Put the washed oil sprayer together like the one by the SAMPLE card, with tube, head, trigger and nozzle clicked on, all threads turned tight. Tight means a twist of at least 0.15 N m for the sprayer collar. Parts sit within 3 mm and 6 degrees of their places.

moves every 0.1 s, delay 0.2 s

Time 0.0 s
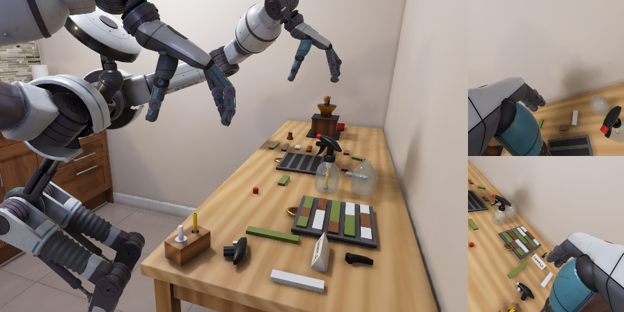C519 R478531402500600500600500499119t521486652i530630654m506630655e347501362 L565522517500600500400500501119t522514652i530370654m506370654e490515611

hold
R500498500 L500498500
R499494500e504504494 L499493500e504506495
R499488500e506503491 L499486500e506507492
R500482499e507498490 L499481499e505502490
R500478500500500500500e507493492 L500477500e503495490
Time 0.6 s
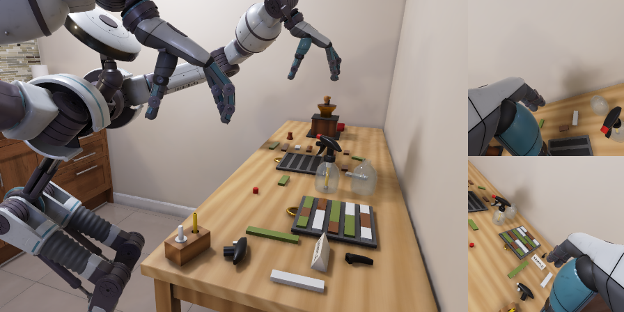C519 R477529402501600499600499499119t521486652i530630654m506630655e347501361 L565519517500600500400500501119t522514652i530370654m506370654e490516610

R499472500e508491492 L499473500e503492488
R499473501e507489493 L499474500e502490489
R500476500e505487495 L500476500500500499500e501488492
R501481500500500500500e504487496 L500481500e500488494
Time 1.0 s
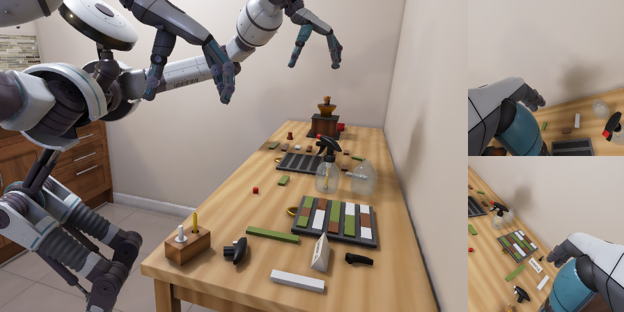C519 R477519402501600499600499499119t521486652i530630654m506630655e350499358 L565509517500600499400500501119t522514652i530370654m506370654e492515606

R500480500e504487496 L500480500e500487494
R500478500e504486496 L500478500e500485493
R500478500e504485497 L500478500e500485493
R500480500e503486497 L500480500e500486494
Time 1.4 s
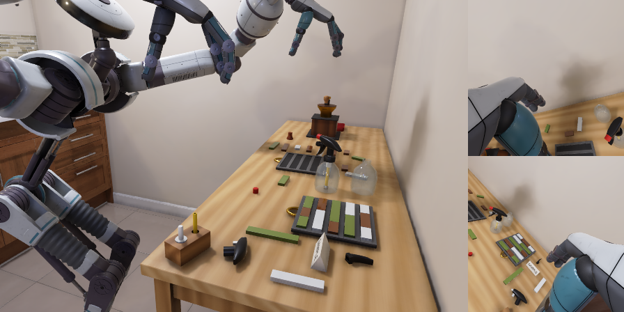C519 R477510402501600499600499499119t521486652i530630654m506630655e352494356 L565500517501600499400501501119t522514652i530370654m506370654e492510603

R500481500e503487497 L500480500e499486494
R500482500e502487497 L500482500e499487495
R500481500e503487497 L500481500e499486494
R500481500e503486497 L500480500e499486494
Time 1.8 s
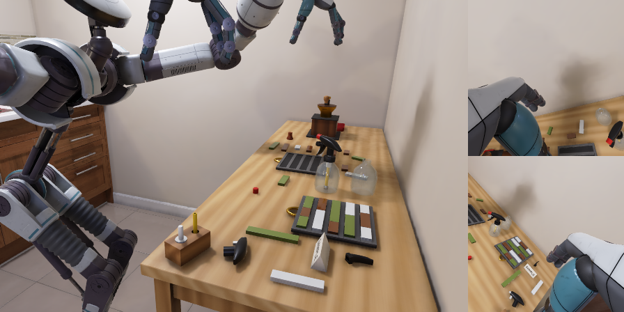C519 R477501402501600499600499499119t521486652i530630654m506630655e354488355 L565492517501600499400501501119t522514652i530370654m506370654e492504600

R500479500e503486497 L499479500e499485494
R500481500e503486497 L500481500e499486494
R500482500e503486497 L500482500e498486494
R500481500e502485497 L500482499e498485494
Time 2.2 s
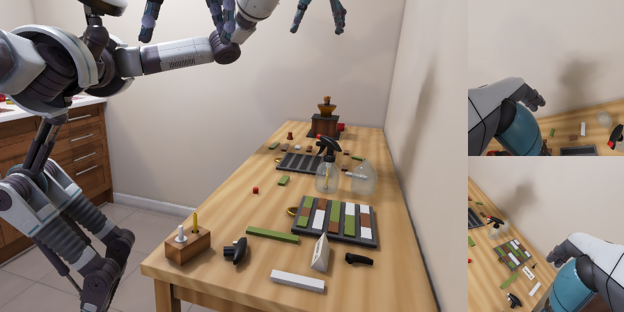C519 R477493402501600499600499499119t521486652i530630654m506630655e355482354 L565483517501600499400501501119t522514652i530370654m506370654e491498598

R500481500e503485497 L500482500e498486494
R500481500e504486496 L500482500e498487492
R501483500e504486496 L501484500e497489492
R502488500e503487496 L502489499e497492492
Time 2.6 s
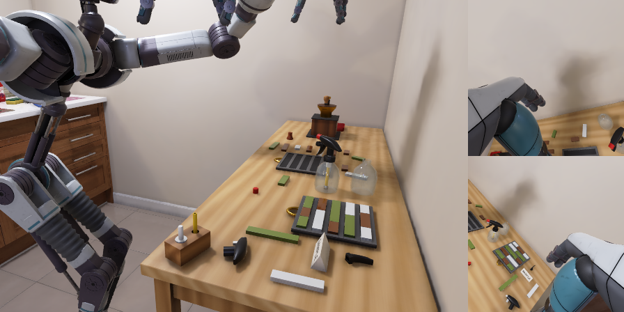C519 R477486402501600499600499499119t521486652i530630654m506630655e357476352 L565476517501600499400501501119t522514652i530370654m506370654e490492595

Re504494497 L502498500500500501500e499501492
R502500500 L502503500e501506493
R501502500500500501500
hold
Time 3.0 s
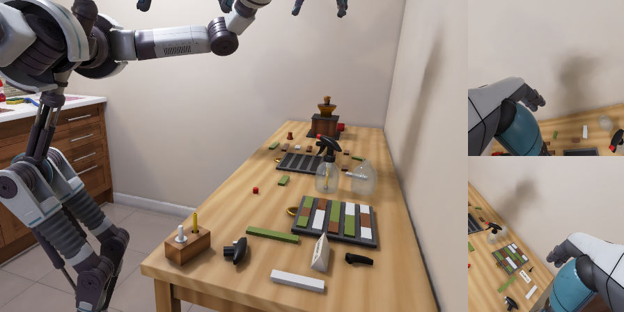C519 R477482402501600499600499499119t521486652i530630654m506630655e358471351 L565472517500600499400500501119t522514652i530370654m506370654e489489592

hold
hold
hold
R500500501501500500500
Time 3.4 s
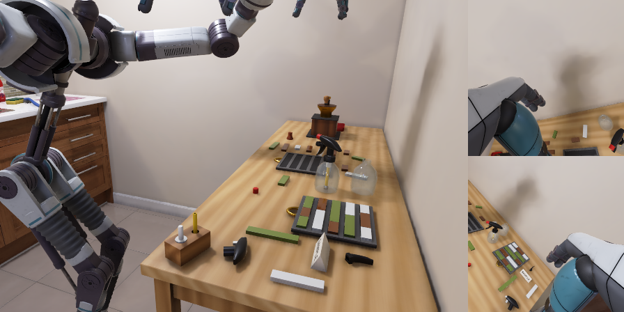C519 R478482402500600499600500499119t521486652i530630654m506630655e359471351 L566473517500600499400500501119t522514652i530370654m506370654e490491592

R501501504504501500500
R502502508506501501500
R502503511509502501500e503503499
R502505514512503502500e502503499
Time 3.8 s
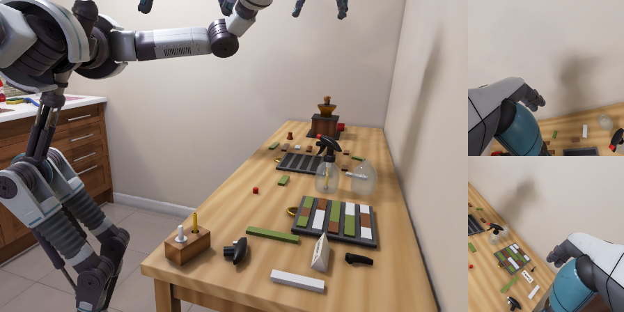C519 R478482403500600503600500498119t521486652i530630654m506630655e359472351 L566473517500600499400500501119t522514652i530370654m506370654e490491592

R502504517514504503500e502505498
R503505520517504504500e505507498
R504504523520505504500e505508498
R504503526523506505500e505509498
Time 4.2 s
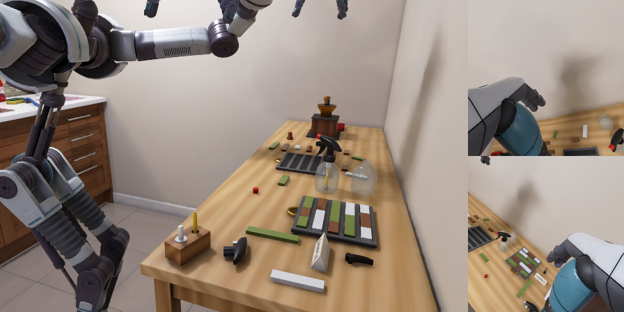C519 R478484410497598520600504494119t521486652i530630654m506630655e360474350 L565473517500600499400500501119t522514652i530370654m506370654e490491592

R504501528525507507500e506509498
R504499529527508509500e507509498
R505496529530509511500e509511498
R506493529532510513500e507513497
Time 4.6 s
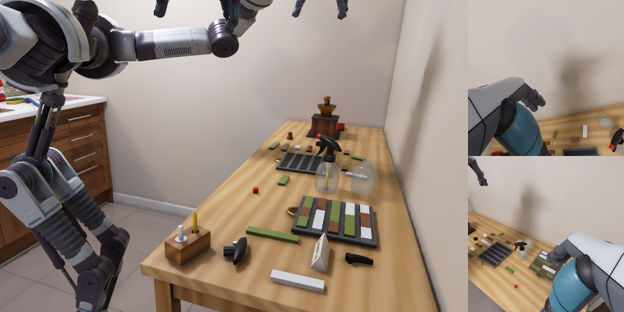C519 R480485423492586550598516489119t521486652i530630654m506630655e362477349 L565473517500600499400500501119t522514652i530370654m506370654e490491592

R508490528534510516500e509513497
R509486527535511519500e510511498
R512483524536512521500e511513498
R514482520538512524500e510514498
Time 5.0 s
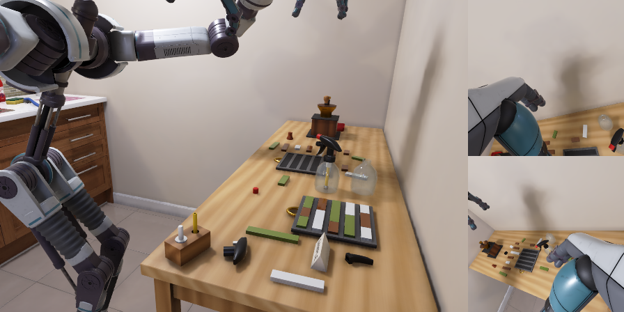C519 R482480436487553584591541488119t521486652i530630654m506630655e366482348 L565473517500600499400500501119t522514652i530370654m506370654e490491592

R517478515539512526500e511516498
R521477510541512529500e511518498
R526477504542512532500
R532478498543511534500
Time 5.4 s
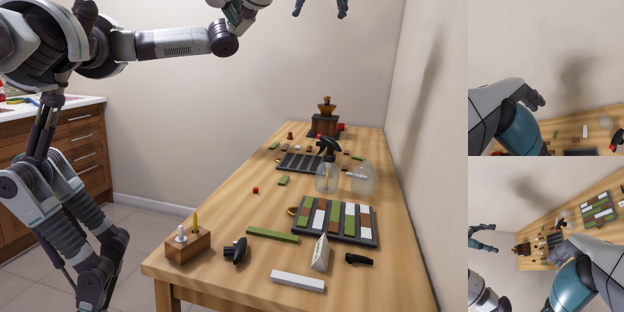C519 R489470445494498600569572505119t521486652i530630654m506630655e371488347 L565473517500600499400500501119t522514652i530370654m506370654e490491592

R537480493543511536500
R541485488545509538500
R545490484546508540500e518520500
R549499481546506542500e520520501
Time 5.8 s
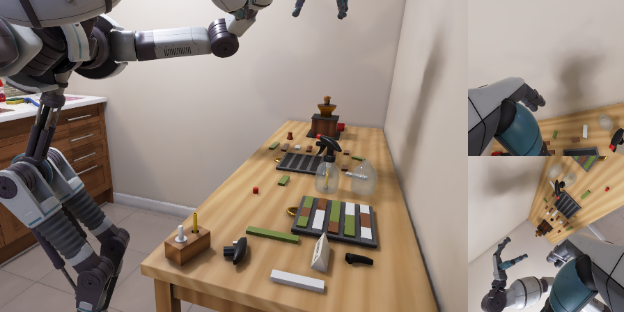C519 R503458443524446580533582546119t521486652i530630654m506630655e377496347 L565473517500600499400500501119t522514652i530370654m506370654e490491592

R551506481546505543500e521518502
R552519484547503545500e523521503
R552526487547502546500e526519505
R550535493547501547500e527518506
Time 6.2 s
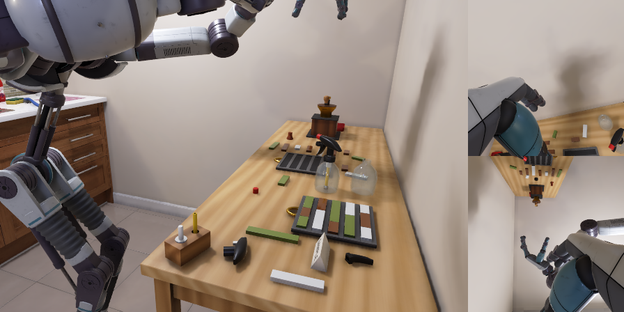C519 R525458433567435535498545589119t521486652i530630654m506630654e385505347 L565473517500600500400500501119t522514652i530370654m506370654e490491592

R548543501546500547500e530516507
R545549511544499547500
R540550520540500546500
R532544527534501542500
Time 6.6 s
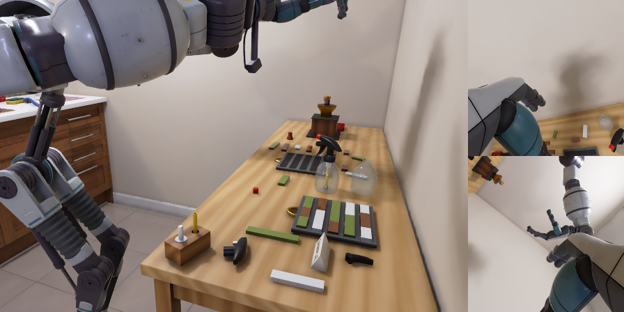C519 R547475430598481504491475596119t521486652i530630654m506630654e396512350 L565473517500600499400500501119t522514652i530370654m506370654e490491592

R524537531527502536500
R517529532520502531500e533501512
R513524532515503527500e531495512
R509518531512503524500e530490512
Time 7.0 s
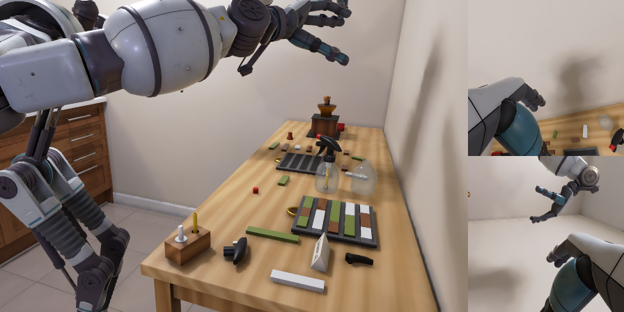C519 R560495441594535507518436575119t521486652i530630654m506630654e411516354 L566473517500600500400500501119t522514652i530370654m506370654e490491591

R506516531509503522500e527489511
R503514530507503520500e527488512
R501511528505504519500e526486512
R499512526504504519500e524486512
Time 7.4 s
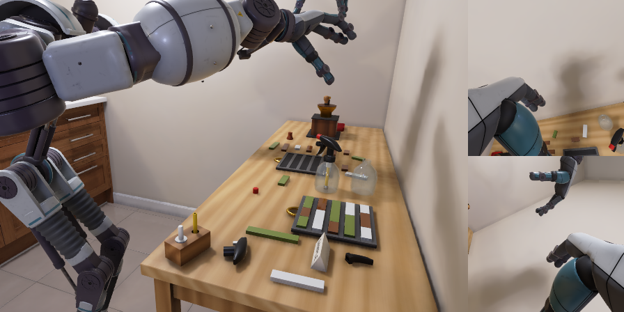C519 R562504454577563511543435563119t521486652i530630654m506630654e423513359 L566473517500600500400500501119t522514652i530370654m506370654e490491592

R497511524504504519500e524484513
R496511521503505518500e521483512
R495516517502506519500e519484511
R494516512501508519500e517483511
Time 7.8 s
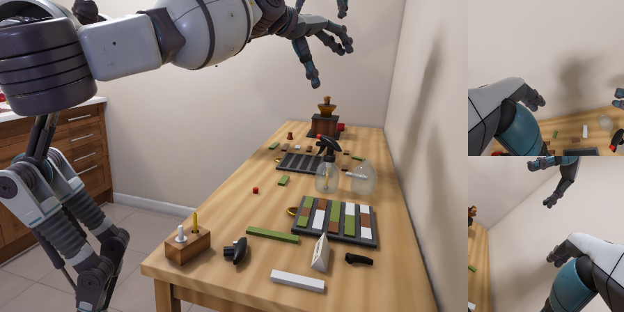C519 R561510464559580512563446556119t521486652i530630654m506630654e433508364 L565473517500600499400500501119t522514652i530370654m506370654e490491592

R493519507500509519500e515484510
R493521502500509519500e514486510
R493522498499510518500e511487508
R493519495499510516500e509489507
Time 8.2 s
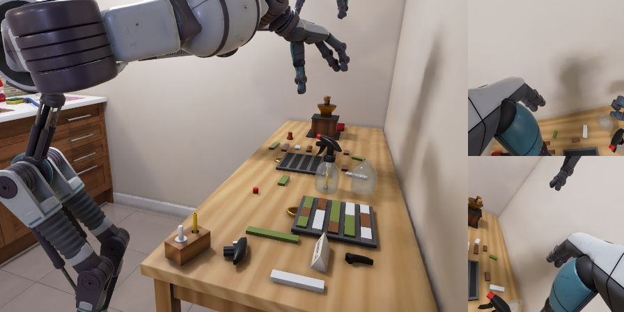C519 R558518468537593507581464547119t521486652i530630654m506630654e440501369 L565473517500600499400500501119t522514652i530370654m506370654e490491592

R493519493499509515500e507490506
R493518492499509514500e506492505
R494514493498508511500
R495512494498506509500
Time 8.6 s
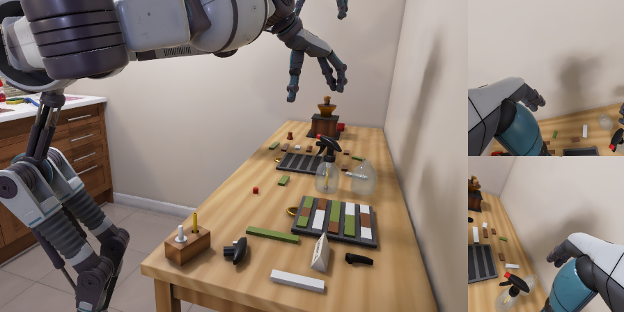C519 R554527466515599503592485535119t521486652i530630654m506630654e444497371 L565473517500600499400500501119t522514652i530370654m506370654e490491592

R496509494499505508500
R496506495499504506500
R497505497499503504500e501495501
hold
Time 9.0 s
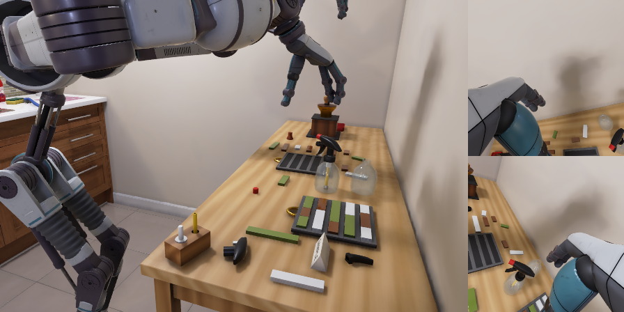C519 R551532463502600501596498527119t521486652i530630654m506630654e446495373 L566473517500600499400500501119t522514652i530370654m506370654e490491592

hold
R500500500
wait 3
Ri498500500m500484500
Ri495500500m500453488
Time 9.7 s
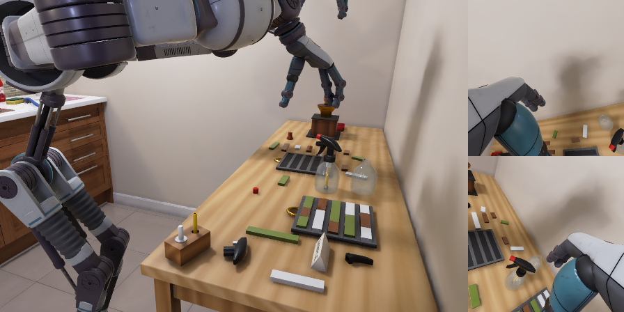C519 R551532463500600500597500525119t521486652i530630654m506630654e446494373 L566473517500600499400500501119t522514652i530370654m506370654e490491592

Ri493500499m502432461
Ri494500499m503443442
Rm503471452
hold
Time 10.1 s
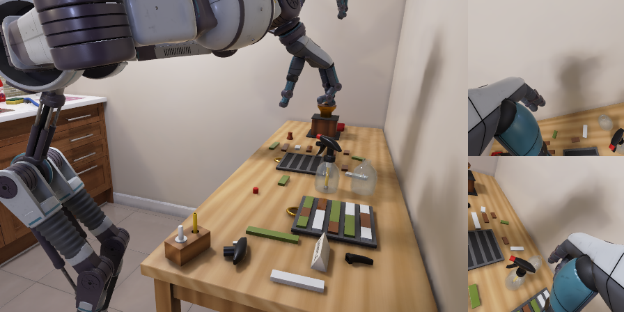C519 R551532463500600500597500525093t521486652i524629653m506570630e446494373 L565473517500600499400500501119t522514652i530370654m506370654e490491592

hold
Rm500500498
hold
hold
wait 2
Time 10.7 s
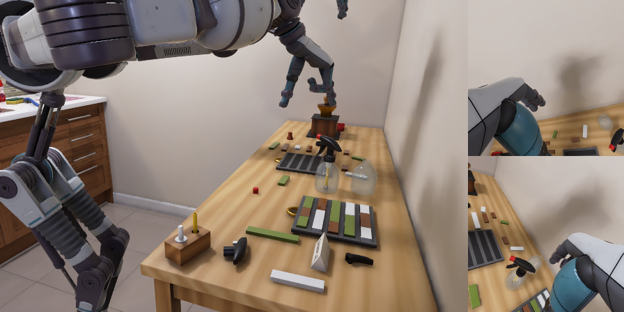C519 R551532463500600500597500525085t522486652i522629653m508554593e446494373 L565473517500600499400500501119t522514652i530370654m506370654e490491592

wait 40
R492502493500496500500t500502501i500491502
R483505486500492500500t500505501i500487502
R473509476501487500500t500508501i500485501
R467511471502482500500t500511501i500488500
R462513466502479500500t500512501i500490500
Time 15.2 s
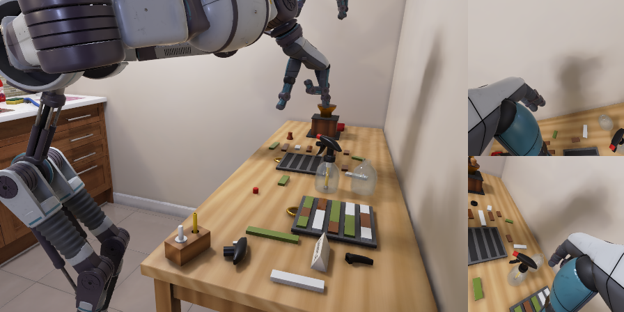C519 R546534459500600500595500532078t522489652i522619654m508554593e443495371 L566473518500600499400500501119t522514652i530370654m506370654e490491592

R461514465501477501500i499490498
R460515465501476501500t500505498i500489492
R461515466502475501500t499506499i501489487e457505481
R461515466502475501500t500508499i503491483
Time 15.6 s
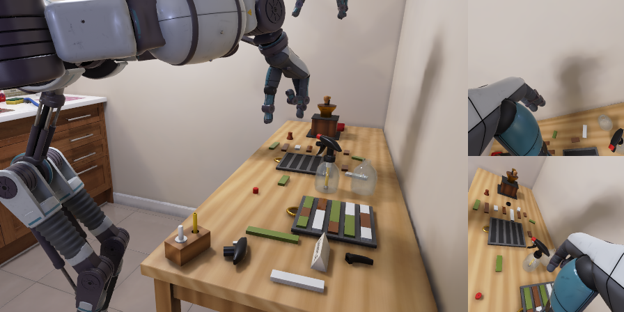C519 R531539446501600501581499559057t522502654i522604653m508554593e425500360 L565473517500600499400500501119t522514652i530370654m506370654e490491592

R462515467502475501500t500509498i503491488
R462517467501474501500t501510492i502491494
R463517467501473501500t502511485i501490499
R464517467501473501500t502511482i500495500
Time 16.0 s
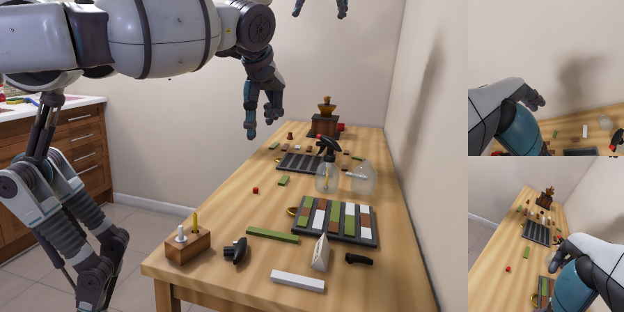C519 R515545432500600503556497583041t522512652i525591635m508554593e408502353 L565473517500600499400500501119t522514652i530370654m506370654e490491592

R464517468502473501500t501510487i500496500
R464518469502472501500t500509494i500498500
R465520469501472502500t500509499
R466522470500472502500t500507500
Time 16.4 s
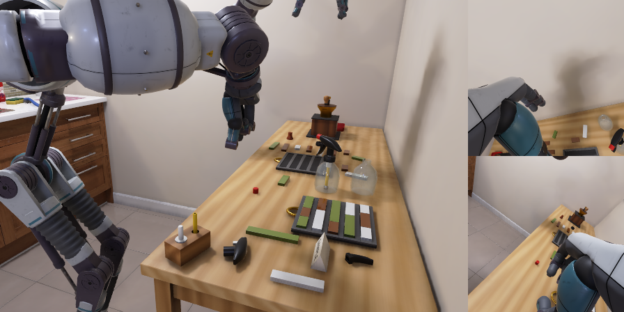C519 R501552419500600504521496598023t524526634i526583635m508554593e397503350 L566473517500600499400500501119t522514652i530370654m506370654e490491592

R467523471501471501500t500503500
R468524472501470501500t500502500
R470526473501470501500t500499499i500498499
R472529475500470501500t501506497i501492497m500500497
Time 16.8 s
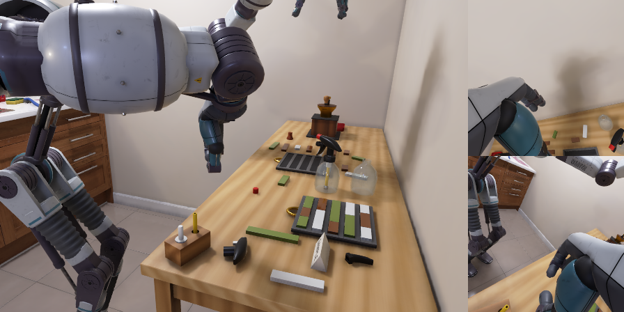C519 R487561407498600506482494598015t524533633i526582635m508554593e392504348 L565473517500600499400500501119t522514652i530370654m506370654e490491592

R474532478500469501500t500501500i500500501m500500499
R480535483500470501500t501505499i501496499m500500499e512505502
R487537488500474502500t500498501i499504501m500500502e516506503
R494534494500483501500
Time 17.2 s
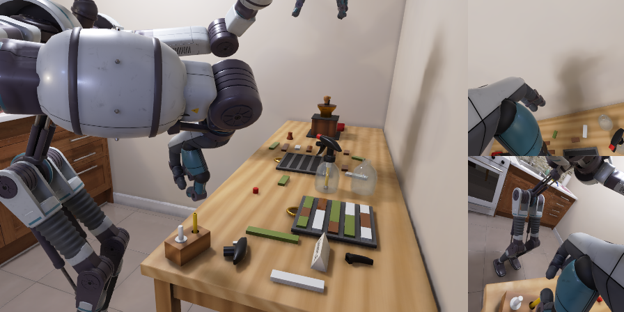C519 R475573398496600506443493582010t524536632i526579635m509554591e392506348 L565473517500600499400500501119t522514652i530370654m506370654e490491592

R498528498499492501500i499504501
R499516499t500499501
R499506500
hold
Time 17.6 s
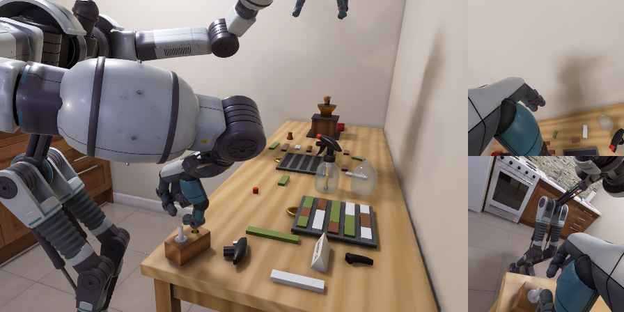C519 R473585395494600505428492568013t524535633i526581635m509554593e396508349 L566473517500600499400500501119t522514652i530370654m506370654e490491591

hold
hold
R500502499
R500504497
R500506497501500500500
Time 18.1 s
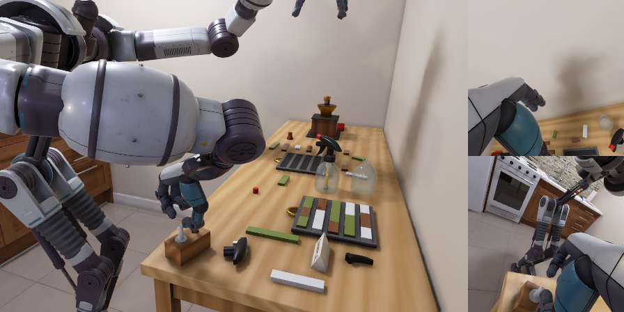C519 R473586395494600504428493569013t524535634i526582635m509554593e397509350 L565473517500600499400500501119t522514652i530370654m506370654e490491591

R500506498
R500506500
R500506500
R500506500
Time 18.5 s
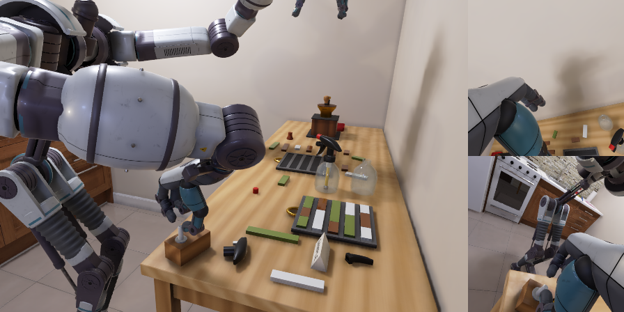C519 R473588394494600505427492568013t524535634i526582635m509554593e397509350 L565473517500600499400500501119t522514652i530370654m506370654e490491591

R500506500
R500506500
R500506500
R500506500
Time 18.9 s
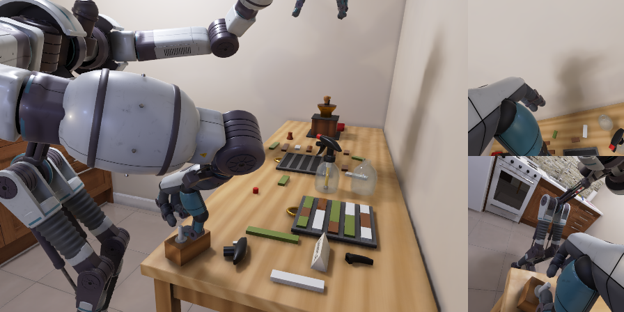C519 R473590394494600505428492568013t524535634i526582635m509554593e397510350 L565473517500600499400500501119t522514652i530370654m506370654e490491591

R500506500
R500506500
R500506500
R500506500
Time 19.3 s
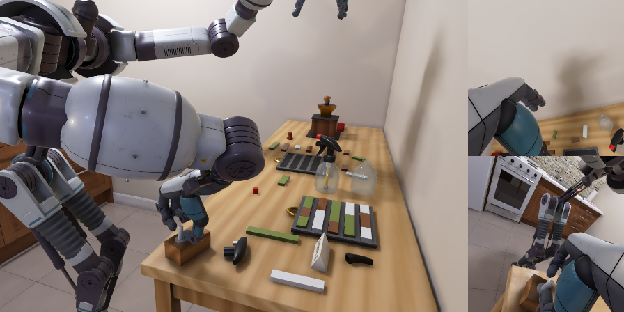C519 R473593394494600505427492568013t524535634i526582635m509554593e398510350 L565473517500600499400500501119t522514652i530370654m506370654e490491591

R500506500
R500506500
R500500500
hold
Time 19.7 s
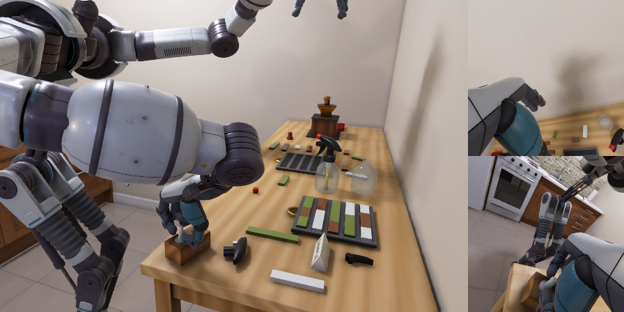C519 R473595394494600505427492568013t524535633i526582635m509554593e398511350 L565473517500600499400500501119t522514652i530370654m506370654e490491591

hold
hold
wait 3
R500497500
R501494500t500502500i500499500
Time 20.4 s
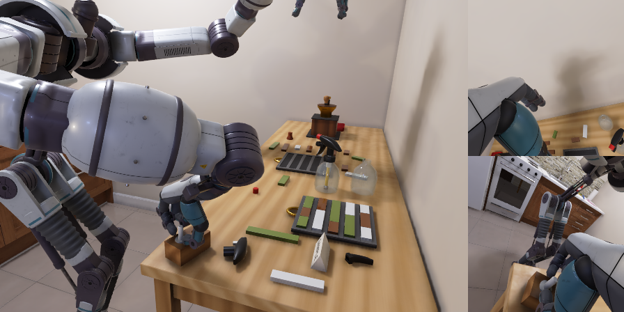C519 R473595394494600505427492568013t524535633i526582635m509554593e398511350 L565473517500600499400500501119t522514652i530370654m506370654e490491591

Rt500505500i501495500
R500498500
Ri501495500
Ri500495500
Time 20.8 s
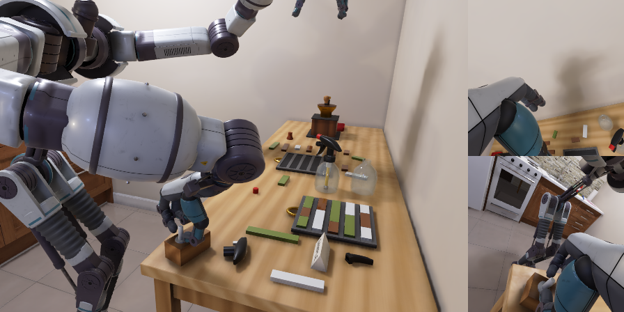C519 R473594394494600505427492568010t524536633i526581635m509554593e398511350 L565473517500600499400500501119t522514652i530370654m506370654e490491591

Ri500495500
Rt500502500i500495500
Rt500503500i501495500
Rt500504500i501495500
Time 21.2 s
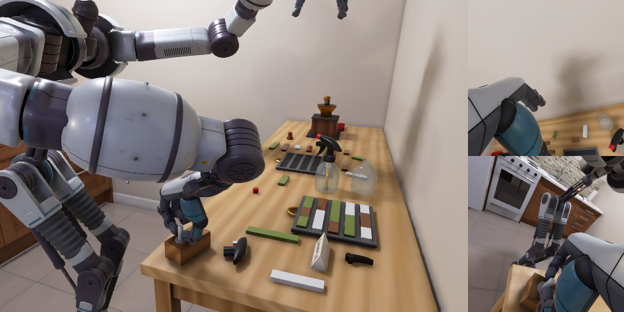C519 R473594394494600505427492568004t524540633i527574635m509554593e398511350 L565473517500600499400500501119t522514652i530370654m506370654e490491591

Rt500504500i501495500
Rt500503498i500497498m500500499
Rt501508495i501493495m500499496
Rt502512493i502490493
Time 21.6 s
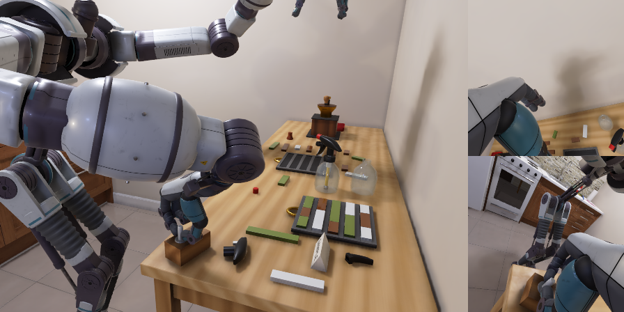C519 R473594394494600505427492568000t524542634i528570636m509554593e398511350 L565473517500600499400500501119t522514652i530370654m506370654e490491591

Rm500500496
Rt501512495i502489495m500500496
Rm500500496
Rm500500496
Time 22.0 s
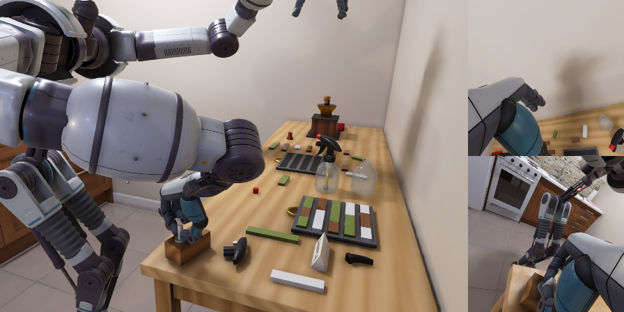C519 R473594394494600505427492568000t524543632i528569634m509554589e398511350 L566473517500600499400500501119t522514652i530370654m506370654e490491591

R500498500i502489494m500500496
R500489500
R500477500t502512495m500500496
R502464502
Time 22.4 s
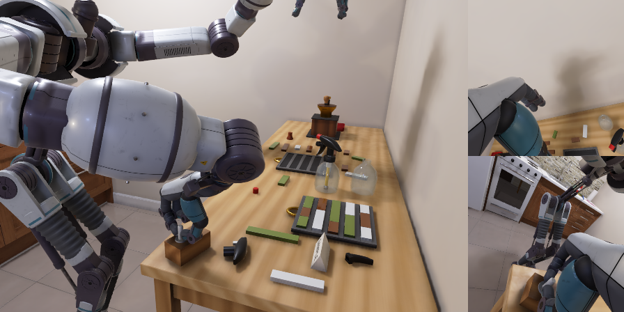C519 R473593394494600505427492568000t523543633i527569635m509554584e398511350 L565473517500600499400500501119t522514652i530370654m506370654e490491591

R504457505
R507461510m500501498
R511471514
R514483518
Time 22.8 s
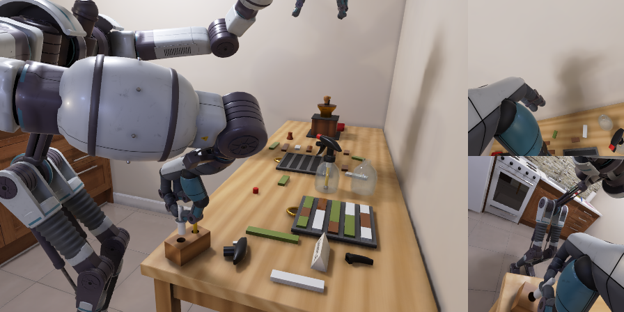C519 R474581395494600505427493568000t523543633i527569635m509554580e396508349 L565473517500600499400500501119t522514652i530370654m506370654e490491591

R515492517
R510498511
R504500505
hold
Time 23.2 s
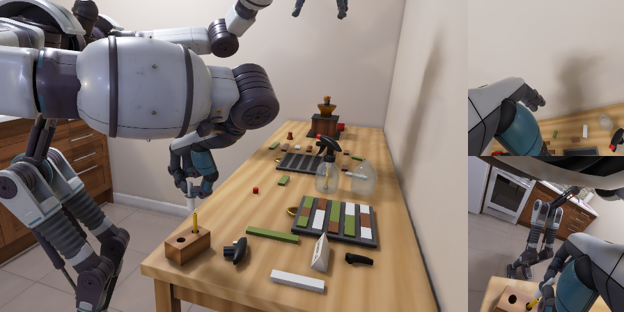C519 R479572402494600505427492568000t523543633i527569635m509555579e401509351 L566473517500600499400500501119t522514652i530370654m506370654e490491591

hold
R499503500
R499506500
R499507500
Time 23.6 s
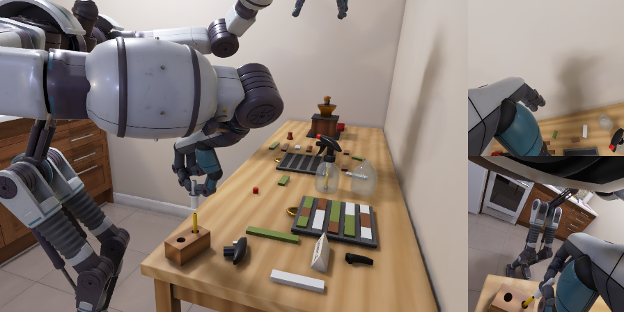C519 R479572403494600505428492568000t523543633i527569635m509555579e403509351 L565473517500600499400500501119t522514652i530370654m506370654e490491591

R499506500
R500505500
R500505500
R500504500
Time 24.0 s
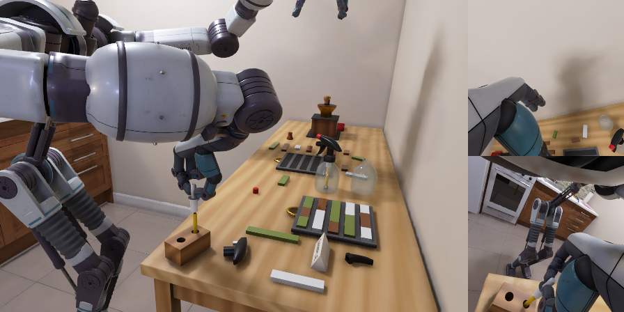C519 R479574403494600505427492568000t523543633i527569635m509555579e403509351 L566473517500600499400500501119t522514652i530370654m506370654e490491591

R500504500e501497500
R500504500t503512495m500501500
R500505500
hold
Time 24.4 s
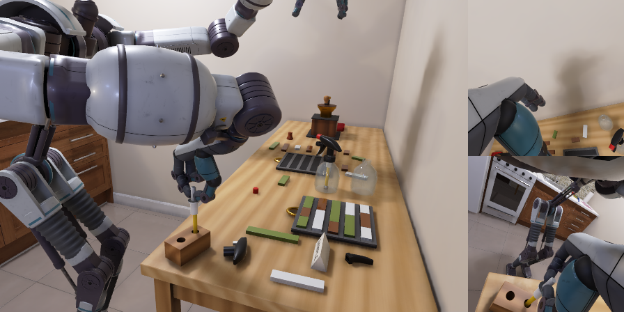C519 R479576403494600505428492568000t523543633i527569635m509555579e403509351 L565473517500600499400500501119t522514652i530370654m506370654e490491591

hold
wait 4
R500500499
R500496499
R500495499
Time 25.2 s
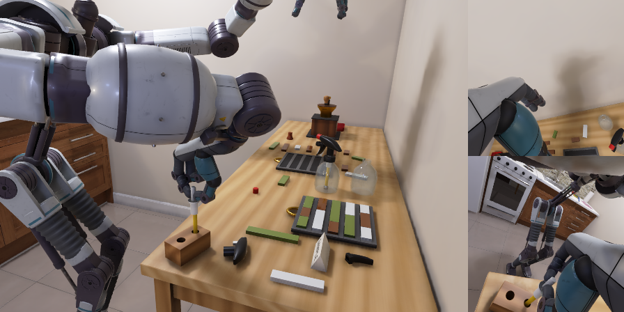C519 R479576403494600505428493569000t524543633i527569635m509556579e403509351 L565473517500600499400500501119t522514652i530370654m506370654e490491591

R500497499
R500500499
R500502500
R500504500
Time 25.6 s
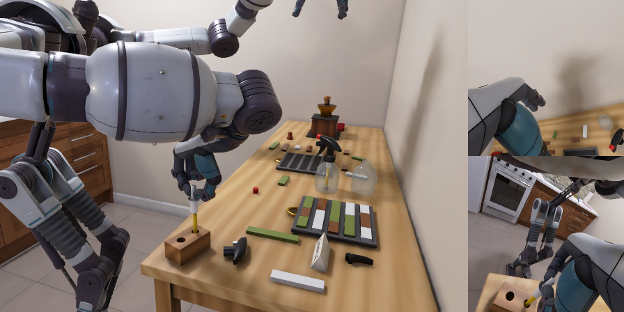C519 R479575403494600505427492568000t524543633i527569635m509556579e403509351 L566473517500600499400500501119t522514652i530370654m506370654e490491591

R500504500
R500504500
R500503500
hold
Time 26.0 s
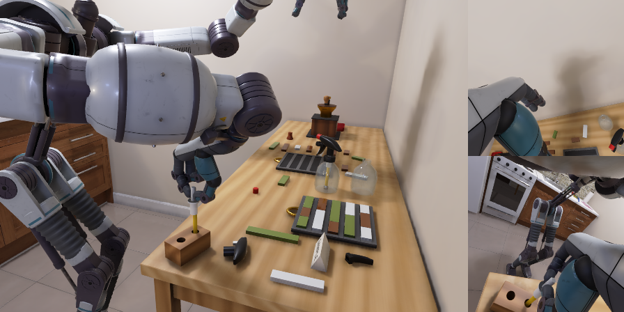C519 R479576403494600505428492568000t524543633i527569635m509556579e403509351 L565473517500600499400500501119t522514652i530370654m506370654e490491591

hold
hold
hold
hold
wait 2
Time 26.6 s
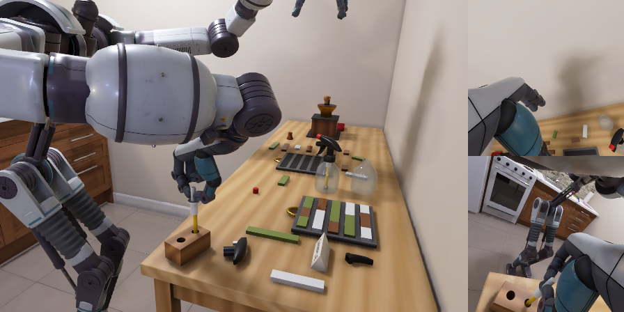C519 R479576403494600505428492568000t524543633i527569635m509556579e403509351 L565473517500600499400500501119t522514652i530370654m506370654e490491591

R500499499
R500496499
R501496499
R501498499
R500501499
R500502499
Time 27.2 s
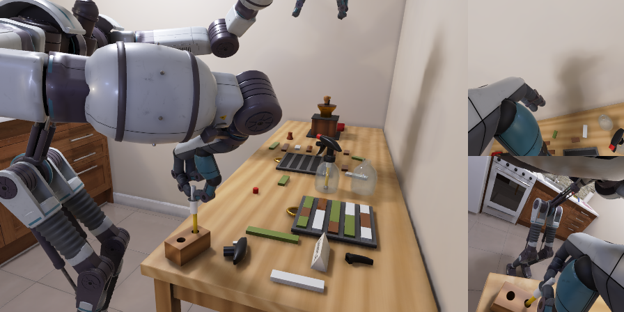C519 R479575402494600505427492568000t524543633i527569635m509556579e403509351 L566473517500600499400500501119t522514652i530370654m506370654e490491591

R500503500
R500503500
R500504500
R500503500
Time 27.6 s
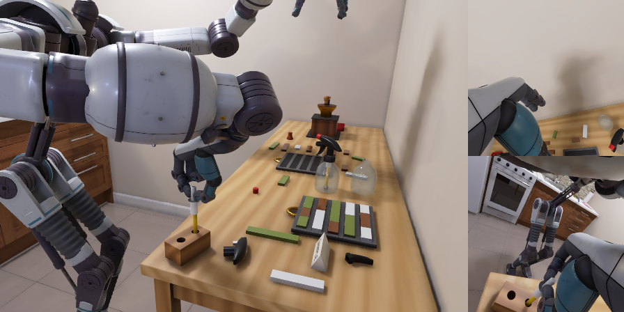C519 R479575402494600505428492568000t524543633i527569635m509556579e403509351 L565473517500600499400500501119t522514652i530370654m506370654e490491591

R500503500
hold
hold
hold
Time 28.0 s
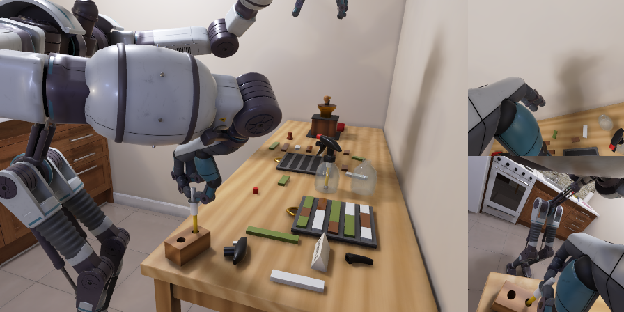C519 R479576402494600505428492568000t524543633i527569635m509556579e403509351 L565473517500600499400500501119t522514652i530370654m506370654e490491591

hold
hold
hold
R500499500
R500496500
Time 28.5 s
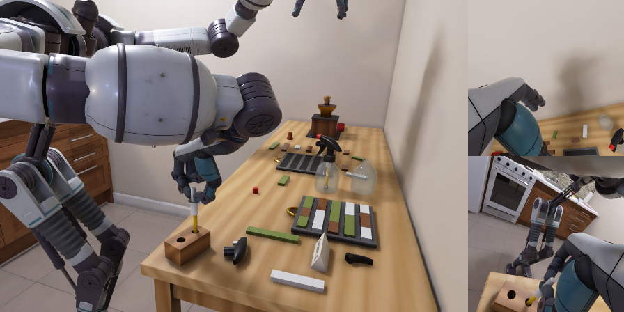C519 R479576402494600505427492568000t524543633i527569635m509556579e403509351 L565473517500600499400500501119t522514652i530370654m506370654e490491591

R499496500
R498497501
R498500501
R499502501
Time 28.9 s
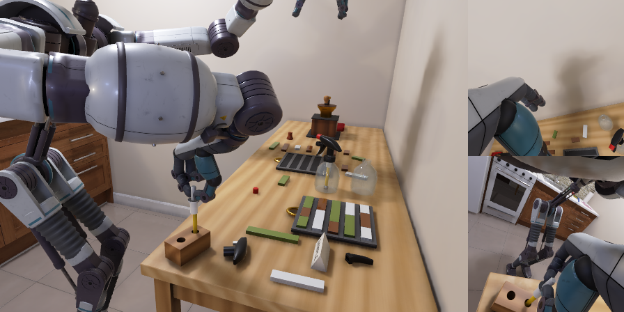C519 R479575402494600505427492568000t524543633i527569635m509556579e402509351 L566473517500600499400500501119t522514652i530370654m506370654e490491591

R500504500t504512495
R500504500
R500504500
R500503500
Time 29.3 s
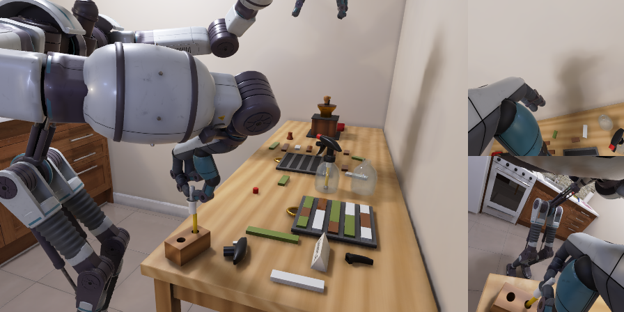C519 R479575403494600505428492568000t524543633i527569635m509556579e402509351 L565473517500600499400500501119t522514652i530370654m506370654e490491591

hold
hold
hold
R500499499
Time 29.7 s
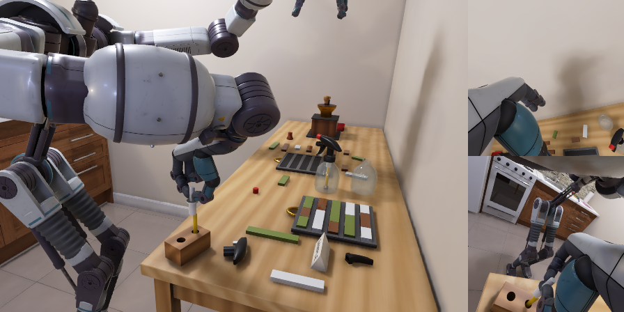C519 R479576403494600505428492568000t525543633i527569635m509556579e402509351 L565473517500600499400500501119t522514652i530370654m506370654e490491591

R500496499
R502496500
R503498501
hold
R501502501
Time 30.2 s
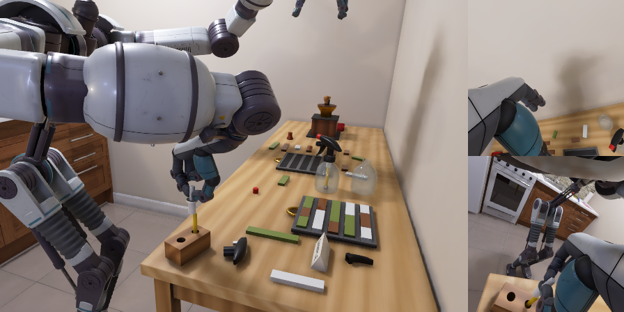C519 R479575402494600505427492568000t526543633i527569635m509556579e402509351 L566473517500600499400500501119t522514652i530370654m506370654e490491591

R501503500
R500504500
R500504500
R500503500
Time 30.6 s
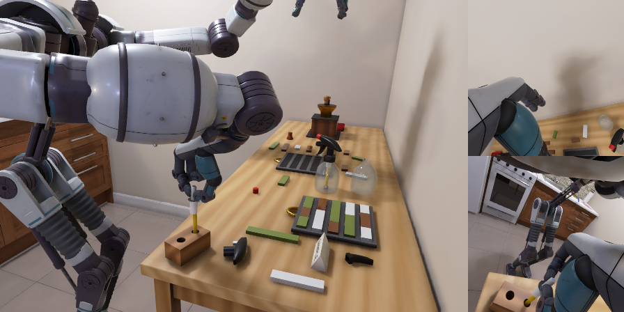C519 R480575403494600505427492568000t526543633i527569635m509556579e403509351 L565473517500600499400500501119t522514652i530370654m506370654e490491591

R500503500
hold
hold
R500499499
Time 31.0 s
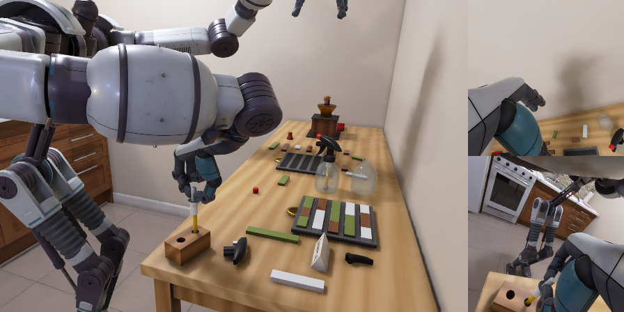C519 R479576403494600505428492568000t526543633i527569635m509556579e403509351 L565473517500600499400500501119t522514652i530370654m506370654e490491591

R500496500
R499496501
R498498503
R498501502
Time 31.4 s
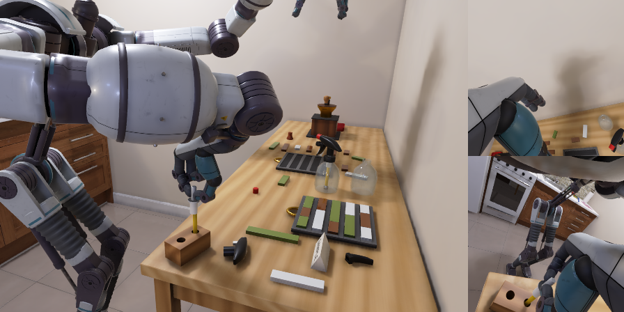C519 R480575403494600505427492568000t526543633i527569635m509556579e403509351 L566473517500600499400500501119t522514652i530370654m506370654e490491591

R499502501
R499503500t501512495
R500504500
R500504500
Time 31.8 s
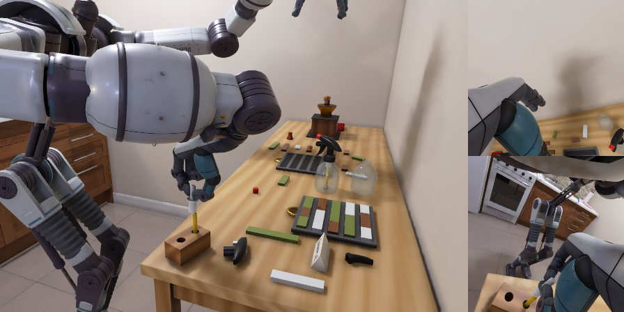C519 R479575403494600505427492568000t526543633i527569635m509556579e403509351 L565473517500600499400500501119t522514652i530370654m506370654e490491591

R500503500
hold
hold
hold
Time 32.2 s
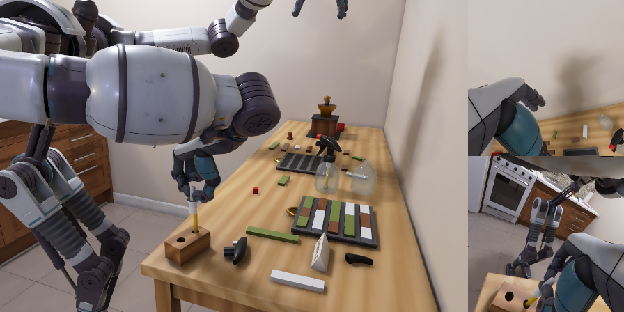C519 R479576404494600505428492568000t525543633i527569635m509556579e403509351 L565473517500600499400500501119t522514652i530370654m506370654e490491591

hold
R500503500
hold
R500502500
R500499499
R500496499
R501496496
R501498494
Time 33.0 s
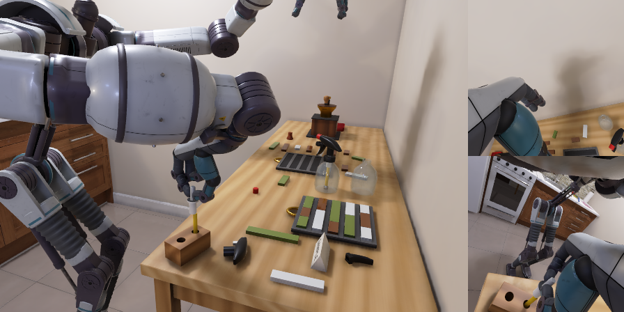C519 R479575403494600505427492568000t525543633i527569635m509556579e403509351 L565473517500600499400500501119t522514652i530370654m506370654e490491591

R501501495
R500502498
R500503500
R500504500
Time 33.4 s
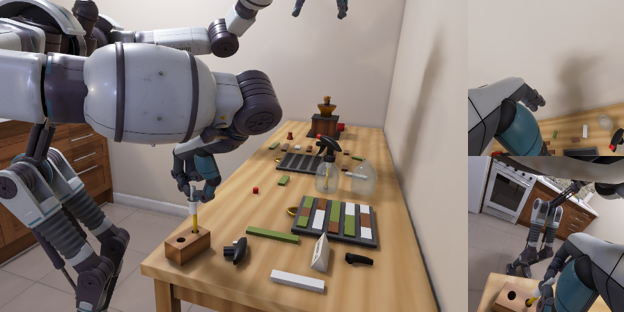C519 R479575402494600505428492568000t525543633i527569635m509556579e402509351 L565473517500600499400500501119t522514652i530370654m506370654e490491591

R500504500
R500503500
hold
hold
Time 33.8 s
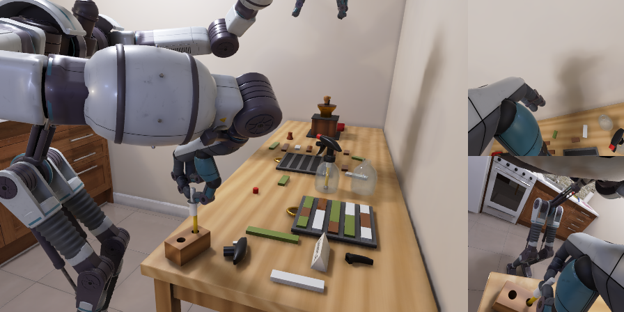C519 R479576402494600505427492568000t525543633i527569635m509556579e402510351 L565473517500600499400500501119t522514652i530370654m506370654e490491591

R501503500
hold
hold
hold
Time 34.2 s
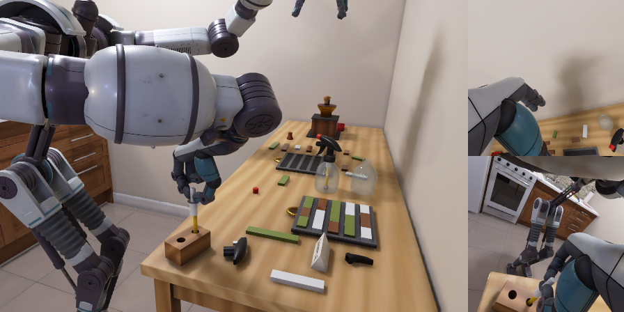C519 R479576402494600505427492568000t525543633i527569635m509556579e402510351 L565473517500600499400500501119t522514652i530370654m506370654e490491591

R500499500
R500496500
R499496504
R498498507
R498500506
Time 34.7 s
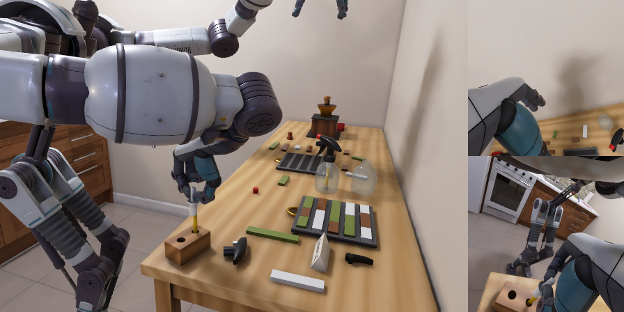C519 R479575402494600505427492568000t525543633i527569635m509556579e402510351 L565473517500600499400500501119t522514652i530370654m506370654e490491591

R499502503e501497500
R500503501
R500504500
R500503500
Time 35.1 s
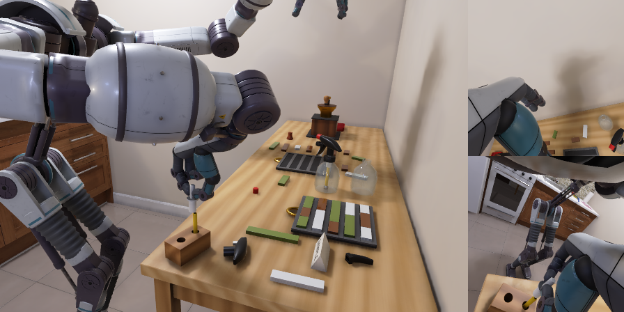C519 R479575404494600505427492568000t525543633i527569635m509556579e403509351 L565473517500600499400500501119t522514652i530370654m506370654e490491591

R500503500
hold
R500503499
hold
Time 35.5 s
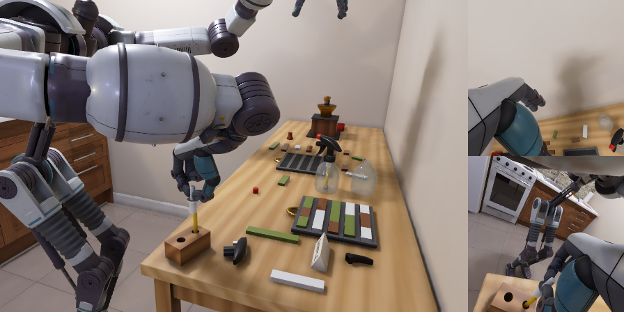C519 R479576404494600505428492568000t525543633i527569635m509556579e403509351 L565473517500600499400500501119t522514652i530370654m506370654e490491591

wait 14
Rt500511495
hold
hold
R502494497
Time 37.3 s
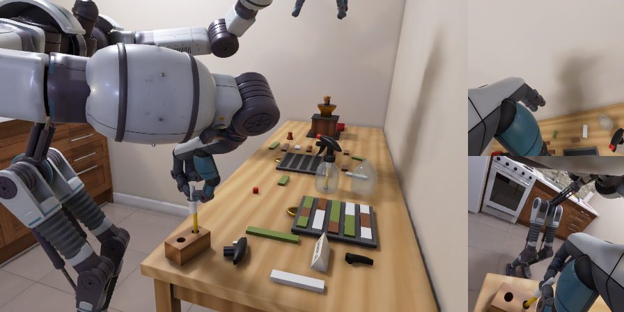C519 R479576404494600505428492568000t525543633i527569635m509556579e403509351 L565473517500600499400500501119t522514652i530370654m506370654e490491591

R503486495501500501500
R503487496
hold
hold
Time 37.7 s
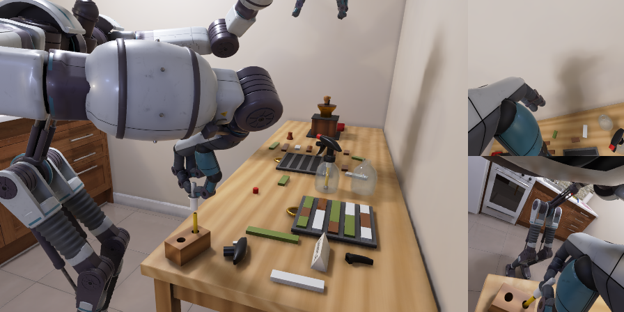C519 R479572403494600506428491568000t524543633i527569635m509556579e403509351 L566473517500600499400500501119t522514652i530370654m506370654e490491591

hold
R501503500
R501506501
R501507501
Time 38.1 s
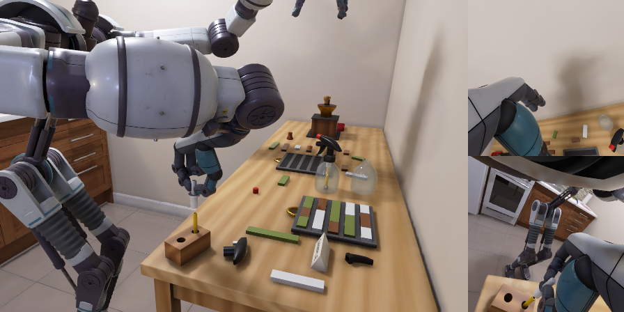C519 R480572403493600506428491568000t524543633i527569635m509556579e403508351 L565473517500600499400500501119t522514652i530370654m506370654e490491591

R500506501
R500505501
R500505501
R500505500
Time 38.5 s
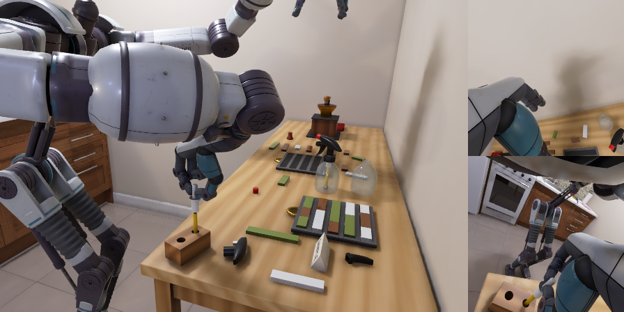C519 R480575403493600506428491568000t524543633i527569635m509556579e403509351 L566473517500600499400500501119t522514652i530370654m506370654e490491591

R500504500
R500504500
R500503500
R500502500
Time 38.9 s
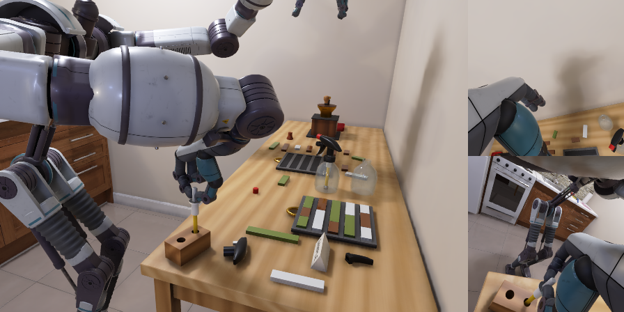C519 R480576403493600506428491568000t524543633i527569635m509556579e404510351 L565473517500600499400500501119t522514652i530370654m506370654e490491591

hold
hold
Rt503511495
hold
hold
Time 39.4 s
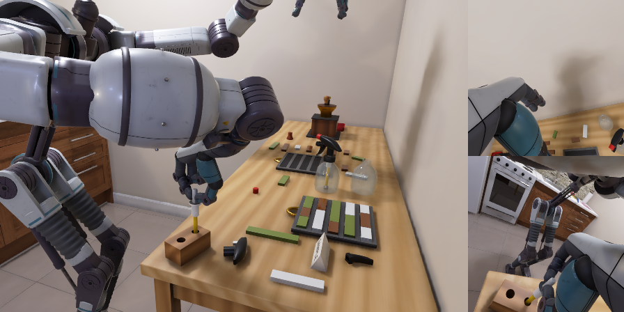C519 R480577403493600506428491568000t524543633i527569635m509556579e404510351 L565473517500600499400500501119t522514652i530370654m506370654e490491591

R500504500
R500509500
R500511500
R500511500
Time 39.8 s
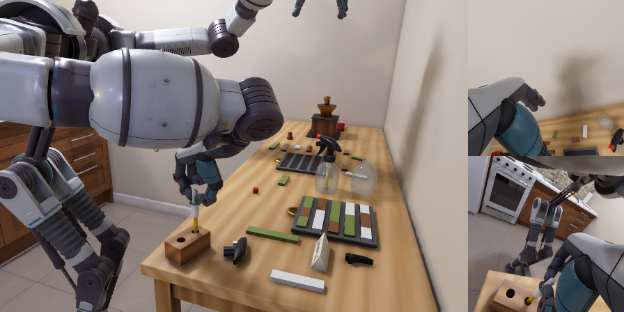C519 R480578403493600506428491568000t524543633i527569635m509556579e404510351 L565473517500600499400500501119t522514652i530370654m506370654e490491591

R500513499
R500512499
R500511499
hold
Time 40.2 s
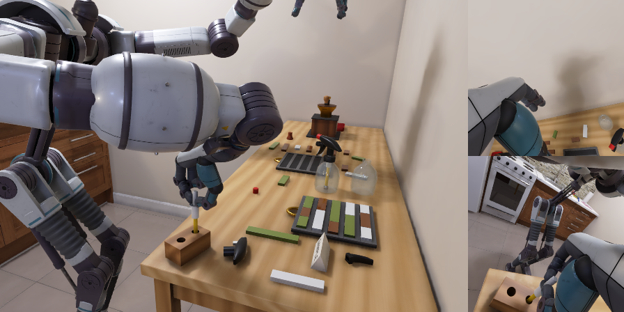C519 R480580403494600506428492568000t524543632i527569634m509556579e404510352 L565473518500600499400500501119t522514652i530370654m506370654e490491591

hold
R500497499
R500483499
R501466499501502500500t501512495e495489498
R503455500500507500500
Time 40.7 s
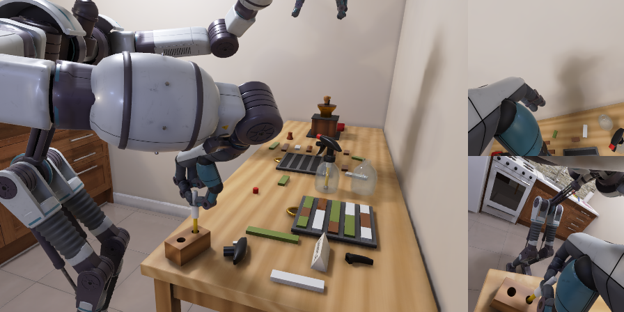C519 R480579403494600505428492568000t524543633i527569635m509556579e404511352 L565473518500600499400500501119t522514652i530370654m506370654e490491591

R513459502499518500500
R524473503499528501500
R536486502499533501500
R543494502499534501500
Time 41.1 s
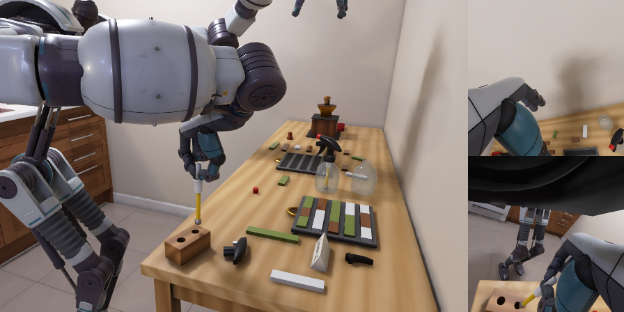C519 R483563404495600506440492579000t524543633i527569635m509556579e402507351 L565473518500600499400500501119t522514652i530370654m506370654e490491591

R546499503499533500500
R545499504499531500500e510500503
R537498504499524499500e510499503
R527497503500516499500e507498502
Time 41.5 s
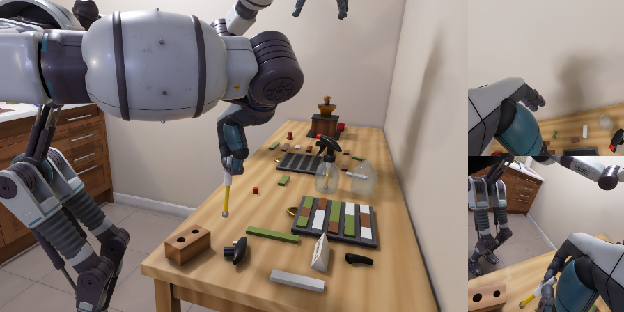C519 R500560405496600506482493598000t524543633i527569635m509556579e405507351 L566473517500600499400500501119t522514652i530370654m506370654e490491591

R515499501500509499500
hold
hold
hold
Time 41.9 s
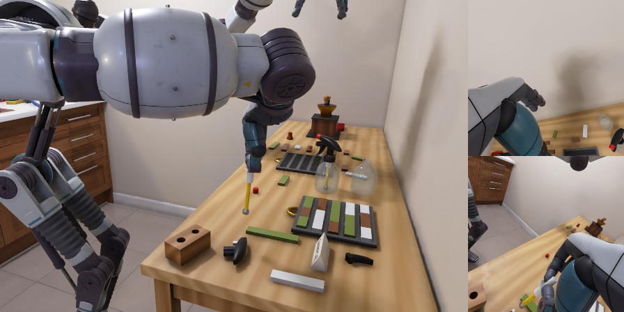C519 R510559406496600506502494600000t524543633i527569635m509556579e408506353 L566473517500600499400500501119t522514652i530370654m506370654e490491591

R499500500500500499500
hold
hold
hold
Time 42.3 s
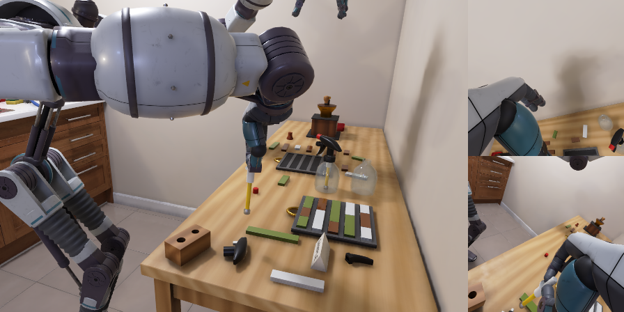C519 R510559405498600506502494600000t524543633i527569635m509556579e408506352 L565473517500600499400500501119t522514652i530370654m506370654e490491591

B500501500
B501503499
R500500501 B502506498
B504509496
B504512496
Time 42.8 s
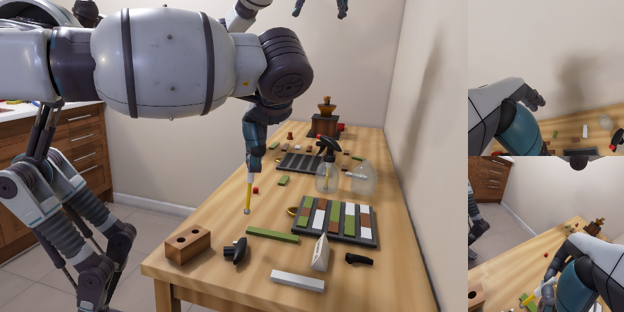C519 R510559406498600507502494600000t524543633i527569635m509556579e407506353 L566473517500600500400500501119t522514652i530370654m506370654e490491592

B505514495
B506516494
B507519493
B508521493
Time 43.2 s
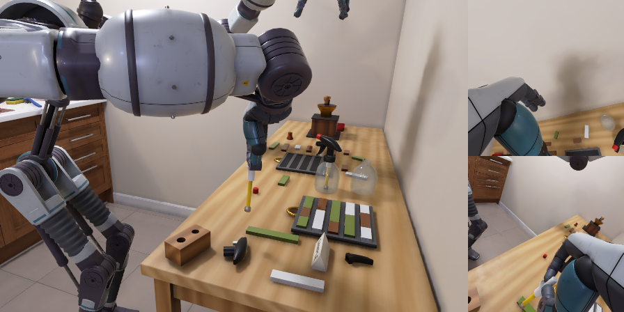C519 R511559409498600506504494600000t524543633i527569635m509556579e407506357 L568473520500600499400500503119t522514652i530370654m506370654e492491595

B508523492
R501500501 B509525491
B510528490
B511530489
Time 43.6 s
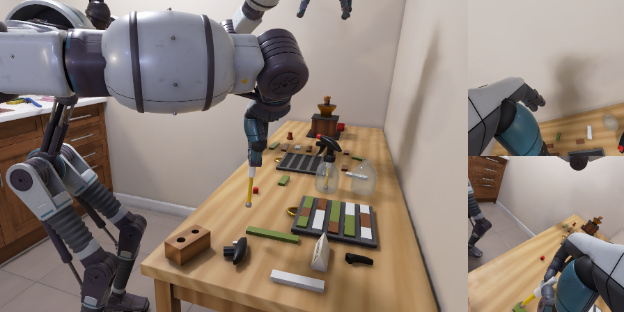C519 R511559414498600507506494600000t524543633i527569635m509556579e407506364 L571473524500600500400500505119t522514652i530370654m506370654e497491600

B512531489
B512533488
B513534488
B513536487
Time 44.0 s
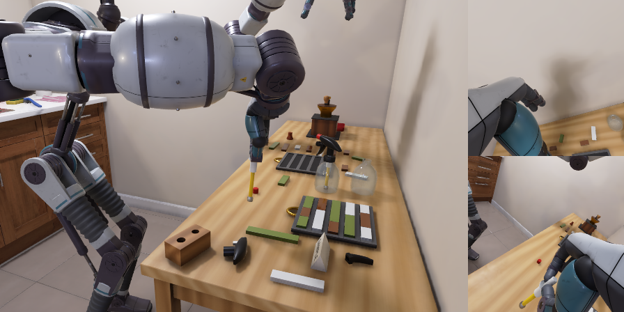C519 R513559422498600507509494599000t524543633i527569635m509556579e407506374 L575473530500600499400500508119t522514652i530370654m506370654e504491608

B514537487
B514539486
B515540486
B515541485
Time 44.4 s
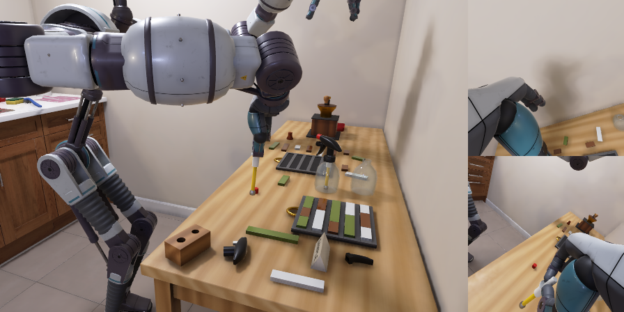C519 R515559431498600507513494599000t524543633i527569635m509556579e407506387 L581473536500600500401500512119t522514652i530370654m506370654e513491617

B516541485
B516542485
B516542485
B516542485
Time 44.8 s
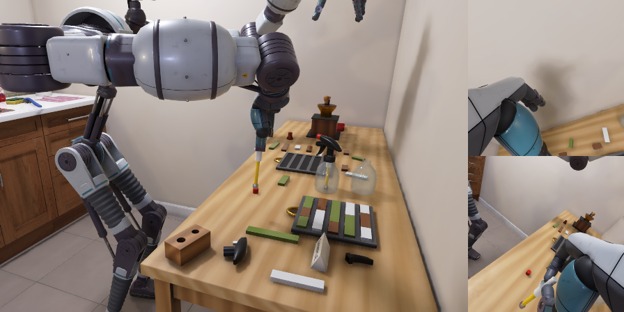C519 R517559441499600507517494598000t524543633i527569635m509556579e408506401 L588473543500600499401500516119t522514652i530370654m506370654e523491626

B516543485
B516543485
B516543485
B516542485
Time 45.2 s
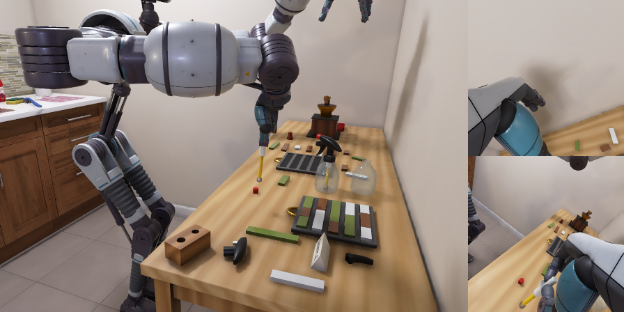C519 R521559451499600507521494598000t524543633i527569635m509556579e410506416 L596473551500600500402500520119t522514652i530370654m506370654e534491636

B515542485
B515541485
B515540485
B515539486
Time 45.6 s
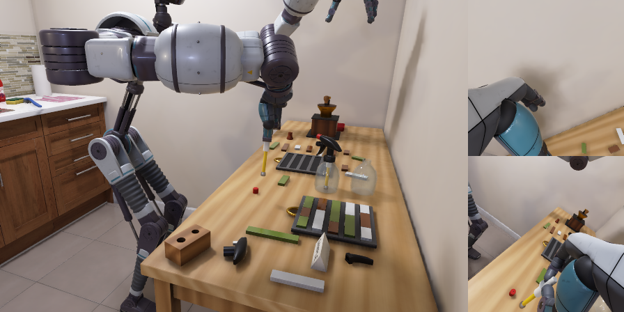C519 R525559462499600507525494597000t524543633i527569635m509556579e412506431 L604473558500600499403500524119t522514652i530370654m506370654e546491646

B514538486
B514537487
B513536487
B513534488
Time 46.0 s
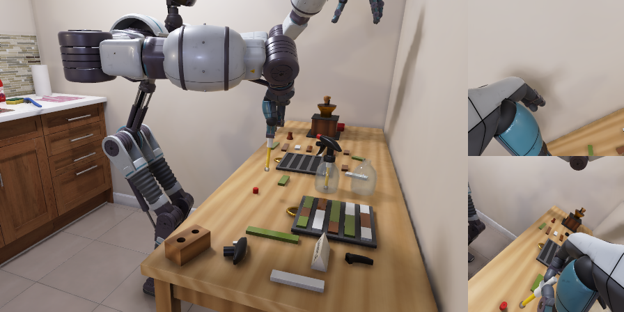C519 R528559471500600507529494595000t524543633i527569635m509556579e415506445 L612473563500600499404500528119t522514652i530370654m506370654e557491654

B512532488
B511530489
B510529490
B510527491
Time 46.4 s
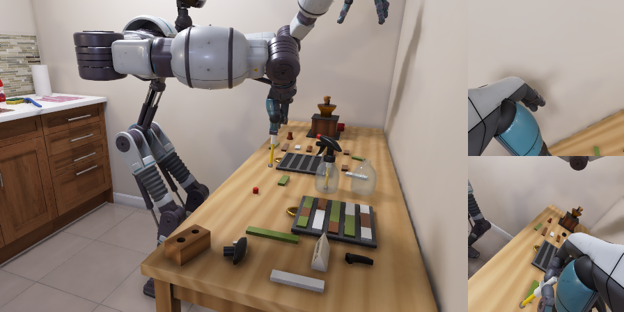C519 R532559478500600507532494594000t524543633i527569635m509556579e418506457 L618473568500600499405500531119t522514652i530370654m506370654e567491661

B509525491
B508522492
B507520493
B507518494
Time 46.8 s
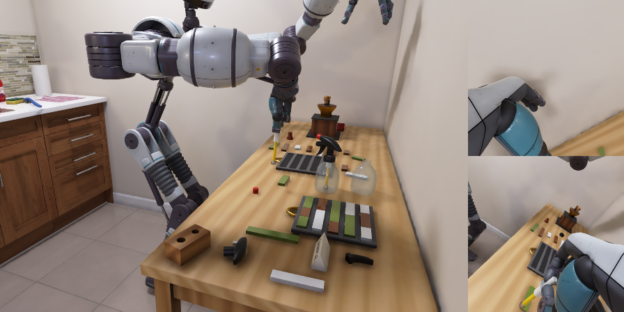C519 R535559485500600507535494594000t524543633i527569635m509556579e420506467 L624473572500600499406500534119t522514652i530370654m506370654e575491666

B506515494
B505513495
Rt503512494 B504510496
B503508498
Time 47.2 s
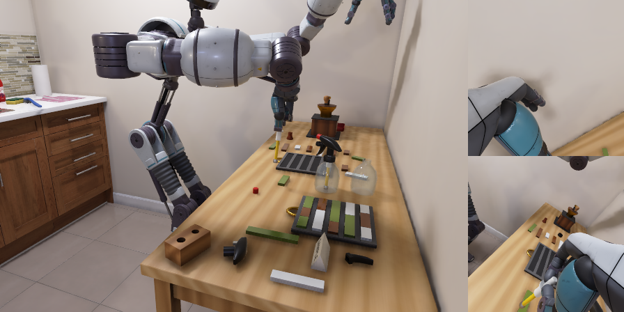C519 R537559488500600507536494593000t524543633i527569635m509556579e422506473 L627473574500600499407500535119t522514652i530370654m506370654e581491669

B502505499
hold
hold
hold
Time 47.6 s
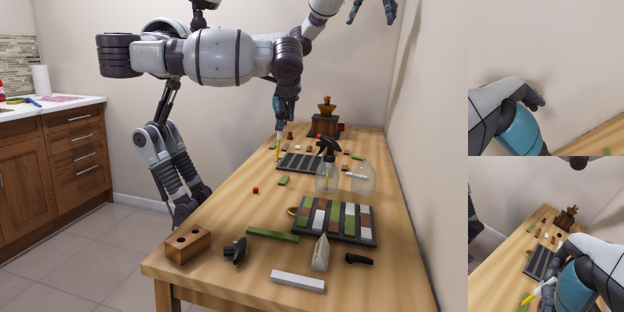C519 R538559490500600507537494593000t525543633i527569635m509556579e423506476 L629473575500600499407500536119t522514652i530370654m506370654e584491671

R497491499500505500500 L490505496496501496500t500498501i500502501m500502500e503507513
R497481500500511500500 L481512492490501492500t500495501i500506501m500506500e505518525
R500468503500517499500 L470522487485503488500t500492501i500509501m500509500e506535529
R506461507500522499500 L462527482481504487500t500493501i500510500m500511500e504549524
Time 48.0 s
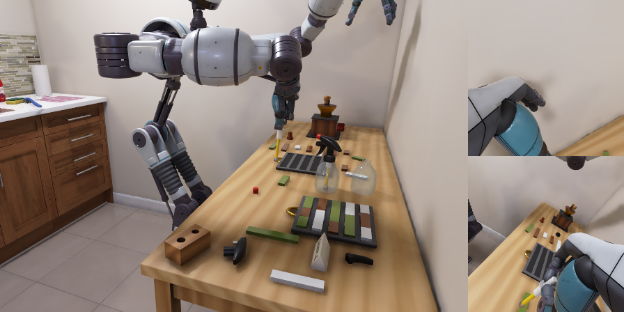C519 R537557489500600507541494591000t525543633i527569635m509556579e422506476 L627474573503600496407505537119t522512652i530372654m506371654e584492673

R514459510500525500500 L460538475480506488500t500494500i500504500m500505500e501561519
R522458512500526500500 L464540468479507489500t500495500i500504500m500505500e496562512
R529460514500525499500 L469544463481508492500t500496500i500503500m500504500e492561506
R532462516499525499500 L472547462483509494500t500496501m500502500e489561502
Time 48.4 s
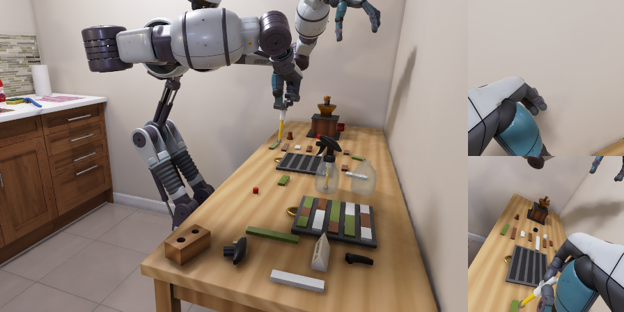C519 R541542493502600506567494574000t525543633i527569635m509556579e415503476 L612486565520593470413531538102t522503653i530382655m506381654e586509683

R535465518499524499500 L475549461484510496500t500481501i500512501m500507500e486559499
R537466519500524499500 L478550460485510498500t500496500i500502500m500502500e483557497
R539468520500523499500 L483550458486510500500t500486500i500509500m500506500e481553494
R540470520499523499500 L486552456488511502500t499509499i500494499m500497500
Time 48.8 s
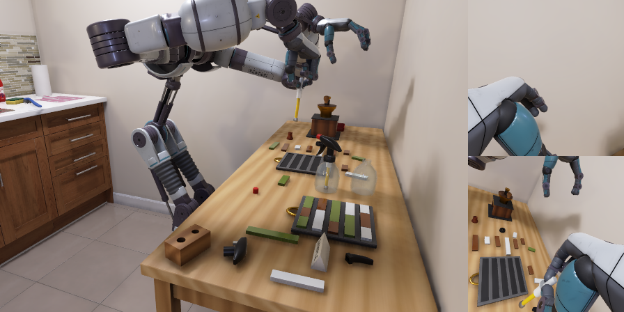C519 R554526499505600504588494547000t525543633i527569635m509556579e420499476 L601504548522582447421547539083t522492654i530390655m506387654e582533684

R542472521499522499500 L490554455490511503500
R544474522499522499500 L493553456490511505500e479540487
R545477522499522499500 L496554456491510507500e480532486
R546479523499522499500 L500554456493510509500i500499500
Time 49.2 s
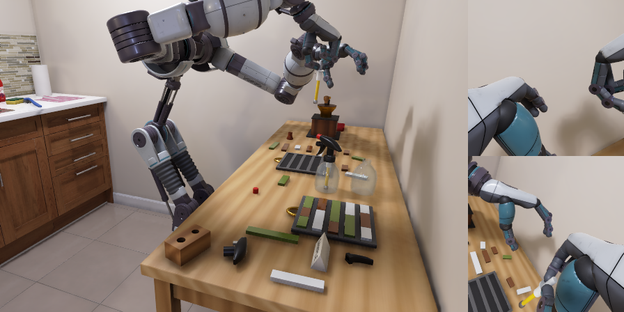C519 R571514507506600503598493516000t525543633i527569635m509556579e434495476 L595524530511573433425551543090t521497654i530386655m506385654e574553680

R548482523499522499500 L504554456494509511500
R549486523499521500500 L507556457495509513500
R551490524499520500500e559481519 L512556459497508515500e494501476
R552492524498519500500e558480523 L516553460499507517500e500489473
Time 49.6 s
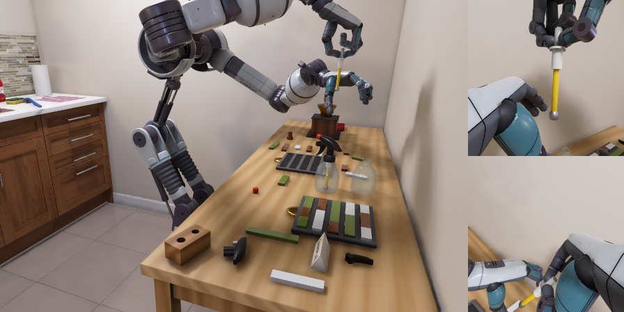C519 R589505516507600500599493485000t525543633i527569635m509556579e454488479 L594545512492567426425545549094t521499653i530385654m506385654e567563673

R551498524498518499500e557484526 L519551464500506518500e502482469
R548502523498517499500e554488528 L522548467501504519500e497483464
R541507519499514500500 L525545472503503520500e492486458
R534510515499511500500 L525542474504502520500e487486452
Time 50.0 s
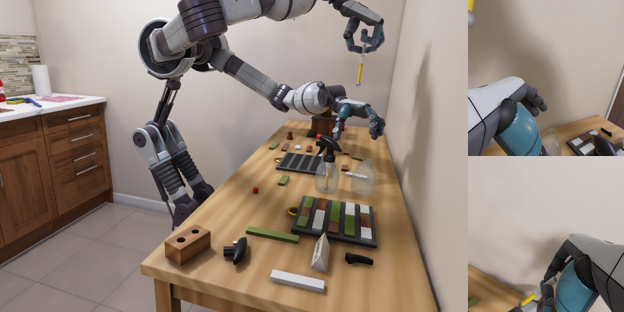C519 R610502526507600498592492460000t525543633i527569635m509556579e478481488 L599567496468561427422527556094t521499653i530385654m506385654e566560662

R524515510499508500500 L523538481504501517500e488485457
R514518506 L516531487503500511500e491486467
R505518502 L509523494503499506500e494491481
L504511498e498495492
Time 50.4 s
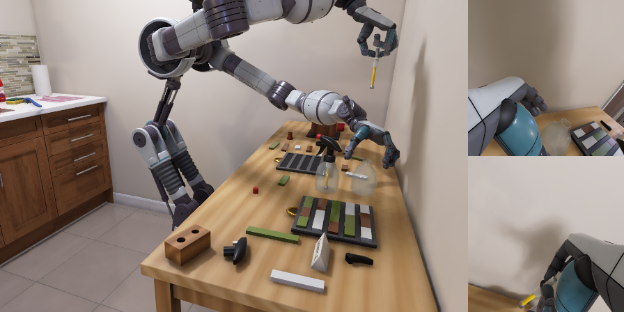C519 R623506532507600496585493448000t525543633i527569635m509556579e494479497 L607582487451553431420503560094t521499653i530385654m506385654e562554644

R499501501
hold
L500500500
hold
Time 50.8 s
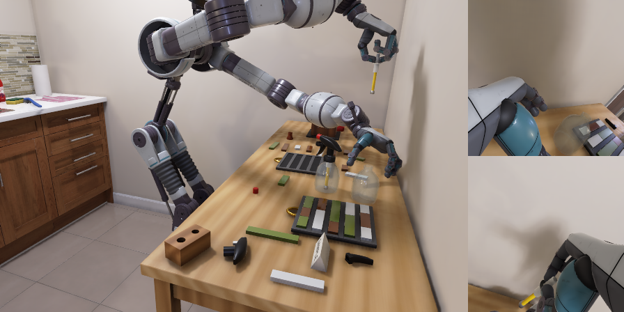C519 R623510532507600496585492448000t525543633i527569635m509556579e495481498 L608587486449553432420499559094t521499653i530385654m506385654e560552639

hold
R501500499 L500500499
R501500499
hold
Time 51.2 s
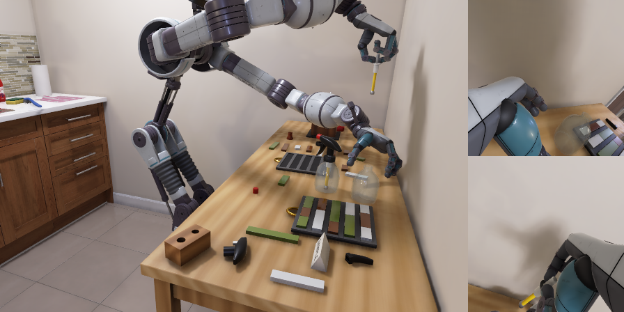C519 R623510532507600496585492448000t525543633i527569635m509556579e495481498 L609587486450553432419500559094t521499653i530385654m506385654e560552639

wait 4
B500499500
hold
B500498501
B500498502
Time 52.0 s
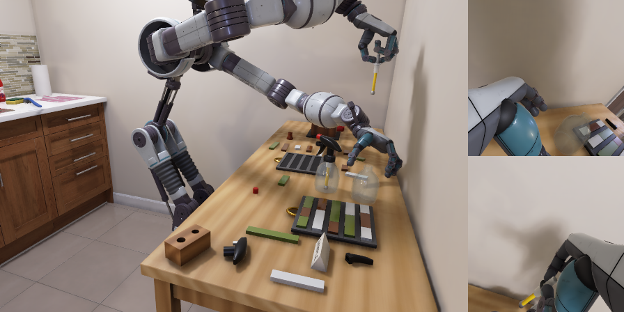C519 R623510532507600496585492448000t525543633i527569635m509556579e495481498 L609587486450553432419500559094t521499653i530385654m506385654e560552639

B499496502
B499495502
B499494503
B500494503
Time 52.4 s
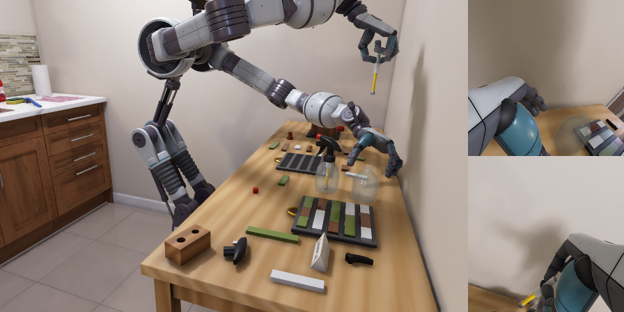C519 R624510532507600496585492448000t525543633i527569635m509556579e495481497 L609587486450553432419500559094t521499653i530385654m506385654e560552639

B499493503
B499492504
B499491505
B499490505
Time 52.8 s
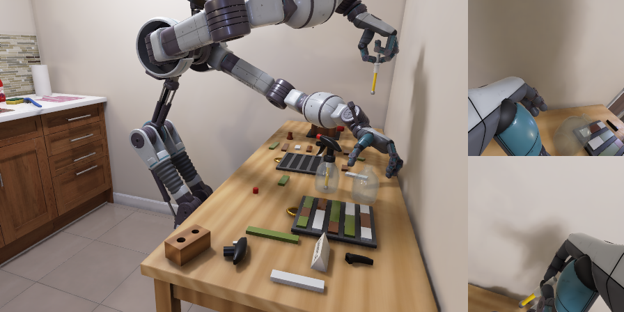C519 R623510531507600496585492449000t525543633i527569635m509556579e495481495 L609587485450553431419500558094t521499653i530385654m506385654e559552637

B499490505
B499489505
B499489505
R500500500 B499489505
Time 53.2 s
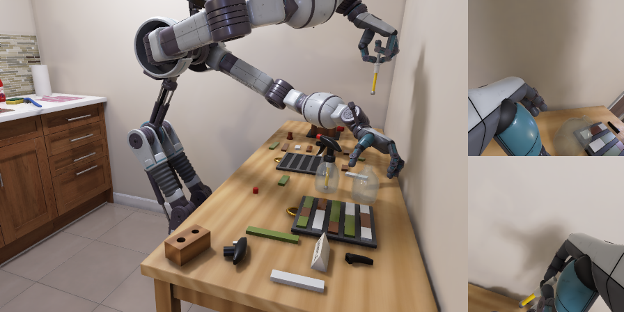C519 R623510530507600496586492450000t525543633i527569635m509556579e496481493 L609587484451553431418500557094t521499653i530385654m506385654e557552636

B499489505
B499489505
B498489506
B498489506
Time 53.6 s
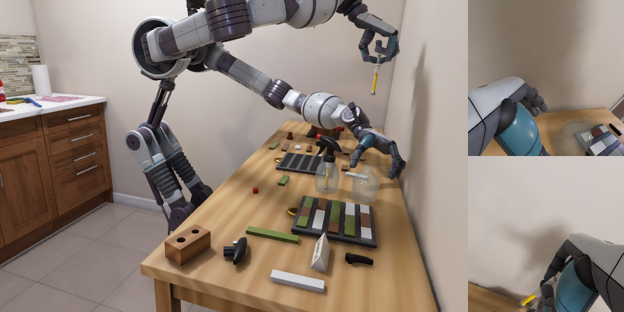C519 R623510528507600496587492451000t525543633i527569635m509556579e496481489 L610587482452553430417500556094t521499653i530385654m506385654e555552633

B499489505
B499489505
B499490505
B499491505
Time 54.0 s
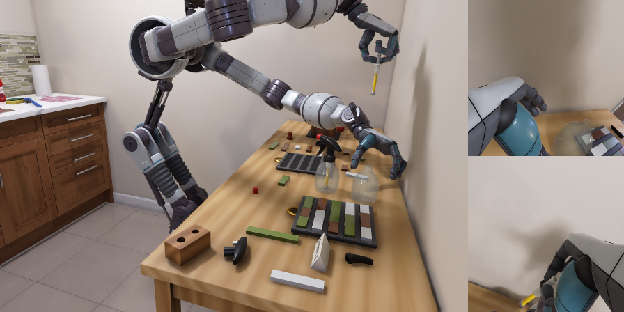C519 R622510528507600496588492452000t525543633i527569635m509556579e496481486 L610587481454553429416500555094t521499653i530385654m506385654e553552631

B499492504
B499492503
B499493503
B500494503
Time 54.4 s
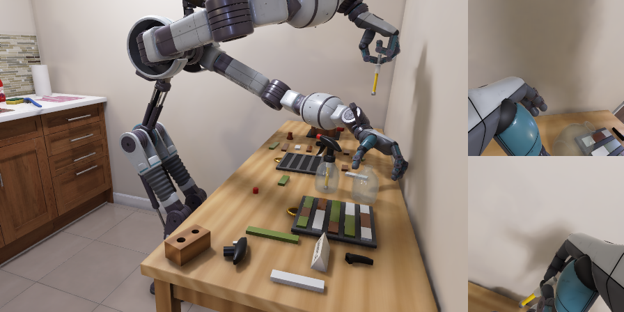C519 R622510526507600496588492454000t525543633i527569635m509556579e497481484 L611587480454553429416500553094t521499653i530385654m506385654e552552629

B500495503
B500496502
B499497501
hold
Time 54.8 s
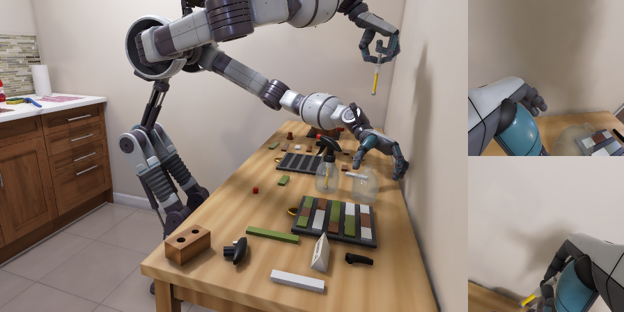C519 R622510526507600496589492454000t525543633i527569635m509556579e497481482 L611587479455553428415500553094t521499653i530385654m506385654e551552628

hold
B500499500
B500498501
B500497502
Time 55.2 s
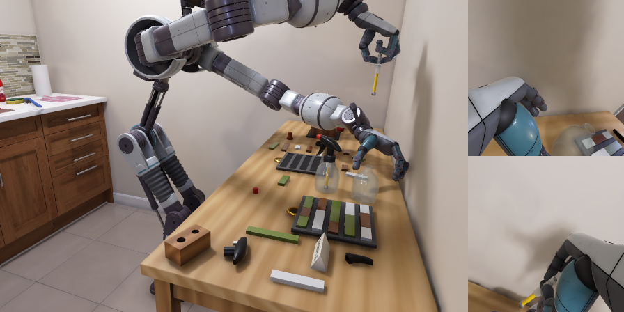C519 R622510525507600496589492455000t525543633i527569635m509556579e497481482 L611587479455553428415500553094t521499653i530385654m506385654e550552628

B500497502
B500496502
B499495502
B499495502
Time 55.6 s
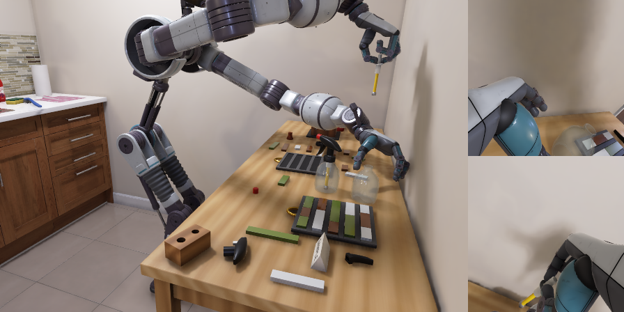C519 R622510525507600496589492455000t525543633i527569635m509556579e497481481 L611587479455553428415500552094t521499653i530385654m506385654e550552627

B499495502
B500495503
B500495503
B500496502
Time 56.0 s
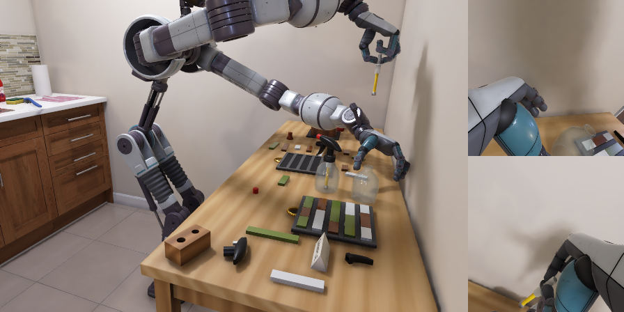C519 R622510525507600497589492455000t525543633i527569635m509556579e497481480 L611587478456553428414500552094t521499653i530385654m506385654e549552626

B499497501
B499498501
hold
hold
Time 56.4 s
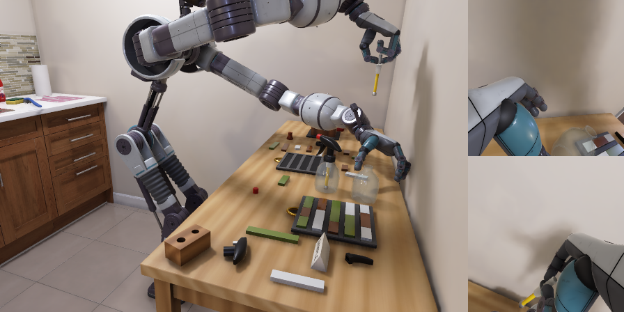C519 R622510524507600497589492456000t525543633i527569635m509556579e497481478 L612587477456553427414500551094t521499653i530385654m506385654e549552625

hold
hold
hold
hold
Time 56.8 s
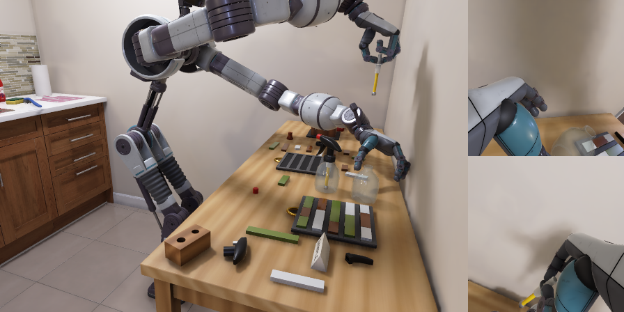C519 R622510524507600497589492456000t525543633i527569635m509556579e497481478 L611587478456553427414500551094t521499653i530385654m506385654e549552625

hold
hold
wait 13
R497501490500495500500 L494499511e510500521
R493502479500490500500 L487500524499500500500e517502543
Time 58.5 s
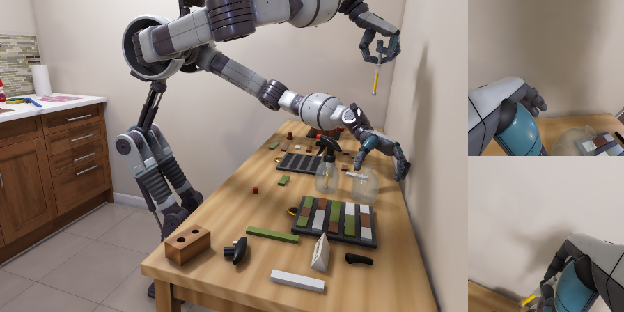C519 R622510524507600497589492456000t525543633i527569635m509556579e497481478 L611587478456553427414500551094t521499653i530385654m506385654e549552625

R488504465500483500500 L480501540499500501500
R485505458501477500500 L472500548498501502500
R484508451501473500500 L470500554497501502500
R484509449501472500500e464517476 L471501552496502503500e503514567
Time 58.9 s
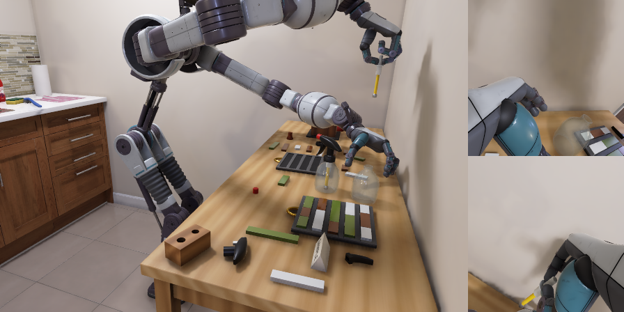C519 R619511515507600497596492472000t525543633i527569635m509556579e491483473 L606586488457552426414500551094t521499653i530385654m506385654e554552640

R484512450501470500500e469518481 L479500539495502504500
R485514452501469500500e476518486 L489500522494502505500
R486519454501468500500t501512495e487521492 L501501497494502505500
R487521455501468500500e495519497 L513500475495502504500
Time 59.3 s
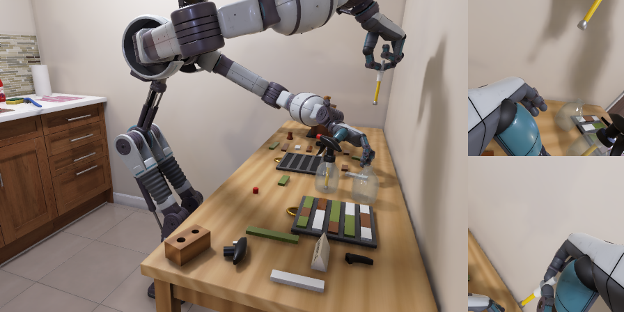C519 R612515496508600501599492513000t525543633i527569635m509556579e477490463 L595586506455546424414500551094t521499653i530385654m506385654e556557666

R488527458501468500500e504519501 L522500456496502502500
R490534463501469500500e512519505 L527503448497501502500
R493540473501471500500e518520509 L522505450
R495541482500475501500e520517511 L515503458499499501500e488487440
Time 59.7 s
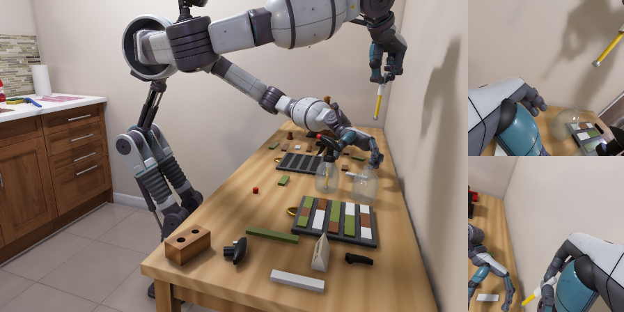C519 R607524478507600504584491554000t524544633i527569635m509556579e474498461 L601586495450539422416500554094t521499653i530385654m506385654e552562656

R497539492500484501500e514515508 L502506468e493487460
R498531499499493501500 L494509476e496491476
R499516501 L493506486500499499500e499494489
Le500497497
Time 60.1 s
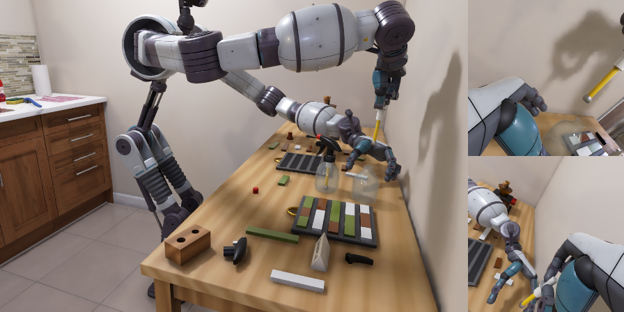C519 R605540472506600507564491576000t524544633i527569635m509556579e480506465 L605588479449537422416499554094t521499653i530385654m506385654e547560631

R500500500
hold
hold
hold
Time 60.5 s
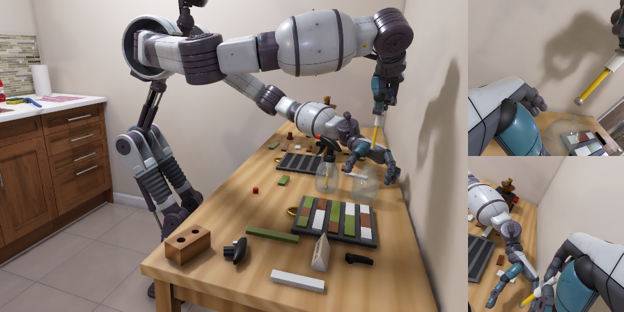C519 R605543472505600506564492576000t524544633i527569635m509556579e480507465 L604589477450537422416500554094t521499653i530385654m506385654e546558628

hold
hold
L497500496
L495501491
L493502488e498495491
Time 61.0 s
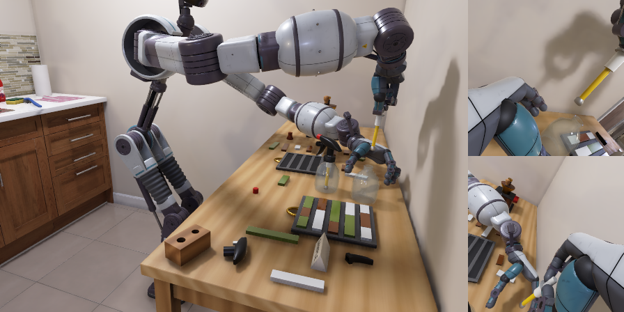C519 R605543472505600506564492576000t524544633i527569635m509556579e480507465 L604589477450537422416500554094t521499653i530385654m506385654e546558628

L492504487t500499500i500502500m500502500e499493491
L489506483t500496500i500505500m500505500e497493486
L487509480i500506500e493495481
L489508482t500496500i500504500m500504500e493496483
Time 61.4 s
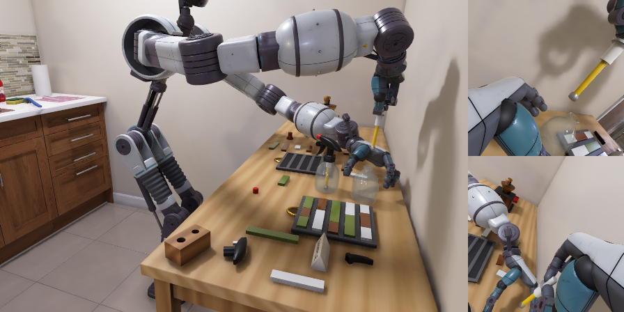C519 R605543472505600506564492576000t524544633i527569635m509556579e480507465 L601590472450537422416500554092t521498653i530386654m506385654e546557625

R500500500 L492506487i500502500m500501500e495497488
Lt501490500i500507500m500504500e497498494
L499501499t501481500i500512500m500506500
Lt500501500i500499500m500501500
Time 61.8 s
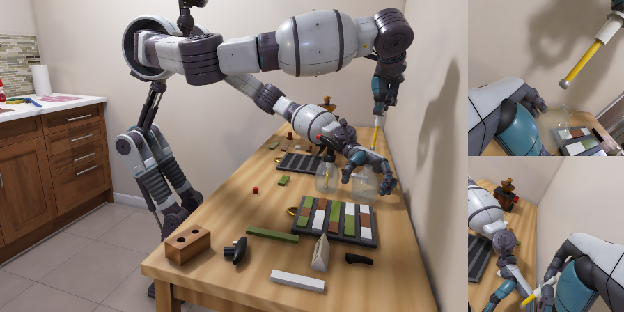C519 R605543472505600506564492576000t524544633i527569635m509556579e480507465 L597593465450537422416500554084t521494653i530391654m506390654e543555618

Lt500504500i500499500m500501500
Lm500503500
Li500501500m500505500
Lt500501500m500505500
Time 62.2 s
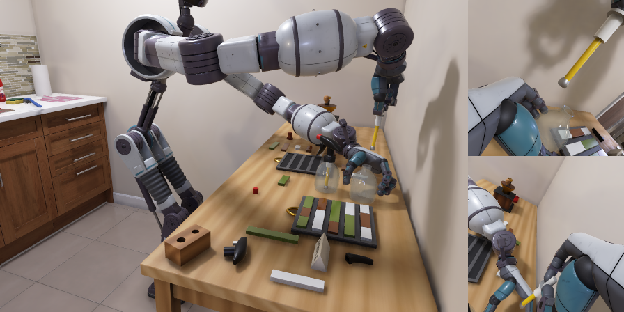C519 R605543472505600506564492576000t524544633i527569635m509556579e481507465 L597593466450537422416500554077t521490654i530393655m506393654e543555617

Lm500505500
Lt500496500i500503500m500501500
Lt500486499i500509500m500503499
Lt501477498i500515499m500506499
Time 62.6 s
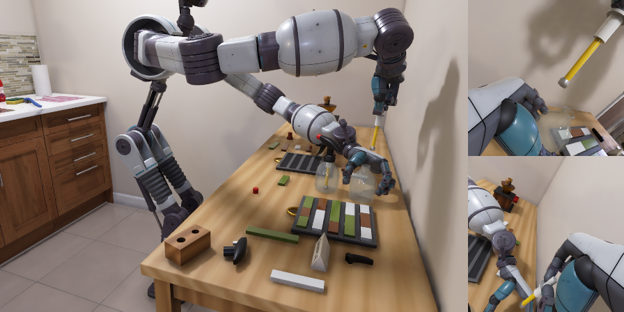C519 R605543472505600506564492576000t524544633i527569635m509556579e480507465 L597593465450537422416500554074t521491654i530394655m506399655e543555617

Lt501477498i500514499m500508499
Lt502476497i500517498m500511498
hold
hold
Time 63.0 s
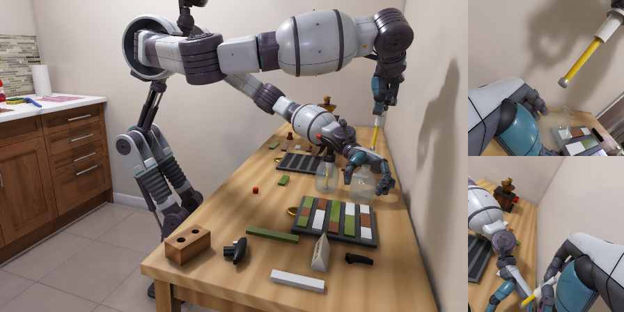C519 R605543472505600506564492576000t524544633i527569635m509556579e480507465 L597593465450537422416500554067t521486653i530398655m506399654e543555617

hold
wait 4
L502493504500497500500e510494512
L505488507500495500500e520486522
L510489513500491499500e525480528
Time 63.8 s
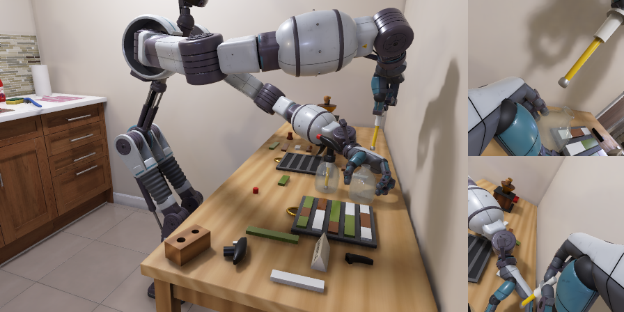C519 R605543472505600506564492576000t524544633i527569635m509556579e480507465 L597593465450537422416500554067t522486653i530399654m506400654e543555617

L511497516500489500500e525475526
L511498517500488500500
R499508500 L509503514500491500500
R499521499 L507509510500494500500
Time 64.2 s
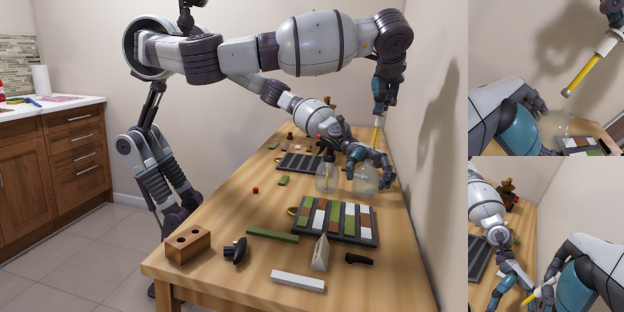C519 R605543472505600506564492576000t524544633i527569635m509556579e480507465 L600590470460537416410500543067t522486653i530399654m506400654e551548627

R500524499 L503512505
R501513499 L502506501501499500500
hold
hold
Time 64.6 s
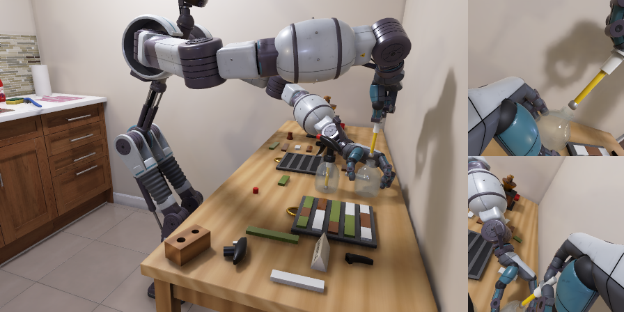C519 R605549472505600506564492576000t524544633i527569635m509556579e480510465 L603593474468537413406500534067t522486653i530399654m506400654e556540631

hold
hold
hold
R499500500
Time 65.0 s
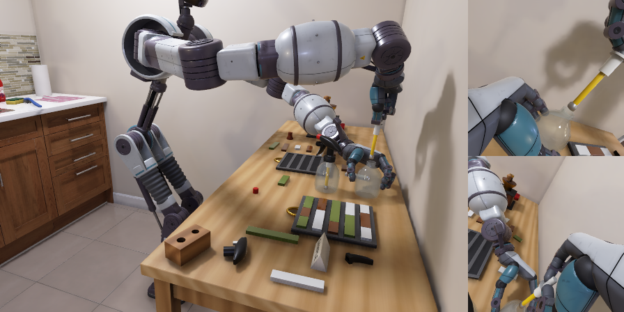C519 R605550472505600506564492576000t524544633i527569635m509556579e480511465 L604593474468538413406500534067t522487653i530399654m506400654e556539630

R499500501
hold
hold
hold
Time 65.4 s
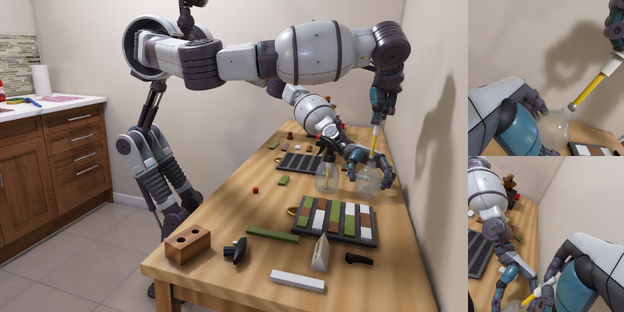C519 R605550472505600506564492576000t524544633i527569635m509556579e480511464 L604594474468538413406500534067t522487653i530399654m506400654e556539630

hold
R499500499500500499500
R498501497
R497501496499500498500 Lt500475497
R498502497498500498500
R499503499
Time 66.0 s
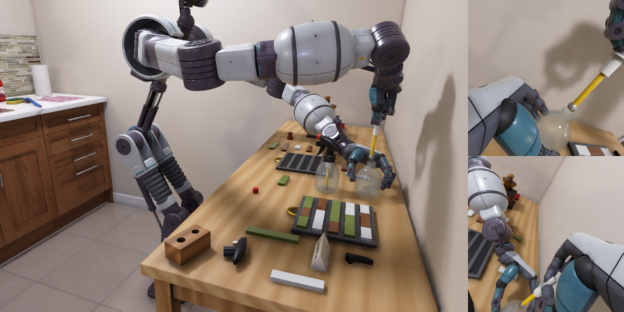C519 R604550472506600506564492576000t524544633i527569635m509556579e479511464 L604593474468538413406500534067t522487653i530399654m506400654e556539630

R500504501
R500505501
R500505500
R500505500
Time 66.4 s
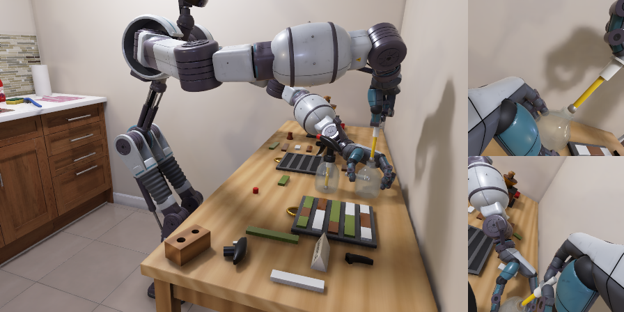C519 R604551471508600504564492577000t524544633i527569635m509556579e477512463 L604593474468538413406500534067t521486653i530399654m506400654e556539630

R500504500
hold
hold
hold
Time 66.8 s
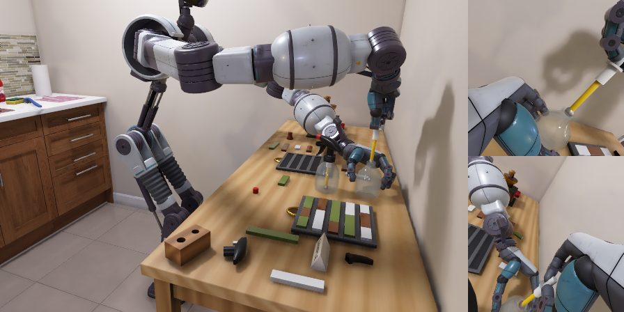C519 R604553471508600504564492577000t524544633i527569635m509556579e477513463 L604593474468538413406500534067t521486653i530399654m506400654e556539630

R500509500
R500518500
R500527500
R500528500e499508500
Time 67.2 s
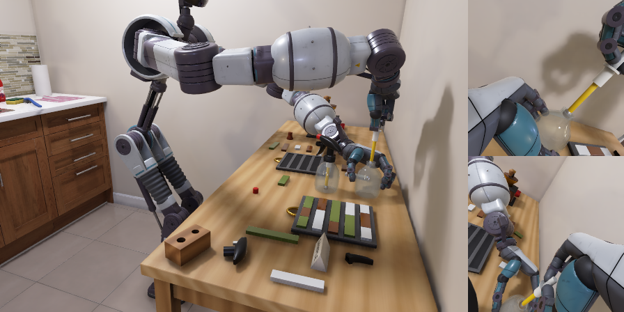C519 R604555471508600504564492577000t524544633i527569635m509556579e477513463 L604593474468538413406500534067t521487653i530399654m506400654e556539630

R500527500
R500521500
R499513500
hold
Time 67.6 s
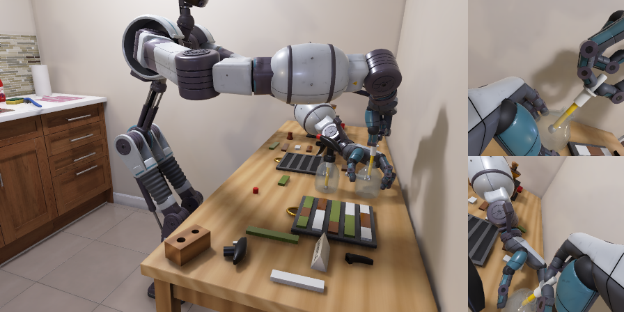C519 R604566471508600504564492577000t524544633i527569635m509556579e477517464 L604593474468538413406500534067t521487653i530399654m506400654e556539630

hold
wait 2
R501501500 Lt502475497i499516499m501509499
R500503500
R500505500
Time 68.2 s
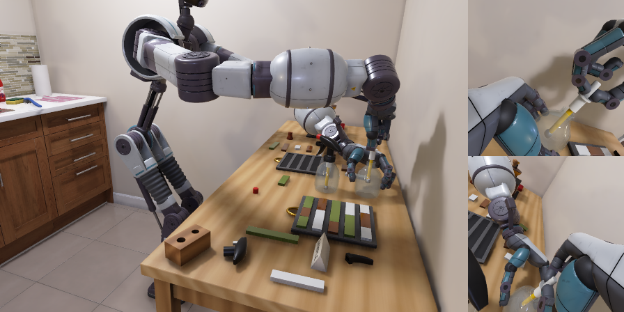C519 R604568471508600504564492577000t524544633i527569635m509556579e477518464 L604593474468538413406500534067t521487653i530399654m506400654e556539630

R500506500
R500506500
R500506500
R500506500
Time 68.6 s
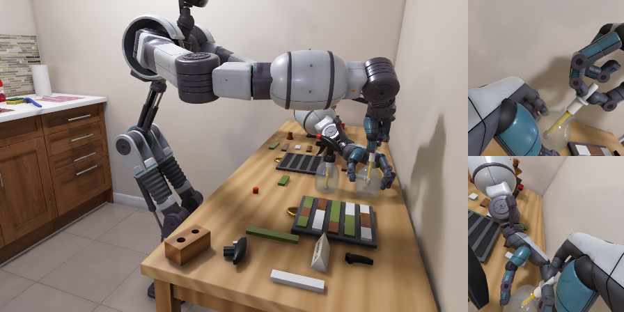C519 R604570471508600504564492577000t524544633i527569635m509556579e477519464 L604593474468538413406500534067t521487653i530399655m506400654e556539630

R500506500
R500505500
R500505500
R500506500
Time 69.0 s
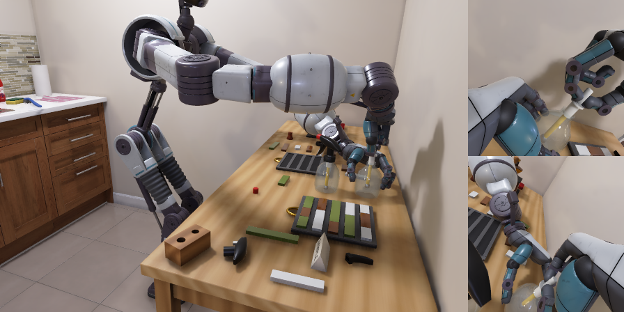C519 R604573471508600504564492577000t524544633i527569635m509556579e477520464 L604593474468538413406500534067t521487653i530399655m506400655e556539630

R500506500
R500506500
R499506500
R499506500
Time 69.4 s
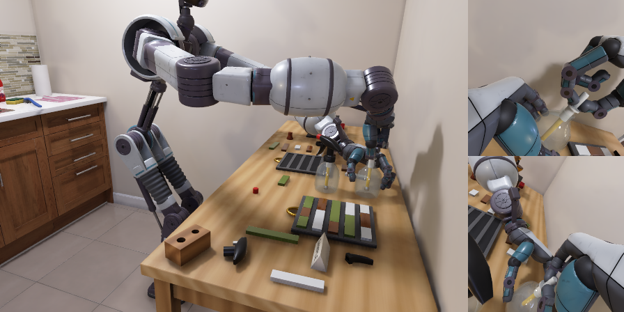C519 R604575471508600504564492577000t524544633i527569635m509556579e477522465 L604593474468538413406500534067t521487653i530399655m506400655e556539630

R500506500
R500506500t503512494
R500506500
R500500500
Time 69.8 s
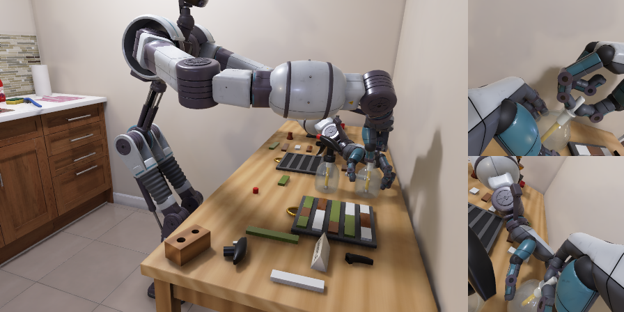C519 R604577471508600504564492577000t524544633i527569635m509556579e477523465 L604593474468538413406500534067t521487653i530399655m506400655e556539630

hold
hold
hold
hold
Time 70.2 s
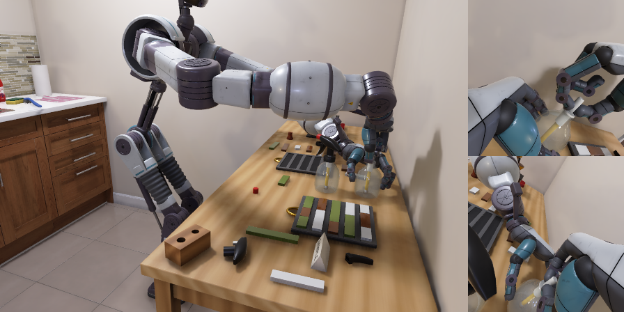C519 R604578471508600504564492577000t525544633i527569635m509556579e477523465 L604593474468538413406500534067t521487653i530399655m506400655e556539630

hold
Rt501509496i501492496 Lt502482498i499511499m500506499
Rt500503499i500498499 Lt500495500i500503500m500502500
Rt500499500i500501500 Lt500501500i500499500m500499500
hold
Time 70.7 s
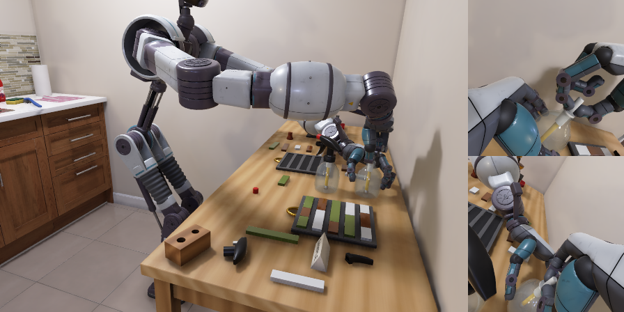C519 R604578471508600504564492577000t525544633i527569635m509556579e477523465 L604593474468538413406500534067t521487653i530399655m506400655e556539630

Rt500499500 Li500499500m500499500
Rt500499500i500501500 Lt500501500i500499500m500499500
Rt500496500i499503500 Lt500503500i500497500m500496500
Rt501492500i499510499m500499505 Lt500507500i500493500m500491500
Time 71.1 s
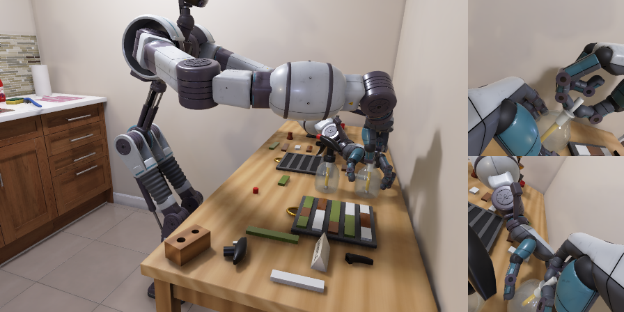C519 R604577471508600504564492577001t524542633i527571635m509556579e477523465 L604593474468538413406500534071t521489653i530397655m506399655e556539630

Rt500490501i498511500m500498509 Lt500509500i500490500m500489500
Rt500495500i499508500m500498509 Lt500508500i500491500m500490500
Rt500499500m500500507
Rt500502500m500501505
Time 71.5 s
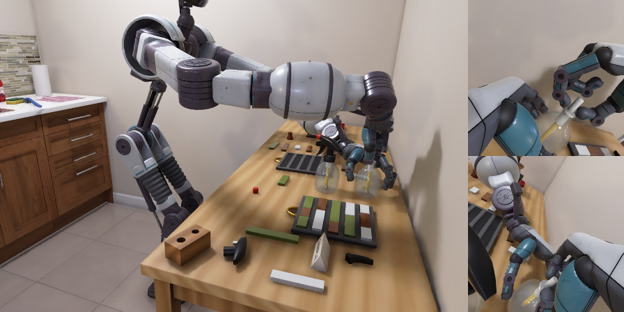C519 R604578471508600504564492577011t525535633i526579635m509555583e477523465 L604593474468538413406500534084t521495653i530390655m506390655e556539630

R500497500m500501504 L501499503
R499484500 L505495513
R496471499t500498500i500502500 L510488526
R485463496500502500500t500494500i500506500 L516479542
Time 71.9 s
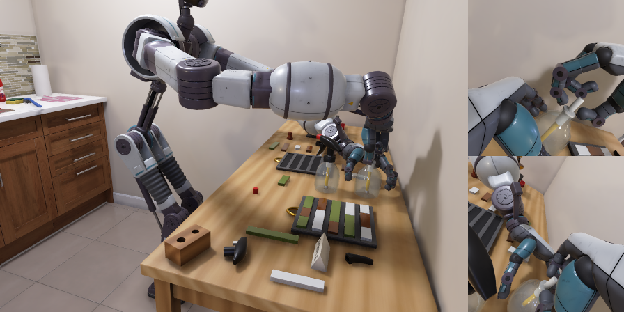C519 R604577471508600504564492577014t524534633i526582635m509555591e477523465 L604593474468538413406500534094t521500653i530385655m506385655e557538631

R473464497500505500500t500490500i499509500 L517472552
R460464505500508500500t500492501e450481476 L518463555
R454467521501510501500t500496500 L515456552
R456476540501511501500t500499500 L513451550
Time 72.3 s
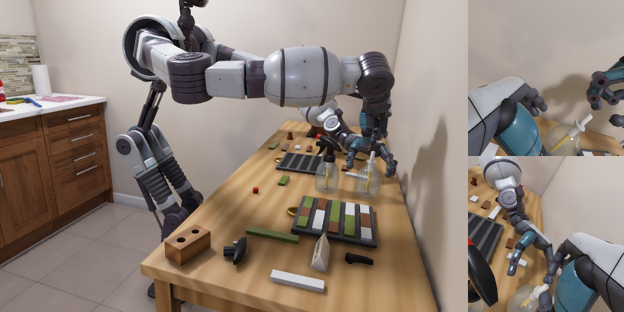C519 R599565470508600504566492575021t524529633i525587635m509555592e470518461 L610586489469538413406500533094t521500653i530385655m506385655e564529645

R465486556501512501500 L513450549
R475495567501511501500 L514449549
R483501570501511501500e487494497 L514449548
R488506571501510501500e500496500 L513448547
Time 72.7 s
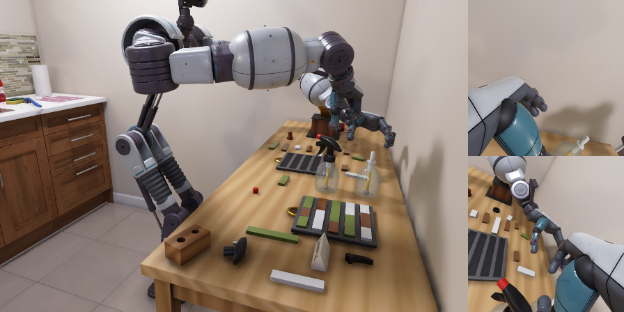C519 R581554483508600502577493563027t524525633i525591635m509555592e449512453 L615568509469538413406500533094t521500653i530385655m506385655e569511666

R492508571501510501500e510499502 L513447546
R495512572502509501500e520505505 L512448547
R499513572501509501500e529508508 L513448546
R503515571501509501500e536509511 L513449545
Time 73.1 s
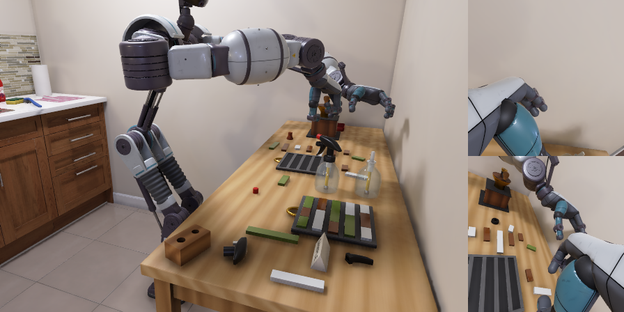C519 R576556512507600501586494551027t524525633i525591635m509555592e447511452 L621547529469538413406500534094t521500653i530385655m506385655e569497686

R505519570501509501500e543512515 L512455542
R508521569501509500500e548515519 L510463534
R510522569500508500500e552519524 L507475524
R513524567500508500500e555522530 L504488512
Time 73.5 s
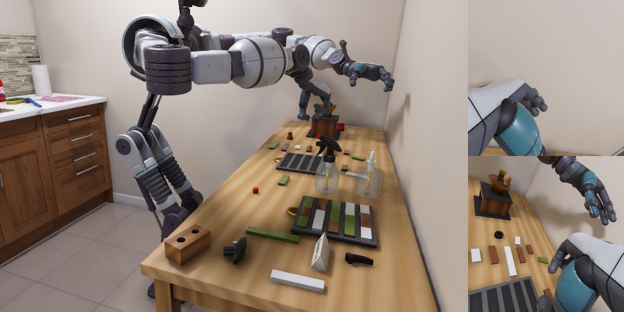C519 R576562541506600502592494539027t524525633i525591635m509555592e461514457 L625527547469538413406500534094t521500653i530385655m506385655e565488703

R516525566500508500500e556523536 L502494504
R519529564500508501500e556525541
R523530562500508501500e554526545
R528533559500508500500e550527548 L500501500
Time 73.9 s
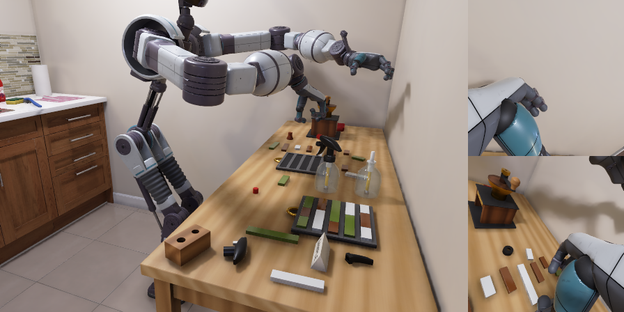C519 R581572569505600501596495528027t524525633i525591635m509555592e483523469 L627520554468538413406500534094t521500653i530385655m506385655e563486708

R531535554500508500500e545527550
R535536545500507500500e538525548
R533537535500506500500e529523543
R524534521e515519529
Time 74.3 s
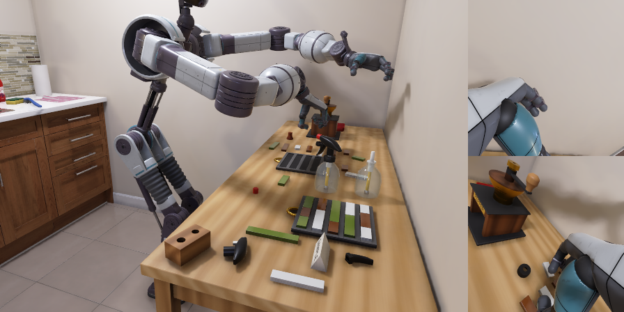C519 R592585593504600501598496517027t524525633i525591635m509555592e504533488 L627520554468538413406500534094t521500653i530385655m506385655e563487708

R512527509e504515515
R504517500e499509504
R500507498500500499500
hold
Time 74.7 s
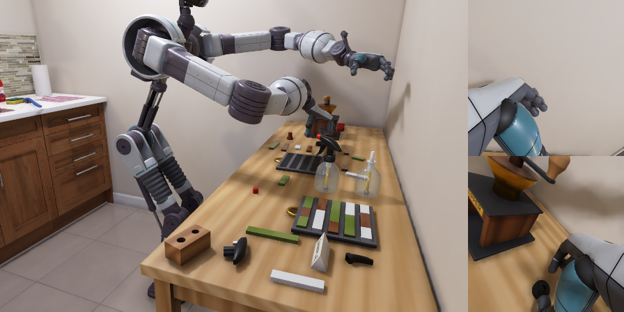C519 R602598604503600501599497512027t524525633i525591635m509555592e512541502 L628520554468538413406500534094t521500653i530385655m506385655e563486708

hold
hold
R501501499
R502503498
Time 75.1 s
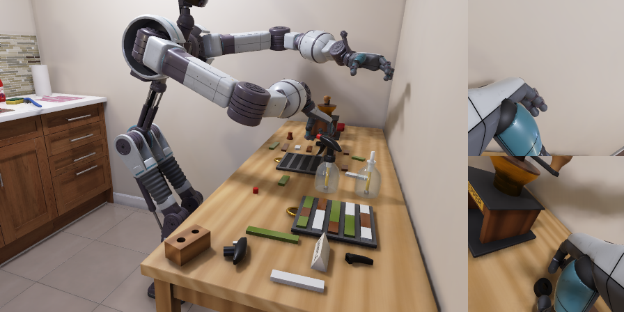C519 R602600604504600501599496512027t524525633i525591635m509555592e512542501 L627520554468538413406500534094t521500653i530385655m506385655e563487708

R503506498
R503509498
R502511499
R500510500
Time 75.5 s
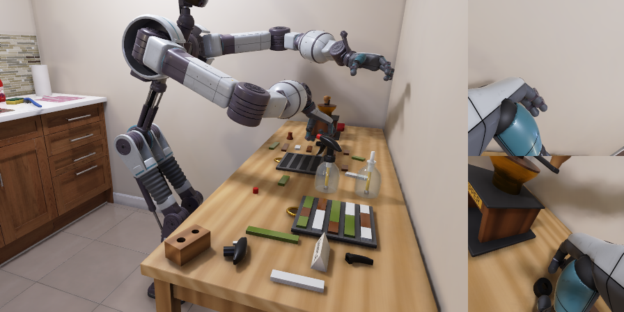C519 R603601603504600501599496512027t524525633i525591635m509555592e512542502 L627520554468538413406500534094t521500653i530385655m506385655e563487708

R500508501
R500505500
R500504500
hold
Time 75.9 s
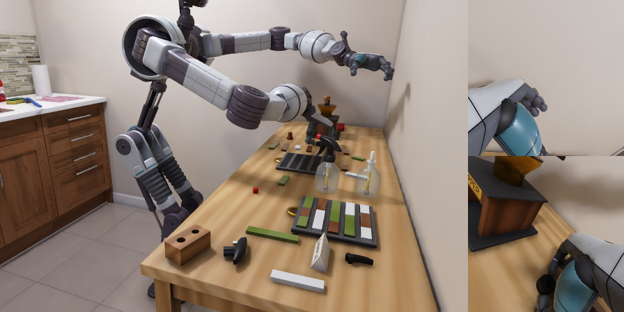C519 R603605603504600501599496512027t524525633i525591635m509555592e511545502 L627520554468538413406500534094t521500653i530385655m506385655e563487708

hold
R500500500
R500499500t500502500i500498500
Rt500505500i501495500
hold
Rt500504500i501495500
Ri500495500
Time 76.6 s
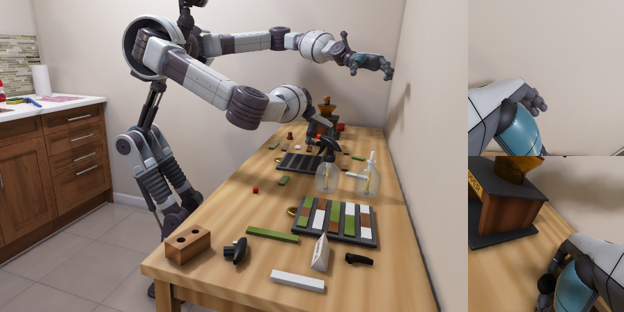C519 R603605603504600501599496512025t524527633i525589635m509555592e511545502 L627520554468538413406500534094t521500653i530385655m506385655e563487708

Rt500502500i500495500
Rt500502500i500495500
Rt500499499i500499499
Rt500503498i501496498m500500498
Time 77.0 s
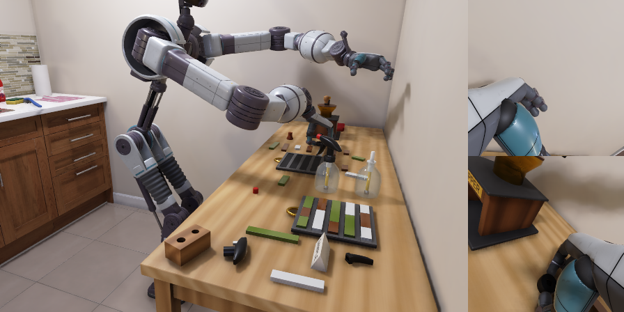C519 R603605603504600501599496512018t524531633i525583635m509555592e511545502 L627520554468538413406500534094t521500653i530385655m506385655e563487708

Rt500507498i501493497m500499496
Rt501509498i502492497
Rt501509498i502490497m500500496
Rm500500496
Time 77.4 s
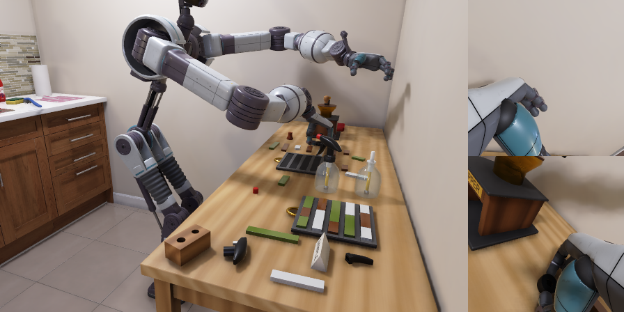C519 R603605603504600501599496512016t524532633i526582635m509555591e511545502 L627520554468538413406500534094t521500653i530385655m506385655e563487708

Rt501509497m500500496
Rm500500496
R500497500 L498498500
R500485500m500500496e503491497 L490490503
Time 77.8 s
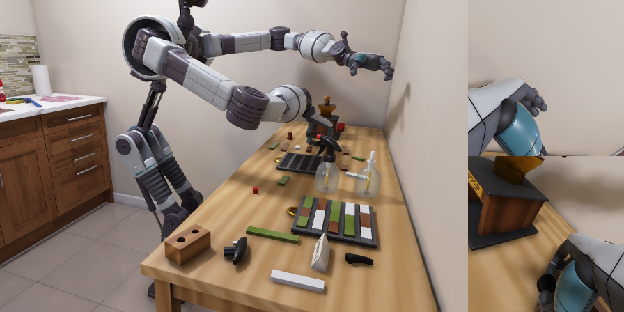C519 R603605603504600501599496512015t524533633i527581635m509554585e511545502 L627520554468538413406500534094t521500653i530385655m506385655e563487708

R498469500e504483495 L479478506
R493450502i501490496m500501497e505475493 L467465509
R485438504e505471492 L459457511
R476433506e506469492 L462462511
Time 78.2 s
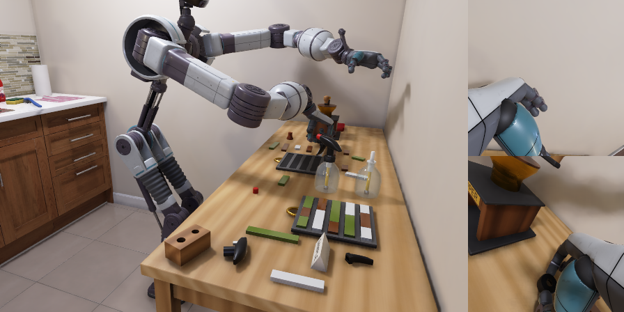C519 R603600603504600501599496512014t524533633i526581635m509554581e512542501 L624517555468538413406500534094t521500653i530385655m506385655e561481711

R471434508e505469493 L471472508
R469437509e506469495 L486486504
R471440509e506469497
R476453507e506475499 L502502500
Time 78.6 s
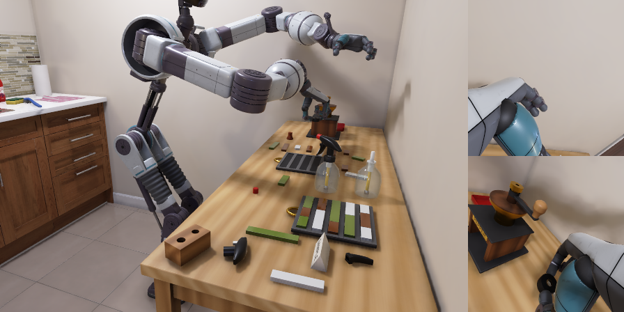C519 R594574605505600501599495512015t524533633i526581635m509555580e514530498 L609501559469538413406500534094t521500653i530385655m506385655e553461716

R484463505e505479501
R491480502
R496492501
hold
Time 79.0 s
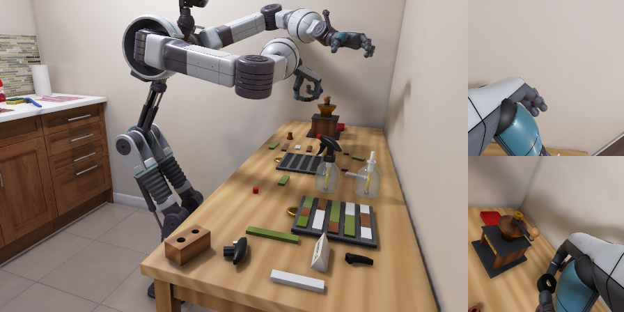C519 R585554608505600501599495512015t524533633i526581635m509555580e516520497 L608500559468538413406500534094t521500653i530385655m506385655e553459717

hold
hold
hold
hold
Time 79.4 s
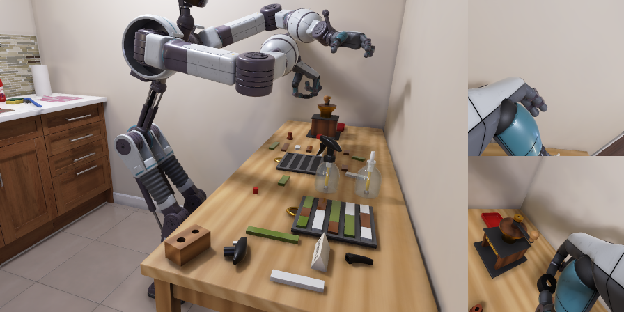C519 R583552608504600501599496512015t524533633i526581635m509555580e516519497 L608500559468538413406500534094t521500653i530385655m506385655e553459717

B500497500
B500494499
B500490499
B499487498
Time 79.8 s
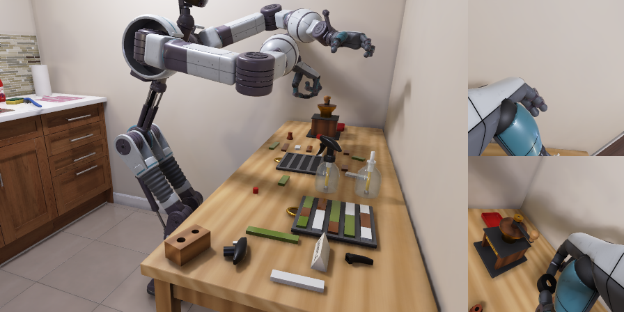C519 R583552608504600501599496512015t524533633i526581635m509555580e516519497 L608500559468538413406500534094t521500653i530385655m506385655e553459717

B499484498
B499482497
B499479497
B499476497
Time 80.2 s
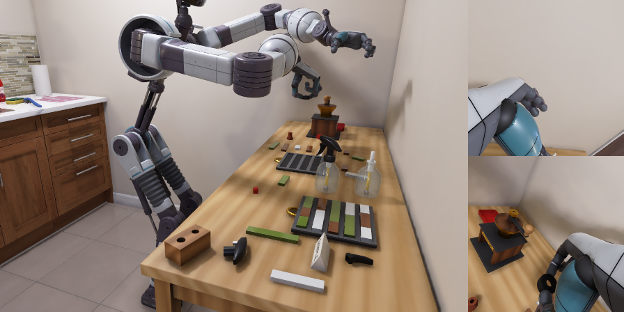C519 R581552601504600501599496511015t524533633i526581635m509555580e514519492 L606500552468538413406500535094t521500653i530385655m506385655e551459711

B499473497
B499470496
B499468496
L499500499 B499466496
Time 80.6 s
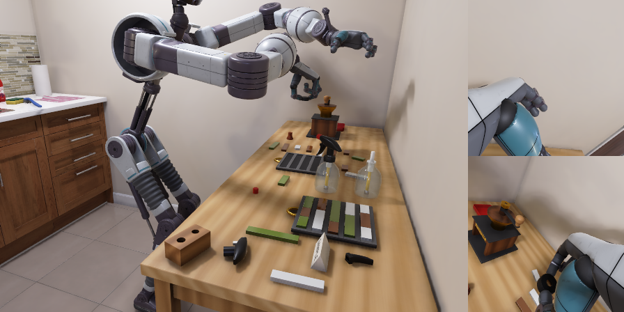C519 R578552591504600501599496510015t524533633i526581635m509555580e510519482 L602500541467538414407500536094t521500653i530385655m506385655e549459701

B499464496
B498463495
B498461495
B498460494
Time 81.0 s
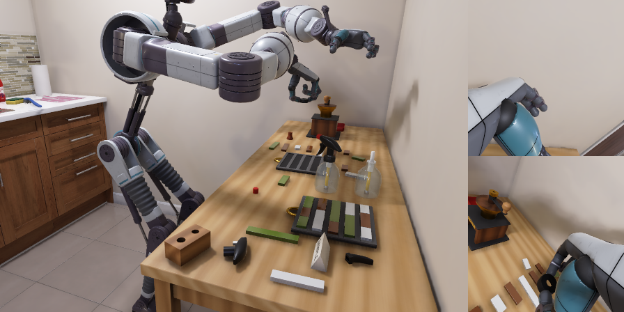C519 R574552575504600501599496509015t524533633i526581635m509555580e504519468 L597500526466538414407500537094t521500653i530385655m506385655e546459687

B499459495
B498459495
B498458495
B498458494
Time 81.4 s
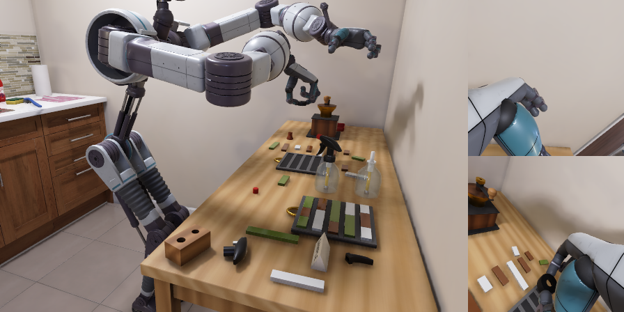C519 R568552557504600501600496508015t524533633i526581635m509555580e497519451 L590500507465538415408500538094t521500653i530385655m506385655e542459669

B499458494
B498458494
B498459495
B498460495
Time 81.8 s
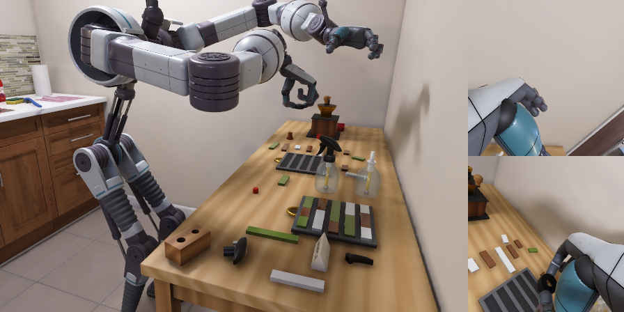C519 R561552538504600501600496506015t524533633i526581635m509555580e489519434 L583500488463538415408500540094t521500653i530385655m506385655e537459651

B499461495
B499462495
B499463495
B498465496
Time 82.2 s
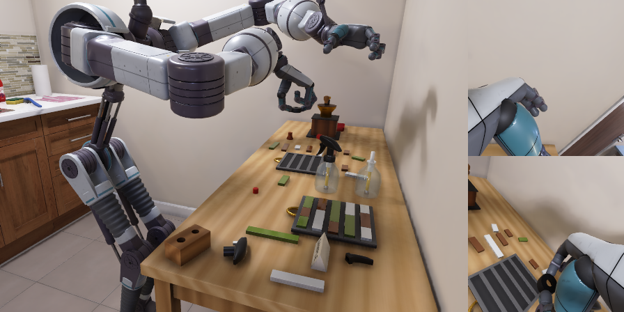C519 R555552521504600500600496505015t524533633i526581635m509555580e481519417 L576500470462538416409500541094t521500653i530385655m506385655e533459633

B498468496
B499470496
B499472496
B499475497
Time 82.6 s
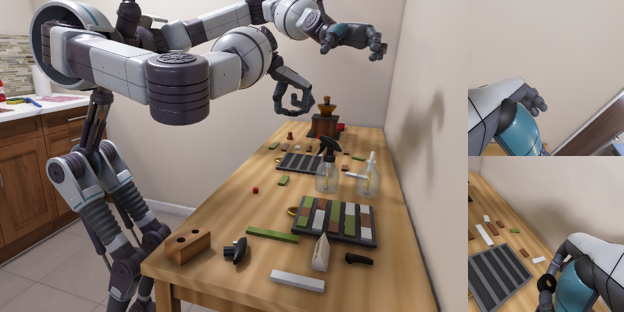C519 R549552505504600501600496503015t524533633i526581635m509555580e473519402 L570500455461538416409500542094t521500653i530385655m506385655e528459618

B499478497
B500480497
B500483498
B499486499
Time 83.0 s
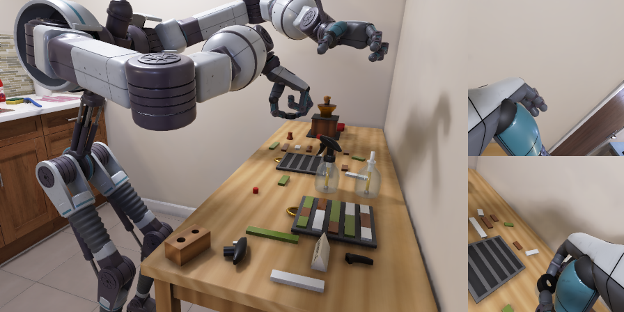C519 R545552495504600501600496503015t524533633i526581635m509555580e468519392 L565500444460538417410500543094t521500653i530385655m506385655e525459607

B499490499
B500493499
B500496499
hold
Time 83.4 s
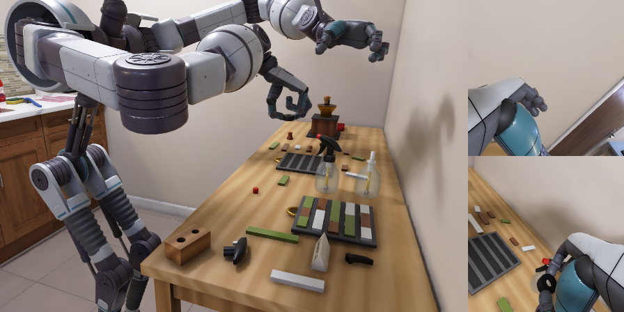C519 R543552489504600501600496502015t524533633i526581635m509555580e465519386 L563500438460538417410500543094t521500653i530385655m506385655e523459601

hold
hold
R494501492500497500500 L507507510500499500500
R490502481500494500500 L516515520
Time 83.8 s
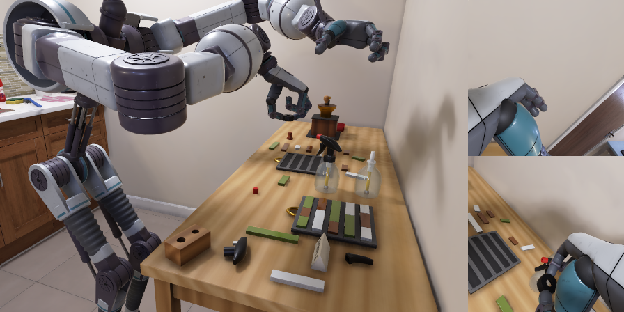C519 R543552489504600500600496502015t524533633i526581635m509555580e465519385 L562500438460538417410500544094t521500653i530385655m506385655e523459600

R489503469500489500500 L525526532500498500500
R494503463500483500500 L530533539500497500500
R506502460500478500500e463497470 L533540545500496500500
R520501462500475501500e473495478 L533543546499496500500
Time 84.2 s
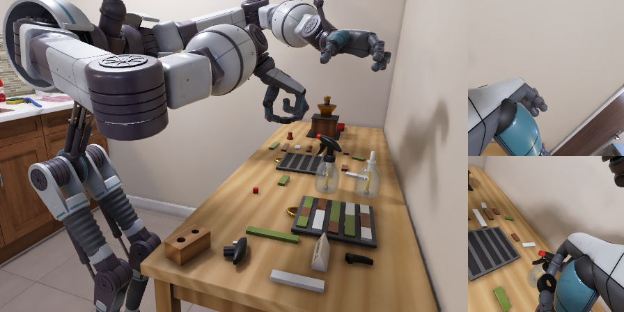C519 R539552480504600500599496513015t525533633i526581635m509555580e458519378 L569507447462538416409500541094t521500653i530385655m506385655e523467606

R533500469500474500500e489495491 L533545545499496500500
R542502477500475500500 L533549544500497501500
R549501484500476500500 L532549542500497501500
R552503490500478500500 L530552541499496500500e490551519
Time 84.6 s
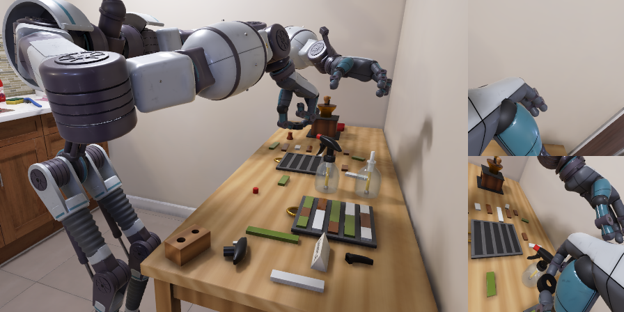C519 R548553466504600501588496547015t525533633i526581635m509555580e447518369 L583525465467538414407500536094t521500653i530385655m506385655e522488619

R554505496501480500500 L529552539499496500500
R554507500500482499500 L528553537499496500500
R554509504500483499500 L526557533500496500500
R555510508499485499500e542501547 L525559530500495500500
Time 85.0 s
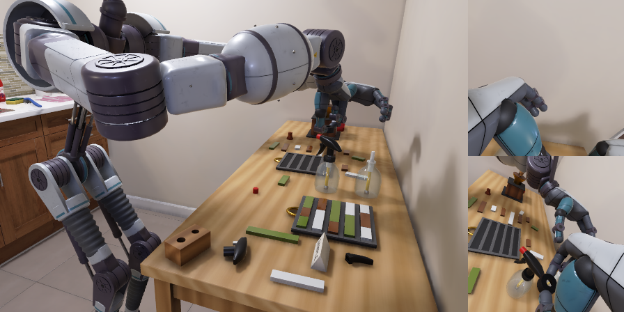C519 R569554463502600503570496571015t525533633i526581635m509555580e457519378 L595545481471538412405500532094t521500653i530385655m506385655e518509627

R554512512499486499500e543498553 L522561524499495500500
R552514514499488499500e541496557 L518564516499495500500
R544516514499491499500 L510560502500496500500e493547486
R535515512499494499500 L504549489500496500500e494543482
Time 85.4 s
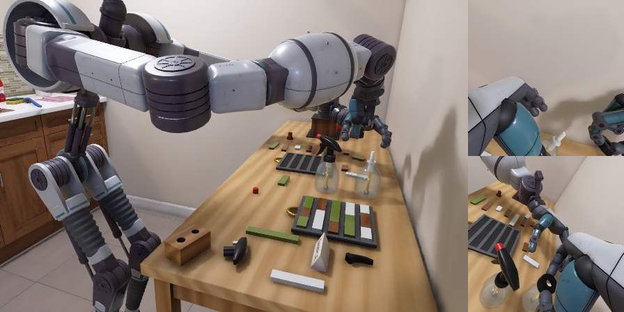C519 R591558466502600503553496584015t525533633i526581635m509555580e474520397 L605570493476537410403500526094t521500653i530385655m506385655e514528628

R520516506 L497533479e498531482
R508517502499499499500 L494519475
R501513499 L495507481
hold
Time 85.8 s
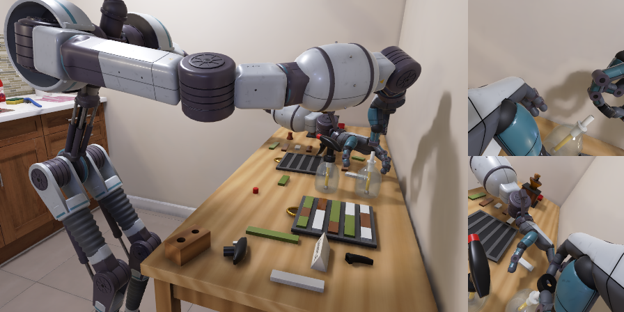C519 R603565471502600503547496588015t525533633i526581635m509555580e486520417 L607588489479537409403500522094t521500653i530385655m506385655e512546622

hold
hold
hold
hold
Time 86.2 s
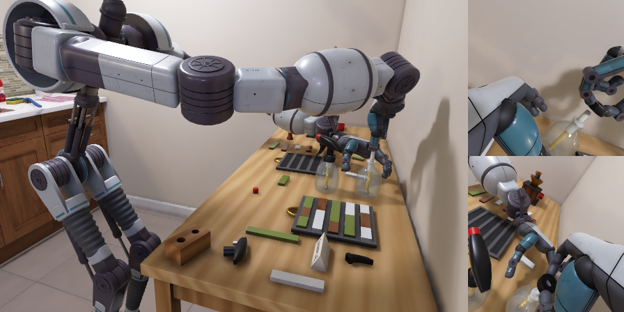C519 R603567471502600503547497588015t525533633i526581635m509555580e486521417 L606589485480537410402500522094t521500653i530385655m506385655e513547619

L498502496
L496504493
L495505490
L496505489t500499500m500501500
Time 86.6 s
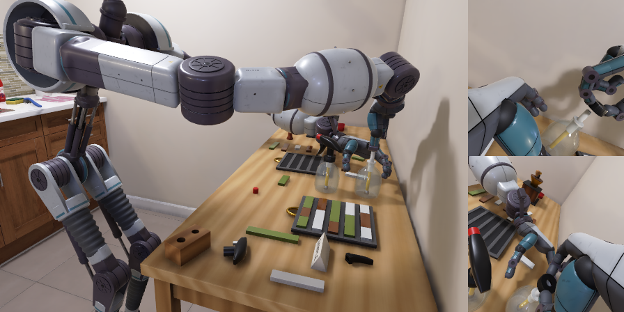C519 R603567470502600503547497588015t525533633i526581635m509555580e486521417 L605590484480537410402500522094t521500653i530385655m506385655e513547619

L495507483t500496500i500503500m500505500
L494509478
L495508479t500496500i500503500m500505500
L497506485t500496500i500503500
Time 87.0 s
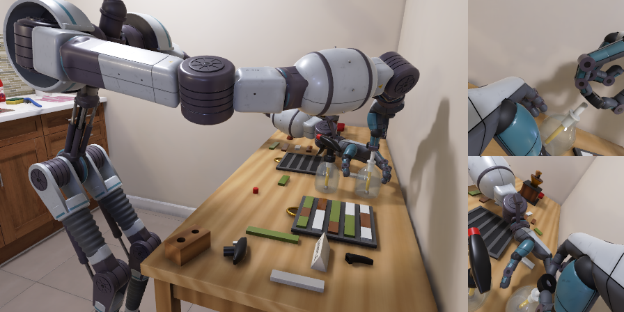C519 R603567471502600502547497588015t525533633i526581635m509555580e486521417 L603592479480537409402500522090t521498653i530387655m506387655e513549616

L498503493t500495500
Lt500500499i500499500
Lt500499500i500500499
L500500500t500492500i500505500m500504499
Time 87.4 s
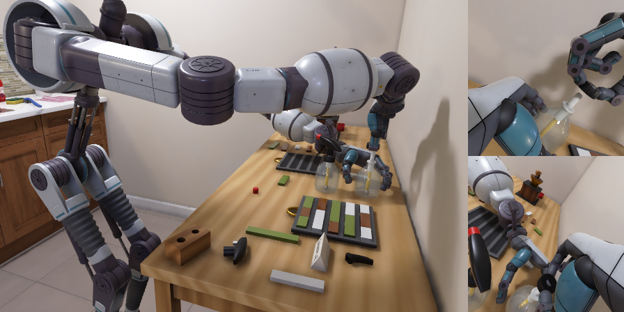C519 R604568470502600503547497588015t525533633i526581635m509555580e486521417 L602594473480537410402500522082t522493653i530390655m506391655e515550612

Lt500498500i500500499m500501500
Lt500496500i500502500m500504500
Lt500496500i500504500m500505500
Li500506500
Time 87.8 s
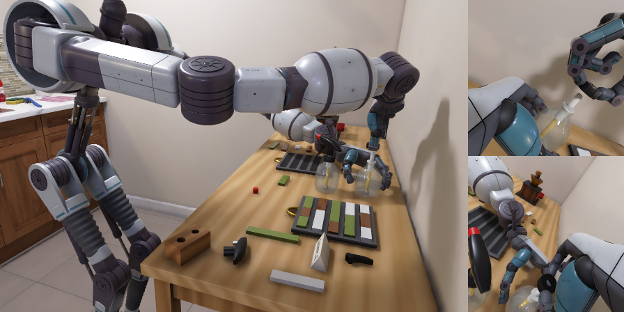C519 R604567471502600503547497588015t525533633i526581635m509555580e486521417 L602594474480537409402500522077t522489653i530391654m506393654e515550612

R500500500 Lt500496500i500506500m500499500
Lt500501500i500501500m499500500
Lt500491499i500506500m500503499
Lt501482498i500512500m500507499
Lt501476497i500516499m500509499
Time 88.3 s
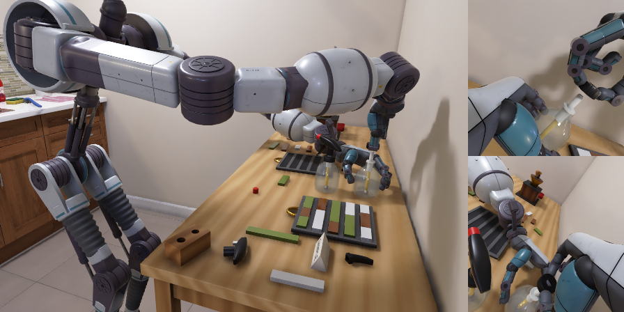C519 R604568471502600503547497588015t525533633i526581635m509555580e486521417 L602594474480537409402500522071t522487653i530395654m506395654e515550612

hold
Lt502476497i500517499m500510499
hold
hold
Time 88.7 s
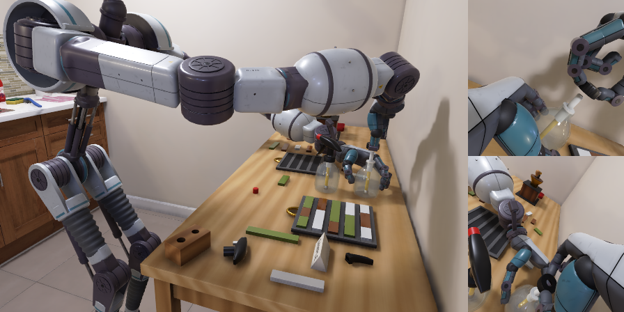C519 R604568471502600503547497588015t525533633i526581635m509555580e486521417 L602594474480537409402500522067t521484653i530397655m506397654e515550612

R500501500
R500503500499500499500
R500505500
R500505500
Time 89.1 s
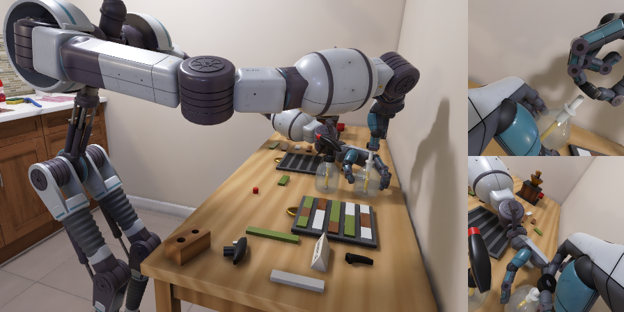C519 R604568471502600503547497588015t525533633i526581635m509555580e486521417 L602594474480537409402500522067t521485653i530397655m506398654e515550612

R500505500500500499500
R501504501
R500505500500500499500
R500504500
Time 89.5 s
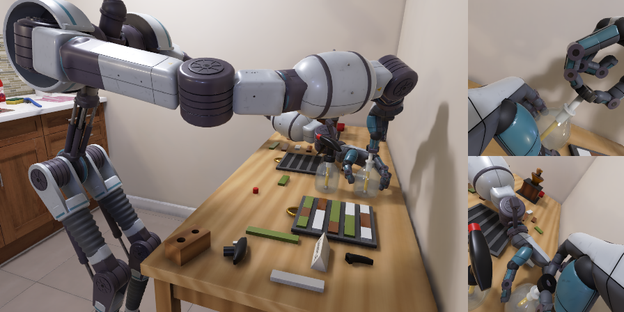C519 R604570471504600502547497588015t525533633i526581635m509555580e485523417 L602594474480537409402500522067t521485653i530397655m506398654e515550612

R500505500
R501505500
R500505500
R500505500
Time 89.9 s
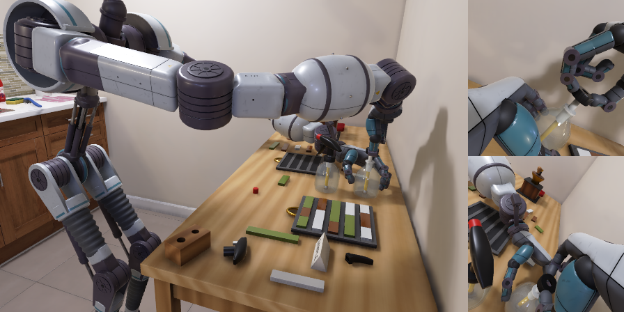C519 R604572471504600502547496588015t525533633i526581635m509555580e485524417 L602594474480537410402500522067t521485653i530397655m506398654e515550612

R500505500
R500500500
hold
hold
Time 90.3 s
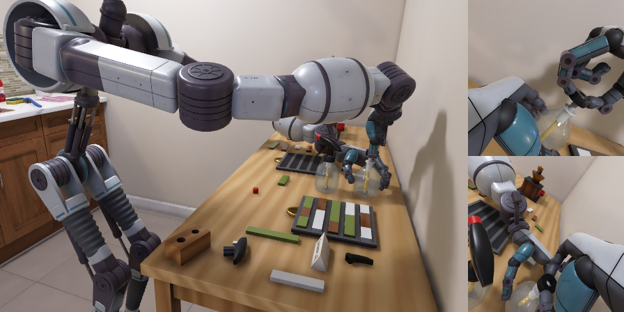C519 R604573471505600502547496588015t525533633i526581635m509555580e485525417 L602594474480537410402500522067t521485653i530397655m506398655e515550612

hold
hold
hold
hold
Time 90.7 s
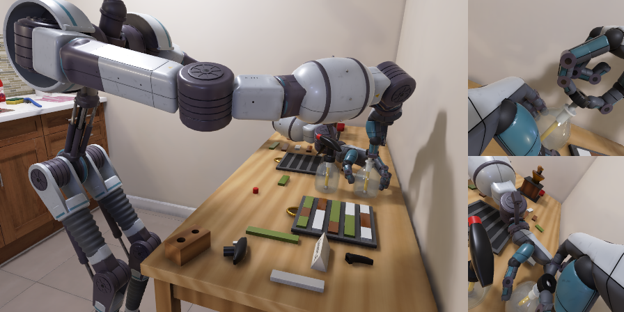C519 R604573471504600502547496588015t525533633i526581635m509555580e485525417 L602594474480537409402500522067t521485653i530397655m506398655e515550612

R500501499
R500501498
R499501499
hold
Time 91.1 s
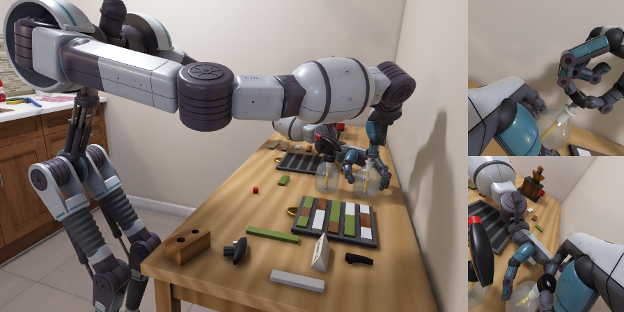C519 R604573471504600502547496588015t525533633i526581635m509555580e485525417 L602594474480537409402500522067t521485653i530397655m506398655e515550612

R499501501
R499501501
hold
R500501501
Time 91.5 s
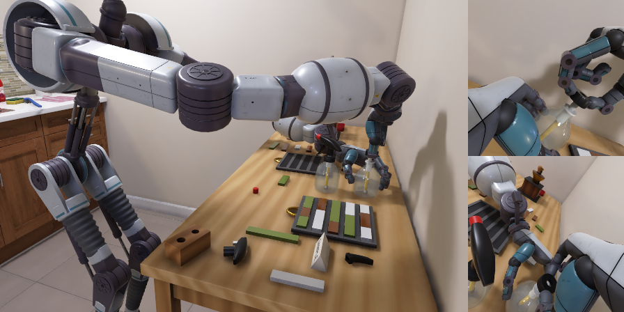C519 R604573470504600502547496588015t525533633i526581635m509555580e485525417 L602594474480537410402500522067t521485653i530397655m506398654e515550612

R501501501
R502501502
R502501501
R502501500
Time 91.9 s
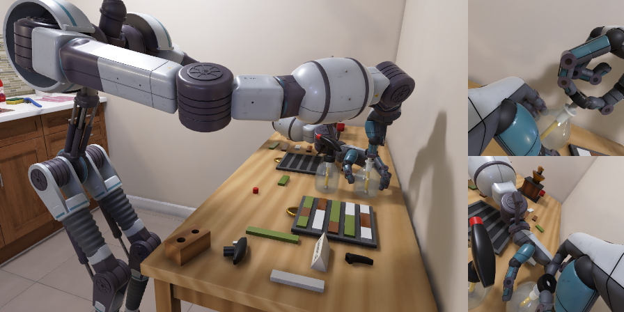C519 R603573471504600502547496588015t525533633i526581635m509555580e485525417 L602594474480537410402500522067t521485653i530397655m506398655e515550612

hold
R501501499
R501501498
R500501498
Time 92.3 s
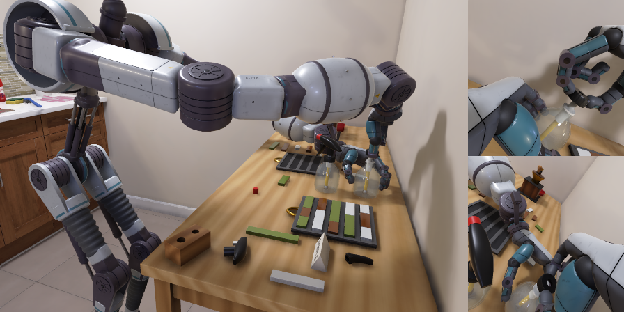C519 R604573471504600502547496588015t525533633i526581635m509555580e485525418 L602594474480537409402500522067t521485653i530397655m506398655e515550612

R499501498
hold
R499501500
R499501502 Lt503475497i499516498
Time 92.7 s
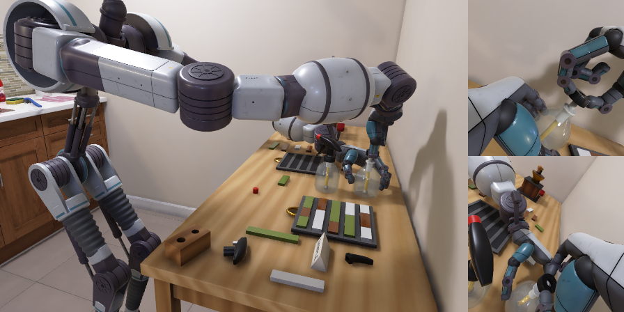C519 R604573470504600502547496588015t525533633i526581635m509555580e485525417 L602594474480537409402500522067t521485653i530397655m506398655e515550612

hold
hold
hold
R500502500
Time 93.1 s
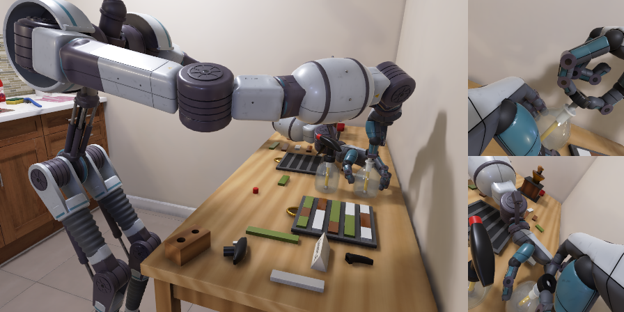C519 R604573471504600502547496588015t525533633i526581635m509555580e485525417 L602594474480537410402500522067t521485653i529398655m506398654e515550612

R500503501
R500504501
R500500500
hold
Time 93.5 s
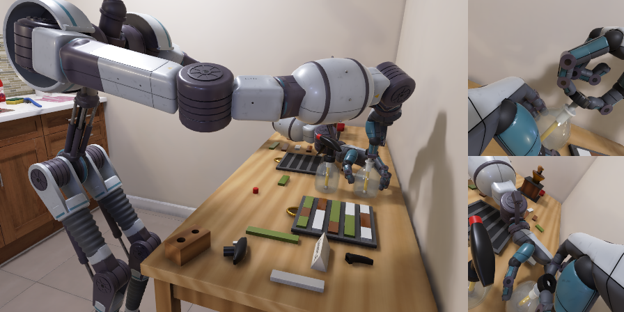C519 R604573471504600502547496588015t525533633i526581635m509555580e485525417 L602594474480537410402500522067t522485653i529398655m506398654e515550612

hold
R501501500
hold
hold
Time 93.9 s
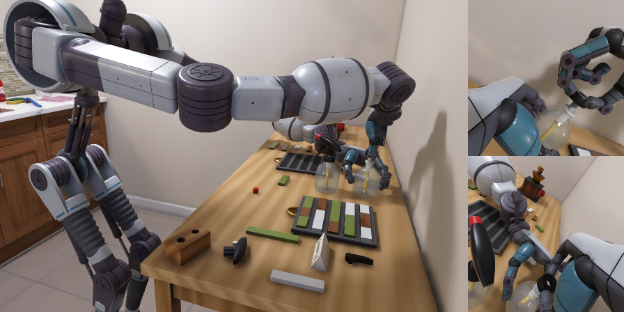C519 R604573471504600502547496588015t525533633i526581635m509555580e485525417 L602594474480537409402500522067t522485653i529398655m506398654e515550612

hold
R500501499
R500502498
R499502498
R498502499
R498502501
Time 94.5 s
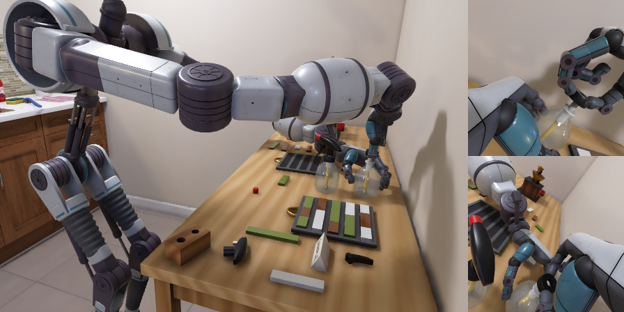C519 R604573470504600502547496588015t525533633i526581635m509555580e485525417 L602594474480537409402500522067t522485653i529398655m506398654e515550612

hold
R500502502
R501502502
R502502502
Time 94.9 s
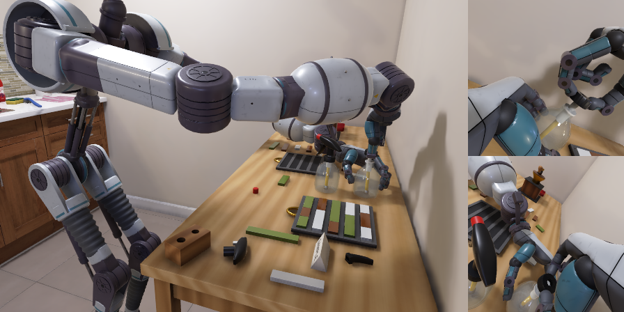C519 R603573471505600502547496588015t525533633i526581635m509555580e485525416 L602594474480537410402500522067t522485653i529398655m506398654e515550612

R502502501
R502502500
R503502500
R503502499
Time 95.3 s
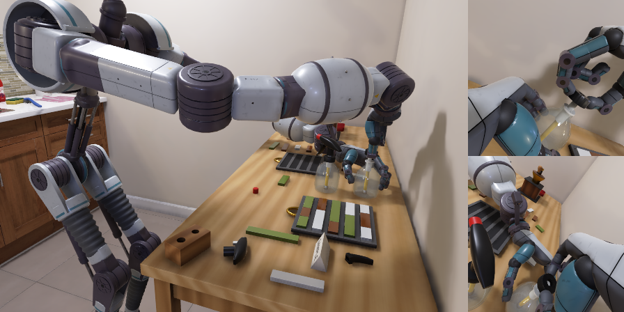C519 R604573471504600502547496588015t525533633i526581635m509555580e485525417 L602594474480537409402500522067t522485653i529398655m506398655e515550612

R502502499
R501502497
R500502497
R499502497
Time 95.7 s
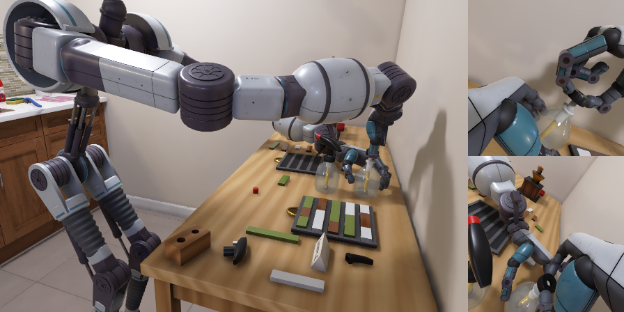C519 R604573471504600502546496588015t525533633i526581635m509555580e485525418 L602594474480537409402500522067t522485653i529397655m506398655e515550612

R498502498
R499502500
hold
R500502502
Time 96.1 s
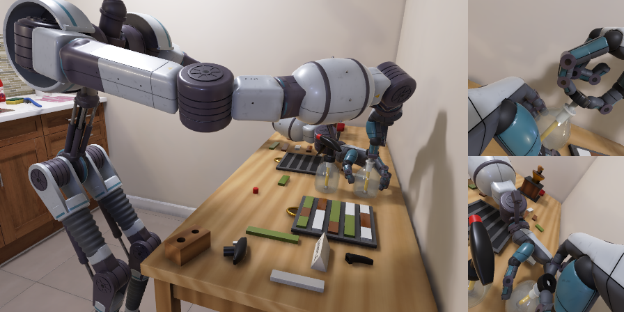C519 R604573470504600502547496588015t525533633i526581635m509555580e485525417 L602594474480537410402500522067t522485653i529398655m506398654e515550612

hold
hold
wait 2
R500503500
R500505501
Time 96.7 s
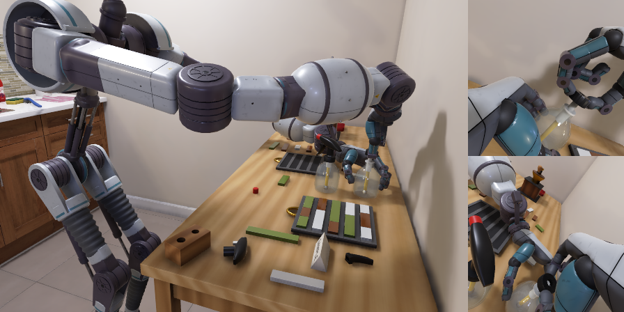C519 R604573471504600502547496588015t525533633i526581635m509555580e485525417 L602594474480537410402500522067t522485653i529398655m506398654e515550612

R500506501
R500500500
R501496500
hold
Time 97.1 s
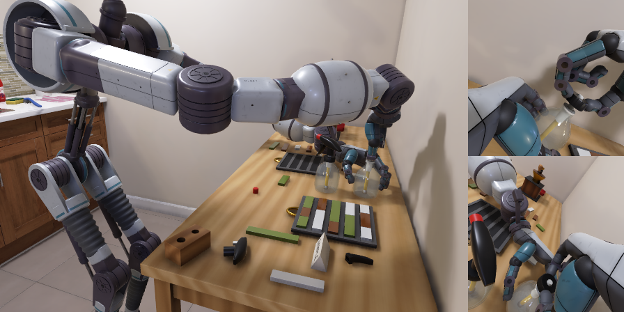C519 R604575471504600502547497588015t525533633i526581635m509555580e485526417 L602594473480537409402500522067t522485653i529398655m506398654e515550612

Lt501475497
hold
hold
hold
R500501499
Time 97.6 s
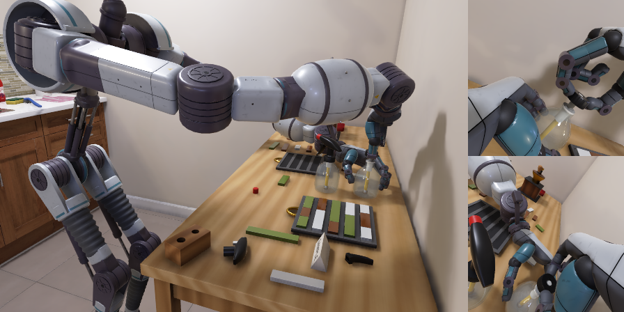C519 R604573471504600502547496588015t525533633i526581635m509555580e485526417 L602594474480537409402500522067t522485653i529398655m506398655e515550612

R500501497
R499501498
R498501500
R498501502
R498500502
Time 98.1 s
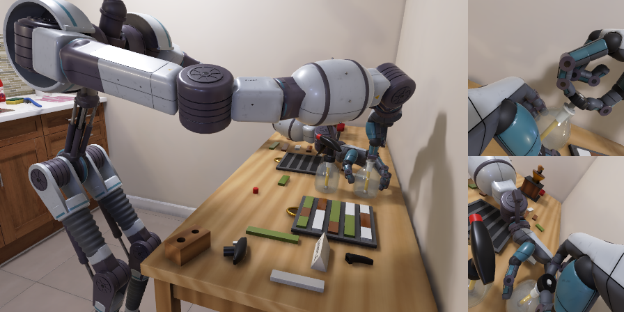C519 R604574470504600502547496588015t525533633i526581635m509555580e485526417 L602594474480537410402500522067t522485653i529398655m506398655e515550612

R499499503
R501500503
R502500503
R503500501
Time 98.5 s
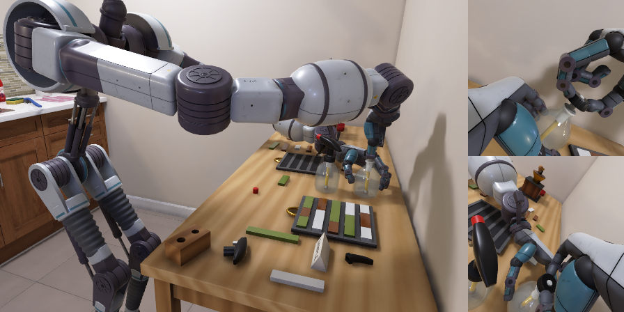C519 R603574471505600502547496588015t525533633i526581635m509555580e484526416 L602594474480537410402500522067t522485653i529398655m506398655e515550612

R503500500
R503500499
R502500499 Lt500475497i501516499
R502500498
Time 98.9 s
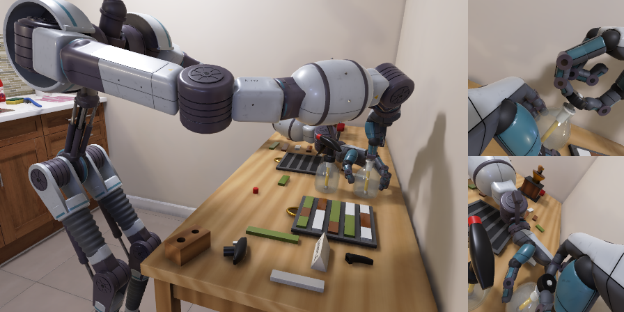C519 R604574472504600502547496588015t525533633i526581635m509555580e485526418 L602594474480537409402500522067t522485653i529398655m506398655e515550612

R500500497
R499500497
R498500497
R498500498
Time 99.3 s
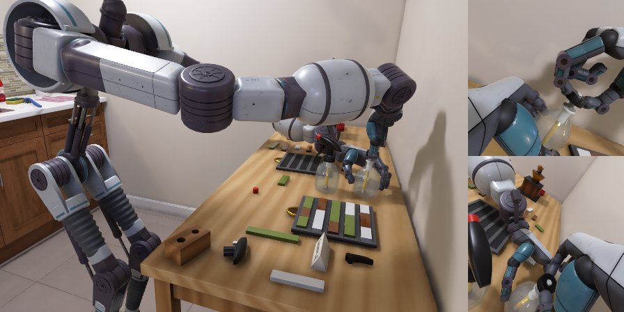C519 R605574471504600502547496588015t525533633i526581635m509555580e485526419 L602594474480537409402500522067t521485653i530398655m506398655e515550612

R498500501
R499500503
R500500503
hold
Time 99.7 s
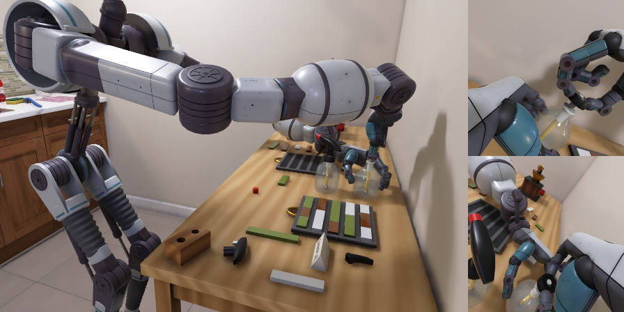C519 R604574470504600502547496588015t525533633i526581635m509555580e485526417 L602594474480537410402500522067t521485653i530398655m506398655e515550612

hold
hold
R500501500
R500503500
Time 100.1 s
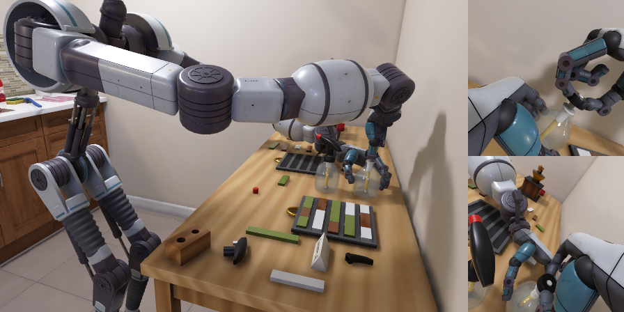C519 R604574471504600502547496588015t525533633i526581635m509555580e485526418 L602594474480537410402500522067t521485653i530398655m506398655e515550612

R500504500
R499504500
R499504500
R499505499 Lt502475497i499516498
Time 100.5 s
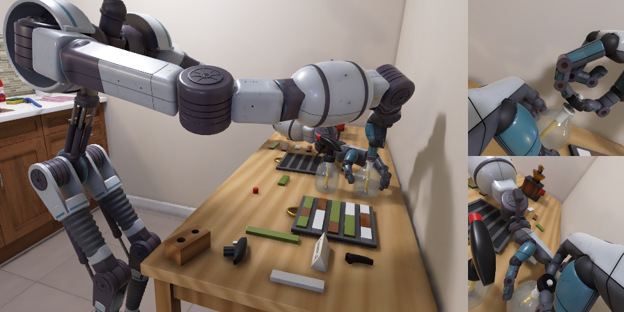C519 R604575471504600502547496588015t525533633i526581635m509555580e485527418 L602594474480537410402500522067t521485653i530398655m506398655e515550612

R500505499
R500505500
R500505501
R500506500
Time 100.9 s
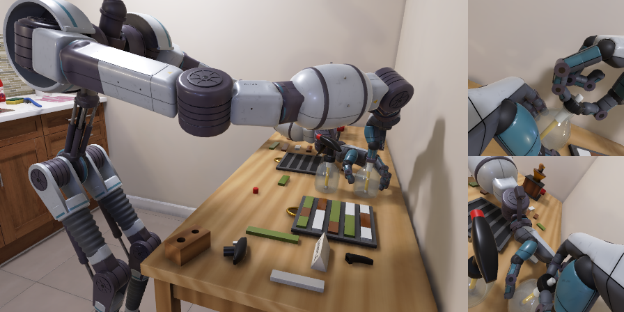C519 R604577471504600502547496588015t525533633i526581635m509555580e484528417 L602594474480537410402500522067t521485653i530398655m506398655e515550612

R500506500
R500505500
R500500500
hold
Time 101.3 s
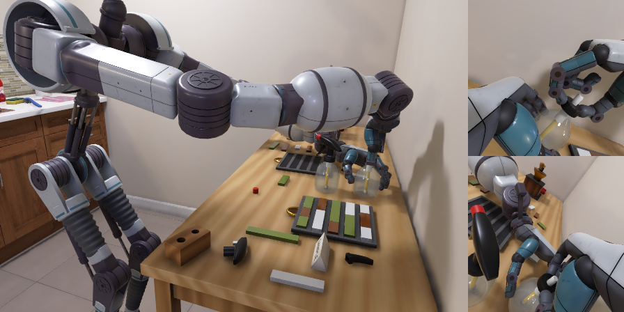C519 R604578471505600502547496588015t525533633i526582635m509555580e484529418 L602594474480537410402500522067t521485653i529398655m506398655e515550612

hold
hold
hold
hold
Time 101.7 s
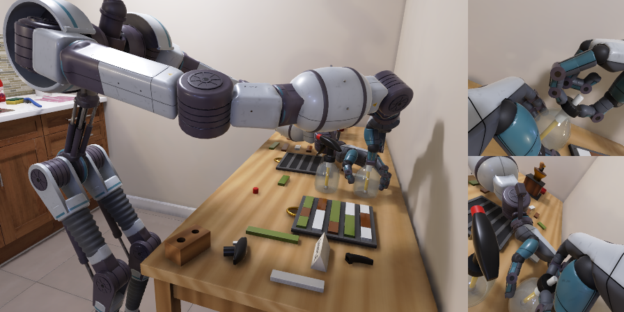C519 R604578471504600502547496588015t525533633i526582635m509555580e484529418 L602594474480537410402500522067t521485653i529398655m506398655e515550612

R500501498
R500501496
R499501497
R497501500
R497500502
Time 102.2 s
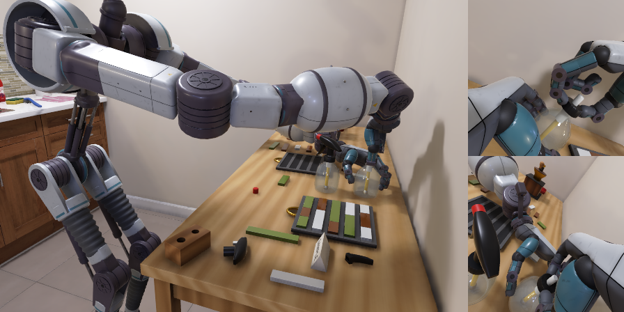C519 R603578470504600502547496588015t525533633i526582635m509555580e484529418 L602594474480537409402500522067t522485653i529398655m506398655e515550612

R498500503
R500500503t502509497i501490497m500501499
R501500503
R502500503
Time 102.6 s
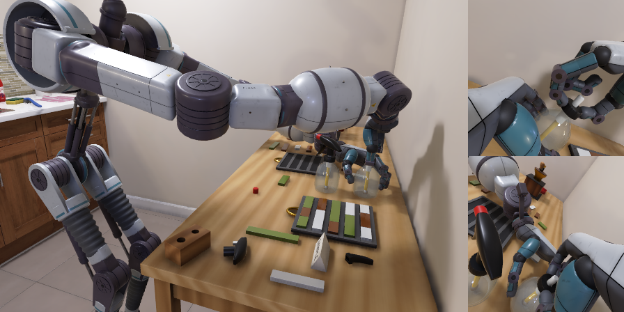C519 R603578471504600502547496588015t524533633i526582635m509555580e484529417 L602594474480537410402500522067t521486653i530398655m506398654e515550612

R503500503
R503500502
R504500501
R504500499
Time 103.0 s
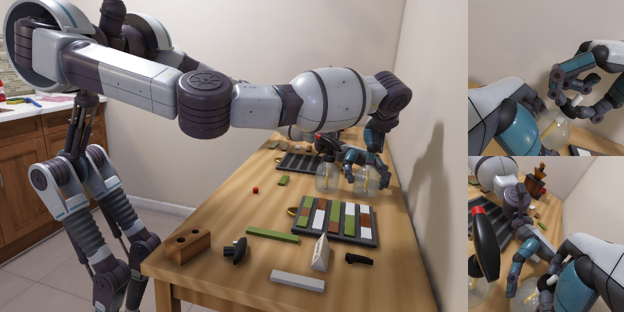C519 R603579471504600502547497588016t525533633i526582636m509556579e484529418 L602594474480537409402500522067t521485653i530398654m506398655e515550613

R503500498
R501500497
R500500496
R499500497
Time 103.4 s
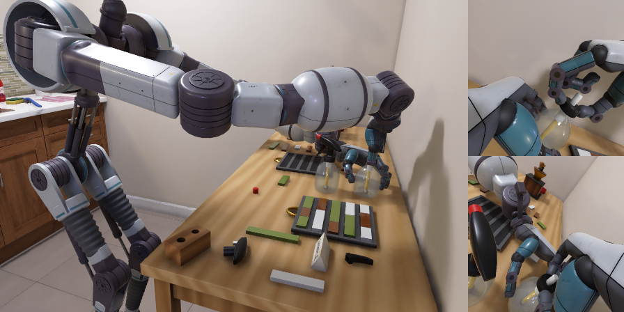C519 R604579471504600502546497589016t526533633i526581636m509556579e485529419 L602594474480537409402500522067t523485653i529397654m506398655e515550612

R498500498
R498500500
R499500502
R500500503
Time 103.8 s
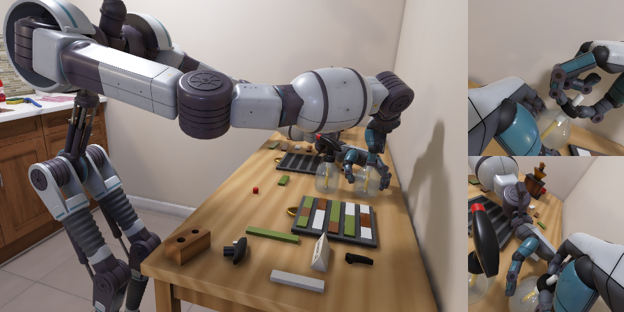C519 R604579470505600502546496588016t525533633i526581636m509556579e484529418 L602594473480537410402500522067t522485653i529397654m506398655e515550612

hold
hold
hold
hold
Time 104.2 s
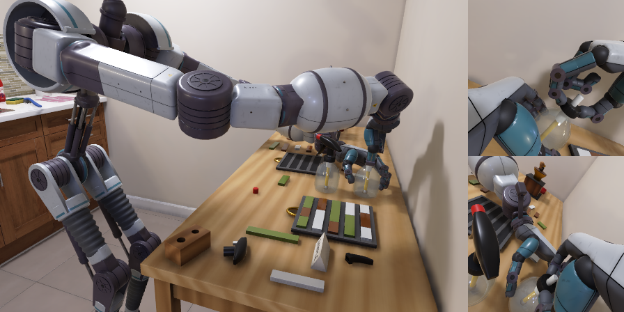C519 R604579471504600502547497588016t525533633i526581636m509556579e484529418 L602594474480537410402500522067t522485653i529397654m506398655e515550612

R500502500
R500503500
R500505500
R500500500
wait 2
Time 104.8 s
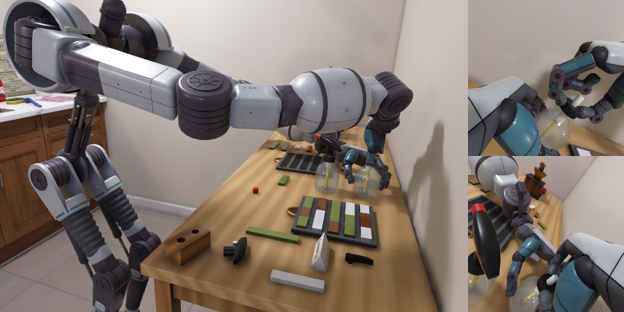C519 R603579470505600502547496588015t525533633i526581636m509556579e484529418 L602594474480537410402500522067t522485653i529397654m506398655e515550612

hold
hold
hold
R500501501500511500500
R500501500500522500500
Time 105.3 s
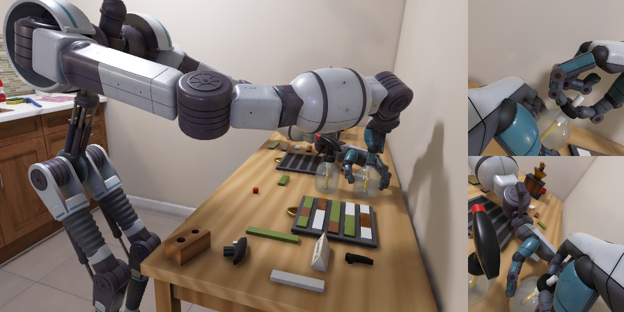C519 R603579471504600502547497588016t525533633i526581636m509556579e484529418 L602594474480537410402500522067t522485653i529397654m506398655e515550612

R499501499500530500500
R499501499500534500500
R500501500500536499500
R500501500500536499500
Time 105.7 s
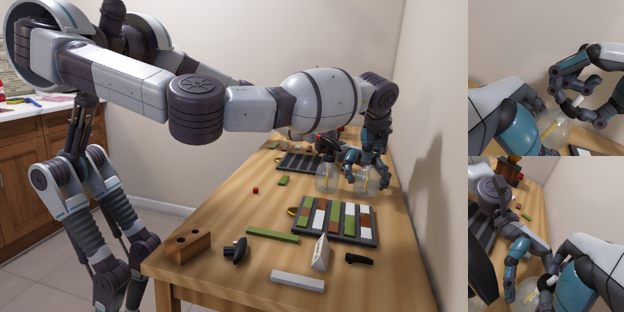C519 R603579470504600500572497570015t525533633i526581636m509556579e481530411 L602594474480537410402500522067t522485653i529397654m506398655e515550612

R499501500500536499500
R499501500500536500500
R500501500500539500500
R500501501499543500500
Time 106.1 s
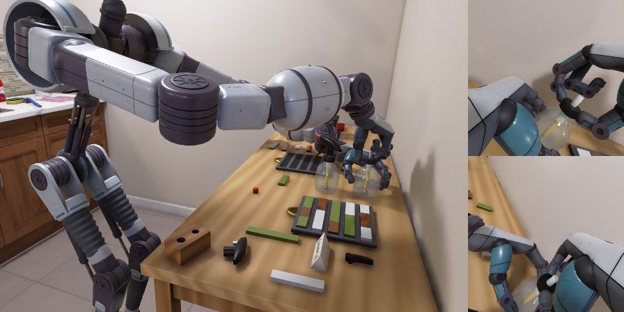C519 R603579470504600498597497526015t525533633i526581636m509556579e478529405 L602594474480537410402500522067t522485653i529397654m506398655e515550612

R499501501498548500500
R499501501498552501500e521499541
R500501501499555501500
R500501501498556501500e526495563
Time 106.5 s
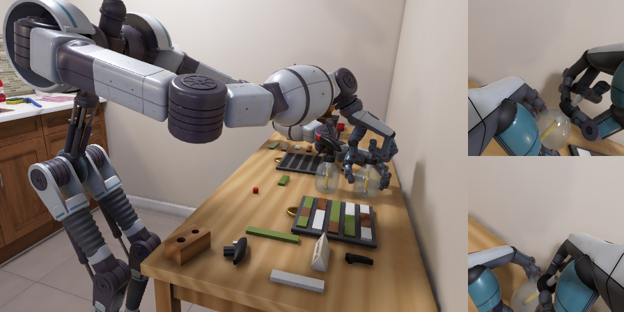C519 R602579470502600497594497465015t525533633i526581636m509556579e481530411 L602594474480537410402500522067t522485653i529397654m506398655e515550612

R499502502498551501500e525485563
R498501502497541501500e521476554
R499501501498528501500e515478539
R499501500499514502500
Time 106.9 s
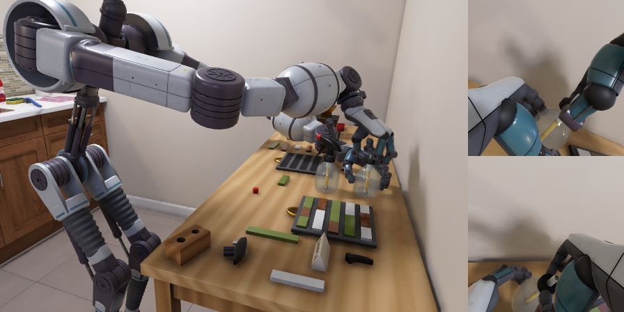C519 R602579470500600497546498411015t525533633i526581636m509556579e490528433 L602594474480537410402500522067t522485653i529397654m505398655e515550612

hold
hold
hold
Rt500505498i501494498 Lt500475497
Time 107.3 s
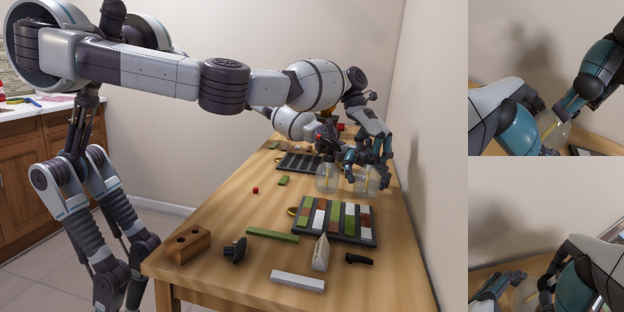C519 R602579470498600496530497405015t525533633i526581636m509556579e494522442 L602594474480537410402500522067t522485653i529397654m506398655e515550612

Rt500501500i500499500
Rt500499500i500501500
hold
Rt500498500
Ri500501500
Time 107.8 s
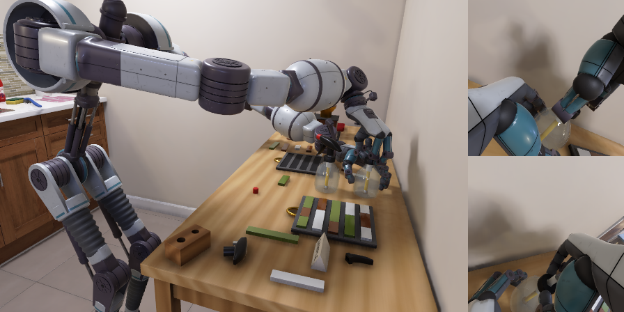C519 R602579470498600496530497405017t524532634i525583636m509556579e494522443 L602594474480537410402500522067t522485653i529397654m506398655e515550612

Rt500495500i499504500
Rt500493500i499508500m500499506
Rt500495499i499507499m500498509
Rt500499499i500503499m500498509
R500500500500494499500t500502500m500500507e498497489
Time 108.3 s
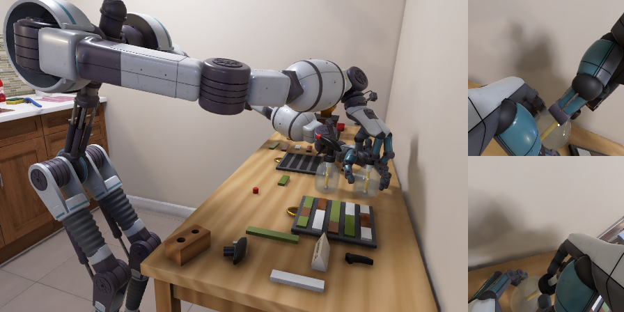C519 R602579470497600496530497405026t524526634i525589636m509555582e494522443 L602594473480537410402500522067t521485653i529397654m506398655e515550612

R501500499500483499500i500499500m500500505
R501500497501468498500e488496451
R500501497502453499500m500500503
R500501497502444499500e474498430
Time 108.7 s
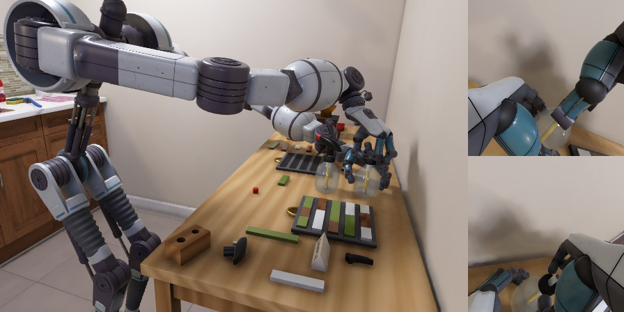C519 R602579471499600495544496410025t524527633i525590635m509554591e493521438 L602594474480537409402500522067t521485653i529397654m506398655e515550612

R500501498502442499500
R501500499503445498500e474502449
R501500500503453499500
R502499499503459499500
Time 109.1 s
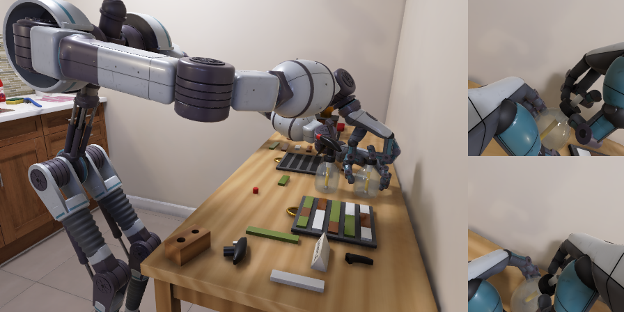C519 R602580470502600496594496465025t524527633i525590635m509554593e485520414 L602594473480538410402500522067t521485653i529397654m506398655e515550612

R502500500502462500500
R502500499502465500500e495504493
R502499501502466500500
R501500500502467500500
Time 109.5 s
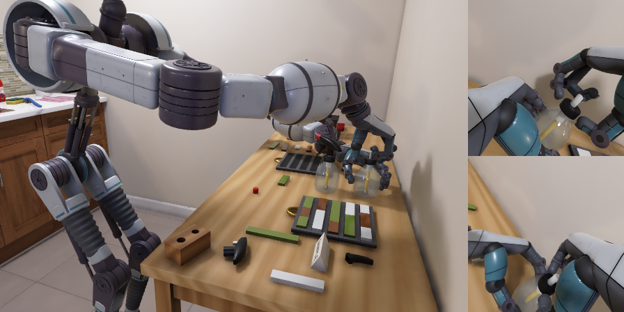C519 R603580470503600499597497522025t524527633i525590635m509554593e479522404 L602594474480537410402500522067t521485653i529397654m506398655e515550612

R501500500502467500500
R501500501501468500500
R502499501501470500500t500501500i500499500
R501500502501480500500t500505500i501495500
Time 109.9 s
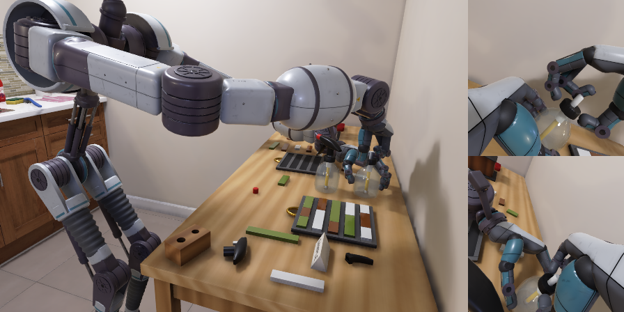C519 R603580470503600502577496564025t524527633i525590635m509554593e479525406 L602594473480538410402500522067t521485653i529397654m506398655e515550612

hold
R500500500500498500500i501495500
Rt500497500i500495500
Ri500495500
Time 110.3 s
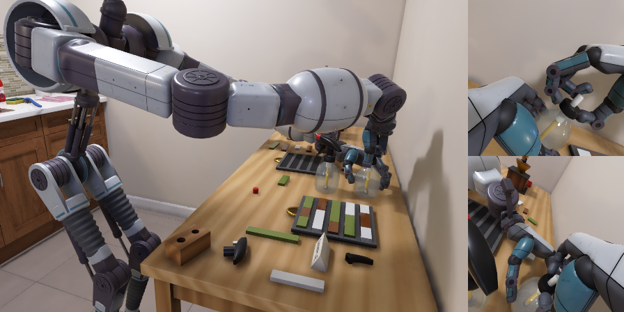C519 R603580471502600504560496580019t524531634i526586635m509554593e482527413 L602594474480537410402500522067t521485653i529397654m506398655e515550612

Ri500495500
Rt500501499i500499499
Rt500506498i501497498m500500497
Rt500509498i501494497m500499496
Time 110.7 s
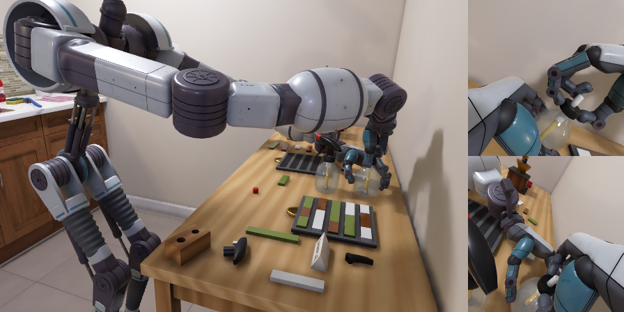C519 R604580471502600504560496580020t524528634i526581635m509554593e483527413 L602594473480537410402500522067t521485653i529397654m506398655e515550612

R500500499500501500500t500509498i501492497
R500500499500510500500t500509498i501490497m500500496e495495488
R500500499500520500500m500500496
R499500499500527500500m500500496
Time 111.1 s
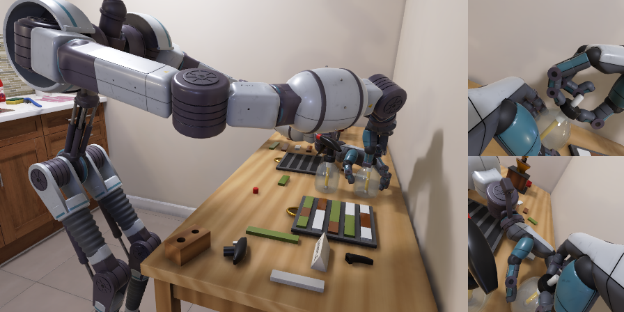C519 R604580470502600503561496579015t524532633i526581634m509554589e482527413 L602594474480537410402500522067t521485653i529397654m506398655e515550612

R498501499500531500500i502490496m500500496e489501482
R499500500500533500500e491508489
R499501500500535500500m500500496
R499501500500536500500
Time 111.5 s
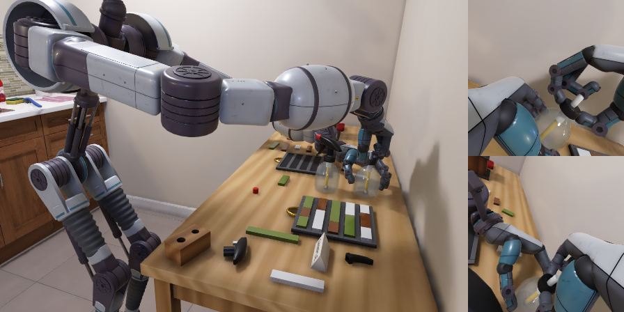C519 R603580470503600502587496550015t524532634i526581635m509554584e479525405 L602594474480538410402500522067t521485653i529397654m506398655e515550612

R499500500499537500500t502508497m500500497
R499501500499541500500
R499501501499545500500m500501498
R499501501499549500500e519499533
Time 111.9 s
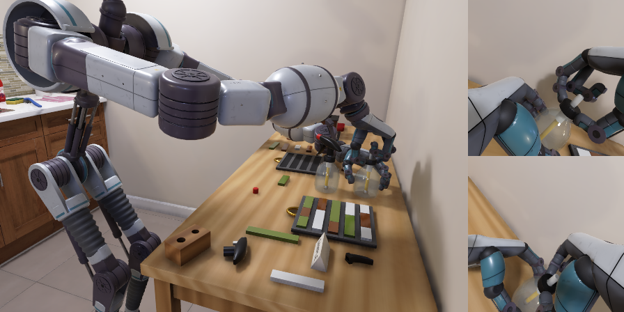C519 R603580470504600501600496501015t524532634i526581635m509554580e478526405 L602594473480537410402500522067t521485653i529397654m506398655e515550612

R499501502498551501500
R499501502498553501500
R498501502498553501500e525497563
R498501502498546501500e522488559
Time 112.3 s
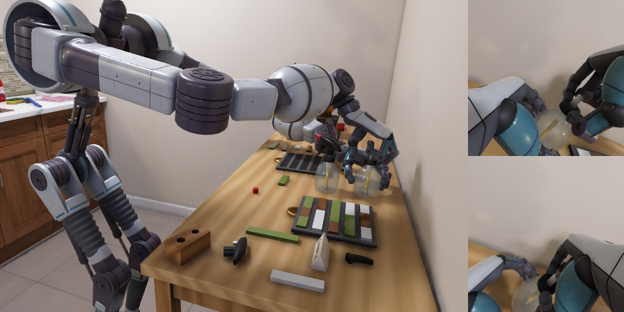C519 R602580470504600499578497437015t524532634i526581635m509555579e484527416 L602594473480537410402500522067t521485653i529397654m506398655e515550612

R498501502498535502500e518480549
R499501501499521502500
R499500501499510501500
hold
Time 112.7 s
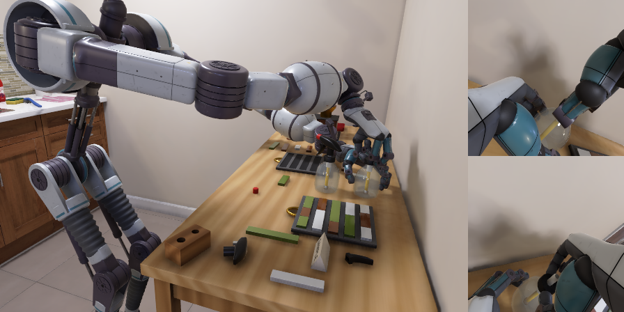C519 R602580470502600497531496405015t524532634i526581635m509555579e492523437 L602594474480537410402500522067t521485653i529397654m506398655e515550612

hold
R500501500t501507497i501491497m500501500
Rt500503499i500496499
Rt500499500i500499500m500499500
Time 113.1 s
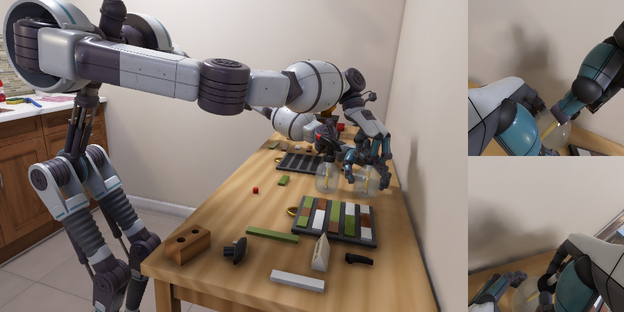C519 R601580470502600496526496404015t524532634i526581635m509555579e494522441 L602594474480537410402500522067t521485653i529397654m506398655e515550612

Ri501500500m500499500
Rt500499500i500500499 Lt502475496
Rt500499500i500501500
Rt500498500i499501500
Rt500494500i499506500m500500502
Rt500493499i499508499m500500507
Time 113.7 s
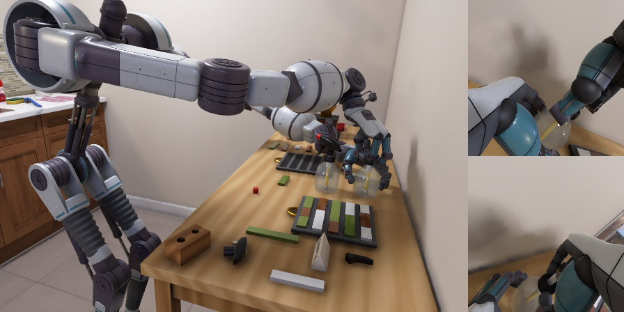C519 R602580470501600496526496404018t524531634i526583635m509555579e494522442 L602594474480537410402500522067t521485653i529397654m506398655e515550612

Rt500497499m500499510
Rt500501500i499502500m500499509
R500500499500492500500m500500507e498497488
R501500499500482500500
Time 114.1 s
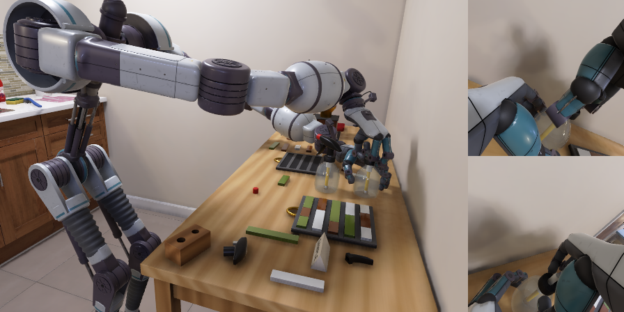C519 R601580470501600496526496404027t524525633i525591634m509554587e494522442 L602594473480537410402500522067t521485653i529397654m506398655e515550612

R501499497500468500500i500499500
R501500498501457500500e482498444
R501500497501450500500m500500501 L500500500
R501499498501447500500e476497443
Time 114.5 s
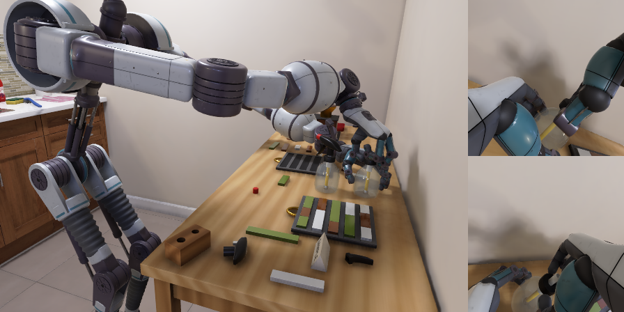C519 R602580470502600496555495417025t524527634i525590635m509554592e491521433 L602594474480537410402500522067t522485653i529397654m506398655e515550612

R501500500502447500500
R502499500502448500500e479498460
R502500500502453500500e484494471
R502498499502460499500
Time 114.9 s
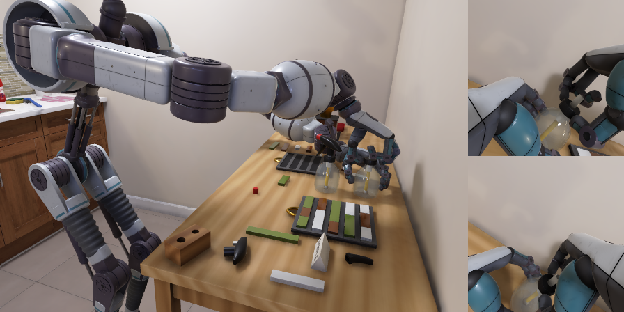C519 R602580470503600497597497474024t524527634i525590635m509554593e483520411 L602594474480538410402500522067t522485653i529397654m506398655e515550612

R501499500503465499500
R501500500503466500500
R502500500502467500500
R502501500501467500500
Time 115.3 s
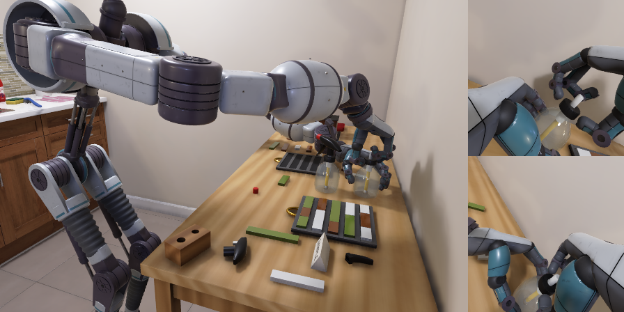C519 R603580470504600500595496530024t524527634i525590635m509554593e478520403 L602594474480537410402500522067t522485653i529397654m506398655e515550612

R502500501501468500500e508510517
R501500502501470500500
R501499501501476500500t500503500i500497500
R501500501501487500500t500505500i500495500
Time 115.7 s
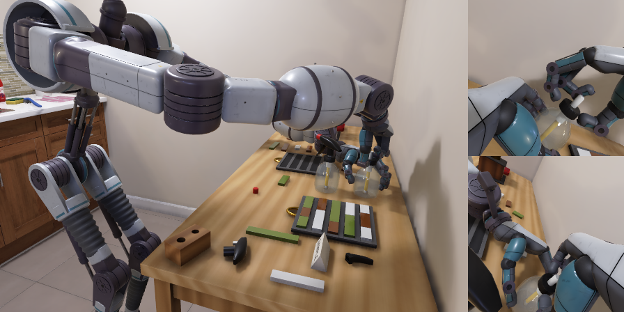C519 R603580470503600503572496569024t524527634i525590635m509554593e480524407 L602594474480537410402500522067t522485653i529397654m506398655e515550612

R500501500
Rt500501500i500495500
Rt500497499i500495500
hold
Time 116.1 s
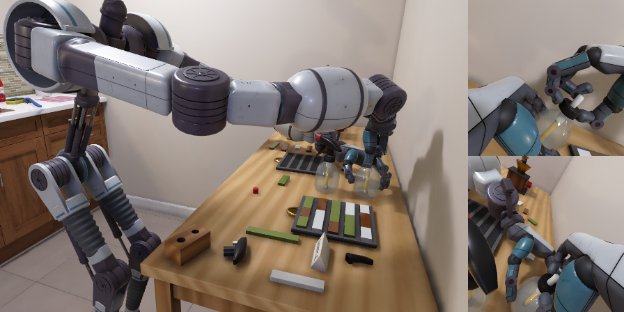C519 R603580471503600504560495580018t524531634i525585635m509554593e483526412 L602594474480537410402500522067t522485653i529397654m506398655e515550612

Rt500502499i500499499m500500499
Rt501507499i501496498m500500496
Rt501510498i501493497
Ri501492497m500500496
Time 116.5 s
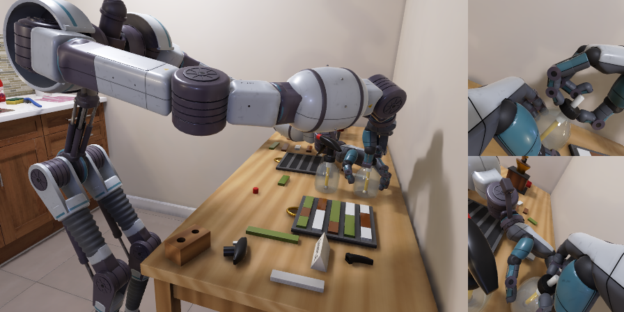C519 R603580471502600504560495580018t524529633i526582635m509554592e482526412 L602594474480537410402500522067t522485653i529397654m506398655e515550612

R500500500500504500500t501509498i502490497m500500496
R500500500499513500500m500500496
R500500499499522500500m500500496e491490480
R499500499500529500500t501509497m500500496
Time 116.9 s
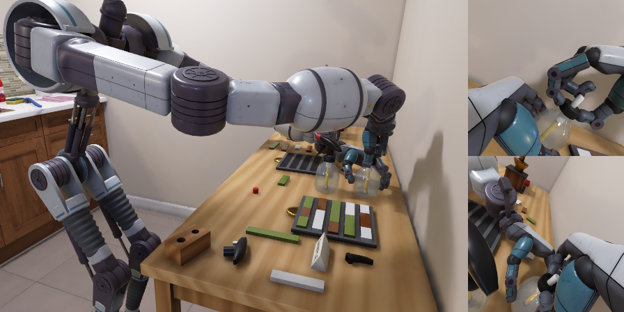C519 R603580470502600504564496577015t524532633i526581635m509554587e482526412 L602594474480537409402500522067t522485653i529397654m506398655e515550612

R499501499500532500500e491494483
R499501500500533500500m500500496e492507490
R499500500500534500500
R499501500500535500500
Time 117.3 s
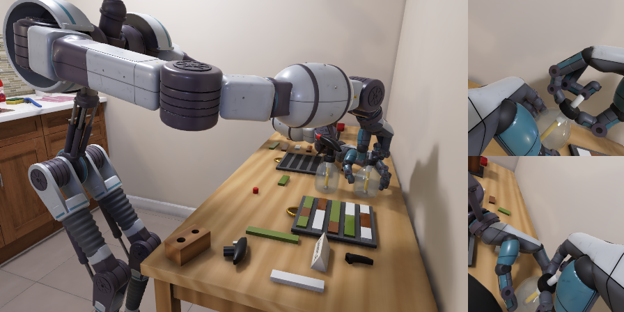C519 R603580470503600502589497546015t524533633i527581635m509554582e479522404 L602594474480538410402500522067t522485653i529397654m506398655e515550612

R500500500499536500500m500502498
R499501500499540500500
R499501501499545500500
R499501501499550500500e519499536
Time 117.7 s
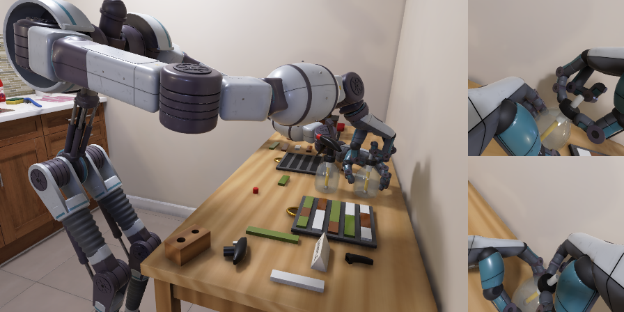C519 R603580470503600501600497498015t524533633i527581635m509555579e479523404 L602594474480537410402500522067t522485653i529397654m506398655e515550612

R499501501499552501500
R499501501498553501500
R498502502498552501500e525498564
R498501502498544501500e522489558
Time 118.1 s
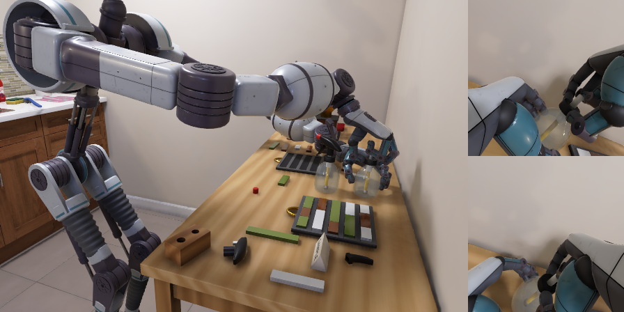C519 R602580470504600500576497435016t524533633i527581635m509556578e485524417 L602594474480537410402500522067t522485653i529397654m506398655e515550612

R499501501498533502500e516485548
R499501500499519502500
R499500500499508501500
R499501499499502501500
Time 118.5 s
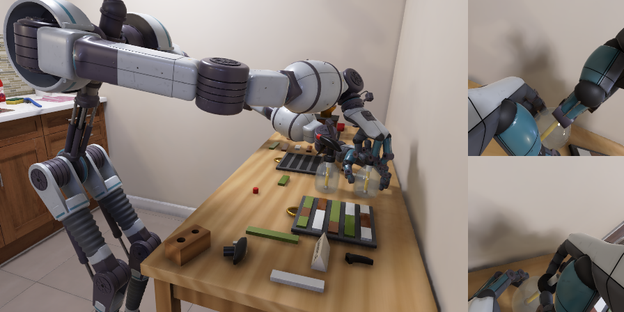C519 R602580470502600497530496405016t523533633i527582635m509556578e493521438 L602594474480537410402500522067t522485653i529397654m506398655e515550612

hold
Rt502507497i501493497
Rt501503499i500497499
Rt500499500i500500501
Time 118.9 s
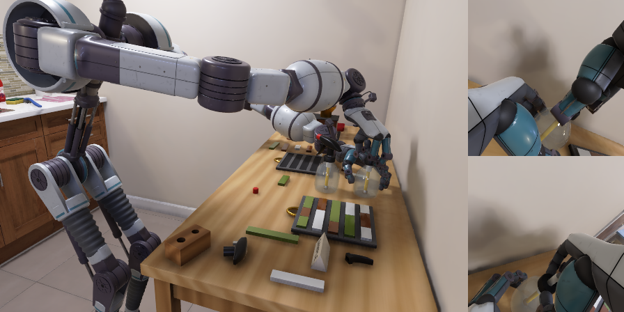C519 R601580470501600496527496404016t524533633i527581635m509556578e494521441 L602594474480538410402500522067t522485653i529397654m506398655e515550612

Ri500501500
R500501500t500499500
Rt500499500
Rt500497500i500502500
Rt500493500i499507500m500499503
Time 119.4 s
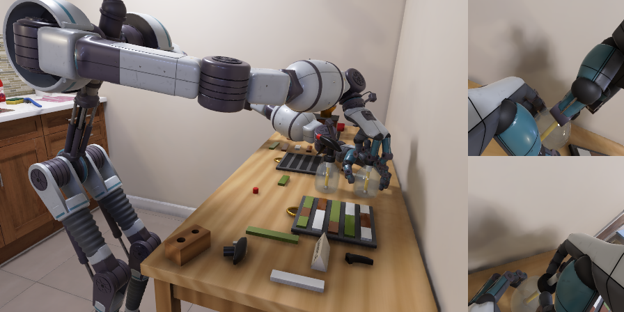C519 R601580470501600496527496404018t524531633i526584636m509556578e494521441 L602594474480538410402500522067t522485653i529397654m506398655e515550612

Rt500493500m500500507
Rt501497500m500500507
R500500500500499500500t500501500i499501500m500500507
R501500500500491500500m500499506
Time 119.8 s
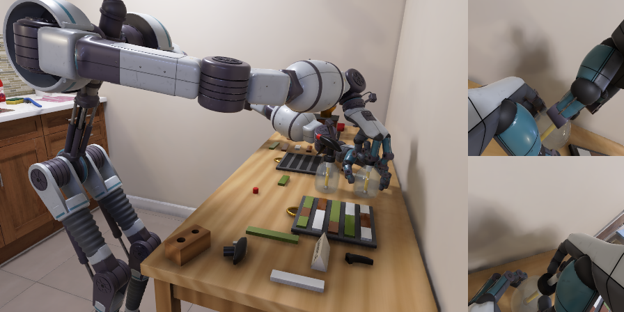C519 R601580470501600496527496404028t524524633i526590636m509556583e494521441 L602594474480537410402500522067t522485653i529397654m506398655e515550612

R501500499500480500500m500499506
R501500498501466500500t500501500m500499505e487498452
R501500498501455500500
R501499498501448500500e477497439
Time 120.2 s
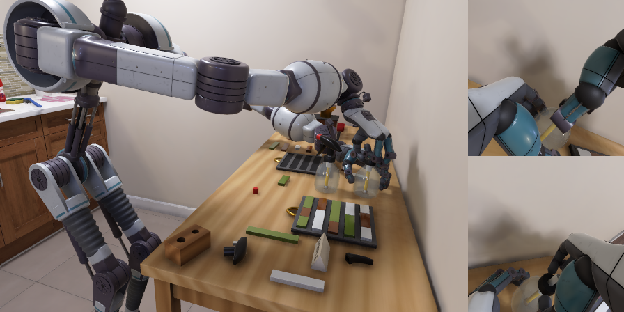C519 R602580470502600496544496410026t524526633i525590636m509555591e493521436 L602594474480537409402500522067t522485653i529397654m506398655e515550612

R501500499501447500500
R501499499502448500500e476499453
R501501500502449500500e480496462
R501499500502454499500e485494472
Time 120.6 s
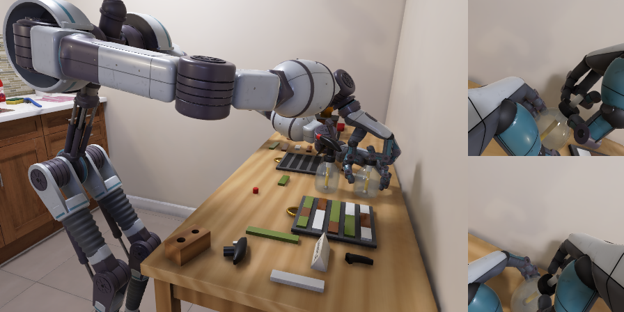C519 R602580470503600497592496461025t524527633i525590636m509554593e485520415 L602594474480538410402500522067t522485653i529397654m506398655e515550612

R501500500503461499500
R502498500503465499500
R502500500502466500500
R502500500501467500500
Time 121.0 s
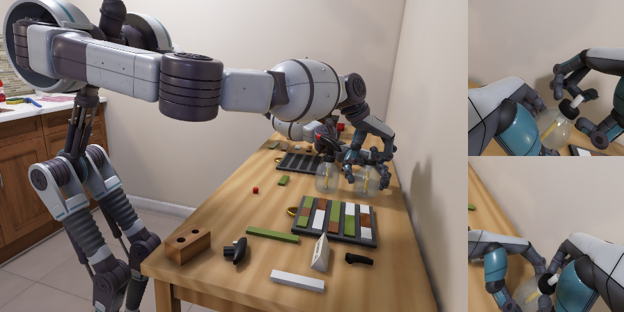C519 R603580470504600500598496520025t524527633i525590636m509554593e479518404 L602594474480538410402500522067t522485653i529397654m506398655e515550612

R502500501501468500500
R501500502501469500500e508510517
R501500501501471500500
R501500501501478500500t500503500i500496500
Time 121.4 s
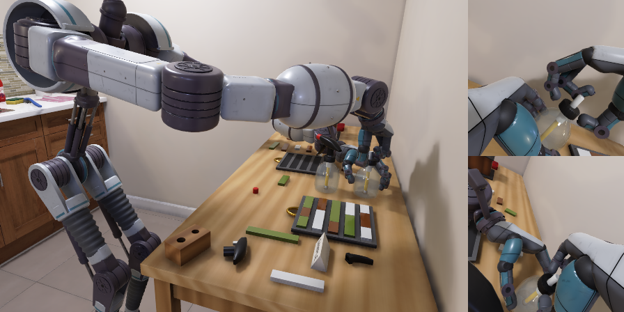C519 R603580470503600502578496562025t524527633i525590636m509554593e479523405 L602594474480538410402500522067t522485653i529397654m506398655e515550612

R501500501501488500500t501505500i501495500
R500500500i501495500
Rt500499500i501495500
Ri501495500
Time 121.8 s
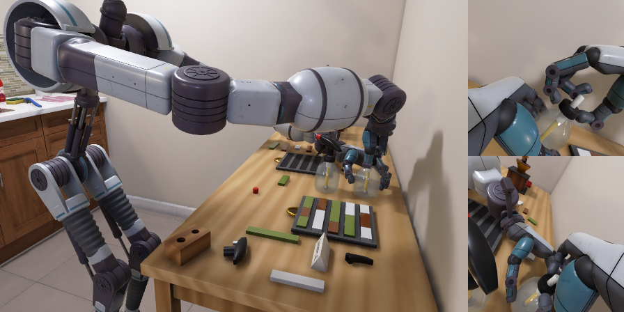C519 R604580471503600504560495580020t524529634i525586636m509554593e483525412 L602594474480537409402500522067t522485653i529397654m506398655e515550612

Ri501495500
Rt500501499i500499499
Rt500505499i500496498m500500497
Rt501509497i501493496m500499496
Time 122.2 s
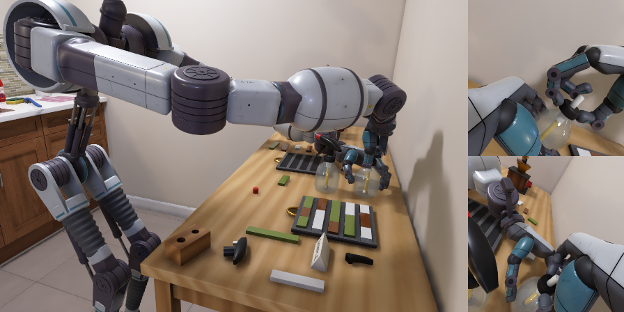C519 R604580471503600504560495580020t524528634i526581636m509554593e483525412 L602594474480537410402500522067t522485653i530397654m506398655e515550612

Rt501509497i502491496
R500500500500505500500t501509497i502490496m500500496
R500500500500515501500m500500496
R499500499500524501500m500500496
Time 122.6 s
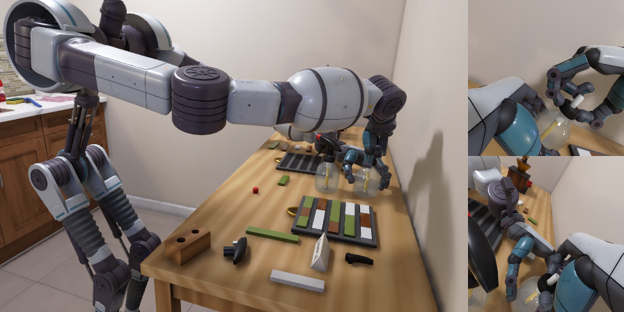C519 R604580470503600504560495580015t525532633i526581635m509553589e483526412 L602594474480537410402500522067t522485653i530397654m506398655e515550612

R499500499500529500500m500500496e490485478
R499500499499531499500e491492483
R499500500500533500500m500500496e493504490
R499501501500534500500
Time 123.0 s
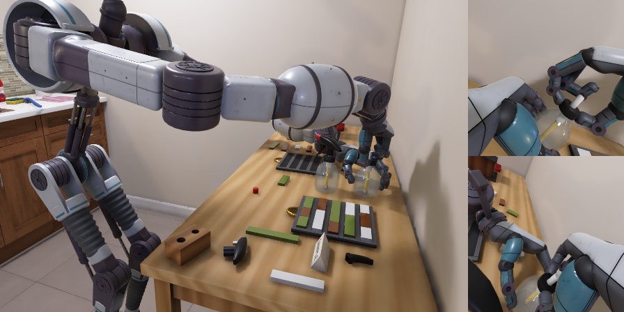C519 R603580470503600502583496555015t525532633i526582635m509554584e480523406 L602594474480537410402500522067t522485653i529397654m506398655e515550612

R499500500500535500500m500501497
R499500500499536500500
R499501500499540500500
R499500501499544500500m500501498
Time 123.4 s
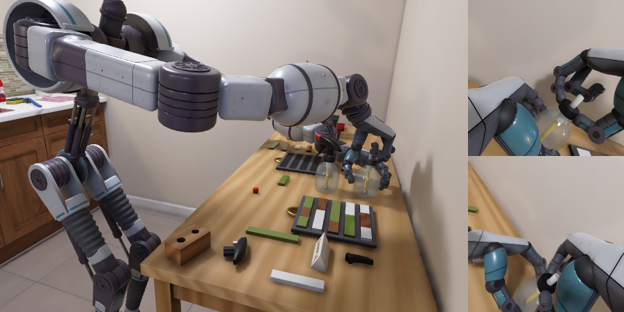C519 R603580470503600501599496510015t525532633i526582635m509554580e478523403 L602594474480537410402500522067t522485653i529397654m506398655e515550612

R499501502499549500500e520499536
R499501502499552501500
R499500502498553501500
R499501502498552501500e524498564
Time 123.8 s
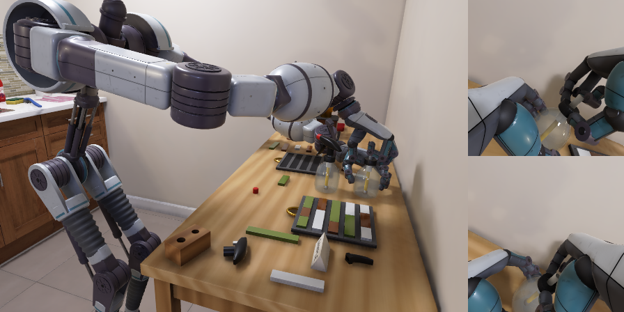C519 R602580470504600500586496450016t525532633i526582635m509556578e483523412 L602594474480537410402500522067t522485653i529397654m506398655e515550612

R499501502498544502500e521489560 Lt500476497i501516499m500509498
R498500501498533502500e516486549
R498501501498519502500
R499500500499508501500
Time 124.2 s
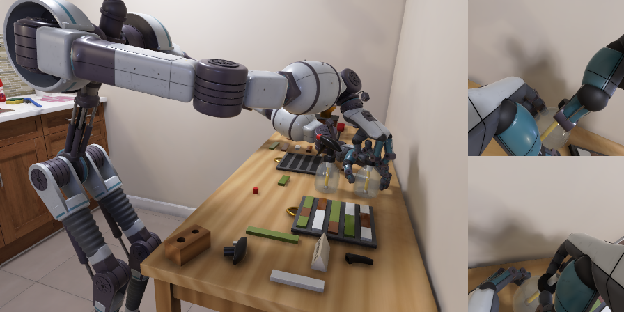C519 R602580470502600498537497407016t524533633i526582635m509556578e492522434 L602594474480537410402500522067t522485653i530397655m505398655e515550612

hold
hold
Rt500506498i501492497
Rt500502499i500497499
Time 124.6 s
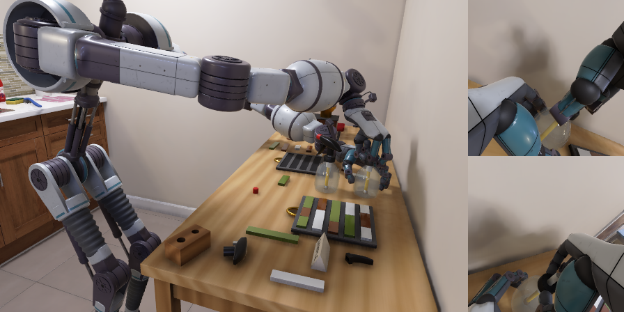C519 R602580470502600496527496404016t524533633i526582635m509556578e494520441 L602594474480537410402500522067t522484653i530397655m506398654e515550612

Rt500499500i500500501
Ri501500500
R500501500t500499500i500500499
Rt501499499i500501499
Rt500497499i499502499
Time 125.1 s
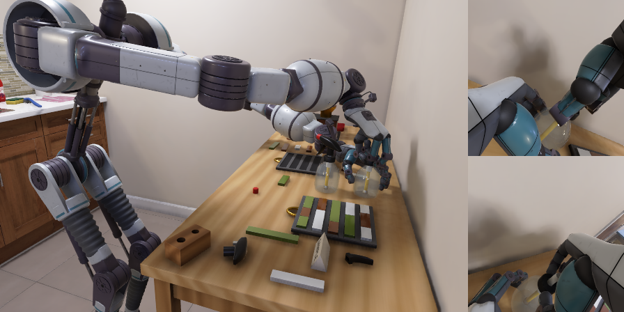C519 R602580470501600496527496404018t524531634i526583636m509556578e494520441 L602594474480537410402500522067t522485653i530397655m506398654e515550612

Rt501493501i499507500m500499504
Rt501494500m500498508
Rt500498500i499504500m500498509
R500500500500499500500t500501500m500499509
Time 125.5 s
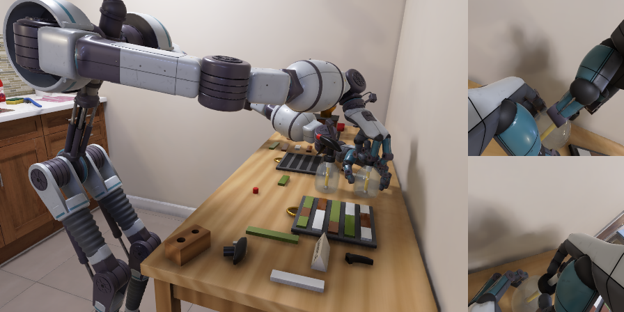C519 R602581470501600496527496404024t524526633i525588635m509555580e494520442 L602594474480537410402500522067t521485653i530397655m506398654e515550612

R500500500500491500500m500501507
R500500499500480500500t500501500
R501500497500466500500e487496452
R501499497501455500500m500500501
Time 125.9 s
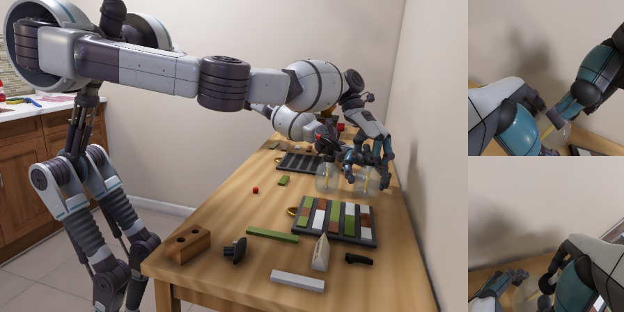C519 R602581470501600496534496406026t524526634i525590635m509554591e493520440 L602594474480537409402500522067t521485653i530397655m506398654e515550612

R501499498501449500500e477496439
R500499499502447500500
R501499500502449500500e476499453
R502499499502452499500e481494463
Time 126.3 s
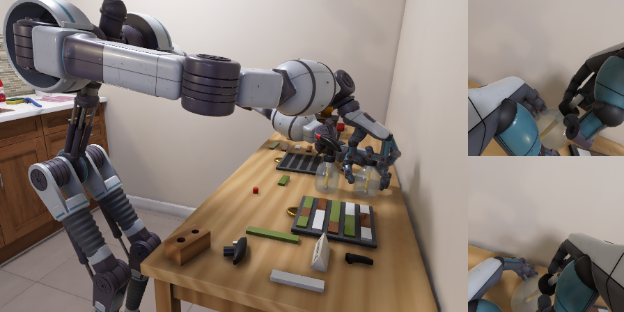C519 R602581470502600496583496444025t524526633i525590635m509554593e487519420 L602594474480537410402500522067t521485653i530397655m506398654e515550612

R502499500502457499500
R502499499502462499500e489499482
R501500500502466500500 Lt502476497i499516498
R502499500502467500500
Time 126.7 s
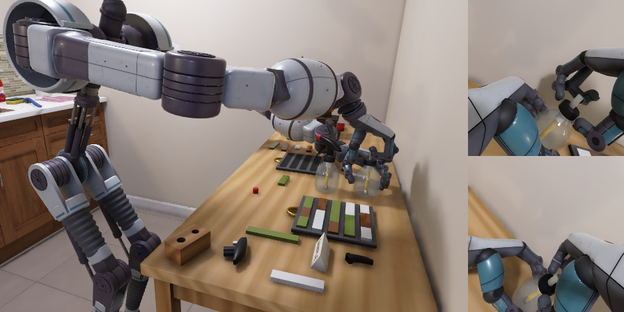C519 R603581470503600499600497506025t524526633i525590635m509554593e480517405 L602594474480537410402500522067t521485653i530397655m506398654e515550612

R502500500502467500500
R502499500502468500500
R502500501501469500500
R501501501501471500500
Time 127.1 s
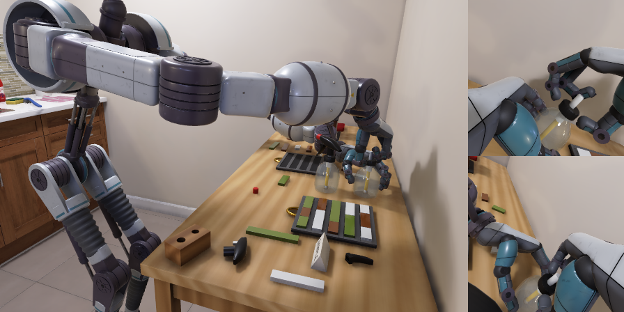C519 R603580470503600501587496550025t524526633i525590635m509554593e479520404 L602594474480537410402500522067t521485653i530397654m505398654e515550612

R501501501501475500500t500502500i500498500e510506521
R501500501501485500500t500505500i501495500
R501499500500494500500
Ri501495500
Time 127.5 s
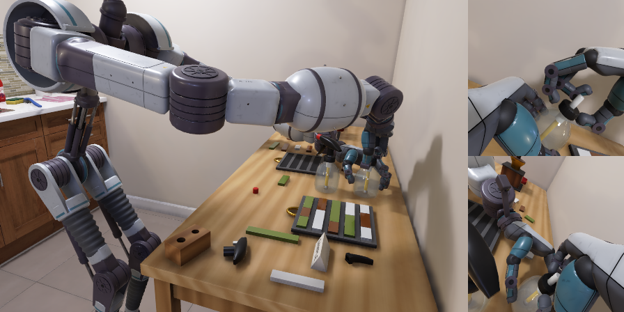C519 R603581471503600504562496578024t524527633i525589635m509554593e482525411 L602594474480537410402500522067t521485653i529398654m505398654e515550612

Rt500498500i500495500
R500500500t500497500
Ri500499500
R500500500t500503499i500498499m500500499
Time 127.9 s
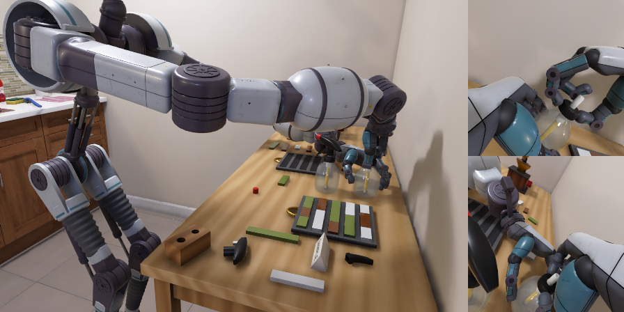C519 R603580470502600504560496580019t524529633i526583635m509554593e483525412 L602594474480537410402500522067t522485653i529397654m505398654e515550612

Rt500508498i501495498m500500496
Rt500510497i501492496
R500500500500502500500i501492497m500500496
R500500500500511500500t501509498i502491497m500500496
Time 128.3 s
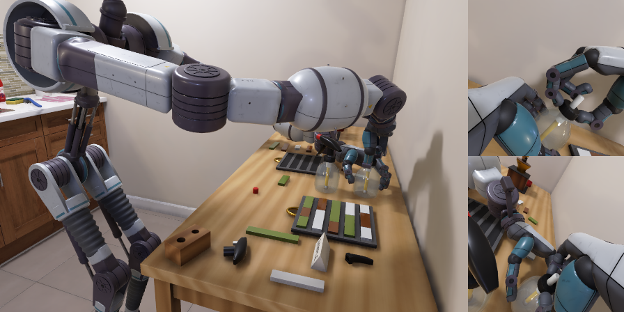C519 R603581471502600503560496580016t524531633i526582635m509554590e483525412 L602594474480537409402500522067t522485653i529398654m505398654e515550612

R500499499500521500500m500500496
R499500499500528500500m500500496
R499500499500531500500m500500496
R499500500500532500500
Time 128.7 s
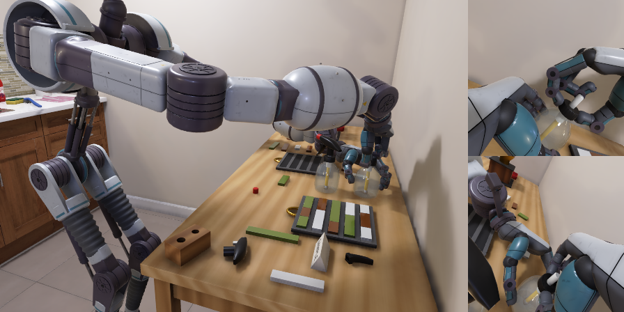C519 R603580470503600503575496567015t524532633i527582635m509554585e481524409 L602594474480537410402500522067t522485653i529397654m505398654e515550612

R499500500500532500500m500500496
R499501500500532500500
R499501500499533500500
R499501501499536500500m500502498
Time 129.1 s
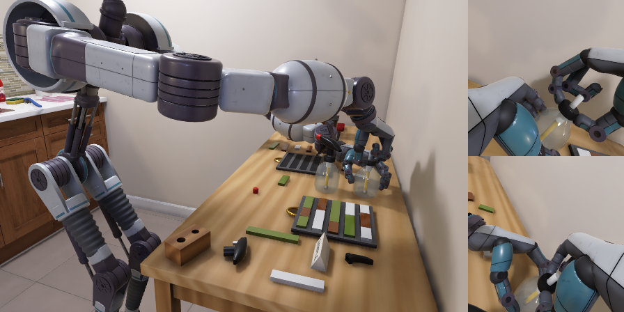C519 R603581470503600502596496528015t524533633i527582635m509554581e479518403 L602594474480537410402500522067t522485653i529397654m505398654e515550612

R499501501499541500500
R499501501499546500500
R499501501499550500500e521500540
R499501502499552501500
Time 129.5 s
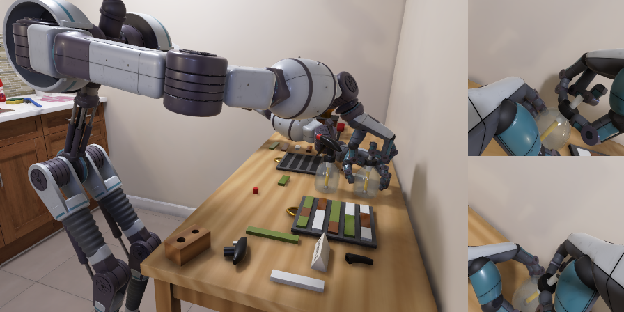C519 R602581470504600500597496476016t524533633i527582635m509556578e481517406 L602594474480537410402500522067t522485653i529397654m505398654e515550612

R499500502499553501500e525501560
R498501502498550502500
R498501502498540502500
R498501502498528502500
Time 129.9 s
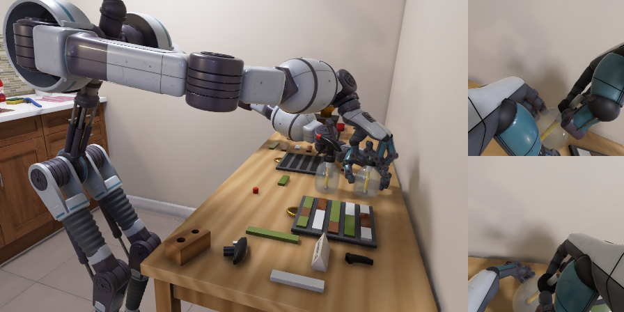C519 R602580470503600499557497418016t524533633i527582635m509556578e489518424 L602594474480537409402500522067t522485653i529397654m505398654e515550612

R499501500499514501500
R499501500499505501500
hold
hold
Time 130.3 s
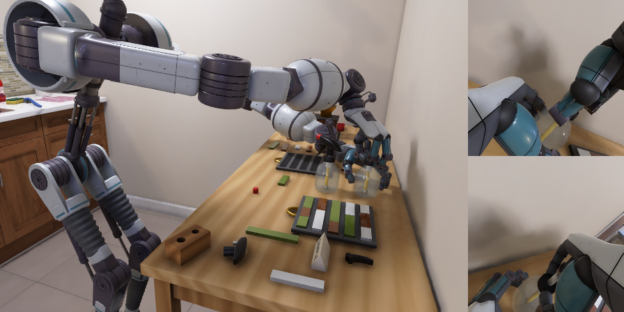C519 R602581470502600497527496404016t524533633i527582635m509556578e494519441 L602594474480537409402500522067t522485653i529397654m505398654e515550612

hold
hold
R500501500
hold
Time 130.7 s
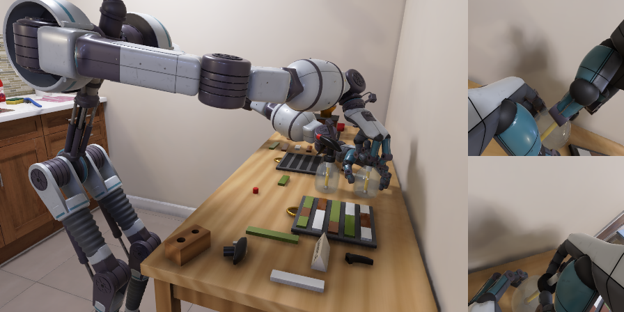C519 R601581470501600496527496404016t524533633i527582635m509556578e494519441 L602594474480537410402500522067t522485653i529397654m505398654e515550612

hold
Rt501505498i500494498
Rt500501500i500499500
Rt500499500i500501500
hold
Rt500498500
Ri500501500
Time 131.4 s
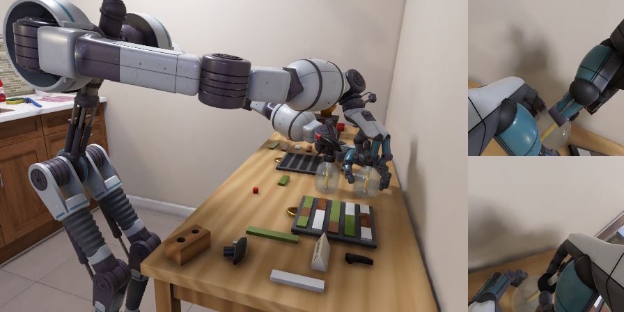C519 R601581470501600496527496404018t524532633i526584635m509556578e494519442 L602594474480537410402500522067t522485653i529397654m505398654e515550612

Rt500495501i500504500
Rt500494500i499507500m500499506
Rm500498509
Rt500499499i499503500m500499510
R500500500500496500500i499500500m500499508
R500500500500486500500m500500506e496496479
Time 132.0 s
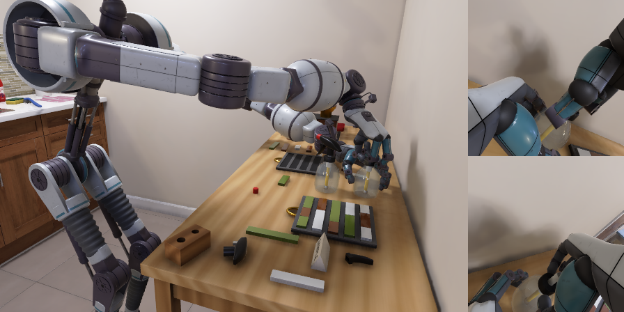C519 R602581470501600496527496404026t524525634i526590635m509555583e494519442 L602594474480537409402500522067t522485653i529397654m505398654e515550612

R501500499500473500500t500501500
R501499497501459500500 Lt500475497
R501499497501449500500e478495436
R501499497502444499500
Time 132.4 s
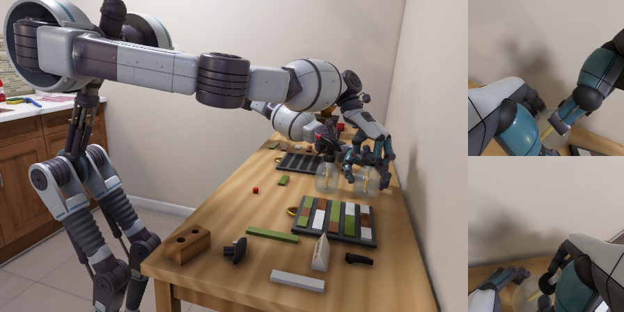C519 R602581471501600496544496410025t524526633i525590635m509554592e492518434 L602594474480537409402500522067t522485653i529397654m505398654e515550612

R501499499502445499500e475498447
R501500500502450499500e479494459
R502499501502455500500
R502500500502460500500e489500481
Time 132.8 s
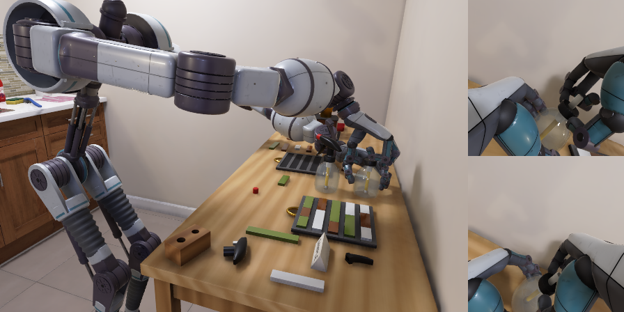C519 R602581470503600497593496463025t524527633i525590635m509554592e484517411 L602594474480538410402500522067t521485653i529397654m505398654e515550612

R503498500502464499500
R502498499502467499500
R501500500502468500500
R502500500502468500500
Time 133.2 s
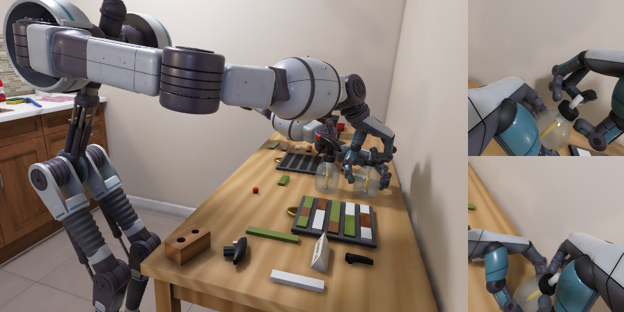C519 R603581470504600499598497520025t524527633i525590635m509554592e479515403 L602594474480537410402500522067t521485653i529398654m505398654e515550612

R502500501501468500500
R502500501501469500500
R502500501501470500500e513509526
R501501501500471500500t500501500i500499500
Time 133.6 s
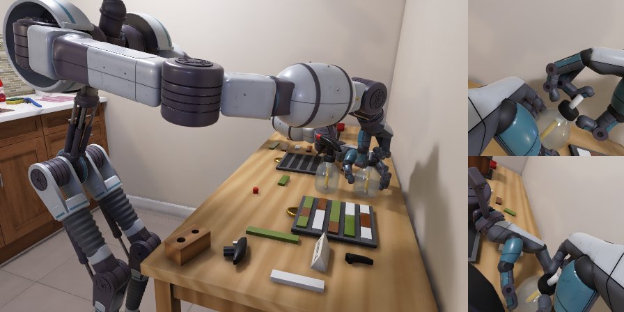C519 R603581470503600502579496561025t524527633i525590635m509554592e480522406 L602594474480537410402500522067t521485653i529398654m505398654e515550612

R501500501500479500500t500504500i500496500
Rt500505500i501495500
Ri501495500
Rt500498500i501495500
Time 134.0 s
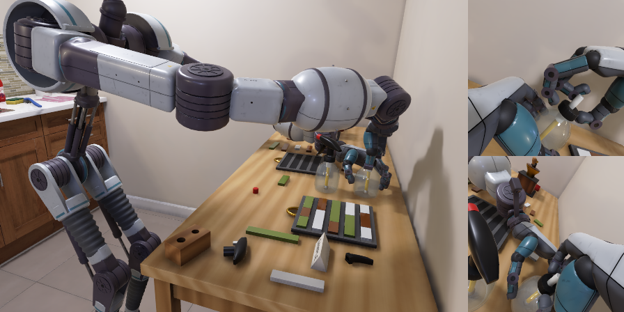C519 R604581471502600504551496586023t524528633i525589635m509554592e485524416 L602594474480537410402500522067t521485653i529397654m505398654e515550612

Ri501495500
Ri500495500
Rt500500499i500499500
Rt500506499i500496498m500500498
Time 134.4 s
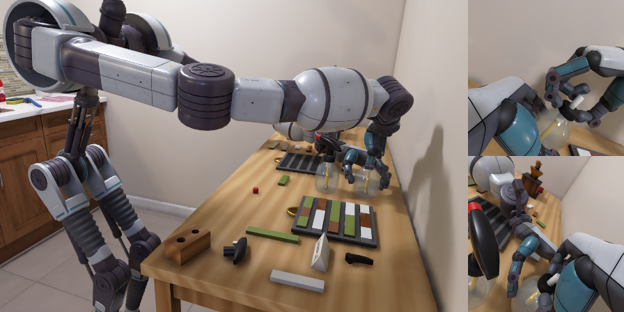C519 R604581471502600504549496587019t524528633i526582635m509554592e485524417 L602594474480537410402500522067t521485653i529398654m505398654e515550612

Rt501511497i502492496m500499496
Rt501513497i502489495
Rm500500496
Rt501512497i502486495m500500496
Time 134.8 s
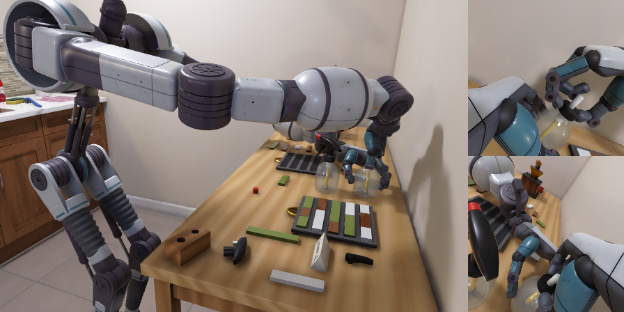C519 R604581471502600504550496587016t524531633i526580635m509554591e485524417 L602594474480537410402500522067t521485653i529398654m505398654e515550612

Rm500500496
Rt500512496m500500496
Rm500500496 Lt502475497
R500501500500508500500
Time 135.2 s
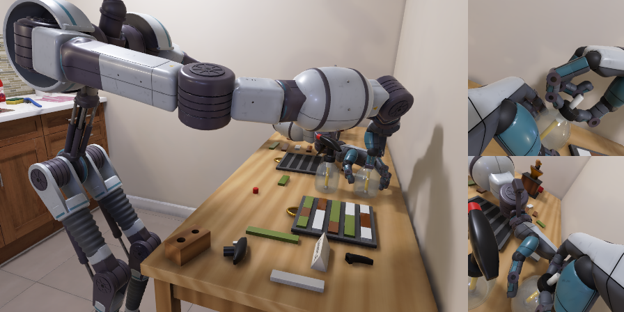C519 R604581471502600503550496587014t525532634i526580635m509554586e485524417 L602594474480537409402500522067t521485653i529398654m505398654e515550612

R500501499500519500500m500500497
R499501498500527500500e486491470
R499501499500530500500m500501498
R499500500500530500500
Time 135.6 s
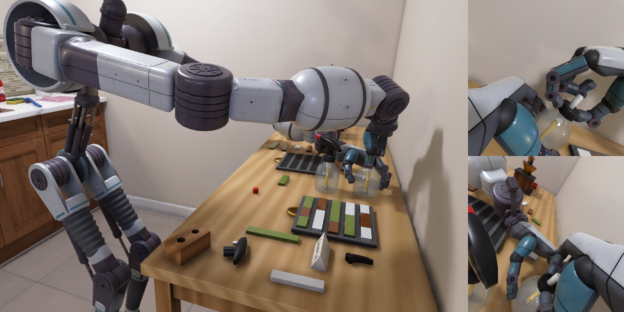C519 R604581471502600503559497580014t524532634i526580635m509554581e483524413 L602594474480537409402500522067t522485653i529397654m505398654e515550612

R499501500501530499500
R500501500500530499500t502511495m500501499
R499501500500529500500e500483495
R499501500500529500500
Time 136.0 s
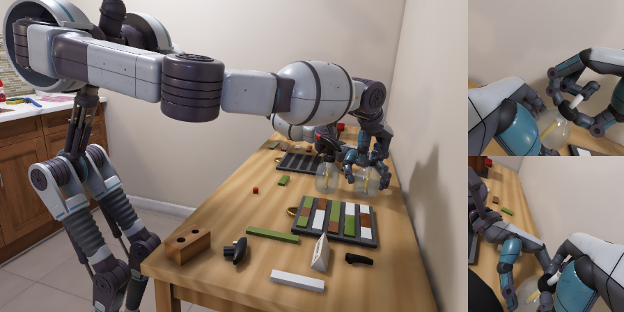C519 R603581470503600502587496549015t523533634i526580636m509555580e479518404 L602594474480537410402500522067t521485653i529397654m505398654e515550612

R499501500500530500500
R499501500499530500500
R499501500499530500500e509494514
R500501501499530500500
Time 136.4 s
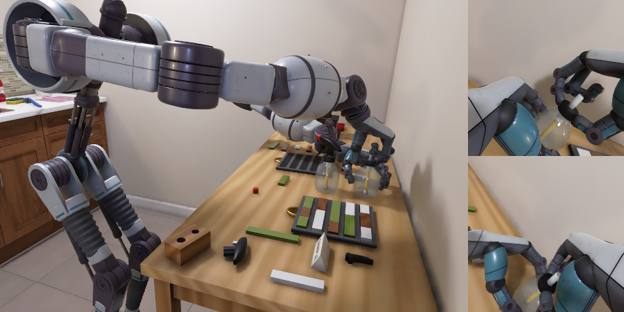C519 R603581470504600501599496510015t524533633i526581636m509556579e480513403 L602594474480537410402500522067t521485653i529397654m505398654e515550612

R500500501499530501500
R499501501499530501500e514499525
R499501501499530501500
R500500500500495500500 L500500500500500500500
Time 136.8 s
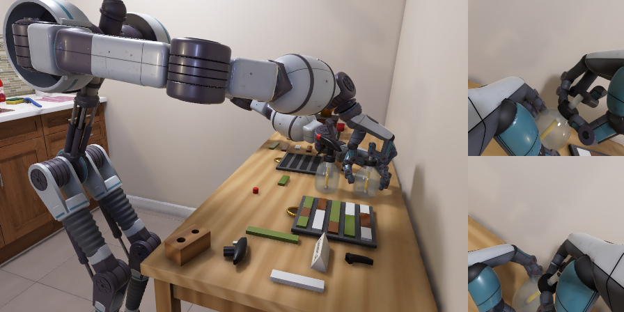C519 R602581470504600500595496469015t522533633i526581636m509556579e483512409 L602594474479537410402500522067t521485653i529397654m505398654e515550612

R501500500
hold
hold
hold
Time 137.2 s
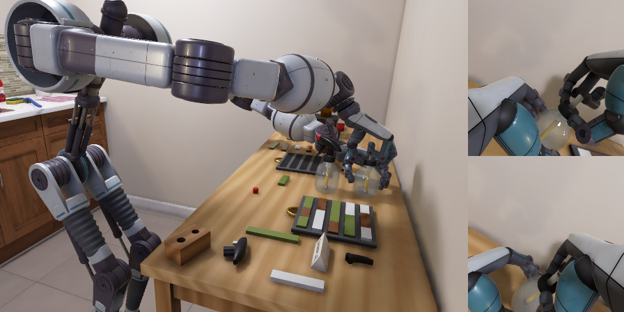C519 R602581470505600499593495463015t524533633i526581636m509556579e484512410 L602594474479537410403500523067t522485653i529398654m505398654e515550612

R500501502499512501500e506497512
R499501501499523501500
R499500502499529501500
R500500500500500500500e500500500
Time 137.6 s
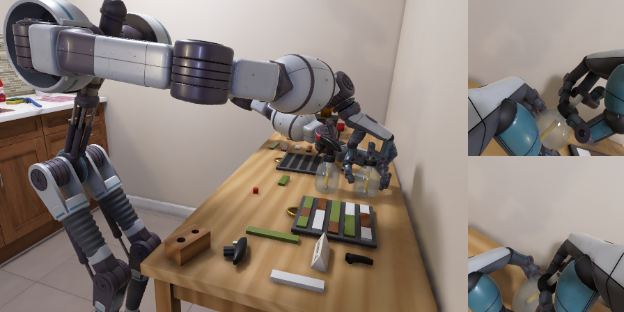C519 R602581470504600499591496459015t524533633i526581636m509556579e484512411 L602594474479537410403500522067t522485653i529398654m505398654e515550612

Rt506511496i502486494
hold
L499500498
hold
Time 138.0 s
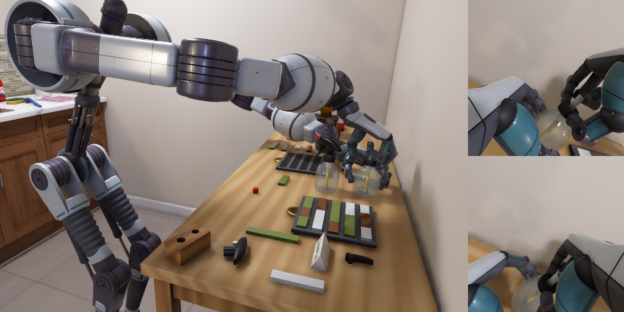C519 R602581470504600498587496450015t523533633i526581636m509556579e485512414 L602594474479537410403500523067t521485653i529398654m505398654e515550612

R501500502
R500501501500508500500
R500501500499519501500
R499501501499527501500
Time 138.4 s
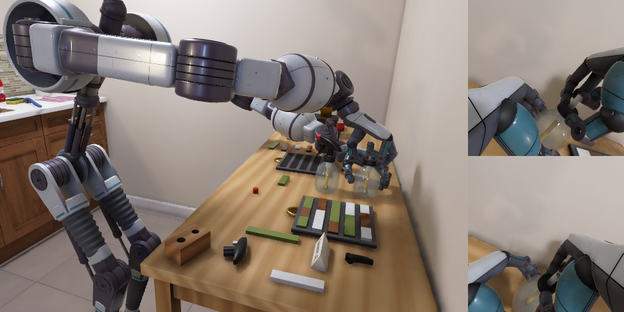C519 R602581470504600499587496450015t524533634i526581636m509556579e485512414 L602594474479537410403500523067t521485653i529398654m505398654e515550612

R500500502499530501500e514501535
R501500500500492500500 L500500501500500500500
hold
hold
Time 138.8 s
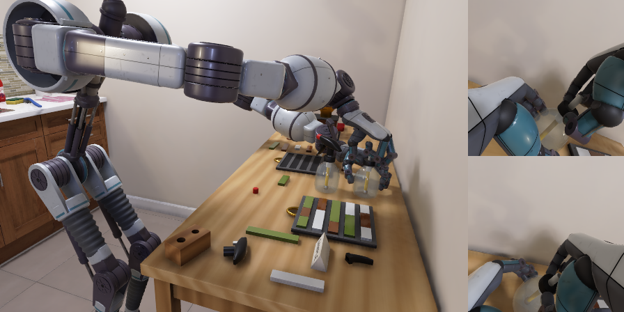C519 R602581470503600498568496427015t520533634i526581636m509556579e489513423 L602594473478537410403500524067t520485653i530398654m505398654e515550612

hold
hold
R500501502499512500500
R499501500499524500500e511501527
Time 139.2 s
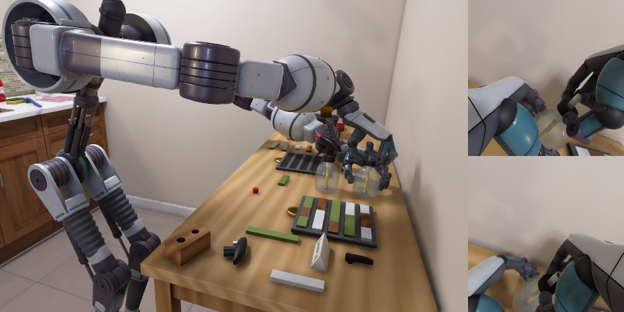C519 R602581470503600498580496440015t524533634i526580636m509556579e487513418 L602594473478538410403500524067t521485653i529398654m505398654e515550612

R499501499499530500500 L500500500
R500500500500494500500 L500500500500500500500
hold
Lt504476497
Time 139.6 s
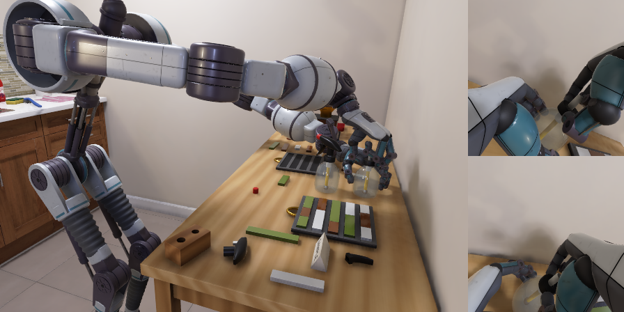C519 R602581470503600497563496422015t520533633i526581636m509556579e490513425 L602594474477537410403500524067t520484653i530398654m505397654e515551612

hold
hold
R501500503499513500500
R500500501499522500500e511500528
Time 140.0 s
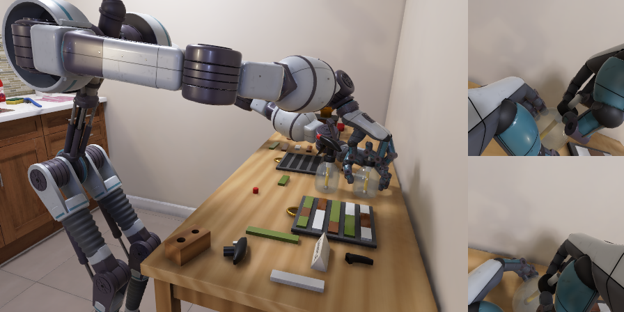C519 R602581470503600498574496433015t523533634i526580636m509556579e488514420 L602594473477538410403500525067t521485653i530398654m505398654e515551612

R500500501499520500500
R500500499500492500500t507512495i502487495 L500500500500500500500
hold
hold
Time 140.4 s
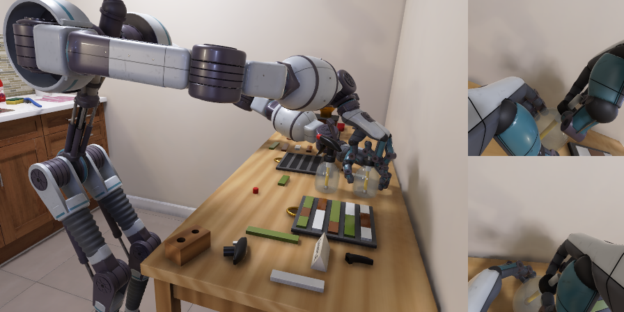C519 R602581471503600497560496420015t520533634i526581636m509556579e491514427 L602594474476537410403499525067t520484653i530398654m505397654e515551612

hold
hold
Rt503507497i501492497 Lt502486499i500509500m500505499
Rt500501500i500499500 Lt500499500i500501500m500501500
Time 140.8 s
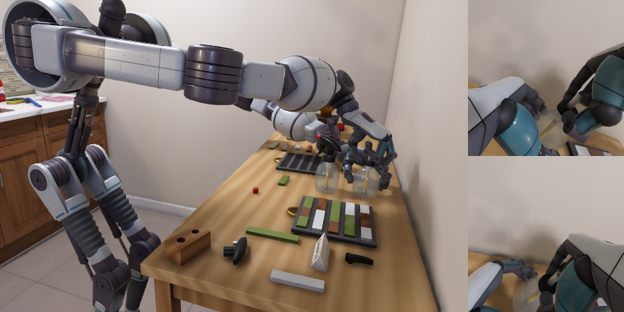C519 R602581470503600498570496428015t523533634i526581636m509556579e489514422 L601594473476538411403499526067t521484653i530398654m505398654e515551611

Rt500499500i500501500 Lt500501500i500499500m500499500
hold
Rt501498500 Lt500501500i500499500m500499500
Ri500500499 Lm500499500
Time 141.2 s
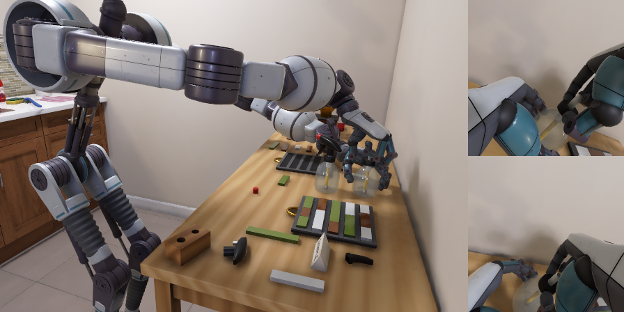C519 R602581470503600498570496428016t522532634i526582636m509556579e489514422 L602594474476537410403499526069t521486653i530396654m505396655e515551612

Rt501495500i499504500 Lt500504500i500496500m500495500
Rt501491500i498510499m500499506 Lt501510500i500493500m500492500
Rt502490500m500500507 Lt501512500i500490500m500490500
Rt501497499i499505499m500500507
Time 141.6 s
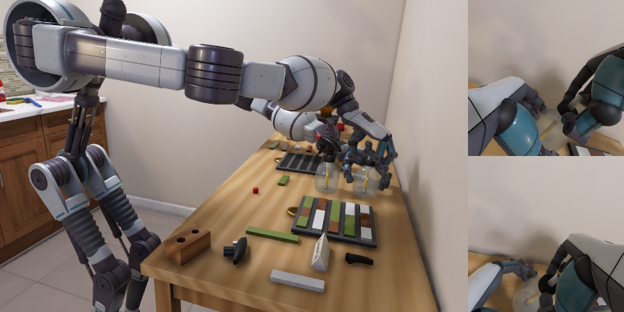C519 R602581470503600498569496428020t523530634i526584636m509556579e489514422 L602594474477537410403500525073t521488653i530395655m505394655e515551612

Rt501502500i500500499m500500507
Rt500504500i500499500m500499506 Li500499500
R500494500t500503500m500499505 L502498507
R500481500m500500503 L505492520
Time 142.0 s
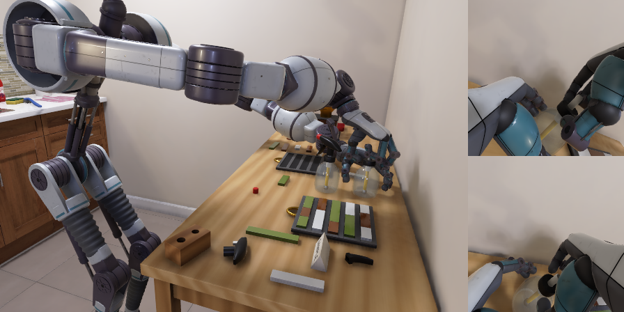C519 R602581470503600498569496428030t524523633i525592635m509555587e489514422 L602594474477537410403500525094t522499653i530385655m505385655e515551612

R498466498i500497500 L509484532
R494454496501498499500t500505500i501494500e496476485 L509478536
R484451488502496499500t500508500i501491500e488474469 L506474528
R470457475503494499500t500510500i500495500e476478450 L503469512
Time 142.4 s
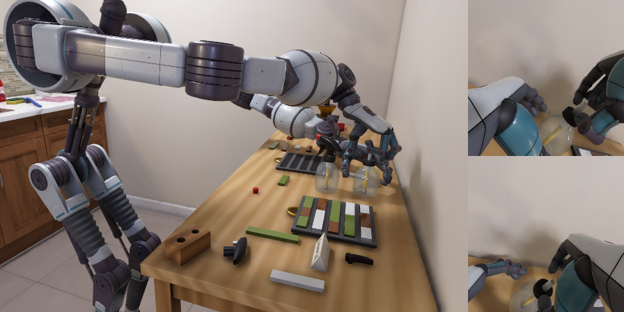C519 R602574470503600498569496428026t524526633i525591635m509554592e489511421 L604591480477538410403500525095t522500653i530385655m505385655e513549616

R457469463503493498500i500495500e465487437 L500472500
R450479456504493498500t500497500i500499500e456493432 L499483496
R446489454504493499500t501499498i501495498m500500498e450499433 L499496498
R446497455504493499500t500497500i500498500m500500501e446502437
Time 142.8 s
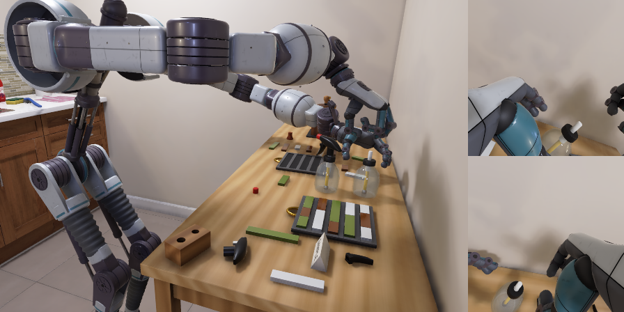C519 R591557462507600501574496433013t524535634i526583635m509555592e480502403 L605580488477537410403500525095t522500653i530385655m505385655e513542622

R446501456503494499500t500503500m500500501e442504442
R445504456503494499500t500504501e438505446
R444506455503494500500t500504499i500496499m500500499e435507451
R444511454503494500500t500499500i500500501m499500500e430508454
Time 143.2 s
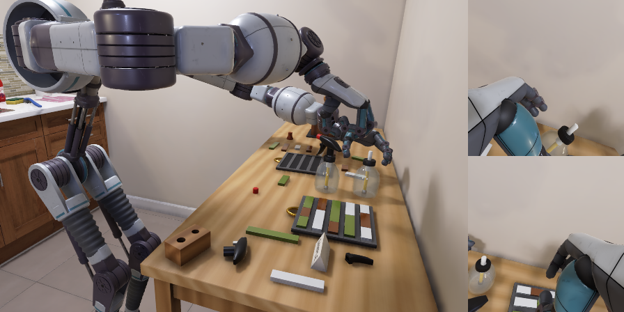C519 R570554444510599506580496440014t524533633i526580635m509555593e459502377 L605579487477538410403499525095t522500653i530385655m505385655e513541623

R446512455503494499500t500499500i500499500e428507460
R446517456504494499500t500501500i500502500m500500501e425508465
R446518456504494499500t500502500i500501500e422508470
R447520456503494499500e421507476
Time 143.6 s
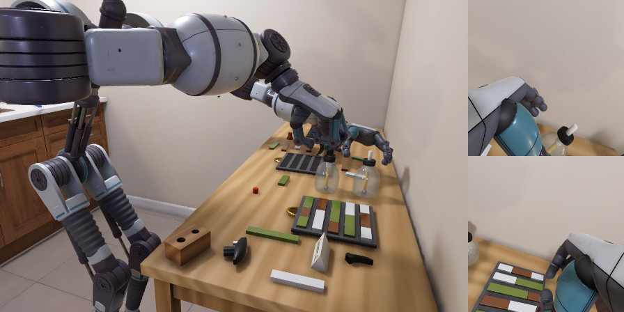C519 R548557426511599510585496447011t524535633i526579635m508555593e431505359 L605579487477538410403500525095t522500653i530385655m505385655e513541622

R448523457503494499500e421506482
R449525458503494499500e422504488
R450531460503494499500e425503493
R453535462503494498500
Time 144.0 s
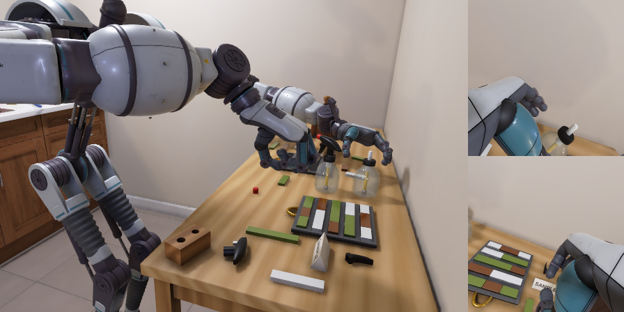C519 R526565409513598515589495454010t524537633i526579635m509555593e399508348 L605578487477537410403500525095t522500653i530385655m505385655e513541623

R459541466504494498500
R467548472504494499500
R478548481503495499500
R489542490501497499500
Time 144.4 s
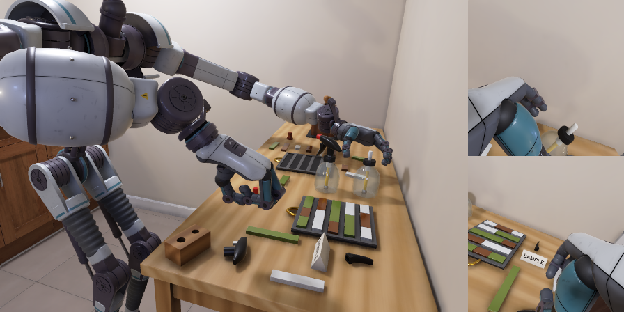C519 R507579393514597520592495462010t524537633i526580635m509555593e371509346 L605579487477537410403500525095t522500653i530385655m505385655e513541623

R496529497
R500514500
R500504501500500500500
hold
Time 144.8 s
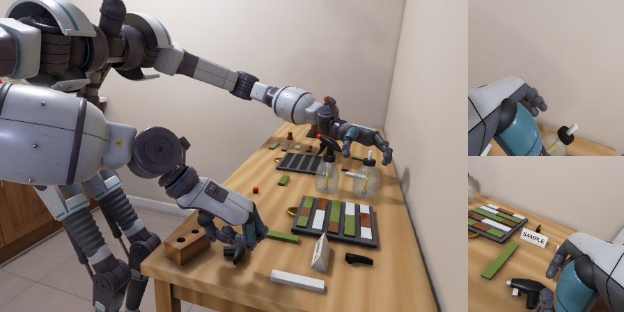C519 R501596388514596523594495466010t524537633i526580635m509555593e365512347 L605579487477538410403500525095t522500653i530385655m505385655e513541623

R500500500 L500500500
R501501497500499500500
R503504491501498500500
R504509489501497500500
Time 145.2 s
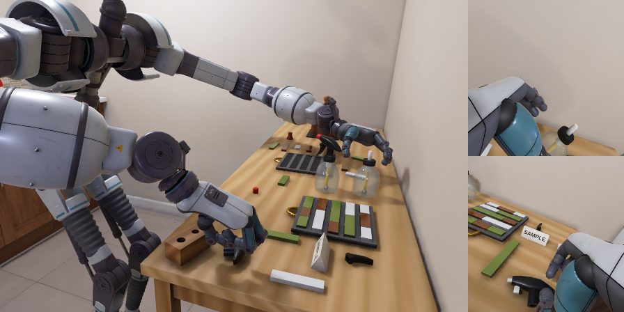C519 R501597388514596523594495466010t524537633i526580635m509555593e365513347 L605579487477537410403500525095t522500653i530385655m505385655e513541622

R503515492
R501518498e505501499
R499518500
R500513501
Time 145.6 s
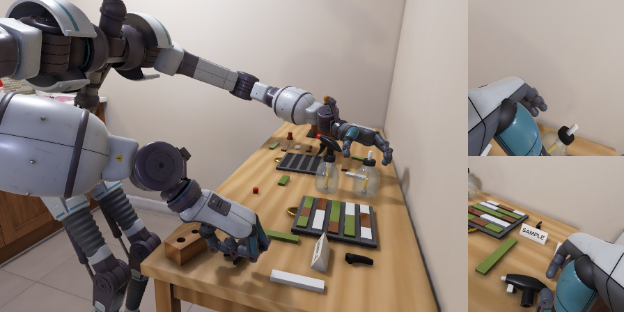C519 R502600385513596524595495470010t524537633i526580635m509555593e366513347 L605579487477537410403500525095t522500653i530385655m505385655e513541622

R500510500
R500505500
hold
R500503500
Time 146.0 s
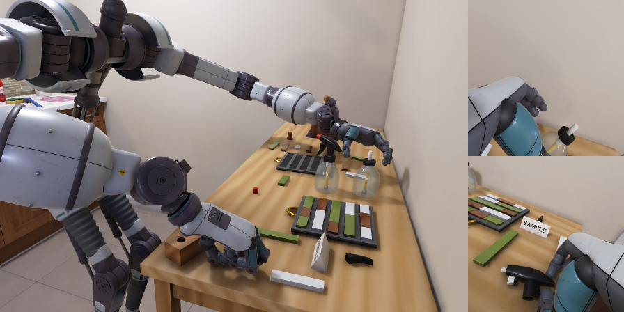C519 R502606385513596524595495470010t524537633i526580635m509555593e368514347 L605579487477537410403500525095t522500653i530385655m505385655e513541623

Rt499499501
hold
R500501499t499499502
R500498499
R500496499t499501501i500497500
Rt500504500i501495500
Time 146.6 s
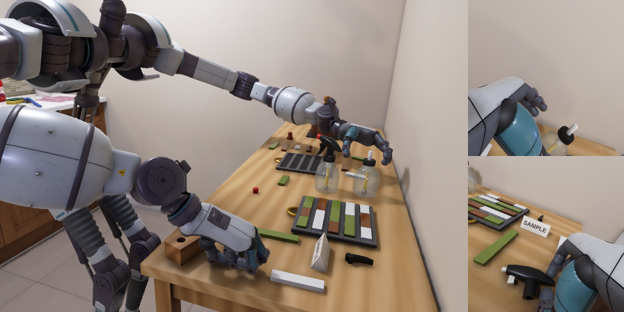C519 R502606385513596524595495469009t525538632i526580635m509555593e368514347 L605579487477537410403500525095t522500653i530385655m505385655e513541622

Rt500505499
Ri500495500
Rt500503500i500495500
Ri500495500
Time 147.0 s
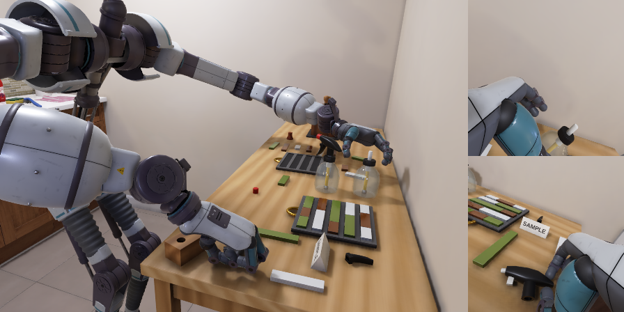C519 R502605385513596524595495469004t524540633i527575635m509555593e367514347 L605579487477537410403500525095t522500653i530385655m505385655e513541623

Rt500503500i501495500
Rt500500499i500499499m500500499
Rt501503498i501497498m500500497
Rt501505497i501495496m500499496
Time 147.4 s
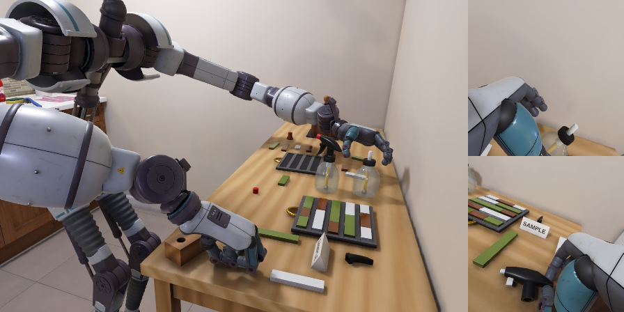C519 R502605385513596524595495469000t524542634i527571636m509555593e367514347 L605579487477537410403500525095t522500653i530385655m505385655e513541623

Rt501506497i501494497m500499496
Rt501507497i501493497m500500496
Rm500500496
Rt501508497m500500496
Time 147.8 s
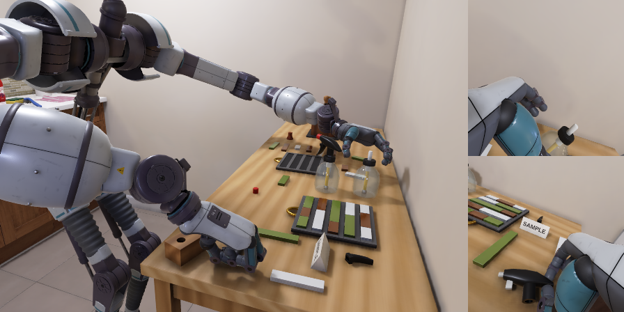C519 R502605385513596524595495469000t524543632i527570635m509554589e367514347 L605579487477537410403500525095t522500653i530385655m505385655e513541623

Ri501493497m500500496
R500494500m500500496 L497497503500500499500t500497500i500503500m501503500
R501482500500499500500m500500496 L490492511501502496500t500493500i500507500m501507500
R501473503501495498500m500500496 L483487518501504493500t500490500i500510500m500510500
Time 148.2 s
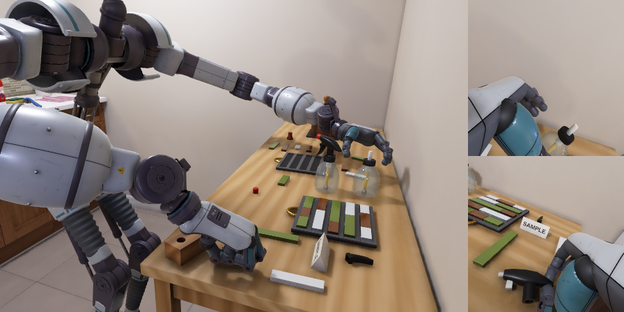C519 R502605385513596524595495469000t524543633i527570635m509554584e367514347 L605579487477537410403500525095t522500653i530385655m505385655e513541623

R502474510504488495500 L478484521502505491500t500489500i500511500m500511500e486493526
R503479514506483493500m500501498 L475484520502505491500t500489500i500511500m500511500
R506481515507482492500 L475481519502505490500t500489500i500511500m500511500
R508484519507482492500 L473483517502506490500t499490500i500511500m500511500
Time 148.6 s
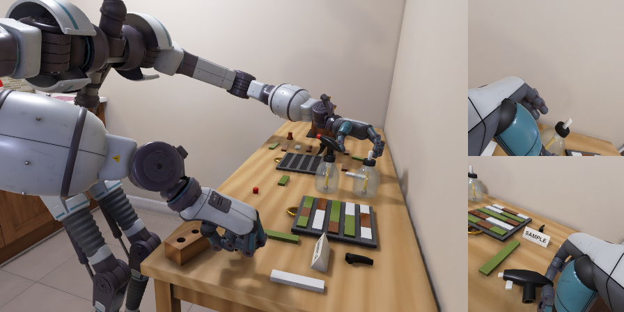C519 R502596387514595527597493477000t524543633i527570635m509554580e365511347 L599575493476541412405507529076t522490653i530395655m506394655e509539630

R510487524507482492500 L472483517502507489500t499491500i500505500m500505500
R511488528507481492500e512514500 L471482516502508488500t500498500i500505500m500505500
R512488531508481491500e514522501 L468481516502508487500t500498500
R512490535508480491500 L464480515503509486500t500501500i500501500m500501500
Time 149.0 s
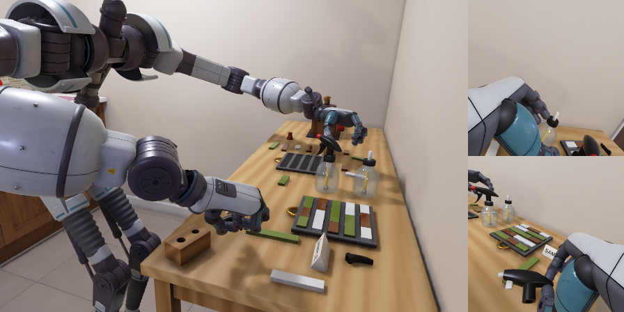C519 R505589395515591539599483501000t524543633i527570635m509555579e366511347 L588567500477548415409520536051t521478653i530407655m506407655e502537641

R514490539509478490500 L459480514503510484500t501492499i500505499m500503499e478489525
R517488545509476489500 L454476513503511482500t500498500i500501500m500501500
R518489550510475489500 L450477512504512480500t500495499i500504499m500502499
R519490553509475489500 L447478510504513479500t500501500i500498500m500499500
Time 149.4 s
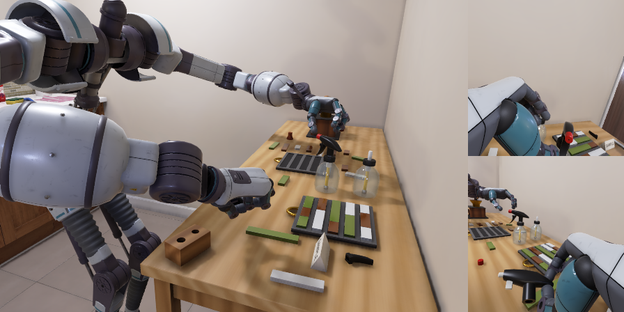C519 R510584409513585552592470526000t524543633i527570635m509555579e374520347 L574560507478556420420536547046t521476653i530410654m506409654e494533650

R520490553509475490500e551537514 L446479506504513478500
R520490554509476490500e555539519 L445481501505514477500
R520490554509477490500e555542525 L446485495505514476500i500499501
R520491555508477490500e556545531 L446489489505514476500
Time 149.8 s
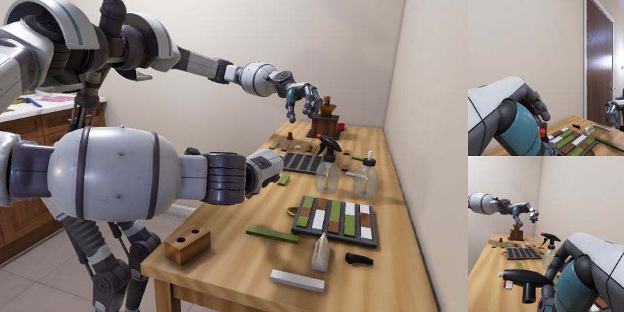C519 R517579431505576565572452550000t524543633i527570635m509555579e392535352 L553551511485567427442554561042t522473653i530411654m506410654e484527660

R521489555508478490500e559543537 L448494482505514477500
R521490557508479491500e561535540 L451501474505514477500
R521489556507480492500e561523540 L459509466504513478500
R521488555506481492500e560520544 L468517459503512482500
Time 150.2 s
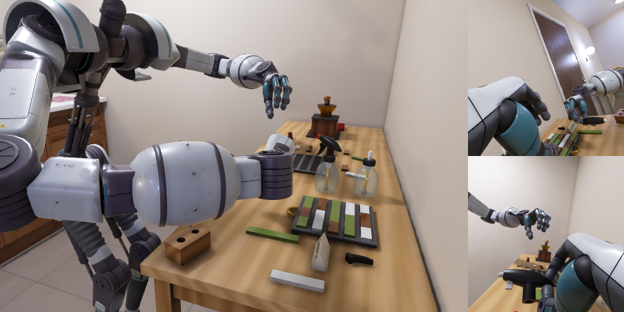C519 R525575453493568573545437563000t524543633i527570635m509555579e415553364 L531546508496576435475563574044t522474653i530410655m506410654e480522664

R519489549505483493500e551521545 L479522460503509487500
R515491539504488495500e539515538 L491523469
R509493525503493497500e525505524 L498518481500501498500
R503495511501497498500 L499509491
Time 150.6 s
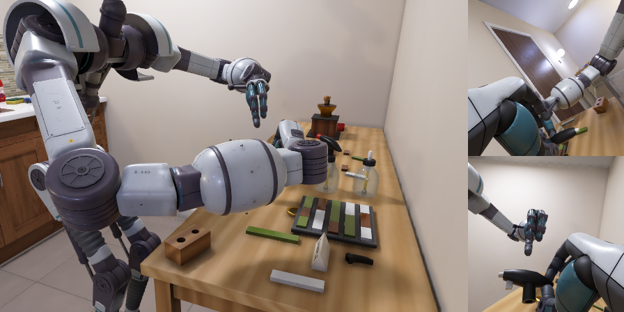C519 R532570476479562575519427566000t524543633i527570635m509555579e438562382 L518552493507579439505561579044t522474653i530410655m506410654e489529656

hold
L499500500
hold
hold
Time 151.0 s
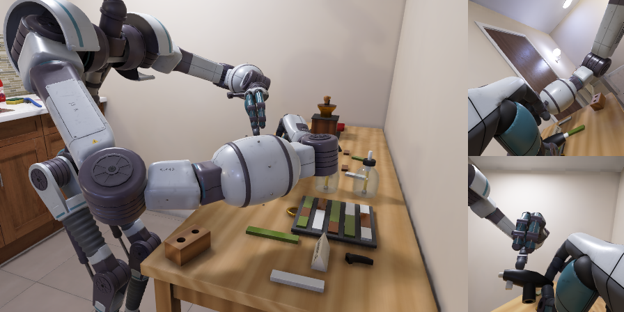C519 R535568482476561575513425565000t524543633i527570635m509555579e444563388 L518557488508579439506561579044t522474653i530410655m506410654e492533652

hold
L501500500
L501500500
hold
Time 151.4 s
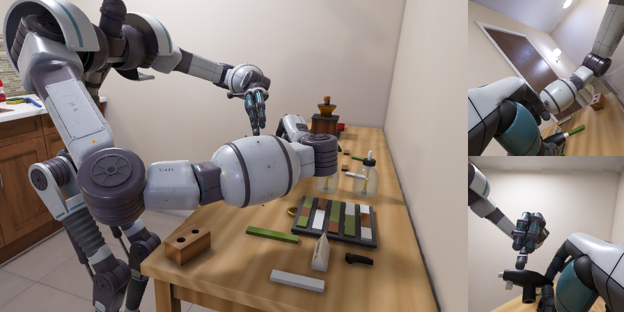C519 R535568482476561575513425565000t524543633i527570635m509555579e444563388 L518557488508579439506561579044t522474653i530410655m506410654e492533652

R501500500
hold
L500501500
L500504500499501500500
L500509499
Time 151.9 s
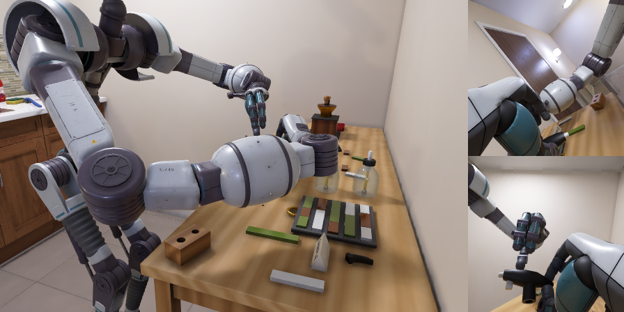C519 R535568482476561575513425565000t524543633i527570635m509555579e444563388 L518557488508579439506561579044t522474653i530410655m506410654e492533652

L500514494498501500500
L501516490t500499500i500503499m500501500e505511492
L502516489t500497500i500504499m500504500
L502512490t500494499i500505499m500501500
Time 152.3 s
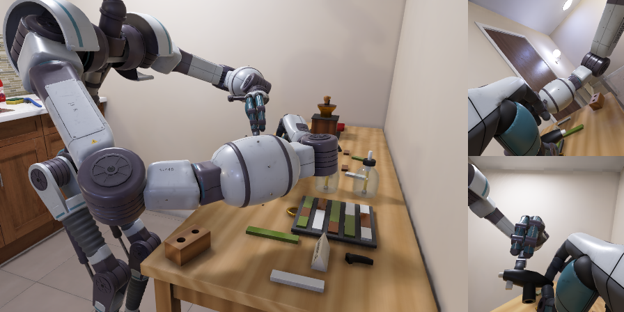C519 R535568482476561575513425565000t524543633i527570635m509555579e444563388 L518560487507578437507562578044t522474653i530410655m506410654e492536651

L501508493t500501500i500499500
L500506496t500499501i500500501m500502501
L500503498t500491498i500506499m500504499
Lt500501500i501500500m500501500
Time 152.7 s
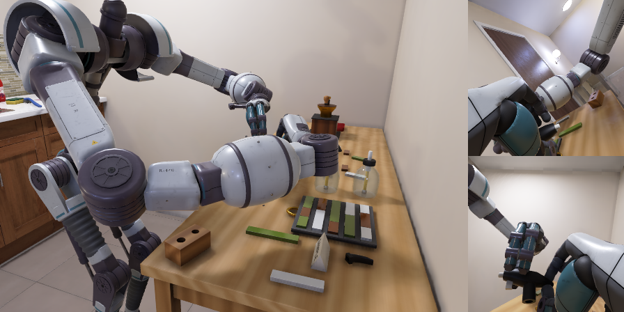C519 R535568482476561575513425565000t524543633i527570635m509555579e445564388 L519566483507577437507563577037t522470652i529414654m506411654e494540647

Lt500501500i500499500m500501500
Lt500503501i500498501
Lt500498501i500503501m500504501
Lt500496500i500504500m500505500
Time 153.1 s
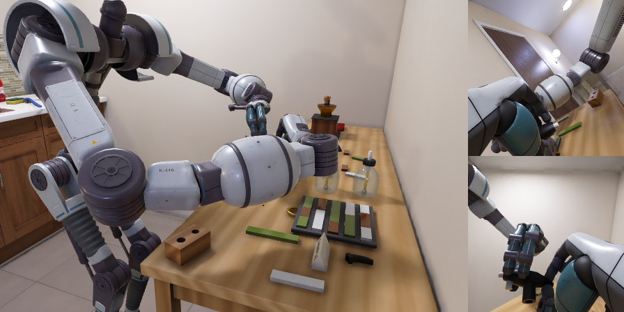C519 R535568482476561575513425565000t524543633i527570635m509555579e445564388 L519567482507577437507563577035t522469652i530414654m506413654e494540647

Lt500496500i500506500m500505500
Lt500496500i500506500m500506500
Li500505500m500505500
Lt500497500i500506500m500501500
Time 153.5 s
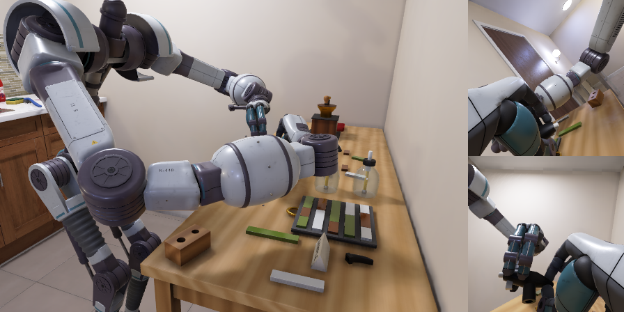C519 R535568482476561575513425565000t524543633i527570635m509555579e444564388 L519566482507577437507563577028t522467653i530418655m506418655e494540647

Lt499496500i500506500m500499499
Rt502508496m500501500 Li500506500
Lt500496499i500504499m500503499
Lt502483495i500511495m500508498
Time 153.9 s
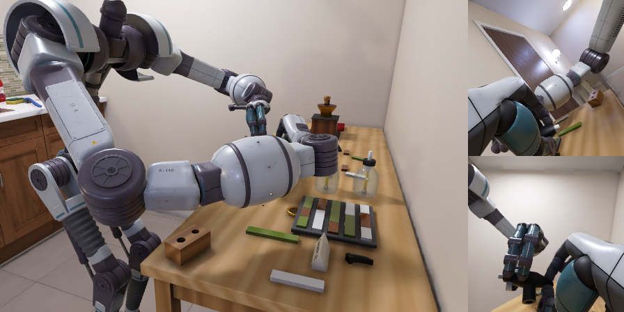C519 R535568482476561575513425565000t524543633i527570635m509555579e445564388 L519566482507577437507563577021t522464653i530424655m506420655e494540647

Lt503472490i499518492m500511497
Lt504468488i499521491m500512496
Lt504468488i499522492m501512496
hold
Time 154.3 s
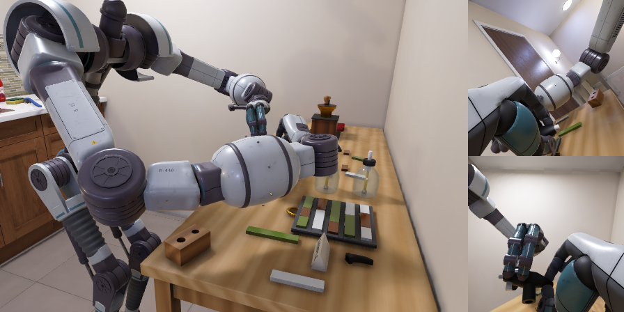C519 R535568482477561575513425565000t524543633i527570635m509556579e444564388 L519566482507577437507563577017t522462653i530426654m506422654e494540647

hold
Li500521491
Rt502507497i501494497
Rt501503499i501498499
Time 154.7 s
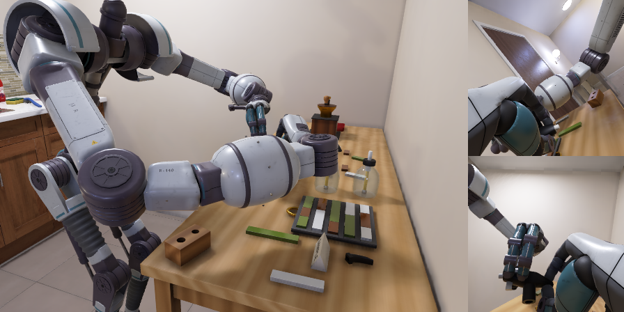C519 R535568482476561575513425565000t524543633i527570635m509556579e445564388 L518566482507577437508563577017t522461653i530426655m506423654e494540647

Rt500499500i500501500
hold
Rt500499500
Rt500499500i500501500
Rt500497500i499503500
Rt500493500i499508500m500499503
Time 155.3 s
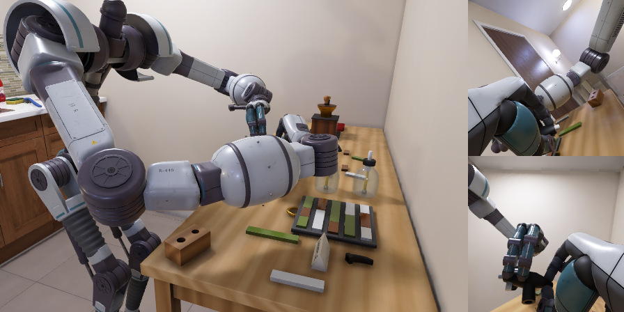C519 R535568482476561575513425565001t524542633i527571636m509556579e444564388 L519566482507577437507563577016t522462653i531427654m507423654e494540647

Rt500490500i498511500m500500507
Ri499510500m500500507
Rt500497500m500500507
Rm500499506
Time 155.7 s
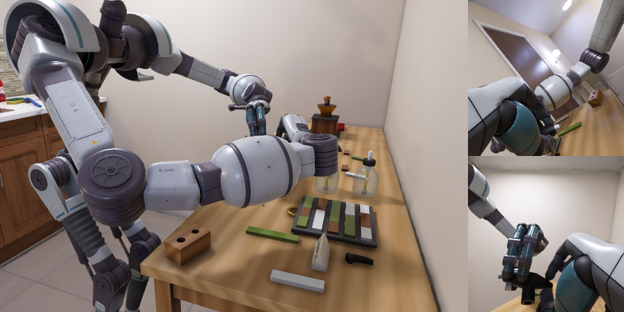C519 R535568482476561575513425565011t524535633i526578636m509555582e445564388 L519567482507577437507563577016t522462653i531427654m507423654e494540647

R500499499m500499506
R503492491
R506485480t500501500i500498500m500500503
R510480466496503500500t500504500i500496500e500479486
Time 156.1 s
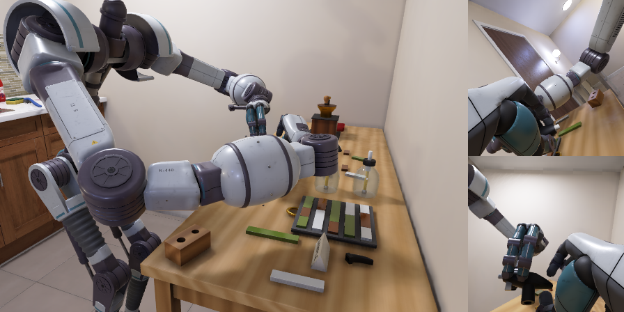C519 R535568482476561575513425565016t524532633i526584636m509555590e445564388 L519567482507577437507563577016t522462653i531427654m507423654e494540647

R513482456491506500500t500502499i500497499m499500500e497471478
R517488448487509500500t501500500i500499500e494467475
R518500444485510500500t500502500i500499500e493471478
R520507443485510500500t500501500i500497499m500500499e493473481 L500500500
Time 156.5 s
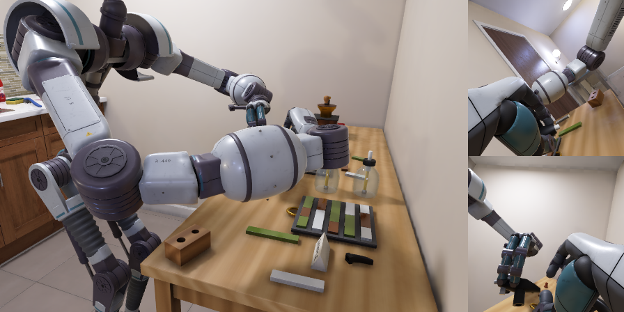C519 R539561470479566573516429569012t524535633i526581635m509554593e444556382 L519566482507577437507563577016t522462653i531427654m507423654e494540647

R521510443485510499500t500500501i500499500m501500500e495476484
R520515443485510499500t500499500e496479486
R520516443485510499500t500503499i500497499m500500499e498480489
R520518444485510500500t500501500i500501500m500500501e499482492
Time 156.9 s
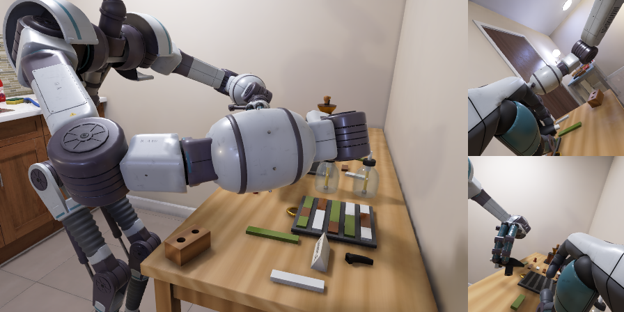C519 R547563446489579560526444578011t524536633i526579635m508554592e442545375 L518567482507577437507563577016t522462653i531427654m507423654e494540647

R520520446485510500500t500501500i500501500e501484494
R520524447484510500500e502486496
R520525447484510499500e503487497
R520527449484510499500e503489499
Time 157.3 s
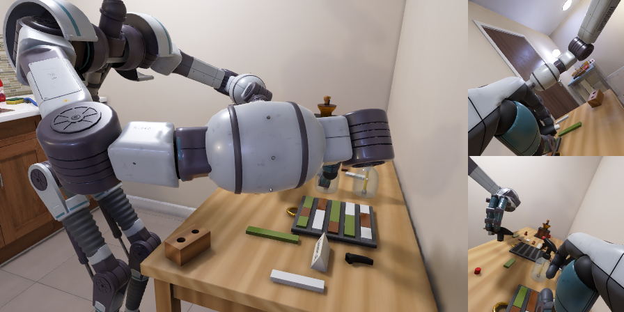C519 R556571422496589544537460584010t524537633i526580635m509554593e442538371 L518567482507577437507563578016t522462653i531427654m507423654e494540647

R519530451483511499500e504491500 Lt504468488m500512495
R516536458483511499500e502495500
R513539466483511499500
R508538480487508499500
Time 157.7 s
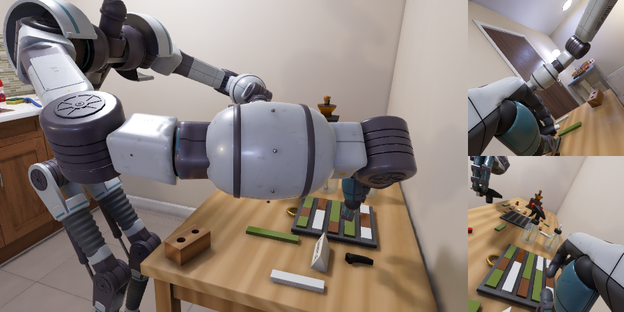C519 R564582400501597524549478584010t524536633i526580635m509554593e444534371 L518567482507577437507563578016t522462653i531427654m506423654e494540647

R504532493493504499500
R501520500
R500509501499501500500
hold
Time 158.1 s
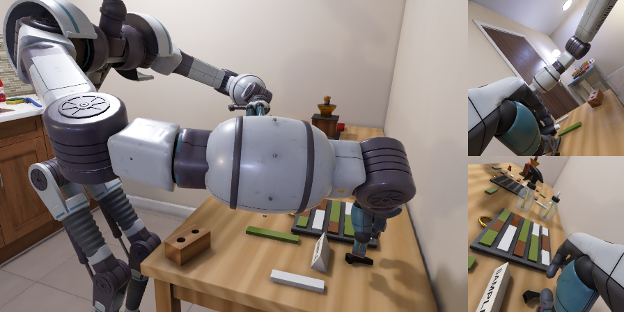C519 R568597390504600508558492581010t524536633i526580635m509554593e444535372 L518567482507577437507563577016t523462653i531427654m506423654e494540647

hold
hold
hold
R500503498499498500500
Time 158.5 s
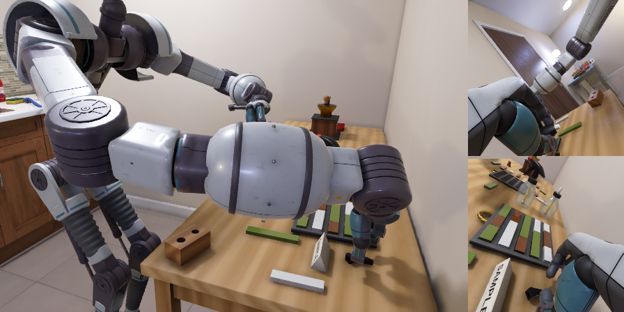C519 R568599390504600507559492580010t524536633i526580635m509554593e444536372 L518566482507577437507563577016t523462653i531427654m506423654e494540647

R499506496499496500500
R499510497
R500512499
R500512500
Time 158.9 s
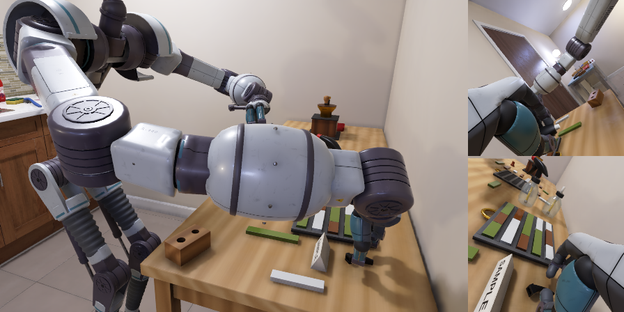C519 R568600389504600506556493582010t524536633i526580635m509554593e444537373 L518567482507577437507563577016t523462653i531427654m506423654e494540647

R500509500
R500507500
R500504500
R500502500
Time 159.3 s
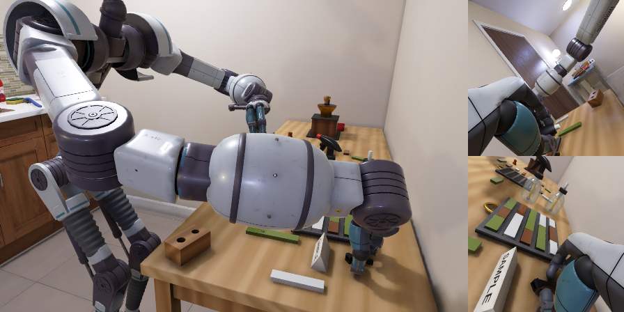C519 R568605389504600506556493582010t524536633i526580635m509554593e445539374 L518567482507577437507563577016t523462653i531427654m506423654e494540647

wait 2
R500501500
R501500499500501500500t500501500i500499500
Rt500504500i500495500
hold
Ri501495500
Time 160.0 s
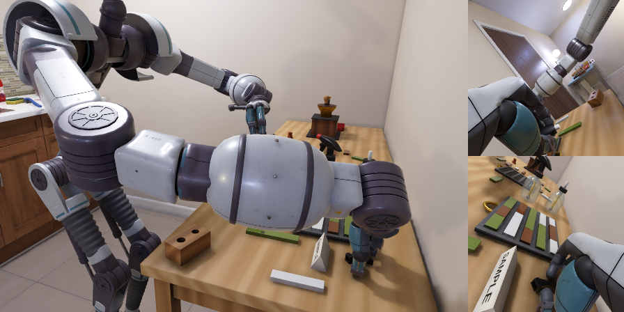C519 R568605389504600506557493582009t524537633i526580635m509554593e445539374 L518567482507577437507563577016t523462653i531427654m506423654e494540647

Rt500502500i501495500
Rt500502500i501495500
Rt500503500i500495500
Rt500503500i500495500
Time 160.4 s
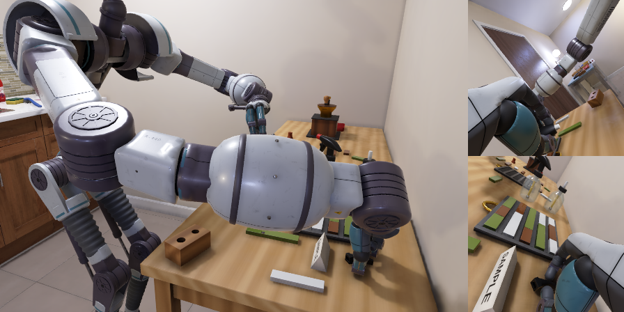C519 R568605389504600506557493582002t524541633i527573635m509554593e445539374 L518567482507577437507563577016t523462653i531427654m506423654e494540647

Rt500504500i500495500
Rt500504500i501496500
Rt500499500i500499500
Rt501506497i501494496m500500498
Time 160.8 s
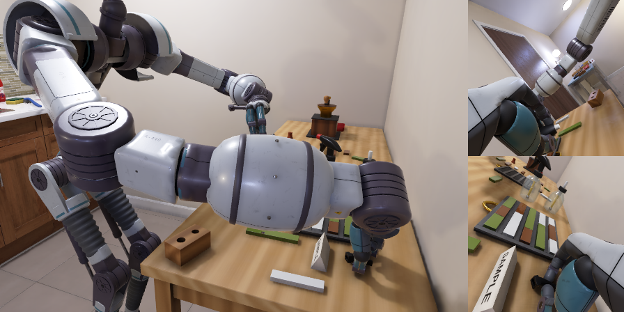C519 R568605389504600506557493582000t524544633i527568636m509554593e445539374 L518567482507577437507563577016t523462653i531427654m506423654e494540647

Rt502513492i503487491m500499496
Rt503519489i504483488
Rt503518490m500500496
Rt503519491i504483490m500500496
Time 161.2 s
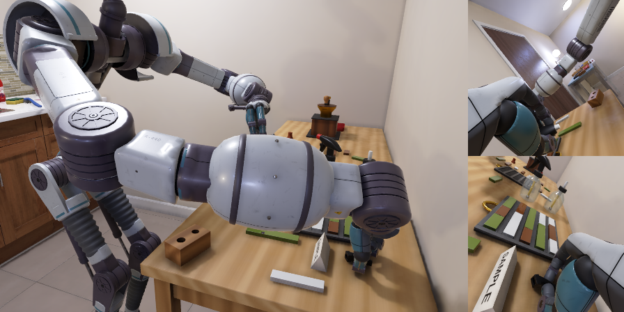C519 R568605389504600506557493582000t524545632i528566634m509554590e445539374 L518567482507577437507563577016t523462653i531427654m506423654e494540647

Rt502518491m500500496
Rm500500496
Rm500500496
R500498500e499496498 L501500499
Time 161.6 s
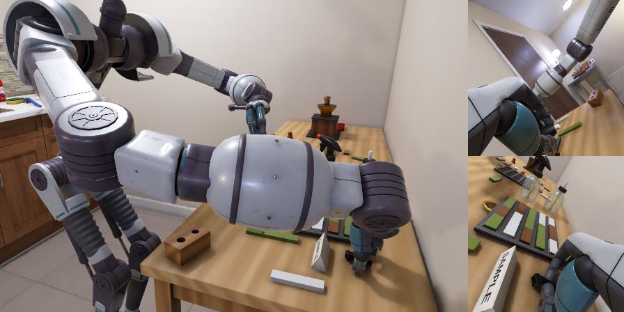C519 R568605389504600506557493582000t525546632i528566635m509554586e445539374 L518567482507577437507563577016t523462653i531427654m506423654e494540647

R499489501m500500496e497492495 L505499495500499499500
R496477502501501500500e492489490 L510499491499498498500
R487468508504504501500 L516498486499496497500
R477466516507507503500m500502498 L521498482498494496500
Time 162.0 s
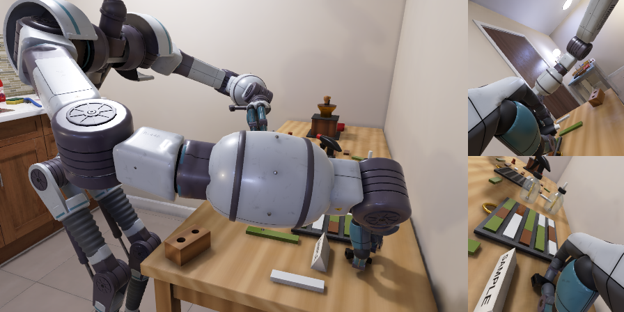C519 R568603389504600506557493582000t525546632i528566635m509554581e445538373 L520566481508577437507563577016t523462653i531427654m506423654e495541646

R473467526511511505500 L525496477498492495500e509521479
R475469535514514507500 L527497474497490494500
R484475542517516509500e477498488 L529497473497488493500
R493480546519518509500e485501493 L531497474497488492500
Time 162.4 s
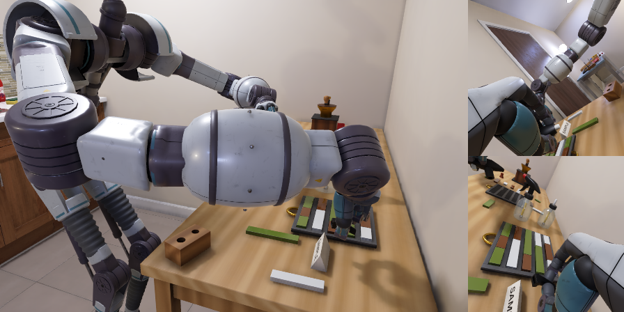C519 R559589397500599516567488573000t525546632i528566635m509556579e435534365 L529565473518575436504564576016t523462653i531427654m506423654e499544640

R503486548520519509500e493505498 L531497474496487492500
R509492548520520510500e498509502 L531498474496487492500
R517496546521520510500e505511506 L530498474496487492500
R523498542520521509500 L530496474497488493500
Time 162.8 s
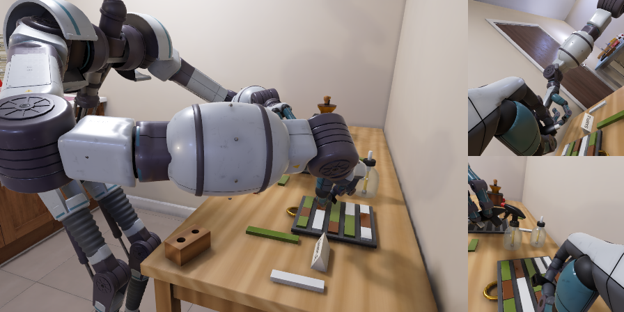C519 R557581417496591541585482550000t525546632i528566635m509556578e428534362 L542564462535569437499568573016t523462653i531427654m506423654e498563626

R528501532518519508500 L527498476498490494500
R527500521516516507500 L524498479498492495500t503467487i498520492m500512494
R516497514511511504500 L518499484498494496500
R504495510505506502500 L513499488499496497500
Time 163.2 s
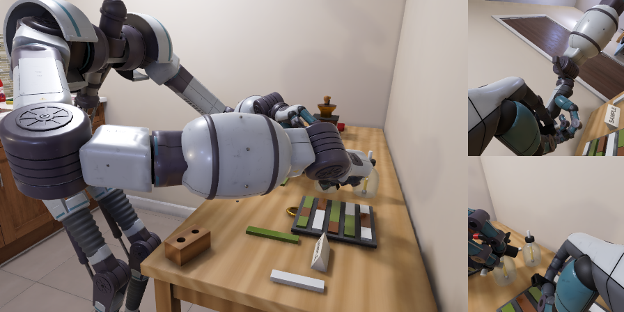C519 R566579433499577564597485520000t525546632i528566635m509556578e431538365 L554562452549563440494571570016t523462653i531427654m506423654e495581608

R498495506 L507498494
R498498502
hold
hold
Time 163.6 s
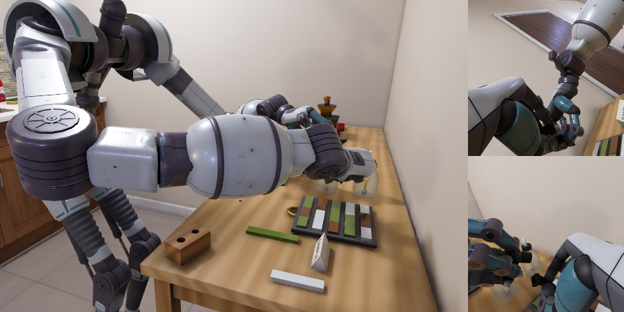C519 R568578437501572569598487512000t525546632i528566635m509556578e433539366 L559562448554561442493572569016t523462653i531427654m506424654e494586599

R500496502
R498493504499501500500
R497490505
R498491505498501500500e500488496
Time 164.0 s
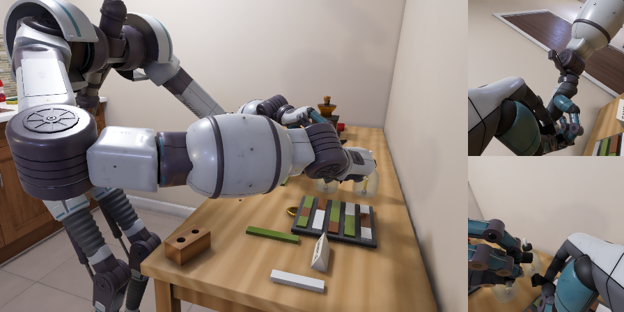C519 R568577437501572569598487512000t525546632i528566635m509556578e433539366 L559562448554561442493572569016t523462653i531427654m506424654e494586599

R499494504
R499496503
R498498502
R498497502
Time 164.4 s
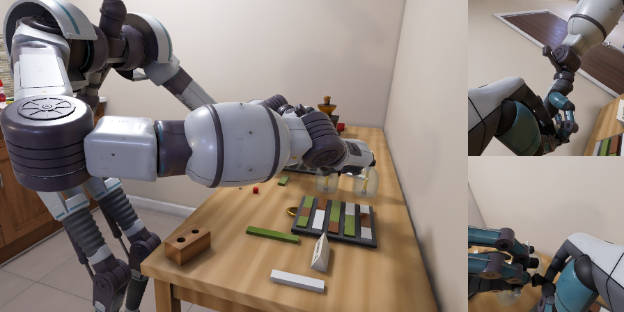C519 R567574439502573568599487511000t525546632i528566635m509556578e432535364 L559562448554561442493572569016t523462653i531427654m506424654e494586599

R497498502
R497498502 L500500500
R497498502
R498498503
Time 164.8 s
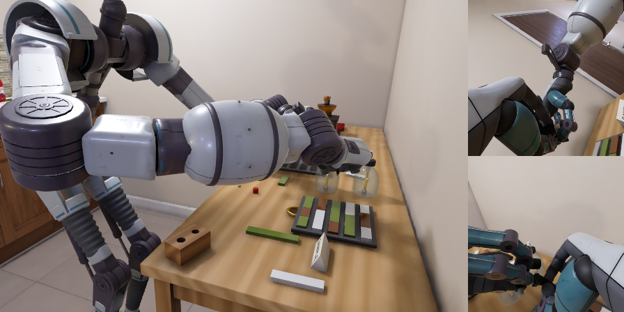C519 R566573439502574568599487511000t524546632i528566635m509556578e432534364 L559562448554561442493572569016t523462653i531427654m506424654e494586599

hold
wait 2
R500500502 Lt501468487i498520492
R500501502
R500502501
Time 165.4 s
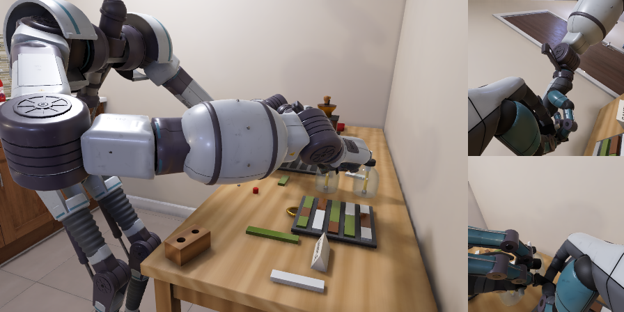C519 R566573440502573568599487511000t524547632i528566635m509556578e432534364 L559561448554561442493572569016t523462653i531427654m506424654e494586600

R499501500
hold
R499499498
hold
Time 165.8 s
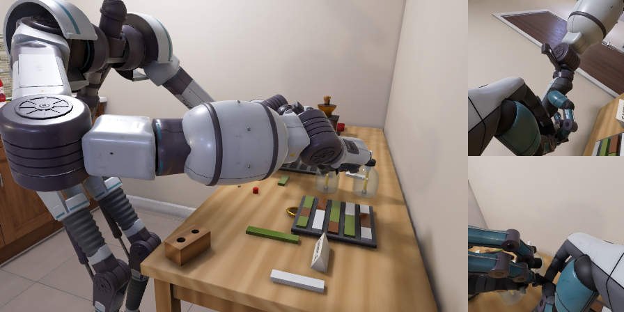C519 R566573440502573568599487511000t524546632i528566635m509556578e432534364 L559562448554561442493572569016t523462653i529427654m505424653e494586599

R500498499
R501498500
hold
R501499501
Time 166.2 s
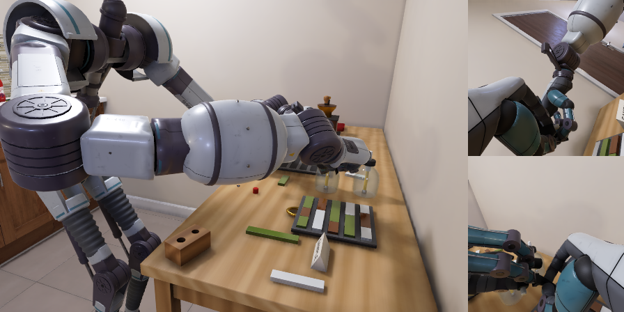C519 R566573440502574568599487511000t524546632i528566635m509556578e431534364 L559562448554561442493572569016t523462653i529426654m505424653e494586599

R501500501
R501500501
R500501501
hold
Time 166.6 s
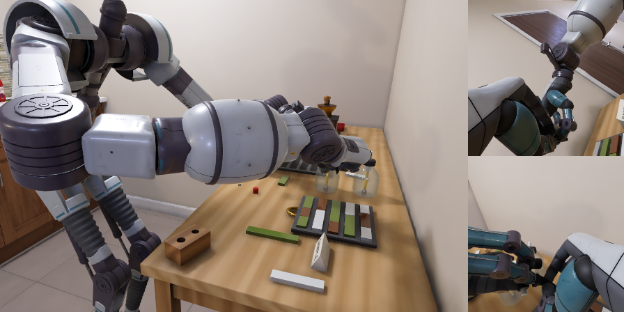C519 R566573440502574568599487511000t524546633i528566635m509556578e432534364 L559562448554561442493572569016t522462653i529426654m505424653e494586599

R499501500
hold
R499500499 Lt501467487i500520492
R499499500
R499498500
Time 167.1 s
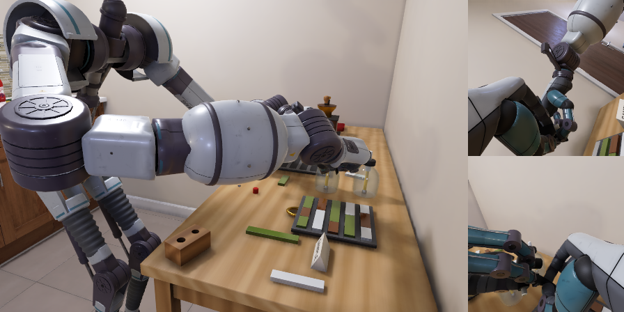C519 R566573440502573568599487511000t524546633i528566635m509556578e432534364 L559562448554561442493572569016t523462653i529426654m505424653e494586599

hold
R499499500
hold
hold
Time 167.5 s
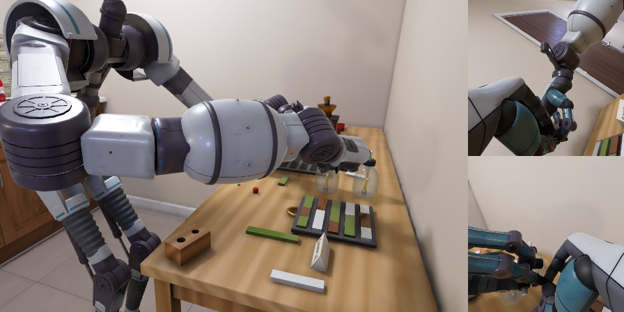C519 R566572440502573568599487511000t524546633i528566635m509556578e432534364 L559562448554561442493572569016t522462653i528426654m505424653e494586599

hold
hold
Lt500468487
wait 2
R496497502t503520488i504481487 Lt501464485i501522491m502513495
R492494505i504480487 Lt501463484i501523490
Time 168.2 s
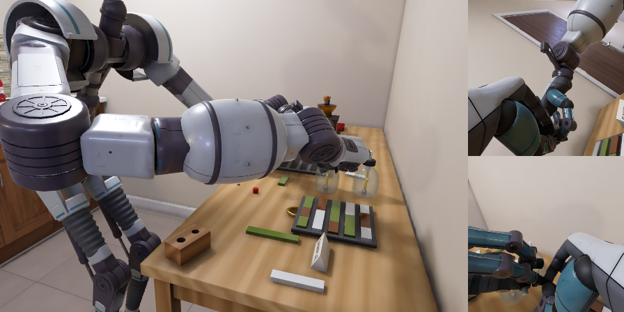C519 R566572440502574568599487511000t524546633i528566635m509556578e431534364 L559562448554561442493572569016t522462653i528426654m505424653e494586599

R490492506
R491492508e495492495
R491492509
R492492510 Lt504463485i498523490m499513495
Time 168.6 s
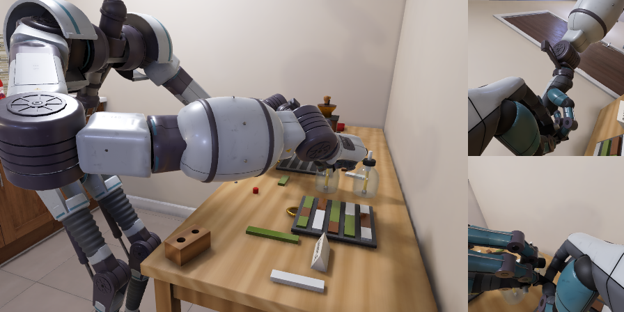C519 R564571441502574568599487510000t524547632i528567635m509556578e430533363 L558561449554561442494572569016t522462653i531427654m507423654e494586600

R492492510
R492492510
hold
hold
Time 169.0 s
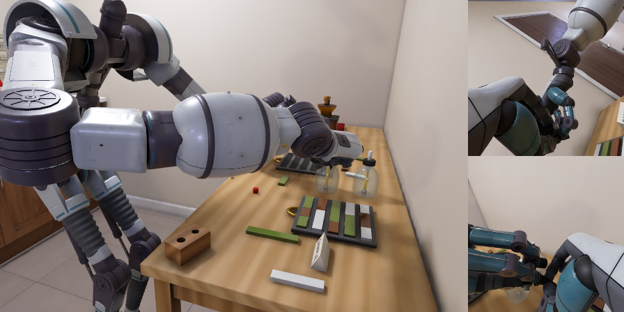C519 R562570442502573568599488510000t523548632i528568636m509556578e429531361 L557560449554561441494572569016t522462652i531428654m506424654e494585600

hold
Ri505477485
R497495507
R500498505t505517489i505478486 Lt504465486i498521491m500512495
R504501502
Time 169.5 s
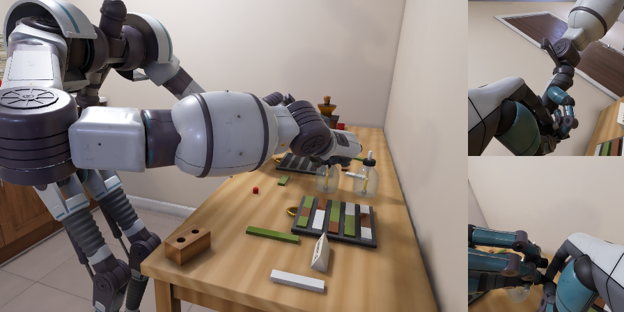C519 R561570442502573568599488510000t523548632i527569636m509556578e428531361 L557560449554561441494572569016t522462652i531428654m506424654e494585601

R506503499t504516490i504479487 L507508496500499500500t503466487m500511496
R506503498
R505503498 Lt504467488i501521492
R504502498i504480487
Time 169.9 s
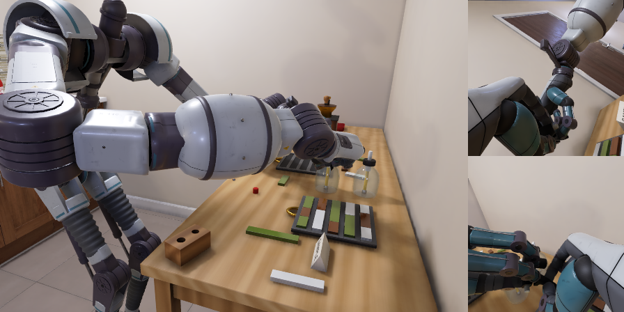C519 R563571442501573568599488511000t523548632i527568636m509556578e430532362 L558561449554561442494572569016t521462652i528427654m505424654e494586600

Ri503481488
hold
hold
R501500499
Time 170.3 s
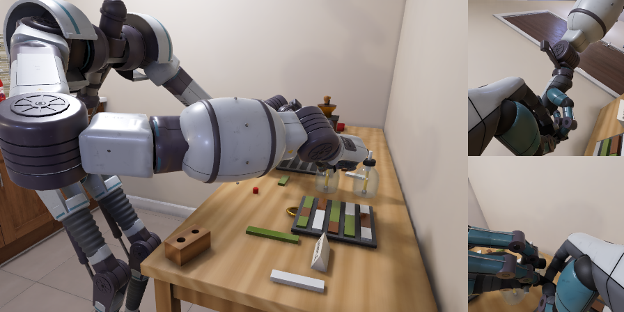C519 R565572441502573568599487511000t524547633i528567636m509556578e431534363 L559562448554561442493572569016t522462653i531427654m505424654e494586599

R501501498
R502501498
hold
hold
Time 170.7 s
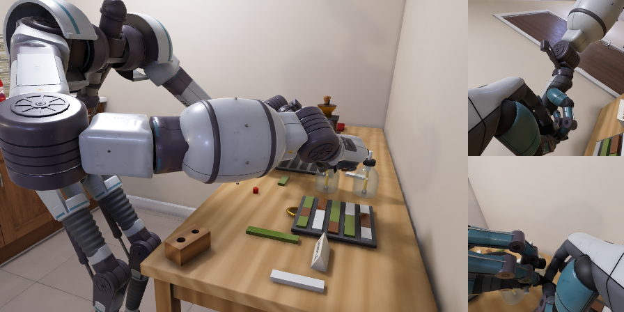C519 R565572441502574568599487511000t524547633i528567636m509556578e431534363 L559562448554561442493572569016t522462653i531427654m505424654e494586599

hold
L500500500
hold
hold
hold
L500500500
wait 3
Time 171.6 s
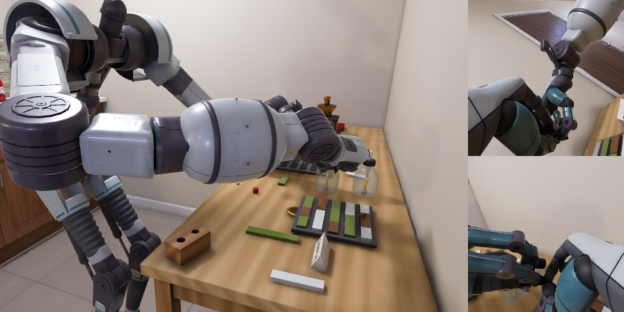C519 R565572440502574568599487511000t524547633i528566636m509556578e431534363 L560562448554560442493572569016t522462653i531427654m505424654e494586599

Lt504469489i498520492
R499499501 L499499501t502485496i499510497m501505498
R498499502 L498499502t500501500i501500500m500501500
Li501500500m500499500
R499500501 L500500501i501499500
L502500500t500500499i500499500m500499500
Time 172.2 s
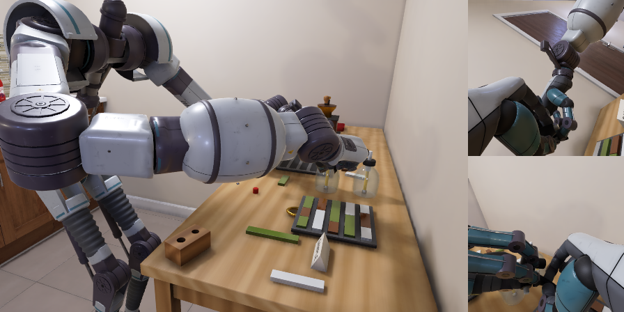C519 R565572441502574568599487511000t524547633i528566636m509556578e431534363 L559562448554561442493572569019t522464653i531426655m505423654e494586599

L504499501500499499500i500498500m500498500
L506498503500499498500t500504500i500494500m500495500
Ri503483489 L508497505500498498500t500507500i499488499m500491499
L510497506500498498500m500493500
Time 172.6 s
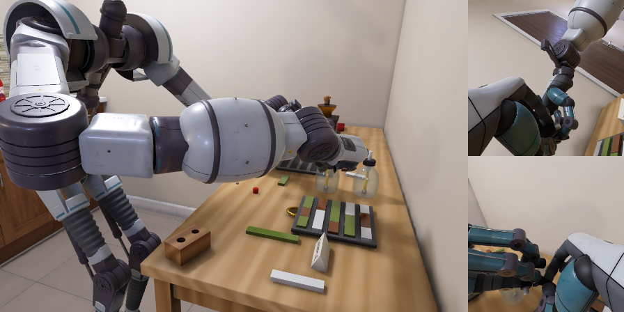C519 R565572441502574568599487511000t524547633i528566635m509556578e431534363 L560562449555560442493572569022t522465653i531424655m505421655e494586599

L509498505500498498500t500502500i499495500m500497500
L506498503m500501500
hold
hold
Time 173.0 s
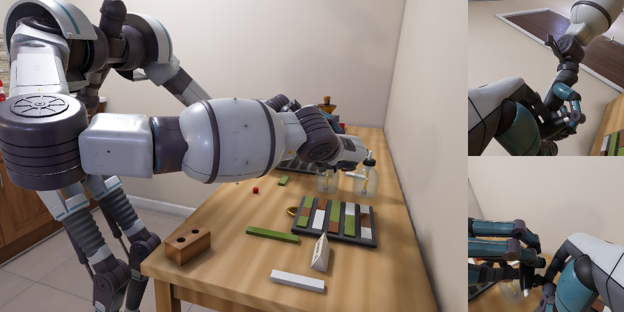C519 R565572441502573568599487511000t523547633i528566635m509556578e431534363 L564560451558559444494572569037t522471653i530414654m505413654e494586600

hold
hold
hold
L499500499
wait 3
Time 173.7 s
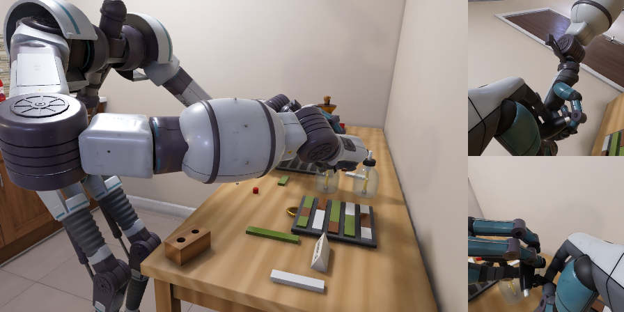C519 R565572441502573568599487511000t523547633i528566635m509556578e431534363 L564560451558558444494572569035t522470653i530414655m505415654e494586600

L499500500501501497500
L497501499502503494500i500502500m500501500
L497500499502503494500i499500500m500499500
L498500500501502496500t500493499i500505499m501502500
Lt500500501i500501500m500501500
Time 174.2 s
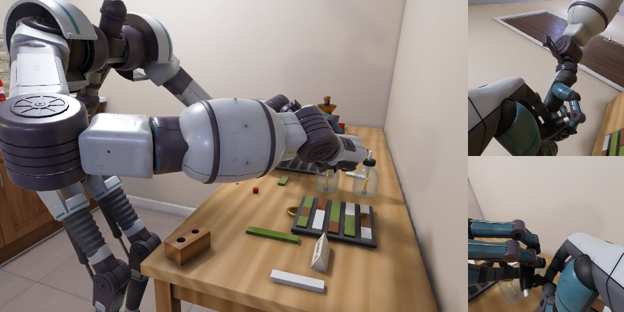C519 R565572441502573568599487511000t523547633i528566635m509556578e431534363 L563560450560557444498572570035t522470653i530415655m505415654e495585601

Lt500498500i500501500m500503500
Lt500491498i500506499m500503499
Lt500499500i500501500m500501500
Lt500498501i500503501m500503501
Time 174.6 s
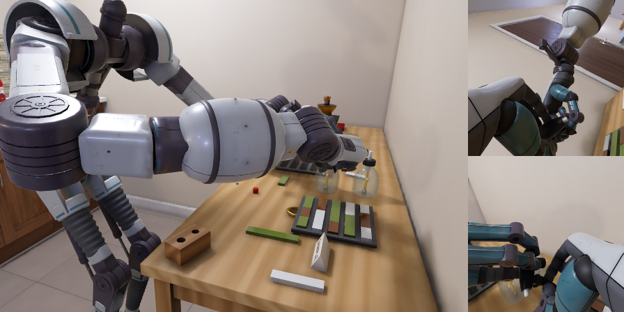C519 R565572441502573568599487511000t523547633i528566635m509556578e431534363 L563560450561555443502571571031t522468653i530417654m506416654e495584602

Lt500505501i500497501m500503501
Lm500504500
Lt500503500m500506500
hold
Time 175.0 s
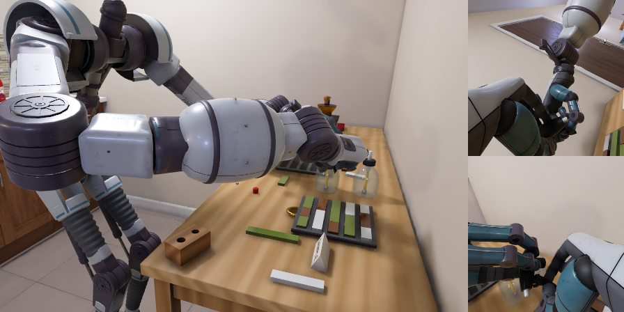C519 R565572441502573568599487511000t523547633i528566635m509556578e431534363 L563560450561555443502571571025t522465653i530420655m506419655e495584602

Rt504518489i503484490 Lt500494499i500504499m500501499
Lt501482496i500513497m500504498
Lt503470491i500520494m501508496
Lt503470489i500519493m501511495
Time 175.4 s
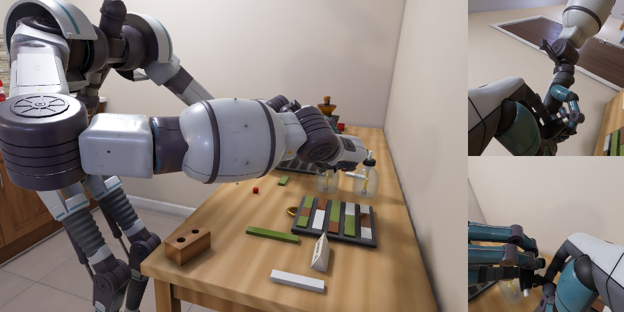C519 R565572441502574568599487511000t523547633i528566635m509556578e431534363 L563560450561555443502571570026t522467653i530418655m506423655e495584602

Lt503470489i499519493m501513495
hold
hold
hold
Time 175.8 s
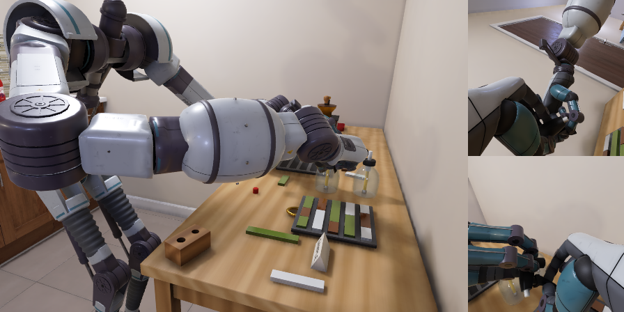C519 R565572441502574568599487511000t523547633i528566635m509556578e431534363 L563560450561555443502571571018t522461652i530423654m506423654e495584602

Rt503514492i502487493
Rt501505498i500495498
Rt500499500i501500500
Ri500501500
Rt500499500
Ri500501499
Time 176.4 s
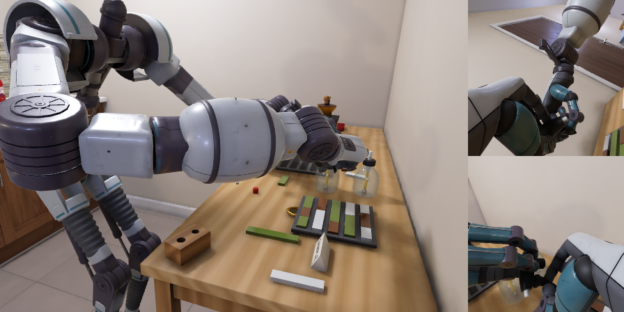C519 R565572441502573568599487511000t523546633i528567636m509556578e431534363 L563560450561555443502571571018t522462652i529423654m506423654e495584602

Rt500497499i500503499
Rt501493500i500509499m500499504
Rt501489500i498513499m500498508
Rt501493500i498509500m500498509
Rt501497501i499504501m500499509
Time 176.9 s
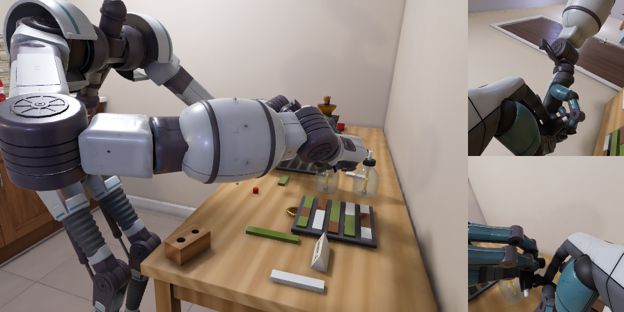C519 R565572441502573568599487511001t523542632i528572635m509556579e431534363 L563560450561555443502571571018t522462652i529423654m506423654e495584602

Rt500501501m500500506
R500498499i500499500m500501504 L501498501
R499489490t500501500m500501502 L504490509
R497480479t500498500i499502500 L508478520
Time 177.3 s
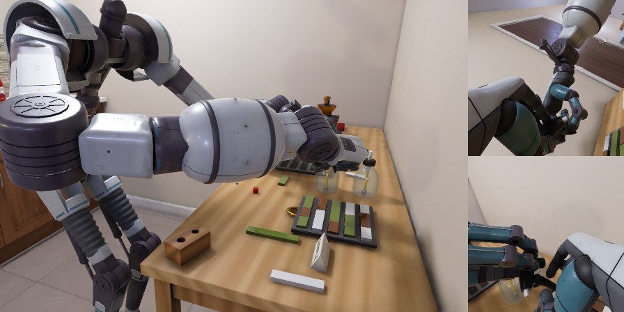C519 R565572441502573568599487511011t524536633i526580635m509554590e431534363 L563560450561555443502571570018t522462652i529423654m506423654e495584602

R489476466496496498500t500496500i499504500 L512465533
R478481462493490496500m500500501e482491489 L514459539
R465490470489484493500i500502500e477492488 L513463536
R454500487486479491500 L510472526
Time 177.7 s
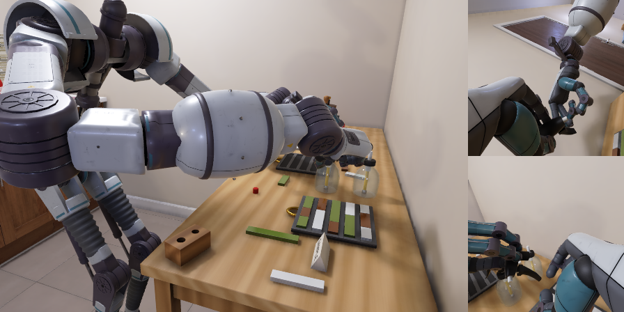C519 R563566433502575567598486513013t524535633i526582635m509555592e428532361 L566553457561555443502571570018t522462652i529423654m506423654e498577609

R448509508484477490500 L506484514
R448516524484477491500e479499492
R451522537484478492500e486499495
R456524544485479492500e493500498
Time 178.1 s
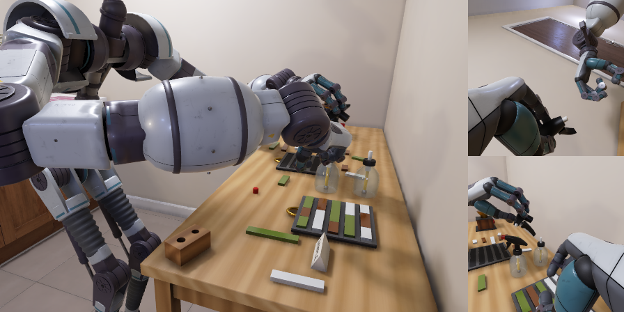C519 R546565426497586551589480540016t524533634i526584635m509555593e417530356 L570540469561555443502571570018t522462652i529423654m506423654e502564620

R460527550486480492500e500504501
R464529553487480493500e508506504
R470530557488481493500e518509508
R478531558488482493500e526510512
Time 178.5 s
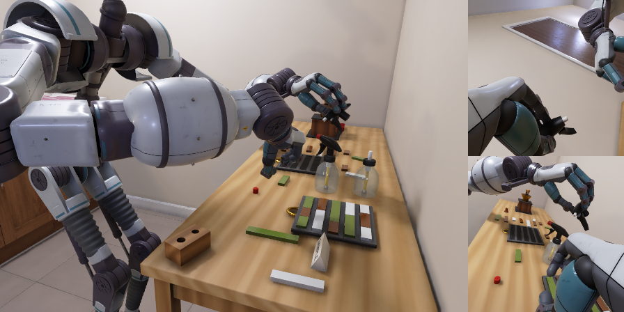C519 R528575441496595530571482568016t524533634i526584635m509555593e413530355 L570540469561555443502571570018t522462652i529423654m506423654e502564620

R487533557489484494500e534513517
R496530551491487495500e537513520
R500530535494492496500
R501527518497496498500
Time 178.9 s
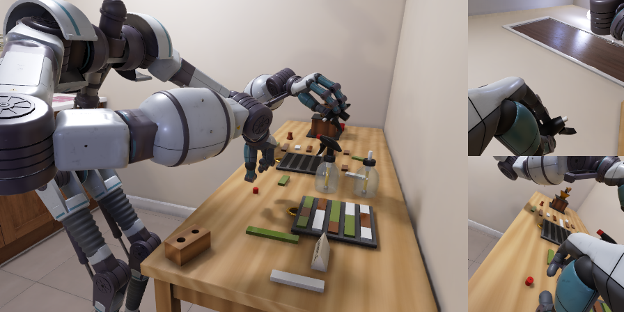C519 R518588464500599513550489586016t524533634i526584635m509555593e423534359 L570540469561555443502571571018t522462652i529423654m506423654e502564620

R501517505
hold
hold
hold
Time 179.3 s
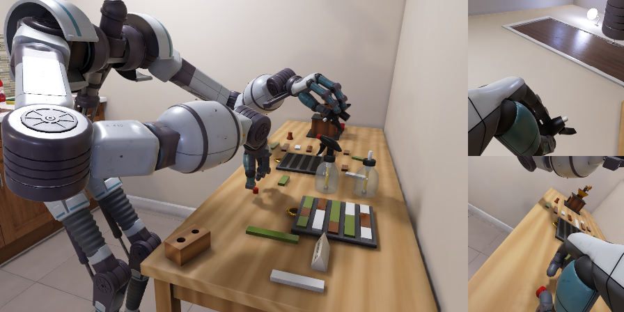C519 R519599473503600507543493590016t524533634i526584635m509555593e430539365 L570541469561555443502571571018t522462652i529423654m506423654e502564620

hold
hold
R501503498
R502506497
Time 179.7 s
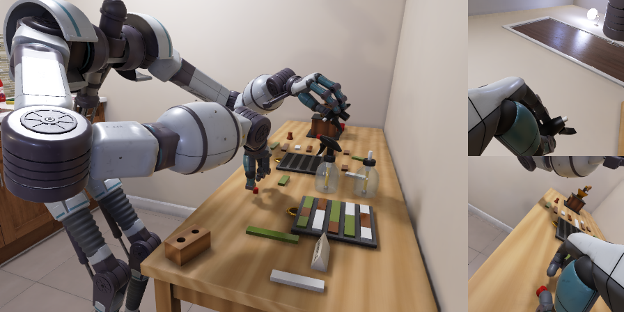C519 R519599473503600507543493590016t524533634i526584635m509555593e430539365 L570540469561555443502571571018t522462652i529423654m506423654e502564620

R502510498
R501512499
R500513500
R500511500
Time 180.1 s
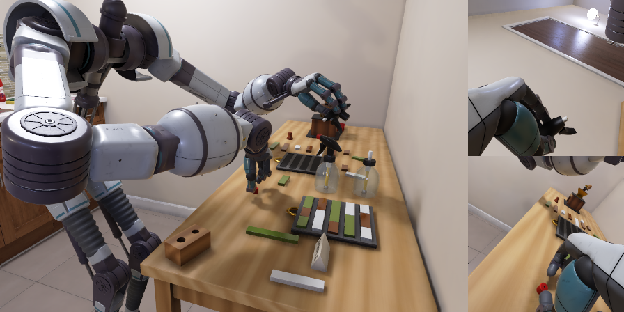C519 R519601472503600507543492590016t524533634i526584635m509555593e430540365 L570540469561555443502571571018t522462652i529423654m506423654e502564620

R500507500
R500504500
hold
hold
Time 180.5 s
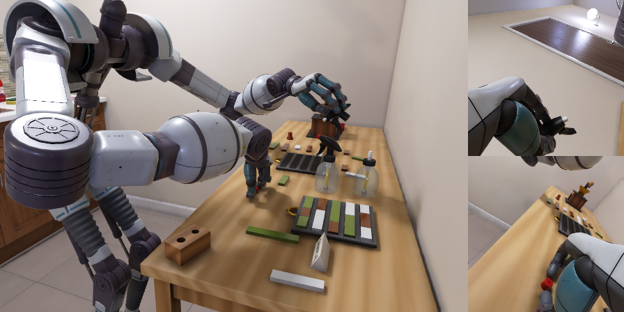C519 R519605472503600507543492590016t524533634i526584635m509555593e429542365 L570540469561555443502571571018t522462652i529423654m506423654e502564620

hold
R500499500
R500498500t500502500i500498500
R500498500t500505500i500495500
hold
R500499500i501495500
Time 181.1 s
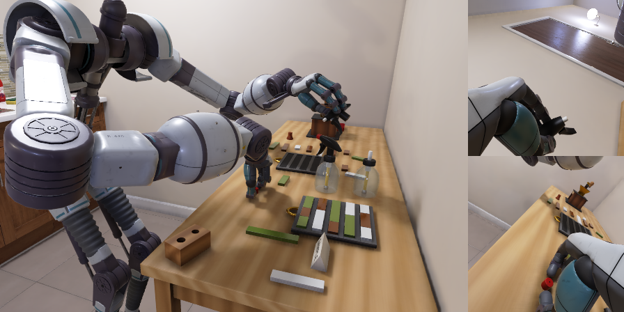C519 R519605472503600507543493590016t524533633i526583635m509555593e429542365 L570541469561555443502571571018t522462652i529423654m506423654e502564620

Ri501495500
Rt500501500i501495500
Rt500502500i500495500
Rt500503500i500495500
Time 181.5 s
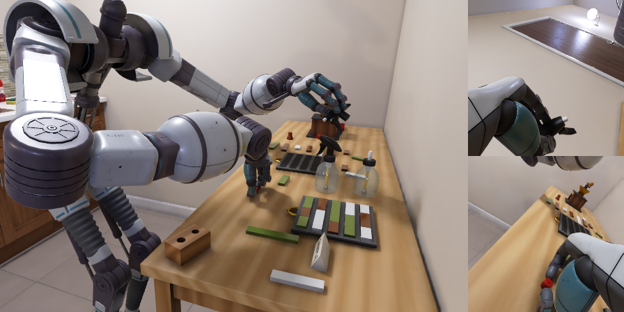C519 R519605472503600507543492590008t524538633i526577635m509555593e429542365 L570540469561555443502571571018t522462652i529423654m506423654e502564620

Rt500504500i500498500
Rt501508496i502492496m500500498
Rt503518490i504483489m500499496
Rt504525485i505476483
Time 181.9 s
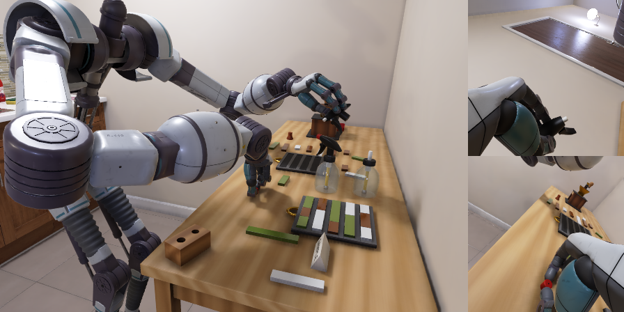C519 R519605472503600507543492590004t524539634i527573636m509555593e429542365 L570540469561555443502571571018t522462652i529423654m506423654e502564620

Rt503524487i505477485m500500496
Rt503525487i505476485m500500496
Rm500500496
Rt504525486m500500496
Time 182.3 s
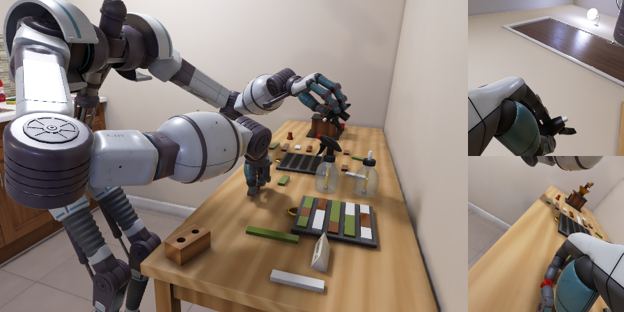C519 R519605472503600507543492590001t524541633i527572635m509554589e429542365 L570540469561555443502571571018t522462652i529423654m506423654e502564620

hold
R500498500m500500496
R500487500 L498503498499501503500
R501473498502501499500m500500496e497487494 L496506495498502508500
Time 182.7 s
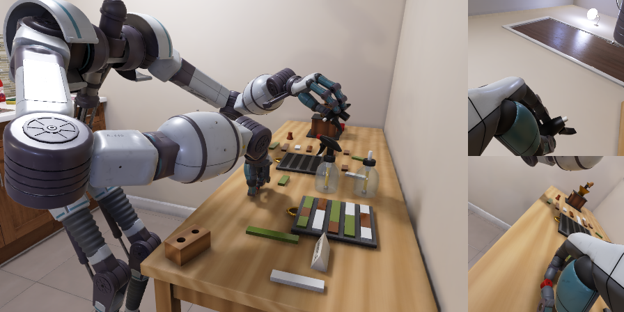C519 R519605472503600507543492590001t524541633i527572635m509554584e429542365 L570540469561555443502571571018t522462652i529423654m506423654e502564620

R503460490509505496500e481487486 L494508493497503514500
R504454480516510494500e463492480 L492510491496502518500
R506452471520513492500m500502499e452497479 L491513490496501523500
R509452465522514491500e450498482 L490512488496500526500
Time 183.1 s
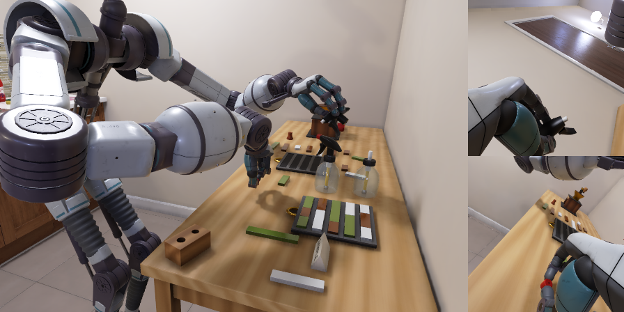C519 R520595471505599511545487588001t524541633i527572635m509554580e427538363 L568543467553560440496573569018t522462652i529423654m506423654e503563620

R512454462522514491500 L492512489497499528500
R514458461522513492500 L492515489497498529500
R516459461522514491500 L493515489497497529500
R517461461523514490500 L492515488498495528500
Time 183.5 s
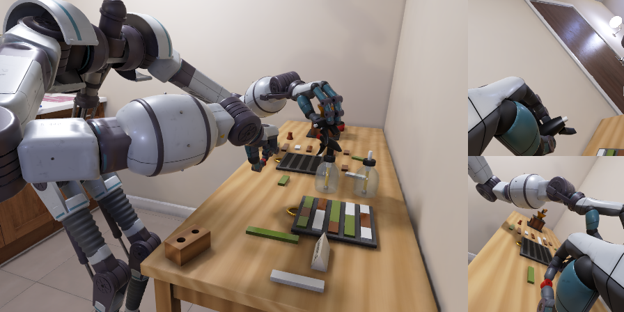C519 R524575460521591536557459571002t524541633i527572635m509556579e408537355 L563548463530571436471570565018t522462652i529423654m506423654e503567615

R519464462524515490500 L491514488498494527500
R521468465525516490500 L490514488499493526500
R524477474525516490500 L491515489499492523500
R525488485524516490500 L491514490499492519500
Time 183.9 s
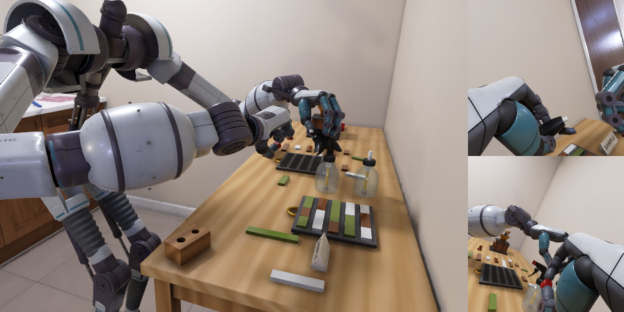C519 R531558445540572556561433543002t524541633i527572635m509556579e394544355 L559555458503575434441555559018t522462652i529423654m506423654e502573607

R523502498518512493500e501558533 L493512493499493514500
R519509508510507495500e507541527 L495508495500494509500
R511508509504504497500e507522516 L497504497500496504500
R504504504502502499500e502510508
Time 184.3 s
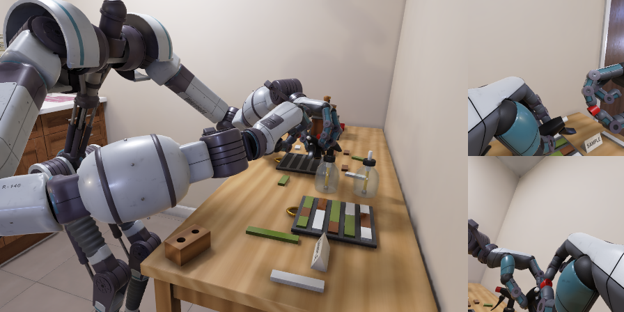C519 R541551439559548565557418508002t524541633i527572635m509556579e391566365 L555560454489573432422536551018t522462652i529423654m506423654e500581600

R500501500e499503502 L499500500500500500500
hold
hold
hold
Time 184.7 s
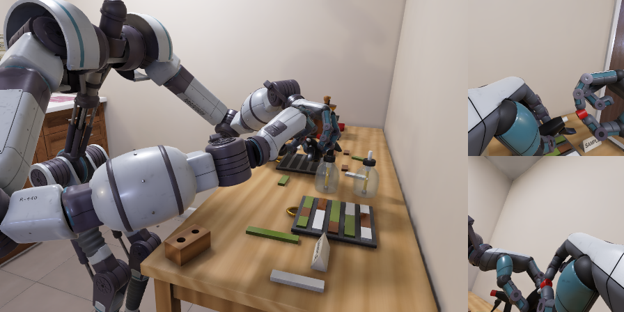C519 R544552441562544565555417503002t524541633i527572635m509556579e392571369 L554561453489572432419533549018t522462652i529423654m506423654e498582598

hold
R501501501
R503501502499500501500
R504502503498500501500
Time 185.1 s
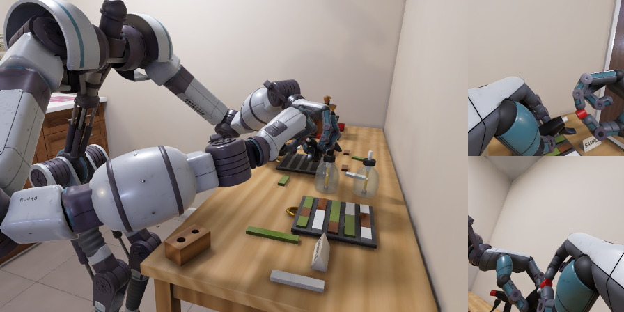C519 R545552441562544565555417503002t524541633i527572635m509556579e392572369 L554561453489572432419533549018t522462652i529423654m506423654e498582598

R505501502498500501500
R505502503499500502500
R505501503499500501500
R503501503499500501500
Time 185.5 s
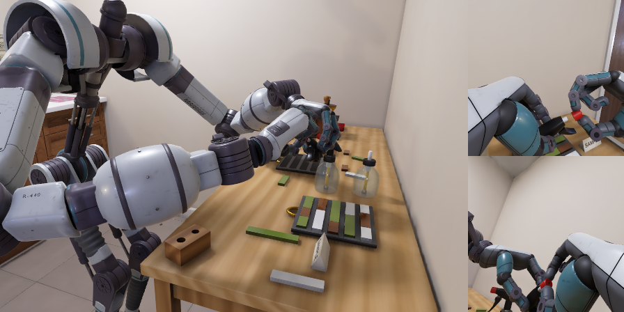C519 R546553442561546564557418505002t524541633i527572635m509556579e394569368 L554561453489572432419533549018t522462652i529423654m506423654e499582598

R503502503499500501500
R503501502
R502503503
R502502503
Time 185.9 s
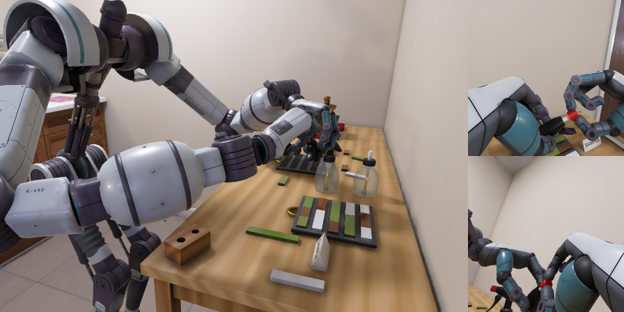C519 R548554443561548564558419506002t524541633i527572635m509556579e396567367 L554561453489572432419533549018t522462652i529423654m506423654e499582598

R502502503
R503502503
R500500499
Li501519493m500513494
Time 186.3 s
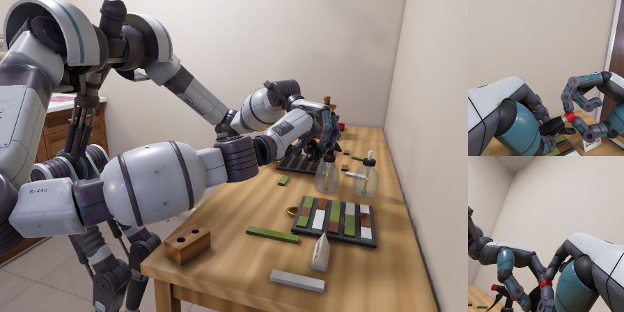C519 R549555444561548564558419506002t524541633i527572635m509556579e397567367 L554561453489572432419533549018t521462652i529423654m506423654e499582598

hold
hold
L500500500
hold
hold
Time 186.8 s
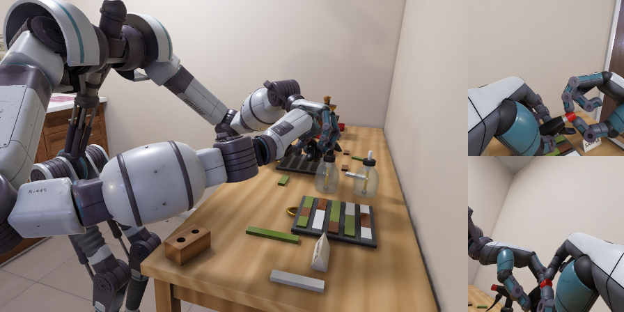C519 R548554444560548564558419506002t524541633i527572635m509556579e397567367 L554561453489572432419533549018t522462652i531423654m505423654e499582598

R500501502
hold
R501501502
hold
R502500501
R502500500
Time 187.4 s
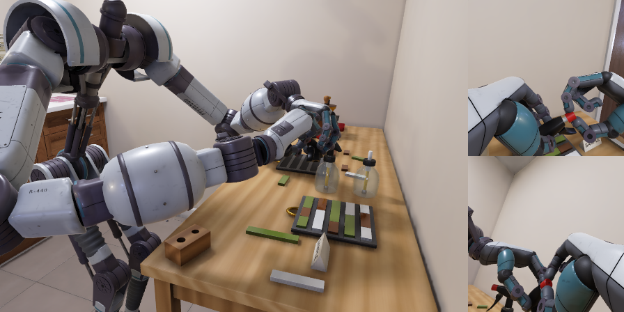C519 R548554444561548564558419506002t524541633i527572635m509556579e397567367 L554561453489572432419533549018t522462652i531423654m505423654e498582598

hold
R501501500
R500502500t505525486
hold
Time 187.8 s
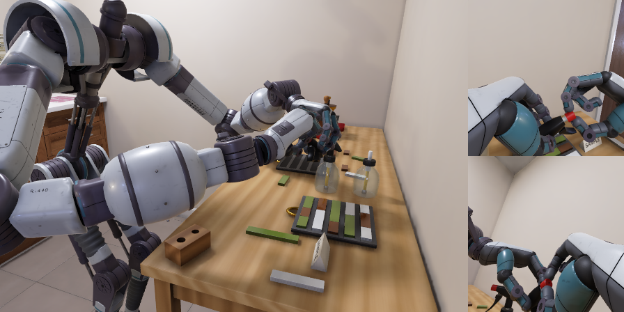C519 R549554444560548564558419506002t524541633i527572635m509556579e398567367 L554561453489572432419533549018t522462652i531423654m505423654e499582598

R499501501
hold
R501500501
hold
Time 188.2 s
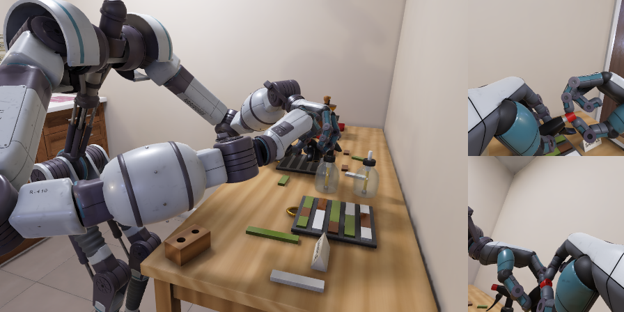C519 R548555444561548564558419506002t524541633i527572635m509556579e397567367 L554561453489572432419533549018t522462652i531423654m505423654e498582598

hold
hold
R503503504 Lt504465486i498523491m501515493
R506505507 Lt504463485i498524491
R508507508t505524487
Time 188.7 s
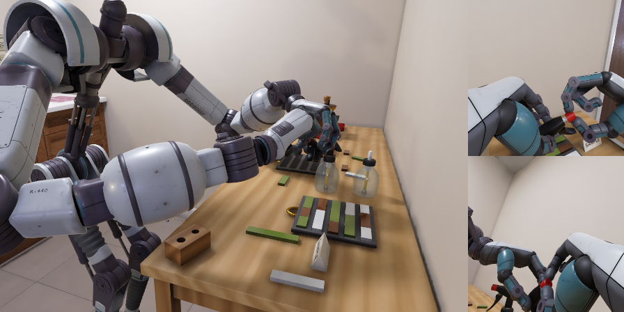C519 R549555444560548564558419506002t524541633i527572635m509556579e397567367 L554561453489572432419533549018t522462652i531423654m505423654e498582598

R508508508 Lm502516493
R507508508 Li500525490
R506507508t504523488i505477486
Rt502524487i504477486 Lt507462484m501515494
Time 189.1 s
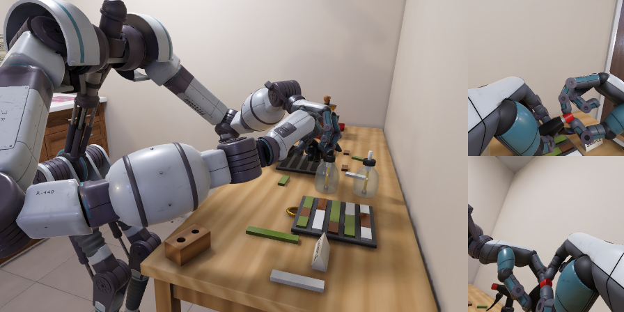C519 R550556446561548564558419506002t525541632i528572635m509556579e399568368 L555562454489572432419533549018t520461652i529423654m505423654e498582599

hold
hold
R504506507
R505507508
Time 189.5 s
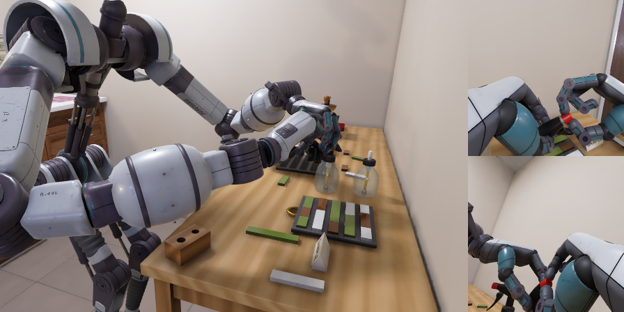C519 R551556446561547564558419506003t526541632i528572634m509556579e400569369 L555562454489573432419533548018t518461652i527423654m505423655e498582599

R506508508
R506508508
hold
hold
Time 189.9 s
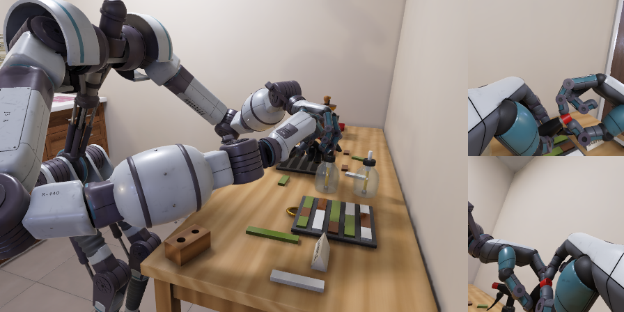C519 R552557447561547564558419506003t526541632i528572634m509556579e401569369 L556562454489573432419533548018t517461652i527423654m505422655e498582599

hold
R506508507
R507509508
R507509509
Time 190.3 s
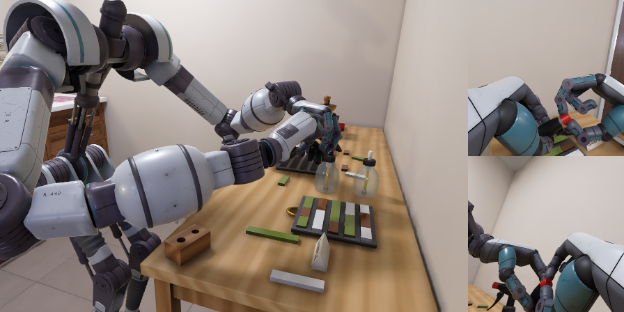C519 R552557447560547564558419506003t526541632i528572634m509556579e401569369 L556562454489573432419533548018t516461652i527423654m505422655e498582599

R507509509
hold
hold
Rt503517492i503484492 Lt513460483i501519492
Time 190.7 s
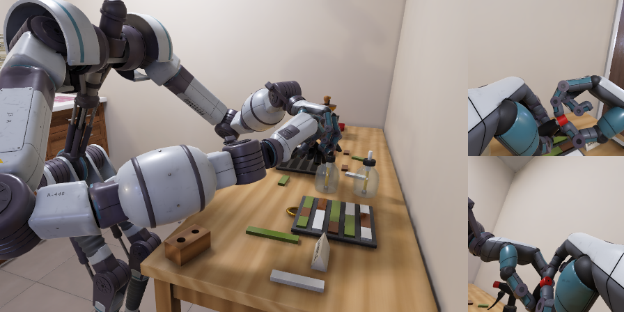C519 R553558449560548564558419506000t525547629i529565631m509556579e402570370 L555562454488572432419533549018t514462652i528427653m506422655e498582599

hold
R502504504t503518492
R504506507t503519490i504483490
R506508509t503520490
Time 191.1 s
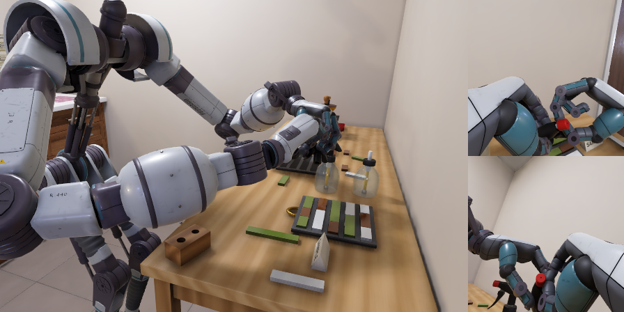C519 R553558449560548564558419505000t525548630i529563631m509556579e403570370 L555562454489572432419534549017t513462652i528427653m506422655e498582599

R508509511 Lt513461484i502520491m501516493
R508510511
R508510511i504482490
R506508509t503520489i504481489
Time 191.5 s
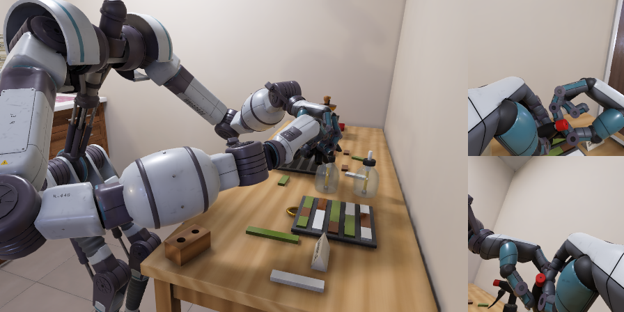C519 R555559450560548564558419506000t525549630i528563632m509556579e404571371 L555562454489572432419533549016t511462651i530429652m506421655e498582599

hold
Ri504481488
hold
hold
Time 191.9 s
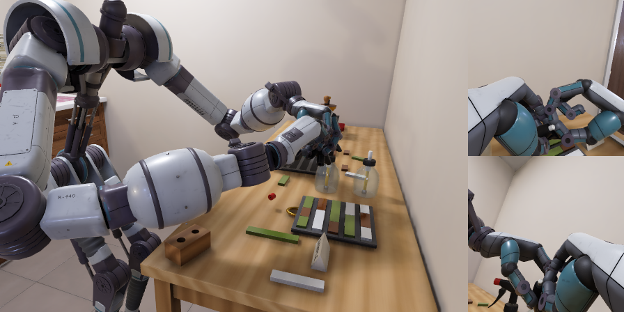C519 R556560451561548564558419506000t524549631i528563633m509556579e405571372 L555563454489573432419533548015t510461651i531431651m506421655e498582599

hold
R500500500 L500500500500500500500
hold
Rt503521487i504480487
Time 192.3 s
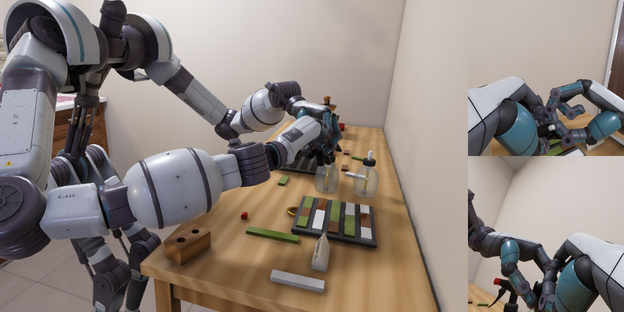C519 R556560451561548564558419506000t524549631i529563633m509556579e405571372 L555563454489573432419533548015t511461651i531431651m506421655e498582599

Rt504522487
hold
R498499499t503521487i504482487m500500499 Lt512464486i498516494m500516493
R491493491t502517490i503486490m500501497 Lt512466487i498515494m500515493
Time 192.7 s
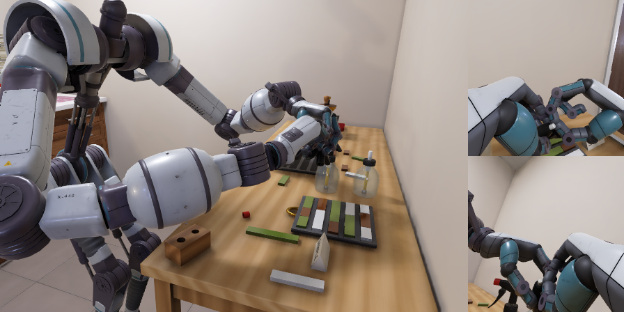C519 R556560451560548564558419506000t524549632i529563633m509556579e405571372 L556563455489573432419533548015t512461651i531430652m506421655e498582599

R483485482499499501500t502514491i503488492 Lt511467487i498514494
R477474476497494503500t501504495i501499496m500499503 Lt511468488m501514494
R474468476494487506500t500490500i499514501m500496510e489452469 Lt509475492i499511496m501511496
R473470480490478511500t500481503i498522503m500496513 Lt508479494i499509497m501510496
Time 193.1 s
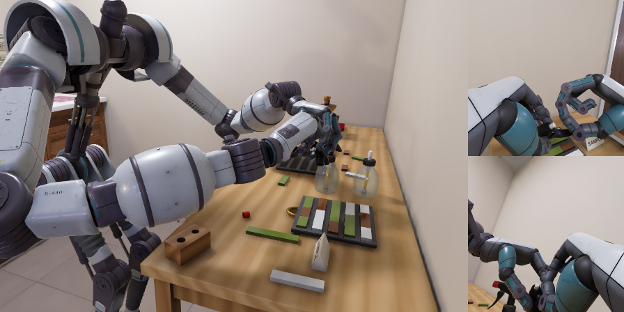C519 R551556446559549564559419507000t524549632i528563633m509557576e402569369 L556562454489573432419533548015t513461651i530429652m505422655e498582599

R471479483486472514500i498520504m500500511 L500501501501499501500
R469492487484468517500t500490501i499511501m500501507 L499504503502498503500t507479494
R468505490484467518500i500502500e531467494 L496505505503495505500
R469516494484467518500t500501499i500499500e538475500 L494506508503492507500
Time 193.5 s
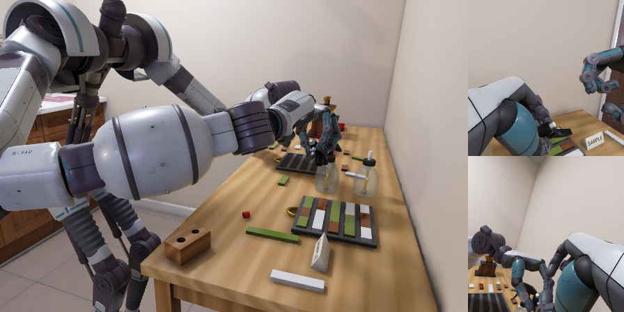C519 R538547439530566569563432537016t524532634i527584636m509554590e401549358 L555563454489573433418532548016t514461652i530428653m506422655e498582599

R471524497484467517500e541482506 L491507510503490510500
R472531499484468516500t500501500i499499500e544488511 L489508513502487511500t506477493i500511496
R474535501485469516500t500501500e544492514 L487509515500484511500t506473491i500513495m500511496
R476541502485471516500t500501500e544497517 L485512516498481511500t507470489i499515493m500512495
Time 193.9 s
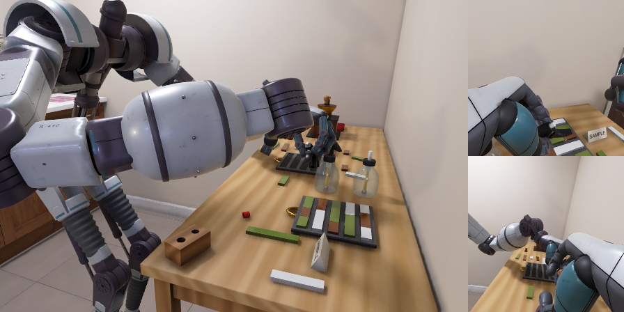C519 R524555436485581556550458575016t524532633i527584636m509554592e413539357 L552565458488574434410520539016t514461652i530428653m506422655e496585599

R479545503486472515500i500499500e543501520 L485510515497480511500
R482549504486473514500t500501500e542505523 L485510515495479510500i499515494
R484554504487474513500t500501500i500499500e540509526 L486511515494479509500
R489555505488477512500e538512528 L486513514492479508500
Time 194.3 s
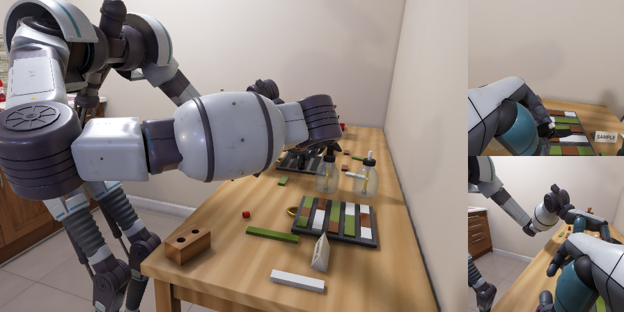C519 R513571435451583527523482596015t524533633i526583636m509554592e429538363 L547569464495570429401506513015t512461651i530429652m506422655e487593598

R493552504490481510500e532513527 L487512513490480506500
R497545503494488506500e521514520 L486516512488480506500
R499533501497494502500 L488516511486481505500t507471490
R500517500 L490517508485482504500
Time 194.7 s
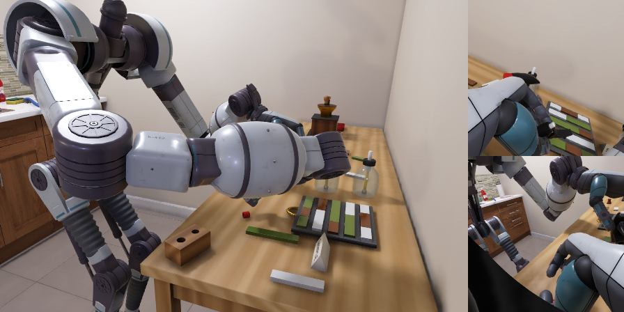C519 R508593436435576499496498600014t524534633i526583635m509554592e443542374 L542574470509561421401495484015t513461651i530429652m506421655e471604595

L492518505485485503500
L494519503486489502500
L497519502489493500500
L499516501494496500500t506475492i499513495m501511496
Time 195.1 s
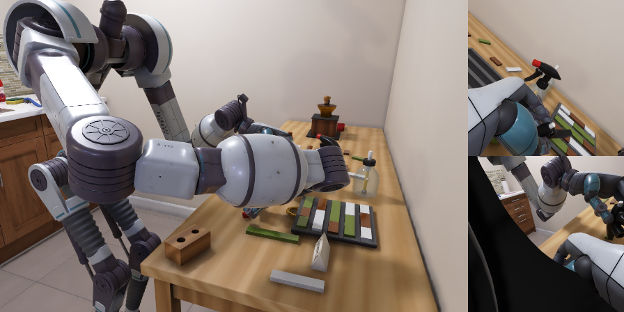C519 R508599435434575496493499600014t524534633i526583635m509554592e446545377 L539580473525545414408484464015t512461651i530429652m506421655e448615589

L500512500t504481494i499509496m501509496
L500507499
hold
hold
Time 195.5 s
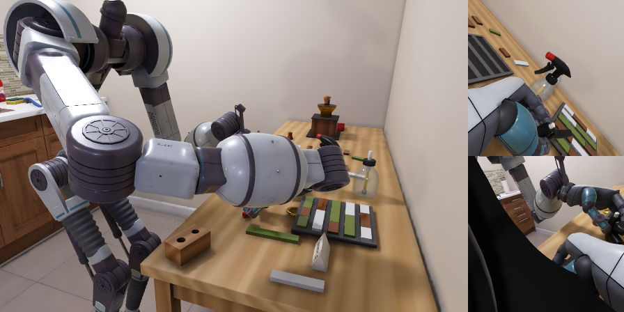C519 R508599436434575496493499600014t524534633i526583635m509554592e446545377 L539586473529538412410481461016t512461651i530429652m506421656e436618588

hold
R501503498500493500500
R502506497500487500500e517493510
R502510499500489500500e516491509
R501512500e509493504
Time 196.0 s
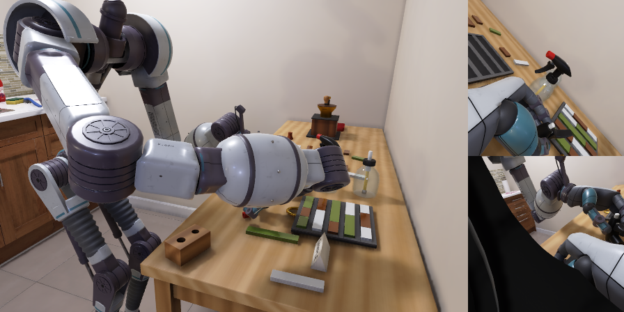C519 R508599435435575494490499599014t524534633i526582635m509554592e447545378 L539586473529538412410481461016t511461651i530429652m506421655e435618588

R499513499e503499502
R499511499
R500507500
R501505501
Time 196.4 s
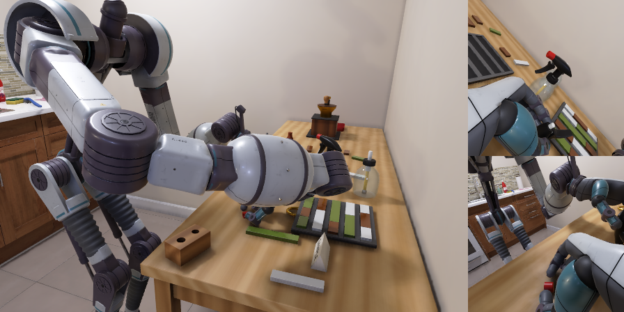C519 R508604434435575488480499598014t524534633i526582635m509554592e451543380 L539586473529538412410481461016t511461651i530429652m506421655e435618588

hold
hold
hold
R500501500t498501501
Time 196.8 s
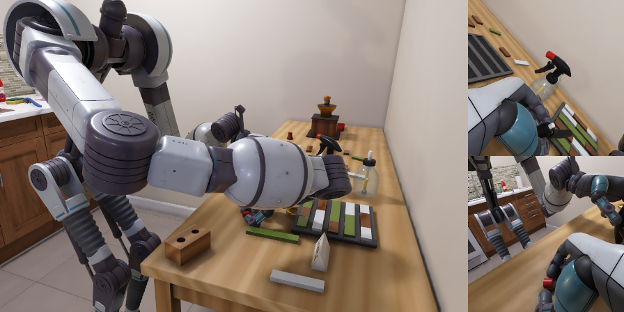C519 R508606434436575488480499598014t526534633i526582635m509554592e451544381 L539586473529538412410481461016t511461651i530429652m506421655e435618588

R500500500i500498500
Rt498504500i500495500 Lt504482495
Rt499504500
Rt499504500i501495500
Rt499503500i501495500
Ri501495500
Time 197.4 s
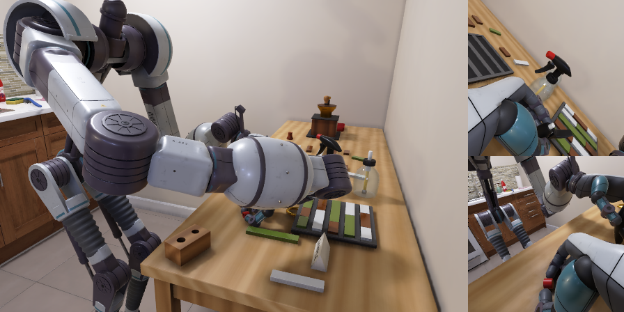C519 R508605434436575488480500598010t525536633i526578635m509554592e451544380 L539586473529538412410481461016t511461651i530429652m506421655e435618588

Rt499502500i501495500
Rt499503500i500495500
Rt499503498i500497498
Rt500507496i501494496m500500497
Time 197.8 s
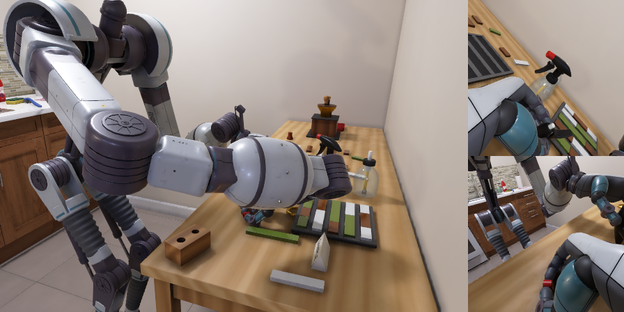C519 R508605434436575488480499598005t525538634i527573636m509554592e451544381 L539586473529538412410481461016t511461651i530429652m506421655e435618588

Rt500510495i502492495m500499496
Rt500508497i501494497
Rt500505499i501495499m500500496
Rt500504499i500496499m500500496
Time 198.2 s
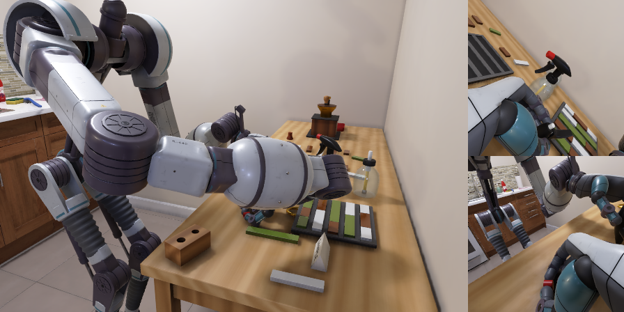C519 R508606434436575488480499598002t525540632i527571634m509554590e451544381 L539586473529538412410481461016t511461651i530429652m506421655e435618588

Rm500500496 Lt503481494i500509497m500509497
R499498500t501506498i501494497m500500496
R499486500t500507498i501493497m500500496
R498473501t500506498i501494497m500500496
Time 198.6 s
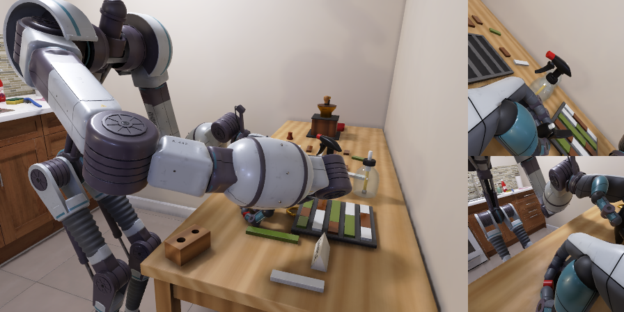C519 R508605434436575488480499598002t525540633i527571635m509553585e451544381 L539586473529538412410481461016t511461651i530429652m506421655e435618588

R491465505500502495500t501504498i501496498m500501497e486484482
R482465511500505490500e473482472
R479462519501508483500t501505498i501495498m500502498
R482462526502511477500t501506498i501494497 L499500500
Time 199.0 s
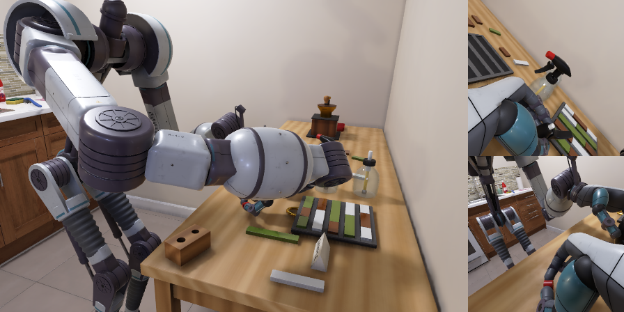C519 R507597435437577488481500598002t524540633i527571635m509554580e449540377 L539586473529538412410481461015t510461651i531429652m506421656e435618588

R492463531503513473500t501508498i501493497
R502465533504513471500t501509497i501492496
R511469533504513471500t501510496i501491496e473489483
R518472532503514471500t501510495i502490495
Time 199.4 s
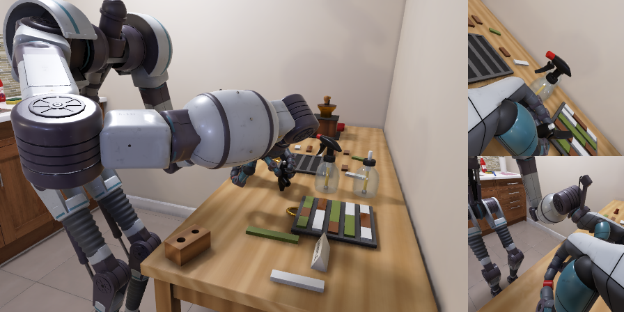C519 R502582445462592495494503600003t525540633i527571635m509556578e433534365 L539586473529538412410481462015t510461651i531429652m506421656e435618588

R524477530503514471500
R529480529503513470500t501512495i502489495
R533485527503513471500
R536488524503513471500
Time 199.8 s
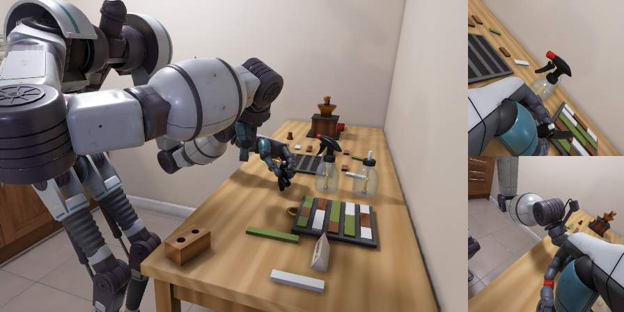C519 R510571458501600502513498599002t525541633i527571635m509556578e426530359 L539586473529538412410481461015t510461651i531429652m506421656e435618588

R540494521503512471500
R542501517503511471500
R543509510503510474500
R539516505502509477500
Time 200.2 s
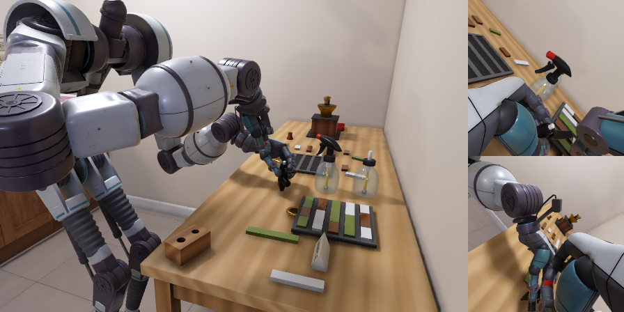C519 R526566468539592501527487595002t524541633i527570635m509556578e425534360 L539586473529538412410481461015t510461651i531429652m506421656e435618588

R527522502501506484500e495533511 Lt505482495
R512524502501503491500e494524508
R504517501
Rt502510496i502491495
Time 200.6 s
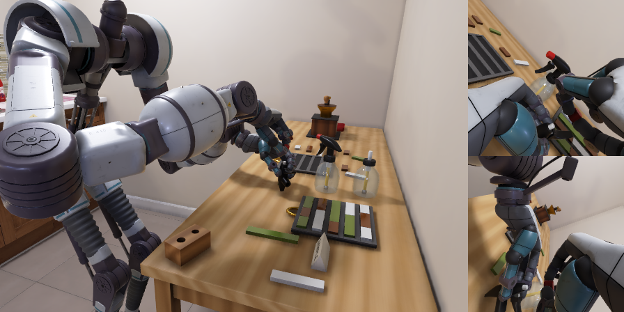C519 R542571471564577498533476591002t524541633i527570635m509556578e425547365 L539586473529538412410481461015t510461651i531429652m506421656e435618588

Rt502507497i501494497
Rt502505498i501495498
L500501500
L500502500e500498503
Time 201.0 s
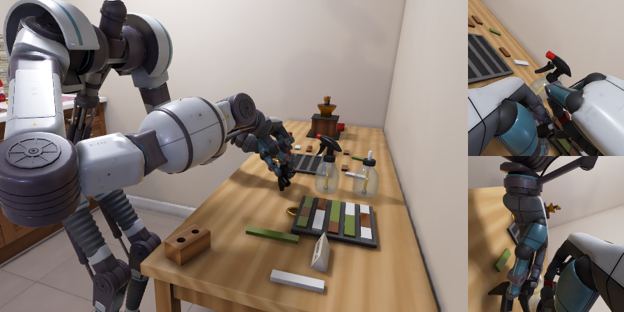C519 R543575472566575497533474591002t524540633i527570635m509556578e424550366 L539586473529538412410481461015t511461651i531429652m506421656e435618588

L500504500e499498503
L500504500e498499503
L500505500e497501501
L500503500e498501501
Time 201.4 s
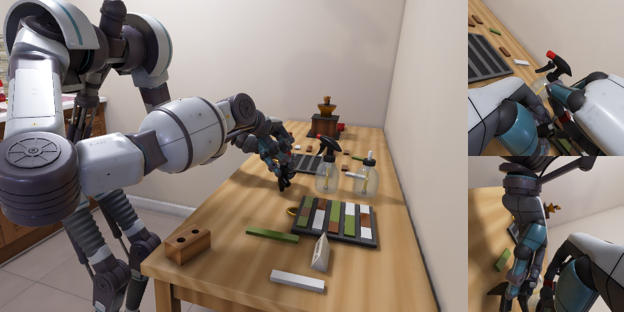C519 R543575471566575497533474591003t525540633i527571636m509556578e423550366 L539586473529538412410481461015t511461651i531429652m506421656e435617589

L500503500e498501501
L500503500e498500501
L500504500e498500501
L500500500t505477493i499512495m500511496
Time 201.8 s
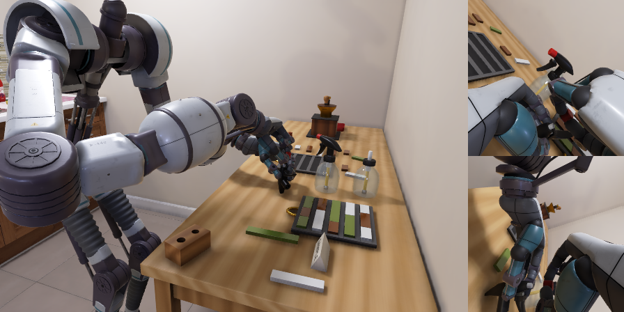C519 R543575472566575497533474591003t525540633i527571636m509556578e423550366 L539588473529538412410481461015t511461651i531429652m506421656e435618589

hold
Lt505475493i499514495m500513496
hold
hold
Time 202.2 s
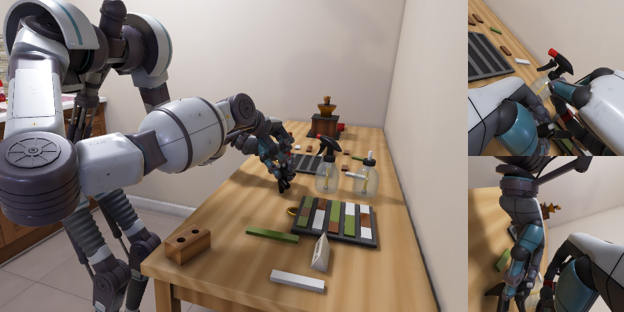C519 R543575472566575497533474591003t525540633i527571636m509556578e423550366 L539588473529538412410481461015t511461651i530429652m506421656e435618589

hold
R499504500500501501500 Lt506475492i499512495
R498508501500502501500 Lt505478493i499511496m500511496
R497510501501502501500 Lt505479494i499510496
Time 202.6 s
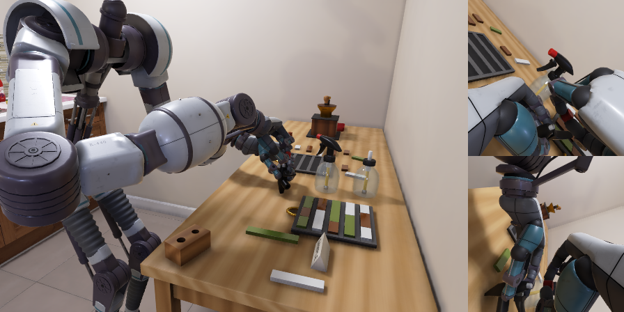C519 R543575472566575497533474591003t525540633i527571636m509556578e423550366 L539588473529538412410481461015t510461652i531430652m506421656e435618589

R496509501501502501500 Lt505476492i499512495m501512495
R497507501 Lt506473491i499514494m501513495
R498505501500501501500 Lt507469489i499516492m501514494
R499503501
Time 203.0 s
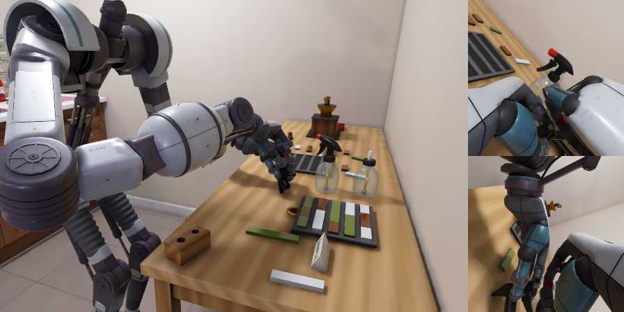C519 R541579472565576496536474590003t525540633i527571636m509556578e422553367 L539588473529538412410481461015t510461652i530430652m506421656e435618589

Li499516493
hold
hold
R501501499
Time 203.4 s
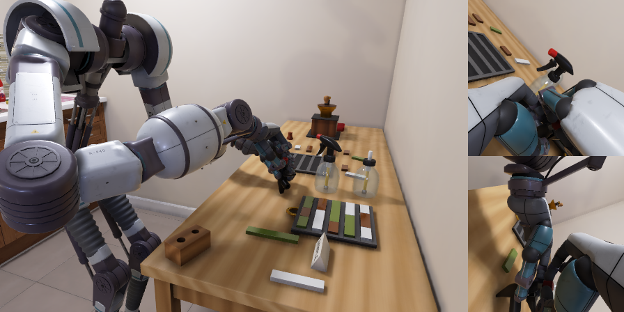C519 R541580472564577496537474589003t525540633i527571636m509556578e422554367 L539588473529538412410481461015t510461652i530430652m506421656e435618589

hold
R501502499
R500502500
R500503500
R500503501
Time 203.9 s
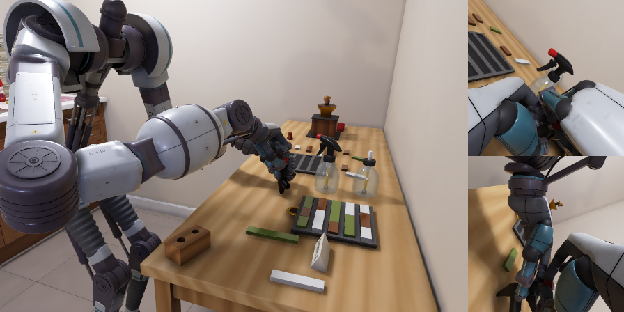C519 R541580472564577496537475590003t525540633i527571636m509556578e422554367 L539588473529538412410481461015t510461652i530430652m506421656e435618589

R500504501
R500500500t501507498i501493496
hold
R501499499
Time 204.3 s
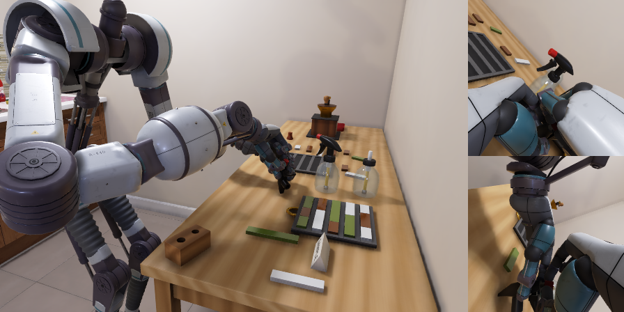C519 R541581472564577496537474589002t525540633i527571636m509556578e422555368 L539588473529538412410481461015t510461651i530430652m506421656e435618589

hold
L500500500
hold
Rt501506498i501494497 Lt507471490
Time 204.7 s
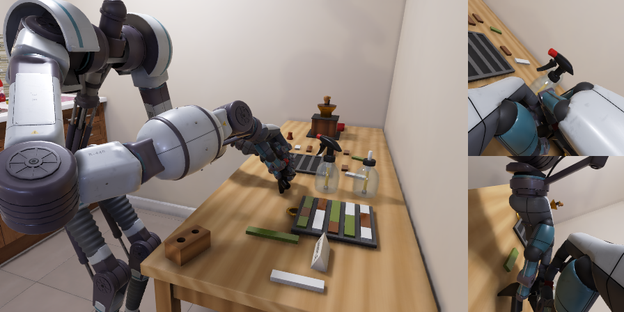C519 R541581472564577496537475590002t525541633i527570635m509556578e422555367 L539588473529538412410481461015t510461652i530430652m506421656e435618589

R500500501 Lt506477493i499512495m500511496
Lt506480494i499510496m500510496
R499500501
R499500501
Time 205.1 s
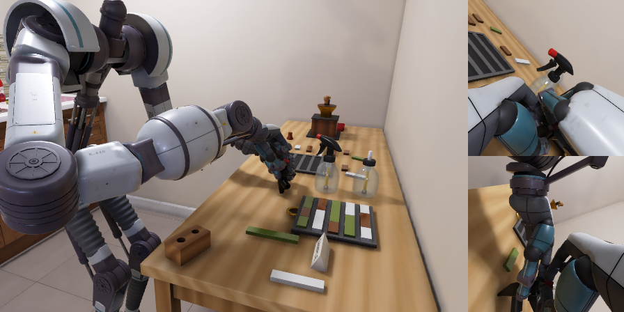C519 R541581472564577496537475589002t525540633i527570635m509556578e422555368 L539588473529538412410481461015t510461652i530430652m506421656e435618589

hold
R500501501
R500502500 Lt506478493i500511495
R500503500 Lt506479494
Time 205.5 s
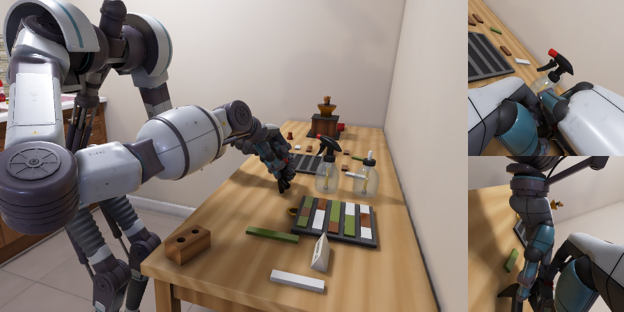C519 R541581472564577496537475590002t525540634i527570635m509556578e422555368 L539588473529538412410481461015t510461651i530430652m506421656e435618589

R500503500t501507498i501493497 Lt506477493i500512495m500511496
R500500500t502509497i502491496 L500500500t506479494i500510496m500510496
hold
hold
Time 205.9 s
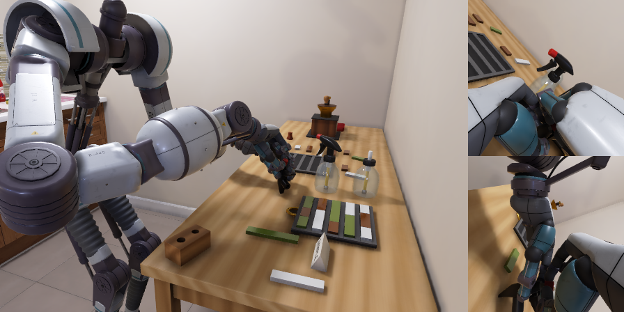C519 R540581472564577496537474590002t525540633i527570635m509556578e421555368 L539588473529538412410481461015t510461651i530430652m506421656e435618589

hold
hold
hold
Rt501510496i501490495
Rt501511495i501489494
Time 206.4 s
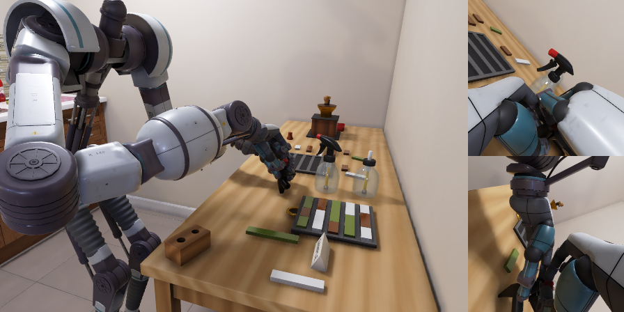C519 R540581472564577496537475590002t525541634i528570636m509556578e422555368 L539588473529538412410481461015t510461651i531430652m506421656e434618589

R500501500
R500502500t501508497i501492496
Rt501506498i501494497
R500502501t501507497i501493496
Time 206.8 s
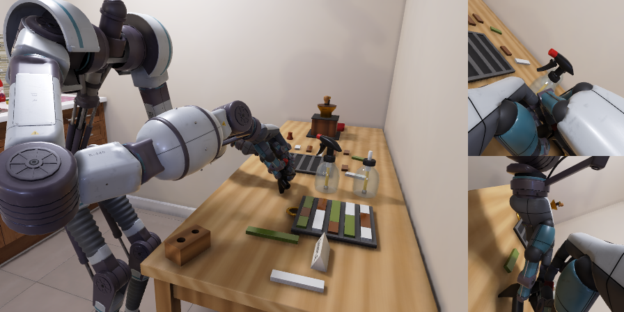C519 R540581472564577496537475590002t525541634i527570636m509556578e422555368 L539588473529538412410481461015t510461651i531430652m506421656e434618589

Rt502508497i502491496
R500503500t502510496i502490495 Lt506478494i499511496m500511496
R500503500t502511496i502489494 Lt506477493
Rt502512495
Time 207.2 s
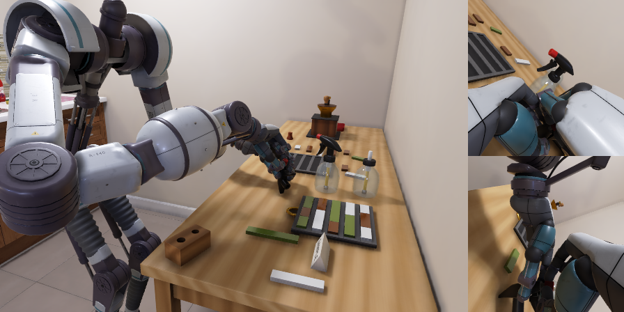C519 R540581473564577496537474590002t525541633i527570636m509556578e422555368 L539588474529538412410481461015t510461651i531430652m506421656e434618589

R500500500
Lt507478494
hold
hold
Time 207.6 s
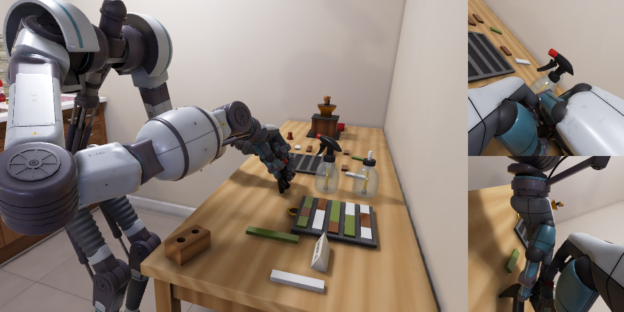C519 R540581472564577496537475590002t525541633i527570636m509556578e421555368 L539588473529538412410481461015t510461651i531431652m505421656e434618589

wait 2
R500501500499500500500
R500501501497500499500
R500501501496500499500
R500501501496500499500
Lt507474492i499513495m501512496
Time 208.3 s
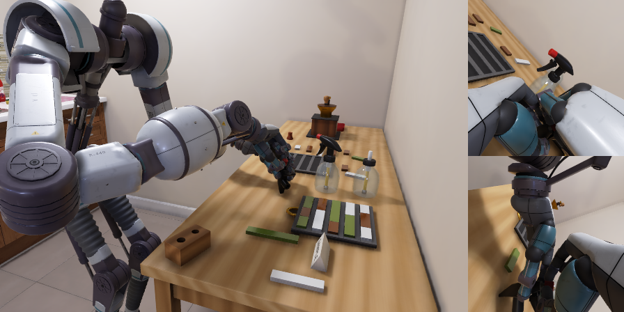C519 R540581472564576494536476590002t525541633i527570636m509556578e422555368 L539588473529538412410481461015t510461652i531431652m505421656e434618589

R500502499
Lt507473491i498514494m501513495
Lt508469489i498516493m500514494
R500501500 Lt507475492i499512494m500512495
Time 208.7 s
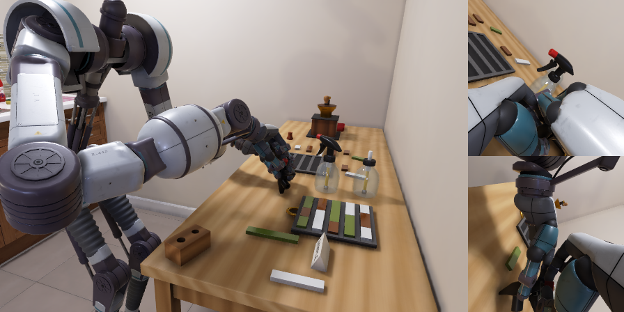C519 R540581472565575492536479591002t525541633i527570636m509556578e423555368 L539588474529538412410481461015t510461651i531431652m506421656e434618589

R500501501 Lt507480495i500510496m500510496
hold
R501501501 Lt507479494
Lt508475493i499512495m500511496
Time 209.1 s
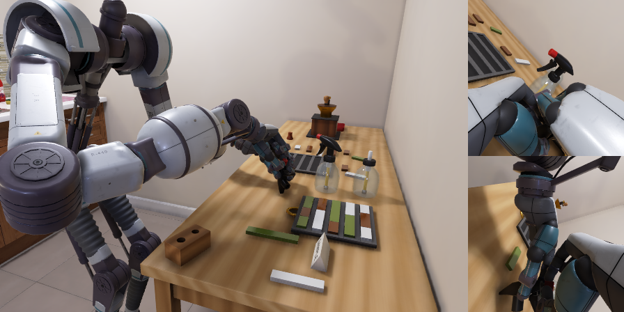C519 R540581473565575492536479591002t525541633i527570636m509556578e423555368 L539588474529538412410481461015t510461652i531431652m506421656e434618589

Lt507477494i499511496
R501501500 Lt508474492i499513494m501512495
Lt508471490i499515493m501513494
R501501499 Lt509470489i499516492m501514494
hold
R500502498 Li499516493
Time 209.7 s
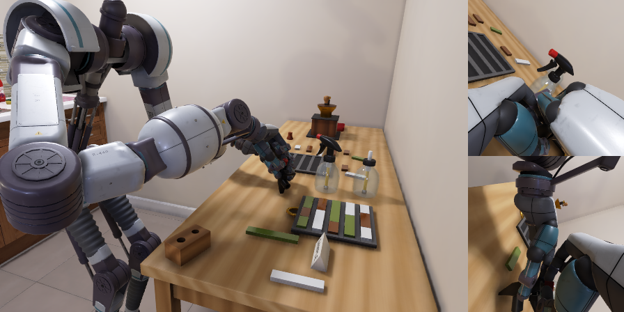C519 R540581473565575492536479591002t525541633i527570636m509556578e423555368 L539588474529538412410481461014t510461652i530431652m506421656e434618589

Lt508473491i499515494m500513495
R500501499 Lt507480494i499510496m500511496
R500501500 Lt507480495
hold
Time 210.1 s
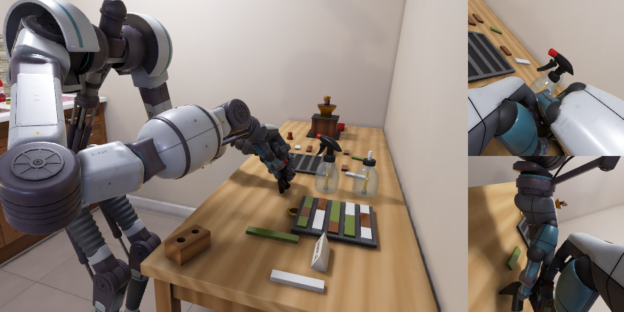C519 R540581472565575492536479591002t525541633i527570636m509556578e423555368 L539588473529538412410481461014t510461651i531431652m506421656e434618589

hold
hold
R501502500
R501503500
R500504500
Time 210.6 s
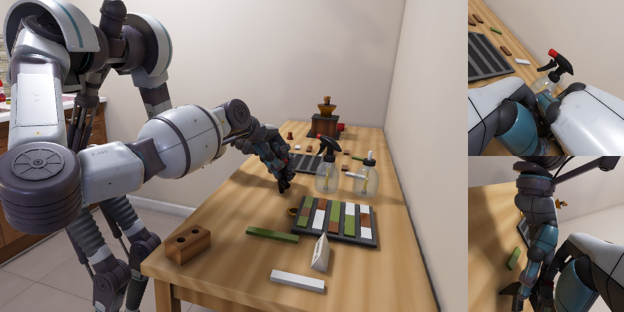C519 R540581472565575492536479591002t525541633i527570636m509556578e423555368 L539588474529538412410481461015t510461652i530431652m506421656e434618589

R500504500 Lt508476493i499512495
R500504500 Lt507479494i499510496m500510496
hold
Lt508476493i499512495m500512496
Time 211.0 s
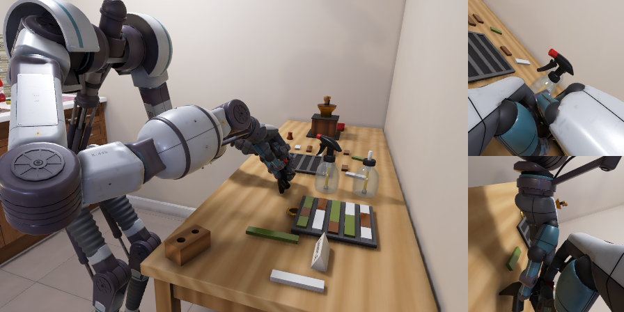C519 R540581473565575492536479591002t525541633i527570636m509556578e423555368 L539588474529538412410481461015t510461652i530431652m506421656e434618589

Lt509473491i499515494m500513495
Lt509469489i499517492m501514494
Lm501514494
hold
R501502499 Lt509473492i501515494m500513495
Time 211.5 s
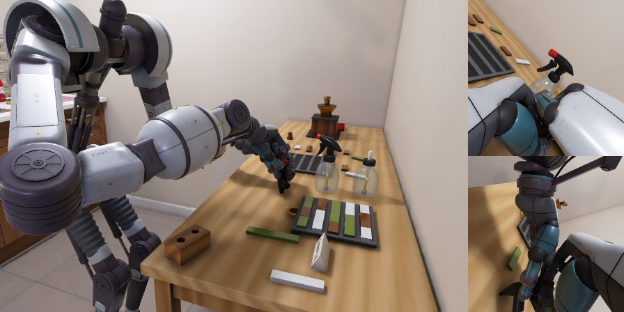C519 R540581473565575492536479591002t525541633i527570636m509556578e423556368 L539588474529538412410481461015t510461651i529431652m505421656e434618589

R501501499 Lt510470489i501517492m500514494
R502499499
R501499499 Li499515493
R500499499 Lt508475492i498512495m501512495
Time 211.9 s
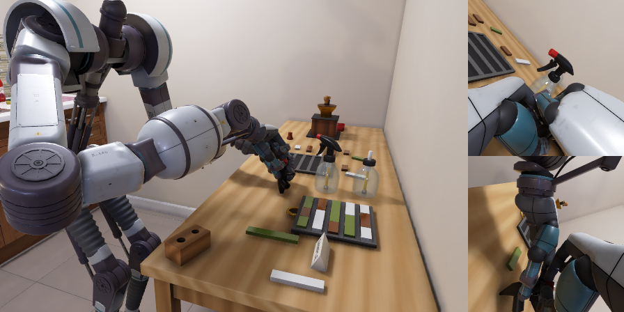C519 R540581473565576492536479591002t525541633i527570636m509556578e423556368 L539588474529538412410481461014t510461652i531431652m506421656e434618589

L500500500
R499500500t502508497i502491495
R499500501t501505499i501494497 Lm500512495
Lt508480495i499510496m500510496
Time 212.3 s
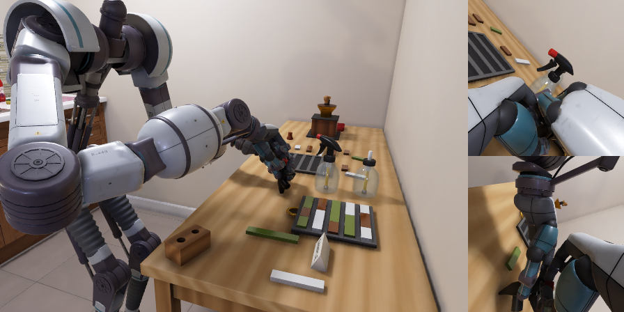C519 R540581472565576492536479591002t525541633i527570636m509556578e423555368 L539588473529538412410481461015t510461651i530431652m506421656e434618589

R499500500t501506498i501493496
Rt501506498i501494497
Lt507479494
Lt508477493i499511495m500510496
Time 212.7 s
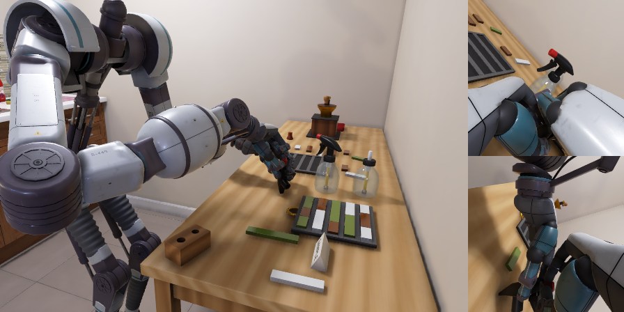C519 R540581473565576492536479591002t525540634i527570636m509556578e423555368 L539588474529538412410481461015t511462652i530431652m506422656e434618589

Lt507478494i499510496
hold
R500502500 Li500510496
hold
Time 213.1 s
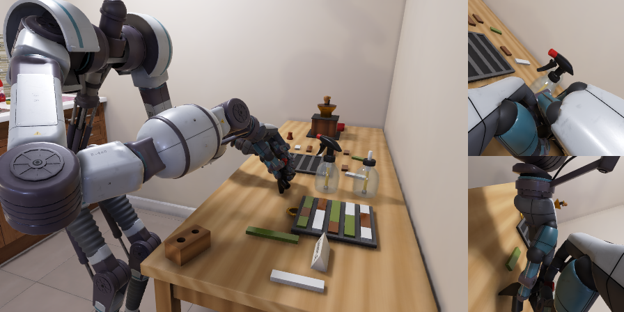C519 R540581473565575492536479591002t525540634i527570636m509556578e422555368 L539588473529538412410481461015t510462652i530431652m506422656e434618589

R499503501
R499503501t501507497i501492496
R500504501t502509496i502491495
Rt502510496i502490494
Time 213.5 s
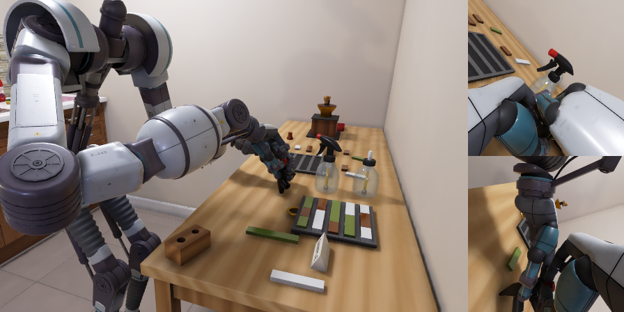C519 R540581473565575492536479591002t525540634i527570636m509556578e422556368 L539588474529538412410481461015t510462652i530431652m506422656e434618589

R500500500t502511496i502489494
R500500499t502511495
hold
hold
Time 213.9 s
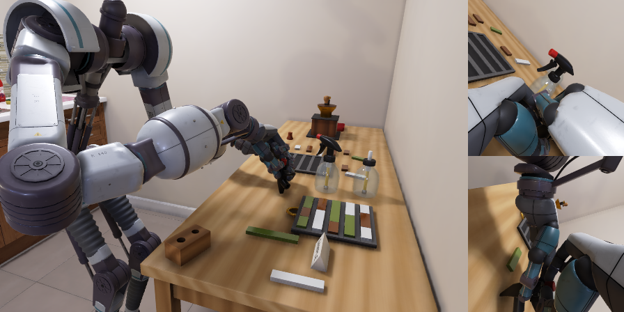C519 R540581473565576492536479591002t525541634i527570636m509556578e422556368 L539588474529538412410481461015t510462652i530431652m506422656e434618589

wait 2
R500500500
Rt502509496i502491495
Rt501503499i501497499
Rt500499500i500501500
hold
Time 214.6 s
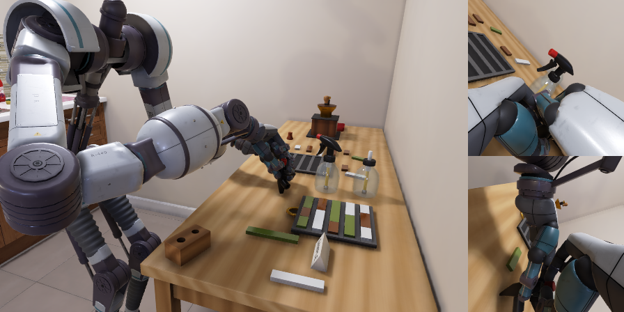C519 R540581473565576492536479591002t525541634i527571636m509556578e422556368 L539588473529538412410481461015t510462652i530431652m506422656e434618589

Rt500499500
Rt500499500i500501500
Rt500497500i499503500
Rt500492500i499509499m500499504
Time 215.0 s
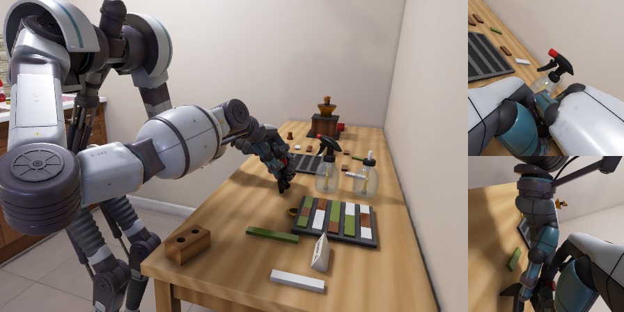C519 R540581473565576492536479591004t525539634i527572636m509556578e422556368 L539588474529538412410481461015t511462652i530431652m506422656e434618589

Rt500493499i499509499m500499507
Rt499497499i499506499m500500507
R500499500t499502500m500500508
R501496499t499503500m500500507
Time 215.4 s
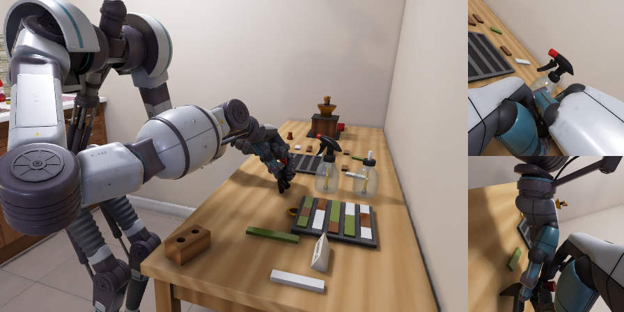C519 R540581473565576492536479591014t525533634i526579635m509555582e422556368 L539588474529538412410481461015t511462652i530431652m506422656e434618589

R501493499i500499500m499499506
R501491498500500501500
R501492499500500502500t500501500
R501493498501499505500
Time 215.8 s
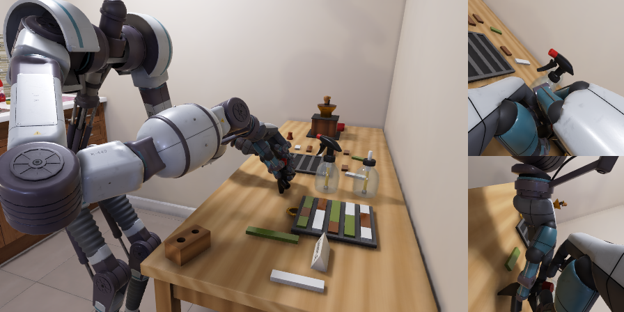C519 R540580472565575492536479591013t524535633i526581635m509554591e423555368 L539588473529538412410481461015t511462652i530431652m506422656e434618589

R501494499503499507500i500499500
R503493497505499510500t500504500i501495500
R503495498506499513500
R503495498506498515500t500504500i501495500
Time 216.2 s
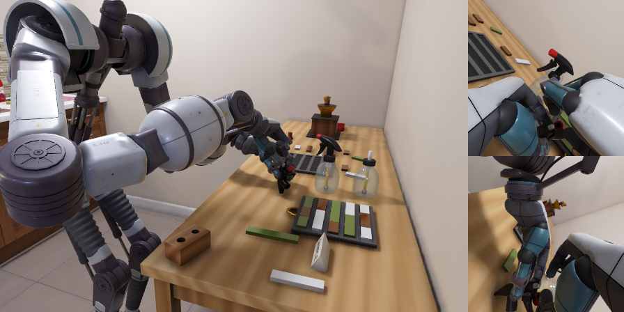C519 R540577472561579493537479591011t524536633i526580635m508554592e425551367 L539588474529538412410481461015t511462652i530431652m506422656e434618589

R503496498507498516500i500495500
R503497498507498517500t500502500i500495500
R503498498507497518500t500503500i500495500
R502498498508497519500t500503500i501495500
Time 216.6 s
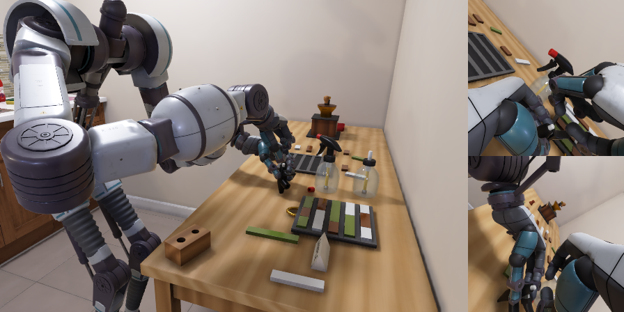C519 R540575471544590502539479590004t524540633i527575635m508554592e430544366 L539588474529538412410481461015t511462652i530431652m506422656e434618589

R502499499508498518500t500504500i501495500
R503500499507498517500t500504500i501495500
R503501499506498516500t500504500e514498508
R502501499506498514500t500504500i500498500
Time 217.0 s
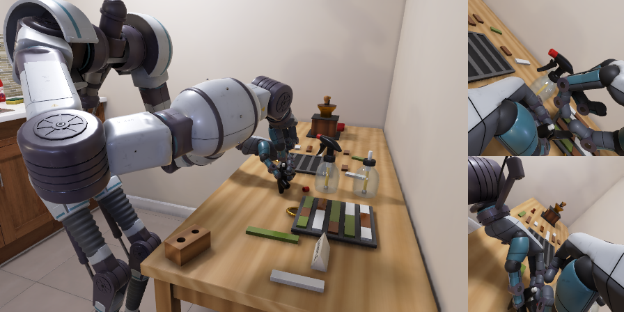C519 R540575471520597513541480589000t524543634i528569635m508554592e436541369 L539588474529538412410481461015t511462652i530431652m506422656e434618589

R501502500505499511500t500505500
R500503500504499508500t500505500
R500503500502499506500t500501499i500498499
R500504500t500501498i500497498m501500498
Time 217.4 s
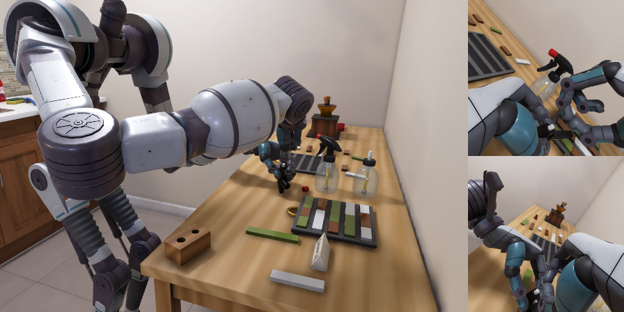C519 R540575471500598522543480588000t524547634i528566636m508554592e441542372 L539588474529538412410481461015t511462652i530431652m506422656e434618589

R500503501500500501500t500501498m501500496
hold
R500501500i500498499m500500496
hold
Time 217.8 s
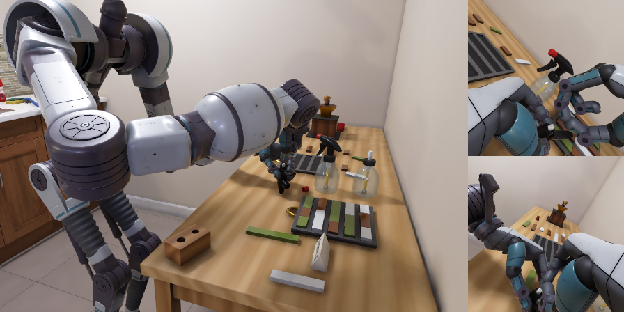C519 R540577472495597524543481588000t524548633i528565635m509554590e442543373 L539588474529538412410481461015t511462652i530431652m506422656e434618589

Rm500500498
R501499499 L500499502
R502493493500499500500t500498500i499503500m500500501 L498496509
R502487484500497499500t500491500i498511500m500500503 L496492518497502499500
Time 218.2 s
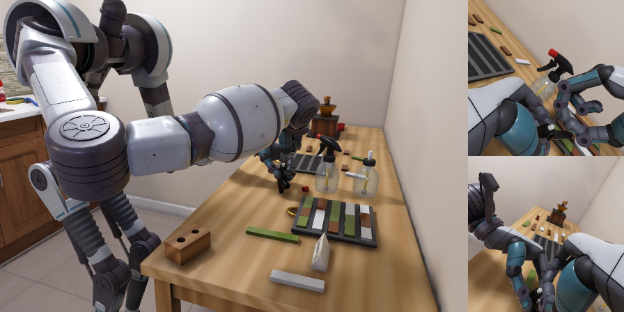C519 R540577472495597524543481588000t524548633i528565635m509554587e442543373 L539588474529538412410481461015t511462652i530431652m506422656e434618589

R500487471499492496500t500486502i498517500 L494486521489506498500
R498493462497487493500t500488500m500500503e492493492 L494481521480511496500t506477493i499511495e493485554
R503504466496481490500m499500504e500496498 L495476523474514495500e498477565
R510513479496476488500 L499474528473515495500t507474492i499513494m500511496
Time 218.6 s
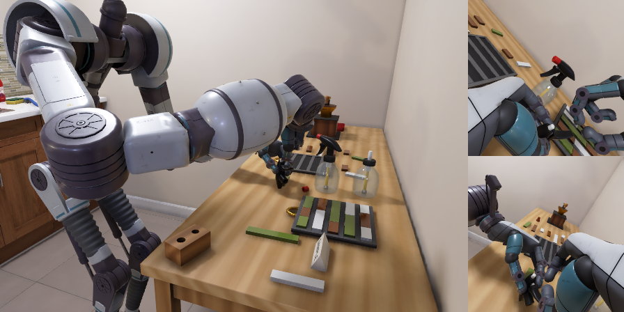C519 R541573465496597523538480590003t524541633i527575635m509554589e441541372 L537584479527533409408480466015t511462652i530431652m506422656e433616597

R519524500495473488500 L508477538479511497500t508470490i499515493m500512495
R525530516494472487500 L518483545489505498500t508469489i499516493m501513495
R527533532495475488500 L523493546504498501500m501513495
R525531539496479490500e539507538 L524502542516492503500e510480525
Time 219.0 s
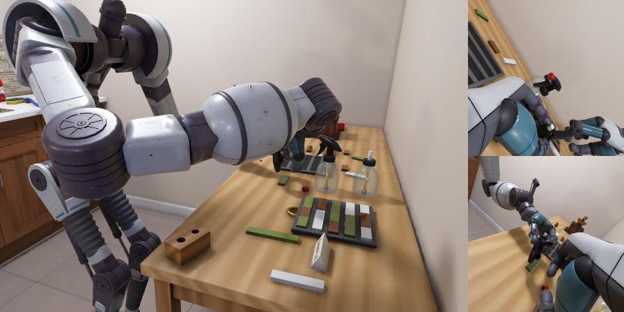C519 R544577456506598518506482598014t524534633i526582635m508554592e444542374 L536573489510500401403478490015t510461651i530431652m505422656e434605623

R522526541496484492500 L521507534522488504500e509491510
R518522538497488493500 L518510527524486504500e512498499
R511522526498493496500 L514510520521488504500
R505520513499497498500 L510508514516491503500
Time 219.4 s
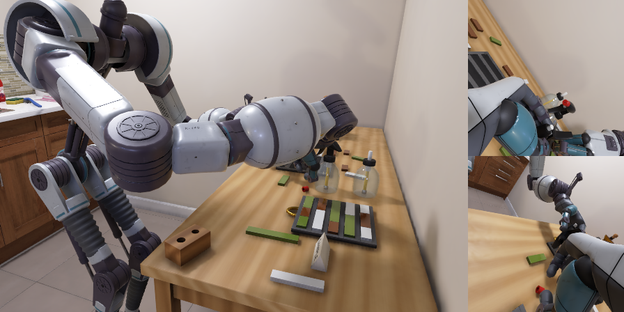C519 R555590470515598516473489596014t524534633i526582635m508554593e459546389 L545573507518515403405478479014t509461651i529431652m506421656e438596636

R502513504 L505505506509495502500
R500506501
L500500500501499500500t510473491i500515493m500513495
Lt509479495i500511496m500510496
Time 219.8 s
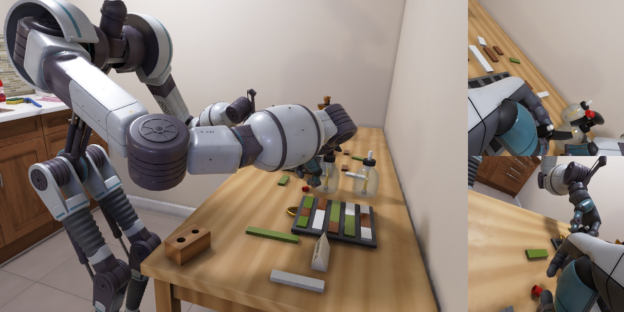C519 R558597477517597515466491594014t524534633i526582635m508554593e463549396 L550578513529537412410480462014t509461651i529431652m506421656e443596634

L500500500t509480495i500510496
hold
R502503500501500499500
R503506500501500498500
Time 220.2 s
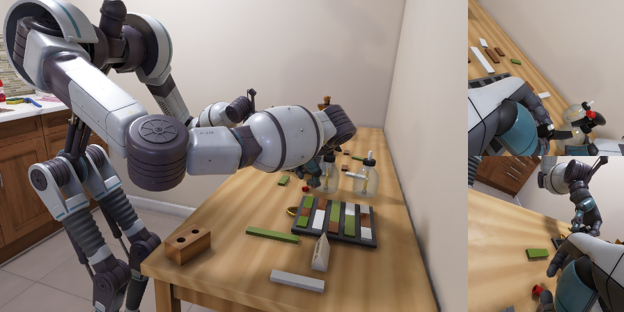C519 R558598477518597515467492594014t524534633i526582635m508554593e463549396 L550578514530538412410481461015t510462652i530431652m505421656e443596634

R502511500
R501513500
R500514500
R500512500
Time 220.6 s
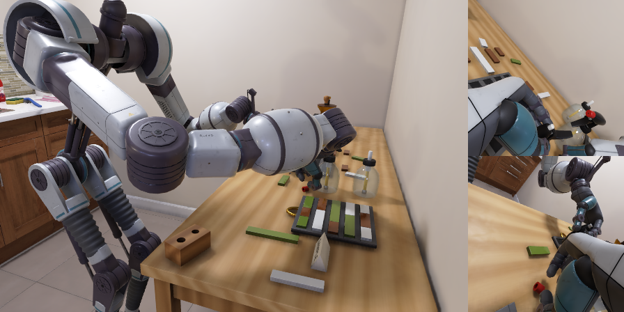C519 R559600477519597516466491594014t524534633i526582635m508554593e463550396 L550578513529538412410481461015t510462652i530431652m505422656e443596634

R500509500
R500506500
hold
hold
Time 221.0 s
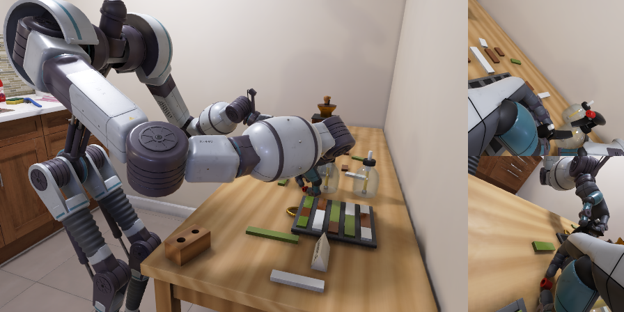C519 R559605477519597516466491594014t524534633i526582635m508554593e462553397 L550578513529538412410481461015t510462652i530431652m505422656e443596634

R500500500500503500500t501499501
R500499500501505500500t501501501i500499500
R500499499501504500500t500504500i500495500
Rt500505500
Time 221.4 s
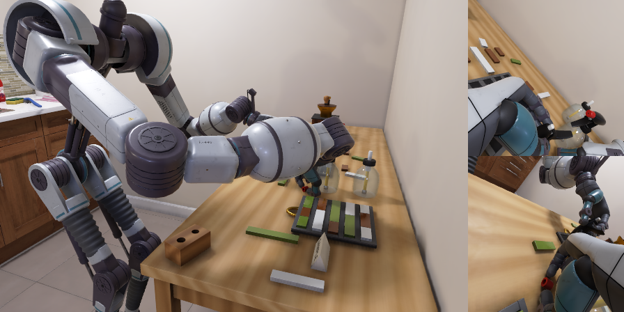C519 R559605477520597515469492595014t524534633i526582635m508554593e462553397 L550578513529538412410481461015t510462652i530431652m505422656e443596634

Ri500495500 Lt506479494
Ri500495500
Ri500495500
Rt500501500i500495500
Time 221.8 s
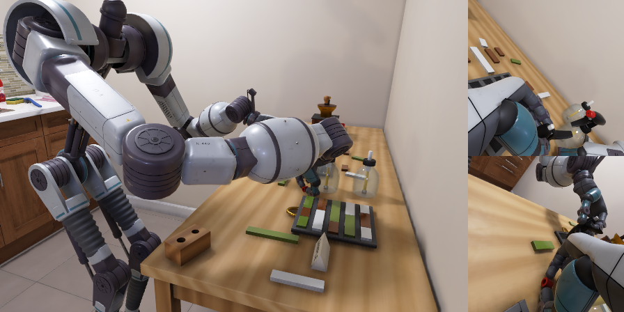C519 R559605477520597515471491595007t524538633i526577635m508554593e461553396 L550578513529538412410481461015t510462652i530431652m505422656e443596634

Rt500503500i500495500
Rt500499500i500499500
Rt501502499i501498498m500500499
Rt501505497i501495496m501500496
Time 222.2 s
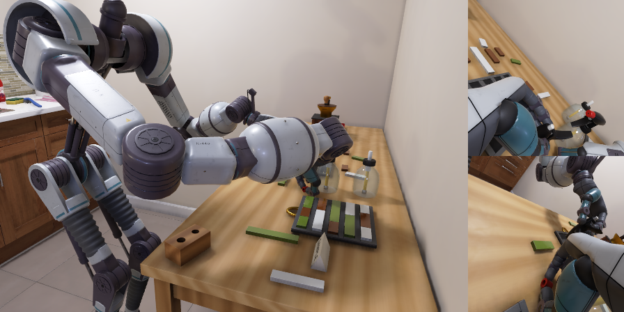C519 R559605477520597516471491595003t524540633i527573636m508554593e461553396 L550578513529538412410481461015t510462652i530431652m505421656e443596634

Rt501508496i501493496
Rm500500496
Rt500508498i501493498m500500496
Ri501493497m500500496
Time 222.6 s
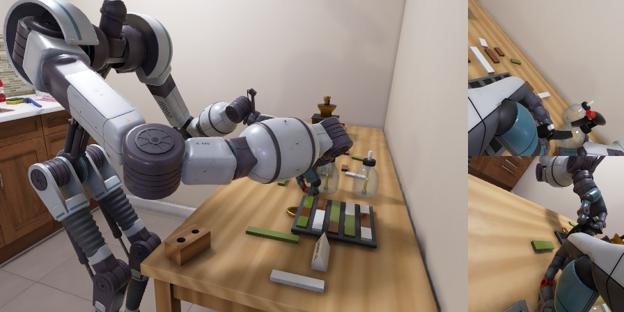C519 R559605477520597516471491595002t524541632i527572634m509554589e461553396 L550578513529538412410481461015t510462652i530431652m505421656e443596634

Rt501507498i502492497m500500496
Rm500500496
hold
R500497500i501492496m500500496
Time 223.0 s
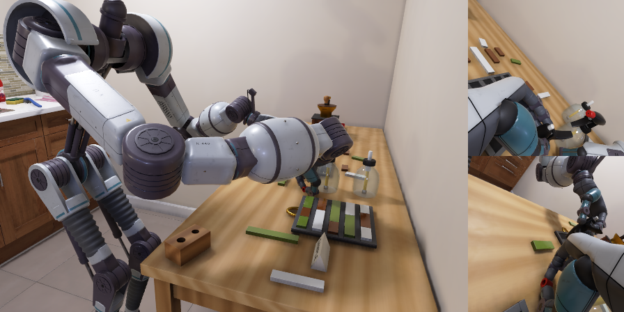C519 R559605477520597516471491595001t524541632i527572635m509554584e461553396 L550578513529538412410481461015t510462652i530431652m505421656e443596634

R500493500
R499490500500502500500e499493494
R497491499500503500500m500502498
R496492498500506500500
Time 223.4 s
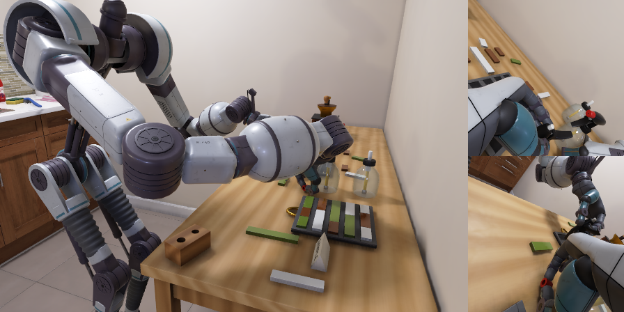C519 R559603477520597516471491595001t524541632i527572636m509554580e461553396 L550578513529538412410481461015t510462652i530431652m505421656e443596634

R494495497500508500500
R491495496500510500500
R490496495500512500500
R489496495501514500500
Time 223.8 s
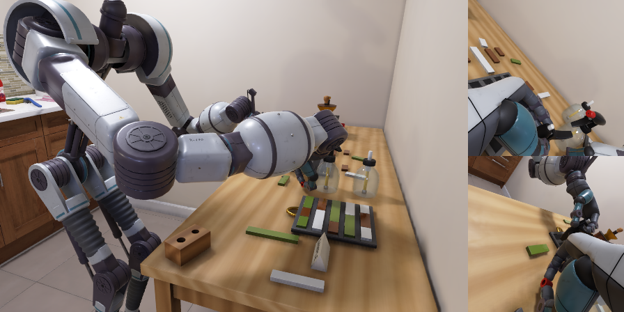C519 R557600476521597513480491598002t524541632i527572636m509556578e458551392 L550578513529538412410481461015t510462652i530431652m505421656e443596634

R488498495501516500500
R487499494500517500500
R487500493500517500500e478497480
R486501494500517500500
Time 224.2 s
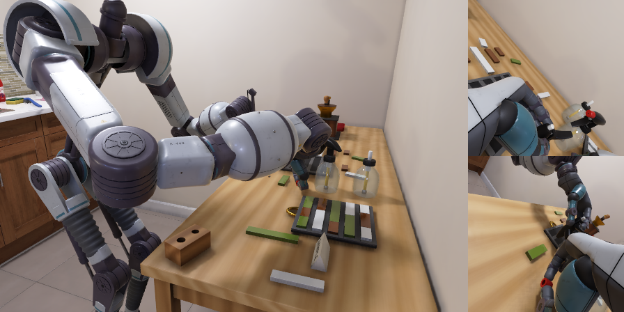C519 R553599474523597509501491600002t524541632i527572636m509556578e451552385 L550578513529538412410481461015t510462652i530431652m505421656e443596634

R486502494500517500500
R487502495500517499500
R488503494501516499500
R488504495501515500500
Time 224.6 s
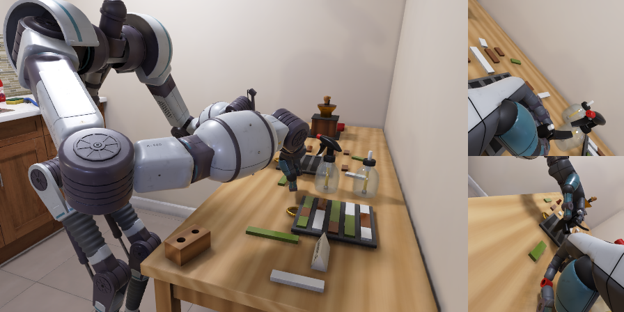C519 R547599471525597502525491596002t524541632i527572636m509556578e442551377 L550578513529538412410481461015t510462652i530431652m505421656e443596634

R489506495500513500500
R492506496500511500500
R493507497500509500500
R495509498500507500500
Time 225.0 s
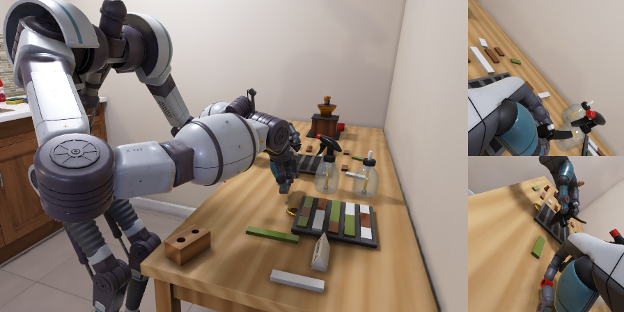C519 R543601468525597498544491589002t524541632i527572636m509556578e435553373 L550578513529538412410481461015t510462652i530431652m505421656e443596634

R497509498500505500500t501505499i501494497
R498506499t500502500i500498499
Rt500499500i500501500
hold
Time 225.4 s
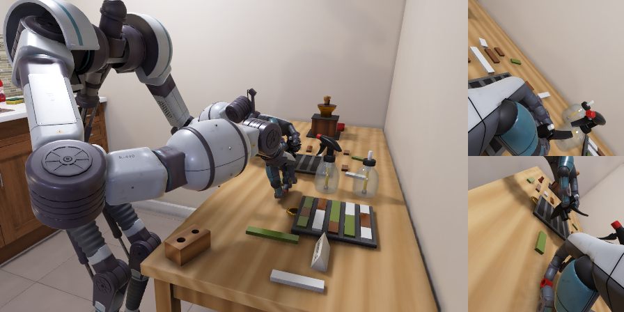C519 R541604467525597496552490585003t524541633i527572636m509556578e431555373 L550578513529538412410481461015t510462652i530431652m505421656e443596634

Rt500499499i500501500
Rt500499499
Rt500497500i500503500
Rt500493500i499509499m500499504
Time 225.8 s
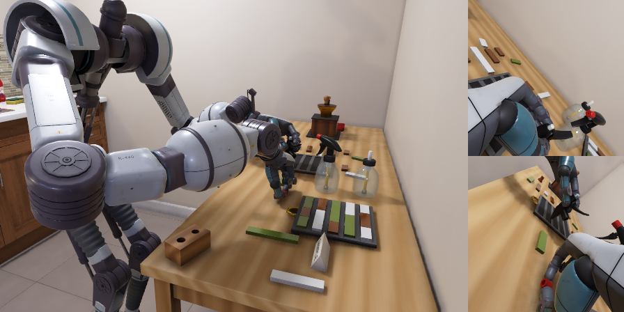C519 R541605467525597496552490585005t524539633i527574636m509556578e431556373 L550578513529538412410481461015t510462652i530431652m505421656e443596634

Rt500493500i499509499m500498509
Rt500496501m500498509
Rt500500501i499502500m500499509
R501500500501500503500m500500506
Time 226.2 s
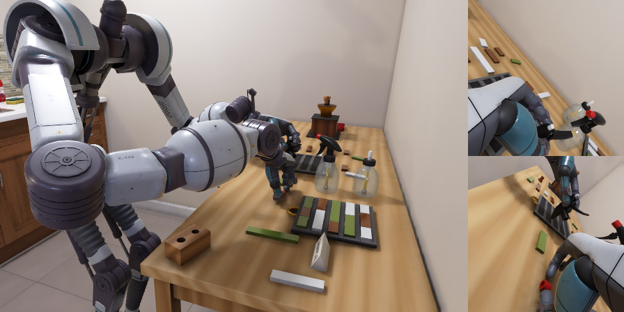C519 R541605467525597496552490585015t524533632i526582635m509554584e431556373 L550578513529538412410481461015t510462652i530431652m505421656e443596634

R501501499503500507500e507494501
R501501499505500511500m500501502
R501501499507500513500
R501500500508500514500m500500501
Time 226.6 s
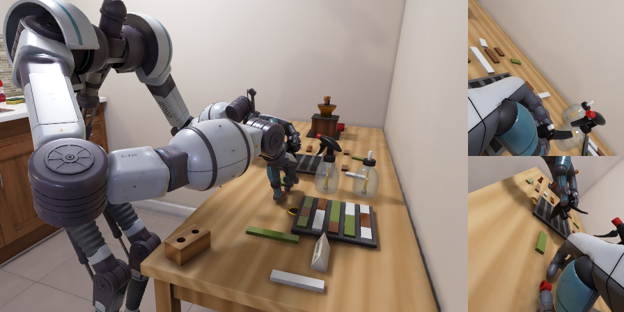C519 R541605467519598498553491585014t524534633i526583635m509554592e432555373 L550577513530538412410481461015t510462652i530431652m505421656e443596634

R501500499508500515500
R501500499509500516500
R501500500509500517500
R501500500510500518500
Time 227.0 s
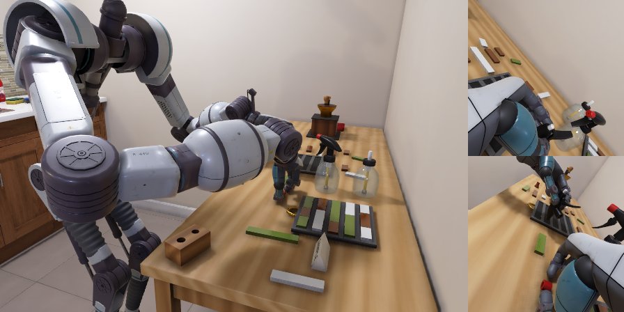C519 R540605468499600509554493584014t524534633i526583635m509554593e436554375 L550578513530538412410481461015t510462652i530431652m505421656e443596634

R501501500510500518500
R501501500509500518500e515503512
R501502500509500517500
R501501500509500516500
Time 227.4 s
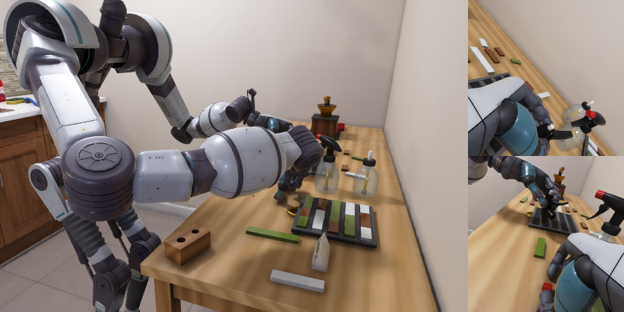C519 R539605468474594523556495583014t524534633i526583635m509554593e441556380 L550578513530538412410481461015t510462652i530431652m505421656e443596634

R500502499508500516500
R500501499507500515500 L500500500
R501502500507500514500
R501502501506500511500
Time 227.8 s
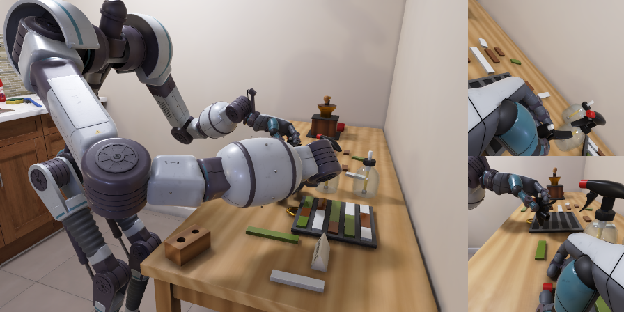C519 R538605468454582533556498583014t524534633i526583635m509554593e447558385 L550578513530538412410481461015t510462652i530431652m505421656e443596634

R500502500505500509500e508501509
R500500500503500506500
hold
hold
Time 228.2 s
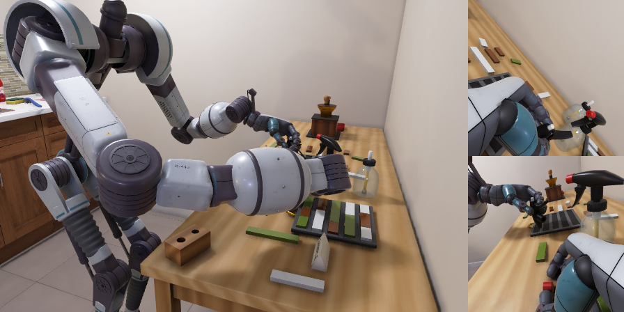C519 R538605469442571540557500582014t524534633i526583635m509554593e451560390 L550578513530538412410481461015t510462652i530431652m505421656e443596634

hold
R500501498500497500500
R500501497500494500500t500501500i500498500
R500500498500495500500t500505500i500495500
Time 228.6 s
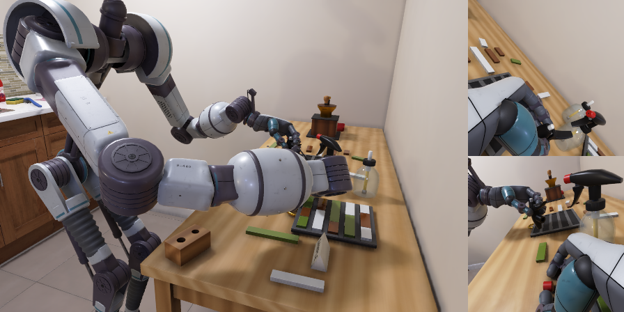C519 R538605469441570540557500582014t524534633i526583635m509554593e451559391 L550578513529538412410481461015t510462652i530431652m505421656e443596634

R500500499
Ri501495500
Ri501495500
Rt500501500i501495500
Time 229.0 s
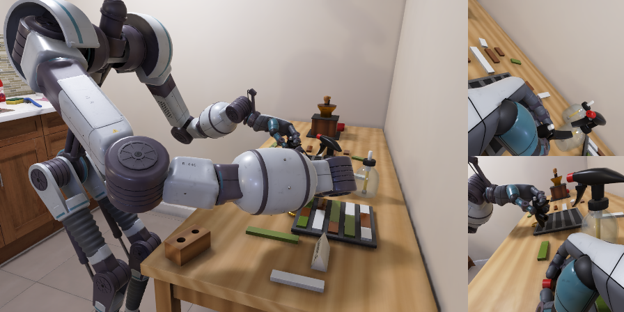C519 R538605468439570537552500585008t524538634i526579635m509554593e453559392 L550578513529538412410481461015t510462652i530431652m505421656e443596634

Rt500501500i500495500
Rt500503500i500495500
Rt500499500i499500500 Lt505479494m500509497
Rt500502498i500498498m500500499
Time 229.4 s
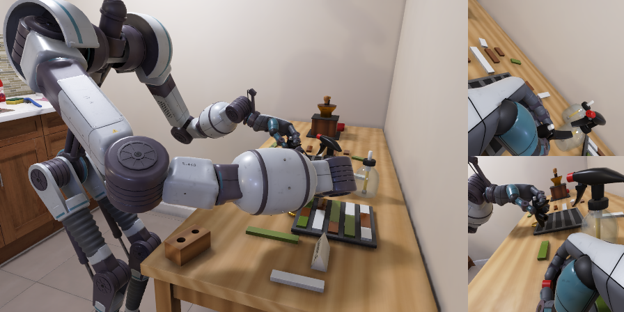C519 R538605468439570537552500585004t524539634i527573635m509554593e454559392 L550578513529538412410481461015t510462652i530431652m505421656e443596634

Rt501505497i501496497m500500496
Rt501508497i501493497
Rm500500496
Rt501508498i501493498m500500496
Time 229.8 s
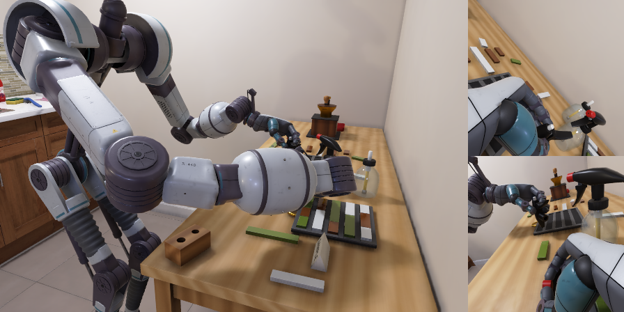C519 R538605468439570537552500585003t524540633i527572634m509554590e454559392 L550578513529538412410481461015t509461651i530431652m505421656e443596634

Rt501508497i501493497m500500496
Rm500500496
Rm500500496
hold
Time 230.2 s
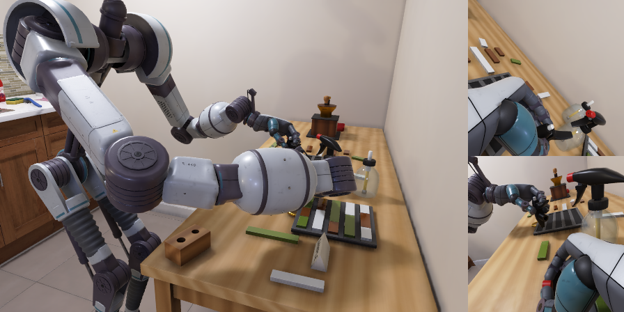C519 R538605468439570537552500585002t524541633i527571635m509554585e454559392 L550578513529538412410481461015t509461651i530431652m505421656e443596634

Rm500500496
hold
R500501500
Rm500501498
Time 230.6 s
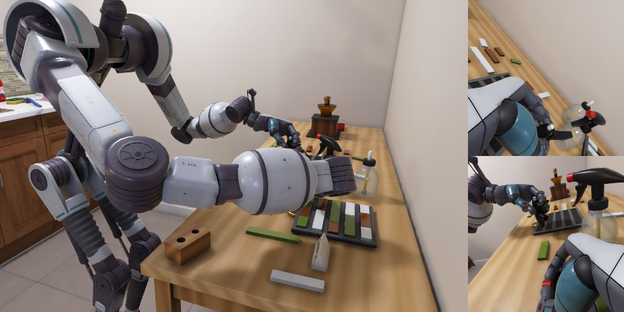C519 R538605468439570537552500585002t524541633i527571635m509554581e454559392 L550578513529538412410481461015t509461651i530431652m505421656e443596634

hold
Rt501508497i502492497
Rm500501500
R500499501499500497500
R500496501497500493500i501492496
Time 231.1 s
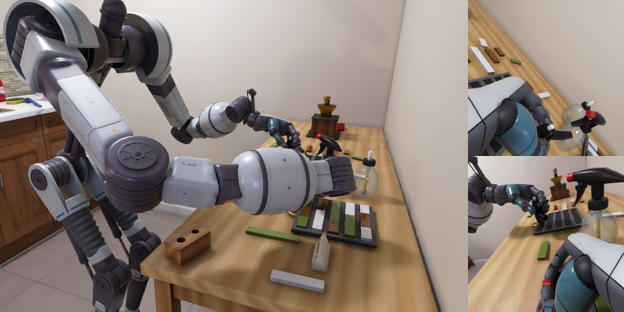C519 R538605468439570537552500585002t524541633i527571635m509555579e454559392 L550578513529538412410481461015t509461651i530431652m505421656e443596634

R499493500495500490500
R499492500495500488500
R500494501495500486500
R500495501494500485500
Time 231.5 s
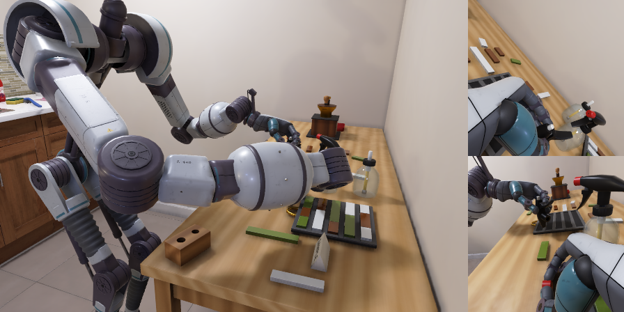C519 R538604468447578533552499586002t524541633i528571635m509556579e452558390 L550578513529538412410481461015t509461651i530431652m505421656e443596634

R500495501494500485500e488492484
R499496500493500484500t501507497i501494497
R499497500493500483500t500505498i500496498
R499497500493500483500t500504498i500497498
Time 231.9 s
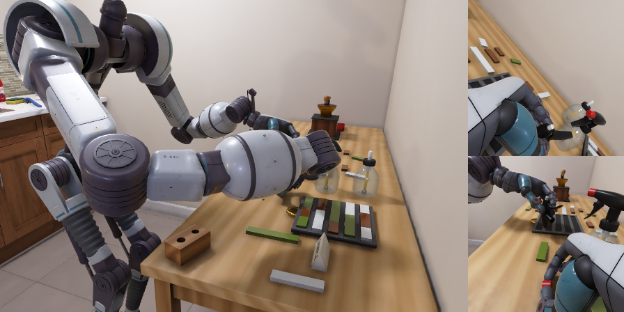C519 R539602468464590526551495586002t524541633i528571635m509556579e447556384 L550578513529538412410481461015t509461651i530431652m505421656e443596634

R499497500493500482500
R499497501493500482500
R499498501492501482500t501504499m500500501
R499498501492500481500 Lt507480495
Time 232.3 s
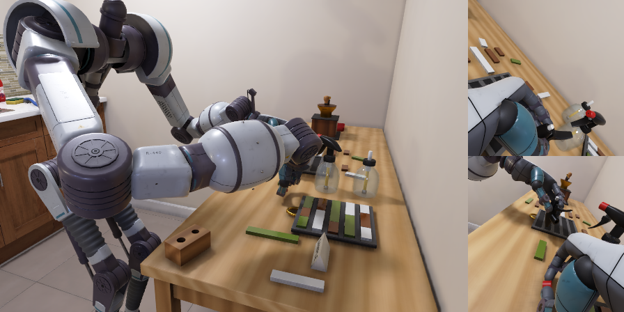C519 R540601467488598516549492587003t524541633i527571635m509556579e441554378 L550578513529538412410481461015t509461651i530431652m505421656e443596634

R499499501492500481500i501496498e484497488
R499499501493500481500m500500499
R499500500493500482500t501505498
R498501501492500482500i501495498
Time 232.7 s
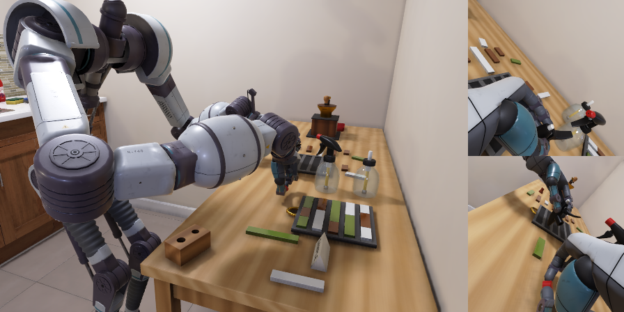C519 R541601467514599505547489588003t524540633i527571635m509556580e435553373 L550578513529538412410481461015t510462652i530431652m505421656e443596634

R498501501492500482500t501506498
R499501501493500483500i501494498
R499502500493500484500
R499502500493500484500i501493497
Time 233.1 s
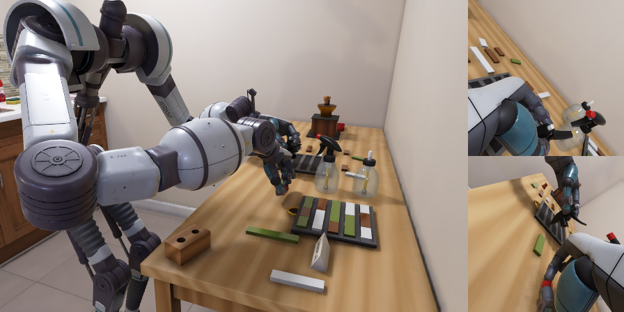C519 R541601467538592494544487589003t524541633i527571635m509556579e428555371 L550578513529538412410481461015t510462652i530431652m505421656e443596634

R499503501494500485500t502508497
R499503501494500486500t502509496i501492496
R499504501494500486500t501508497i501493497
R499506501495500487500t501508496i501492496
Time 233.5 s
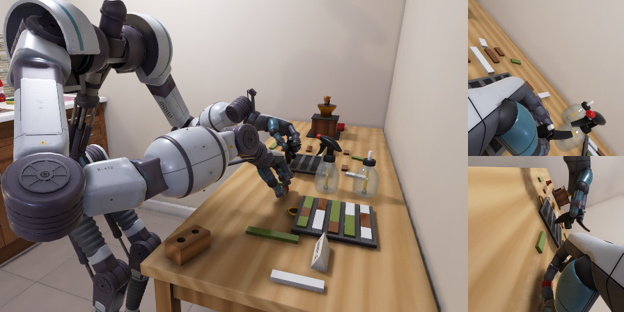C519 R542601467557581487541486590002t524541634i527571636m509556579e422561371 L550578513529538412410481461015t510462652i530431652m505421656e443596634

R499506501496500491500t501507497i501493496
Rt501508497i501492496
R500501500499500498500t501506498i501495497
Rt501504498i501496498
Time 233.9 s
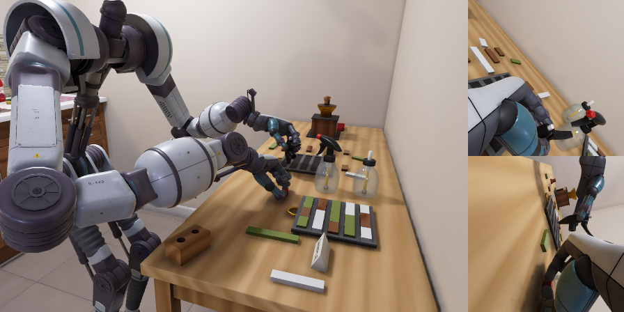C519 R542602467568571482539486591002t524541634i527571636m509556579e416568373 L550578513529538412410481461015t510462652i530431652m505421656e443596634

hold
Rm500500501
R500501500
R500503500
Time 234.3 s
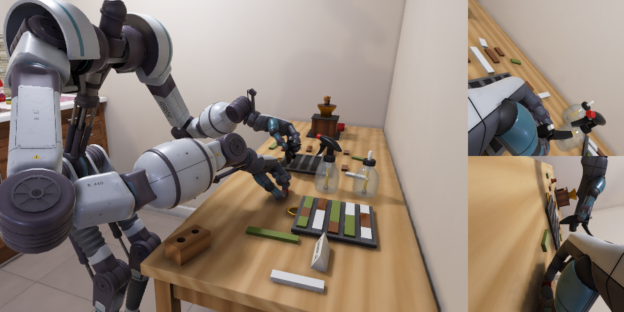C519 R542603467569570481539486591003t525541634i527571636m509556579e415569373 L550578513529538412410481461015t510462652i530431652m505421656e443596634

R500504500
R500505500t500505498m500500499
R500500500
Ri501495497
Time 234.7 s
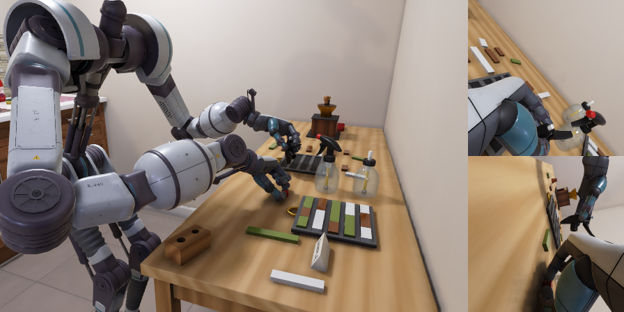C519 R542603467569570481539486591003t524541633i527571636m509556579e415569374 L550578513529538412410481461015t510462652i530431652m505421656e443596634

hold
hold
hold
hold
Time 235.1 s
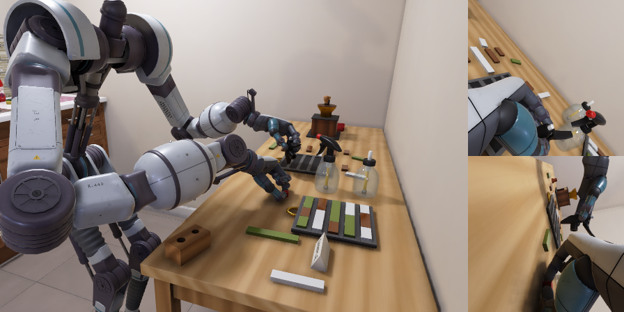C519 R542604467569570481539486591003t524541633i527571635m509556578e415569374 L550578513529538412410481461015t510462652i530431652m505421656e443596634

Rt501504499i500496498
Rt500502499i500498499
Rt500499500i500501500
hold
Rt500499500i500501500
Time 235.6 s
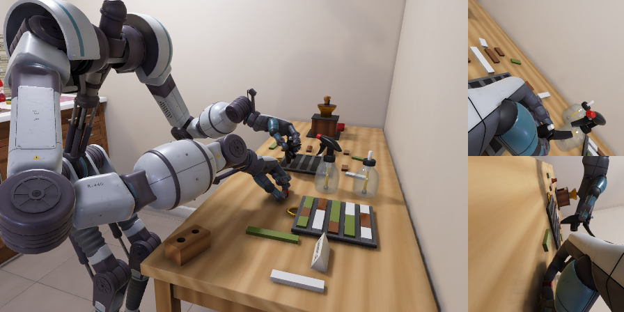C519 R542603467569570481539486591003t524540634i527571635m509556578e415569374 L550578513529538412410481461015t510462652i530431652m505421656e443596634

Rt500499500i500501500
Rt500497500i500503500
Rt500494500i499507500m500499503
Rt501492500i499510500m500498508
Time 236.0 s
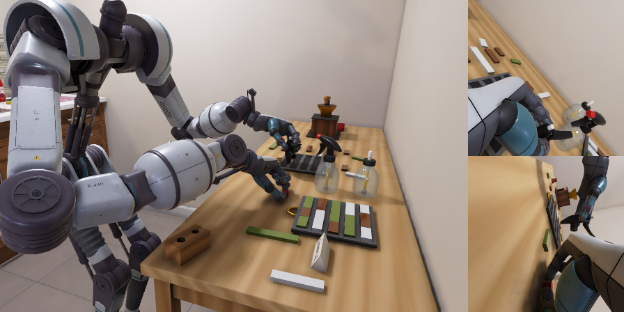C519 R542603467569570481539486591005t524539634i527573636m509556578e415569374 L550578513529538412410481461015t510462652i530431652m505421656e443596634

Rt501493500m500498509
Rt500494500m500499509
Rt500496500m500500507
hold
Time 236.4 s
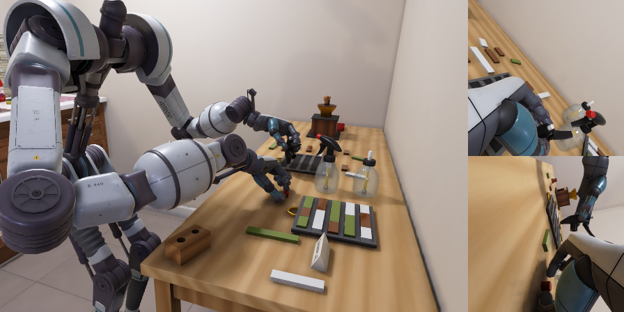C519 R542603467569570481539486591016t524532633i526583636m509554587e415569374 L550578513529538412410481461015t510462652i530431652m505421656e443596634

R501499500502500504500t501498501 Lt505480494m501510496
R501498499503500509500t501499501
R502498499504499512500t501500501
R502499499505499514500t500503500
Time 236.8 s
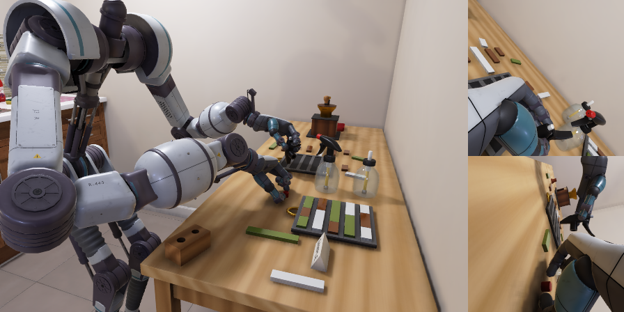C519 R542603467566573482539486591019t524529633i526584636m509554592e416568373 L550578513530538412410481461015t510462652i530431652m505421656e443596634

R502499499506499516500t500504500
R502499499506499517500
R503499499506499517500m500500501
R502500499507499518500
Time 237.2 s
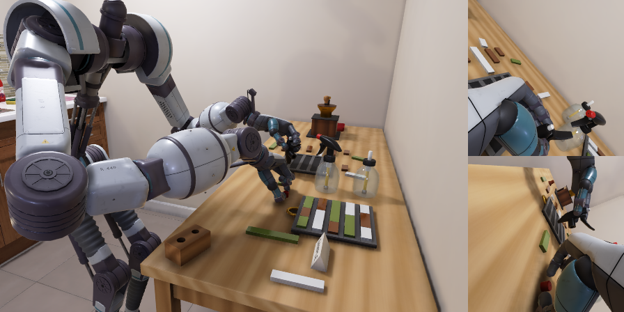C519 R542603467551585488541488590017t524531634i526584636m509554592e423560371 L550578513530538412410481461015t509461651i530431652m505421656e443596634

R502500499507499518500
R502500498506499517500
R502500499506499516500
R502501499506499516500
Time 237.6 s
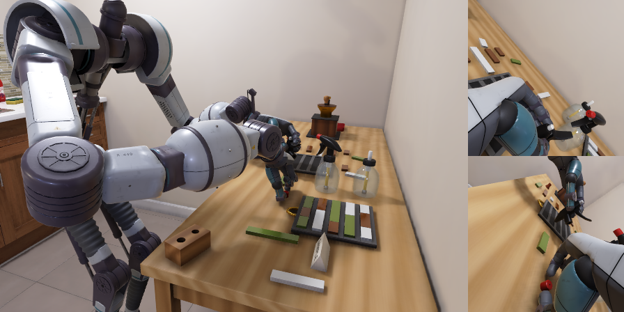C519 R542604467529596497542490590016t524533634i526584636m509554593e431553371 L550578513530538412410481461015t509461651i530431652m505421656e443596634

R502501500505499515500
R501501500505499513500e514496507
R501501500503500508500
R500501500
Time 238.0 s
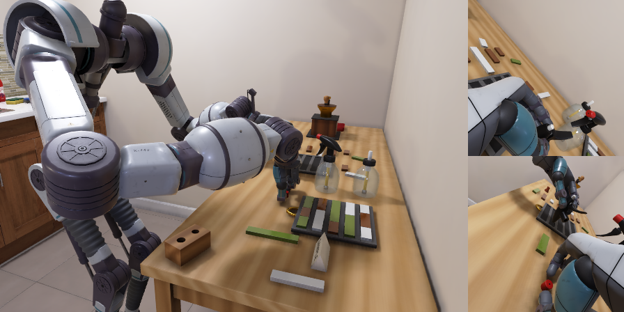C519 R541604467508600505543492590016t524533634i526584636m509554593e437552374 L550578513530538412410481461015t509461651i530431652m505421656e443596634

hold
hold
R500500499
R501499499t500501500i500498500
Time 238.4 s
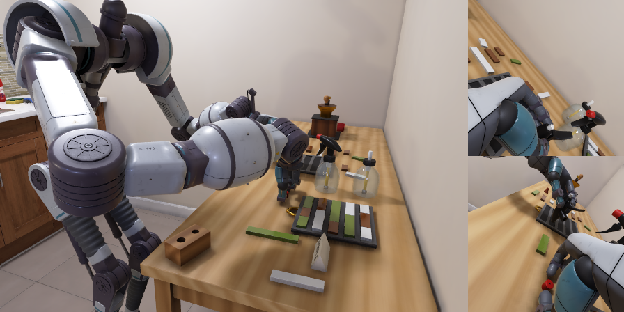C519 R541605467503600507544492590016t524533634i526584636m509554593e439551375 L550578513529538412410481461015t509461651i530431652m505421656e443596634

Rt500504500i500494500 Lt507480495
hold
Rt500504500i501494500
Ri501494500
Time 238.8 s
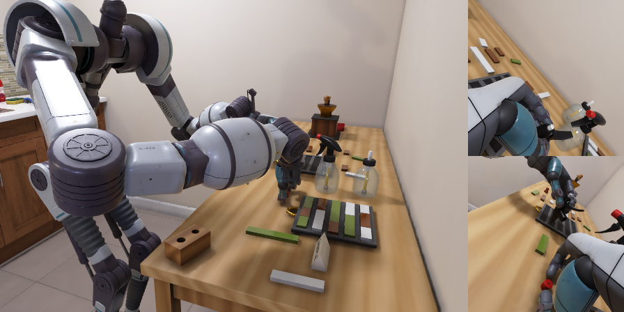C519 R542604467503600507544492590012t524535634i526580636m509554593e439551375 L550578513529538412410481461015t510461652i530431652m505421656e443596634

Ri501494500
Rt499502500i500494500
Rt499503499i500494499
Rt501504497i501495497m500500499
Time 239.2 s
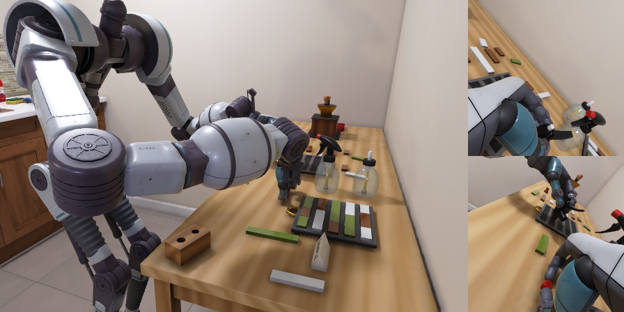C519 R541604467503600507544492590005t525538634i527573636m509554593e439551375 L550578513529538412410481461015t510462652i530431652m505421656e443596634

Rt502514493i503487492m500500497
Rt504523487i505479485m500499496
Rt504525487i505478485m500500496
Rt504527486i505476484m500500496
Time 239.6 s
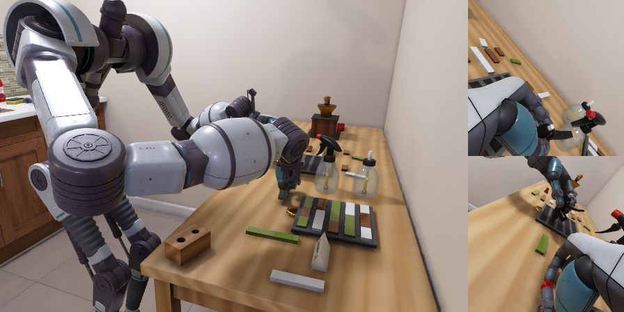C519 R541604467503600507544492590003t524539632i528570635m509554591e439551375 L550578513529538412410481461015t510462652i530431652m505421656e443596634

Rm500500496
Rt503526486m500500496
Rm500500496
hold
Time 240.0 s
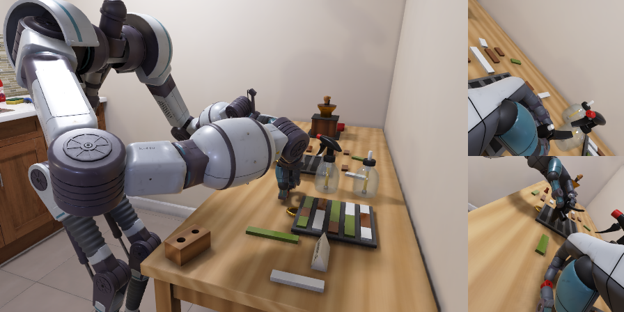C519 R541604467503600507544492590002t525540633i527571635m509554586e439551375 L550578513529538412410481461015t510462652i530431652m505421656e443596634

Rm500500496
R500495500
R500489500 L499500498
R500481500m500501498 L498500494
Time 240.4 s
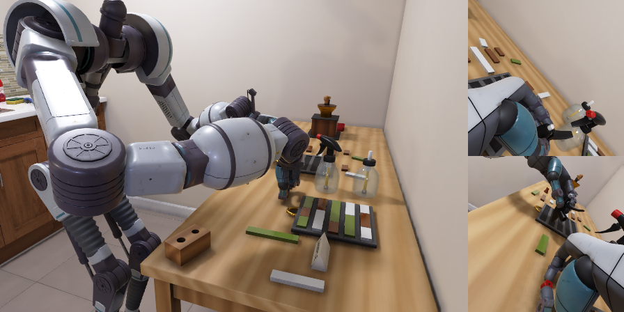C519 R541604467503600507544492590002t525540633i527571635m509554582e439551375 L550578513529538412410481461015t510462652i530431652m505421656e443596634

R500475501501500501500 L497500490
R500469502503500502500 L496500485
R499466503504500502500 L495500481
R499464504504500502500e504487496 L493500477
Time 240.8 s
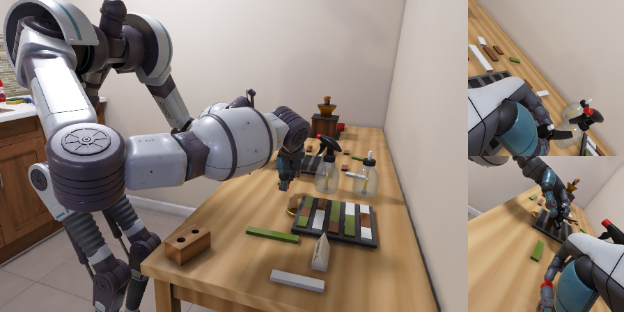C519 R541596467502600508544492590002t525540633i527571635m509555579e440548374 L549578511529538412410481461015t510462652i530431652m505421656e443597632

R499465505504500502500e505486497 L493501474e505513476
R499468505505501503500 L492503471e504514474
R499472505506501503500 L492506470e502514472
R499479505506500503500 L491508469e499515470
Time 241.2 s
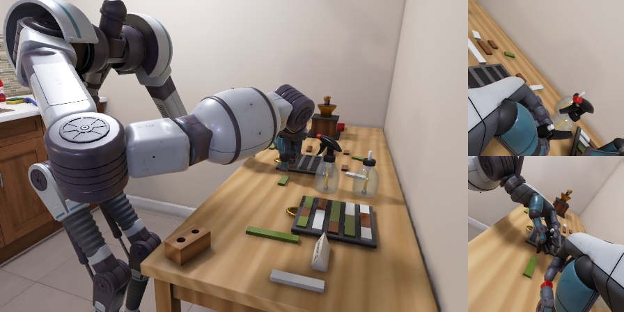C519 R541582469500599513544488589002t525540633i527571635m509555579e441543373 L547578501530538412410481461015t510462652i530431652m505421656e445603623

R499486505505500503500 L491508469e498514470
R499494504504501502500 L491508470e497514470
R499499503504501502500 L491508471e497512472
R499503503 L492507473
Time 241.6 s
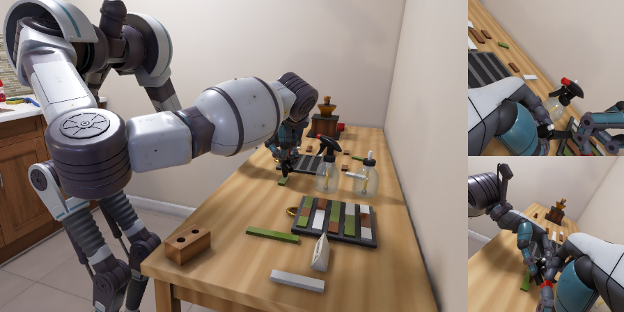C519 R540574471496598521545483588002t525540633i527571635m509555579e442542373 L543581488530538412410481461015t510462652i530431652m505421656e445609611

R500503502 L493506475
R500505501501500500500 L494506479
R500506500 L495506483
R500507500 L496507488
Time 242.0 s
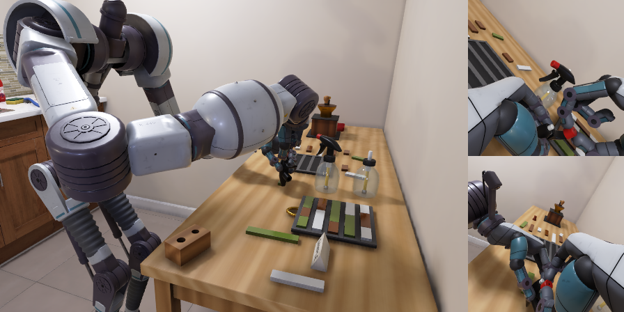C519 R540574473495597524546481587002t525540633i527571635m509555579e442543373 L540584478530538412410481461015t510462652i530431652m505421656e443613600

R500506500 L498508493e498501497
R500506500 L499507498
R500504500 L500504500
hold
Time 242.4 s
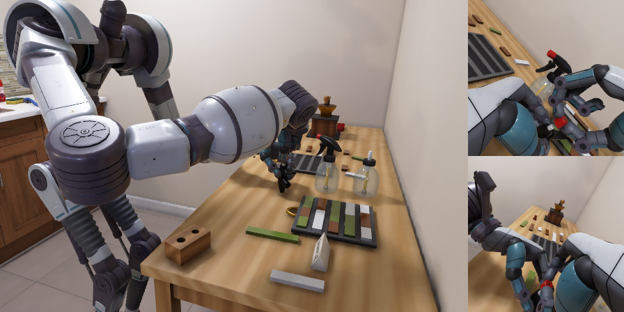C519 R540577472495597525546481587002t525540633i527571635m509555579e441545374 L539587473530538412410481461015t510462652i530431652m505421656e442615595

hold
L500501500
R500501500
hold
Lt506476493i500512495m500511496
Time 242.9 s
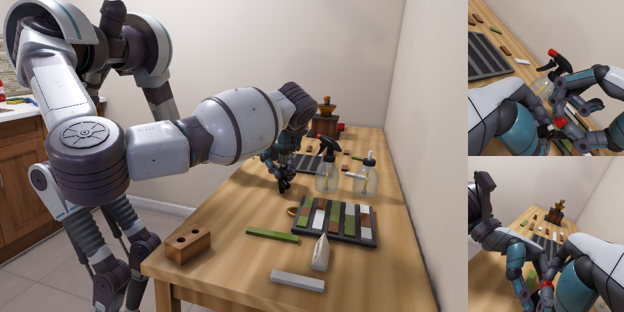C519 R540578472495597524546481587002t525540633i527571635m509555579e441545374 L539588473530538412410481461015t510462652i530431652m505422656e441615595

R500501500 Lt507471490i500515493m501512495
R500503499501500499500 Lt507470490i499516493m501513495
R500504499501501498500 Lt507473491i499514494m501512495
R499505500 Lt507472491m500513495
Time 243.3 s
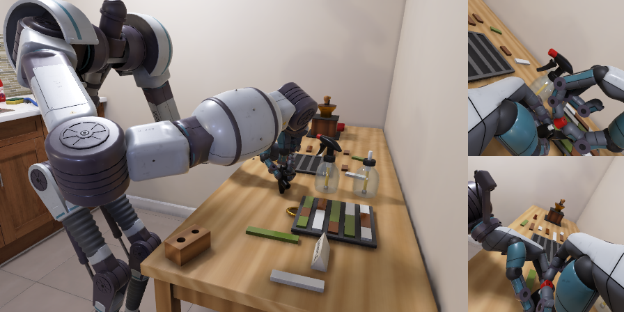C519 R540578472495597525546481587002t525540633i527571635m509555579e441545374 L539588473530538412410481461015t510461652i531431652m506421656e441615595

R499504501 Lt508470490i499516493
R500504501 Lt507473491i499514494m500512495
R501504500 Lt506479494i499510496m500510496
R500505500 Lt507475493i499512495m500511496
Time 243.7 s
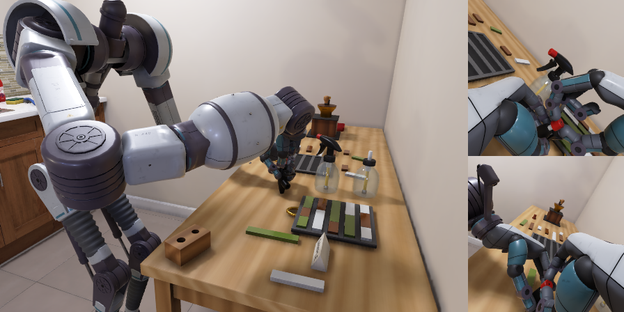C519 R540580473497597525547479586002t525540633i527571635m509555579e440547373 L539588473529538412410481461014t510461652i531431652m506421656e441615595

R500505501 Lt507472491i498514494m501513495
R500500500 L500500500t508470490i498515493
Li499516493
hold
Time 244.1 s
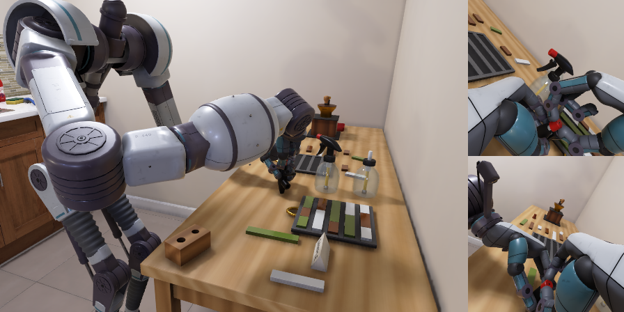C519 R540581473497597525547479586002t525540633i527571635m509555579e440548374 L539588473530538412410481461015t510461652i530431652m506421656e441615595

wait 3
R500501500
hold
R499502501
hold
R500502501
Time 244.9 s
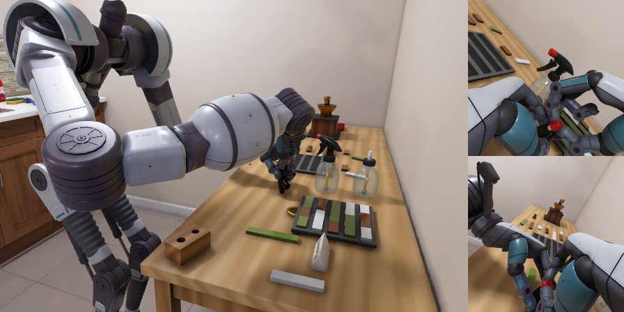C519 R540581473497597525547479586002t525540633i527571635m509555579e440547374 L539588473529538412410480461014t510461652i531431652m506421656e441615595

R502502501
R502503500
hold
R500502499
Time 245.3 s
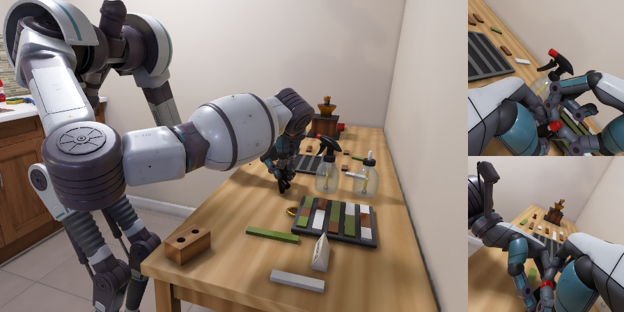C519 R540581473497597525547479586002t525540633i527571635m509555579e440548374 L539588473530538412410480461014t510461652i531431652m506421656e441615595

R499502499
hold
R499502500
hold
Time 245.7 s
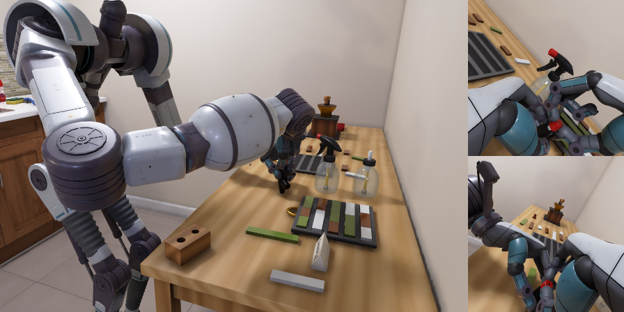C519 R540581472497597525547479586002t525540633i527571635m509555579e439548374 L539588473529538412410480461014t510461652i531431652m506421656e441615595

R500502501
R501503501
hold
hold
hold
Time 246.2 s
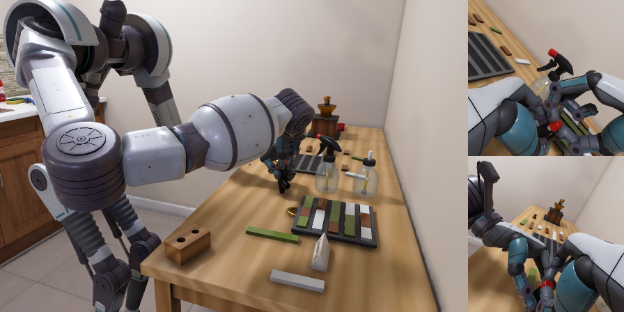C519 R540581473497597525547479586002t525540633i527571635m509555579e440548374 L539588473530538412410480461014t510461652i531431652m506421656e441615595

R500505500
R500507501 Lt510470490m500514494
R500508501
R500509501
hold
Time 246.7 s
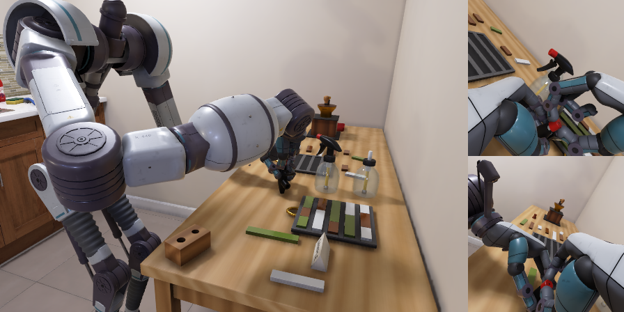C519 R540581473497597525547479586002t525540633i527571635m509555579e439548374 L539588473529538412410480461014t510461652i531431652m506421656e441615595

hold
R500510501
R500512501
R500512501
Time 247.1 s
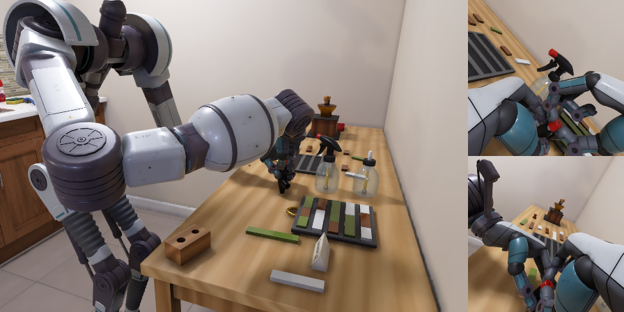C519 R540581473497597526547479586002t525540633i527571635m509555579e439548374 L539588473530538412410481461014t510461652i531431652m506421656e441615596

R499512501
hold
hold
hold
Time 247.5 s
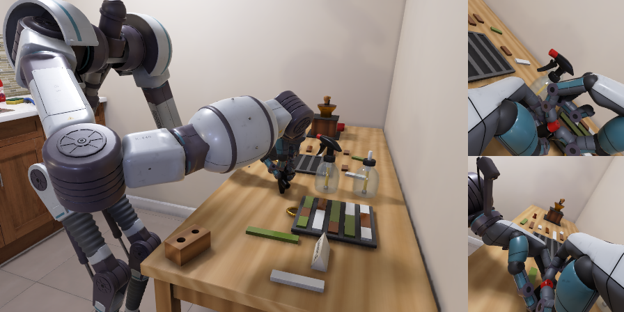C519 R539582473497597526547479586002t525540632i527571635m509555579e439549374 L539588474530538412410481461014t510461652i531432652m506421656e441615596

hold
R500503501
R500501500
R500499500
R500498500
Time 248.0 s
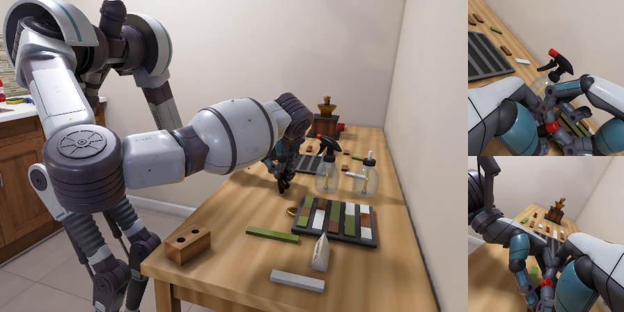C519 R539583473497597525547479586002t524540632i527571635m509555579e439549374 L539588473529538412410480461014t510461652i531432652m506421656e441615596

R500497500
R500497500
hold
hold
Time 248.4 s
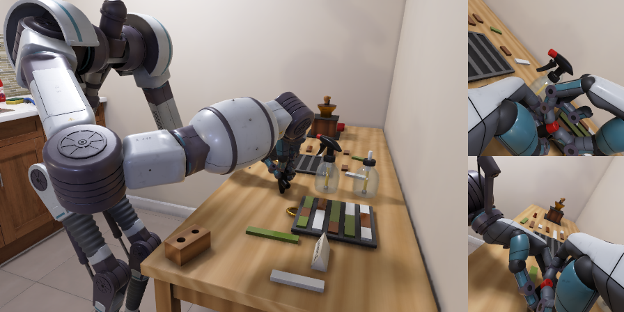C519 R540583473497597525547479586002t524540633i527571635m509555579e439549374 L539587473530538412410481461014t510461652i531432652m506422656e441615595

R500500500
R500501500 Lt508477493i499511495m500510496
Lt503492499i499504499m500504499
R500501500 Lt500501500i500499500m500499500
L500501500
Li500499500m500499500
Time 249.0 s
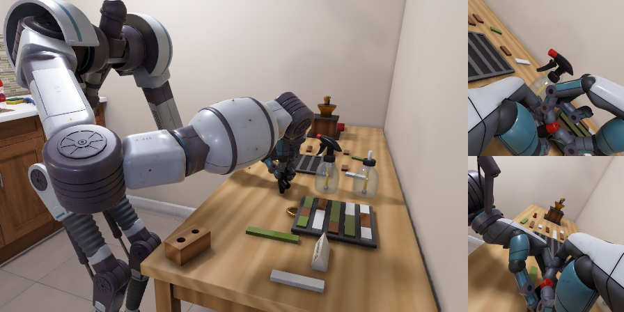C519 R540583473497597525547479586002t524540633i527571635m509555579e439549374 L539587473530538412410481461015t510462652i531431652m506421656e441615595

L500503500500501498500t501500500i500499500m500499500
L499505501499502496500t500502500i500497500m500497500
L498508503498503492500t504506500i500491501m500493499
L498510505498504489500t508507501i500486502m500494499
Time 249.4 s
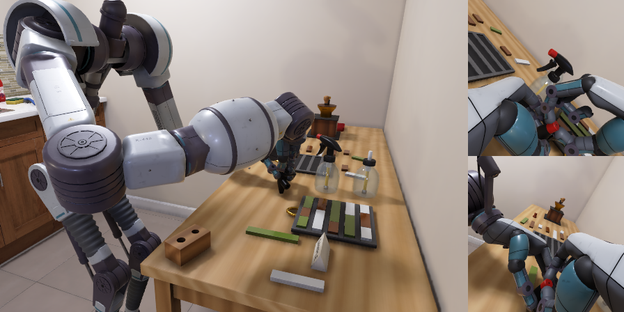C519 R540583473497597525547479586002t524541633i527571635m509555579e439549374 L539588473530538412410481462019t510464652i531429652m506420656e441615596

L497511505498504487500t509504501i499487502m500497499
L497510504498504488500i499494501
L498509503498503491500t503499500e487498511
L499506502498502494500t502499500
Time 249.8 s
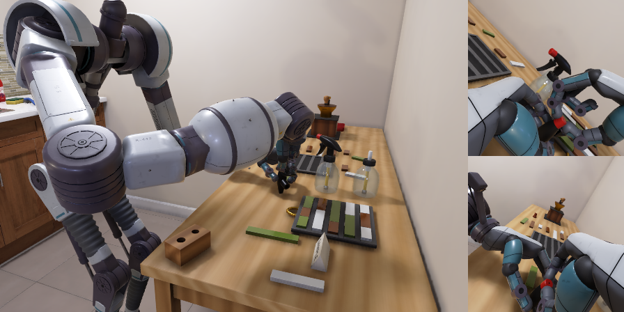C519 R540583473497597525547479586002t524541633i527571635m509555579e439549374 L538591475530532410406493467035t517470653i531416654m506414655e435614602

L499503501
hold
hold
hold
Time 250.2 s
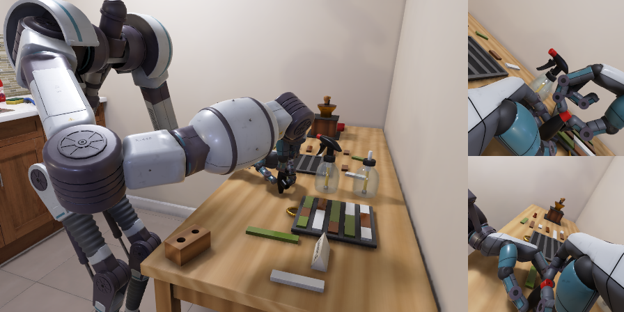C519 R540583473497597525547479586002t524541633i527571635m509555579e439549374 L537594475529527408405502470035t520470653i530415654m506414655e431614605

L499500500501497502500t501497500i500502500m500503499
L498499500502495504500t501494499i500503500
L498498500501496504500t501500500i500500501
Lt500498500i500502500m500504500
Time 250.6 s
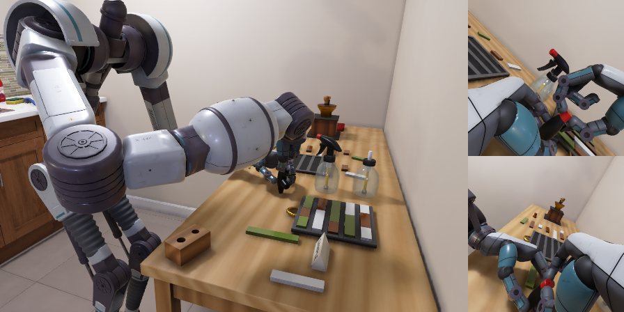C519 R540583473496597525547479586002t524541633i527571635m509555579e439549374 L537594476531528409405500467032t521468653i530416654m506415654e430614604

Lt500498501i500505500m500504500
Li500506500m500504501
Lt500496500i500505500m500504500
Lt500495500i500505500m500505500
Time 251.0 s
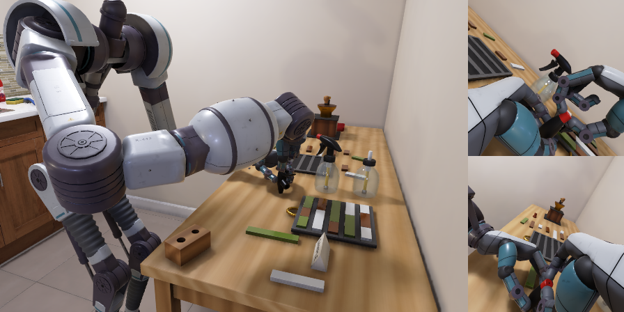C519 R540583473497597525547479586002t524541633i527571635m509555579e439549374 L537593476533530410406498465025t522465653i530420655m506420654e429615602

Lt500496499i500503499m500502499
Lt501484496i500511497m500505498
Lt503472490i499518493m500509496
Lt503467487i499522491m501511495
hold
Lt504468488i500522492m501512496
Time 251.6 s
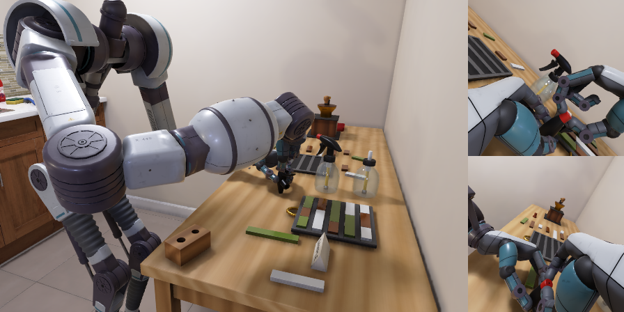C519 R540583473497597525547479586002t524541633i527571635m509555579e439549374 L537593476533530410406498465019t522462653i530423655m506422654e429615602

hold
hold
Rt503520490i504480488m500501500 L500500500
Rt501507497i501493496
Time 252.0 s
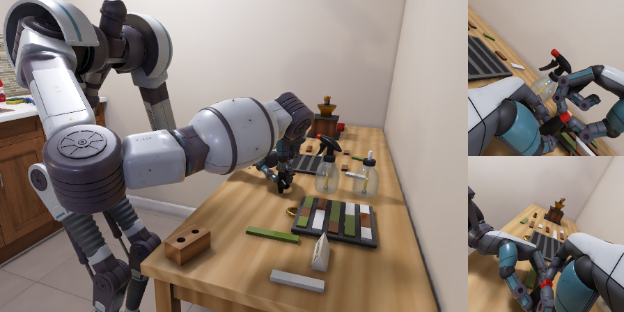C519 R540583473497597525547479586002t524541633i527571635m509555579e439549374 L537593476533530410406498465018t522461653i531423655m506423655e429615602

Rt500499500i500499500m500499500
Ri500501500m500499500
Rt500499500i500501500
hold
Rt500497500i500502500
Rt500493500i499509499m500500504
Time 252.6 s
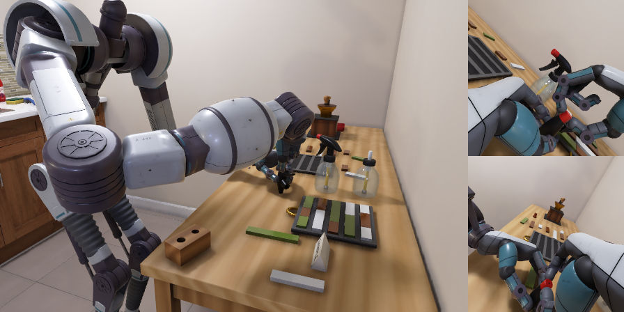C519 R540583473497597525547479586005t524538633i527573636m509555579e439549374 L537593476533530410406498465018t522461653i531423655m506423655e429615602

Rt500490500i498513499m500500507
Rt500494500i498510499m500500507
Rt500499500i499504500m500500508
Rt500503500i500499500m500500507
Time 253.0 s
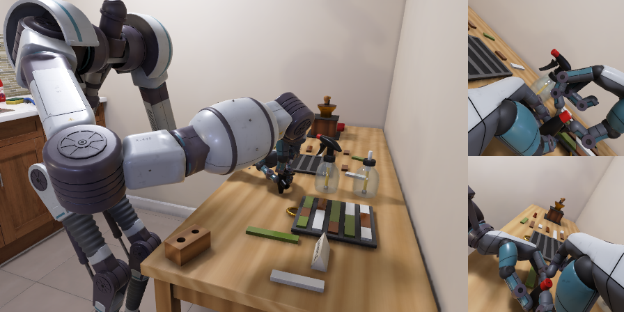C519 R540583473497597525547479586018t524531633i526583635m509554584e439549374 L537593476533530410406498465018t522461653i531423655m506423655e429615602

hold
hold
R500498500m500500501
R500488497 L500499500
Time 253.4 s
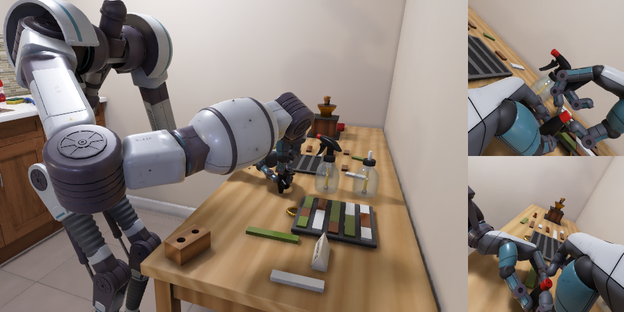C519 R540583473497597525547479586016t524532633i526584635m509554592e439549374 L537593476533530410406498465018t522461653i531423655m506423655e429615602

R501477492 L499496500502501499500
R500470482502503502500e494485489 L496487496508509494500
R498470473505507504500e485486484 L493478492515518488500
R502473463508512505500e477490482 L496469484521526484500e579463539
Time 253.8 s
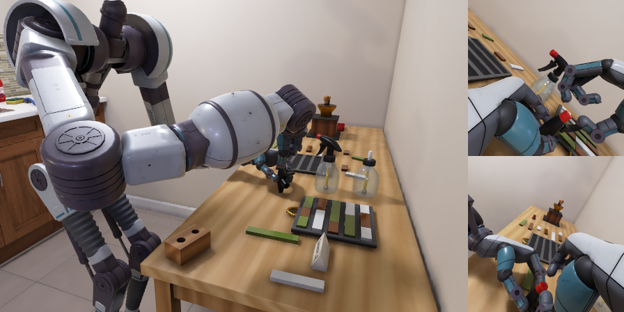C519 R540577471497597525547479586016t524533633i526584635m509554592e439547373 L536592475532531410406500466018t522461653i531423655m506423655e430615602

R507479459510516506500e475495484 L501465477525530482500e584462520
R514484456512519508500e478498487 L511464474525530482500e585461504
R520489457513520508500e482500491 L522466477524528483500e583459495
R526494462514521508500e487502495 L530467481522526485500e577457488
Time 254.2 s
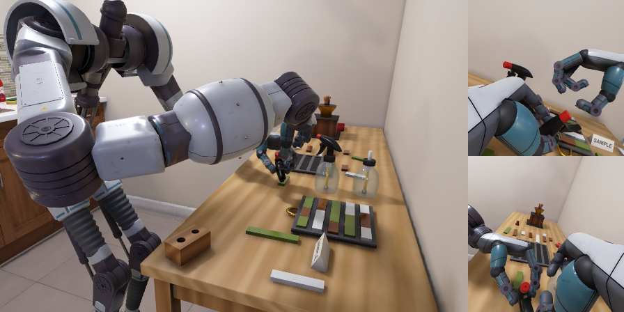C519 R541566457495593537563474573016t524533633i526584635m509554592e432543367 L535581468510553416404526505018t522461653i531423655m506423655e457603614

R530499468514522508500 L535468484521525486500e570457481
R533503472514522509500 L538468486520524487500e562460473
R537508475514523509500 L542468487521524487500e556465462
R542511480514525510500 L545467488521525486500e550469450
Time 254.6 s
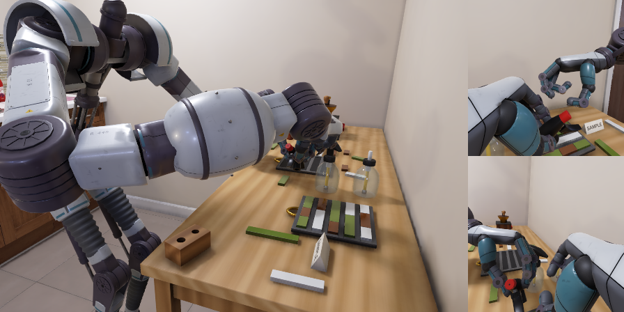C519 R552564442498583556585471545016t524533633i526584635m509554592e426543364 L546569461497576435420537547018t522461653i531423655m506423655e487587610

R544516487515526510500 L548468490521525487500e544471442
R545518495515525509500 L550470493520524487500e543462446
R544522504514525508500 L552473498520523487500e544449458
R543524514513524508500 L554476503520522488500
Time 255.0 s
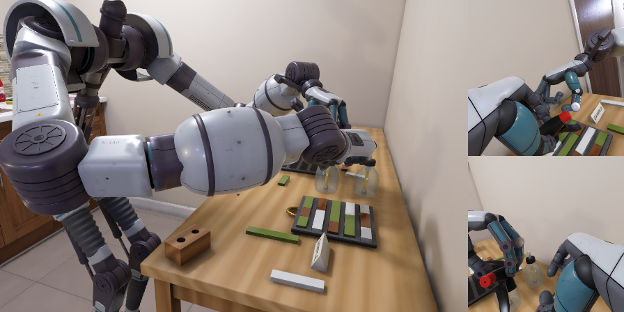C519 R569568435508570571598480509016t524533633i526584635m509554592e429545367 L565558458495592461448530580018t522461653i531423655m506423655e508574591

R541525524512522508500 L555480510518521489500
R537525532511520507500 L554487517516520490500
R530526540509516505500 L548497524514516492500
R523524542506512504500 L538506526511512494500
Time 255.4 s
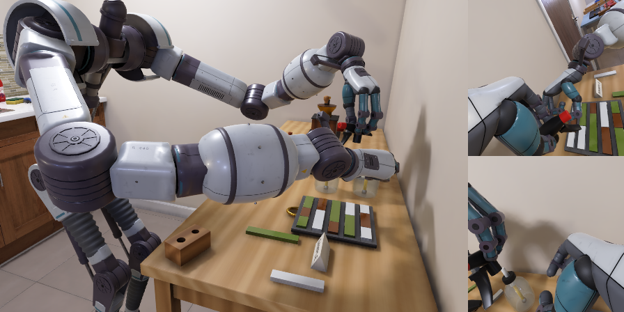C519 R587576441524557578597494475016t524533633i526584635m509554592e438547372 L587549461502599488480512597018t522461653i531423655m506423655e525552576

R517520537 L522515519506507496500t505468487i498522491m500512494
R511515527 L510519510
R505508514 L503513503
hold
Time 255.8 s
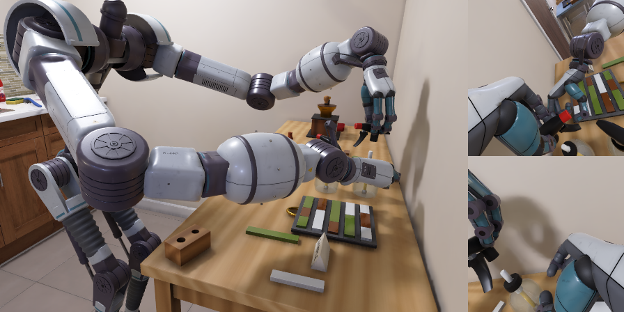C519 R597585456532553579593501462016t524533633i526584635m509554592e447552381 L600553470508600499496501600018t522461653i530423655m506423654e529541572

hold
hold
R500501501t500500501i500501501
Rt501495507i499507509m499500508
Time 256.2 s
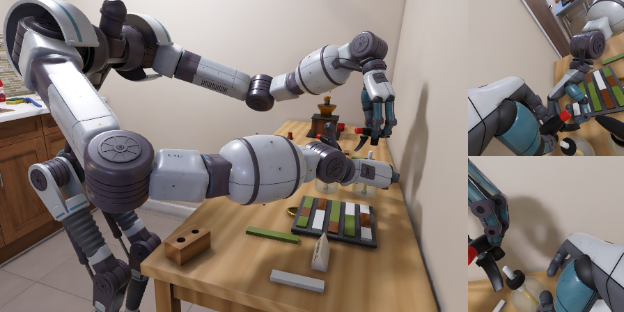C519 R597587458532553579593500462016t524533633i526584635m509554592e449554384 L601555470508600500496501600018t523461653i530423655m506423654e529543572

Rt500481517i500523518m498508531
Rt500467519i501537517m497538554
Rt499463512i504533509m497568551
Rt499473503i505523500m499561529 Lt503468488m501511496
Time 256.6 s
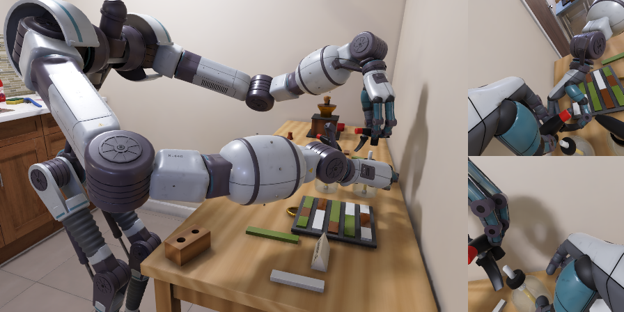C519 R597587458532553579593500462036t524521645i524600650m508556613e449554384 L601555471508600500496501600018t523461653i530423655m506423654e529543572

Rt498486499m501541508
Rt498493498i502504499m501518500
hold
hold
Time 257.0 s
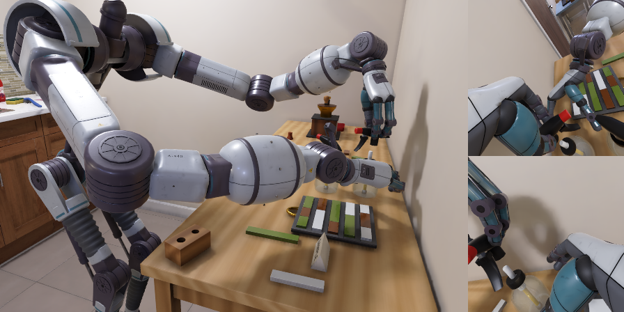C519 R597587458532553579593500462118t522488653i529629653m506625655e449554384 L601555471509600500496501600018t522461653i530423655m506423654e529543572

hold
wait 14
Lt502468488
hold
hold
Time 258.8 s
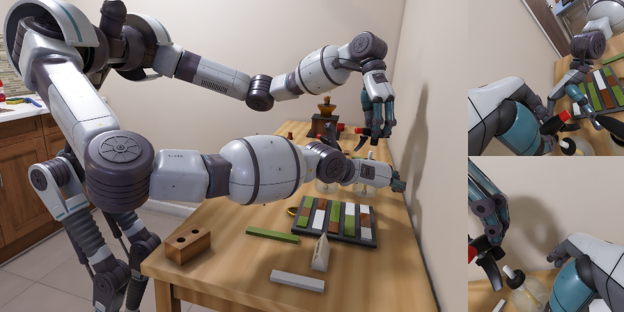C519 R597587458532553579593500462119t521486651i530630653m506630654e449554384 L601555471508600500496501600018t522461653i530423655m506423654e529543572

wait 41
Lt501468488
hold
hold
hold
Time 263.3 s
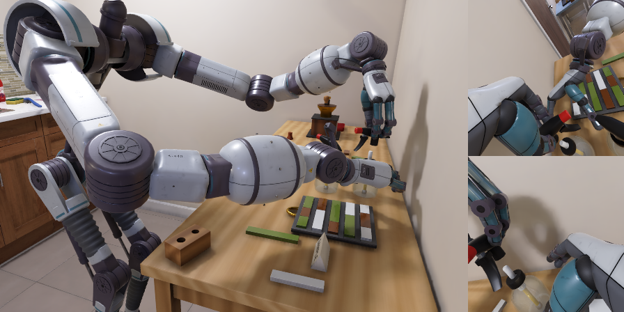C519 R597587458532553579593500462119t521486651i530630653m506630654e449554384 L601555471508600500496501600018t521462653i530423654m506423654e529543572

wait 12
Lt503468488m500512494
hold
hold
hold
hold
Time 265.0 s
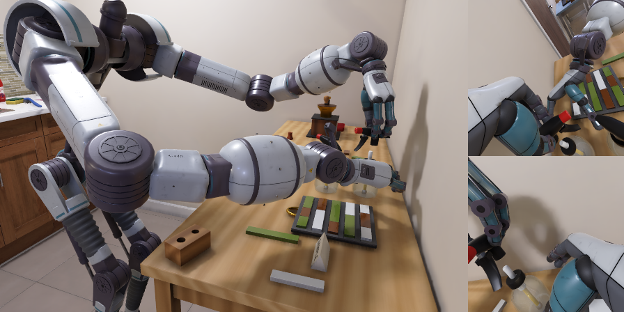C519 R597587458532553579593500462119t521486651i530630653m506630654e449554384 L601555471508600500496501600018t521462653i529423654m505423654e529543572

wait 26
R502501500t500509502i500493501m500497500
R504502501t500513502i500489501m500493500
R505503503t500515501i500487501m500490500
R505504506t500513500i500489500m500489500
R505505508t500505500i500494500m500489500e505501506
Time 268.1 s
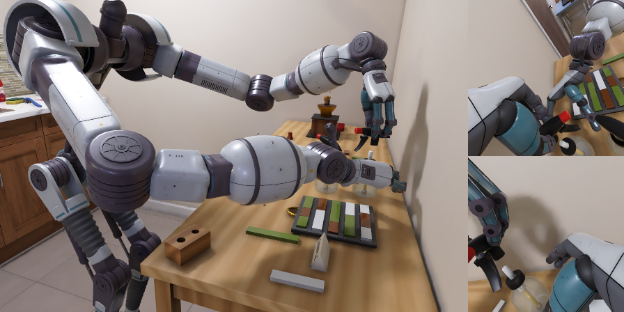C519 R598587458532553579593500462112t522493653i530623654m506627654e449554385 L601555470509600500496501600018t521462653i529423654m505423654e529543572

R505506509t500504500i500494500m500489500e505502507
R504506509t500503500m500495500e505504507
R503508511t500502500i500499500m499500500e504506508
R503507512t500508500i500496500m500499500e504506508
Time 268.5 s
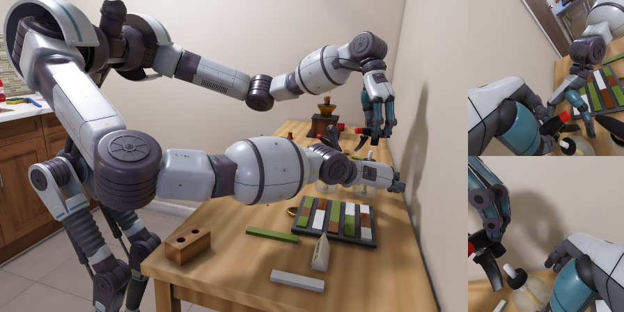C519 R600589461532553579593500462089t522504653i530612654m506613654e452554387 L601555471509600500496501600018t521462653i529423654m505423654e529542572

R503506511t500501500i500499500m500498500e503506508
R501507511e502507507
R500507511e502507507
R499506511e501507506
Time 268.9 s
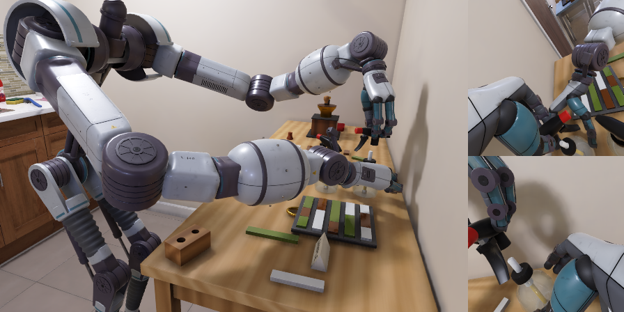C519 R601592466532553579593500462080t522509653i530608654m506611654e453557390 L601555471509600500496501600018t521462653i529423654m505423654e529543572

R499504508e500506505
R499502505e499504502
Re499501501
hold
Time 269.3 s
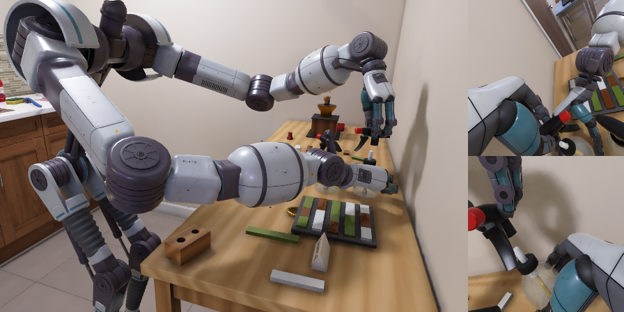C519 R601594470532553579593501462082t522507653i530609654m506610654e454559393 L601555471508600500496501600018t521462653i529423654m505423654e529543572

Rt500502500i500498500m500498500
Rt500505500i500494500m500495500
Rt500505500
R500500500t500505500i500494500m500495500
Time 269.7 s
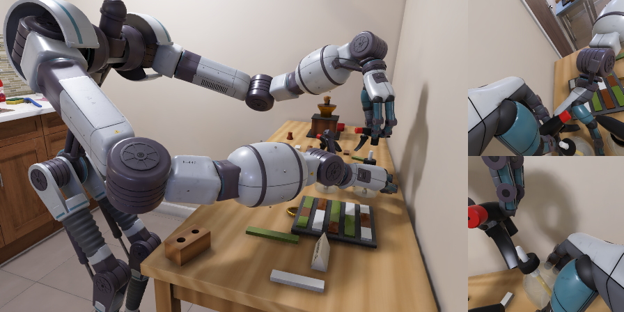C519 R601594470532553578593500462081t522507653i530609654m506610654e454560393 L601555471509600500496501600018t521462653i529423654m505423654e529542572

Rt500505500i500501500m500495500
Rt500505500m500495500
Rt500503500i500497500m500499500
Rt500512500i500490500m500497500
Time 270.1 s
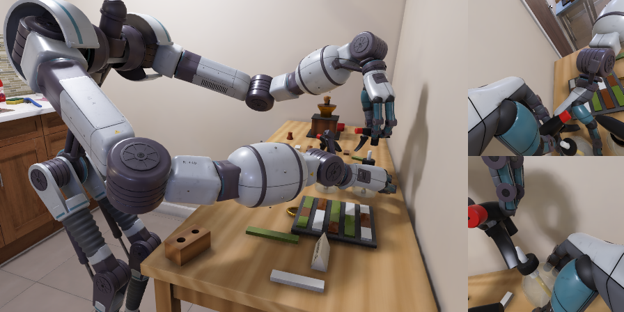C519 R601594470532553579593500462071t522513653i530603654m506604654e454560393 L601555471508600500496501600018t521462653i529423654m505423654e529543572

Rt501521498i500484499m500494499
Rt501524498i500485499m500492499
Rt501525496i500484498m500490498
Ri500483498
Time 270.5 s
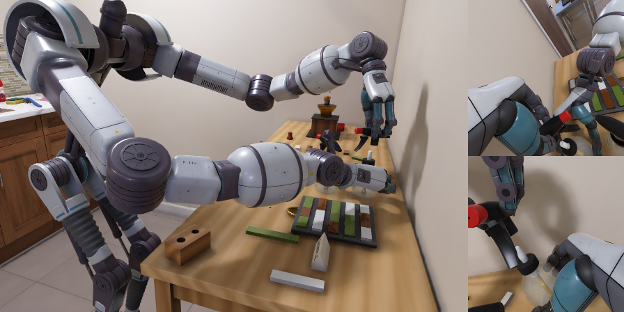C519 R601594470532553579593500462068t522514653i530602655m506603655e454560393 L601555471508600500496501600018t521462653i529423654m505423654e529543572

hold
Rt501524497
hold
L499501500
L498504502
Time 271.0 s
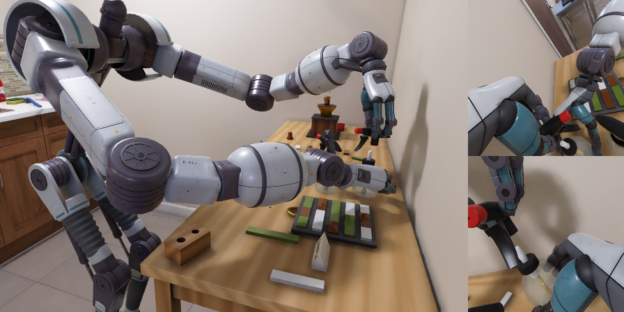C519 R601594470532553579593500462067t522515653i530601655m506603654e454560393 L601555471508600500496501600018t521462653i529423654m505423654e529543572

L498507503499500501500
L498509504
L497508503
L497507502499500500500
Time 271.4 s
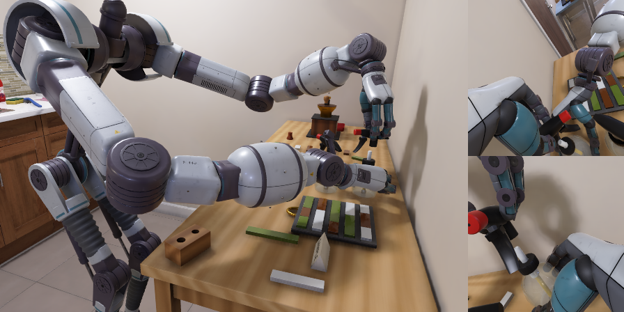C519 R601594470532553579593500462067t522515653i530601655m506603654e454560393 L600556471508600499496501600018t521462653i529423654m505423654e528544573

L498505501
L499504501
L500503500
L500503500
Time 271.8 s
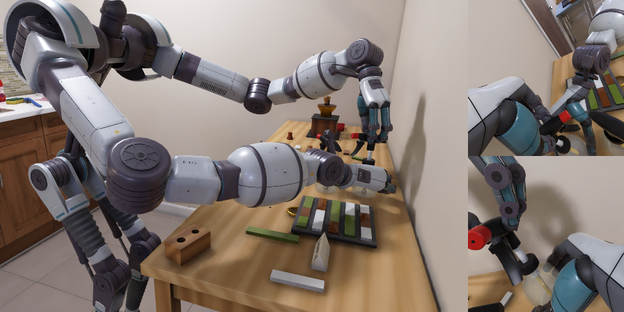C519 R601594470532553579593500462067t521515653i530601655m506603654e454560393 L599559472508600498496502600018t521462653i529423654m505423654e527546575

L500504500
L500503500
L500503500
hold
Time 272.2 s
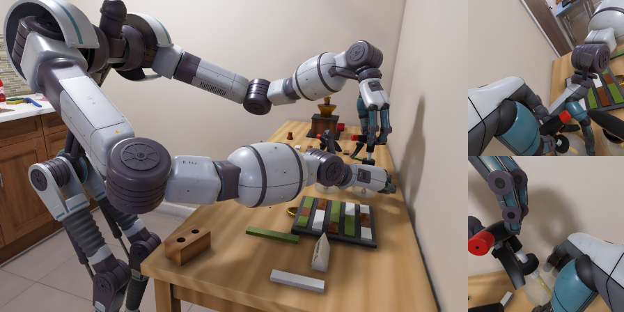C519 R601594470532553579593500462067t521515653i530601655m506603654e454560393 L599561472508600498496502600018t521462653i529423654m505423654e527547575

hold
hold
L500505500
L500510500
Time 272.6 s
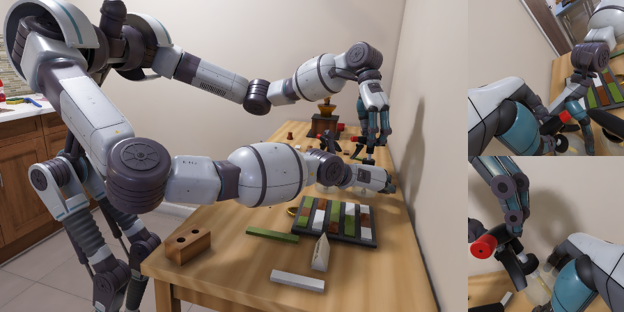C519 R601594470532553579593500462067t521515653i530601655m506603654e454560393 L599562472508600498496502600018t521462653i529423654m505423654e527547575

L500513500
L500512500
L500511500t502468488i500523491m501511496
L500512500
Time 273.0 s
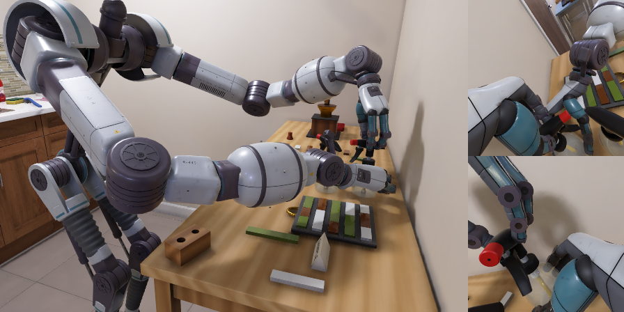C519 R601594470532553579593501462067t521515653i530601655m506603654e454560393 L599564472508600498496503600018t521462653i529424654m505423654e526549576

L501511500
Rt502524497i499484498m500491499
hold
hold
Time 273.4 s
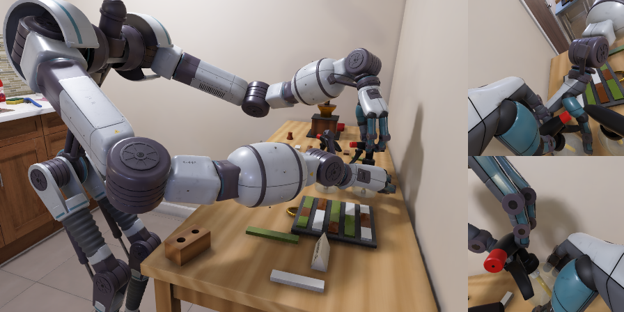C519 R601594470532553579593501462067t521515653i530601654m506603654e454560393 L599566472508600498496503600018t521462653i531424654m506423654e526550576

L500504500
L500502500
L500500500
L500498500
L500497500
L500497500
hold
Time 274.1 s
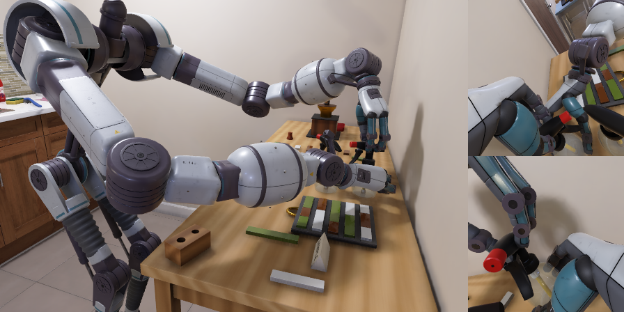C519 R601594470532553579593500462067t521515653i529601654m506603654e454560393 L599566472508600498495502600018t521462653i531424654m506423654e526549576

hold
hold
L500500500
Rt501519498i500488499m500493499 L500501500t502476492i499517494m500509496
Rt500506500i500496500m500498500 Lt501492498i500506498m500503499
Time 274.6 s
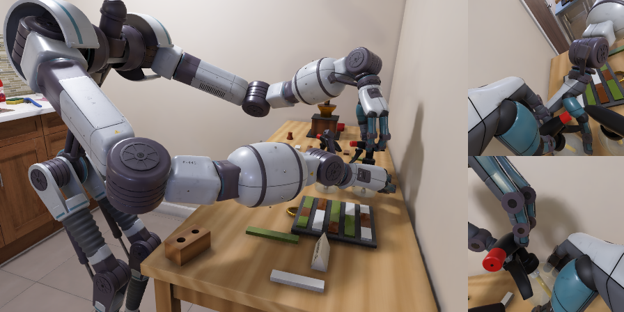C519 R601594470532553579593500462067t522515653i529601654m506602654e454560393 L599565472508600498496502600018t521462653i531424654m506423654e526549576

Rt500499500i500501500m500501500 Lt500501500i500499500m500499500
hold
Ri500501500m500501500 Li500499500m500499500
Rt501500500i500501500m500501500 Lt500500499i500499500m500499500
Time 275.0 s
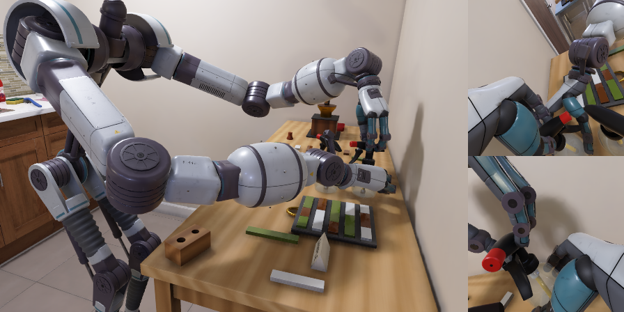C519 R601594470532553578593500462070t522513653i529602654m506603654e454560393 L599566472508600498496502600022t521464653i531422655m506422655e526549576

Rt500498500i500503500m500503500 Lt500502500i500497500m500497500
Rt500493500i500507500m500507500 Lt500506500i500493500m500493500
Rt499491500i500508500m500508500 Lt500509500i499490500m500491500
Rt499494500m500505500
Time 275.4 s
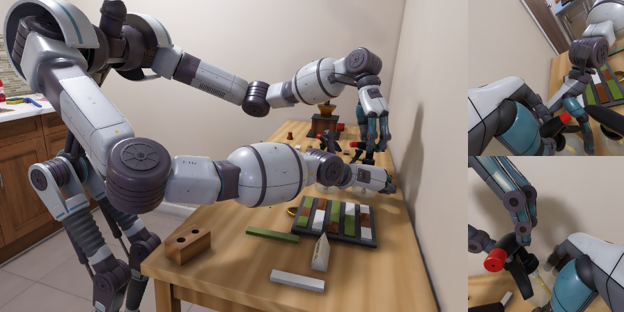C519 R601594470532553579593500462073t522511653i529604654m505606654e454560393 L599565472508600498496502600025t521465653i531420655m506419655e526549576

Ri500502500m500501500 L500501500
hold
R499499498 L500498500
R495493489 L500487500
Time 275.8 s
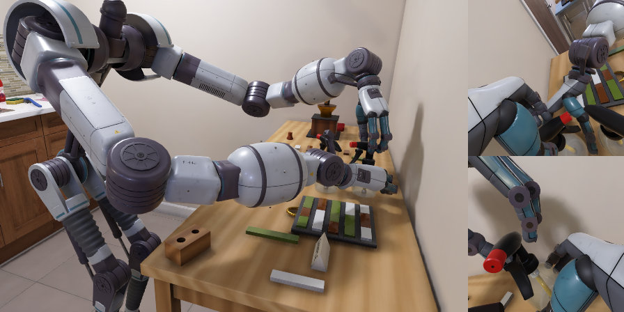C519 R601594470532553579593500462087t521504653i530611655m505612654e454560393 L599566472508600498496502600042t521473653i530411655m505411655e526549576

R490484477e488489480 L500474500
R484474461t500501500e481480468 L499461500
R479469453e475475462 L499456499
R473471452e469477462 L499459499
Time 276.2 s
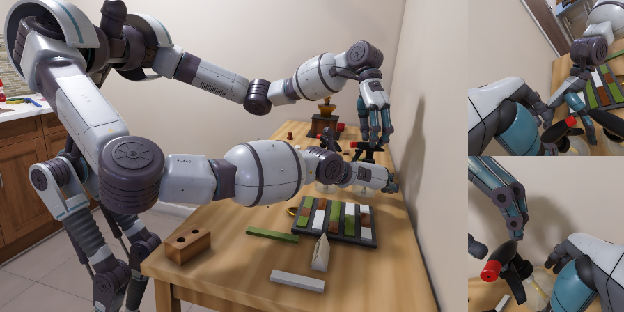C519 R598590465532553578592500462087t521504653i530611655m505611655e451558389 L600559472508600498496503600042t521474653i530411655m505411655e527547575

R465479460e463483465 L500470500
R454492470e454492467 L500485501
R445502478e448498469
R450506484e453500475
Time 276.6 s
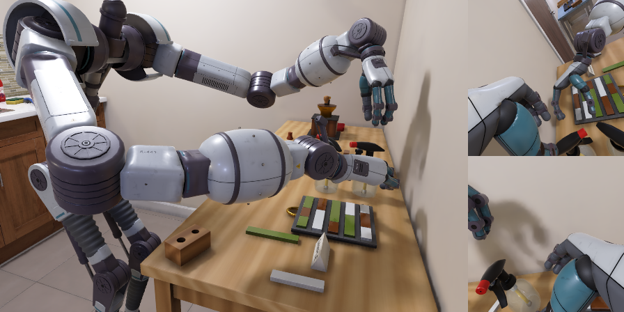C519 R586580446533553578592500461086t521505653i530611655m505611655e439550375 L599544472508600498496503600042t521474653i530411655m505411655e530539573

R462504489e465498483 L500500499
R480502495e482497491
Re494497496
hold
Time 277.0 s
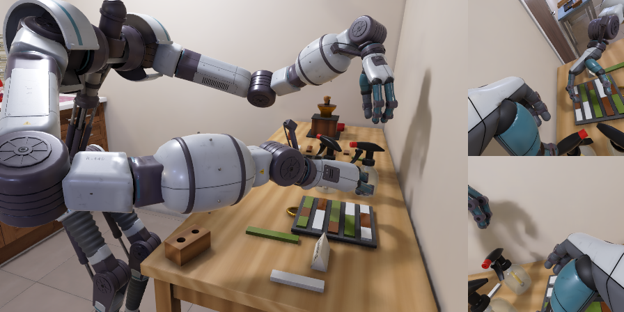C519 R568581440533553578592500461086t521505653i530611655m505611655e421549365 L599543472508600498496503600042t521474653i530411655m505411655e530539573

hold
R500500500500500500500
R499500500
hold
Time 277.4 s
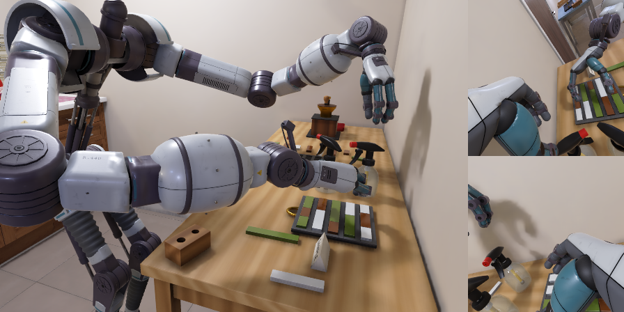C519 R568582440532553578592500462086t521505653i530611655m505611655e420549364 L600544472508600498496502600042t521474653i530411655m505411655e530539573

L500500500
L500500500
hold
hold
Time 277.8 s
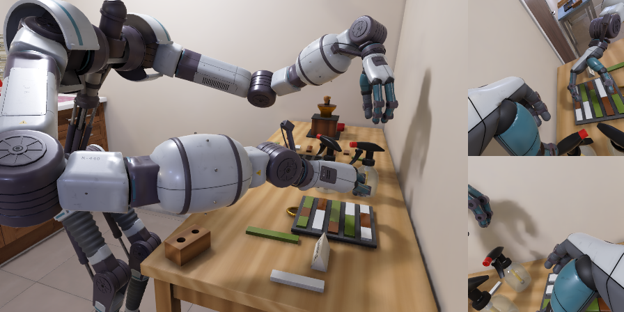C519 R567582440532553578592500462086t521505653i530611655m505611655e420549364 L599544472508600498496502600042t521474653i530411655m505411655e530539573

hold
hold
hold
hold
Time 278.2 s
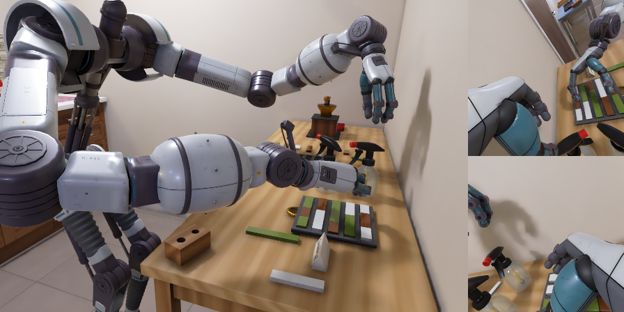C519 R567582440532553578592500462086t521505653i530611655m505611655e420549364 L599544472508600498496502600042t521474653i530411655m505411655e530539573

done
